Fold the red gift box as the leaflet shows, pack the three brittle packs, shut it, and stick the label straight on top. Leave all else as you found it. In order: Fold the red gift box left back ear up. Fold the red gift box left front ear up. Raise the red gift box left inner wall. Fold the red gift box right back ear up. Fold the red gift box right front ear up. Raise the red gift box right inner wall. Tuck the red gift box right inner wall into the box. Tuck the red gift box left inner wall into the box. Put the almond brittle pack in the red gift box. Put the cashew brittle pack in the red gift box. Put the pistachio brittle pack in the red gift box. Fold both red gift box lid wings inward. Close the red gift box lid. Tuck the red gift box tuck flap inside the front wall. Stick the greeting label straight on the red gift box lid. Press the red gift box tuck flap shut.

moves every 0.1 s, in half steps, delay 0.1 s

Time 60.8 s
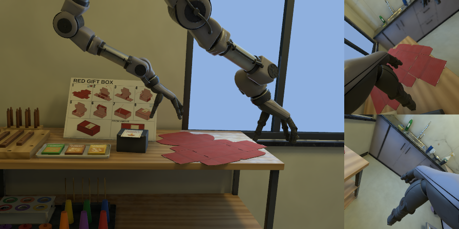C511 R588565520500600500599500513096t515488623i526605624m505606625r484606622l460602603e511471471 L499565593500600500401500487096t515512623i526395624m505394625r484394622l460398603e406478571

hold
R505504472496506498500t500502501i500499500m500499500r500499500l500499501 L506490492499500490500t500498500i500501500r500502500l500501501
R515510429489516496500t500507502i500497501m500498500r500497500l500498501 L514474480499500474500t500493502i500503501m500502500r500504500l501503502
R516512396485522492500t500502501m500497500 L518462469498500464500t500499500i500501500r500501500l500501500
R512506389485526489500t500501500i500498501m500499500r500500499l500501499 L519458467498500462500t500496501i500503501m500501500r500503500l500502501
R500500388485526486500m500498500r500499500l500499500 L521460469498498462500t500490502i500506502m500501501r500504500l500502501
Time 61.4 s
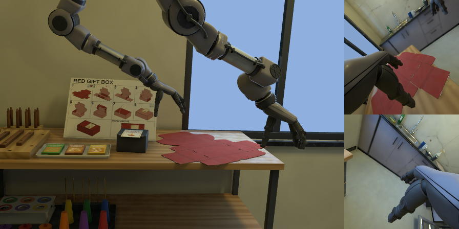C511 R591566501504600491600496499096t515491624i526603625m505604625r484603622l461600604e505478466 L503558587522598500403522487096t515508624i526397625m505395625r484397622l461402605e401477566

R498490388487528482500i500501500m500499500l500502499 L519462467496498461500t500498500i500503500m500502500r500501500
R493484389484528479500t500501501i500500499r500497500l500499501 L521464466496498461500t500499500i500503500m500504500r500503500l500502501
R492480393483526478500t500507502i500498500m500499500r500497500l501497502 L522466467496498461500i500500499m500504499r500504500
R490476392480526477500t500501500i500501500m500498500r500499500l500499500 L522468467497500463500t500497500m500504500r500505500l501503501
R489470390480526477500i500502499m500499500r500499500l500499501 L522468465497504463500i500496498m500505500r500504500
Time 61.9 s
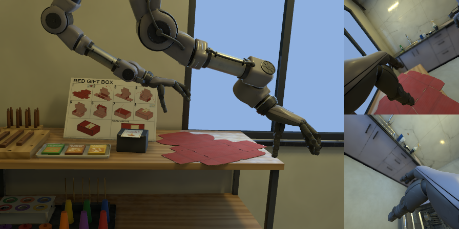C511 R591562471518595475594476477089t515496625i525598627m505602625r484601622l461599605e489487459 L510548579554584497416553485085t515503625i525405627m505400625r485403622l462405607e400477557

R491464399482524476500t500507501i501500500m500497500r500499500l500499501 L522474467501512467500i500500498m500505500r500504500l500502501
R491460402480522475500t500501500i500503499m500498500r500498500 L521480469506522473500t500498499i500495498m500505500l500502501
R492456406481520472500i500502499m500497500l500498501 L519484473511528482500t500501500i501493498m500501500r500501500l500501500
R492452412479518470500 L516488478514534488500t500489500i500499500m500504500r500501500l500502501
R493448416478518469500r500499500 L513492481513536494500t500498500i500502500m500502500r500502500l500499500
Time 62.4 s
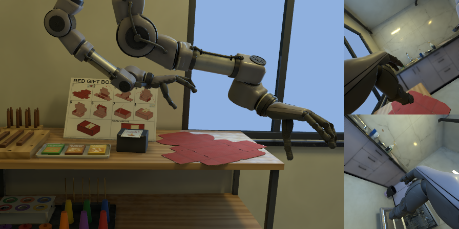C511 R589550445533583456580450466086t515496625i525596627m505599625r485599622l462596606e479490453 L516542570569572490428569505081t515499625i525400626m505406625r485406622l462408608e404480558

R493444422478516469500t500500499i500503498m500499500 L512494484512536495500t500498500i499506500m500504500r500503500l500502501
R492440424478512469500t500501500i500504498m500499500r500498500l500499500 L511496485513536497500i499507499r500503500
R490440431478510469500t500502500i501507498m500499500r500498500l500499501 L511496485514534498500t500497500i500499500m500501500
R491436438480508467500t500511501i500502499m500496500 L511496485513536499500t500487500i500502501m500503500r500502500l500502501
R491434441477506467500t500501500i501506498m500498500r500499500 L514496485511536501500t500499500i500502500m500502500
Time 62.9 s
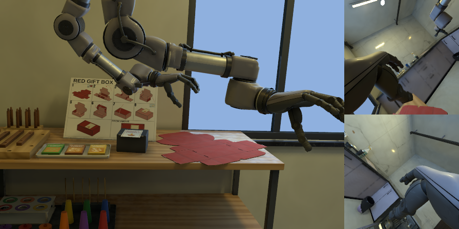C511 R588534425549561438558424470082t515499625i525597627m505597625r485597621l462595607e473492450 L519541566565572477437569536070t515492625i525405626m505410625r485410622l463410609e410481568

R491438450475502469500i500503498r500499500l500499501 L512498487513536502500t500502499m500502500r500502500l500502501
R489444460475498469500t500496499i500504498r500499500 L512498484512536505500m500501500
R486456472475494471500t500500499i500503498m500499500r500498500l500498501 L512500484512536505500t500501500i500503500m500502500r500502500l500502500
R484474485473488476500t500501500i500503498 L514500485514536507500t500499500l500501500
R477496501474480483500t500501500i500500498m500498500r500498500 L514500483512536508500t500498500i500504500m500502500r500502500l500501500
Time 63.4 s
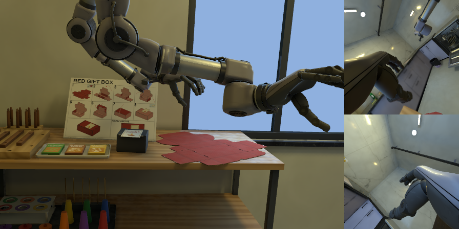C511 R585519415564532430535407490080t515499624i525595627m505595625r485595621l462593608e470492446 L522541561553578466450560562066t515493624i524411626m505413625r486413622l464416610e419482578

R473516518477476488500t500505501i500503499m500499500 L512500484514534509500r500502500l500499499
R472532532478470493500t500514501m500497500 L514502483515532511500t500498500i500503500m500502500r500502500l500498499
R470542542482466497500t500501500i500504499m500498500r500498500l500499501 L517502483516532512500t500496500i500501500r500503500l500499498
R470548548484464500500i500498499l500498501 L517502480517530517500t500488500i500504500m500503500
R470546550487462503500t500494499m500499500 L516502478519528518500t500499500i500502500l499497498
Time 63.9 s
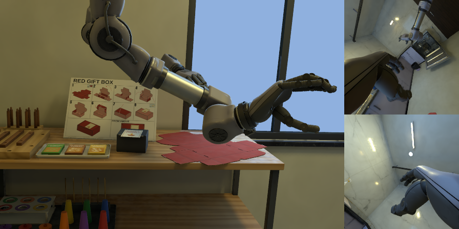C511 R578527424583516446529406516076t515504625i525597626m505592625r485592621l462592608e466493446 L524542556533588466465545582057t515487624i524415626m505416625r486416622l465418610e431485582

R471542555491462505500i500497499r500499500 L518504479520526520500t500501500i500504500m500503500r500502500l500500499
R469542556494462505500t500501500i500496500m500499500r500499500l500499500 L519506476521524521500t500502500i500499500m500501500r500501500l500501500
R470538560497460505500t500503500i500499500r500499500 L519506476523520523500i500502500m500502500r500502500l501503500
R472534562497460505500t500508501i500497501m500497500r500498500l500499500 L517506477522516526500t500497500m500501500r500502500
R475526562500460506500t500501500i500498500m500499500 L512506484517510520500t500491499i500505499m500502499
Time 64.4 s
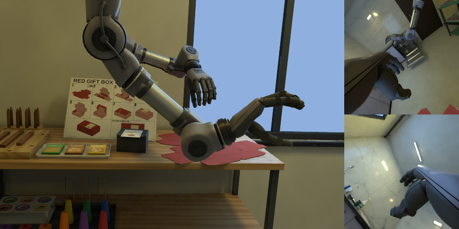C511 R571537441595518477525408531071t515505625i525593626m505591625r485591621l463590608e464493446 L528544551509597479476522595053t515486624i524418626m505419625r486419622l465419609e445488579

R474524565500460506500t500501500i500499500l500499501 L508502493t500501500i500502500m500501500
R474518565502460506500t500505500i500497500m500499500 L502500499503502503500t500503500
R474514565502460506500t500499500i500498500r500499500
R479508564504460505500t500500499i500499500l500499500
R480504565504460505500t500497500i500501500l500499500
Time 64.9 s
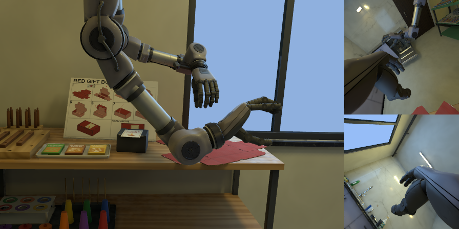C511 R564542460596523512517409537067t515507625i524589626m505589625r485589621l463589609e463493445 L529544550504599483478517596052t515486624i523420626m505420625r486419622l465419609e448488578

R481498564504460505500t500499500r500499500
R481494564504460505500l500499500
R483490563504460505500i500497500m500498500r500498500
R485488558503460503500t500504500i500499500m500499500
R488488535497462503500t501511500i500496500m500497500l500499500
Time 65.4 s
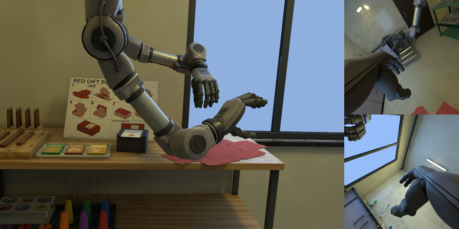C511 R558541478585527545508408539066t515507625i524589626m505588625r486588621l463588609e464493445 L529544550504598483477517596052t515487624i523420626m505420625r486419622l465419609e448488578

R492492507490462504500t500501500i500499500m500499500
R495494488486462505500t500499500m500499500r500499500
R496496483484464503500t500495500i500498500m500499500l500499500
R494498487483466504500t500498500r500499500
R494498487482466507500i500501500
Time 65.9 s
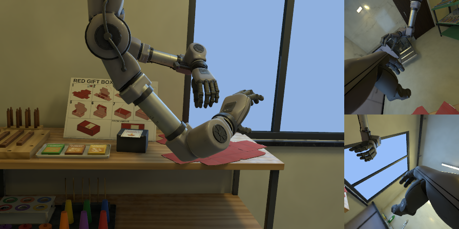C511 R555540478565537566497414551062t515509625i524586626m505586625r486586621l464586609e468493435 L529544550504598483477517596052t515487624i523420626m505420625r486419622l465419609e448488578

R495496486481466509500i500499500m500499500r500499500
R495498486479468510500t500504500r500498500l500499500
R495498488478470511500t500501500i500499500m500499500
R494498490478470511500t500501500l500499500
R495498488475470511500t500506500i500497500m500497500
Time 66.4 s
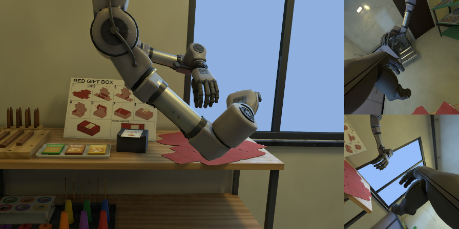C511 R553540475540556573487425565060t515510625i524585626m505585625r486585621l464585609e474491426 L529544550504598483477517596052t515487624i523420626m505420625r486419622l465419609e448488578

R494500490474474512500t500500499i500499500m500499500r500499500l500499500
R495500491472476514500t500501500m500499500
R495500491472476514500t500498500i500499500m500499500r500498500l500499500
R495500491471478512500i500498500
R495502491469482514500i500501500l500499500
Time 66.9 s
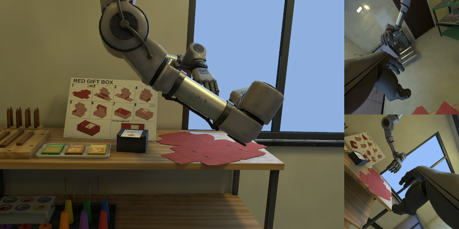C511 R550541472518576562479441578056t515512624i524583626m505583625r486583621l464583609e479490421 L529544550504598483477517596052t515487624i523420626m505420625r486419622l465419609e448488578

R492502491466484513500i500500499
R492504491465488515500l500499500
R493504492465490515500t500501500r500499500l500499500
R493504492464494513500t500506500i500498501m500498500r500498500l500498500
R493504492464496513500t500501500
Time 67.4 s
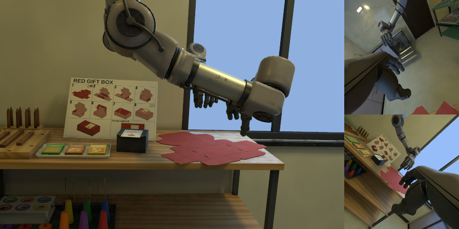C511 R548543468502593536476466591054t515513625i524583625m505582625r486582621l465582609e482489420 L529544550504598483477517596052t515487624i523420626m505420625r486419622l465419609e448488578

R492506494464500513500t500504500i500496501
R496504495473500508500t500499500i500498500
R497502497487500503500t500499500
hold
hold
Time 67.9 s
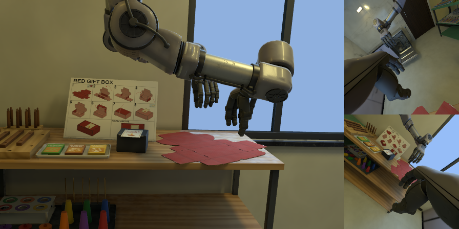C511 R547544466496598517477483596051t515514625i523580626m505581625r486581621l465581609e482489421 L529544550504598483477517596052t515487624i523420626m505420625r486419622l465419609e448488578

hold
B501499502
B503497507
B506494514
B510491521
B514488528
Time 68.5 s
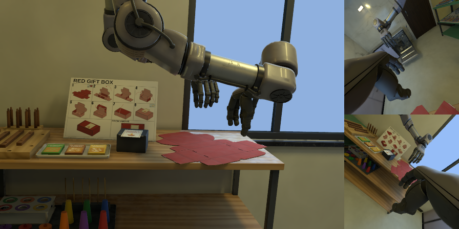C511 R550545468496598517474482595051t515514625i523580626m505581625r486581621l465581609e487489420 L529544551504598483474517595052t515487624i523420626m505420625r486419622l465419609e448488576

B517485536
B520482542
B523480548
B525478554
B528476559
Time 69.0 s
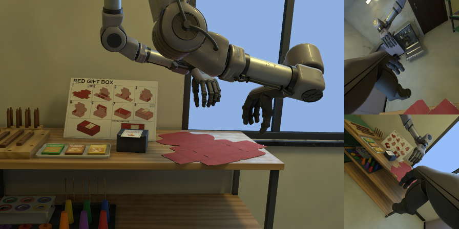C511 R565544478493598516459483590051t515514625i523580626m505581625r486581621l465581609e511489420 L531544556507598484459517590052t515487624i523420626m505420625r486419622l465419609e447488568

B531474564
B534471570
B536470574
B538469578
B539468581
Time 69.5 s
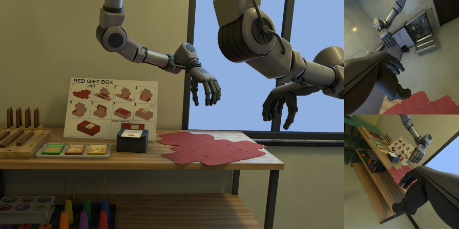C511 R585545497489598514438483576051t515514625i523580626m505581625r486581621l465581609e548489428 L533544564511598486438518576052t515487624i523420626m505420625r486419622l465419609e448488554

B540467582
B541466584
B541466585
B542466587
B543466587
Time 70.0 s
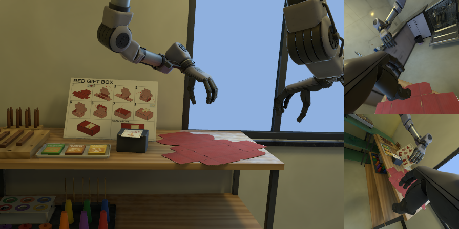C511 R602545527485598510417483553051t515514625i523580626m505581625r486581621l465581609e588489449 L532544574515598490417518553052t515487624i523420626m505420625r486419622l465419609e454488539

B542466586
B541466585
B541466584
B540467581
B539468579
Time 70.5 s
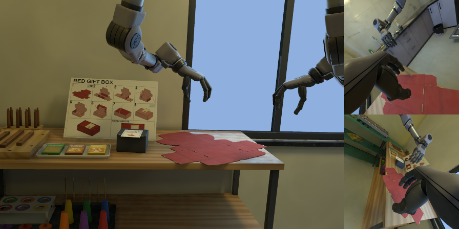C511 R610544560483598505405483525051t515514625i523580626m505581625r486581621l465581609e619489482 L528544584517598495405518525052t515487624i523420626m505420625r486419622l465419609e465488526

B537470577
B535471573
B533472568
B529474562
B527477557
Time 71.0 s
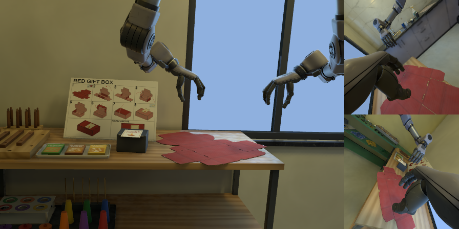C511 R608544589483598500402483500051t515514625i523580626m505581625r486581621l465581609e637489515 L522544591518598500402518500052t515487624i523420626m505420625r486419622l465419609e477488518

B525479552
B522481547
B518483540
B515486532
B513489526
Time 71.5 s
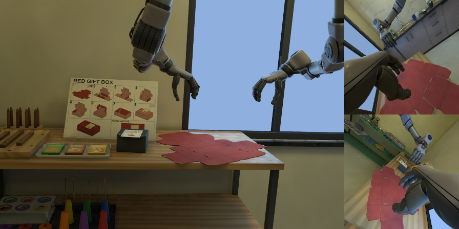C511 R602544605483598497403483484051t515514625i523580626m505581625r486581621l465581609e643489538 L518544593517598503403517484052t515487624i523420626m505420625r486419622l465419609e485488515

B509492519
B505495513
hold
hold
hold
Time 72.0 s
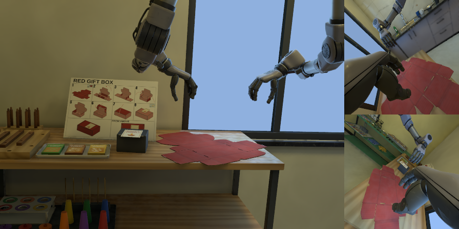C511 R600544609483598497404482480051t515514625i523580626m505581625r486581621l465581609e644489544 L517544594517598503404517480052t515487624i523420626m505420625r486419622l465419609e486488514

hold
hold
R500502500 L500502500
R500512500e500512500 L500512500e500512500
R500524500e500524500 L500524500e500524500
R500536500e500538500 L500536500e500538500
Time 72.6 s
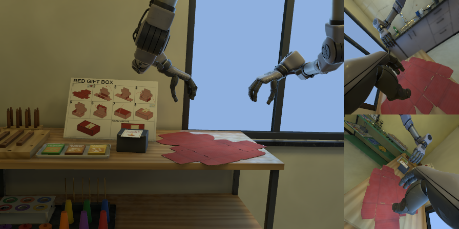C511 R601547609483598497404482480051t515514625i523580626m505581625r486581621l465581609e644491544 L517547594517598503404517480052t515487624i523420626m505420625r486419622l465419609e486491515

R500544500e500542500 L500544500e500542500
R500554500e498544501 L500554500e504544502
R500550500e498542501 L500550500e503542500
R500544500e500542500 L500544500e500542500
R500540500e500542500 L500540500e500542500
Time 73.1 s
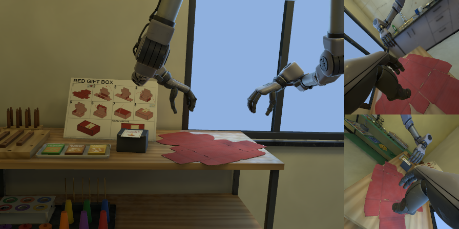C511 R601560609483598497404482480051t515514625i523580626m505581625r486581621l465581609e644502544 L517559594517598503404517480052t515487624i523420626m505420625r486419622l465419609e487502515

R500542500e500542500 L500544500e500542500
R500542500e500542500 L500542500e500542500
R500540500e500542500 L500540500e500542500
R500542500e500542500 L500540500e499542498
R500542500e500542500 L500542500e500542500
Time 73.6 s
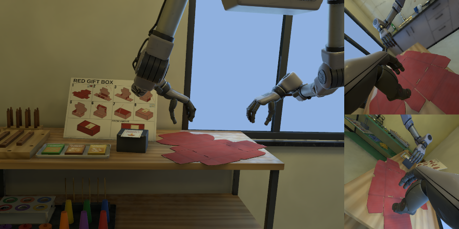C511 R600571609483598497404482480051t515514625i523580626m505581625r486581621l465581609e644513544 L517570594517598503404517480052t515487624i523420626m505420625r486419622l465419609e487513515

R500542500e500542500 L500542500e500542500
R500540500e500542500 L500542500e500542500
R500542500e500542500 L500542500e499542498
R500540500e500542500 L500540500e499542498
R500540500e500544500 L500540500e499542498
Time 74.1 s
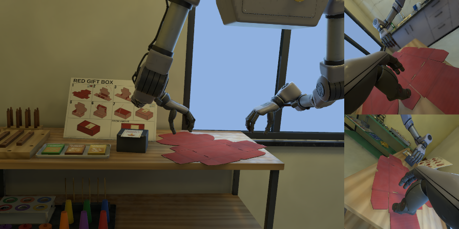C511 R601582609483598497404482480051t515514625i523580626m505581625r486581621l465581609e644524544 L517581594517598503404517480052t515487624i523420626m505420625r486419622l465419609e487524515

R500534500e502544499 L500534500e497542497
R500526500e503538497 L500524500e496536498
L500512500
hold
hold
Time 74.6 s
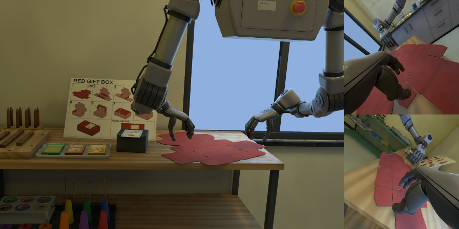C511 R600587609483598497404482480051t515514625i523580626m505581625r486581621l465581609e644532544 L517586594517598503404517480052t515487624i523420626m505420625r486419622l465419609e486531514

hold
hold
R492528507500498500500 L494530500500498500500
R486554512500496500500 L489556499500496500500
R488556511 L490558498
R494542505500498500500 L497542500501498502500
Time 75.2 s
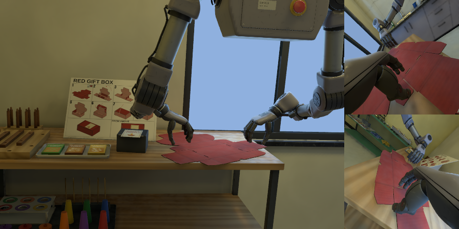C511 R599594611483598496404482479051t515514625i523580626m505581625r486581621l465581609e641531548 L515594594517598503404517479052t515487624i523420626m505420625r486419622l465419609e488531516

R494526502 L507526499
R487516501 L513516499
R477510498 L519510497
R475510495t497502500 L524510497
R484510482 L520510504t500494501
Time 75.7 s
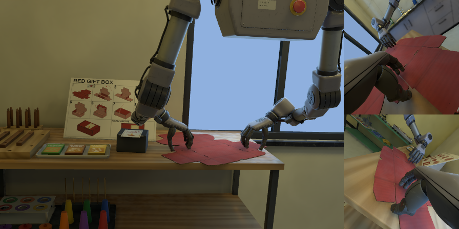C511 R596598612484599496404484478056t517509624i523580626m505581625r486581621l465581609e638531549 L517598594515599504404516478058t515493624i523420626m505420625r486419622l465419609e491532516

R501510467500502503500t496506500 L513508512499502496500t500491501
R511510445498504504500t498508500 L508510525500504494500t499489501
R515510432497506503500t502508500 L509510535500508494500t498489500
R515510426497508503500t505506501 L513510542502508496500t496489500
R511510427497508503500t507505501 L517510546502508496500
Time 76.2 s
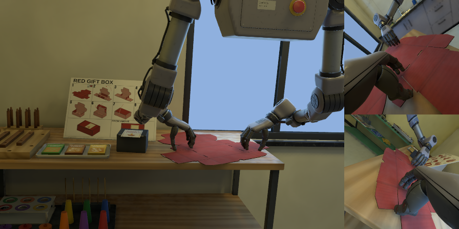C511 R597598602484599498403484481052t509513624i523580626m505581625r486581621l465581609e641533536 L519598600515599502403516481054t519489625i523420626m505420625r486419622l465419609e493532525

R505508429497508503500t508505501 L520510547502508496500t494490499
R499510432497508503500t509505501 L521510545502508496500t494490499
R498510443t509506500 L521510540502506496500t494490499
R499510456495504504500t509506500 L517508528502506496500t495491499
R505506466t508506500 L503504516
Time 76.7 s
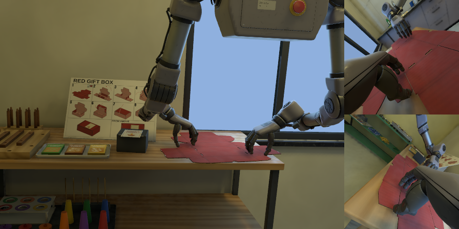C511 R598598589484599499402484486053t514513624i523580626m505581625r486581621l465581609e644533521 L523598613516599502402516486051t514486624i523420626m505420625r486419622l465419609e496530539

R510498475 L494496511
R495472491498502501500 L491476505t500496500
R472448511500500497500t502500500 L494454508t502503501
R441454530501500492500t497497500 L497452524500500503500t503507501
R421476543499500487500t495496500 L499462535500500506500
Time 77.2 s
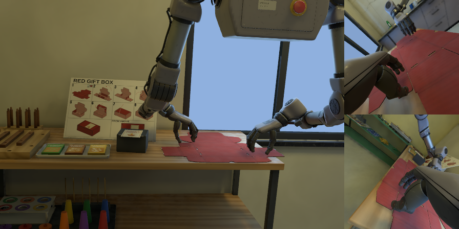C511 R595591586486599499402486487047t520518624i523580626m505581625r486581621l465581609e641534520 L522592615517599502402517488046t513481624i523420626m505420625r486419622l465419609e494529541

R410492546501500486500t495496500 L498480528500500506500t502504500
R412494545502500485500 Lt501502500
R411494544502500485500
R418494543501500486500
R446494529
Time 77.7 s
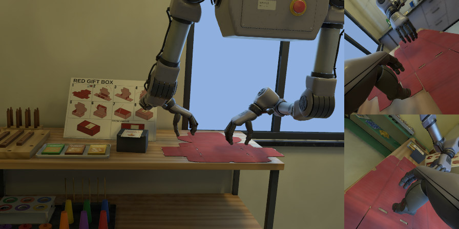C511 R572589598499600500401499487051t515514624i523580626m505581625r486581621l465581609e617535531 L521588620514599501402514488051t515486625i523420626m505420625r486419622l465419609e495528543

hold
L503500497
L502500499
R498500501
Lt500503500i500496500m500505498r500501500
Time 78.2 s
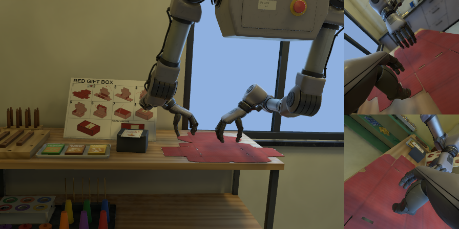C511 R568588600501600500401501487052t515514624i523580626m505581625r486581621l465581609e615534532 L521588620514599502402514488051t515486625i523420626m505420625r486419622l465419609e495528543

Lt500511501i501488501m500518489r501515495l501507500
Lt500519500i502482500m500531471r502531479l506528493
Lt500521498i501484499m500529458r502537456l508542472
Lt500515498i501487498m500515466r501523453l506534458
Lm500505480r500508472l502513462
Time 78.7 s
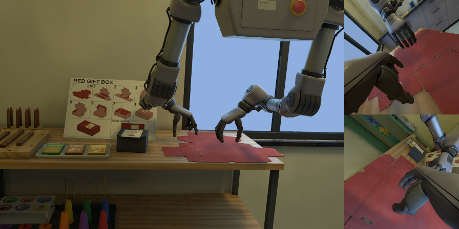C511 R568588601501600500401501487052t515514624i523580626m505581625r486581621l465581609e615534532 L521588620514599502402514488065t515507624i525400626m505454588r489458587l473458591e495528543

Lm500501492r500501491l500500479
Lr500500496
Ri500501500 Ll500500497
Rt500497501i500504501m500495498r500499500
Rt500489501i501512501m500482489r501487496l501493500 Ll500500499
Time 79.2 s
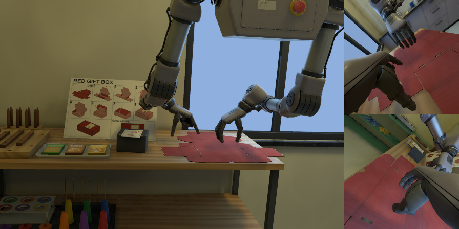C511 R568588600501600500401501487052t515513624i524580626m505580625r486581621l465581609e615534532 L521588620514599502402514488072t515512623i526395624m505456575r489460567l473463560e495528543

Rt500481500i502518500m500469471r502469480l506472492
Rt500479498i501516499m500470458r503462456l508458472
Ri501513498m500485465r501476453l506468456
Rm500495480r500492469l502487462
Rm500499492
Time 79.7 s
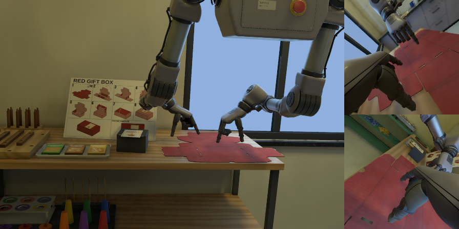C511 R568588600501600500401501487070t515489623i526604625m505544579r489540573l473536572e615534532 L521588620514599502402514488072t515512623i526395624m505456575r489460566l473463559e495528543

Rr500500496l500501493
R500502500t500501500i500499500 Lt500498501i499503501
R500506500t501502501i500497501 L500504500
R500508500t500509502i499491502m500500498r500500498l500500498 L500506500t500495501i500501500
R500510500t500503501i500500499m500500499r500500499l500500499 L500508500i500503500
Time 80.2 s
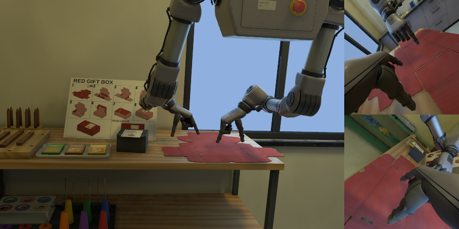C511 R568589600501600500401501487066t515490624i525600626m505543574r489540566l473538560e615534533 L521589620514599502402514488069t515511623i526397625m505456575r489460566l473463559e495528544

R500512500t500507501i500499500 L500508500t500494502i499506502m500500499r500500499
R500512500t500500499i500504499m500500501r500500501l500500501 L502508499500498500500t500484503i499516503m500500497r500500497l500500498
R498512501502498499500t500502500i500498500 L502506499t500499500i500503500m500501500r500499500l500500501
R497512500t500501499 L502508499t500501499i500497498m500500501r500500501l500500501
R497512500t500504500i500497500 L500508500i501492497l500500501
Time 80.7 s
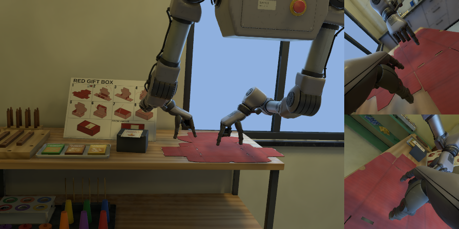C511 R568592601502600500401502487059t515496625i525597626m505543574r489540566l473537559e615534533 L522591619514599502402514487052t515501626i524410628m505457573r489460565l473463559e495528544

R500514500i500497500 L500508500i500498498
R500516500 L500506500t500499499i500502498
Rt500504500i500499500 L500506500t500497500
R500506500t500507501i500496501m500500499r500500499l500500499 L499508498t500495500i500504497
R500514500t500504500i500498500 L500508500
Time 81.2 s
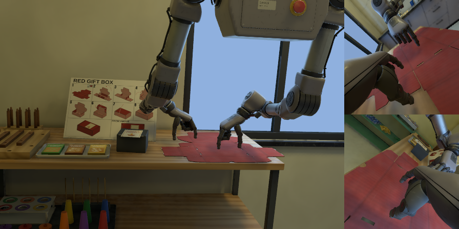C511 R567595600502600500401502486052t515502624i525593626m505543574r489540566l473538560e615534533 L522593619514599502402514487053t515501625i524409626m505456574r489460566l473463560e495528544

R500524500t500498500i500501500m500500501r500501500l500501500 L500508500500498500500t500496498i500505494
R502526499t500493500i501504499m500500501r500500501l500500501 L500506500t500497497i500505493
R502522496t500494500 L500508497t500495494i500504493
R502526493 L499508498t500495493i500503494
R499530490500500497500i500503500 L499508498t500495493i500502496
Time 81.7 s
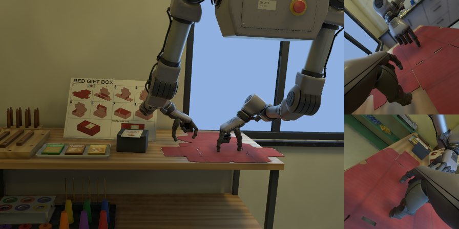C511 R568599601500600500401500486055t515498625i525593626m505543574r489540566l473538560e616534534 L522595620514599502402514486041t515493620i524418617m505456574r489460566l473463560e496528544

R501530489i500503500 Lt500495494i500501499
Lt500494500i499506499m500500498r500500499l500500499
Ri501505499 Lt500500499i500500499m500501500r500499500l500499500
Lt500501498i500499499m500500501r500499500l500500501
Ri501506499 Li500497500m500500501r500500501l500500501
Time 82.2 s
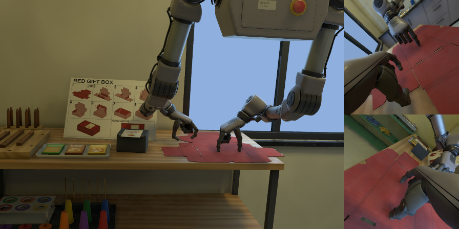C511 R567599601499600500401499486056t515497625i525592626m505543574r489540566l473538560e616534534 L522595620514599502402514486033t515487614i524421613m505457574r489460566l473462559e496528545

hold
L498500494
R501530489t499501499i500507499 L496500493
hold
Ri501507500 L496500495
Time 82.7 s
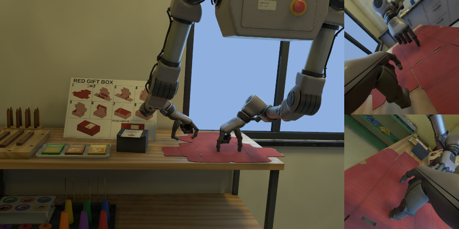C511 R568599601499600500401499486056t515497624i525593625m505543574r489540566l473538560e616534534 L522595619514599502402514486035t515488612i524420613m505456574r489460567l473462560e495528544

R501530489i501507499
Ri501508500
Rt499500501 L496510495
Ri501508499 L497530497
L499538496
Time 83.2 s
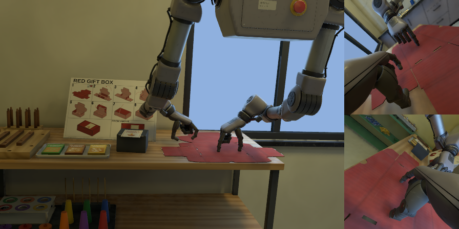C511 R568599601499600500401499486055t515499624i525594627m505543574r489540566l473538560e616534535 L522598619514599502402514486035t515488612i524420613m505456574r489460567l473462560e496528545

Rt499500500i501509498 L502526499
Rt499505501i500501500m500500499r500500499l500500499 L504508499
Rt500511501i500494501m500500497r500500497l500500497 L507502499
Rt500513501i499491501 L510502496
Rt500516501i499489501m500500497r500500497l500500497
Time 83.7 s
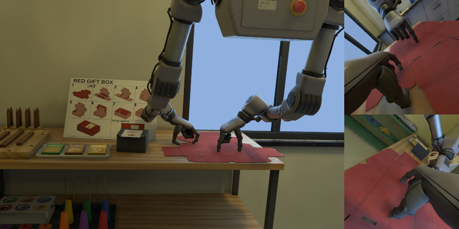C511 R568599601499600500401499486054t515498625i525592627m505544572r489540564l473538557e616534535 L523601620513599502402514486036t516489612i524420613m505456574r489460567l473462560e497527547

Rt500517501i499489501m500500497r500500497l500500498 Lt500499500
Rt500515501i499491501m500500497r500500497l500500498
Rt501513501i500492501m500500497r500500497l500500498 Lt500498500
Rt501511501i500494501m500500497r500501497l500501498
Ri500495501m500500497l500501498
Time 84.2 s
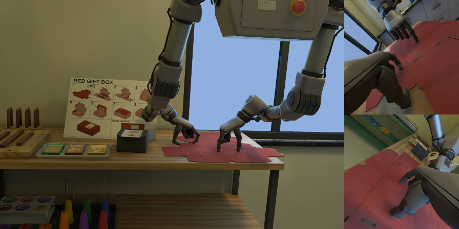C511 R567598601499600500401499486050t515502625i524591627m505544567r489540559l473538554e616534534 L523601620513599502402513486036t516489612i524420613m505456574r489460567l473462560e497527547

Rt500509500m500500497r500501498l500501498 L505500496500500500500t500498500
Rt500509500i500494500m500500497r500501498l500501498 L507498496500500503500
Rt500509500m500501498 L507492496498500507500t500497500
Rt500504501i500496500m500501498r500501499l500501499 L509488498498500510500t500497500
Rt499500501i500498500r500501499 L510484499498500513500
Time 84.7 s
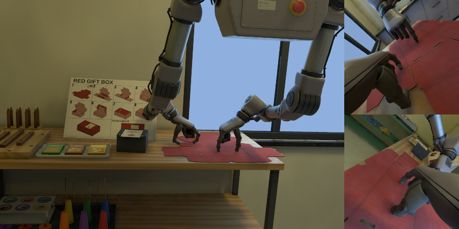C511 R567598600500600500401500486046t516506625i524590627m505544563r488542556l472539551e615534534 L524600620508600501401508486036t515489613i524420613m505456574r489460567l473462560e498528545

Rt499498500i500500499m500500501r500501500 L511482498499500517500t500496499
Rt499497500i500502500m500500502r500500502l500500501 L516480500497500521500
Rt499496500i500503500m500499504r500499503l500499503 L520480499497500521500
Rt499495499m500499504r500498504 L524480500496500520500t500495498
Rm500499504r500499504l500499503 L526482499496500520500
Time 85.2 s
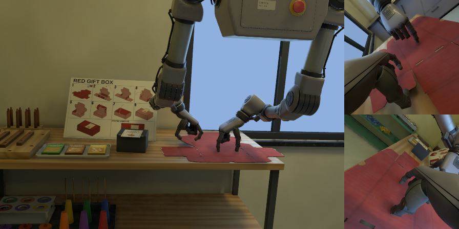C511 R566598600500600500401500486046t516505626i524589626m505544567r488542559l473539554e615534534 L526595620490600499401490486036t515489613i524420613m505456574r489460567l473462560e503530543

Rt499494499i500504499m500500504r500499503l500499503 L527484500497500521500
Rr500499503 L530488501496500520500
Ri500505500m500500503l500500502 L514492498497500508500t500495499
Rr500500502 L483496493501500489500
Rl500500501 L455510488503502470500
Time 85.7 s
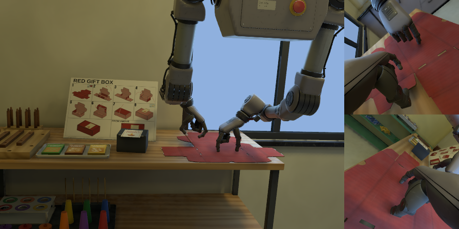C511 R567598600500600500401500486046t516506625i524591626m505543572r489540563l473538557e615534534 L528591620481598498403481486033t515486612i524420613m505456574r489460567l473462560e507530543

Rt499492500m500500501l500499501 L444528488505502464500t500499500
Rr500500501 L457540493504500462500t500503501
L480542496504500462500
L506532500505500464500
L527516500505498469500
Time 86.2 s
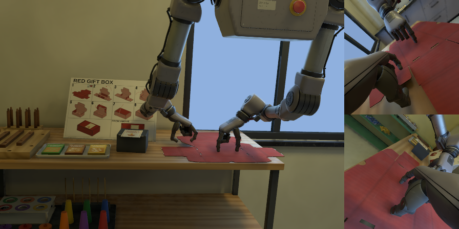C511 R567598600500600500401500486046t516505626i524590627m505543572r489540565l473537558e615534534 L521600619515599502402515487034t515487612i524420613m505456574r489460567l473462560e496527546

Rm500500501l500500501 L537498502503498479500t500501500
L532482504
L528470505
L532462504
L540462503
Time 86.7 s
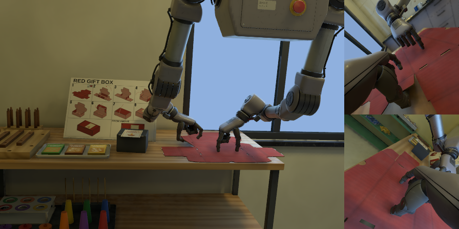C511 R567598600500600500401500486046t516505626i524589627m505543573r489540565l473537559e615534534 L530594621524597504404524486035t515488613i524420613m505456574r489460567l473462560e499528546

L545470503
L554480504
L558492505
L558504505
L551518503t500498499
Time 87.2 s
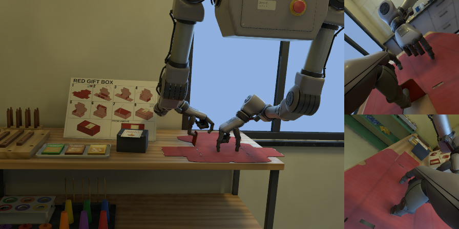C511 R567598600500600500401500486046t516505626i524590627m505543573r489540565l473537559e615534534 L543590623524597503404524486035t515489613i524420613m505456574r489460567l473462560e507529546

L544526502
L533532501
L524528500
L513522499
L507514499t500500501
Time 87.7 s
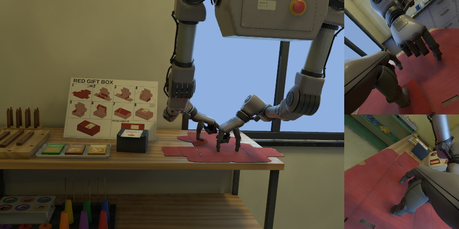C511 R567598600500600500401500486046t516506626i524590626m505543573r489540565l473537559e615534534 L551597624524597503404524486034t515487612i524420613m505456574r489460567l473462560e512528549

hold
L495488497t500501501
L478458493
L461438492
L448432489
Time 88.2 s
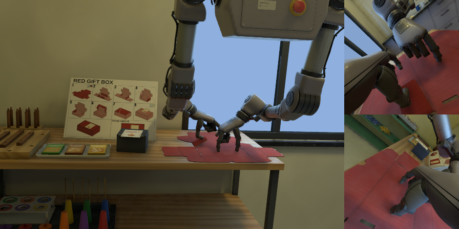C511 R567598600500600500401500486046t516506626i524590627m505543573r489540565l473537559e615534534 L547590624524597504404524486034t515487613i524420613m505456574r489460567l473462560e509529546

L444446475
L447474445498502501500
L453498422498502504500
L454508410498500504500
L457512408498500504500
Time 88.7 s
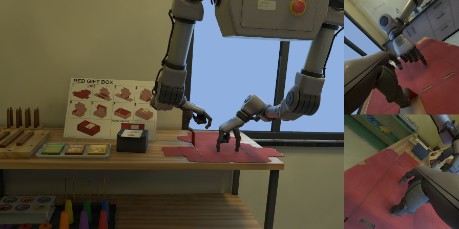C511 R567598600500600500401500486046t516506626i524590627m505543573r489540565l473537559e615534534 L534583610521598504403522486034t515487613i524420613m505456574r489460567l473462560e500533530

L469518407498500504500
L484524408498500504500
L491530407497500505500
L494534405497500505500
L497536405500500506500
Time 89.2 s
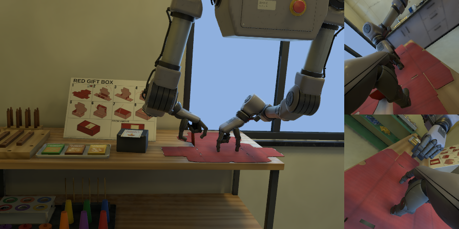C511 R567598600500600500401500486046t516505626i524590627m505543573r489540565l473537559e615534534 L529589586517599502402517486034t515487613i524420613m505456574r489460567l473462560e495533508

L498534409
L498528425500502503500
L499530445
L502540472498500501500
L504542489
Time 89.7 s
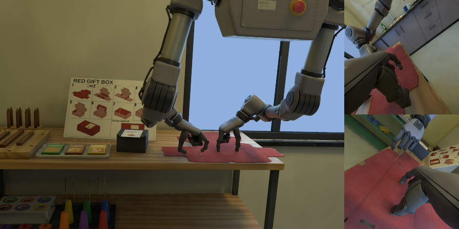C511 R567598600500600500401500486046t516505626i524590627m505543573r489540565l473537559e615534534 L528598569514599502402514486034t515487613i524420613m505456574r489460567l473462560e495531494

L506526500
L507510499
L513502499
L514502498
L509502498500500500500
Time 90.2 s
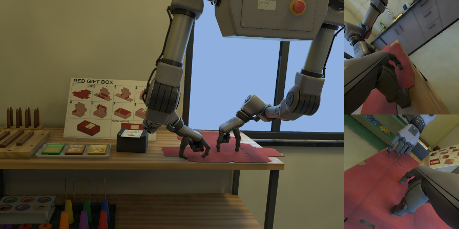C511 R567598600500600500401500486046t516505626i524590627m505543573r489540565l473537559e615534534 L530601570514599502402514486036t515489612i524420613m505456574r489460567l473462560e498531495

hold
L503502497
hold
Lt500498500
L506502498
L509502498
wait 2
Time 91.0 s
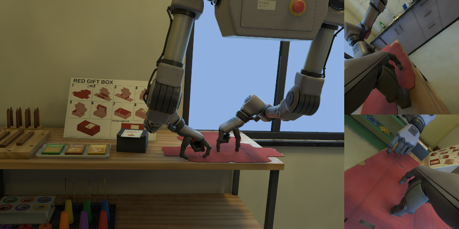C511 R566598600500600500401500486046t516505626i524589627m505543573r489540565l473537559e615534534 L531601570513599502402513486036t515489613i524420613m505456574r489460567l473462560e498532495

Lt499497499
hold
L506500498500500500500t499496499
L507496499500500503500
L509492498498500507500
L510488499498500510500
L513484499498500513500t500496499
L516480500498500515500t500495499
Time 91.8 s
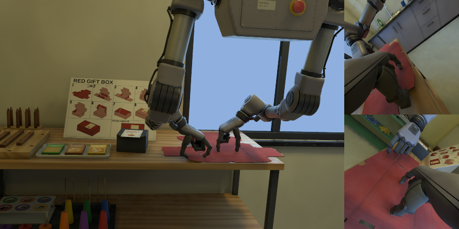C511 R566598600500600500401500486046t516504626i524589627m505543573r489540565l473537559e615534534 L531599570507600501401507486036t515489613i524420613m505456574r489460567l473462560e499532494

L518480500497500518500
L521480500497500521500
L524480500497500521500
L528482502497500521500t501494498
L528484502496500520500
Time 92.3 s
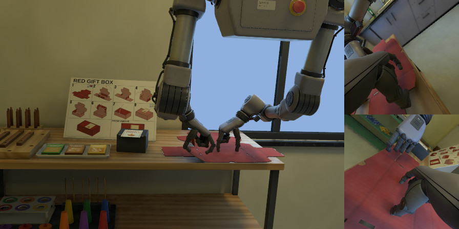C511 R566598600500600500401500486047t516504626i524589627m505543573r489540565l473537559e615534534 L533594570488599499402488486036t515489613i524420613m505456574r489460567l473462560e508533493

L531488502496498520500t501493498
L516492500498498510500
L481496493499500487500t500493498
L453510488502502469500
L445526489504500462500t500497500
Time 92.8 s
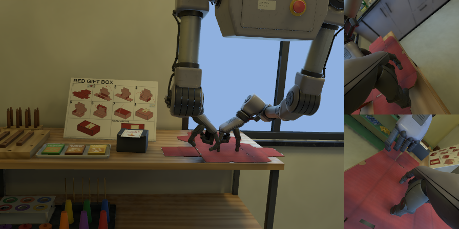C511 R567598600500600500401500486046t516506626i524590626m505543573r489540565l473537559e615534534 L534592570484599498402484486031t516484611i524420613m505456574r489460567l473462560e505532493

L459540493505500461500t500503501
L480542496507500462500t500505501
L504532499505498466500t500504501
L527516500503498470500
L541498501503500479500
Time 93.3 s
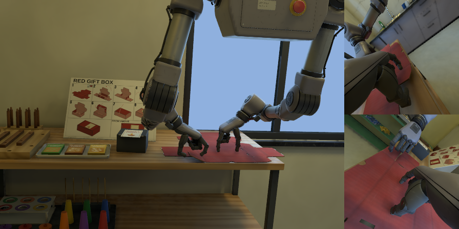C511 R567598600500600500401500486046t516505626i524589627m505543573r489540565l473537559e615534534 L529600570517599502402517486034t516487612i524420613m505456574r489460567l473462560e496531495

L534482497
L529470496500500497500
L529462496
L537462500
L547468502
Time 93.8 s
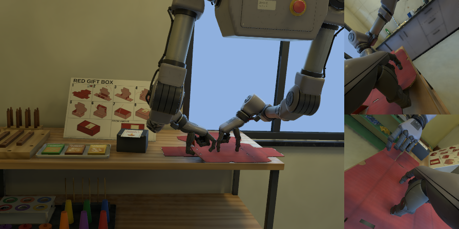C511 R567598600500600500401500486046t516505626i524590627m505543573r489540565l473537559e615534534 L538593570524597503404524486035t515488612i524420613m505456574r489460567l473462560e501532493

L555480505
L558492505t500499500
L555504505
L552516505
L542526503
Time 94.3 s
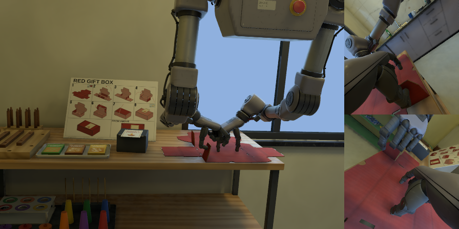C511 R567598600500600500401500486046t516505626i524590627m505543573r489540565l473537559e615534534 L552590572524597503404524486035t515488613i524420613m505456574r489460567l473462560e514533495

L534532502
L523530499
L514520498
L507512496
L503506497t500499500
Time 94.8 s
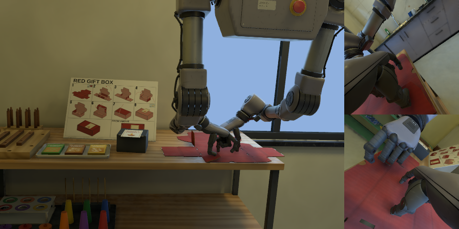C511 R567598600500600500401500486046t516505626i524590626m505543573r489540565l473537559e615534534 L558597573524597503404524486035t515488613i524420613m505456574r489460567l473462560e519533497

L493490495
L479460494
L461436492
L448430489
L436446500
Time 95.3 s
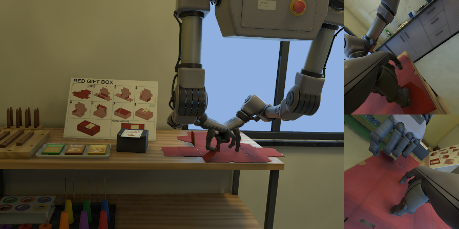C511 R567598600500600500401500486046t516505626i524590626m505543573r489540565l473537559e615534534 L553588572524597504404524486034t515487612i524420613m505456574r489460567l473462560e512533493

L421470522500500503500t500501500
L409490539500500506500
L409502545498500507500
L408512543498500507500
L408524541498500507500
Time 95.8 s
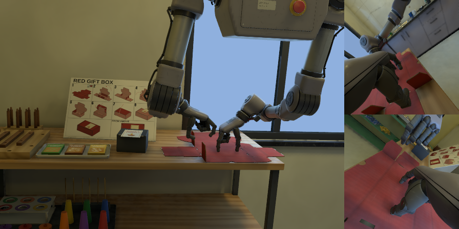C511 R567598600500600500401500486046t516505626i524590626m505543573r489540565l473537559e615534534 L531583580520598503403520486035t515488613i524420613m505456574r489460567l473462560e492532503

L411536535500500506500
L411544532500500506500
L419544529501500507500
L429542525501500507500
L449540518500500506500
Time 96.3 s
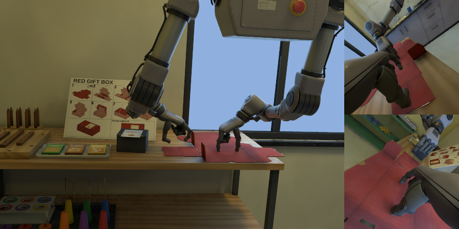C511 R567598600500600500401500486046t516505626i524590627m505543573r489540565l473537559e615534534 L508592589515599502402516486035t515488613i524420613m505456574r489460567l473462560e482529514

L475546508
L497544500
L507526496
L511508498
L516502500
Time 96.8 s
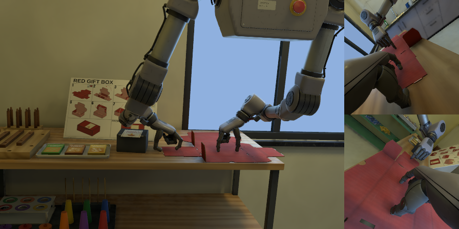C511 R567598600500600500401500486046t516505626i524590626m505543573r489540565l473537559e615534534 L504601591514599502402514486035t515488613i524420613m505456574r489460567l473462560e483529518

L516502500
hold
Lt500499500
hold
L505502496
hold
L506502498
L507500496500500500500t499498500
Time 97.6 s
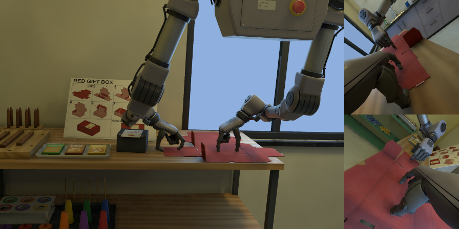C511 R567598600500600500401500486047t516505626i524589627m505543573r489540565l473537559e615534534 L506601592513599502402513486036t516489613i524420613m505456574r489460567l473462560e484530518

L509496498500500503500
L509492498498500507500
L510486499498500510500t500496499
L511482498498500513500
L514480498498500515500
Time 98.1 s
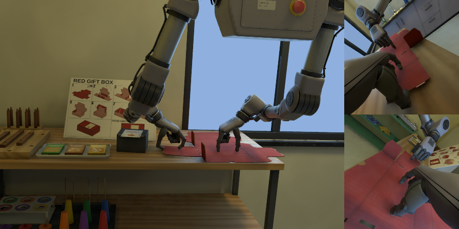C511 R566598600500600500401500486047t516504626i524589627m505543573r489540565l473537559e615534534 L506598592506600501401506486037t515490613i524420613m505456574r489460567l473462560e484530517

L520478499497500518500t500495498
L526478499497500521500
L530478501497500521500
L533480501496500522500t500494497
L537484500496500522500
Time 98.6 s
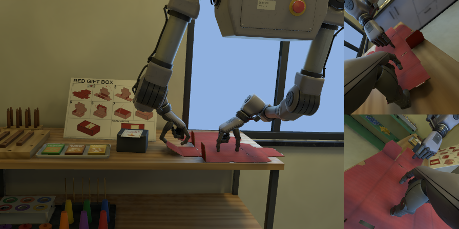C511 R566598600500600500401500486047t516504626i524588627m505543573r489540565l473537559e615534534 L510592592486599498402486486037t515490613i524420613m505456574r489460567l473462560e489531515

L540486500496500522500t500493497
L523492499497500508500
L486496493500500484500
L453508488502502466500
L438524487505502461500t500498500
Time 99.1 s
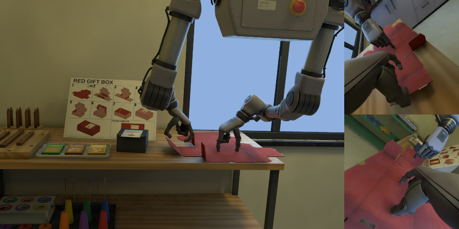C511 R567598600500600500401500486046t516505626i524590626m505543573r489540565l473537559e615534534 L509590592487599498402487486030t515484610i524420613m505456574r489460567l473462560e487531515

L450538491505500461500t500503502
L472548492504498462500t500504502
L504542499504498465500
L537528502505500469500
L554502504504500480500t500501500
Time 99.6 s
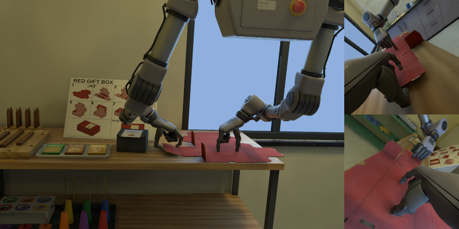C511 R567598600500600500401500486047t516505626i524590626m505543573r489540565l473537559e615534534 L507599592520598503403520486034t515487612i524420613m505456574r489460567l473462560e484530519

L547470502502500490500
L535444501
L535428501
L545424503
L556426504
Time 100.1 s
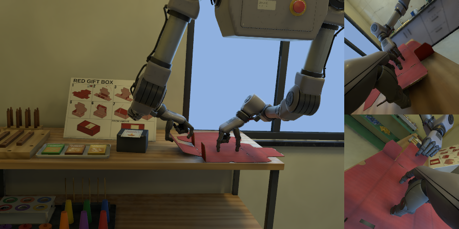C511 R567598600500600500401500486047t516505626i524590627m505543573r489540565l473537559e615534534 L518585593524597504404524486035t515488612i524420613m505456574r489460567l473462560e486531515

L566436506t500499500
L578446507
L582460508
L582474508
L573486508
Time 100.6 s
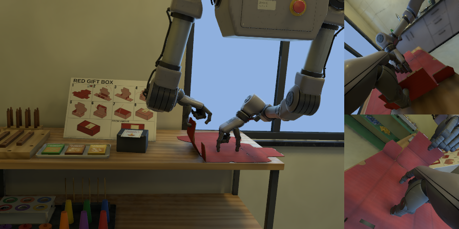C511 R567598600500600500401500486047t516505626i524590626m505543573r489540565l473537559e615534534 L537572596524597504404524486035t515488613i524420613m505456574r489460567l473462560e499534516

L563496506
L545502503t500498499
L521502500
R508530491 L506482498t500499500
R508520491t499492499i500505499r500500501 L500442497
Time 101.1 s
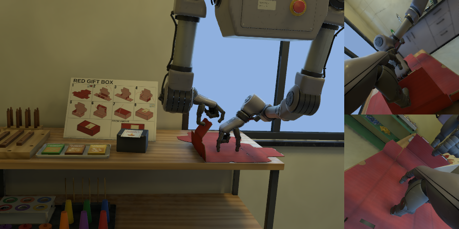C511 R567598601500600500401500486050t515502625i524591626m505543573r489540565l473537559e615534534 L547570597524597504404524486034t515487612i524420613m505456574r489460567l473462560e508535518

R505506490t500494499i501506499m500500501 L500430497
R502486490t500495499 L497458497
R507470499t500500499i500501500 L500494497497500503500t500503503i500497504
R521470521500500503500t500501500 L508514501498500507500
R536478538500500506500t500502500i500496500 L515520505499500511500t500503503
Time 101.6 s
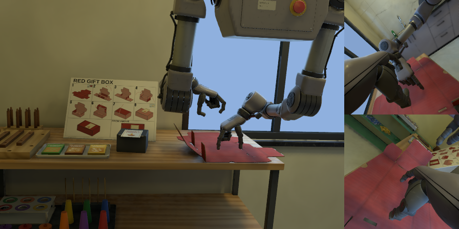C511 R569594601500600500401500486057t515497624i525596626m505543574r489540566l473537559e617535534 L547562597522598503403522486038t515489615i524417617m505456574r489460567l473462560e508535519

R542484543500500506500t500504501i500496501 L518524503499500514500t500503504i500497504
R538488541500500506500t500512501i499489501m500500498r500500499l500500499 L514526501499500514500i500498503
R536490541500500506500t500502500i500498500m500501500r500500501l500500501 L514528501498500513500t500504506i500496506
R537494539500498506500t500501499i500499499r500500501l500500501 L515530502498500513500t500502503i500499502
R537500539498500507500t500500498m500500501 L515536502499500514500t500504505i500496504
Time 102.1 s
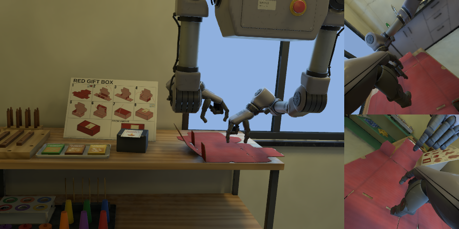C511 R579591612495600499401495486048t515503625i524589626m505544574r489540566l473537559e626533545 L551569598510600501402510485045t515494621i524412623m505456574r489460567l473462560e516535520

R537504542498500507500t500509500i499491500m500499499r500500498l500500499 L514552501499500514500t500502502i500499502
R537510542500500506500t500501499i500498497m500499500r500499500l500500499 L514574501498500513500t500504502i500496502
R535514543500500506500t500502494i500497493l500501500 L513590502498500510500t500503501
R536516541500500506500t500501493i500500493m500500501r500500501l500500501 L508600501499500508500
R534516542500500506500t500502493i500498493 L506594500500500506500
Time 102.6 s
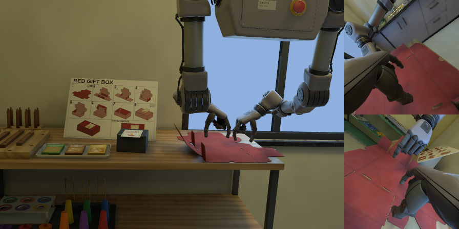C511 R588593623489599498402489486039t515509619i524583619m505543574r489540566l473538559e632529557 L554589598499600499401499486052t515499625i525408626m505456574r489460567l473462560e522535520

R534514539500500506500t500503493i500497494 L503568500t500503500i500497500
R525510531t500506500i499494499m500500499r500500499l500500499 L500538500
R513506515t500501499i500500499m500501500r500500499l500500499 L497526497i500498500
Rt500500498i500501499r500499500 L499522496
Rr500500501 L499524493
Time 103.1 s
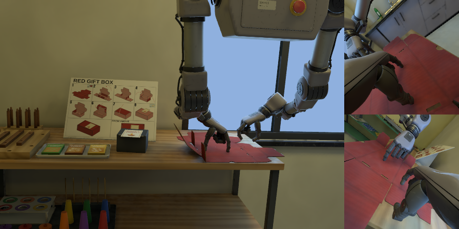C511 R593595630486599498402486486034t515512614i524580615m505544574r489540566l473538559e635525565 L554599598500600500401500486057t515502625i525405625m505456574r489460567l473462560e521535522

Rl500500501 L501528492
Rm500499500 L499528490
hold
Lt501498500
R502500499 L499528490
R502510499
R499532498 Lt501497500
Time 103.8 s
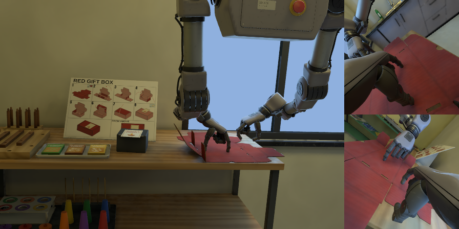C511 R593595630486599498402486486035t515512612i524581614m505543574r489540567l473538560e634525565 L555599598501600500401501486058t515504624i525406625m505456574r489460567l473462560e521535522

R496540495
R495524497 Li500498501
R495508497 Lt501496501
R490502495
R489502494
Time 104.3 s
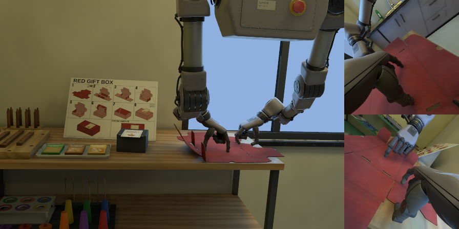C511 R592601630487599498402486486035t515512612i524581614m505543574r489540567l473538560e632524567 L555599598501600500401501486057t515503624i525406626m505456574r489460567l473462560e521535522

Rt500501500
Li501496499
R495504494t500503500 Lt500492501i500501500m500500499r500500499l500500499
Lt501488502i500506501m500500497r500500497l500500497
R495502494t499504500 Lt500488502
R495500494499500498500t499504499 Lt501490501i500504500m500500497r500500497l500500497
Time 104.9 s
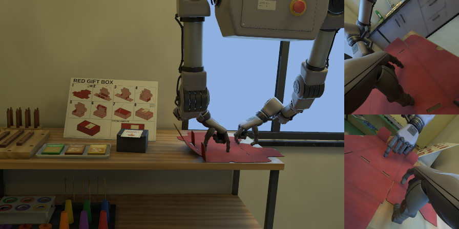C511 R591601630487599498402487486037t516510613i524581614m505543574r489540567l473538560e632524567 L555599598502600500401501486057t515504624i525407627m505456572r489460564l473462558e521535522

R493496492500500494500 Lt501488501i500507500m500500497r500500497l500500498
R492488494502500490500t500505499 Lt500482501i499512500m500500497r500500497l500500498
R488484495502500487500 Lt500486501i499510501m500500497r500500497l500500498
R485482495501500483500t500505498 Lt501489501i500507501m500500497r500500497l500500498
R482480495501500480500 Lt501493501i500504501m500500497l500499498
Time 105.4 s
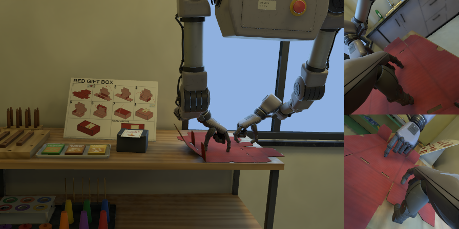C511 R591598630498600500401498486036t515511613i524581614m505543574r489540567l473538560e631527564 L555599598501600500401501486055t514502624i525408626m505456567r489460559l473462554e521535522

R479480494501500480500t501506498 Lt501495501i500502500m500499498r500499499
R476482494501500480500 Lt501496501i500501500m500499500l500499500
R472482492503498479500 Lt501497501m500500502r500499502l500500501
R469484492503498479500t500506498 Lt501497501i500499501m500501503r500500503l500500502
R468488491501500480500 Lt500498500m500501503l500501503
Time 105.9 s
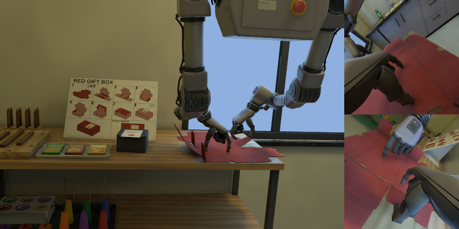C511 R587593629518598503403518486036t516511613i524581614m505543574r489540567l473538560e624528560 L555599598501600500401501486055t514502624i525408626m505456568r488459560l473461554e522535522

R485494492 Lm500500503r500501503
R517498496498500513500t499507498 Li500498500m500500503l500500502
R544512499495498531500 Lr500500502
R552530502493498538500t500503499 Lm500500502l500500501
R541540504493500538500t500497501 Lt501501500r500500501
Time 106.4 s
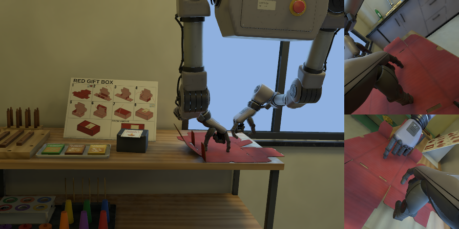C511 R591594629505600501401505485029t515517611i524581614m505543574r489540567l473538560e630527562 L555599598501600500401501486054t514501624i525407626m505457572r489459564l473462557e521535522

R520540501495502536500t500495502 Ll500500501
R497532497496502535500 Lm500500501r500500501
R475516493497500530500
R465498493497500521500 Li500499500
R468482496
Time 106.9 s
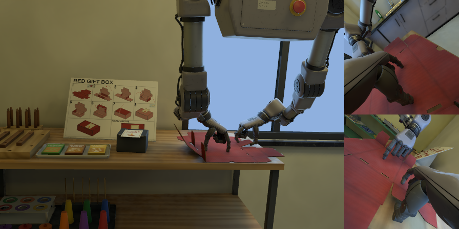C511 R588600629477597496404477486034t515513613i524581614m505543574r489540567l473538560e632524569 L555599598501600500401501486054t515501624i525407626m505456573r489459565l473462558e522535522

R472470498500500503500
R472462495
R464462492
R455470491
R448480489
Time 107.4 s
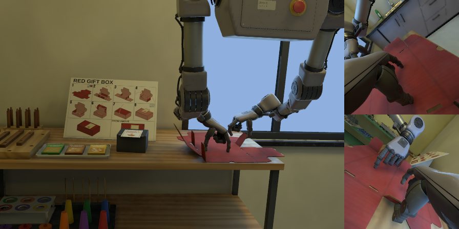C511 R579591629476597497404476486035t515511613i524581614m505543574r489540567l473538560e628526564 L555599598501600500401501486055t515501624i525407626m505456573r489459565l473462558e521535522

R447492491
R447506491
R450518491
R458526491t501502499
R467530492
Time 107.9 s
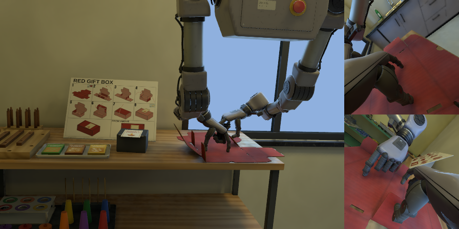C511 R566593627476597496404476486035t515512612i524581614m505543574r489540567l473538560e620526564 L555599598501600500401501486055t515501624i525407626m505456573r489459565l473462558e522535522

R481528493
R490522495
R495514497
hold
R509488498t499500501
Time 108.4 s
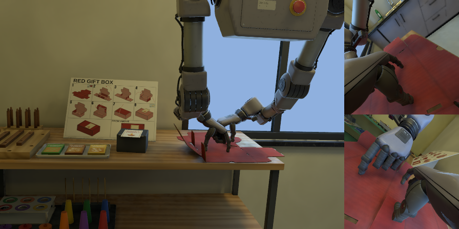C511 R562597626476597496404476486034t516513612i524581614m505543574r489540567l473538560e618525566 L555599598501600500401501486054t515501624i525407626m505456573r489459565l473462558e522535522

R524460500
R541438501
R554432504t500499500
R564446492
R566474463500500497500
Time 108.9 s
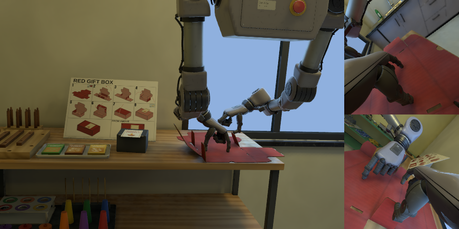C511 R573583627476597497404476486034t515513613i524581614m505543574r489540567l473538560e625528560 L555599598501600500401501486055t515501624i525407626m505456573r489459565l473462558e522535522

R569496437500500494500
R567506425499500496500
R565510422499500496500
R555518420499500496500
R544526414500498494500
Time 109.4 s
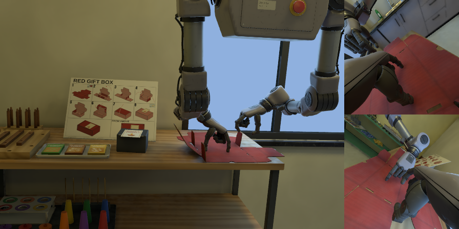C511 R590584609480598498403480486035t515512612i524581614m505543574r489540567l473538560e638533541 L555599598501600500401501486055t515501624i525407626m505456573r489459565l473462558e522535522

R533532413500498494500
R530534413499500496500
R529534411499500496500
R529532414500500494500
R523528426
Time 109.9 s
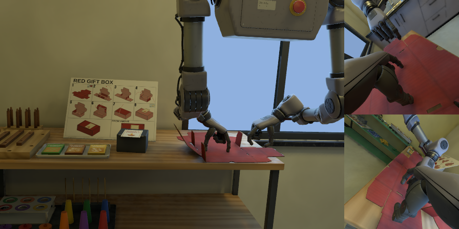C511 R598593587485599498402485486035t515512612i524581614m505543574r489540567l473538560e646533520 L555599598501600500401501486055t515501624i525407626m505456573r489459565l473462558e522535522

R516530449500500497500
R508540472
R499542490499500498500
R496526498
R493508498
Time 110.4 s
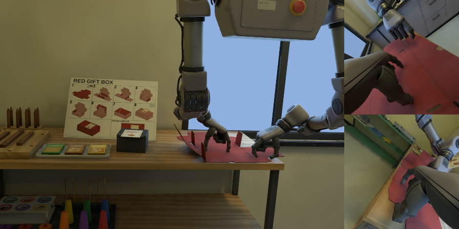C511 R600601580486599498402486486035t516512612i524581614m505543574r489540567l473538560e646532516 L555599598501600500401501486055t515501624i525407626m505456573r489459565l473462558e522535522

R489502496
R488502495
R490502495
hold
Rt499502500
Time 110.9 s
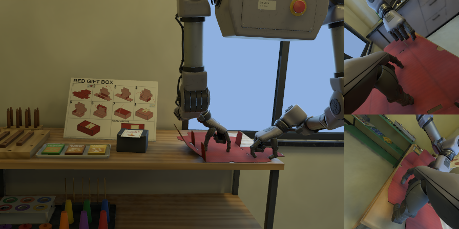C511 R598601580487599498402487486037t516510613i524581614m505543574r489540567l473538560e644533515 L555599598501600500401501486055t515502624i525408626m505456573r489459565l473462558e521535522

Rt499503500
R495502497
R495498497499500498500t499504500
R493494495500500494500t499504499
R492488497502500490500t499505499
R490484495502500487500
R486482496501500483500t500505498
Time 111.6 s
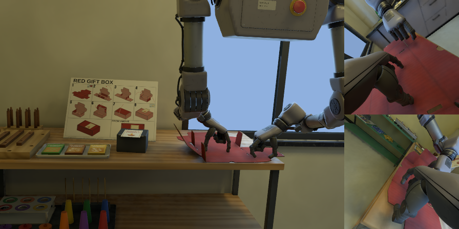C511 R598599580493600499401493486037t515510614i524581614m505543574r489540567l473538560e643533514 L555599598501600500401501486055t515502624i525408626m505456573r489459565l473462558e521535522

R483480496501500480500t500506498
R480478496503500479500
R476480494501500480500
R473482494501500480500t500506497
R471486494503500479500t500507497
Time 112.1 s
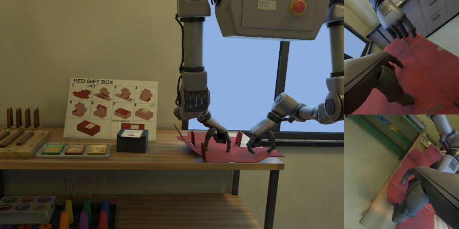C511 R596594580512599502402512486036t515510613i524581614m505543574r489540567l473538560e635534511 L555599598501600500401501486055t515503624i525408626m505456573r489459565l473462558e521535522

R469488492503500479500
R483492493501500492500
R514498498496500514500t499507498
R544512502494500529500
R554530504493500538500
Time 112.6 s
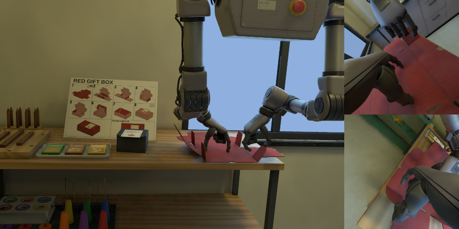C511 R595592579516599502402516486031t515516611i524581614m505543574r489540567l473538560e637533511 L555599598501600500401500486055t515501624i525406626m505456573r489459565l473462558e522535522

R540540503495500539500t500497501
R518540500496500538500t501495502
R496530498496500535500
R473516494497500530500
R464498492497500521500
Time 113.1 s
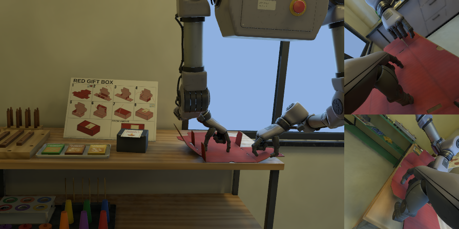C511 R599600580482598497403482486034t516513612i524581614m505543574r489540567l473538560e645533516 L555599598501600500401501486055t515501624i525407626m505456573r489459565l473462558e521535522

R468482488
R475470487
R472462490
R465460491
R457468490
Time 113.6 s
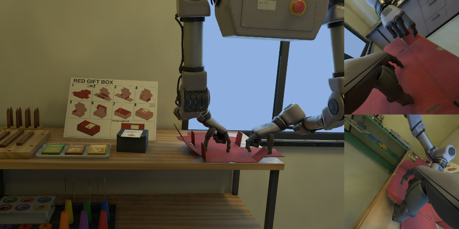C511 R590593578476597497404476486035t516512613i524581614m505543574r489540567l473538560e641533513 L555599598501600500401501486055t515501624i525407626m505456573r489459565l473462558e522535522

R450480491
R444492491t500501500
R444504491
R450516491
R458526491t499501500
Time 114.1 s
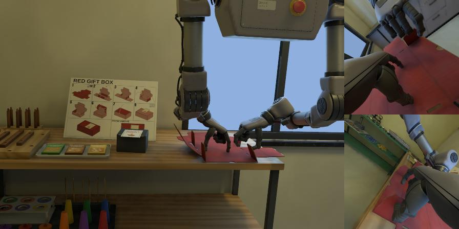C511 R576591576477597497404476486035t516512613i524581614m505543574r489540567l473538560e628534510 L555599598501600500401501486055t515501624i525407626m505456573r489459565l473462558e522535522

R469530492
R479528494
R489522496
R495514497
hold
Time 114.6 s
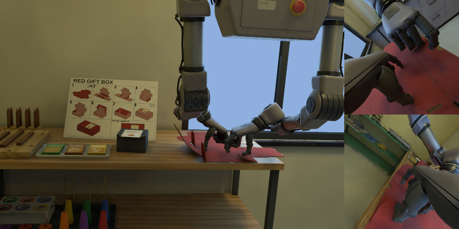C511 R570597575476597496404476486035t515512613i524581614m505543574r489540567l473538560e623534511 L555599598501600500401501486055t515501624i525407626m505456573r489459565l473462558e522535522

R509488498
R523458499t501501499
R541436501
R554430504
R552446502499502498500t500502497i500497496
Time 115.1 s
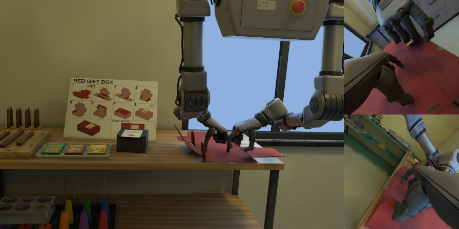C511 R575588576477597497404476486034t516513612i524581614m505543574r489540567l473538560e630534510 L555599598501600500401501486055t515501624i525406626m505456573r489459565l473462558e522535522

R537476497499502496500t500503500i500496499m500500499r500500499l500500499
R523498493501504492500t500500499i500499499m500501500
R519506494501504489500t500503498i500498498
R520506493501504489500t500503498i500497498
R519506491501504489500t500504498i500496498l500500501
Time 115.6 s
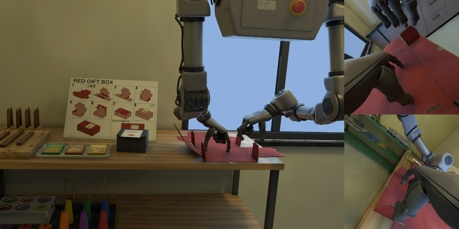C511 R583583576483598498402482488029t516516609i524577610m505544574r489540566l473538559e636533508 L555599598501600500401501486055t515501624i525407626m505456573r489459565l473462558e522535522

R519506491501504489500t500504500i500496500
R519506491501504489500t500502500i500499500
R518506493501504489500t500504499i500497499m500499499l500500499
R519508491501504489500t500501500i500497500m500499500l500500499
R519506491501504489500t500503500i500495500
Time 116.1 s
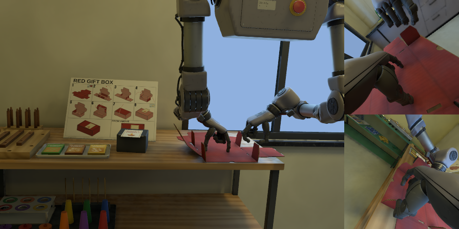C511 R588585575493600499401493492021t516521608i523572609m505544574r489540566l473538559e639532505 L555599598501600500401501486055t515501624i525407626m505456573r489459565l473462558e522535522

R519506491501504489500t500503500i500496500
R516504494501502492500i500495500l500500501
R510502496500502494500t500503500
hold
Rt500502500
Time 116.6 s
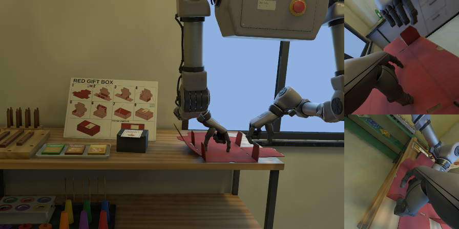C511 R592586574500600500400500495014t516525608i523565610m505543574r489540566l473538560e640531504 L555599598501600500401501486055t515501624i525407626m505456573r489459565l473462558e522535522

Rt500499500i500498500
Rt500503499i500495498m500500498r500500499l500500498
R500502497t500501500i500501500m500501500r500500501l500500499
R500502494r500500501
R502502493i500503501m500500501l500500501
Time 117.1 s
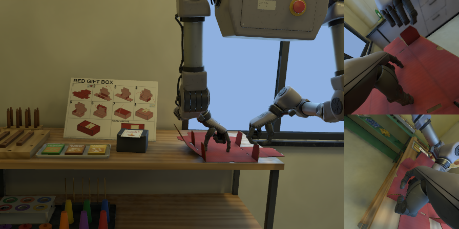C511 R592586574500600500400500495011t516528608i522564609m505544574r489540566l473538559e640531504 L555599598501600500401501486055t515501624i525406626m505456573r489459565l473462558e522535522

hold
hold
hold
R500520497t500501500
R500538497t500504499i500497499m500500499r500500499l500500499
R500536497t500502500i500499500m500501500r500500499l500500501
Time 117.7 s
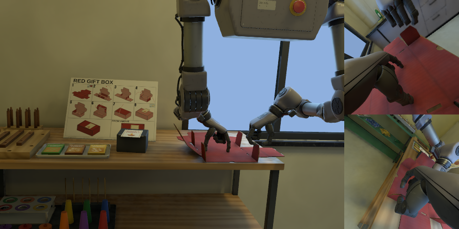C511 R592589573500600500400500495011t516528608i523565609m505543574r489540566l473538560e639531503 L555599598501600500401501486055t515501624i525407626m505456573r489459565l473462558e522535522

R503524497t500504500i500496500m500500501r500500499l500500501
Rt500502499i500497499m500500499l500500499
Rt500507497i499493497m500500497r500500498l500500497
Rt500500501i500499501m500499500r500500501l500500499
Rt500501502i500498502m500500502l500500501
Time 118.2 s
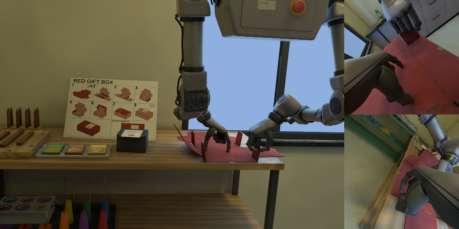C511 R592593573500600500400500495002t516534607i522558607m505544572r489540564l473538558e639531504 L555599598501600500401501486055t515501624i525407626m505456573r489459565l473462558e522535522

Rt500499501i500501501m500500501r500500501
R500502497t500506497i499494497m500500498r500501498l500500499
Rt501511495i499490495m500500497r500500497l500500497
Rt501509496i499492496m500500497r500500497
Rt501509496i499495497m500500497r500500497l500500498
Rm500500497r500500497l500500498
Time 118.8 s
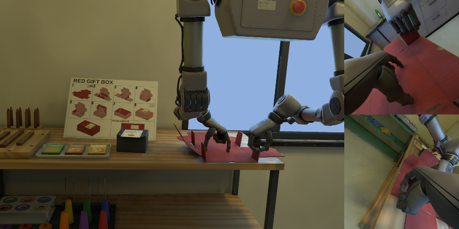C511 R592593573500600500400500495000t516536607i521551605m505545572r489540563l473538556e639532504 L555599598501600500401501486055t515502624i525407626m505456573r489459565l473462558e521535522

Rt502511496i500495499m500500497r500500497l500500498
Rm500500497r500501497l500500498
Ri500495498m500500497r500501497l500501498
Rm500500497l500501498
Rm500500497r500501498l500501498
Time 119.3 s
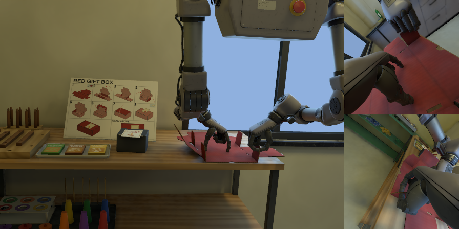C511 R592593573500600500400500495000t516537608i521551607m505546569r488541558l473538553e639531504 L555599598501600500401501486055t515502624i525407626m505456573r489459565l473462558e522535522

R500496506m500500497
R495484518t501511495i499492496m500500497r500501499l500501499
R492476533
R491474550
R493480562i499491495m500499498l500501499
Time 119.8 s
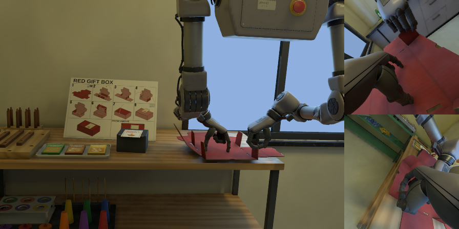C511 R591590577500600500400500495000t516539608i521552608m505546564r488542556l472539551e637533509 L555599598501600500401501486055t515501624i525406626m505456573r489459565l473462558e522535522

R492490570
R494504569
R494516563
R495524552
R497526540
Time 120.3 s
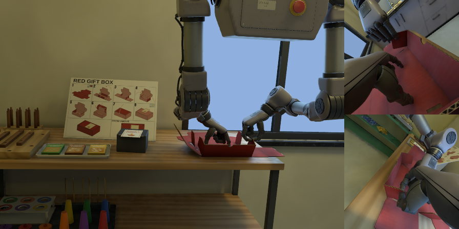C511 R588589593500600500400500495000t516539608i521552608m505545562r488543556l472540550e634535524 L555599598501600500401501486055t515501624i525406626m505456573r489459565l473462558e522535522

R499524530
R502518517
R502510509t501505498i500495497
R503506503t500500499i500499500
R505498493t500499500i500501500
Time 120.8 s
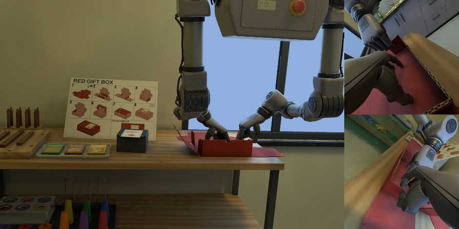C511 R587593599500600500400500495000t516539608i521552608m505545562r488543556l472540550e632535529 L555599598501600500401501486055t515501624i525406626m505456573r489459565l473462558e522535522

R506486479
R507476459
R506474447t500499500
R512466455498498501500t500496500i500503500
R517450483t500492500i501509500m500499503r500499503l500499502
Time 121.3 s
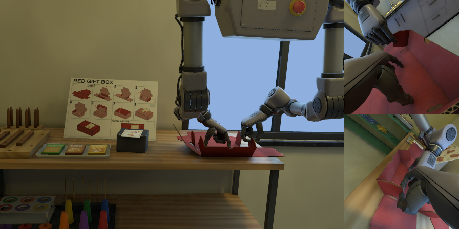C511 R589588591500600500400500495000t516537608i521553608m505545562r488543556l472540550e635535520 L555599598501600500401501486055t515501624i525406626m505456573r489459565l473462558e522535522

R525450507500498503500t500497500i501504501m500499505r500499504l500498504
R531474518498498504500t500496500i501505501m500500506r500499505l500499504
R537498521497496505500i500503501m500500506r500499505l500499505
R540506521498496504500t500494501i501506501m500500505r500499505l500499504
R541508523500496506500t500498501i500503501m500499505r500499504l500499504
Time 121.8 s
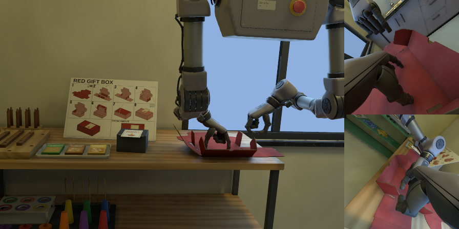C511 R596580594496600499400496492008t516530608i522562609m505544570r489541563l473538556e644533525 L555599598501600500401501486055t515501624i525406626m505456573r489459565l473462558e522535522

R540512521500498506500t500496500i500504500
R538514522500498506500t500498500
R537518521500496503500t500495500i501505500
R540522521500496503500t500498500i500502500
R541526520500498506500t500495500i500504500
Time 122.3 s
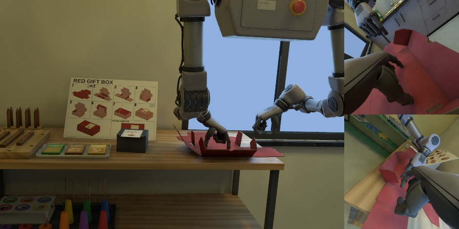C511 R605584601492600499401492489017t515524608i523568610m505543574r489540566l473538559e651531532 L555599598501600500401501486055t515501624i525406626m505456573r489459565l473462558e522535522

R540532518500498506500t500497500
R540538518500496506500t500494501i501506500
R539540517t500498500i500502500
R537536515500498503500t500495500i500505500
R529540512500498503500t500493504i501506504
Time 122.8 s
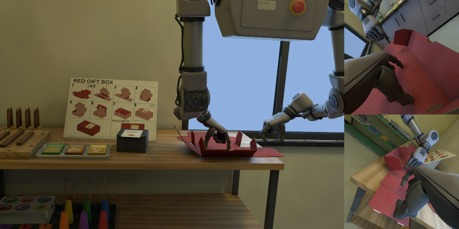C511 R615593606487599498402487487025t515519609i523574610m505543574r489540566l473538559e654529540 L555599598501600500401501486055t515501624i525406626m505456573r489459565l473462558e522535522

R514548504t500494504i500506504
R500542497
R495522494i500501501
R492508497
R486502496
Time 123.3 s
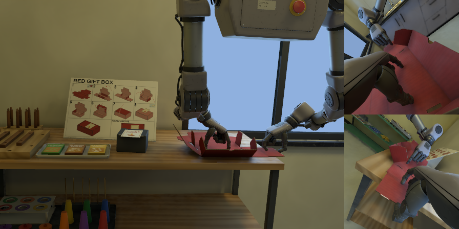C511 R617601607486599498402486486035t515512613i524580614m505543574r489540566l473538559e652530543 L555599598501600500401501486055t515501624i525406626m505456573r489459565l473462558e522535522

R486500496
hold
Rt500503499
Rt500504499
Rt500505499
R495500497500500500500
R495496497500500497500t500506498
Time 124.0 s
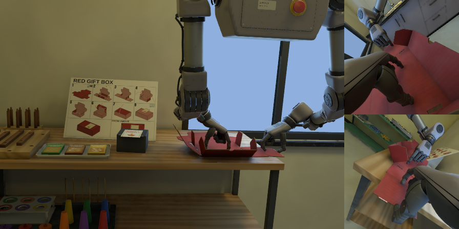C511 R616601607487599498402487486037t516510613i524580614m505543574r489540566l473538559e651530542 L555599598501600500401501486055t515502624i525407626m505456573r489459565l473462558e521535522

R492490497501500492500
R489484496501500489500
R485482495501500486500t499506498
R482480495502500485500
R478478493503500482500t499507497
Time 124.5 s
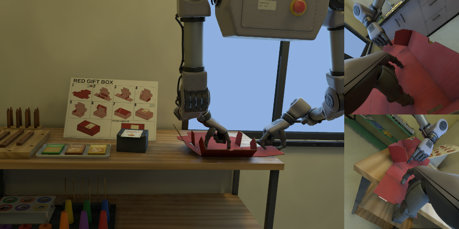C511 R616598608497600499401497486036t516511613i524580614m505543574r489540566l473538559e651531540 L555599598501600500401501486056t515503624i525408626m505456573r489459565l473462558e521535522

R473478494501500480500
R469478492501500480500
R464482492503498479500
R461484492503498479500t499508497
R458488491501500480500
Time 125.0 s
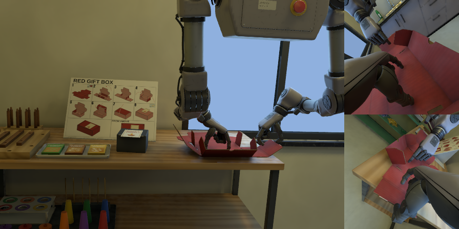C511 R612592607517598503403517486037t516510613i524580614m505543574r489540566l473538559e644533537 L556599598502600500401501486056t515504624i525409626m505456573r489459565l473462558e521535522

R481494493499500493500t498509497
R516498497496500517500
R548512500493500535500
R559526504493500541500
R549538505495500539500t500497502
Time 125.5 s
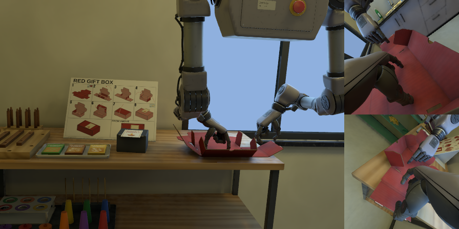C511 R614591607509600501401509486028t514518610i524580614m505543574r489540566l473538559e651531538 L555599598501600500401501486055t515501624i525406626m505456573r489459565l473462558e521535522

R528548502495500539500t501494502
R495542497496500535500
R461526492497500530500t501497501
R447498488497500518500
R457468490
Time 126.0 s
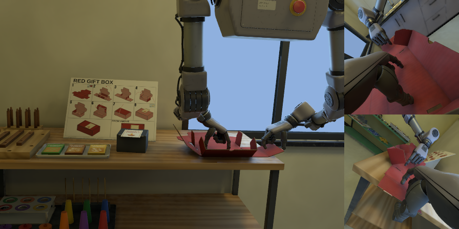C511 R613600607478597496404477486034t515513612i524580614m505543574r489540566l473538559e650530543 L555599598501600500401501486055t515502624i525407626m505456573r489459565l473462558e522535522

R467442492
R464428492
R457424490
R447426491t500502500
R434436488
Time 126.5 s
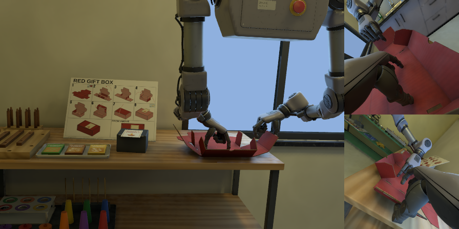C511 R602583606477597497404476486036t515511613i524580614m505543574r489540566l473538559e648532538 L555599598501600500401501486055t515502624i525407626m505456573r489459565l473462558e521535522

R422446486t500503500
R419460486t500502499
R419474486
R429488488
R437496489
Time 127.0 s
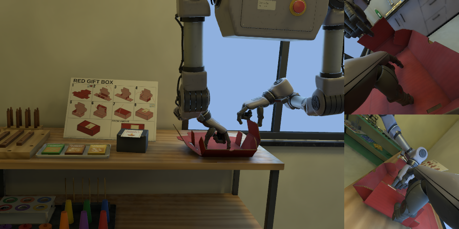C511 R582572603477597497404476486034t516513612i524580614m505543574r489540566l473538559e633535535 L555599598501600500401501486055t515502624i525407626m505456573r489459565l473462558e522535522

R459502493
R482502495
R499480496
R503440497
R504434510502502499500i500498498
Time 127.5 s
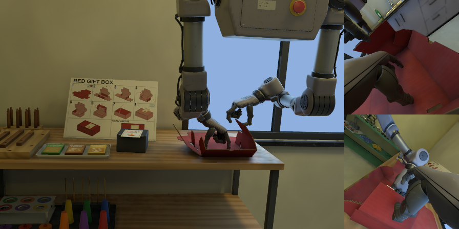C511 R574569601476597496404476486034t516513612i524580614m505543574r489540566l473538559e628535535 L555599598501600500401501486055t515502624i525406626m505456573r489459565l473462558e522535522

R504466531505506493500t500504500i500495499m500500499
R505500546508510491500t500506499i500495499m500500498r500500498l500500498
R507512550508512491500t500500498i500500498m500500501r500500501l500500501
R509518550508512488500t500501497i500499497m500500501r500500501l500500501
R511522552508510488500t500501498i500499498
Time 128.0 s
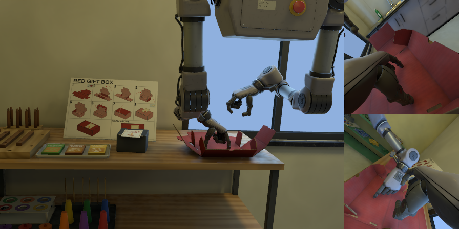C511 R576563612483598503402483492028t516517610i524576611m505543574r489540566l473538559e628534542 L555599598501600500401501486055t515502624i525406626m505456573r489459565l473462558e522535522

R513532552509510489500t500503498i500497499
R517544549509510489500t500503499i500495500
R520556547509512486500t500506500i500495500
R521566548511512488500i500495500
R521570543509510489500i500495500
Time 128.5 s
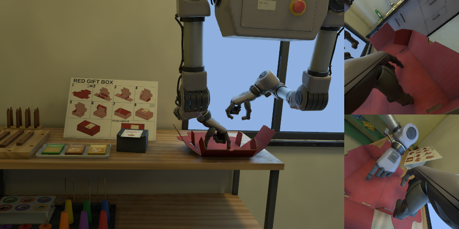C511 R580574626494599512400494501020t516522609i523570610m505543574r489540566l473538560e628532549 L555599598501600500401501486055t515502624i525406626m505456573r489459565l473462558e522535522

R521568540509510489500i500495500
R517548528506508492500t500501500
R509526511t500502500
Rt500503500
Rt500502499i500497499r500500499l500500499
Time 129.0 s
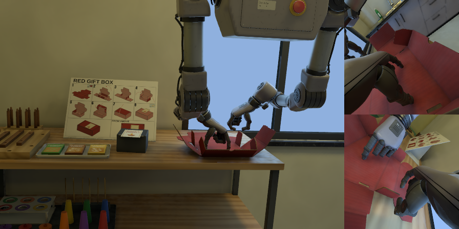C511 R583586634501599517400500507014t516525609i523565610m505543574r489540566l473538560e628531552 L555599598501600500401501486055t515502624i525406626m505456573r489459565l473462558e522535522

Rt500505497i499494497m500500497r500500497l500500497
R503510497t500502500i500499500m500501500r500500501l500499500
R504530499t499500500i500500501m500500501r500500501l500500501
R504538499t500504499i500496499m500500499r500501500l500501500
R503532497t500501500i500499500m500500501r500500501l500500501
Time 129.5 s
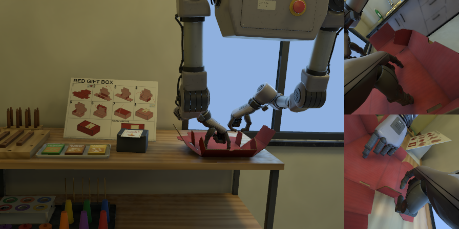C511 R584590634501599517400500507009t515529608i522562609m505544574r489540566l473537559e628531553 L555599598501600500401501486055t515502624i525406626m505456573r489459565l473462558e522535522

R500518497t500501500i500499500r500500501
Rt501506498i500495498m500500499r500500499l500500499
R500502497t501512496i499489495m500500497r500500497l500500497
Rt501510497i499492496r500500497
Rt499496503i500504503m500500502r500500501l500500502
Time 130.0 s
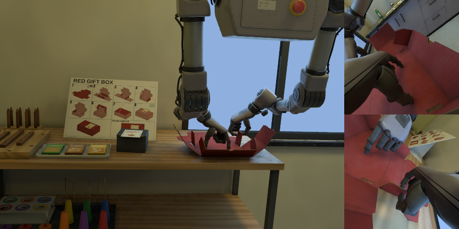C511 R584593634501599517400500507000t516538605i522553606m505544572r489540564l473538557e627531553 L555599598501600500401501486055t515502624i525406626m505456573r489459565l473462558e522535522

Rt500497502i500501502m500500502l500500502
Rt500501500i500498500m500500499r500500499l500501499
Rt500501501i500500501m500500501r500500501l500500501
Rl500500501
Rt500503500i500499500m500500501r500500501l500500501
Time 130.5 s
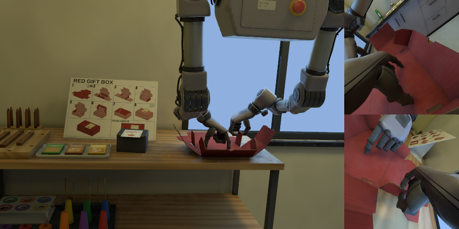C511 R584593634501599517400500507000t516537607i522554608m505543573r489540565l473538559e627531553 L555599598501600500401501486055t515502624i525406626m505456573r489459565l473462558e522535522

Rt501507497i500494497m500500497r500500497l500500498
Rt501510495i499491495
Rt502513493i499488493m500500497r500500497l500500497
Rt502515491i499486491m500500497r500500497
Rt503516491m500500497l500500498
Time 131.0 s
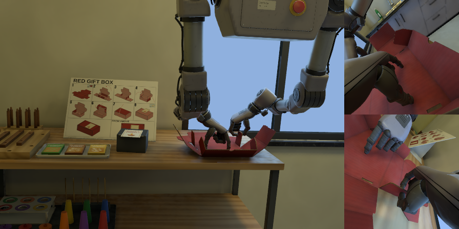C511 R583593634501599517400500507000t516539607i521553608m505544570r489540562l473538556e627531553 L555599598501600500401501486055t515501624i525406626m505456573r489459565l473462558e522535522

R502500496i499485490m500500497r500500497l500500498
R495494488502500499500m500500497r500501497l500500498
R490486479m500500497l500501498
R494482468503500500500
R501480462504500499500t503516491i499484489m500501498r500501498l500501498
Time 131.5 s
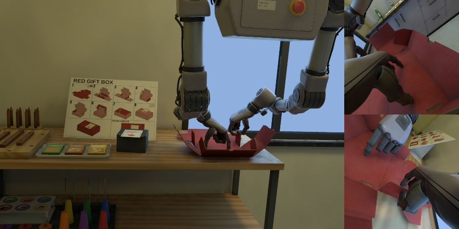C511 R582591632501598518400500507000t515540607i521553609m505544565r488541558l473538553e627532548 L555599598501600500401500486055t515501624i525406626m505456573r489459565l473462558e522535522

R505482454504500499500
R506486447503500500500
R508492440503500500500t505516490i499483487m500501499r500501499l500501499
R509500437504500499500
R507510438504498499500
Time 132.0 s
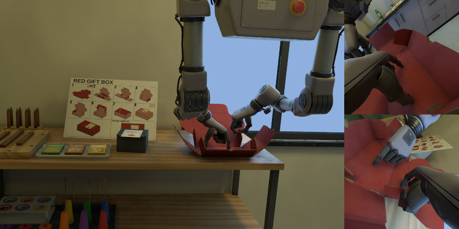C511 R583587621501597523400500507000t514541607i521553610m505545563r488543556l472539551e629535534 L555599598501600499401501486055t515502624i525406626m505456573r489459565l473462558e521535522

R507518444503498500500
R506522452503500500500
R506524458502500499500
R504522468
R502520475500498500500 L496526490
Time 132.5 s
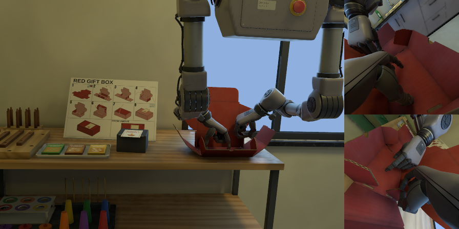C511 R585590611502596527400500507000t515541607i521553610m505546563r488543555l472540551e630535523 L555599598501600500401501486055t515502624i525407626m505456573r489459565l473462558e521535522

R501516483 L496518490t500501500i500498500r500500501l500501501
R501514489499498498500t505516492i499482485 L496508490t500502500i500497500m500500501
R499510493 L498490489t500503500i500496500
L498466489t500500501i500499500m500500501
L493432492500498503500t500499500
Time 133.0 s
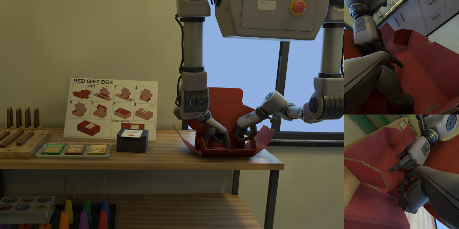C511 R585592609501596528400499507000t515540607i521553610m505546563r488543555l472540551e630535522 L555597597499600499401499486059t515504624i525403626m505457574r489459566l473463559e522535520

L488414492501496502500t500497500
R500510494499500498500 L484428488500494500500t500497500i500504500
L483458483500492500500t500493501i499508501m500500499
L483478483500492500500t500498500i500501500m500500501
L484488482497494500500t500497499i500501500m500500501
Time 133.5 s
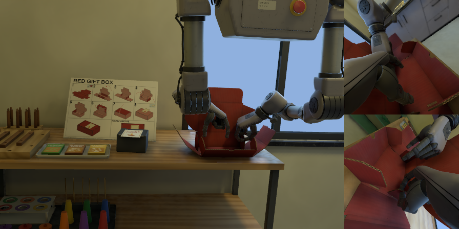C511 R585592609501596528400499507000t515540607i521553610m505546563r488543555l472540551e630535521 L551581595499600501402499481050t515498625i524410626m505456574r489459566l473463559e520535514

L484492482497494500500t500497497i500502498
L484492485500492500500t500495495
L484496482500492500500t500495494i500504495
L486498483500494500500t500496493i500505493m500500499
L486500483500494500500t500496494i500504493
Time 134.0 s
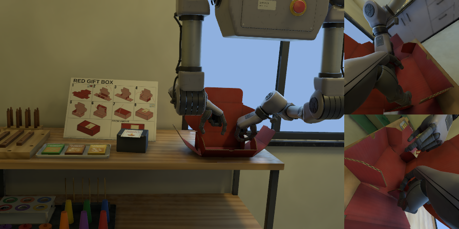C511 R585592609501596528400499507000t515540607i521553610m505546563r488543555l472540551e630535522 L547579590499600500403499474041t515492619i524414622m505457575r489459566l473463559e517535509

L484502482500492500500t500496494i500504494
L483502483500492500500t500496494i500505493
L486502483500492500500t500495499i499505499m500500499
L486502483500494500500t500499499i500500499m500500501
L484502482499494498500t500497498i500502497m500500501
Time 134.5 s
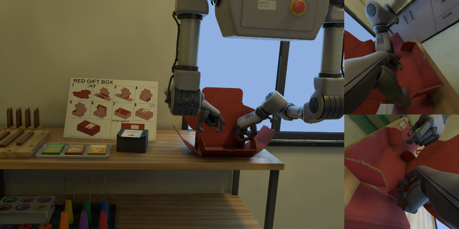C511 R585592609501596528400499507000t515540607i521553610m505546563r488543555l472540551e630535521 L543579587499600500405499468031t515485611i524422614m505456574r489459566l473463559e512535503

L483502483500492497500i500503496
L483502483500492500500t500497498i500504497
L486502483500492500500t500497499i500503499
Rt505515493i499482484 L486502483500494500500t500495499i500505499
L484502482500494500500t500495500i500505500
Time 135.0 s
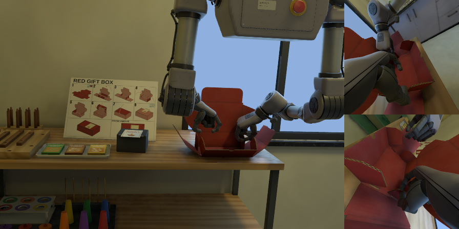C511 R585592609501596528400499507000t515540607i521553610m505546563r488543555l472540551e630535522 L540579583500600500408500462025t516481609i523426610m505456575r489459566l473463559e507533498

L484502482500492500500t500496500i500505500
L484504482500492500500i500505500
L487502485500494500500t500498500i500505500
L491502489500496500500t500498500
Lt500498500
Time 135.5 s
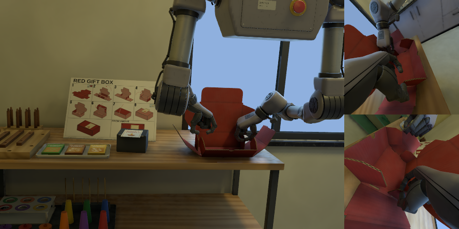C511 R585592609501596528400499507000t515540608i521553609m505546563r488543555l472540551e630535522 L536579579500600500410500456015t516476609i523434609m505456575r489459566l473463559e502532493

Lt500497500
Lt500499499i500503499m500500499
Lt500495498i499506498m500500497r500500498l500499498
Lt500499500i500499500m500500499r500501501l500500501
L502502499m500500501l500500501
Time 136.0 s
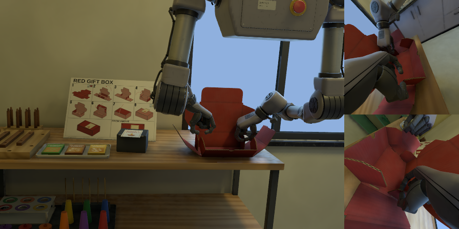C511 R585592609501596528400499507000t515540608i521553609m505546563r488543555l472540551e630535522 L536579579500600500410500456008t516471607i522439608m505456573r489459565l473462558e502532493

Lr500500501
hold
hold
L500520497t500498500
L499538496t500495499i500503499m500500499r500500499l500500499
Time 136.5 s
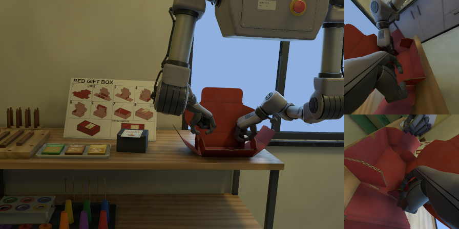C511 R585592609501596528400499507000t515540608i521553609m505546563r488543555l472540551e630535522 L536581579500600500410500456011t516472608i523435609m505456574r489460566l473462560e503532493

L499536493t500498500i500501500m500500501r500500501l500499500
L499524496t500498500i500504500m500500501r500500501l500500501
L500512497t501496498i500504498m500500499r500500499l500500499
Lt501489495i499510495m500500497r500500497l500500497
L499502498t500500501i500501501m500500499r500501500l500501500
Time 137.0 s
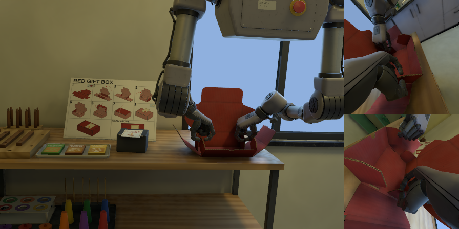C511 R585592609501596528400499507000t515540608i521553609m505546563r488543555l472540551e630535522 L536587578500600500410500456000t516464606i522442607m505456573r489460565l473462558e504532492

Lt500501501i500500501r500500501l500500501
Lt500496499i499505499m500500498r500499499l500500499
Lt499500501i500501501m500500501r500500501l500500501
Lt500497500i500502500m500500501r500501500l500500501
Lt501492497i500506497m500500498r500500498l500499499
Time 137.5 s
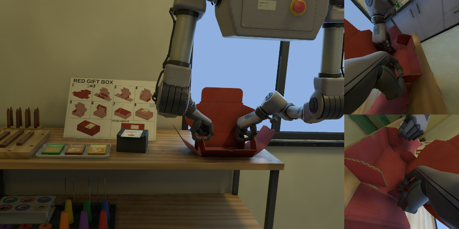C511 R585592609501596528400499507000t515540608i521553609m505546563r488543555l472540551e630535522 L536587578500600500410500456000t516463607i522444608m505457573r489460565l473463559e504532492

Lt502486493i499513493r500500497l500500497
L500500497i499511494m500500497r500500497
Lt501490495i499510495m500500497r500500497l500500498
Lt502488494i499511493m500500497l500500498
Lt503486493i499513492m500500497r500500497l500500498
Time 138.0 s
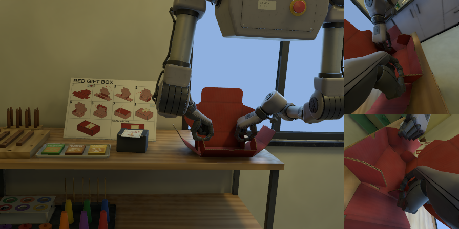C511 R585592609501596528400499507000t515540608i521553609m505546563r488543555l472540551e630535521 L536587578500600500410500456000t516460607i521446608m505456568r489460561l473462555e504532492

Rt504515494i499481484 Lt503486492i499514491m500500497r500499497l500500498
Lt503485492i499515491m500500497l500499498
L500502503t503485491m500500497r500499498l500499498
L504504520
L510508539i499515490m500499498r500499499l500499498
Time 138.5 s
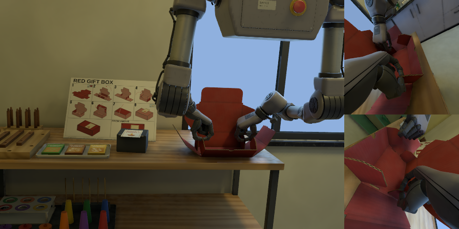C511 R585592608501596528400499507000t515540608i521552609m505546563r488543555l472540551e630535521 L536587580500600500410500456000t515460607i521447608m505456564r488459557l473461552e505532494

L507516547
L500522548
L495524539i499515489r500499499l500499500
L495524531
L498520523
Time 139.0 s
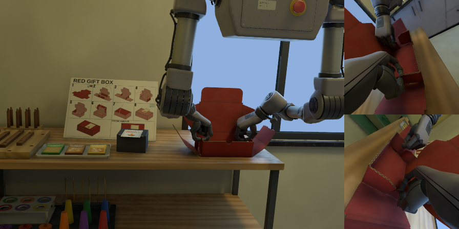C511 R585592609501596528400499507000t515539608i521552609m505546563r488543555l472540551e630535521 L536591590500600500410500456000t513459607i521447609m505455563r488457556l472460551e506535505

L499516517500500500500
L499510508489500499500
L498506504479500497500
L500508503476500497500
L498510501479498497500
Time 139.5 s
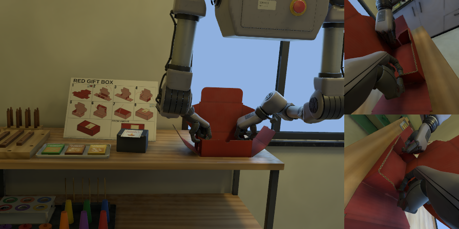C511 R585592609501596528400499507000t515539608i521552609m505546563r488543555l472540551e630535521 L536593592502599488410497457000t513460607i521447608m505455562r488457556l472460551e506535513

L500508500486498499500
hold
Lt507484491
hold
R500500500500500500500
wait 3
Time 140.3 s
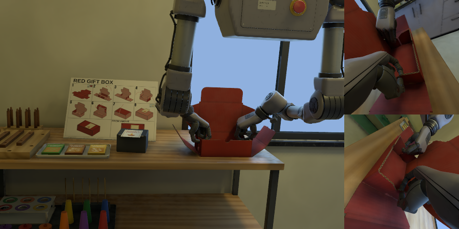C511 R585592609501596528400499507000t515539608i521553610m505546563r488543555l472540551e630535521 L536593593502599484410495456000t513459607i521447609m505455562r488457556l472460551e506535515

Rt504514494i499484487
Rt502506498i500493495
Rt500499500i500501500
hold
Rt500499500i500501500
Rt500499500i500501500
Rt500497500i500502500
hold
Ri500502500m500500501r500499501l500500501
Rt501500500i500502500m500499505r500499505l500499504 Lt508484491i499515488
Rt500501500m500498507r500499505l500499504
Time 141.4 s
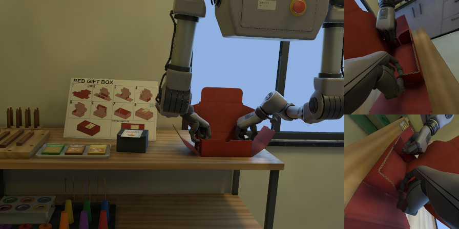C511 R585592609501596528400499507000t515535609i522556610m505545564r488542556l472540551e630535522 L536593593502599484410495456000t513459607i521447609m505455562r488457556l472460551e506535515

R500502497t500497500i500504500m500499508r500499505l500499505
R500504497499500498500t500499500i500501500r500499505l500499504
R500502497t500496500i500504500m500500503r500499504l500499504
R500492500t500499500i500501500m500500502r500499503
R502460496t500496500i500504500
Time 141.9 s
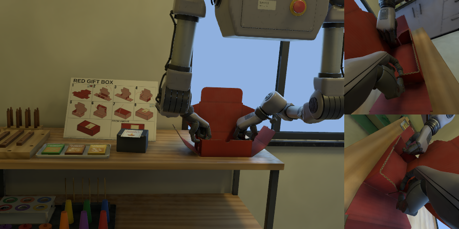C511 R585592608502596528400500507004t515533609i522560610m505544573r489541564l473538559e630535521 L536593593502599484410495456000t513459607i521447609m505455562r488457556l472460551e506535515

R503424492t500499500i500501500r500500501
R511416482491494505500t500497500i500503500r500500501
R520428474481486511500t500499500i500501500
R527444474473482515500t500496500i500503500
R527450474472482517500t500499500i500501500
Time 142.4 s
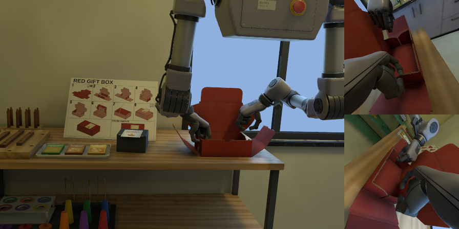C511 R588575604496598520400496501009t515530608i522563610m505544574r489540566l473538559e638534524 L536593593502599484410495456000t513459607i521447609m505455562r488457556l472460551e506535515

R529452475472482517500t500497500i500503500
R526456475475482517500t500495500i500505500 Lt509484491
R520470483481488511500
R508488491491494505500
hold
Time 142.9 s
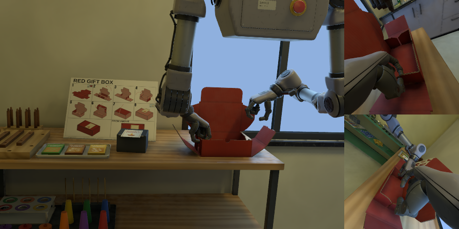C511 R593565597483598498402483490017t515524608i523569610m505544574r489540566l473538559e646533530 L536593593502599484410495456000t514460607i521447609m505455562r488457556l472460551e506535515

hold
hold
hold
R500500503
hold
R500500503
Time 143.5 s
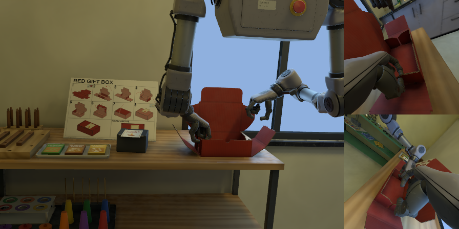C511 R593565598483598498402482489018t515524608i523569610m505544574r489540566l473538559e646533530 L536593593502599484410495456000t514460607i521447609m505455562r488457556l472460551e506535515

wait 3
Ri500501501
Rt500496506i500506508m500500507r500499503l500500501
Rt500485514i501519515m500505527r501499519l501497511 Lt510484490i499516487
Rt500473515i502530513m500538547r499521547l499506534
Rt500471507i502526505m500560540r496555551l493536547
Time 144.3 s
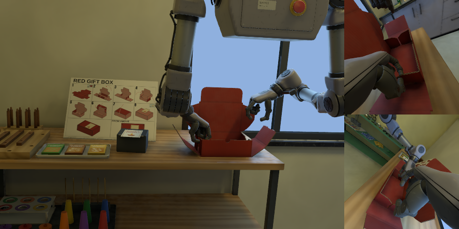C511 R593565598483598498402482489036t515514620i524584623m505545594r489538580l474535567e646533531 L536593593502599484410495456000t514460607i521447608m505455562r488457556l472460551e506535515

Ri501513500m500554521r495560533l487563531
Rt500491499i501505499m500525503r496544507l489552509
Rt500496499m500509499r498519498
Rt500498500r499508498l498509496
Rm500503500
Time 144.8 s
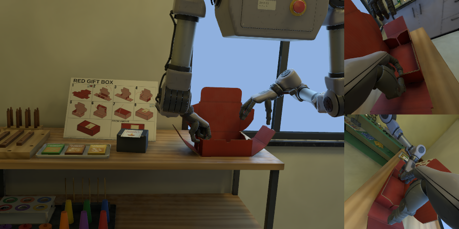C511 R593565598483598498402482489096t515488623i526605625m505605625r484604622l462595607e646533531 L536593593502599484410495456000t515460608i521447608m505455562r488457556l472460551e506535515

R516504500t500502500i500499500m500499500r500499500
R551512503498500501500t500502501r500499500
R579520505500502503500t500503501i500498501m500497500r500497500l500499501
R590522506500502503500i500498501m500497500
R589520505500500503500t500504501i500496501m500497500r500498500l500498501
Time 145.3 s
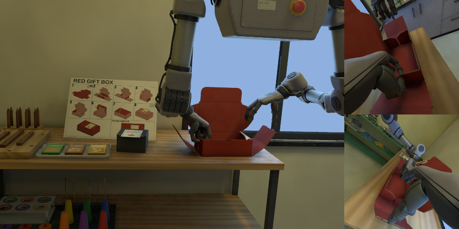C511 R604568599481598498402481490096t515490624i526604625m505604625r484603622l461600604e658529530 L536593593502599484410495456000t516460608i521447608m505455562r488457556l472460551e506535515

R589520507500500503500t500505501i500498500m500499500r500497500l500498501
R592520508500500503500t500512502i500495501m500498500r500496500l501497502
R589520507500500503500t500502500i500499500m500497500r500498500l500501500
R573526505500500503500t500502499i500496499m500494500r500496500l500499501
R540534503500500506500i500497499m500495500r500496500l501497501
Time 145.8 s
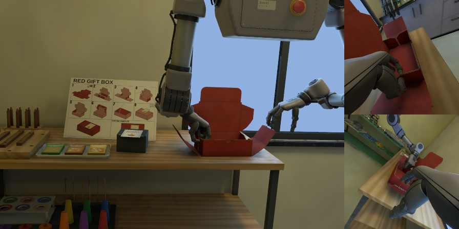C511 R627573601478597497403478490085t515498625i525598626m505600625r485599622l461598605e672522532 L536593593502599484410495456000t516460608i521447608m505455562r488457556l472460551e506535515

R504542499499500508500t500503499i500497499m500494500r500495500
R482546497499500508500t500502500i500498500m500499500r500496500l501496501
R469534495499500511500t500511501i499493501m500496500r501494500l501497501
R459508493499500514500t500504500i500496500r500498500
R451486492499500517500t500504500i500495500m500495500r500496500l500499500
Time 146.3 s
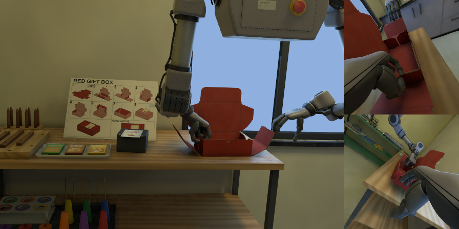C511 R626582601468595497406468491071t515505625i525591626m505592625r485591622l463587610e666525533 L536593593502599484410495456000t516460608i521447608m505455562r488457556l472460551e506535515

R442478492499500520500i500499500m500499501r500496500
R434478491497500521500t500511500i500495500m500496500r501494500l500498499
R427480489496500520500t501522498i499489500m500493500l500500499
R421482489497500518500t501522498i499488500m500493500r500496500l500498499
R416488489499500514500t502526494i499483498m500489499r500496500l500498500
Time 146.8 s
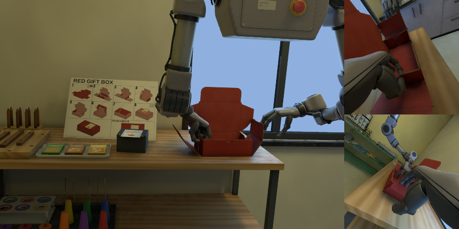C511 R608576599452588495413452491047t516521624i524581625m505584625r486585622l464584610e656530531 L536593593502599484410495456000t516460608i521447608m505455562r488457556l472460551e506535515

R419494489499500508500t499491501i500499500m500495500r501494500l501496500
R428500491m500497500l501496500
R440508492m500499501
R451518492m500500501
R466526495i500503500
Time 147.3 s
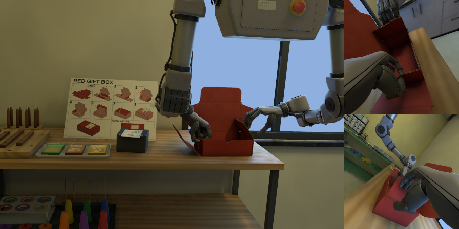C511 R589576596448585494415447491044t515517624i523576625m505577625r486579622l465579610e643533529 L536593593502599484410495456000t516460608i521447608m505455562r488457556l472460551e506535515

R479528497m500501500
R489528496i500503500
R493532498i500501500m500502500
R496530498500500497500t500501500i500498500m500501500r500498500l500499500
R496526498501500489500t501504500i500498500m500499500r500497500l500498500
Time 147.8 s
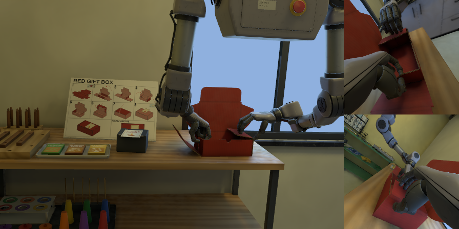C511 R585583596447585494416447491048t515515624i523579625m505578625r486579622l465579610e640534530 L536593593502599484410495456000t516460608i521447608m505455562r488457556l472460551e506535515

R497522497501500483500t501509499i500497500m500497500r501494500l501495500
R497518497502502477500l501495500
R499516498502502475500i500498500
R499514498502500475500t501504500m500497500
R500512497502500477500t500505500i500498500m500496500r500498500l500499500
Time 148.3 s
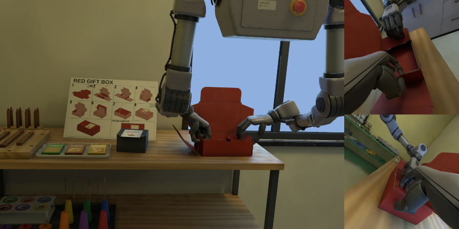C511 R585588596463593497408463491040t515520624i523575625m505576625r487573622l466573610e638534529 L536593593502599484410495456000t516460608i521447608m505455562r488457556l472460551e506535515

R500508497502500477500i500497500l501498500
R502508496502500475500t500504500i500497500m500497500r500498500l501497500
R502506496502500472500t501504500i500497500m500497500r500498500l501497500
R503506495499500474500t500504500i500497500m500497500l501497500
R503504497495500486500t500504499m500497499r500498499l501497500
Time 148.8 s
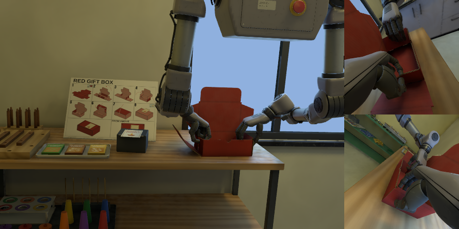C511 R586590596485599499402485490032t515524624i523571625m505572625r487571622l467570610e635535527 L536593593502599484410495456000t516460608i521447608m505455562r488457556l472460551e506535515

R504504499492500494500t500505499i500497499m500496499r500498499l501497500
R506504500487502498500
R504506502485502498500t501503500
R504506502485502498500t501503500i500499500r500499500
R504506502486502499500t501503500i500499500m500497500r500499500l500499500
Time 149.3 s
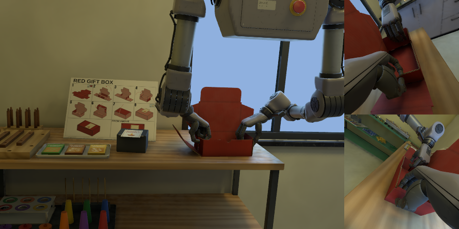C511 R587591595490599489401489492025t515528623i522568624m505569625r487569621l468567610e634535532 L536593593502599484410495456000t516460608i521447608m505455562r488457556l472460551e506535515

R504506502486502499500t501504499i500498500m500497500r500499500
R503508500485502498500t500505499i500497500m500497500r500498500l500498500
R503508500485502498500t500506499i500496500m500497500
R503510500485502498500t500507498m500497499r500498500
R503510500486502496500t501508498i500496499m500496499r500498500l501497499
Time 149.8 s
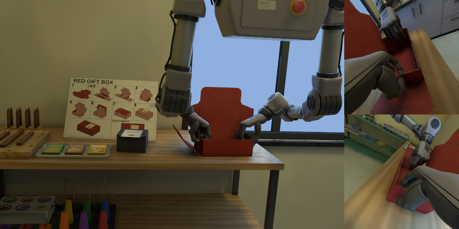C511 R587591596491597477401489495019t515531623i522564624m505566625r487568621l468568610e634534537 L536593593502599484410495456000t516460608i521447608m505455562r488457556l472460551e506535515

R503512500487502498500t501509498i500496499m500496499r500497500l501496499
R503512500487502498500t501510497m500496499
R502512499490502498500t500511497i500497499m500496499r500496499l501497500
R502512499493502498500t500511497i500497499r500496499
R500510497494502500500t500512497i500497499m500496499
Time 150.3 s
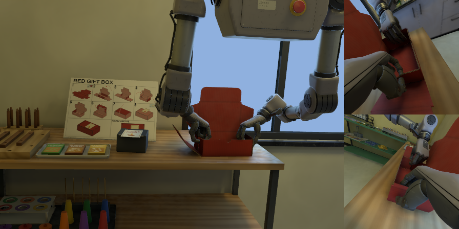C511 R588592596492594468401490496014t515533623i522561624m505563624r488566621l468567609e633534542 L536593593502599484410495456000t516460608i521447608m505455562r488457556l472460551e506535515

Rt500513496i500496499l501496499
R500508497t500514496i500496499m500496499
Rt501515495i500495499r500497500
Rt501516495m500495499
R500508497499502498500t501517494i500494498r500496499
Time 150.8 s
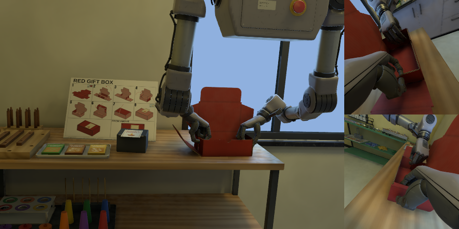C511 R588592596492594467401490496012t515534623i522560624m505562624r488565621l468567609e633534542 L536593593502599484410495456000t516460608i521447608m505455562r488457556l472460551e506535515

Rt501518494i500494498m500495499r500496499
Rt501519493i499493497m500494498r500496499
Rt501520493i499492497
Rt501521492m500494498r500496499l501496500
R499508496497502500500t501522492
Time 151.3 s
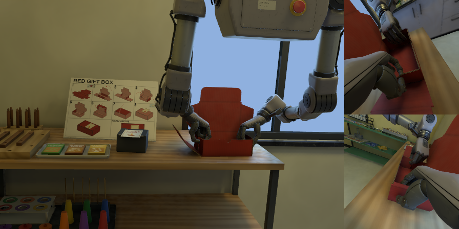C511 R588593596492594466401491496010t515535623i522559623m505562624r488564621l468566609e633533542 L536593593502599484410495456000t516460608i521447608m505455562r488457556l472460551e506535515

R497512497492502499500t502523491i499491497m500493498
R499516498483502499500r500496499
R497520500477502498500r500496499l501496499
R496522498477502498500l501495499
R496522498479502497500t503524489i499492497r500499500l500499500
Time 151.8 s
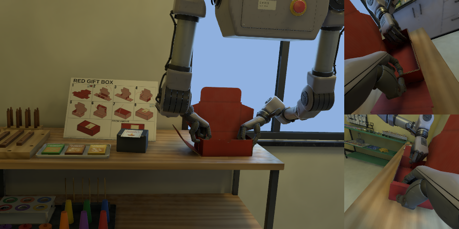C511 R588593596493589456400491497006t516537622i521557623m505559624r488562620l468564609e631532549 L536593593503599484410495456000t516460608i521447608m505455562r488457556l472460551e506535515

R496524498480504499500r500499500
R497524497482506497500
R496526495482508497500
R496526495480508499500m500498499
R496524495479510500500
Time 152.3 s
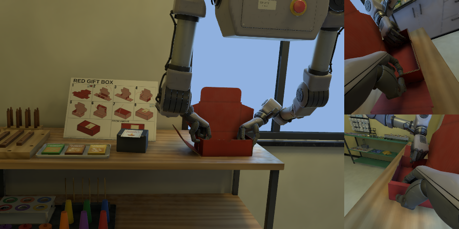C511 R588594597497586449400493495005t517537622i521555623m505557623r488561620l468565609e630530554 L536593593503599484410495456000t516460608i521447608m505455562r488457556l472460551e506535515

hold
hold
hold
R498518494494510500500 Lt504490496i499509494
R498512491506510500500t501523491i500494498 Lt501499500i500501500
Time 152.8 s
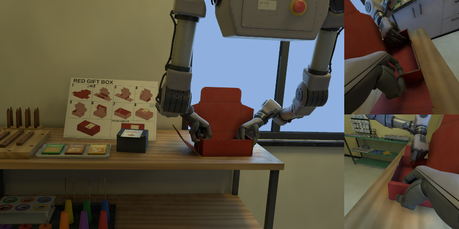C511 R588594597497587451400493494005t517537622i521556623m505558623r488561620l468565609e630531553 L536593593503599484410495456000t516460608i521447608m505455562r488457556l472460551e506535515

R496510490515508502500t500520492i500496498m500499499 L499508493t500501500i500499500
R495510488525506502500t500517493 L499506493i500499500
R494514487532504504500t500515495i500497499 L499502493
R491520487537500502500t500513495r500499500 L498492494
R491524487537498500500t501515495i500495498m500497499 L496456495t500503500i500497500
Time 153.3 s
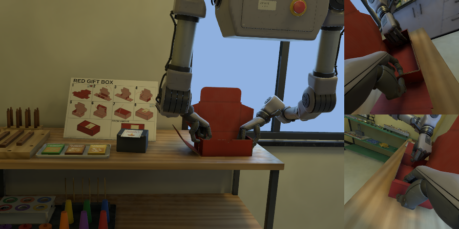C511 R588596596496597474400494493005t516539621i521558623m505560623r488562621l468565609e632534540 L536593592503598483410495456000t516462608i522446609m505455562r488457556l472460551e506535515

R492524488537498500500t502516494i499492497m500495498 L494420500500502500500t500502500i500499500
R494524490534498499500r500498500 L489412496508512493500t500505500i500495500m500500501
R495524491526498499500m500495499 L482428489515520487500t500502500i500498500m500501505r500502505l500502503
R495520491516498500500t503516494i499491497 L476442484519524486500t500505500i500495501m500502507r500503506l500501504
Rt504517493r500498499 L476450484521524484500t500502500i500498501m500501507r500502508l500501505
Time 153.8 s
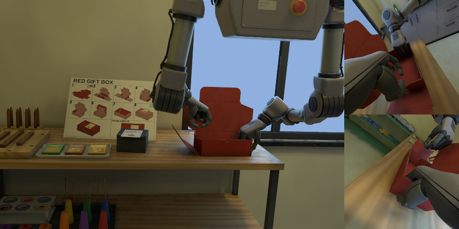C511 R588599596497600499401497490004t515539622i521557623m505559624r488561621l468564609e632535528 L533573591508599492406504467002t516466608i522441609m505457567r489459560l473461554e498534512

Rt504517494i499492498 L478454484521526484500t500505501i500495501m500500506l500501505
L480458486519524486500t500507500i501493500m500499504r500500504
Rt504515495i499494498m500496499r500499500 L485472489512516489500t500508501i501492500m500500503l500501503
Rt504513495m500497499
Rt503511496i500496498 Lt500502500m500500501
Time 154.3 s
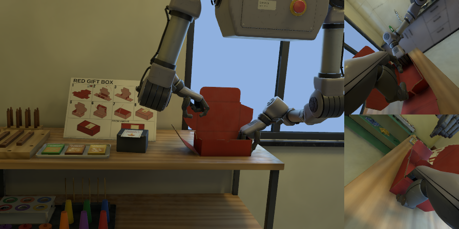C511 R588599596497600500401497490004t516538622i521557623m505559624r488561621l468564609e633535528 L530565589517598503403518484016t515476609i523432609m505457574r489460566l473463559e490532510

Rt503509497i500497499m500498499
hold
Lt500503504i500496506m500500504r500500501
Rm500499500 Lt499512512i501485514m500497520r500502513l500502505
Rt503510497 Lt500522516i502472515m500477542r500490539l500499526
Lt500527510i502473508m500445544r497453553l496475546
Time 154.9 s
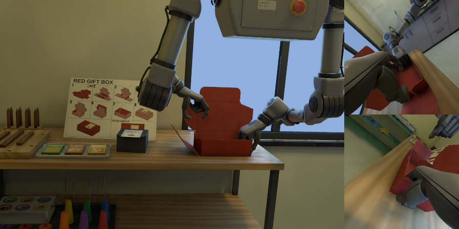C511 R587599596497600500401496490005t516538622i521557623m505559623r488560621l468564609e632535528 L530565589517598503403518483040t515488621i524413624m505453598r489462584l474465569e490532510

Lt500524502i502481500m500448527r495436539l489445539
Lm500466507r496454516l488442516
Lm500483500r498479500
Lr499490498l497486495
Lr499492498l498493497
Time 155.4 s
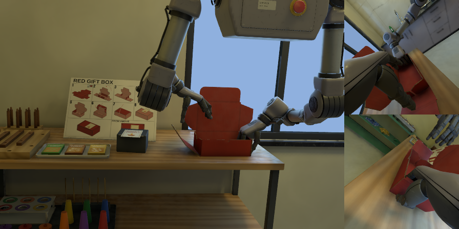C511 R587599596496600500401496490005t517538623i521557623m505559623r488560621l468564609e632535528 L530565589517598503403518483096t515512623i526395624m505395626r484399623l461403606e490532510

Rt504513495i500496499m500498500 L493502498t500498501i500502501m500502500r500498499l499497499
L475506495
L458510491500498500500t500495502m500502500
R498512494 L448512489502498499500t500496501i500503501m500503500r500503500l500502501
L448514489t500493502i500504501m500502500r500505500l501503502
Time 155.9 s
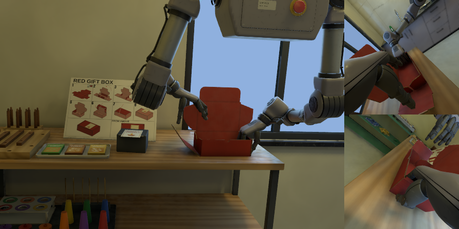C511 R587599596496600500401496490005t517538622i521557623m505559624r488560621l468564609e632535528 L523566588518598503403518483095t515507624i526397625m505397626r484397622l461401605e483529508

L448512489500500497500t500501500i500499500m500500499r500501500l500501500
L448512489t500498500i500501500m500502500r500502500l501502501
L448512489500498497500i500503499m500505500r500504500
Rt504512496 L450514491t500497499i499507500m500506500l500502501
L450512491t500497500i500504500m500505500r500505500l501502501
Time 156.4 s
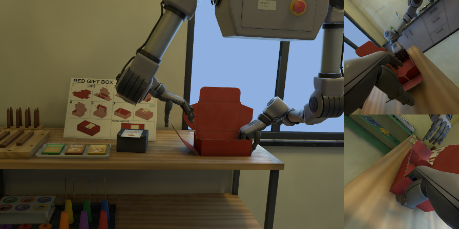C511 R587599596496600500401496490005t517538622i521557623m505559624r488560621l468564609e632535528 L510570586520598504404521482086t515503625i525403625m505402625r485403622l462404606e473524505

L448512489500500500500t500497500i500505500m500505500r500505500l501503501
L450512488t500496500i500504500m500505500r500505500
L451514490500498497500i500504500m500505500r500505500l501504502
L450512491t500497500i500504500m500505500r500505500l501506502
L455516491500500497500t500496500i500504500m500505500r500505500l502507502
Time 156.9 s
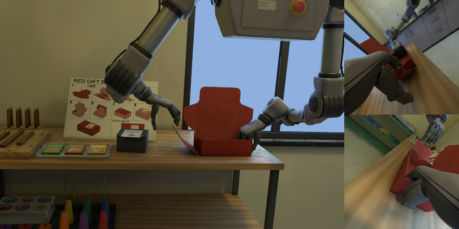C511 R587599596496600500401496490005t517538623i521557623m505558624r488560621l468564609e632535528 L497573583522597504404523481073t515498625i524410626m505410625r485411622l463410609e465519503

L473526494502500496500t500496500i500504500m500505500r500505500l501506501
Rt505511496i500498499m500499500 L495538497502500493500t500495500i500504500m500505500r500505500l501505500
L511546501501500492500i500504500m500505500r500505500
L525538502502500490500t500495500i500504500m500505500r500505500l501503500
Rt504514495i500496499 L538512504502500487500i500505500m500505500r500504500l501503500
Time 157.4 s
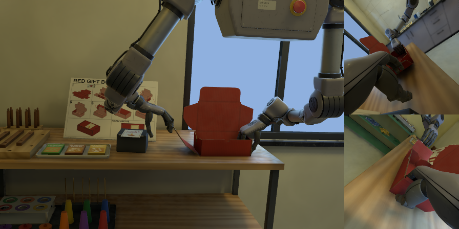C511 R587599596496600500401496490005t518537623i521557623m505558623r488560621l468564609e632535528 L497582583529596506406529482060t515492625i524416626m505418625r486419622l465418610e469522505

Rt504515494m500498500 L545486506504500483500t500496500i500505500m500504500r500503500l501503500
Rt504516494 L552472508504500480500t500496500i500505500
L556474507504500478500t500496500
Rt504515494 L562478507503500479500t500496500
L570482508503500482500t500494500i500504500m500502500
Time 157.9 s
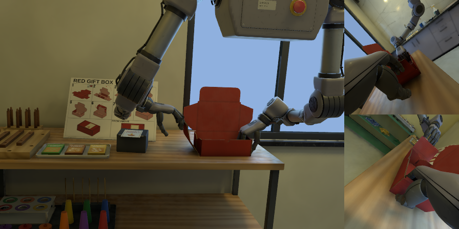C511 R587599596496600500401496490005t518538623i521557623m505558623r488560621l468564609e632535528 L511576586545589509413546483049t515486625i523422626m505422625r486422622l465421610e477526506

L580488510502500485500t500488498i499507499m500503499
Rt504514495 L583494510502500490500t500499500i500499500m500499500
L577502509500500494500t500503500
L559510507m500496501
Rt503513496i500497500m500499501 L544520504m500498500
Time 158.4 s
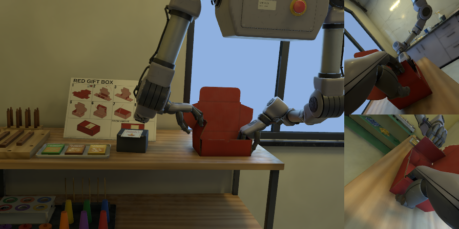C511 R587599596496600500401496490005t518538623i521557623m505558623r488560621l468564609e632535528 L531575589552585510417553484045t515483624i523423625m505422625r486422622l465421610e491532508

L534526502m500500501
Rt503512496i500498500 L523528502i500498500m500501500
Rt503510496i500499500 L513528499t500501500i500497500
Rt503508497i500501500m500501501r500501500l500501500 L507532499i500497500
Rt503506498 L504532499500500503500i500501500r500501500
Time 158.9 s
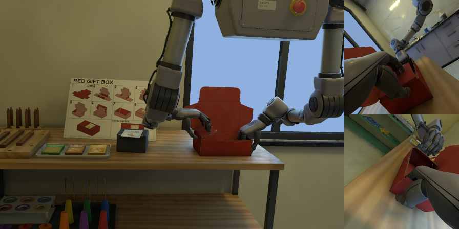C511 R587599596496600500401496490005t518537623i521557623m505558624r488560621l468564609e632535528 L537582590552585510417553484048t515484624i523421625m505421625r486422622l465421610e497533510

Rt503507498 L502526499498500510500t500499500m500502500l500501500
Rt503509497i500499500 L502522499496500517500t500498500m500501500r500502500l500502500
Rt502512496i500498500m500500501 L500516500496500522500t500499500r500504500l501504500
L499514498497500524500t500493500i500504500m500502500r500505500l501505500
L497512497495500525500
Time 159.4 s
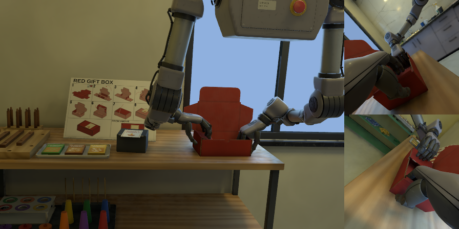C511 R587599596496600500401496490005t518537623i521557623m505558624r488561621l468565609e632535528 L537587590540592508410540483044t515482624i523423625m505422625r487425622l466425610e498534510

L497510497494498524500t500493499i500504500m500502500r500501500l501503500
Rt503511496 L497508497494498524500t500495499i500504500m500503500r500501500l501503500
L497508497495500525500t500496499i500505499m500504499l501503500
Rt502510496i500499500 L499506496495502528500t500497500m500504500l501503500
L498506494494502527500t500498500r500501500
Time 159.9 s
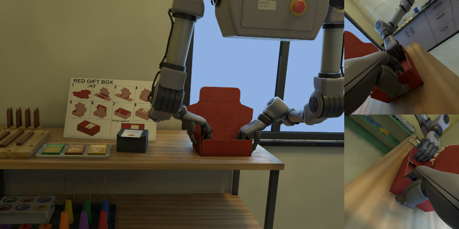C511 R587599596496600500401496490005t518537623i521557623m505558624r488561621l468565609e632535528 L536589590518598504403518481032t515473623i523427625m505426625r487427622l467430610e501534509

L495504494492500515500t500498500i500504500l500502500
Rt502511496i500498500 L493504495490498504500t500498500i500504500m500503500r500501500l500502500
Rt503512496 L493506498487498498500i500505500
L493506498487500498500t500498499m500504499l500502500
L493506498486500499500t500498499i500505499m500504499r500501500l500501500
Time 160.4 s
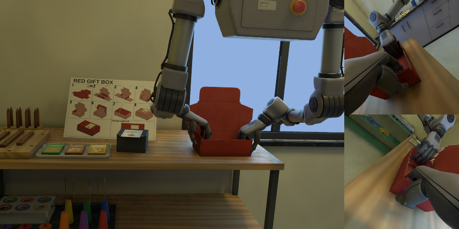C511 R587599596496600500401496490005t518537623i521557623m505558624r488561621l468565609e632535528 L535591589512599495403511479026t515471623i523430625m505428625r487428622l468432610e501534512

Rt502511496 L494506500485498498500t500497499i500505499m500504499r500501500
L494506500485498498500t500497500r500501500
Rt502510497i500499500 L494506500485498498500t500496499i500505499r500502500
Rt502509497 L493508498485498498500t500496499i500505499m500503499
Rm500500501 L493510498485498498500t500495499i500506499m500504500l500501500
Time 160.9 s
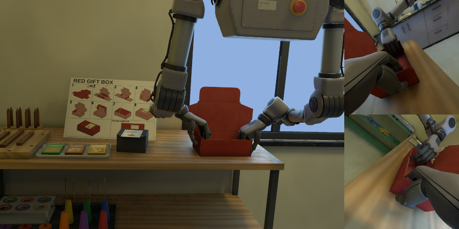C511 R587599596496600500401496490005t518538623i521557623m505559624r488561621l468565609e632535528 L535591589515597483403511477019t515466622i522433625m505431624r487429622l467431610e501534518

L493510498485498498500t501495499r500502499
Rt502508497i500500501 L493510498486498499500t501495499i500506499m500504500
L493510498487498498500t501493499i499507499m500505499
Rm500501501 L493510498489498499500t500493498i499507498m500505499r500501500
Rt501508497i500501500 L493510498490498501500t500491498i499508498m500505499l500503499
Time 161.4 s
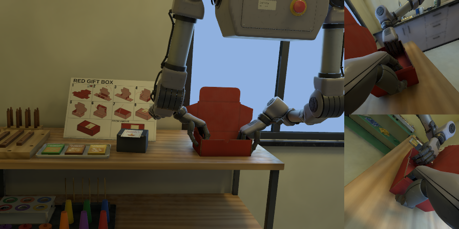C511 R587599596496600500401496490005t518537623i521557624m505558624r488561621l468565609e632535528 L535592590517595473404510475013t516463622i522436625m505433625r487430621l467430610e501534523

Rt501507498 L495510497t500490497i499508498m500506499r500501500
Li499508498r500502500
Rt502509497i500500501 L496508495497500500500t501489496i499509497m500506498l500502500
Rt502512496i500499500m500500501 Lt501488495i499510497m500506498
Lt501487495m500507498r500502500l500502500
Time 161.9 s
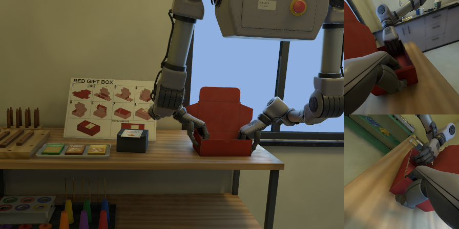C511 R587599596496600500401496490005t518537623i521557623m505558624r488561621l468565609e632535528 L535593590517594470404510475010t516461622i522437625m505435625r487432621l467431609e501534525

Rt502511496
Lt501485494i499511496r500502500l500502500
hold
L497510497494498500500t501483493i499512496m500507498r500503499l500502500
L496514498485498498500
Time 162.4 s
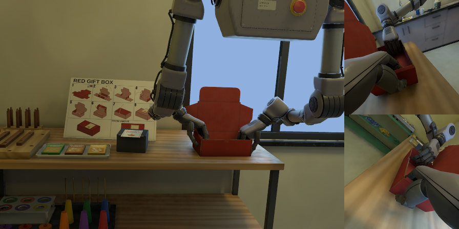C511 R587599596496600500401496490005t518537623i521557623m505558624r488561621l468565609e632535528 L534593590517593469404509474008t516460621i522438624m505436624r487433621l467432609e501534525

L497518500480500496500t501482492i499513495m500508497l500503500
L497520500479500497500
L498520501479498497500t502481491i499514495m500507498r500502500l500501500
L497522500479498497500
L499524498480496496500
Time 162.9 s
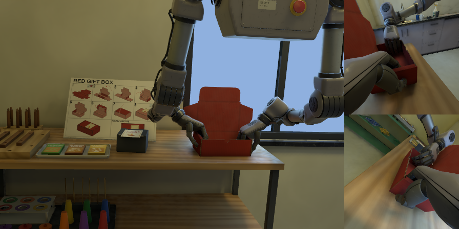C511 R587599596496600500401496490005t518537623i521557623m505558624r488561621l468565609e632535528 L534594590519587455404508475004t517459621i522441623m505440623r488436621l468433609e501532534

L497524497482494497500i499511496r500502500l500501500
L497524497482492497500
L497524497480492496500
Lr500502500
hold
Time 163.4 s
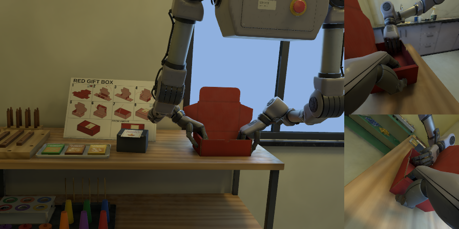C511 R587599596496600500401496490005t518537623i521557623m505558624r488561621l468565609e632535528 L534594590519585452403508476004t518460621i522441624m505440624r488438621l468433609e501531537

L497522497482490497500l500501500
Lr500502500
hold
Rt502512495
Lr500503499l500501500
L496520495486490496500t501481492i499510496m500503499
Rt502514495 L498516494490492498500t500483493i499509497
Rt502515495i500498500 L498514494502492499500t500492497i500504498m500501499r500501500
Ri500497500 L498512491513492499500t499500500i500501500m500501500r500500501l500499500
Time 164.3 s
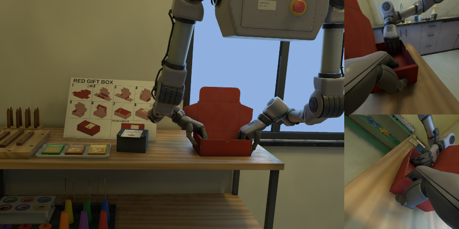C511 R587599596496600500401496490005t517537623i521557623m505559624r488561621l468565609e632535528 L534594590518587453403507476004t518460621i522441624m505440624r488439621l468433609e501532534

L498504489524494500500t500501500i500499500m500499500r500499500
Rt502513495i500498500 L499494487531496502500t500499500
R499502496t502511496i500499500 L499482487537498502500t500499500
R499484496500500500500t501510496 L499466490540500503500t500499500r500499500l500499500
R497476497500500503500t501504499i500499500 L501446492539502505500t500503500i500497500m500496500r500496500l499496500
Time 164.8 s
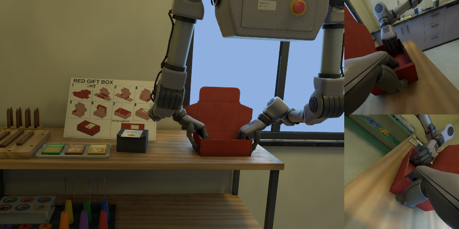C511 R587598595496600499401496490006t518538623i521559624m505560625r488562621l468565609e633535527 L534593589515597479403511477008t517462622i522439624m505438624r488438621l468432609e501534518

R500482500501500504500t500499500 L502426493539502505500t499512501i501490500m500491500r499492500l498493500
R503492503500500506500i500499499m500499498 L499412496530500503500t498516502i501489501m500491501r499492500
R500492500500498506500i500498499m500498499 L491404492514498501500i501493501l500498500
R498482501500498506500m500499499 L478406490501494502500t499506501m500498501l500501500
R500470503500498506500t500501500i500500499m500501500r500501500l500501500 L463410485497490500500l500502500
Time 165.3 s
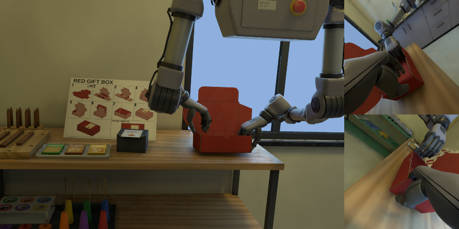C511 R587594595492600499401492489008t517536623i521559624m505559624r488561621l468565609e634535527 L533572588511599503403512480034t516477624i523428625m505429625r487429621l466426609e494533507

R501448502500498506500t500497500i500504500m500505500r500505500l499505500 L453412480497488500500
R500428500500498506500t499490500i501510500m500509500r499509500l498508500 L451416477498488501500
R506412500500500503500t498485501i501514502m500510501r499510501l498509500 L450416480498488501500
R511406501498504501500t498489501i501509501r499506501l499505500 L448416479498486501500
R524408500499508498500t499495501i500503501l500501500 L448416479498486501500
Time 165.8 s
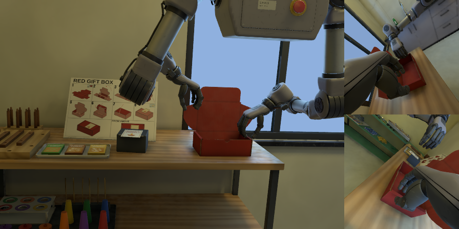C511 R588576595488599499401488488030t516525624i523571625m505569625r487571621l466574609e639534527 L521548583510599504405510469035t515478624i523428625m505429625r487428621l467427609e468521503

R540410503499514498500l500498500 L448416477498486501500
R540426503499514498500 L457430482498488501500
R528454502500510500500 L472456490497492500500
R520472501500506500500 L482472495
R517478501500506500500 L485478495500496500500
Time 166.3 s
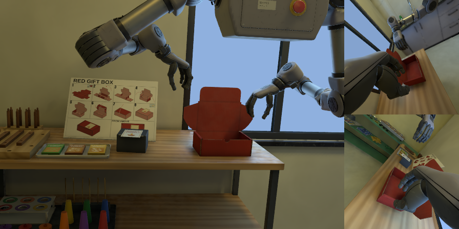C511 R596558596489599500401489498034t515522625i523571625m505571625r487572622l467573609e651532529 L511531578508600503409509460035t515478624i523428625m505429625r487428621l467427609e442495503

R515478502499506498500 L482478495500496500500
R514476501499506498500 L481476493500496500500
R515476502500506500500 L483476493500496500500
R525462502500508500500 L492484497e460344545
R541438504499514498500 L497494500500498500500e485424532
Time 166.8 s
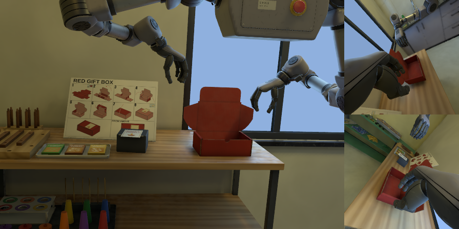C511 R600551596489599500401489504034t515522625i523571625m505571625r487572622l467573609e660528530 L506525576508600503410508457035t515478624i523428625m505429625r487428621l467427609e429460509

R556420504500518497500 Le499486508
R558414503500520497500
R554416504499520498500
R553416506500520500500 L498500501
R541438504502514499500
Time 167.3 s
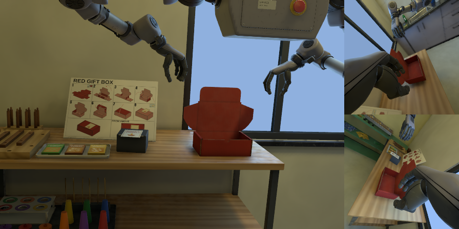C511 R614530597491600501402491520034t515522625i523571625m505571625r487572622l467573609e688507535 L507524576508600504410509457035t515478624i523429625m505429625r487428621l467427609e429458510

R520470501
R503494500500502500500
hold
hold
hold
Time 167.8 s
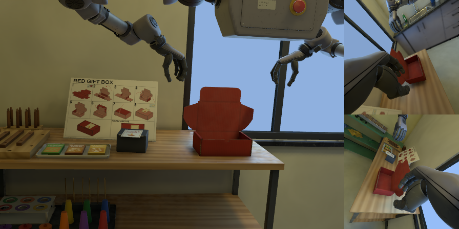C511 R618524598492600502403491525034t515522625i523571625m505571625r487572622l467573609e694501536 L507524576508600504410509457035t515478624i523429625m505429625r487428621l467427609e429458510

hold
hold
hold
hold
B495504496
B487510491
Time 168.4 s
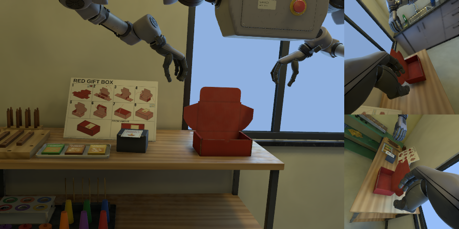C511 R618524598492600502404492525034t515522625i523571625m505571625r487572622l467573609e694501535 L507524576508600504410509457035t515478624i523429625m505429625r487428621l467427609e428458509

L497500497 B477518484
B469525479
B462531473
B457535470
B451540466
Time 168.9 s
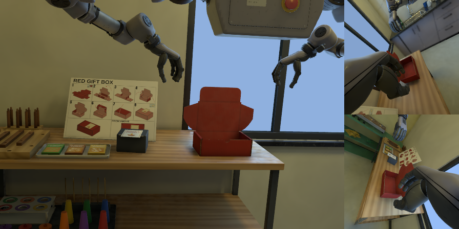C511 R613524576492600503406491533034t515522625i523571625m505571625r487572622l467573609e683501507 L500524564508600503407509464035t515478624i523428625m505429625r487428621l467427609e417458504

B448543463
B446544462
B447543462
B449542464
B451541465
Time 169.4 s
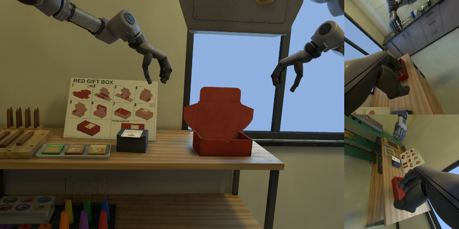C511 R601524540492600504411491545034t515522625i523571625m505571625r487572622l467573609e661501463 L487524544509600502403509477035t515478624i523429625m505429625r487428621l467427609e397458495

B456537469
B462531473
B469525478
B477518483
B485512489
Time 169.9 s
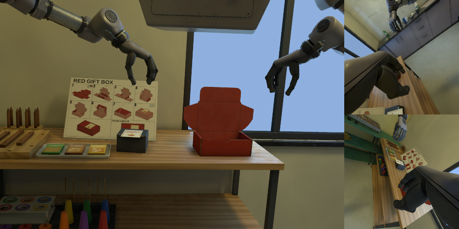C511 R589525517493600505416491553034t515522625i523571625m505571625r487572622l467573609e642501435 L476524531509600501401509486035t515478624i523429625m505429625r487428621l467427609e382458492

hold
hold
hold
R500500500
hold
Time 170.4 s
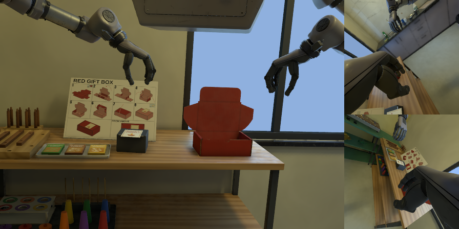C511 R588524516493600505416491554034t515522625i523571625m505571625r487572622l467573609e641501433 L476524530509600501401509487035t515478624i523429625m505429625r487428621l467427609e381458491

hold
hold
R500502500 L500502500
R500512500e500512500 L500512500e500512500
R500524500e500524500 L500524500e500524500
R500534500e500536500 L500534500e500536500
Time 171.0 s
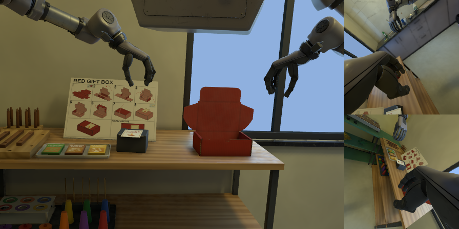C511 R588527516493600505416491554034t515522625i523571625m505571625r487572622l467573609e641503433 L476527530509600501401509487035t515478624i523429625m505429625r487428621l467427609e381460491

R500544500e499542498 L500544500e499546496
R500554500e495550497 L500554500e500574484
R500554500e497550497 L502554499e499572487
R500550500e499548498 L503550500e501562492
R500548500e499546498 L501548502e500560494
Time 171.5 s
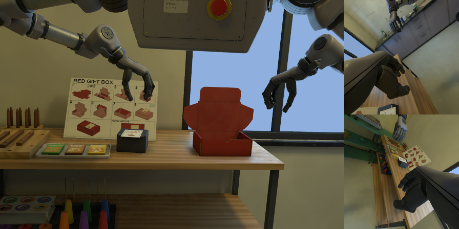C511 R588540516493600505416491554034t515522625i523571625m505571625r487572622l467573609e640516432 L476540530509600501401509487035t515478624i523429625m505429625r487428621l467427609e381476489

R500546500e500546500 L501546502e500546500
R500548500e499546498 L501548502e500552497
R500546500e500546500 L501546502e500542500
R500546500e500546500 L501548502e500546500
R500546500e500546500 L500548500e500546500
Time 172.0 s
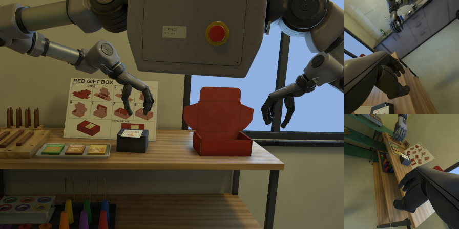C511 R588553516493600505416492554034t515522625i523571625m505571625r487572622l467573609e640528432 L476552530509600501401509487035t515478624i523429625m505429625r487428621l467427609e381490489

R500546500e500546500 L501546502e500538503
R500544500e500546500 L503546500e500532506
R500546500e500546500 L503548500e500544500
R500544500e500544500 L501544502e500532506
R500536500e505540503 L501534502e500512516
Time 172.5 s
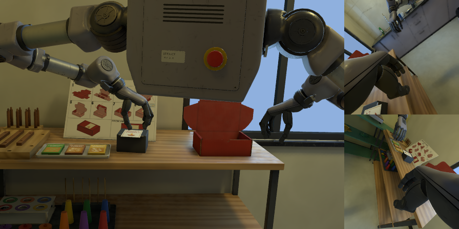C511 R588565515493600505416492554034t515522625i523571625m505571625r487572622l467573609e640541432 L476565530509600501401509487035t515478624i523429625m505429625r487428621l467427609e381500490

R498522501e505528503 L501522502e501506513
hold
R502502499
L499502498
hold
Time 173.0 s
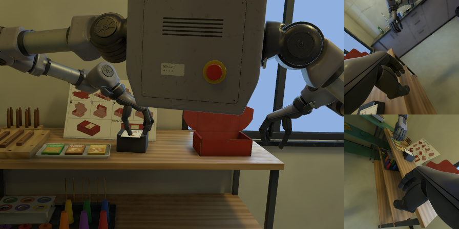C511 R588568516493600505416492554034t515522625i523571625m505571625r487572622l467573609e641544433 L476567530509600501401509487035t515478624i523429625m505429625r487428621l467427609e381501492

hold
L478506527500504500500t500502500i500498500m500498500r500498500l500498500e500490506
L454510551501512502500i500497500m500497500r500497500e503546482
L444508554501522502500t500503500m500497500r500497500l499497500e514622464
L455506542500532500500i500498500m500498500r500498500e536660471
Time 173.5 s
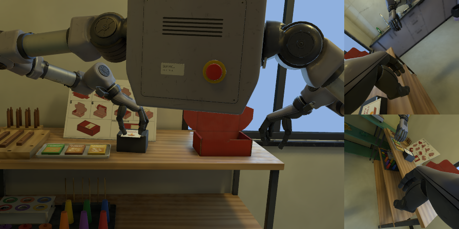C511 R588568516493600505416491554034t515522625i523571625m505571625r487572622l467573609e641544433 L468569538508600501400508496039t515480624i523426625m505426625r487426621l466425609e382512488

L454508545500538503500t500503500i500497500m500497500r500497500l499497500
L447508557501538504500t500502501i500498500m500498500r500498500l500498500
L436508567501534507500t500504501i500496500m500496500r500496500l499496500
L428512573501530507500t500502500i500498500m500498500r500498500l500499500
L425512576500518506500t500505500i500496500m500496500r500495500l499496500
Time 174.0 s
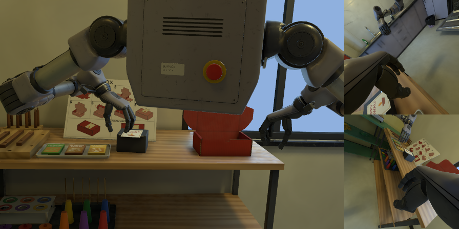C511 R588568516493600505416492554034t515522625i523571625m505571625r487572622l467573609e641544433 L453571553506600499404506526048t515484625i523422625m505422625r486422621l465421609e396539494

L422512578501504507500t500501500i500499500m500499500r500499500l500499500
L422512578501490507500t500504500i500496500m500496500r500496500l499496500
L423514576501478507500t500501500i500499500m500499500r500499500l500499500
L428516560502468506500t500504500i500496500m500496500r500496500l499496500
L432520546502464506500t500501500i500499500m500499500r500499500l500499500
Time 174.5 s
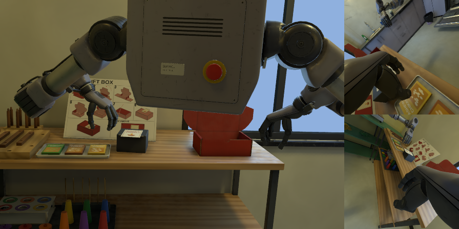C511 R588568516493600505416491554034t515522625i523571625m505571625r487572622l467573609e641544433 L433574572503600499401503515055t515488624i524418625m505418625r486418621l464417609e400539503

L438524533502462506500t500504500i500496500m500496500r500496500l500498500
L445526522501464504500t500501500i500499500m500499500r500499500
L440532513500470503500t500504500i500496500m500496500r500496500l499496500
L438534509500482503500t500505500i500495500m500495500r500495500l499496500
L457524506501492502500
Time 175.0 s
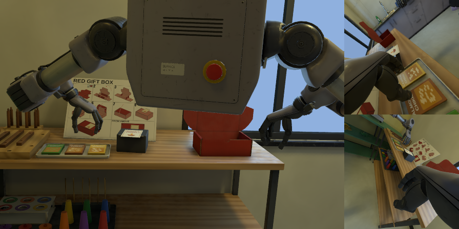C511 R588568515493600505416491554034t515522625i523571625m505571625r487572622l467573609e641544433 L417582577501600499401500488065t515493624i524413625m505413625r486412621l463412609e396535500

L484510503l500499500
L497502500
hold
L497504497
L483534486
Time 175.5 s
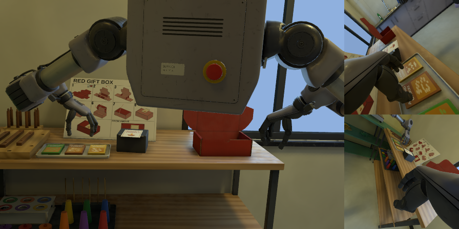C511 R588568516493600505416491554034t515522625i523571625m505571625r487572622l467573609e641544433 L415583577500600500401500487070t515495624i524411625m505411625r485410621l463411609e395535500

L469564474
L473572476
L491558489t500498500i500502500m500502500r500502500l500501500
L500534500t500497500m500501500l500502500
L500514503t500492500i500505500m500502500r501506500l501502500
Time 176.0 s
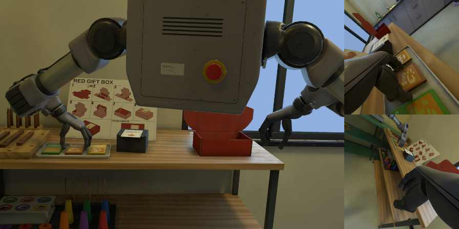C511 R588568516493600505416492554034t515522625i523571625m505571625r487572622l467573609e641544433 L411598573500600500401500487067t515494624i524412625m505411625r486412621l463412609e397539497

L498504501t500492500m500502500r500501500l500501500
Lt500502500i500501500m500501500
Ll500499500
Lt500499500i500502500l501502500
Lt500492500i500504500m500502500r500501500l501505500
Lt501487499i499507500m500503500r500502500l501505500
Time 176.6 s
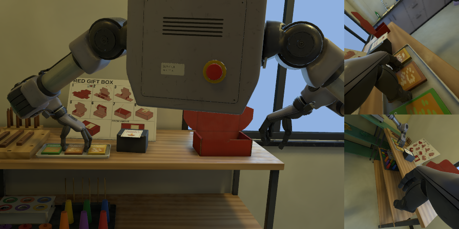C511 R588568516493600505416492554034t515522625i523571625m505571625r487572622l467573609e641544433 L411598573500600500401500487064t515492625i524413625m505412625r486413621l464415609e397539498

Lt501486499i499508500m500504500
Lt501488499r500502500
Lt501487499i499509500m500505500l500501500
Lr500503500
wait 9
L500490500
L503476500
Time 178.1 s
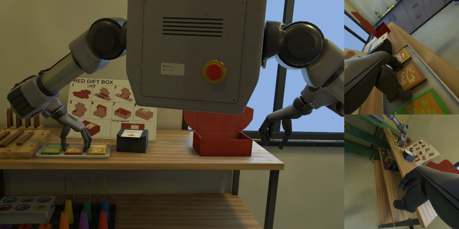C511 R588568516493600505416492554034t515522625i523571625m505571625r487572622l467573609e641544433 L411598573500600500401500487061t515490624i524414625m505414626r486414621l465419609e397539498

L513444502
L527416503
L553412506
L580430510
L598450512
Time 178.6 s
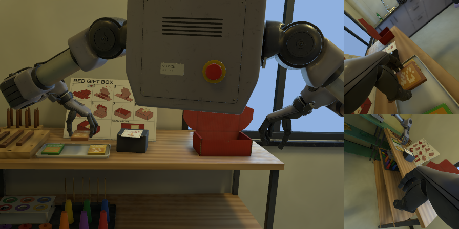C511 R588568516493600505416491554034t515522625i523571625m505571625r487572622l467573609e641544433 L421580574499600500401499487061t515490624i524414625m505414626r486414621l465419609e393533497

L604464513
L606476511499498498500
L608488512
L610496513
L612498513
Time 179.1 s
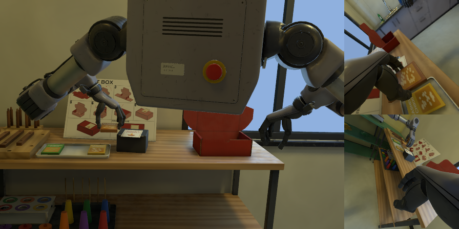C511 R588568515493600504416492554034t515522625i523571625m505571625r487572622l467573609e641544433 L449575578500600500401500486061t515490624i524414625m505414626r486414621l465419609e406545505

L611498512
L608500512
L607500513502498499500
L611498515
L612498513
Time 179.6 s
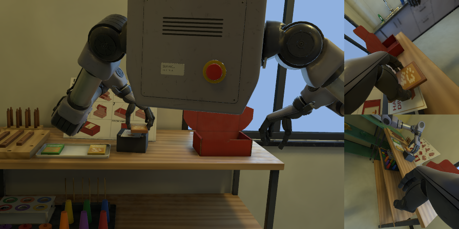C511 R588568515493600505416492554034t515522625i523571625m505571625r487572622l467573609e641544433 L478575582500600500401500486061t515490624i524414625m505414626r486414621l465419609e429557514

L611498512
L610500513
L608500514500498500500
L611498517
L612496522
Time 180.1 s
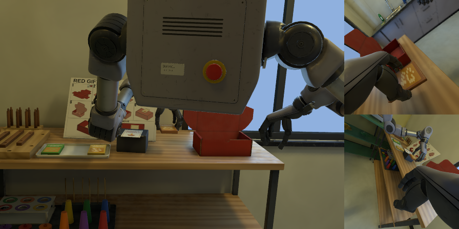C511 R588568515493600505416492554034t515522625i523571625m505571625r487572622l467573609e641544433 L507574586500600500401500485061t515490624i524414625m505414626r486414621l465419609e456561521

L606496527
L606496530
L606496530502498499500
L606496530
L606496530
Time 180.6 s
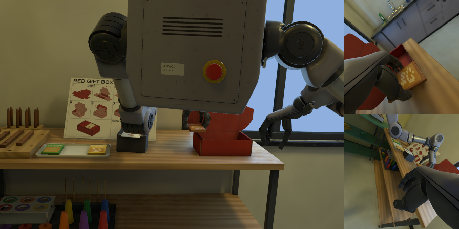C511 R588568515493600505416492554034t515522625i523571625m505571625r487572622l467573609e641544433 L535574593500600500401500484061t515490624i524414625m505414626r486414621l465419609e480554527

L604496531
L583496525
L561498518
L530500511
hold
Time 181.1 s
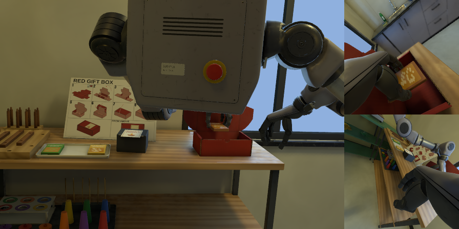C511 R588568516493600505416492554034t515522625i523571625m505571625r487572622l467573609e641544433 L555573599500600500401500484061t515490624i524414625m505414626r486414621l465419609e492544532

hold
hold
hold
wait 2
L500500503
hold
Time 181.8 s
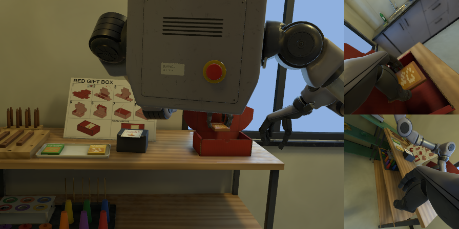C511 R588568515493600505416492554034t515522625i523571625m505571625r487572622l467573609e641544433 L555573599500600500401500484061t515490624i524414625m505414626r486414621l465419609e492544532

hold
L500498500
L500506500
L501538502
L501576502
L500596500500502500500
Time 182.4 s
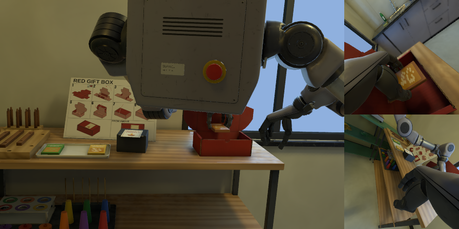C511 R588568516493600505416491554034t515522625i523571625m505571625r487572622l467573609e641544433 L555579600500600500401500484061t515490624i524414625m505414626r486414621l465419609e491545531

L500590500500502500500
L500574500500502500500
L500552500t500490499i500506500m500503499r500501500
L498526501t500497500i500502500m500501500
Lt500501500i500499500m500499500r500499500
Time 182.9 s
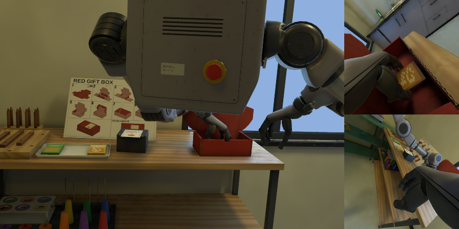C511 R588568516493600505416492554034t515522625i523571625m505571625r487572622l467573609e641544433 L555598599500600500401500485061t515490624i524414625m505414625r486414621l465419609e490546531

L501498502l500499500
Li500499500m500499500r500499500l500498500
Lt500501500i500499500m500499500r500498500
Li500498500m500498500r500498500l500498500
Lt500504500i500496500m500496500r500496500l499497500
Lt500503500i500497500m500497500r500498500
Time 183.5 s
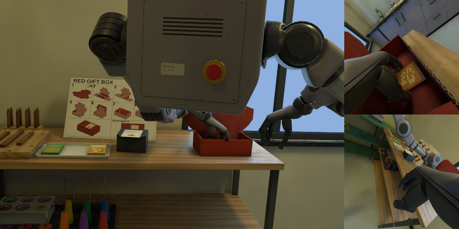C511 R588568516493600505416491554034t515522625i523571625m505571625r487572622l467573609e641544433 L555598600500600500401500485067t515493624i524411625m505411626r485411621l464417609e491546531

Lt500503500i500499500m500499500l499495500
L500498500t500502500l499495500
L500492500
L500480500
L500446500l500499500
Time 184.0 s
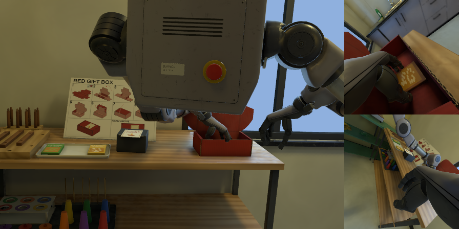C511 R588568516493600505416491554034t515522625i523571625m505571625r487572622l467573609e641544433 L555597600500600500401500485072t515497624i524409625m505409626r485409622l463410609e491546531

L496412498
L478402496
L457410490
L426444479
L405476474
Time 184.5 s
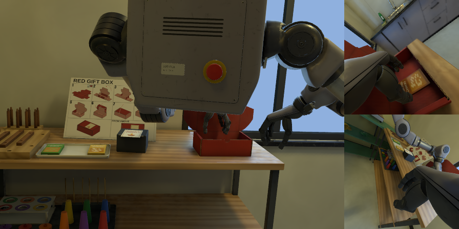C511 R588568516493600505416491554034t515522625i523571625m505571625r487572622l467573609e641544433 L549576598500600501401501485073t515497624i524409625m505409626r485409621l463409609e487549530

L393496469
L391500470
L390502471498502501500
L394502473t500499500i500501500
L391504476
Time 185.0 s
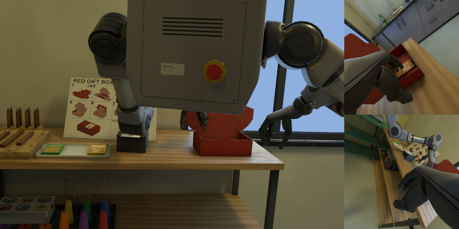C511 R588568516493600505416491554034t515522625i523571625m505571625r487572622l467573609e641544433 L522574590500600501401500486072t515497624i524409625m505409626r485409621l463409609e467559524

L391502478
L389502483
L388502487
L390502490
L391500491m500501500l500501500
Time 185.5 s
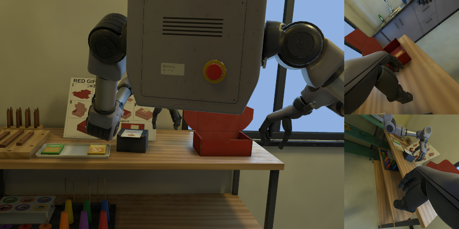C511 R588568516493600505416491554034t515522625i523571625m505571625r487572622l467573609e641544432 L493574585500600500401500486071t515496624i524410625m505409626r485409621l463409609e441559518

L390500493500502500500
L390500493
L390502493
L391502491r500501500
L391502491
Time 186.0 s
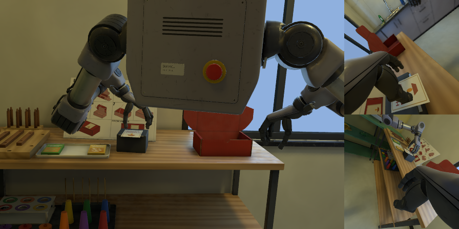C511 R588568516493600505416491554034t515522625i523571625m505571625r487572622l467573609e641544432 L465574583501600500401501487071t515496624i524410625m505410626r485410621l463410609e416551511

L389500491
L393500493
L400500492
L438500496
L476500497
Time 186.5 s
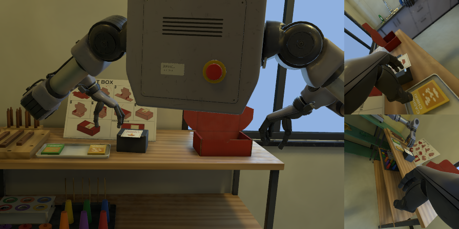C511 R588568516493600505416491554034t515522625i523571625m505571625r487572622l467573609e641544432 L437574580501600500401501487071t515496624i524410625m505410626r485410622l463410609e401539504

L500502500
hold
L497506497
L483530483
L472560471
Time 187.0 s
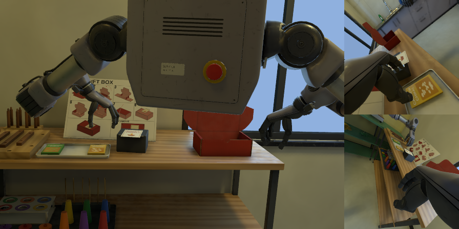C511 R588568516493600505416491554034t515522625i523571625m505571625r487572622l467573609e641544433 L435575580500600500401500487071t515496624i524410625m505410626r485410621l463410609e400539503

L478582474
L491586487
L500572497500502500500
L498550501
L490526501
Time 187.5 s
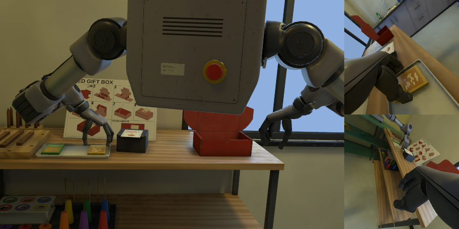C511 R588568516493600505416492554034t515522625i523571625m505571625r487572622l467573609e641544433 L432595575501600500401501488071t515496624i524410625m505410626r485410622l463410609e402545498

L486510499
L485504498
L486506499t500499500r500502500l500502501
L492506499t500498500i500502500r500504500l501504501
L497506500t500493500i500504500m500502499r500501500l501505501
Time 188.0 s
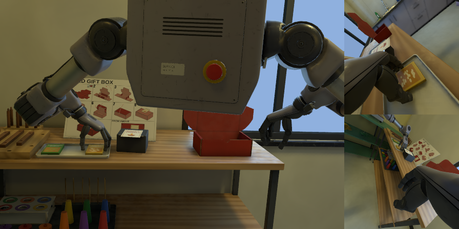C511 R588568516493600505416491554034t515522625i523571625m505571625r487572622l467573609e641544433 L429598575500600500401500488071t515496624i524410625m505410626r485411621l463411609e402545498

Lt501489500i500506500m500503499r500502500
Lt501488500i500507501m500503500r500502500
Lt500502500i500501500m500500501l500499500
Lt500497500i500504500m500502500r500501500l500502500
Lt500492500i500506500m500503500r500502500
Lt501486499i499508500m500504500
hold
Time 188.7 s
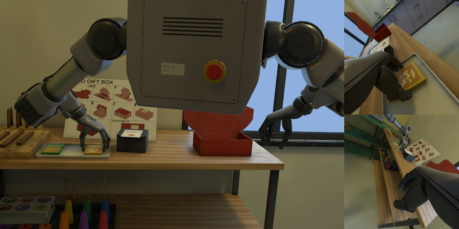C511 R588568516493600505416491554034t515522625i523571625m505571625r487572622l467573609e641544433 L429598575500600500401500488061t515489625i524413625m505413625r486413621l465418610e402545498

Lr500502500l500501500
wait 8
L500500497
hold
hold
hold
L500490500
L500476500
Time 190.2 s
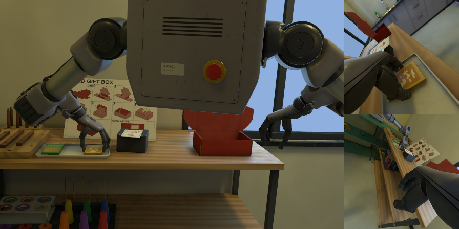C511 R588568516493600505416492554034t515522625i523571625m505571625r487572622l467573609e641544433 L429598575500600500401500488061t515489625i524413625m505413625r486413621l465418610e402545498

L501440502
L507410502
L528400505
L552414508
L581444511
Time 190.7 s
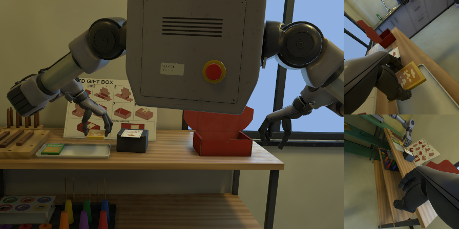C511 R588568516493600505416491554034t515522625i523571625m505571625r487572622l467573609e641544433 L434578576500600500401500488061t515489625i524413625m505413626r486413621l465418610e397538500

L600476514
L610494513
L612498513
L611498515500498500500
L609498516
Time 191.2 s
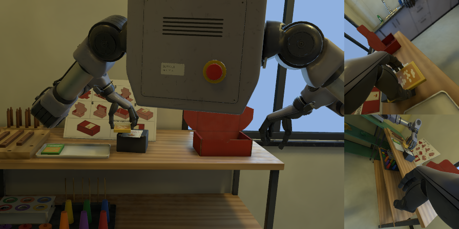C511 R588568516493600505416492554034t515522625i523571625m505571625r487572622l467573609e641544433 L461574579500600500401500487061t515489625i524413625m505413626r486413621l465418610e415550509

L612500516
L608500514
L607498513
L609498516
L609498516
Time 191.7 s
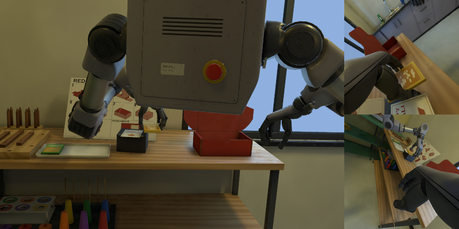C511 R588568515493600505416492554034t515522625i523571625m505571625r487572622l467573609e641544433 L490574584500600500401500487061t515489625i524413625m505413626r486413621l465418610e441559518

L609498516
L609498519
L606498521502498499500
L605498526
L609496527
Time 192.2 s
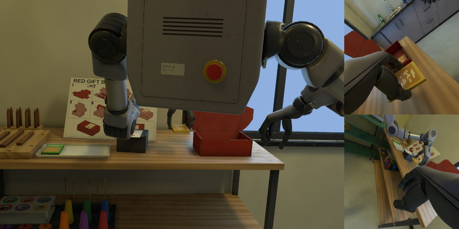C511 R588568515493600505416492554034t515522625i523571625m505571625r487572622l467573609e641544433 L519574589500600500401500486061t515489625i524413625m505413626r486413621l465418610e467559524

L607496529
L604496528
L606496530
L604496528
L588496524
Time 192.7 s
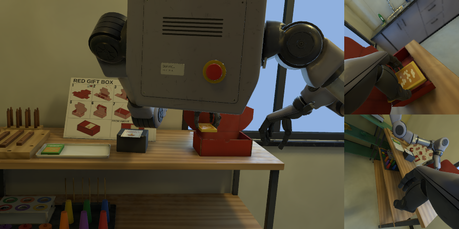C511 R588568516493600505416492554034t515522625i523571625m505571625r487572622l467573609e641544433 L547574597500600500401499486061t515489625i524413625m505413626r486413621l465418610e487548530

L564498519
L530498511
L510500505
hold
hold
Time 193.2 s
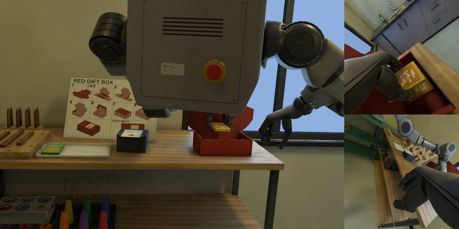C511 R588568515493600505416492554034t515522625i523571625m505571625r487572622l467573609e641544433 L555573599500600500401500486061t515489625i524413625m505413626r486413621l465418610e492543533

hold
hold
L498498501
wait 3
L500536500
L499570498
L499588496
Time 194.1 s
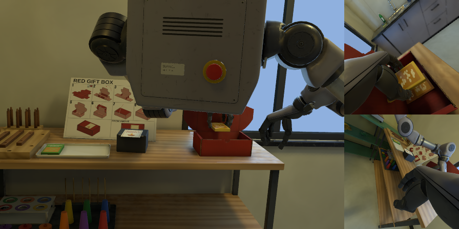C511 R588568516493600505416491554034t515522625i523571625m505571625r487572622l467573609e641544433 L555578600500600500401500486061t515489625i524413625m505413626r486413621l465418610e492545532

L500580497500498500500
L501564502
L500544503t500491499i500506500
L500522500t500497500i500502500m500501500r500501500
L500508500t500501500i500499500m500499500r500499500
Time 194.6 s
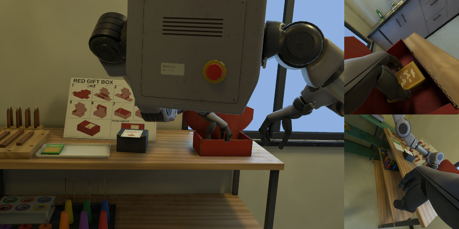C511 R588568516493600505416492554034t515522625i523571625m505571625r487572622l467573609e641544433 L555595600500600500401500485062t515490624i524413625m505413626r486413621l465418610e491546531

Ll500499500
hold
Lm500499500r500499500l500499500
Lt500502500i500498500m500497500r500497500l499497500
Lt500503500i500496500m500496500r500496500l500499501
Lt500503500m500498500r500498500
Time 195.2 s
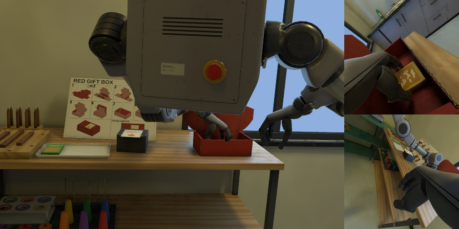C511 R588568516493600505416491554034t515522625i523571625m505571625r487572622l467573609e641544433 L555595600500600500401500485068t515493625i524410625m505409626r485409621l464415610e491546531

Lt500504500i500499500r500501500l499496499
L500498500m500501500r500501500l499495498
L500492500i500501500l499495498
L500480500
L499444498t500501500
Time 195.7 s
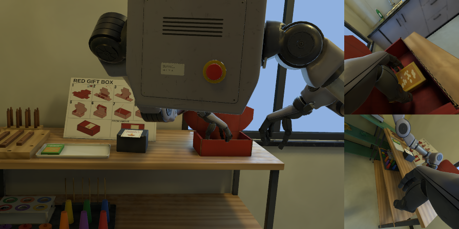C511 R588568516493600505416491554034t515522625i523571625m505571625r487572622l467573609e641544433 L555593600500600500401500485072t515496625i525409625m505409626r485409621l464413610e491546531

L492410497
L465408491
L432430483
L405464474
L394488470
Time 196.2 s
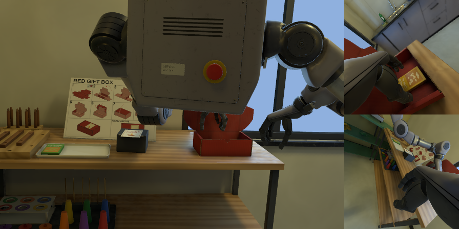C511 R588568516493600505416491554034t515522625i523571625m505571625r487572622l467573609e641544433 L543574596500600501401500485073t515497625i525409625m505409626r485409621l464413610e485551528

L389500470
L386502470
L387504471
L388502473497502500500
L385502475
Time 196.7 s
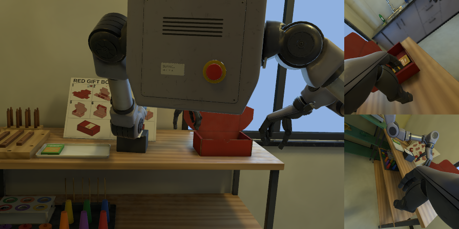C511 R588568516493600505416491554034t515522625i523571625m505571625r487572622l467573609e641544433 L514574588501600501401501485073t515497625i525409625m505409626r485409621l464413610e462560522

L387502480i500501500m500501500
L386502482t500496500i500503500
L388502487t501500500i500501500
L386500488
L385502487i500499500
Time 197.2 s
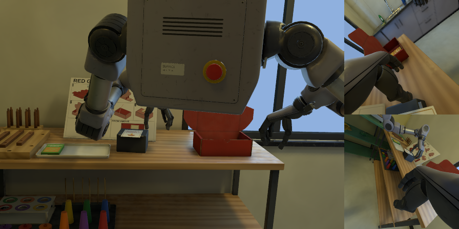C511 R588568516493600505416491554034t515522625i523571625m505571625r487572622l467573609e641544432 L484574583501600500401501486071t515496625i524411625m505410626r485409621l464413610e434558516

L389502485t500501500
L389502485
L388500487
L388500487r500501500
L388500487t500499500
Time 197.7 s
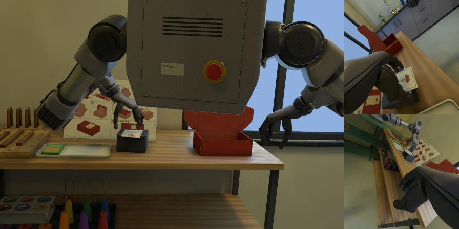C511 R588568516493600505416491554034t515522625i523571625m505571625r487572622l467573609e641544432 L455574579501600500401501486072t515497625i524410625m505410626r485410621l464413610e409547507

L388502487501502502500
L385504487
L389506488
L389510491498500501500
L388518494t499500500i500501500l499497499
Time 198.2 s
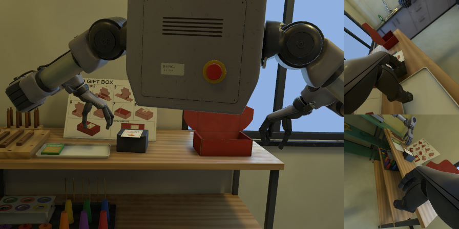C511 R588568516493600505416491554034t515522625i523571625m505571625r487572622l467573609e641544432 L425575576500600500401501487071t516496625i524410625m505410626r485410621l464413610e394533498

L390524498
L392528498
L389530501
L399528500
L439518500
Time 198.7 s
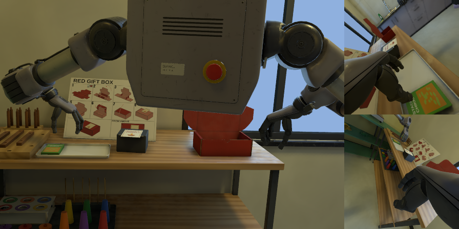C511 R588568516493600505416491554034t515522625i523571625m505571625r487572622l467573609e641544432 L396582575501600500401501486071t515496625i524411625m505410626r485410621l463412610e393529501

hold
L500502500
hold
L497506497
L481532482
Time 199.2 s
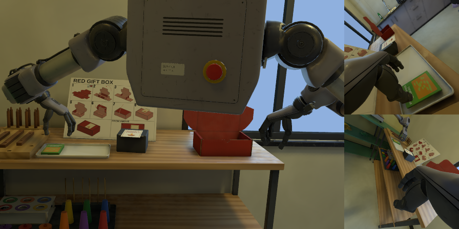C511 R588568516493600505416491554034t515522625i523571625m505571625r487572622l467573609e641544433 L393584575500600500401500487071t515496625i524411625m505410626r485410621l463412610e393529502

L467558468
L474566473
L492556488
L508534501
L515512502
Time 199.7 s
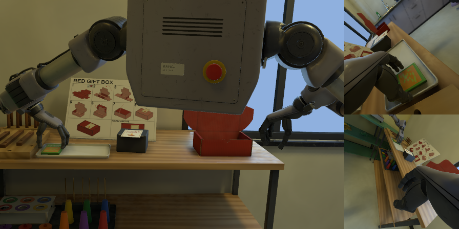C511 R588568516493600505416492554034t515522625i523571625m505571625r487572622l467573609e641544433 L390596570500600500401500486072t515497624i524411625m505410626r485410621l463412610e395533501

L515504502
L517508501t500499500i500502500m500502500r500502500l500501500
L514510501t500496500m500501499r500504500l500502500
L508510501t500489501i500503500m500501499r501506500l501503500
L507510499t500484501i500505500m500502500l500500499
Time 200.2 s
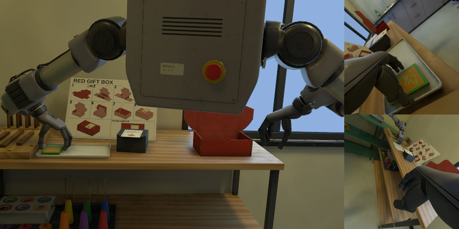C511 R588568516493600505416491554034t515522625i523571625m505571625r487572622l467573609e641544433 L391597571499600500401499486075t515503624i524413625m505411625r486414621l465418611e395534500

Lt500482501i500505500r500502500l500498498
Lt500482501i500504500m500502500
hold
hold
hold
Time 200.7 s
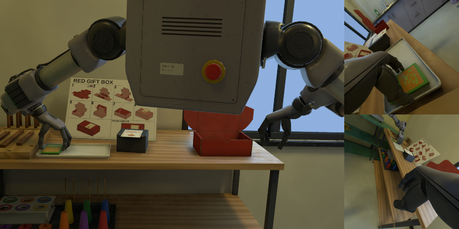C511 R587568516493600505416491554034t515522625i523571625m505571625r487572622l467573609e641544433 L391597571498600500401498486070t515501624i524418625m505414625r486416621l464416609e395534500

hold
hold
hold
hold
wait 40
Lt500488501i500499500m500499500
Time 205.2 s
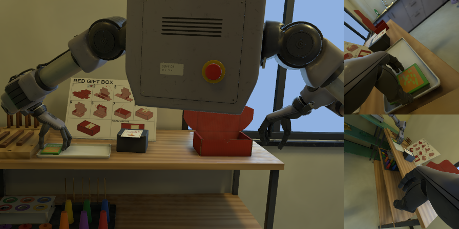C511 R588568516493600505416491554034t515522625i523571625m505571625r487572622l467573609e641544433 L391597571498600500401498486069t515499624i524418626m505413625r486416621l464416609e395534500

Lt500485500i500500501m500500501
Lm500500501
Lt500485501i500501500m500501500
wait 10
L500502497t501487500i500499500m500499500
L495496497t500491500i500496500m500498500r500497500l500498501
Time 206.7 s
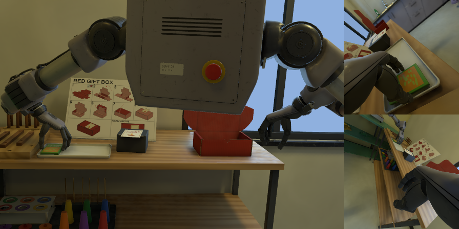C511 R588568516493600505416491554034t515522625i523571625m505571625r487572622l467573609e641544433 L391597571498600500401498486067t515498624i524419626m505414625r486416621l464416609e395534500

L496496498t500497500i501493500m500497500r500495500l499495500
L502496499t500501500i501494500m500497500r500495500l500498500
L508498501t500502500l500498500
L513498502
L513502502r500499500
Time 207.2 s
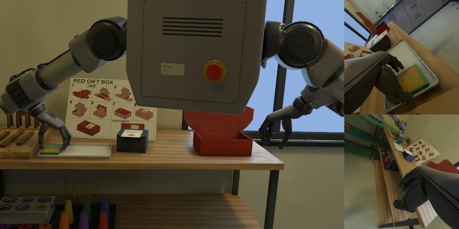C511 R588568516493600505416491554034t515522625i523571625m505571625r487572622l467573609e641544433 L391596570500600500401500487071t515496624i524411626m505411625r485411621l463412609e395534500

L513504502l500499500
L511504501
L510504499t501497500
Lt501495500
Lt501493501
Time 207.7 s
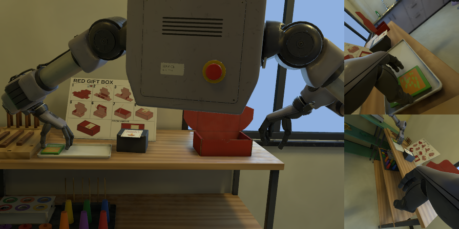C511 R588568516493600505416491554034t515522625i523571625m505571625r487572622l467573609e641544433 L393596571499600500401499487075t515501624i524411626m505410625r485410621l463410609e395534500

Lt501493501
Lt501493501
Lt501492501
L500504500t501492501
L494502500t501491501
L492502499
L493504498
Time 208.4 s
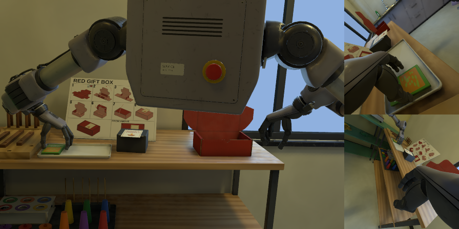C511 R588568516493600505416491554034t515522625i523571625m505571625r487572622l467573609e641544433 L392596571499600500401499487070t516496625i524411626m505410625r485410621l463410609e395534500

L497508500t500495500
L502510499
L507510499
L502500499t499498500
Lt499498500
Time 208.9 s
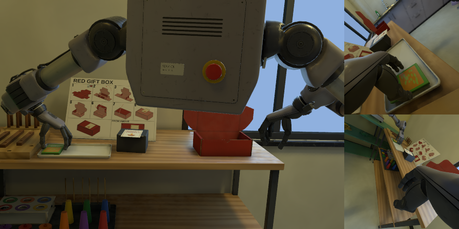C511 R588568516493600505416491554034t515522625i523571625m505571625r487572622l467573609e641544433 L391596571499600500401499487068t516494625i524411626m505410625r485410621l463410609e395534501

Lt499499500
hold
L500502500500500500500t499500500
Lt499501500
L502500499
L500496497t499502500
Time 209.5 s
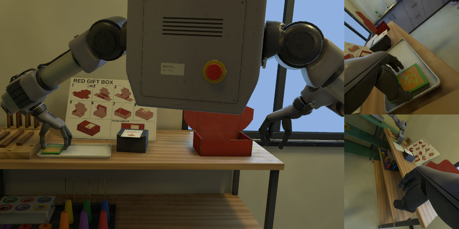C511 R588568516493600505416491554034t515522625i523571625m505571625r487572622l467573609e641544433 L391596571499600500401499487068t515494625i524411626m505410625r485410621l463410609e395534501

L497496497
L496500498
Lt500501500
hold
hold
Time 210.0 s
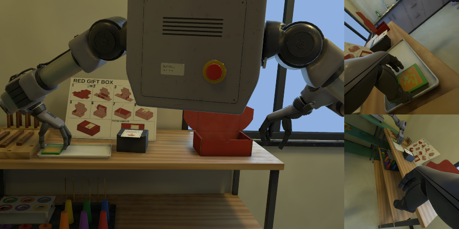C511 R588568516493600505416492554034t515522625i523571625m505571625r487572622l467573609e641544433 L391596570500600500401500487070t514496625i524411626m505410625r485410621l463410609e395533500

hold
hold
hold
L500500497
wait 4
L501500502
L501502502
L503504500
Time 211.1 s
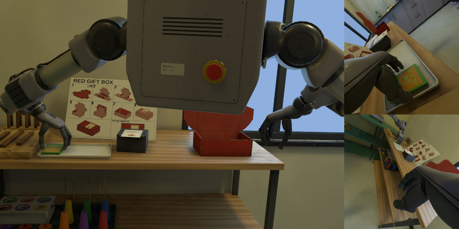C511 R588568516493600505416491554034t515522625i523571625m505571625r487572622l467573609e641544433 L391596570500600500401500487070t514496625i524411626m505410625r485410621l463410609e395533500

L506504500
L507504499t501500500
L508504501
L511502501
L514502501t501497500
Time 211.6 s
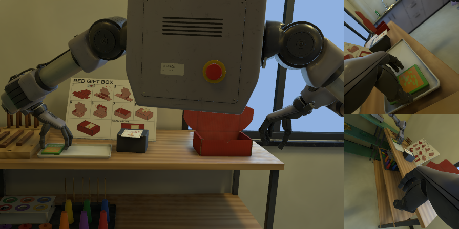C511 R588568516493600505416491554034t515522625i523571625m505571625r487572622l467573609e641544433 L393596570499600500401499487073t515498624i524411626m505410625r485410621l463410609e395534500

L511504501
L508502501t500497500
L503502500
L499504498t500496500
L497508500t500496500
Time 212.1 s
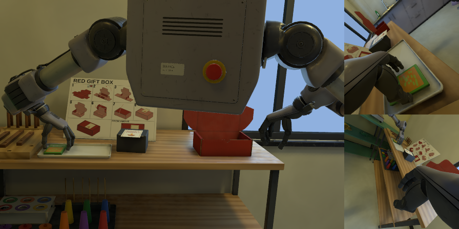C511 R588568516493600505416491554034t515522625i523571625m505571625r487572622l467573609e641544433 L394597570499600500401499487072t515497624i524411626m505410625r485410621l463410609e395534499

L499510498
Lt500496501
hold
hold
hold
L498502501t500500499i500501500m500502500r500502500l500501500
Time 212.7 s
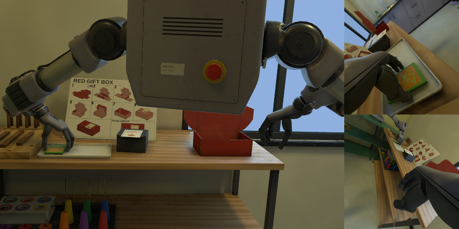C511 R588568516493600505416491554034t515522625i523571625m505571625r487572622l467573609e641544433 L394598570500600500401500487069t515495625i524411626m505410625r485410621l463410609e395535500

L497502500t500501500i500504500m500504500r500504500l501504501
Lt500502500m500504500l501503500
Lt500496500i500501500m500501500
Lt500490500i500501500m500501500r500501500
Lt500486500i500504500m500502500
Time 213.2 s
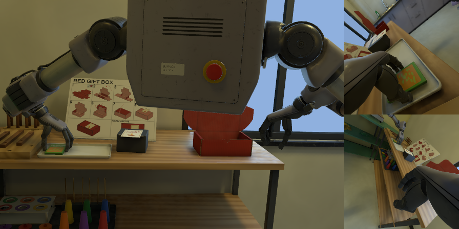C511 R588568516493600505416492554034t515522625i523571625m505571625r487572622l467573609e641544433 L393598570500600500401500487065t515494624i524414626m505414625r486414622l465418611e396535500

Lt501487500i500505500m500503500r500502500l500500498
Lt501487499i500507500m500505500
Lr500503500l500502499
Lt500488499
Lm500505499
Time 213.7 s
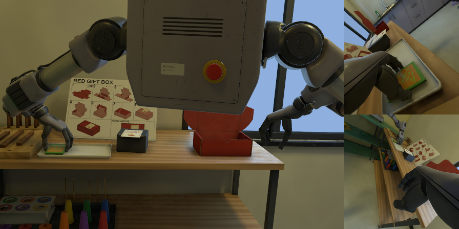C511 R588568516493600505416492554034t515522625i523571625m505571625r487572622l467573609e641544433 L393598570500600500401500487061t515490625i524414626m505414625r486414622l465419610e396535500

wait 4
L500490500
L503476500
L514444504
L534420505
L565426507
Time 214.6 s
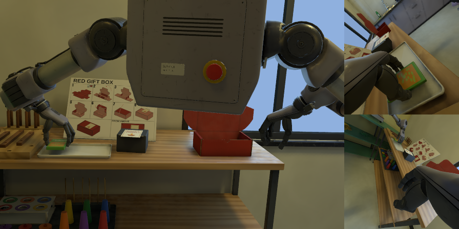C511 R588568516493600505416491554034t515522625i523571625m505571625r487572622l467573609e641544433 L396588571499600500401499487061t515490625i524414626m505414625r486414622l465419610e392530497

L593446509500500497500
L610462510
L612466513
L611470515
L611474515
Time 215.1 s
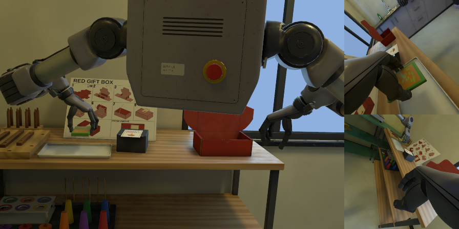C511 R588568516493600505416492554034t515522625i523571625m505571625r487572622l467573609e641544433 L423577574500600500401500487061t515490625i524415626m505414625r486414622l465419610e392532497

L612482513
L612490513
L615494513
L614498515
L612500516
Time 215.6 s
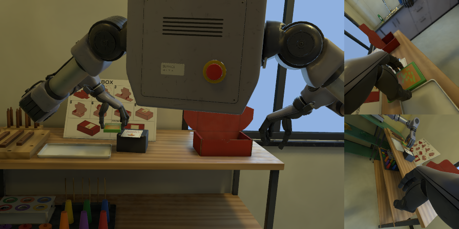C511 R588568516493600505416492554034t515522625i523571625m505571625r487572622l467573609e641544433 L453575578500600500401500486061t515490625i524415626m505414625r486414622l465419610e408546506

L611500515
L611498515500498500500
L611498515
L611498515
L614498515
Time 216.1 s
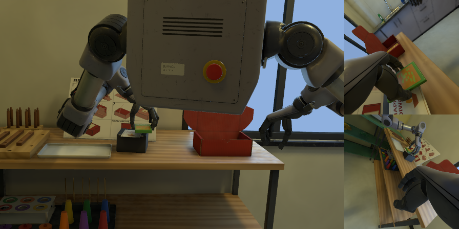C511 R588568516493600505416492554034t515522625i523571625m505571625r487572622l467573609e641544433 L482575582500600500401499485061t515490625i524415626m505414625r486414622l465419610e432558515

L615498513
L614500515
L614498518
L612498522
L610496526
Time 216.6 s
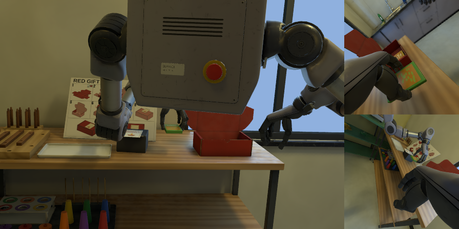C511 R588568515493600505416492554034t515522625i523571625m505571625r487572622l467573609e641544433 L512574587500600499401499486061t515490625i524415626m505414625r486414622l465419610e461560522

L609496527
L607496529
L611496530
L609496530
L606496530
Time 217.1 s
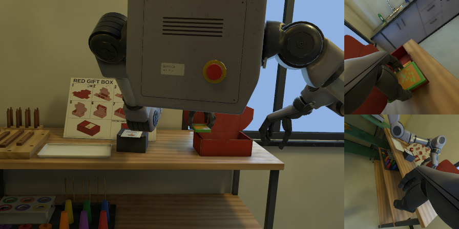C511 R588568515493600505416492554034t515522625i523571625m505571625r487572622l467573609e641544433 L541574595499600499401499486061t515490625i524415626m505414625r486414622l465419610e484552528

L588496524
L564498519
L530500511
L508500503
hold
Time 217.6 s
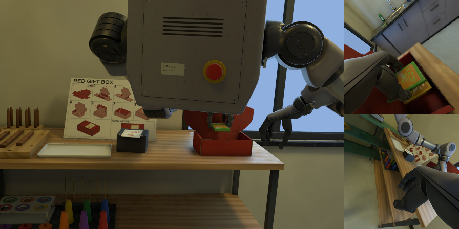C511 R588568516493600505416492554034t515522625i523571625m505571625r487572622l467573609e641544433 L555573599499600500401499486061t515490625i524415626m505414625r486414622l465419610e493543532

hold
L500546503
L500588503
L499596498
L499568498t500491500i500505500m500503500r500502500
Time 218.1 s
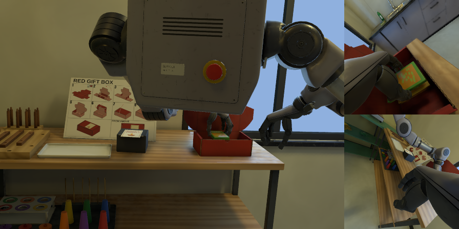C511 R588568515493600504416492554034t515522625i523571625m505571625r487572622l467573609e641544433 L555587599500600499401500486061t515490625i524415626m505414625r486414622l465419610e491546531

L500538500t500497500i500502500m500501500r500501500
Lt500501500i500499500m500499500r500499500
Ll500499500
Li500499500r500499500
Lt501500500i500499500m500499500r500499500l500498500
L500498500t500502500i500497500m500497500r500497500l499497500
Lt500503500i500497500m500497500r500497500l499497500
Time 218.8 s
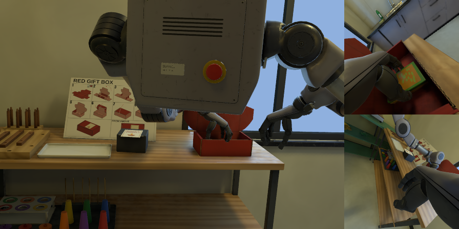C511 R588568516493600505416492554034t515522625i523571625m505571625r487572622l467573609e641544433 L555592599500600500401500486065t515493625i524413626m505412625r486412622l464417610e491546530

hold
Lt500502500l499496499
Lt500502500m500499500r500499500l499496499
L500494500l499496499
L500482500
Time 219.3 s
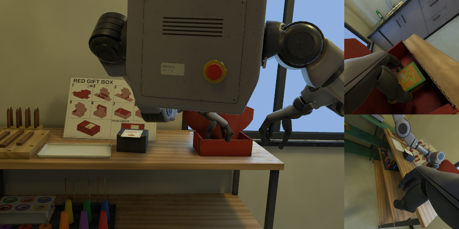C511 R588568516493600505416491554034t515522625i523571625m505571625r487572622l467573609e641544433 L555591599500600500401500486072t515496625i524410626m505409625r485409622l463411609e491546530

L501450502
L499422498
L485412489
L468422475499500498500
L443450456500500497500
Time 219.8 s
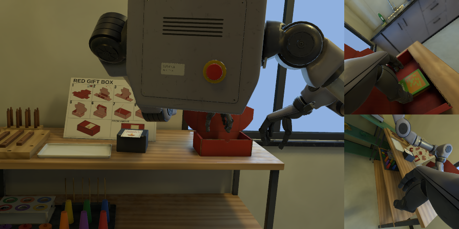C511 R588568516493600505416491554034t515522625i523571625m505571625r487572622l467573609e641544433 L552573597501600500401501486072t515497625i524410626m505409625r485409622l463410609e491547530

L423478442
L414494435499500498500
L415498433497502497500
L415498436
L412498433499502498500
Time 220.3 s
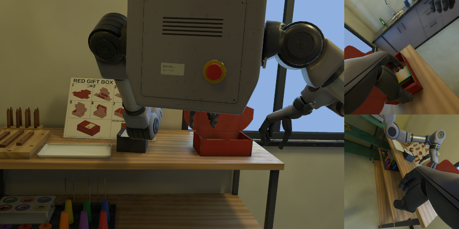C511 R588568516493600505416491554034t515522625i523571625m505571625r487572622l467573609e641544433 L532569580503600501401503486072t515497625i524410626m505409625r485409622l463410609e477562518

L414498435500500497500
L412498433
L414498435497502497500
L415498436497502497500
L412498436
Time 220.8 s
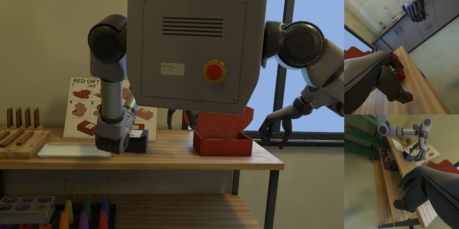C511 R588568516493600505416491554034t515522625i523571625m505571625r487572622l467573609e641544433 L510568563506600502401507487072t515497625i524410626m505409625r485409622l463410609e452569507

L414498435499500498500
L412498433499502496500
L420498439
L450498464
L483498486
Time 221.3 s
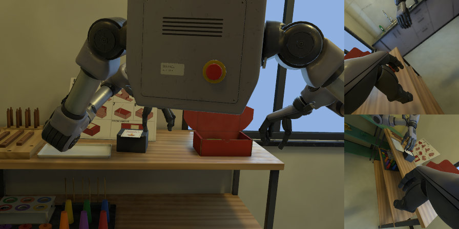C511 R588568515492600505416491554034t515522625i523571625m505571625r487572622l467573609e641544432 L490567547508600502401508487072t515497625i524410626m505409625r485409622l463410609e419561495

hold
hold
L498502501
B502494504
B504483511
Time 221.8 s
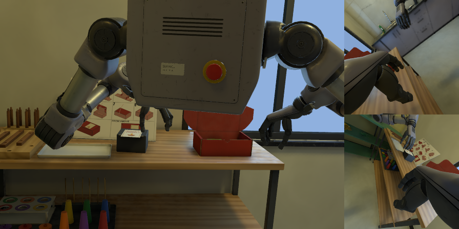C511 R588568516493600505416491553034t515522625i523571625m505571625r487572622l467573609e641544433 L490567547508600501401508487072t515497625i524410626m505409625r485409622l463410609e419561495

B508470520
B511459527
B514450534
B516444539
B518439542
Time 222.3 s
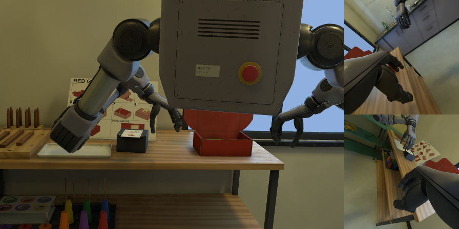C511 R603568524492600504411492545034t515522625i523571625m505571625r487572622l467573609e665544448 L503568546508600502403509477072t515497625i524410626m505409625r485409622l463410609e437561486

B519435544
B519435544
B518439542
B516445538
L494498500500500500500 B514452533
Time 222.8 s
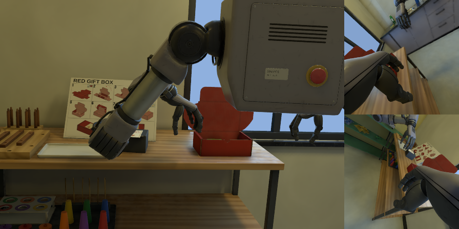C511 R625568541492600502405492530034t515522625i523571625m505571625r487572622l467573609e697544474 L522568546508600503408509462072t515497625i524410626m505409625r485409622l463410609e466561476

B511461527
L497500500 B508471520
B504484511
hold
hold
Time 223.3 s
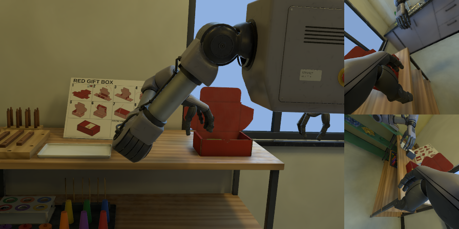C511 R632568548492600502403492524034t515522625i523571625m505571625r487572622l467573609e708544486 L529567547508600504410509456072t515497625i524410626m505409625r485409622l463410609e478561474

hold
hold
hold
hold
hold
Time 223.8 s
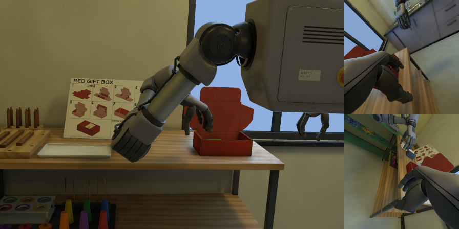C511 R632568548492600502403492524034t515522625i523571625m505571625r487572622l467573609e708544486 L529567547508600504410509457072t515497625i524410626m505409625r485409622l463410609e477560474

Li500499500
Lt500503500i500496500m500498500r500504500
Lt500508500i501491500m500494500r502523494l503513502
Lt500513499i501490500m500489500r504545474l508540495
Lt500512498i501492499m500487500r503542455l510552471
Li501494499r501524457l506535451
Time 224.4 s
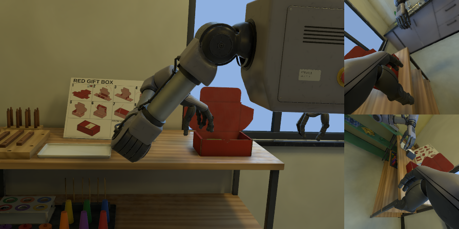C511 R632568548492600502403492524034t515522625i523571625m505571625r487572622l467573609e708544486 L529567547508600504410509457093t515508624i525399626m505400625r488447605l469440608e477560474

Lr500507475l502512461
hold
Lr500500494l500499496
Ll500499497
Rt500497500i500504501m500502500r500499500
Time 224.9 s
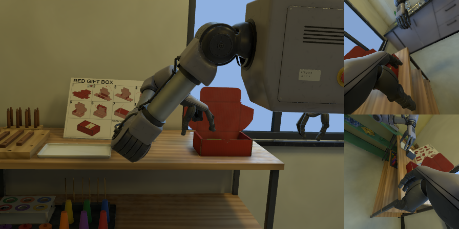C511 R632568548492600502403492524034t515522625i523571625m505571625r487572622l467573609e708544486 L529567547508600504410509457096t515512623i526395624m505394625r489460567l473463562e477560474

Rt499488501i501513502m500509501r501492497l501496500
Rt499476501i502525501m500521502r502477481l504482493
Rt500473499i503526499m500528501r502470461l507465473
Rt501478497m500525499r501479452l505471456
Ri501510497r500492470l502487461
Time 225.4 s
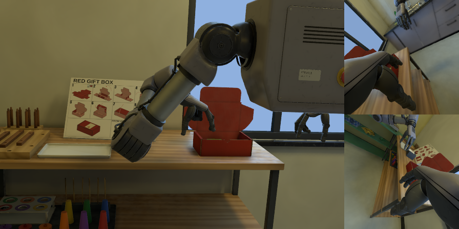C511 R632568548492600502403491524086t515496625i525599626m505596627r489542591l473543591e708544486 L529567547508600504410509457096t515512623i526395624m505394625r489460566l473463560e477560474

Rr500499488
Rr500500495
Ri500501500r500501496l500500498
R500492500r500501497
R500452500
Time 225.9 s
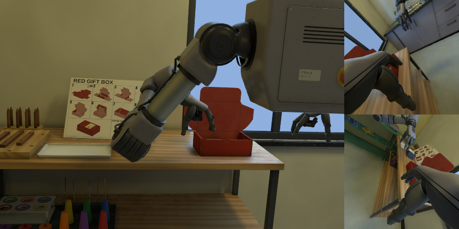C511 R632568548492600502403491524096t515488623i526606624m505606626r489540567l473537560e708544486 L529567547508600504410509457096t515512623i526395624m505394625r489460566l473463560e477560474

R500410500
R501386502
R498384504t500501501i500498501m500499500
R488390513500504503500
R475396530502508506500t500504501
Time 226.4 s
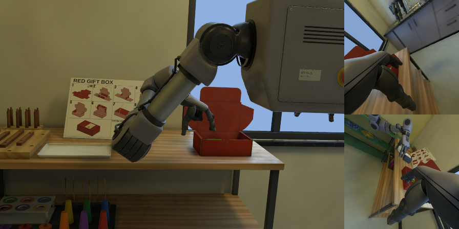C511 R632543548492600502403492524096t515488623i526605625m505606626r489540566l473537560e710535501 L529568547508600504410509457096t515512623i526395624m505394625r489460566l473463560e477560474

R463422546504512507500t500501501i500498501
R454450556505514506500t500507502i500495501m500496500r500500499l500500499
R449474560504516507500t499502501i500498501m500499500l500501500
R449488560504518507500t499504500i500498500m500497500l500500501
R449498560507518508500i500501499m500496500l500500501
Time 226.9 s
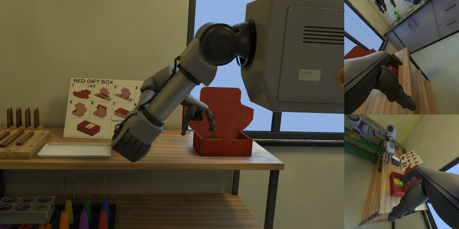C511 R621528562486599507408484536092t515493625i525598627m505603626r489540566l473538559e685548524 L529567547508600504410509457096t515512623i526395624m505394625r489460566l473463560e477561474

R449502560507516508500t500503500i500500499m500494500r500500501
R450504562507516508500i500498498
R452504561507516508500t500503500i500498498m500495500
R450504562508518509500t500505499i500504498m500495500
R449504560508518509500t500507499i501511499m500495500
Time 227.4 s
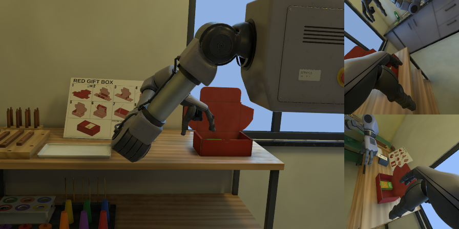C511 R607529578481597514416476548080t515499625i525593626m505596626r489540566l473538560e664554531 L529567547508600504410509457096t515512623i526395624m505394625r489460566l473463560e477561474

R449504560507518508500t500503500m500495500
R449504563507516508500t500504500m500495500
R449504563507516508500t500504500m500495500
R449504563508518509500m500495500
R450504562508518509500t500504500m500495500
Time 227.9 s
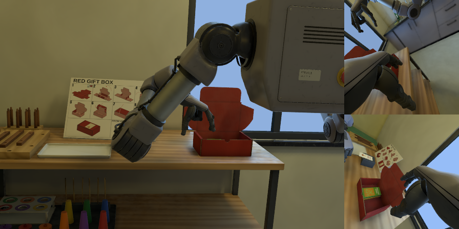C511 R593529594476595521426468559074t515506625i526602626m505588626r489540566l473538560e644557533 L529567547508600504410509457096t515512623i526395624m505394625r489460566l473463560e477561474

R449504563507518508500t500503500m500495500
R448504562507518508500t500503500m500495500
R449504560508516509500t500503500m500495500
R457504554507514508500t500503500m500496500
R469504543505512506500t500503500
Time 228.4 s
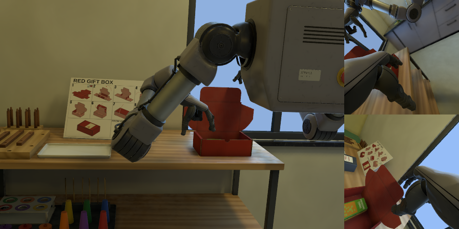C511 R579530610473592529438460568066t515510625i526602626m505580626r489540566l473538560e628555533 L529567547508600504410509457096t515512623i526395624m505394625r489460566l473463560e477561474

R483502526t500503500
Rt500503500
Rt500503500
R500502500t500501500i500501500m500498500l500500499
Rt500511498i500495501m500493498r500500498l500500498
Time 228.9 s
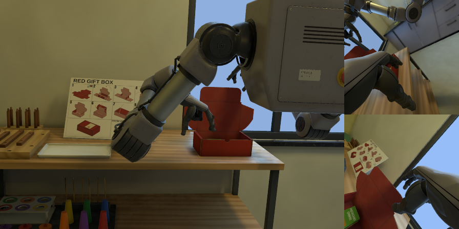C511 R576530614473591532442458569061t515515625i526602626m505578626r489540566l473538560e626555533 L529567547508600504410509457096t515512623i526395624m505394625r489460566l473463560e477560474

Rt500501500i500498500m500500499r500500499l500500499
Ri500496499m500502500l500500501
Ri500495499r500500501l500500501
Ri499492500
Ri499491500
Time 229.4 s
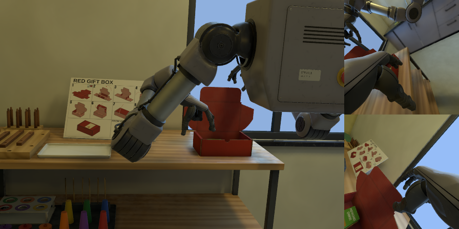C511 R576531615472591532442458569055t515516625i525595625m505577625r489540566l473538560e625555533 L529567547508600504410509457096t515512623i526395624m505394625r489460566l473463560e477560474

Ri499490500
Ri499489500
R502516499t500503500i500499500m500499500
R500534497t501515498i500496500m500493499r500500498l500500498
R501536483t500499500m500501500r500499500l500500501
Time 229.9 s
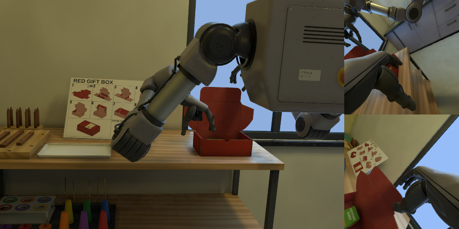C511 R576533614473591532441458569047t515518625i524583625m505577625r489540566l473538559e626557531 L529567547508600504410509457096t515512623i526395624m505394625r489460566l473463560e477560474

R502526469i500495500r500500501l500500501
R504524462t499493501i500495500m500502501r500500501l500500501
R504530462t500497500i500496500m500501501
R504538462i500495500
R505546464i499493500
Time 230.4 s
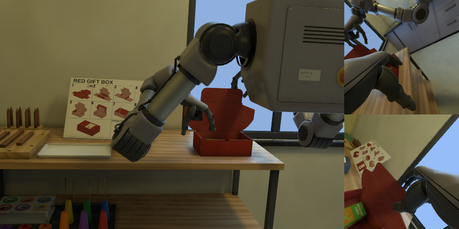C511 R577537607471589534442455568049t515516625i524583625m505579626r489540566l473538560e626563522 L529567547508600504410509457096t515512623i526395624m505394625r489460566l473463560e477560474

R505556466
R503568470i499490500m500498499
R501566480495502494500i499490500
R501556492
R500552503
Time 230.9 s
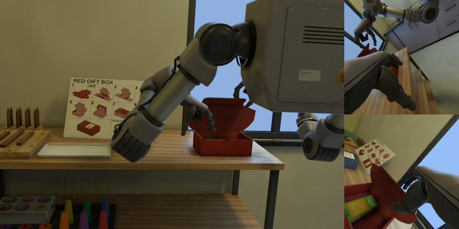C511 R578549600472590533442457569045t515516624i523575625m505577625r489540566l473538560e626570511 L529568547508600504410509457096t515512623i526395624m505394625r489460566l473463560e477561474

R499552511i500498500
R499546517
R499538520i500499500 L500500503t500498501i500502501m500503500
R500502497i500500501 L497492530507494496500m500502500
R505458469 L490484565516486494500t500496501i500503501m500501500
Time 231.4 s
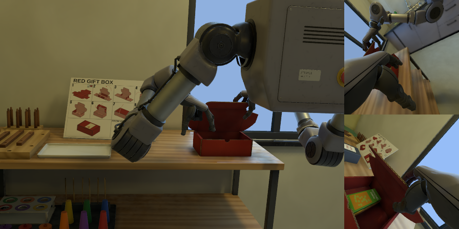C511 R577560603473591532442458570045t515516624i523575625m505577625r489540566l473538560e627571509 L529567548508600504411509456096t515512623i526395625m505395625r489460566l473463560e477561475

R504424465i500499500 L487480586522482492500i500503501m500503500
R503410482i500500499 L487478591525480492500t500494501
R507426518507498499500t500497500i500504499m500503500 L487476591525480492500t500498500i500498499m500501500
R515456545514496498500t499500500i500502500m500501500 L485476593525480492500t500497500i500501499m500502500
R520480559517496498500t500497500i500505500m500503500 L487478588525480492500t500497500i500502500m500505500
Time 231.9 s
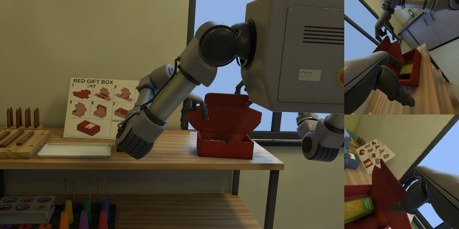C511 R579542600473590536441456568048t515515624i523577625m505579625r489540566l473538560e628567518 L525562571513596525420525446091t515505624i525400626m505398625r489460566l473463560e480561484

R521488561520496499500t500499500i500502500m500501500 L487480586525480492500t500496500i500501499
R524492561521496497500t500496500i500505500m500504500 L486480587525480492500t500496500i500502498m500505500
R529498560521496497500t500499500i500501500m500501500 L485480590525478492500t500494501i501496499
R535510555520498499500t500496500i500503500m500504500 L488484587525480492500t500484501i500501500m500508500r500499498l500500498
R539522551521498500500t500499500i500501500m500501500 L487488586525480492500t500498500i500497499m500502500r500500501l500499500
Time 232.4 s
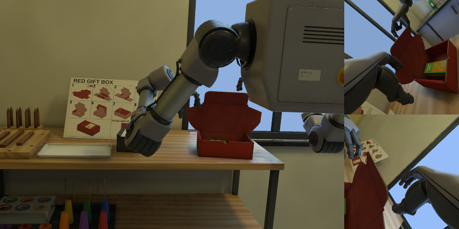C511 R585539617473583550438446557055t515512624i524582625m505582625r489540566l473538560e637564524 L521556595513587547433543439079t515498625i525403626m505405625r489460566l473463560e487562492

R542536548520496499500t500496500i500504500m500504500 L487494586525480492500t500500499i500502499m500503500r500500501
R541548550520496499500t500494500i501507500m500506500 L489498584525480492500t500506499i500504499l500500501
R529558546517498498500t500493500i501507500m500507500 L492502579522480492500t500496500i500499500m500504500r500500499
R514562538514500498500 L491502569520482493500t500489500i500502501m500506500r500500497l500500497
R504544523510500499500 L493502546514488495500t500502500i500504499m500499500r500501500l500501500
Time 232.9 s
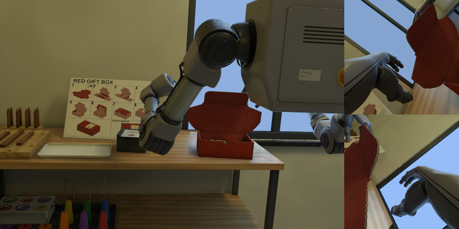C511 R594551630473574562436438545070t515505625i524590625m505590625r489540566l473538560e644565522 L518554617510575565447560439071t515493625i525404626m505411625r489460566l473462560e497563501

R499520508 Lr500500501l500500501
Li500502499
hold
hold
hold
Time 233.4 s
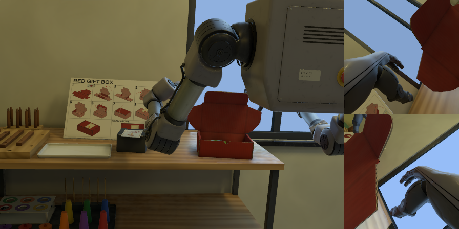C511 R595555632473572564436437543072t515503625i524590625m505591625r489540566l473538560e643565522 L517554621509572569450563440073t515497625i524409625m505409625r489460566l473462560e498564501

R500498500
R499498498
hold
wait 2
L500458500
L503414497
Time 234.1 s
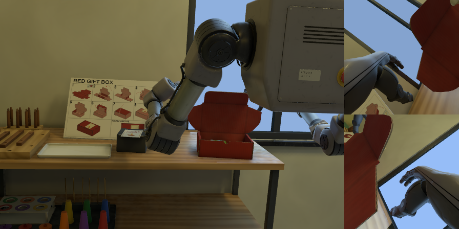C511 R594555632473572564436437543072t515503625i524590625m505591625r489540566l473538560e643565522 L518552621509572569450563440073t515497625i524409625m505409625r489460566l473462560e497563502

R498498501 L512398487496502501500
L528414471491502502500
L547446448489504502500
L564472431483506502500
R500500500 L572492424480506501500
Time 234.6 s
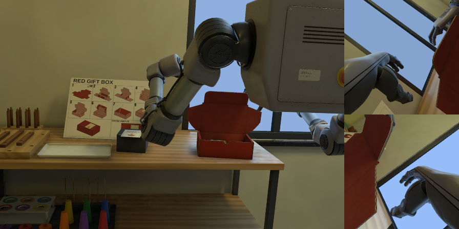C511 R594554632473572564436437543072t515503625i524590625m505591625r489540566l473538560e643565522 L527533611509578562448557437073t515497625i524409625m505409625r489460566l473462560e495559506

L570498425480506501500
L572500424480508501500
L569502427481508503500
L561500436483508502500
L547500454486506502500
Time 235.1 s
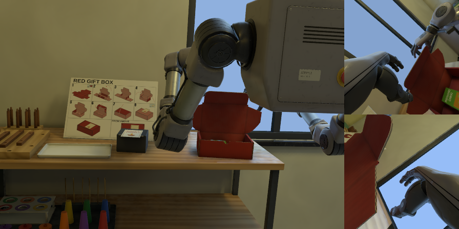C511 R594554632473572564436437543072t515503625i524590625m505591625r489540566l473538560e643565522 L545533592510587549444545431073t515497625i524409625m505409625r489460566l473462560e507564506

L527500474
hold
hold
hold
L501516507
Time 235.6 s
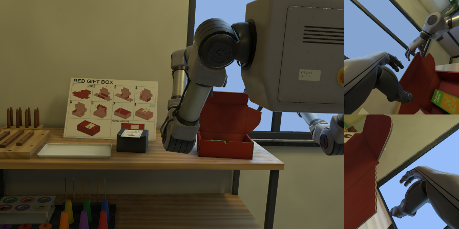C511 R594554632473572564436437543072t515503625i524590625m505591625r489540566l473538560e643565522 L548534588510588545442543430073t515497625i524409625m505409625r489460566l473462560e511565507

L503530513
L502532511
L501524507
L500516503
L500518497
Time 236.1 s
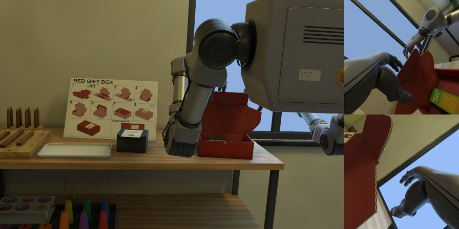C511 R594554632473572564436437543072t515503625i524590625m505591625r489540566l473538560e643565522 L549540590511588546442543430073t515497625i525409625m505409625r489460566l473462560e513567503

L498530483
L499546469
L498560464
L499566469m500501500
L498548483
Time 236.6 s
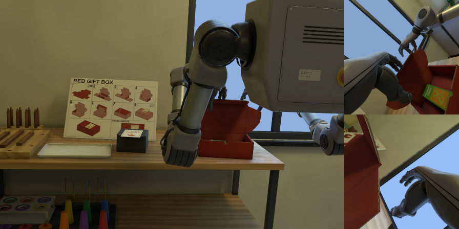C511 R594554632473572564436437543072t515503625i524590625m505591625r489540566l473538560e643565522 L549551584511588546442544431073t515497625i524410625m505408625r489460566l473462560e511572490

hold
Lm500502501
Lm500503501
L500506503
L498522510
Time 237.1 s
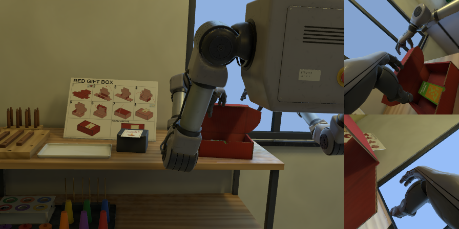C511 R594554632473572564436437543072t515503625i524590625m505591625r489540566l473538560e643565522 L549553583511588546442543431073t515497625i524410625m505408625r489460566l473462560e512573488

L497538518m500503500
L498540525
L501536531
L501530531
L500526527
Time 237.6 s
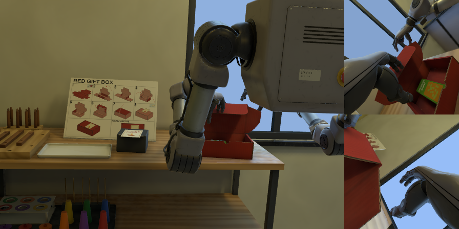C511 R594554632473572564436437543072t515503625i524590625m505591625r489540566l473538560e643565522 L549561589511588546442543431072t515497625i524410625m505411625r489460566l473462560e515574488

L499518517
R500500500 L498506504m500500501
L499476477
L497446454
L497418454m500499500
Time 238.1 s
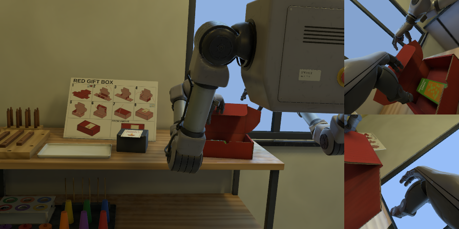C511 R594554632473572564436437543072t515503625i524590625m505591625r489540566l473538560e643565522 L548558587511588546442543431072t515497625i524410625m505411626r489460566l473462560e513574488

L493410477
L475428520506502498500
L452460558513504497500
L440484577516506497500
L438492578517506496500
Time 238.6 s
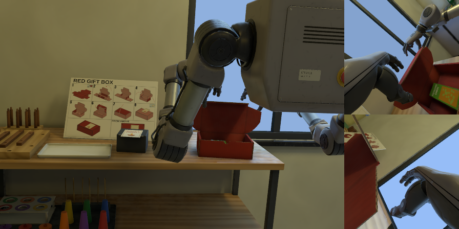C511 R594554632473572564436437543072t515503625i524590625m505591625r489540566l473538560e643565522 L540543593513585551441548435073t515497625i524410625m505410626r489460566l473462560e501567498

L437504577519504494500
R505500496 L436516572520504496500
R523498469500510500500 L440530568519504497500
R541496440500520500500 L449540566516502497500
R534502423500524500500 L469550556513502497500
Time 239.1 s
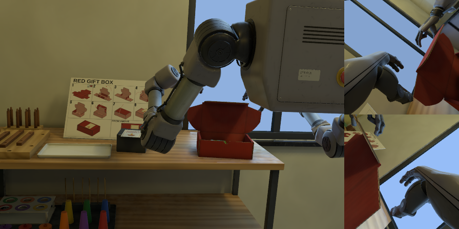C511 R599554626477572566439437548072t515503625i524590625m505591625r489540566l473538560e647568516 L524548613519575563441560447073t515497625i524410625m505410626r489460566l473462560e495562501

R509506428500520500500 L491550542510500499500
R496504456500512500500 L500532527506500500500
L501512510
hold
hold
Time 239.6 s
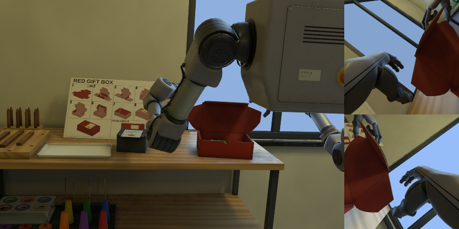C511 R600554617484571568444437553072t515503625i524590625m505591625r489540566l473538560e648572506 L523554619520572566441563450073t515497625i524410625m505410626r489460566l473462560e499563503

hold
hold
R500500500
R502502499
R502502499
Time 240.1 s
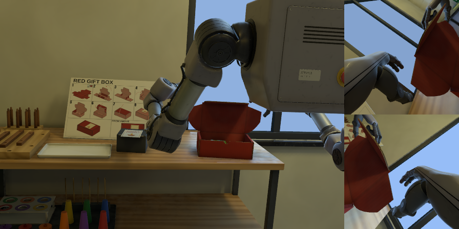C511 R600554616484572568444437553072t515503625i524590625m505591625r489540566l473538560e648572506 L523555619520572566441563450073t515497625i524410625m505410626r489460566l473462560e499563503

hold
hold
R486500502 L514500501
R476500503 L527500500
R473500502 L528500499
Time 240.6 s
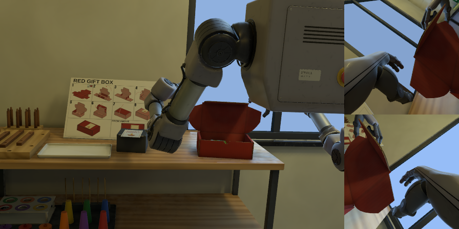C511 R598555617484572568444437553072t515503625i524590625m505591625r489540566l473538560e645573506 L525555619520572566441563450073t515497625i524410625m505410626r489460566l473462560e501564503

R480500501 L520500499
R485500498 L516500497
R486500493 L513500494
R487502488t503502500 L512502487t502498500
R487502479t505504501 L511504480t504496501
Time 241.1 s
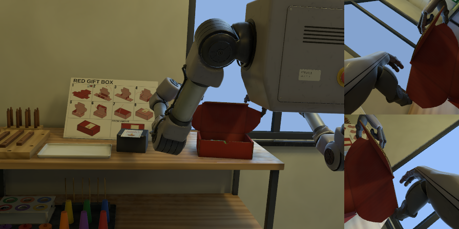C511 R594555616484572568443437553076t510499623i524590625m505591625r489540566l473538560e641573505 L529555618520572566440563450077t511501623i524410625m505410626r489460566l473462560e503565502

R486504469498502501500t507505501 L511506470t506494501
R484506463497502503500t509507501 L512506463t507493501
R480508465488504505500t510508501 L518508463489496496500t509492501
R478510469478506508500t509508501 L519508467478494493500t508492501
R477508477470508511500t506506501 L520510474468494491500t507493501
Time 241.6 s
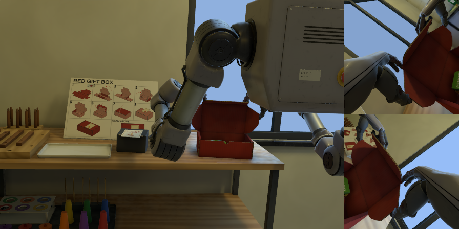C511 R590557607483577562445440559072t517503624i524590625m505591625r489540566l473538560e636575500 L532556609520577561442560444073t515498624i524410625m505410626r489460566l473462560e502567497

R479508482465508512500t504505501 L523510480464494492500t505494501
R475508490464506510500t502503501 L526508490464492492500t503496501
R473506497470506511500 L526506496468494491500t502498501
R475502498488502516500t500501500 L524500497487498485500t501499500
R480498496507500518500 L518498493505500482500
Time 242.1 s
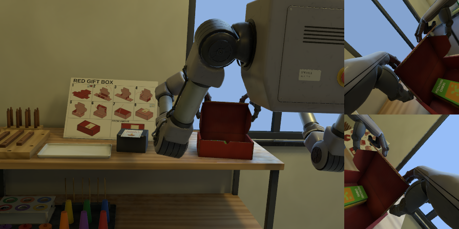C511 R584559604477588542454452575070t518506625i524590625m505591625r489540566l473538560e629573503 L539559606525588541450548428070t518495625i524410625m505410626r489460566l473462560e505567501

R491502492509500513500t499500500 L511502491509500486500t500499500
Lt500499500
Rt500499500 Lt500501500
hold
Rt500499500 L502500499t499500500
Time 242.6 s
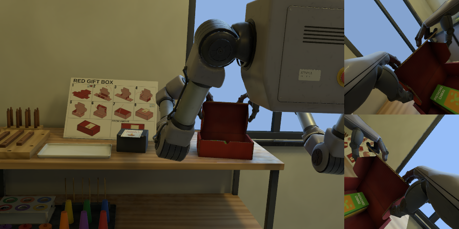C511 R582559603472584546457446573072t516504625i524590625m505591625r489540566l473538560e629574501 L540558605530584544453554430072t517496625i524410625m505410626r489460566l473462560e506568498

R499500498
hold
hold
R496506495501486502500 L502506496500516500500t500499500
R495512491503470500500t501501499 L503512492502532499500
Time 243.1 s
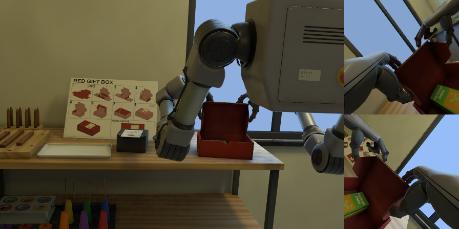C511 R582559603470584545454446571073t515503625i524590625m505591625r489540566l473538560e630574501 L541559604532584543450554432072t515497624i524410625m505410626r489460566l473462560e505568499

R496516490503464500500 L505514493503538497500
R496516490503464503500 L505516493503536497500t501500500
R495524486502464506500 L502524485503536495500t501499500
R496530480505464506500 L501530480505536493500
R497536479507466508500 L500536479505534490500
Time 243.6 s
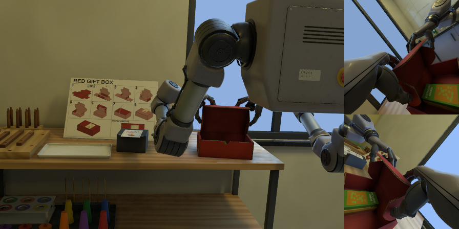C511 R580564599455582535435443550073t515503624i525591625m505591625r489540566l473538560e638574503 L542564600548582532432558454073t515498624i524410625m505410626r489460566l473462560e504565503

R498538483505468509500t500501501 L500536484505530490500
R499536490505472509500 L499534490503528492500
R500534494506476510500i500498500 L499532496503524492500
R506534495509488516500 L496524495503512492500t501498500
R511532491509500519500 L495516494
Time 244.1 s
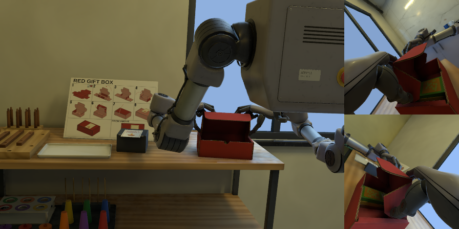C511 R580572596440574529433433531074t515502624i525592625m505591625r489540566l473538560e641574503 L542572598560576524429565472073t515497624i525409625m505410626r489460566l473462560e505564506

R506526489501492504500i500497500 L496510493500498497500
R496518493494480490500 L496502495t501500500i500499500m500498499
R494512500495482488500i499494501 L489480502t501503500i500497500m500497499
R495510497498492494500t500494500 L477456498498498501500m500497500
Rt499493499i499494501 L474442480498492504500t499503500
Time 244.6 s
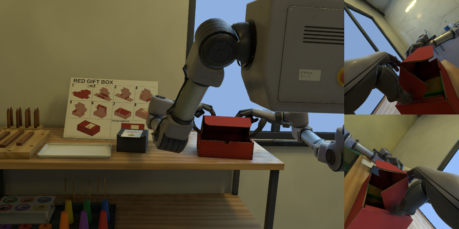C511 R581575595438575523430434526068t516508625i525592625m505591625r489540566l473538560e642573505 L539569597561575525430566471076t516498624i525407625m505407625r489460566l473462560e503563505

Rt499492499 L481438460495486507500
Rt499491499 L493460434494480508500
Rt499490499 L502482411494476511500
Rt499490499 L514506400492474512500
R499512496t499489499 L521518402491472511500
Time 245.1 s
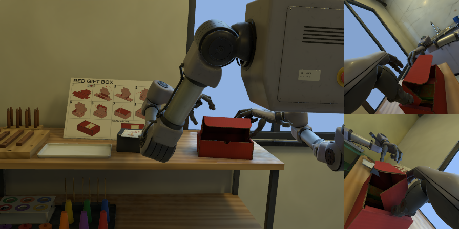C511 R580574595438575523430434525069t515507624i524590625m505591625r489540566l473538560e642573506 L537561580548582531431557455079t515500624i525406625m505406625r489460566l473462560e493568485

Rt499489499 L526528408492474509500
Rt499488499 L528532417494476511500
Rt499487499 L520522450495486507500
Rt499486499 L508508479
hold
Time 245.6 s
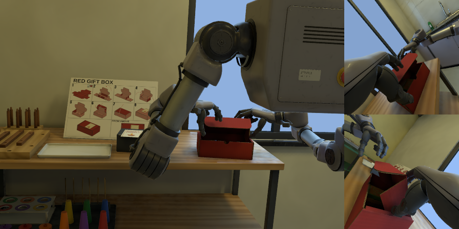C511 R580574595438575523429434525068t515507625i524590626m505591625r489540566l473538560e642573506 L542566564537587534437550441079t515500624i525406625m505406625r489460566l473462560e490569465

Rt499484498 L499500498500500500500
Ri500498500
Rt499484497i500499500
Rt499483497
Rt499483497
Rt499482497i500499500
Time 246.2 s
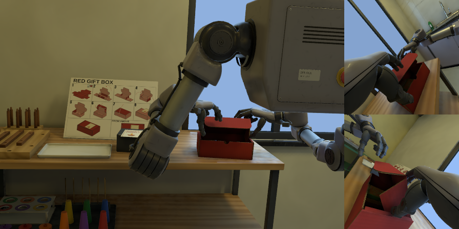C511 R580574595438575523429434525069t515506624i524589626m505591625r489540566l473538560e642573506 L542566564536587534437550441079t515500624i525406625m505406625r489460566l473462560e490569465

L502502496
Rt499483497i500500501
Rt499484497i500501500
Rt499485497
Rt500495500i500499500m500498500
R502514496499496498500t500502501i500497500m500496500r500500498l500500498 L507524505
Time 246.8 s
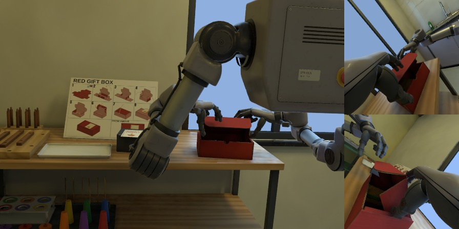C511 R580574595438575523429434525070t515506624i524591625m505591625r489540566l473538560e642573506 L542566564537587534437550441079t515500624i525406625m505406625r489460566l473462560e490569465

R500512494499492496500i500496500r500500497 L517564517
R499510496499490496500t500501500m500497500r500500497l500500497 L521578530
Rt499500500i499493500m500496500r500500497 L514560538
R495508497498492494500t500499500r500500497l500500498 L504534531
R492510497496482483500r500501498l500501498 L498524513
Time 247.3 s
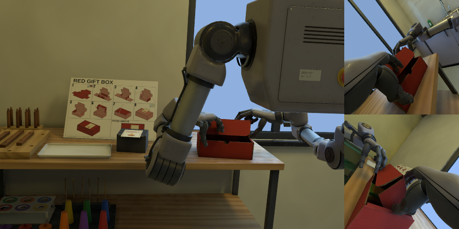C511 R581575594439577519426436522061t515511625i524590625m505585625r489540562l473538557e642572509 L546580571537586534437550441078t515500624i525406625m505407625r489460566l473462560e503574468

R489512496495476476500t500498500 L497522497
R488514495493474471500t500496500i500497500r500501501l500501500 L496516490
R489512494493478471500t499498500i500499500l500500501 L497508487m500497500
R491510492496484471500t499500500i500502500r500499500 L498502489m500496500
R492508491498488473500l500499500 L490494477
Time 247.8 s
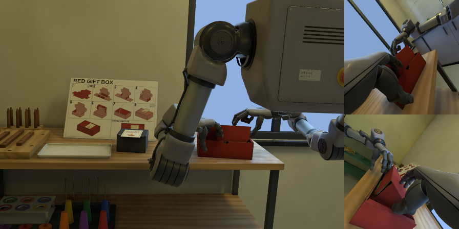C511 R579577593454588505412453509058t516512625i524587625m505584625r489541562l473538556e638567519 L545584569537587534436550441077t515500624i525406625m505409625r489460566l473462560e504575465

R493506492498488473500t500499500m500501500 L476480452m500495500
R492506491496490471500t500498500i500501500 L452478449499498496500t500498500i500501500m500501500
R495508491498494470500t500497500m500502500 L431488475498494489500t500492501i500504501m500506500r500500499l500500499
R498508494498498470500t500494500i500504500m500505500 L419498502497492481500t500498500i500501500m500501500r500500501
R502506496499498472500t500491500i501506500m500508500r500500502l500500502 L416502513499490480500t500497500i500504500m500502500r500500501
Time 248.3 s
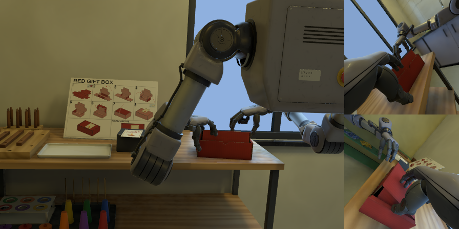C511 R579578591475597500403475502063t516510625i525591625m505585625r489540561l473538555e633564523 L534580562540585535441553439072t515496625i525409626m505409625r489460566l473462559e487567456

R503510495501498470500i501506500r500500504l500500503 L414502511499488480500t500497500m500504500
R502516493499498469500i500504500l500500503 L413502510499488480500t500496500i500504500l500500501
R499516493498500473500t500498500i500502501r500500503 L413502510499490480500t500496500i500504500m500505500
R499514496500500482500i500499501l500500501 L414502511499490480500t500496500i500504500m500505500r500500499
R500508497501500489500i500496501m500500501 L416502510499488480500t500496500i500504500m500505500
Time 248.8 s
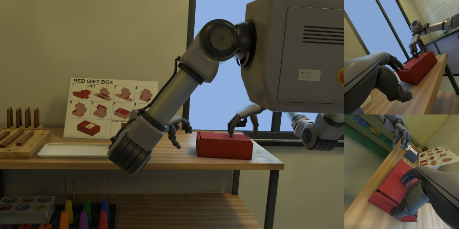C511 R580581590499600500400499502079t515502625i525599625m505593625r489540565l473538559e627562524 L512580565552577538457562434063t515492625i524414626m505414625r489460567l473462560e476560454

R502502499i500495500 L416504510499488480500t500496500i500504500m500505500
R502486499i500496500 L417504509499490480500t500496500i500504500m500505500
R500464500 L416502510499490480500t500496500i500505500m500505500
R498458501 L414502511499490480500t500496500i500505500m500505500
R498476501 L416502513499490480500t500496500i500505500m500504500
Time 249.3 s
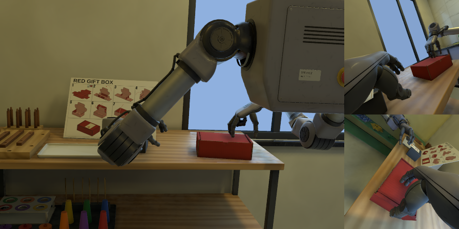C511 R580577590502600500400502502077t515501625i525593626m505593626r489540566l473538559e626561526 L490580567562567542476567430050t515486625i523421626m505422626r489460566l473462560e472556457

L416504510497490481500t500496500i499505500m500505500
L417504509498490483500t500496500i500505500
L423504509498490483500t500496500i499506500m500505500
L430502508498490483500t500496500
L450502507498494489500t500498500i500502500m500501500
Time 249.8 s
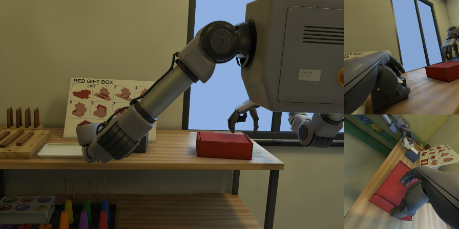C511 R580575590502600500400502502077t515501625i525593626m505593626r489540566l473538559e626561527 L469580570568556547494568427036t515480625i523429626m505429626r489460566l473462560e470555465

L474502504t500492499i500504499m500504499r500500499l500500498
L496502501499498498500t500498500i500500499m500500499r500500501l500500499
Li500499500m500499500r500500501
L502500499500500500500l500500501
R507500505t500502500i500498500m500497500 L498504507
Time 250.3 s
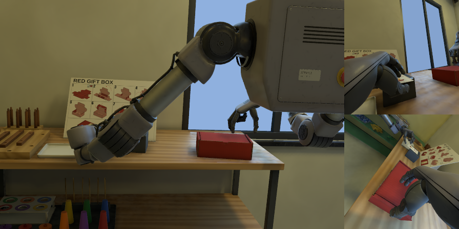C511 R580575590502600500400502502077t515501625i525593626m505593626r489540566l473538559e626561527 L464580570570553548499568427031t515476624i523430625m505430625r489460566l473462559e470555467

R516498515500500503500t500501500i500501500m500499500 L497514521
R527498522t500506500i500498500m500497499r500500499l500500499 L501514534t500498500m500501500
R531500523500498503500t500501500m500498500r500500501l500500501 L503508543t500493499i500503500m500503500r500500499l500500499
R528500523500498503500t500503500i500497500m500495500l500500501 L501498534t500498500i500501500m500501500l500501500
R527500524500500503500t500503500i500497500m500495500r500500501 L499492517t500498500i500504500m500504500l500500501
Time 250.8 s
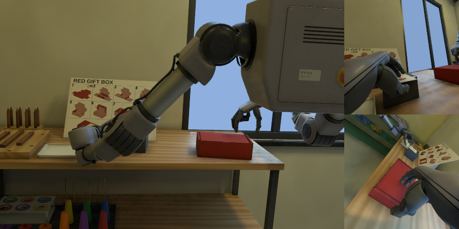C511 R585575594500600500400500501070t515505625i524591626m505589625r489540566l473538559e632558530 L464583577570553548498568427026t515473624i522431625m505431625r489460566l473462559e473556477

R527500522500500503500i499494500m500495500 L498488501t500497500i500505500m500505500l500500501
R528500520501500504500t500503500i500497500m500495500 L500490497m500505500r500500501
R527500522t500503500i500495500m500495500 L502492499t500496500i500505500m500505500
R528500523500500503500t500503500m500495500 L500494500t500496500i500504500m500504500
R520500517t499506500i499493500m500495500 L499498498i500505500m500505500
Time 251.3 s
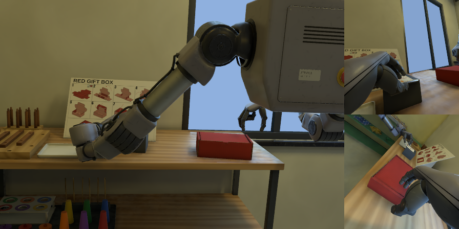C511 R592575600498600500400498501059t516509625i524584626m505581625r489540567l473538560e638555534 L464580578570553548498568427016t515469624i522438625m505438625r489460566l473463560e472556476

R507500508t499503500i500496500m500496500 Lt500496500i500504500m500504500
R493500501t500505500i500496500m500495500 L499502496t499496500i499505500m500505500
R490500501i500495500m500496500 L500504494t499496500i499506500m500505500
R492500499t500506500i500495500m500495500 Lt500496500i499506500m500505500
R493500501i499494500 L502502499t500496500i500505500m500505500
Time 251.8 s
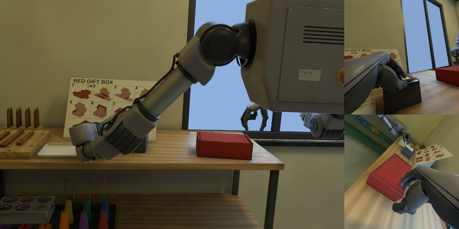C511 R593575602497600500400497501045t515515625i523577626m505574625r489540567l473538560e638555535 L463580577570553548498568427003t515463624i521445626m505445626r489460566l473463560e472556476

R494500500t500505500i500495500 Lt500495500m500501499
Rt500505500m500499500 Lt500494500
Rt500505499i500497499m500497499r500500499l500500499 Lt501494498i500504499m500505498r500500499l500500499
Rt500501500i500499500m500499500 L501502502t501491496i499507497m500509496r500500497l500500497
Rt500501500 Lt502486494i499510496m500512495
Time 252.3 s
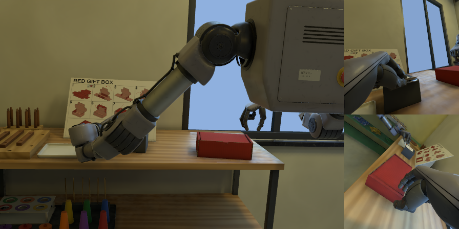C511 R592575602497600500400497501032t515523624i523570625m505570625r489540566l473538559e638555535 L463580577570553548498568427000t515461625i521449626m505445626r489460566l473463559e472556476

Ri500501500 Li499507497m500510496r500500497l500500497
Rt500502500i500498500m500499500l500500501 L500494500r500500497l500500498
R497500500t500503500 L502458509r500500497l500500498
R494500500t500507498i500496499m500497499r500500499l500500499 L502414517m500508496r500500497l500500498
R490500501t500503500i500497500m500498500r500500501l500500499 L504390523i499508497m500506497r500500497l500500498
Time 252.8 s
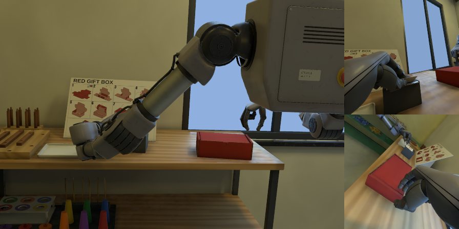C511 R592574602497600500400497501029t515525625i522569626m505569625r489540566l473538560e637555535 L464575579569553548498568427000t514460624i521450625m505449625r489460561l473463555e469554474

R490500501t500501500i500499500m500499500r500500501l500499500 L518394524t502489496i499507497m500504498l500499498
R493500501t500504500i500498500m500499500r500500499l500500499 L554424522t502491497m500503498r500499497l500499498
R493500501t500501500i500498500m500498500r500501500l500500501 L589460520l500499498
R494500500t500504500i500495500m500496500r500500501 L609486516
R494500500m500495500r500500501l500500501 L615494513r500498499l500499499
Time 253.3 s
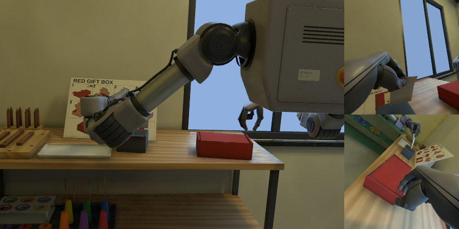C511 R589575602497600500400497501021t515530624i522565625m505566625r489540566l473537559e636554535 L477555585569554548498568427000t515460624i521449625m505448625r488459557l473461552e468553470

R493500501t500503500i500495500 L612498513t501489496m500504498
R492500499t500503500i500495500m500496500 L615500513t501488496i499508497m500505498l500499499
R493498501t500503500i500495500m500496500 L617500515t502487495l500499499
R493500501t500503500i500495500m500496500 L615498513i499509496m500505497
Rt500504500i499495500m500496500 L611498515500502500500
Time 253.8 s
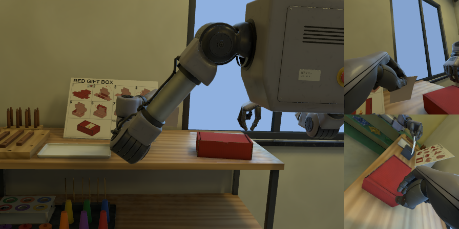C511 R587574602497600500400497501009t515534624i521557625m505559625r489540566l473537560e634554536 L507555589569553548498568427000t515460624i521449625m505448625r488457556l472460551e482564472

R497500500t500504500i499494500m500496500 L612500513
Rt500504500m500496500 L614500515
Rt500504500m500495500 L615500513500502500500
Rt500504500m500495500 L614502515
Rm500499500 L614506515
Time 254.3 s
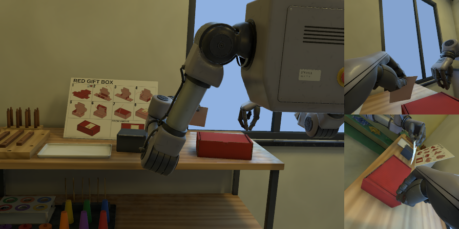C511 R587575602497600500400497501000t515539624i521551626m505553625r489540566l473537560e634554536 L537554592570553548498568427000t515460624i521449625m505448625r488457556l472460551e505574479

Rt500505498i500496498m500499499r500500499l500500499 L614510515
Rt501510497i499494498m500496498r500500497l500500498 L607512513
Rt501504499i500497499m500498500l500500497 L589510510
Rm500499500r500500497 L562506507500502500500
Rr500500497l500500498 L530504503
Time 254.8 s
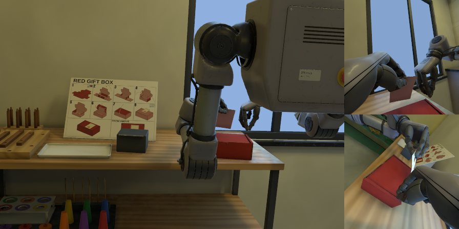C511 R587574602497600500400497501000t515541624i521551626m505550625r489540564l473537557e634554536 L563556596570553548498568427000t515460624i521449625m505448625r488457556l472460551e530576483

Rl500501498 L508502501t501492497i499507497m500503499
Rr500501498
hold
hold
hold
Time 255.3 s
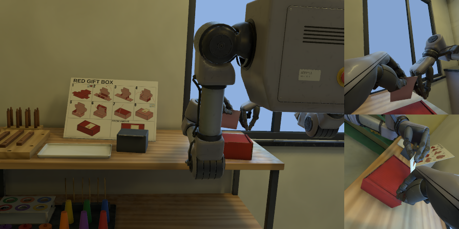C511 R587575602497600500400497501000t515541624i521552626m505550625r488541560l473538555e634554536 L565557596570553547497568427000t515460624i521450625m505448626r488457556l472460551e531576483

L498500501
hold
L500500503
hold
L500500500
hold
L500510497
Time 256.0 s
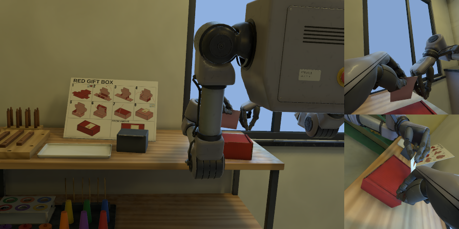C511 R587575602497600500400497501000t515541624i521552626m505550625r488541560l473538555e634554536 L565557597570553547497568427000t515460624i521450625m505448626r488457556l472460551e531576483

L500526494
L500540484
L499542472
L499544466
L498544464
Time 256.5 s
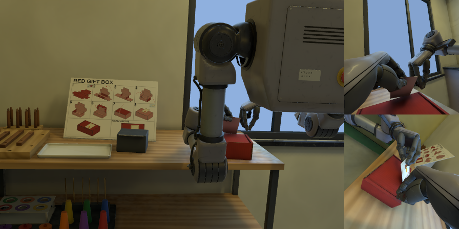C511 R587575602497600500400497501000t515541624i521552626m505550625r488541560l473538555e634554536 L565566592570553547497568427000t515460624i521450625m505448626r488457556l472460551e533578476

L499544469
L500542473
L500538479
L498534483
L499524490
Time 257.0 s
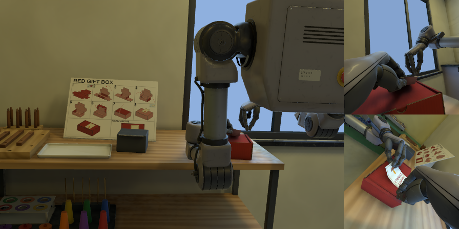C511 R587575602497600500400497501000t515541624i521552626m505550625r488541560l473538555e634554536 L565576585570553547497568427000t515460624i521450625m505448626r488457556l472460551e535578468

L499512496
hold
hold
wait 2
L500500500500494500500
L500500500500490500500
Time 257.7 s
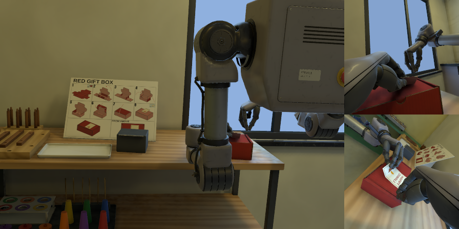C511 R587575602497600500400497501000t515541624i521552626m505550625r488541560l473538555e634554536 L565578584570553548497568427000t515460624i521450625m505448626r488457556l472460551e535578467

L502500499500488500500
L499500498500490500500
L499500498500492500500
hold
hold
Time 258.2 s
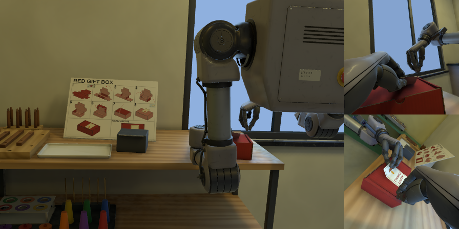C511 R587575602497600500400497501000t515541624i521552626m505550625r488541560l473538555e634554536 L564578584566553553504568427000t515460624i521450625m505448626r488457556l472460551e539578464

R459504504t500503499
R417510509
R396512509
R406514508
R443518505501500502500
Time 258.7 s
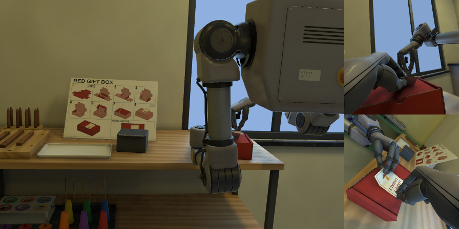C511 R570577604497600499400497500000t515541624i521551626m505550625r488541560l473538555e622550537 L564578584565553554504568427000t515460624i521450625m505448626r488457556l472460551e539578464

R480526501
R500526500
R502522499
R500520500
R502524499t501509497i500494498m500497498 Lt501494498i500506498m500502499
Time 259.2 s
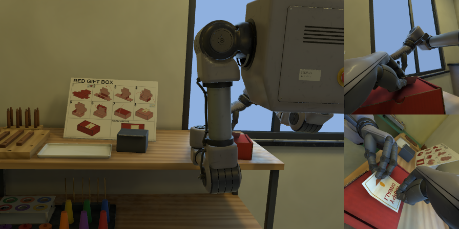C511 R566581604496600500400496500000t515541624i521551626m505550625r488541560l473538555e620550536 L564578584566553554504568427000t514460624i521449625m505448625r488457556l472460551e539578464

R502526496t501514495i499492497m500495497r500500499l500501499 L500502500t500498500i500502500m500501500
Rr500501498l500501498 Lt500501500i500499500m500499500
Rr500501497 L498500501
Rl500501498 Lt500498499i500501499m500501500
Rr500501498l500501498 Lt500499500i500501500m500500501
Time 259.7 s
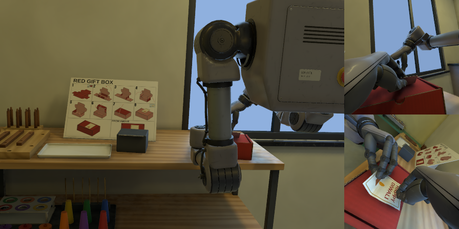C511 R566581605496600500400496500000t516543624i521552626m505549624r488542558l472539553e620550536 L565578585566553554504568427000t514462624i521448625m505448625r488457556l472460551e538578464

L499500496t500501500i500499500m500498500
L498500491t500505500i500495500m500494500
Rr500500499 L499500487t500501500i500496500m500497500r500501502l500501502
L498498483t501503500i500495500m500495500
L497498476m500498500r500501503l500501503
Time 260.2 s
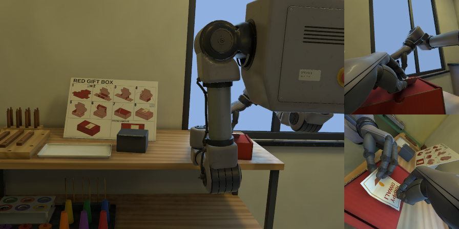C511 R566581605496600500400496500000t516543624i521552626m505549624r488543556l472540551e620550536 L565578584565553554504568427007t512466624i521444625m505444626r488458557l472460552e539578463

L495496467t504505499i500495500m500495500r500501504l500501504
L491492460t505501499i500498500m500499500r500501505l500501504
L477484446t507505499i500496500m500496499r500501505l500501504
L465478438499502498500t508508499i501494500m500494499r500501504l500501503
R505526496500500497500 L469484450t509512499i501491500m500491500
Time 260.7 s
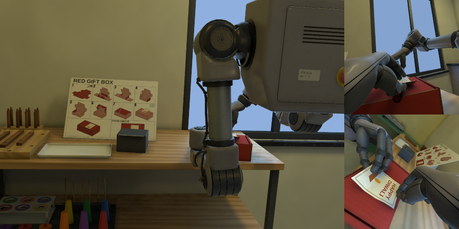C511 R565581605495600500400495500000t515543624i521551626m505549624r488543556l472540551e620550536 L562576576565553554504569427017t513471624i522439625m505439625r489459564l473462557e535578454

Lt505511499r500500502l500500501
Rt502513495 Lt502507500r500500501l500500501
Lt500503501
Lt498500501
hold
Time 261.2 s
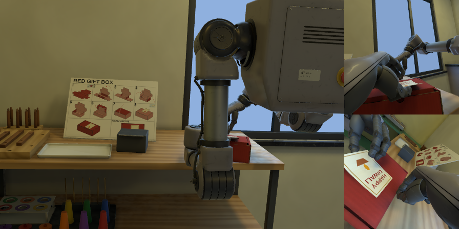C511 R565581605495600500400495500000t514542624i521550625m505548624r488543556l472540551e620550536 L559575572566553553504568427037t520483623i522431625m505431625r489460566l473462559e533577451

Rt502510496i500495498m500498499r500501499l500501499 Lt497497501
Rt501502499i500499499m500502501l500500499 L499502496t497496501
Rr500499502l500499501 Lt496496501
Rt500502499i500499500r500498504l500498503 Lt496495500
Ri500499500r500498504 Lt495496500
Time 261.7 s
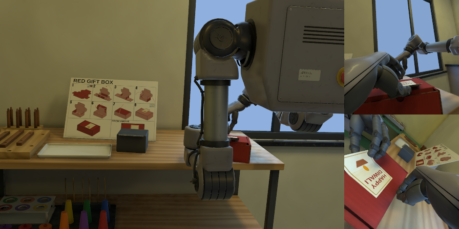C511 R565581605495600500400495500000t515541624i521550625m505550624r488543556l472540551e620550537 L559575571566553553504568427034t518480625i522431625m505431625r489460566l473462559e533577451

Rr500499503l500499502 Lt495496499
R508518493i500501500m500499500 L500502500500506500500
R508506493l500500501 L500500500500516500500t495497499
R512490487498500501500 L500500500501524502500
R520472474499502508500i500498499 L501500502501526502500
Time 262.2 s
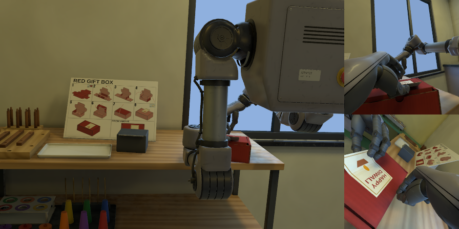C511 R566581604496600500400496500000t514541624i521552626m505550625r488541560l473539554e621551536 L559575571570553548499568427030t515476624i522431625m505431625r489460566l473462559e529578455

R529464464502506517500 L503502500500522500500t500497500i500503500m500503500
R537480454503508521500 L502504499t502497500i500501500m500502500
R542494445501508526500 L502506496t502494499i500503499m500503499r500500498l500500499
R542502439500508527500 L502506493t502488498i500506499m500506498r500500497l500500497
R535506440501506526500 L502506493t502490498m500505498r500500497
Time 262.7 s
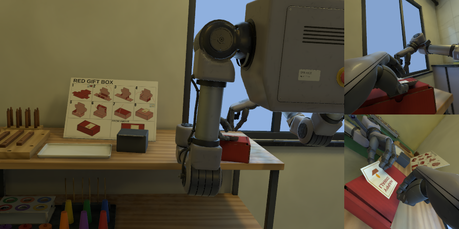C511 R574575593478598502403478506000t514541624i521552625m505550625r488541560l473539554e630564523 L560575571575553539490568428022t515471624i522434625m505434625r489460565l473462559e526578458

R524510439501508526500 L499504496t501491497i500505499m500505498r500500497l500500498
R515510450500506521500i500497499 L499504496t500505502i500498501m500499502r500500503l500500503
R506506473t501503499 L499506496t499504502i500501501m500501502
L497504497t499503503m500502502
L499504498t500498501i500504500m500505500
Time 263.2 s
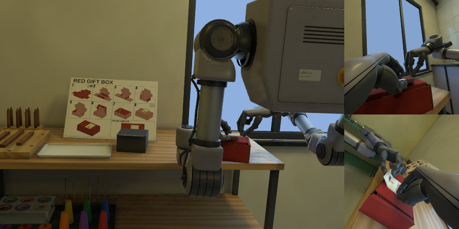C511 R578576582463593504408463510000t515541624i521551625m505550625r488541560l473539554e636571511 L560577569575553540490568428014t515467624i522438625m505438625r489460565l473463559e526578456

L499504496t500496500i500505500m500505500
Lt500495500m500505500
Lt500495500i500505500m500505500
Lt500496500i500505500m500505500
Lt500495500i500505500m500502500
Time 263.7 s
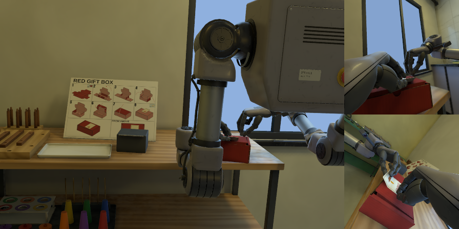C511 R578576582463593504408463510000t515541624i521551625m505550625r488541560l473539554e636571511 L560577569575553540490568428001t515461625i521444625m505446626r489460566l473462560e526578456

Lt500497499i500501500m500502499
Lt501492497i500502498m500505497r500500498l500500498
Lt501487495i500505498m500508496r500500497
Rt501504499i500497499 Lt501486495i500506498m500509496r500500497l500500497
R500502500 Lr500500497
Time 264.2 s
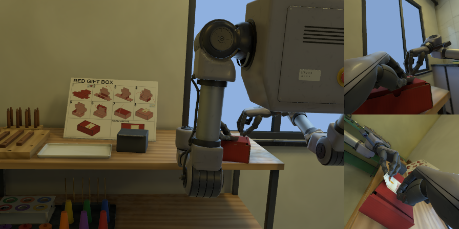C511 R578576582463593504408463510000t515541624i521551625m505550625r488541560l473539554e636571511 L560577569575553540490568428000t515459624i521447625m505446626r489460564l473462558e526578456

R500510500 Li500506497r500500497l500500498
R500518500 Lr500500497l500500498
R499522498 Lr500500497l500500498
R499520498t500503499 Lr500499497l500500498
R500518500t500505498i500496499m500499499r500500501l500500501 Lm500508496l500499498
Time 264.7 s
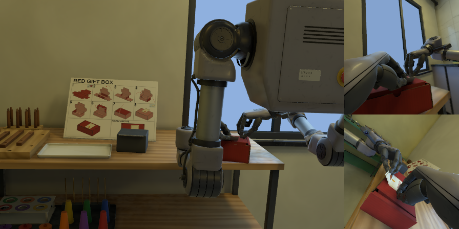C511 R578579582463593504408463510000t515542624i521552625m505550625r488541560l473539554e636571510 L560577569575553540490568428000t515458624i521448624m505447626r489460559l473462555e526578456

R500520500t501510497i499493498m500496498r500500499l500500499
Rt501512495i499492497m500495497r500501498 Lr500499498l500499498
Rr500501497l500501498
R497510497l500501498
Rt501509496i499492497r500501498l500501498 Lt503487495r500499500l500499499
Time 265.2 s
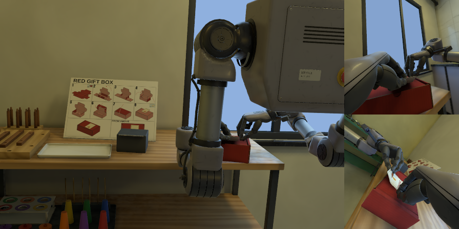C511 R578581582463593504408463510000t515544622i521552626m505550624r488542558l472539553e636571510 L560577569575553540490568428000t515458624i521448624m505447626r488458556l473461552e526578456

Rm500496498 L499498498t503486495m500509496r500499500
Ri499493497 L500488503t503485494i499507498m500509495l500499499
Rt501508496r500500499l500500499 L501478510
L502474514
Rt500508496 L502476517
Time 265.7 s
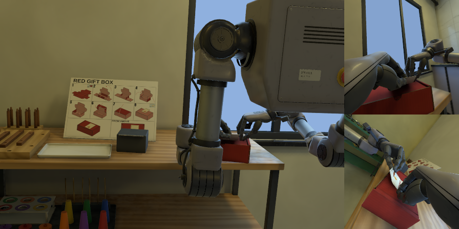C511 R578581582463593504408463510000t515544622i521552626m505550624r488543556l472540551e636571509 L560574570575553540490568428000t515458624i521447625m505447625r488457556l472460551e525578458

Ri500494497 L503482519
Ri500494498 L503486519
Rt501507496i500495498m500497498 L503492513i499509496m500507496
hold
Rm500497499
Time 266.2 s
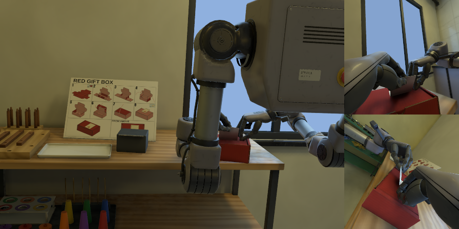C511 R578582582463593504408463510000t515544621i521552625m505549624r488543556l472540551e636571509 L561570575575553540490568428000t515458624i521447625m505448625r488457556l472460551e525578462

hold
hold
Rt501508498 L500500500
Ri499494498 L500496500
Rt501509498 L502492499
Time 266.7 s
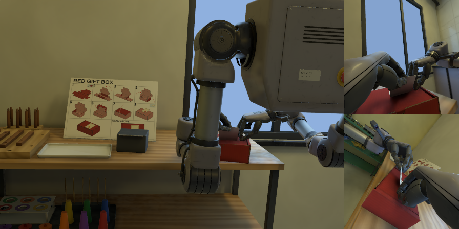C511 R578582582463593504408463510000t515544621i521552625m505549624r488543556l472540551e636571509 L561570575575553540490568428000t515458624i521447625m505448625r488457556l472460551e525578462

Ri499493498m500496498 L500490497
Rt501509497i499492497 L499488496
Rt501509497 L498486494
R500500500 L500502500m500505498
Ri499491497
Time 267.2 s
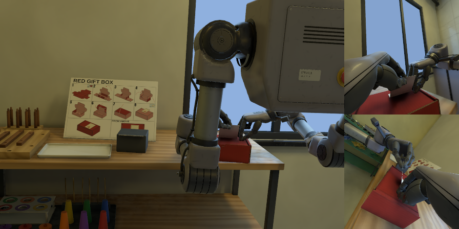C511 R578582582463593504408463510000t515545622i521553626m505550624r488543556l472540551e636571509 L560568574575553540490568428000t516458624i521447625m505449625r488457556l472460551e524578462

hold
Rt502510497
hold
hold
R500510500t502511496i499490496m500495497 L500492506
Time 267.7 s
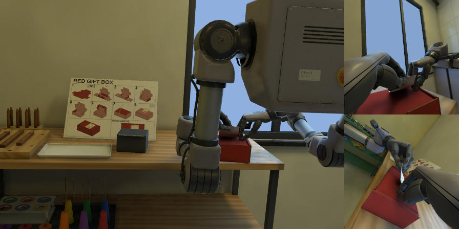C511 R578581582463593504408463510000t515545623i521553626m505550624r488543556l472540551e636571510 L561569574575553540490568428000t516458624i521447625m505449625r488457556l472460551e525578462

R500516500t501503499i500494498m500498499r500501498l500501499 L501484513
R499516508t500501499i500495498m500499499r500500501l500500501 L500482524
R496516517t500506497i499491497m500496498r500499502 L498486531
R494514527t500510496i499488496m500493497 L496492532
R495514534t500510496i499488495 L497496530
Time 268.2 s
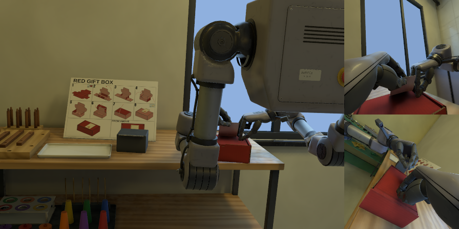C511 R577582585463593504408462510000t516547621i521554627m505549623r488542557l472540551e636570512 L561566580575553540490568428000t516458624i521447625m505449625r488457556l472460551e524578469

R495514536i499488495m500495498r500501499 L497498527
R496514535t501510496i499487495l500500499 L497500524
R498514531 L496500522
R498514525i499487495 L497500518
R499514511 L499498511
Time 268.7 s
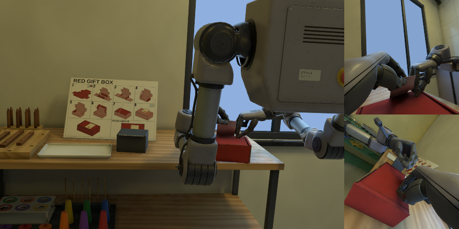C511 R576582593462593504408462510000t516548621i521555627m505548623r488543556l472540551e635567518 L560566587575553540490568428000t516458624i521447625m505449625r488457556l472460551e524578475

R500512497
hold
hold
hold
R509492495 L500486494t501486495m500505498
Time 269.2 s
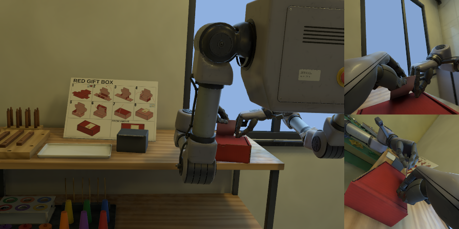C511 R576582593463593505408462510000t516548621i521554626m505548623r488543556l472540551e635567518 L560566587575553540490568428000t516458624i521447625m505449625r488457556l472460551e524577476

R516476494499498498500t501509497 L504474489
R521474497500490500500t501509497i499488496 L506480479500496500500
R522486504500482500500i499489496 L505498472500492500500t501487495
R524494506498478501500m500497498 L503514470
R520496504498480501500t501509496 L502524477
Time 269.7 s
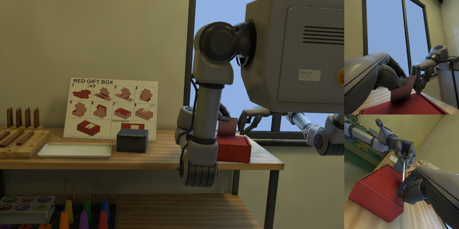C511 R581578592463593500407463500000t515546623i521554626m505548623r488543556l472540551e638564523 L561563582573553542492568427000t515458624i521447625m505448625r488457556l472460551e525578470

R511498504500486500500 L499530477
L496536471
Rt501505498i499491496m500498499r500500499l500501499 L496538469
Rt500498500i500495498m500502501l500501500 L497540476t501488495m500504497
Rr500499502l500500502 L500540484
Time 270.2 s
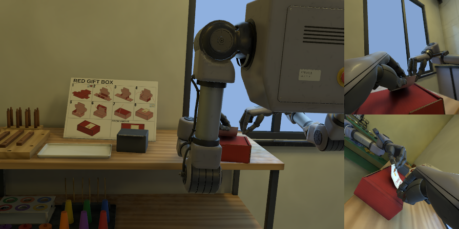C511 R583577592463593498407463495000t516545622i521554626m505549624r488543555l472541550e639563525 L560572575573553542492568427000t515458624i521447625m505448625r488457556l472460551e526578461

Rt499498500i500496499m500502501r500499503l500499503 L499536490
Rr500499504l500498503 L499522493
Rr500499503
Rl500499501
Rl500500501 L500500500
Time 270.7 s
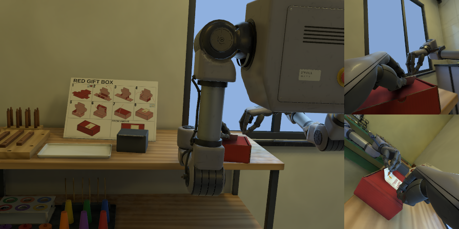C511 R583577593463593498407463495000t515544622i521553626m505549624r488541560l473539554e639563525 L560577574573553542493568427000t515458624i521447625m505448625r488457556l472460551e527578459

hold
Ri500497499
Rt499499500 L501500502
hold
hold
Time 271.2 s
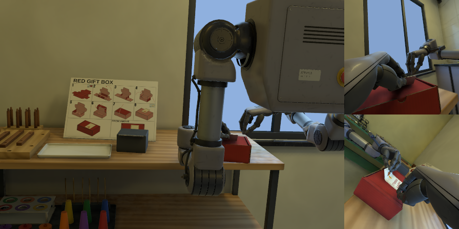C511 R583577593463593498407463495000t515544622i521553626m505549624r488541560l473539554e639563525 L560577574573553542492568427000t515458624i521447625m505448625r488457556l472460551e527578459

hold
R470502502 L503500503500498500500
R439504503 L502502506
R426502503 L501502504500498500500m500504499
R435502504 L501502504
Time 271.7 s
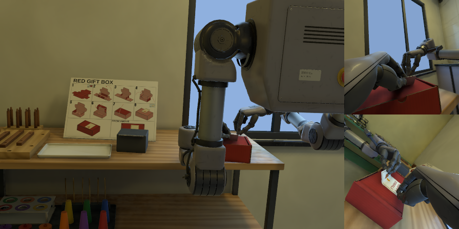C511 R573578593463593498407463495000t515543622i521553626m505549624r488541560l473539554e632562526 L560577574573553543493568427000t515458624i521447625m505448625r488457556l472460551e528578460

R447502504 L503500503500498500500
R456504501
R473512502
R490520501
R501522502
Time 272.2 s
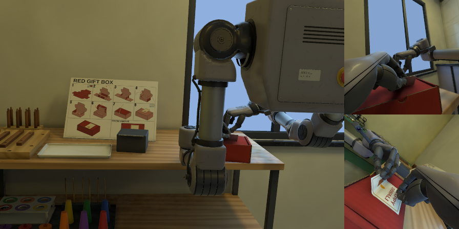C511 R563580594463593498407463495000t515543622i521553626m505550624r488541560l473539554e625561526 L560577575573553544494568427000t515458624i521447625m505448625r488457556l472460551e529578460

R503518500
R500522500t500502499i500495498m500499499
R499526498t500506497i499492497m500496498r500500499l500500499
Rt500506498i499491497r500501498l500501498
R500524497r500501497
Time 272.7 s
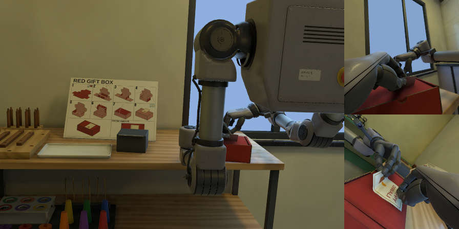C511 R563581594462592498408462494000t516547620i521554626m505550623r488542559l473539553e626561526 L561577575573553544494568427000t515458624i521447625m505449625r488457556l472460551e529578460

Rt500503500i499492497m500498500l500501498
Rt500504500i499491497m500497500
Rt500505499m500496499
Rt500506499i499489496
Ri499489496
hold
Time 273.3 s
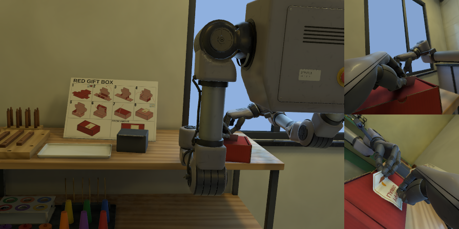C511 R563581594462592498408462494000t516549621i521555627m505550624r488542557l472540552e626561526 L561577575573553544494568427000t515458624i521447625m505449625r488457556l472460551e529578459

Lt501491497i499507497m500502499
Rt501506498i499487495m500495498r500501499l500500499 L500500500t500497499i500502499m500501500
Lt500501500i500499500m500499500
L500498503
Li500501500
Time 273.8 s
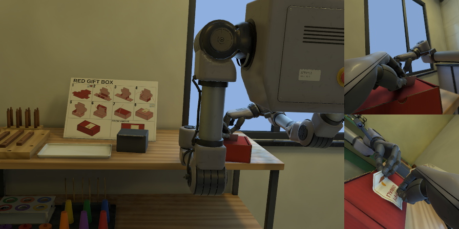C511 R563581594462592498408462494000t516549621i521556627m505550623r488543556l472540551e626561526 L561577575573553544494568427000t515459624i521446625m505448625r488457556l472460551e529578460

L500498500i500501500
Lt500502500i500499500m500498500
Lt500507500i501494500m500493500r500501502l500501501
Lt500511500i501490499m500490500r500501505l500501504
Lt499512500i501493500r500503506l501502505
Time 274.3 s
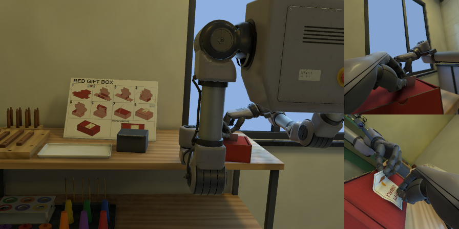C511 R563581594462592498408462494000t516549621i521556627m505550623r488543556l472540551e626561526 L561577576573553544494568427005t516463624i521442625m505443625r488458557l472461551e529578460

Lt499510500r500502506l501502505
Lt499507500r500501505l500501505
Lt499506500i500499500m500498500
L499500496t499504501r500500502
L499498493t499502501l500500501
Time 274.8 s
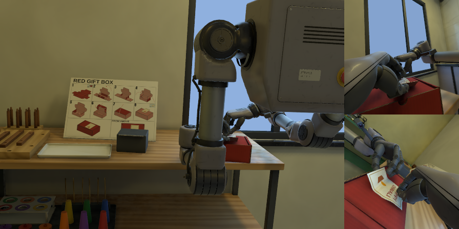C511 R563581594462592498408462494000t516549621i521556627m505550623r488543556l472540551e626561526 L561577576573553544494568427025t515476624i522436625m505436625r489460565l473462559e529578460

L499498490t500499501i500499500
L498498489t501498500
L497500484t502497500
L497500481t503497500
R499502496500500500500 L497500500t503497500
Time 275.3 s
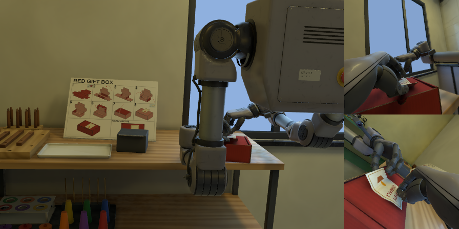C511 R563582594462592498408462494000t516550621i521556627m505550623r488543556l472540551e626561526 L561577574572553544494568427025t512475625i522435625m505436625r489460566l473463559e529578458

L498498504t504497500
Lt504498500
hold
hold
hold
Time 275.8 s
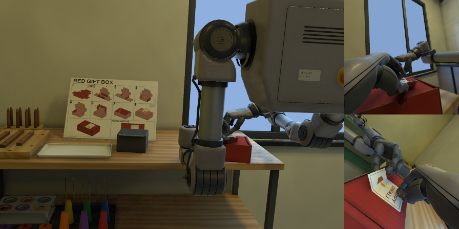C511 R563581594462592498408462494000t516548622i521555627m505549623r488543556l472540551e626561526 L560577574573553544494568427022t515472625i522435625m505436625r489460566l473463559e528578459

R502504493 Lt502499499
R502506490 L502500499498500501500
R502512490 L502502499486500502500t500499500
R501518492 L500506500473500502500
R500522494 L497508500466500503500t498500500
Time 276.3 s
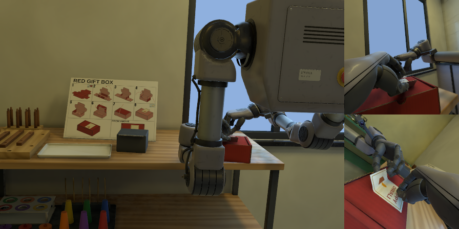C511 R563582593461592499408461494000t516549622i521555627m505549623r488543556l472540551e626562525 L561577574572558538493561421021t516471624i522435625m505436625r489460566l473463559e526578460

R502526499 L499508498464500505500t499500500
R502526506 L499508496466500503500
R502526511 L500508497467500502500
R502524511m500495499 L499504498477500501500
hold
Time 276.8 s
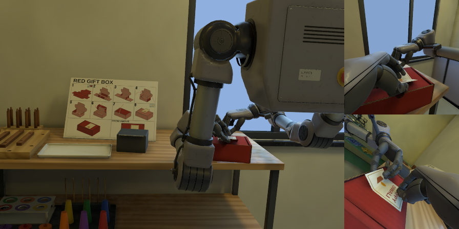C511 R563582594460592499408460493000t516550621i521556627m505549622r488543556l472540551e626561526 L560580573570568521492536407021t515471624i522435625m505436625r489460566l473463559e519578465

hold
hold
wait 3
L503500500
hold
hold
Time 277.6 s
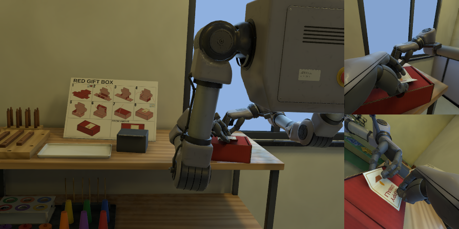C511 R563582595460592499408460493000t516550621i521556627m505549622r488543556l472540551e626560527 L560579573570568520492536407021t515471624i522435625m505436625r489460566l473463559e519578465

hold
L499498487
L497494476503500500500
L497488463514500498500
L496484453526500496500
L489496435531500496500
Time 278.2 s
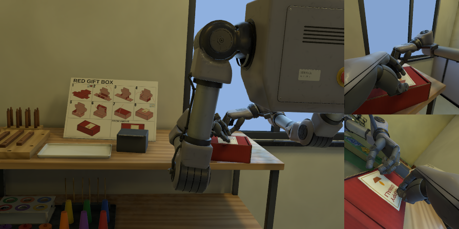C511 R563582595460592499408460493000t516550621i521556627m505549622r488543556l472540551e626560527 L560577568571566525492542410021t515471624i522435625m505436625r489460566l473463559e519577456

L481514429533500498500
L478542445523500499500
R503524497 L482558473511500498500
R505524490 L489558499
R504524480 L495546512
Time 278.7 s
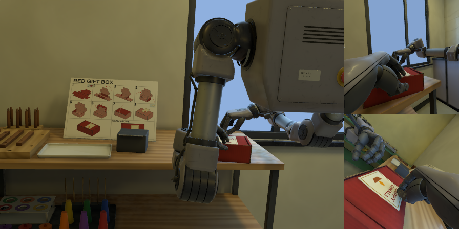C511 R563582595460592499408460493000t516550621i521556627m505549622r488543556l472540551e626561526 L555585557572559537493559420021t515471624i522435625m505436625r489460566l473463559e522575442

R504524468 L499528514
R503524458 L502514509
R500524455 Lm500495502
R499524459 L503504503m500494502
R500524460 Lm500492502
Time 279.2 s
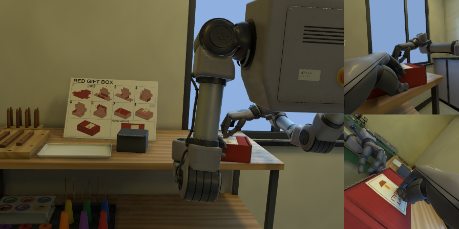C511 R563582589461592500408461494000t516550621i521556627m505549623r488543556l472540551e625565519 L555589559572558538493560420018t515471624i522435625m505440624r489460566l473463559e523576444

R500524457 Lm500491503
R500524457 Lm500491503
R499522459 Lm500490503
R499522459 Lm500490503
R499522459 Lm500490503
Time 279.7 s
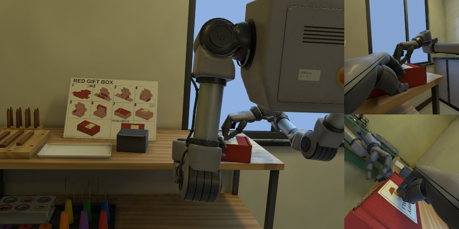C511 R563582580461592500408461494000t516550621i521556627m505549622r488543556l472540551e624569512 L555590559572559538493560420019t515471624i522435625m505438625r489460566l473463559e523576444

R499522459 Lm500489502
R498522462 Lm500489502
R500522473
Lm500489503
hold
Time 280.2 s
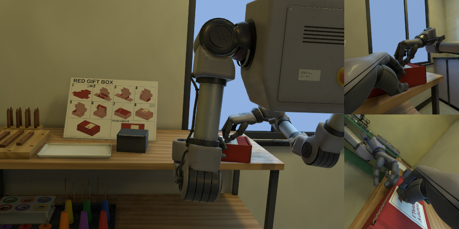C511 R562582573461592500408461494000t516550621i521556627m505549622r488543556l472540551e623571506 L555590559572559538493560420020t515471624i522435625m505437625r489460566l473463559e523576444

Lm500489503
hold
L502500506
hold
Lm500489502
R503512495 L507500502
R503498495 L511500498
R507472496t500503499i499489496m500498500r500499501l500500501 L519500497
R514444498t500499501i499493498m500501501r500498504l500499504 L523498499
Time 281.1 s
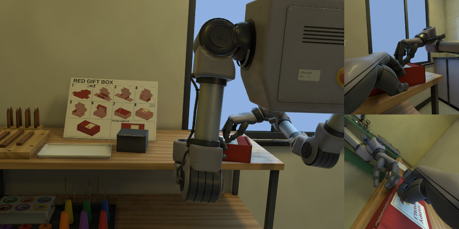C511 R563581572462592498408462494000t516548622i521555627m505548623r488543556l472540551e622571507 L557590558572559537493559420025t515471624i522435625m505428627r489460566l473463559e525576444

R524442503t499491502i500502500m500507502r500497509l501498506 L517498507m500499500
R528466502t499491502i500500499m500505502l500499505 L508500512m500506499
R533482501t499491502i500503500m500507502r500499505l500499505 L502502517m500508498
R534486502t499496501i500499499m500502500r500500502 L503502524m500508498
R534488502t500496500i500502499m500504500 L505502530m500505499
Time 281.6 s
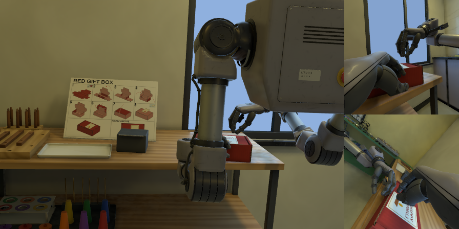C511 R570571573462592498408462494002t515539624i521557626m505555625r489540565l473538559e628570511 L559590561572559537493559420022t515471624i522435625m505434625r489460566l473463559e527577447

R534488502t500498500i500500499m500501500 L504502531m500503500
R534488502t500497500i500503500m500503500 L501502526
R533490501t500494500i501505500m500506500 L501502520
R523494502t500491500i501508500m500509500 L502502514
R511496501t500492500i501507500m500508500
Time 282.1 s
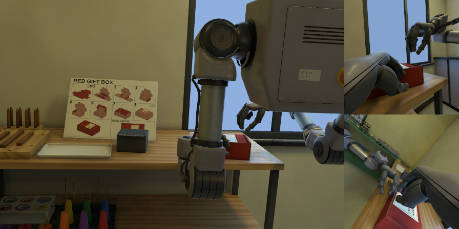C511 R578568573462592498408462494015t515532624i522562625m505562625r489540566l473538559e635570512 L559590568572559537493559420020t515471624i522435625m505437625r489460566l473463559e527578453

Lm500499500
Ri500502500
Rt500500501m500499500 L500502500m500498500
R508498501t500497500i500503500m500503500 L497498487
R523492502t500499500i500501500m500501500 L491494468t500501500i500499500m500497500
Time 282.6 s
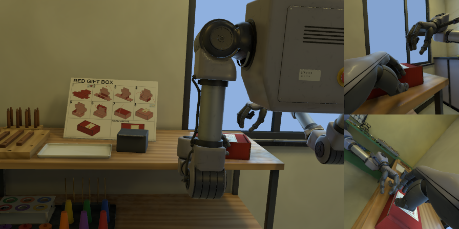C511 R579568573462592498408462494025t515527625i522567625m505567625r489540566l473538559e636570513 L559590567572559537493559420021t515471624i522435625m505436625r489460566l473463559e527578452

R531488502t500497500i500503500m500504500 L490488455500500500500t500503500i500498500m500497500
R533488501t500499500i500501500m500501500 L493484453503500500500t500501500i500499500m500499500
R533488501t500496500i500504500m500503500 L489478457504500499500t500504500i500496500m500496500
R534488502t500499500i500501500m500499500 L480472462507500499500t500501500i500499500m500499500
R534490502t500497500i500503500m500503500 L469468471t500504500i500496500m500496500
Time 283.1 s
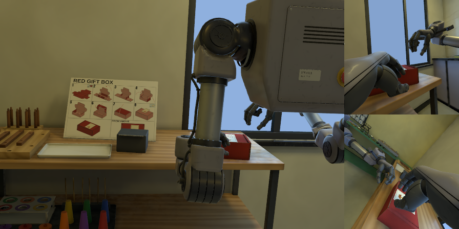C511 R588564574462592498408462494032t515523625i523571625m505570625r489540566l473538559e644569515 L556585556572558539493561421028t515475624i522432625m505432625r489460566l473463559e523575441

R534488502t501500500i500500501m500501500 L460466479504500499500t500501500i500499500m500499500
R533488501t500496500i500503500m500504500 L456466486506500498500t500504500i500496500m500496500
R533488501t500499500i500499500m500501500 L456466486507500499500t500501500i500499500m500499500
R533488501t500497500i500503500m500503500 L458466486506500500500t500504500i500496500m500496500
R534488502t500494500i501506500m500506500 L458466486506500500500t500501500i500499500m500499500
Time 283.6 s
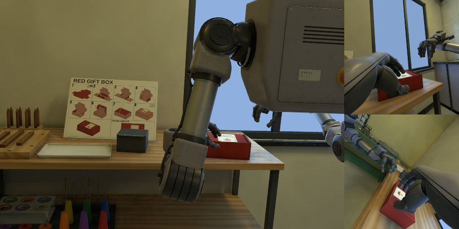C511 R597561574462592498408462494037t515521625i523572626m505573625r489540566l473538559e653567516 L545575551572556542493565425035t515478624i523428625m505428625r489460566l473463559e507570435

R523492502t500491500i501510500m500509500 L457466487504500499500t500504500i500496500m500497500
Rt500492500 L457466487506500498500t500501500i500499500m500499500
R500500500 L456466486507500499500t500504500i500496500m500496500
L458466486506500500500t500507500i501494500m500494500
L470476489503500500500t500508500i501493500m500492500
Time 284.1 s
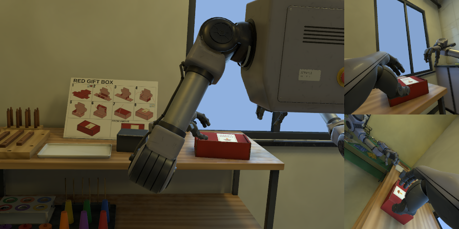C511 R600560575462592498408462494056t515511625i524582626m505582625r489540566l473538559e656566517 L533566547572553544493569428045t515483624i523423625m505423625r489460566l473463559e490562431

Lm500495500
hold
Li500499500
hold
hold
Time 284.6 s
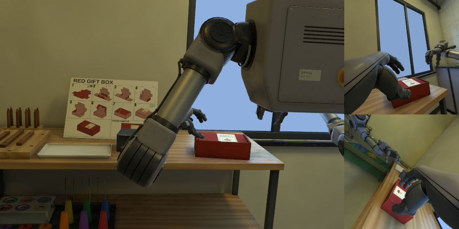C511 R600560575462592498408462494056t515511625i524582626m505582625r489540566l473538559e656566517 L532565547572553544493569428055t515488624i524418625m505418625r489460566l473463559e488560430

hold
L498500501
hold
hold
hold
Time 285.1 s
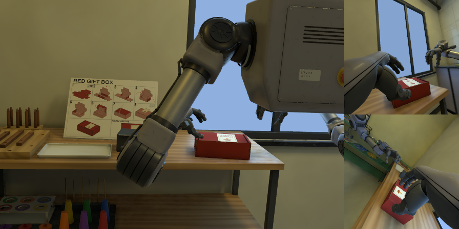C511 R600560575462592498408462494056t515511625i524582626m505582625r489540566l473538559e656566517 L532565547572553544493569428056t515489624i524418625m505418625r489460566l473463559e488560431

hold
hold
hold
hold
hold
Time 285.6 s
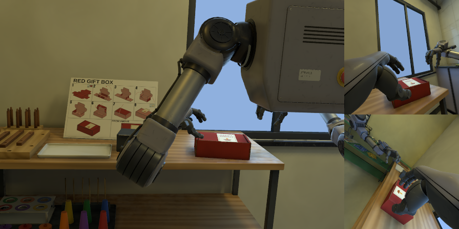C511 R600560575462592498408462494056t515511625i524582626m505582625r489540566l473538559e656566517 L532565547572553544493569428056t515489624i524418625m505418625r489460566l473463559e488560431

hold
hold
hold
hold
hold
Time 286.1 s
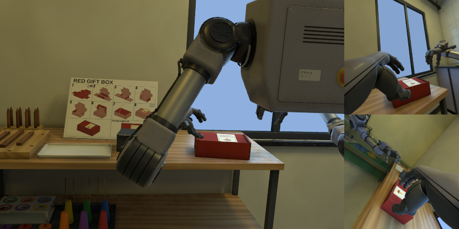C511 R600560575462592498408462494056t515511625i524582626m505582625r489540566l473538559e656566517 L532565547572553544493569428056t515489624i524418625m505418625r489460566l473463559e488560431

done
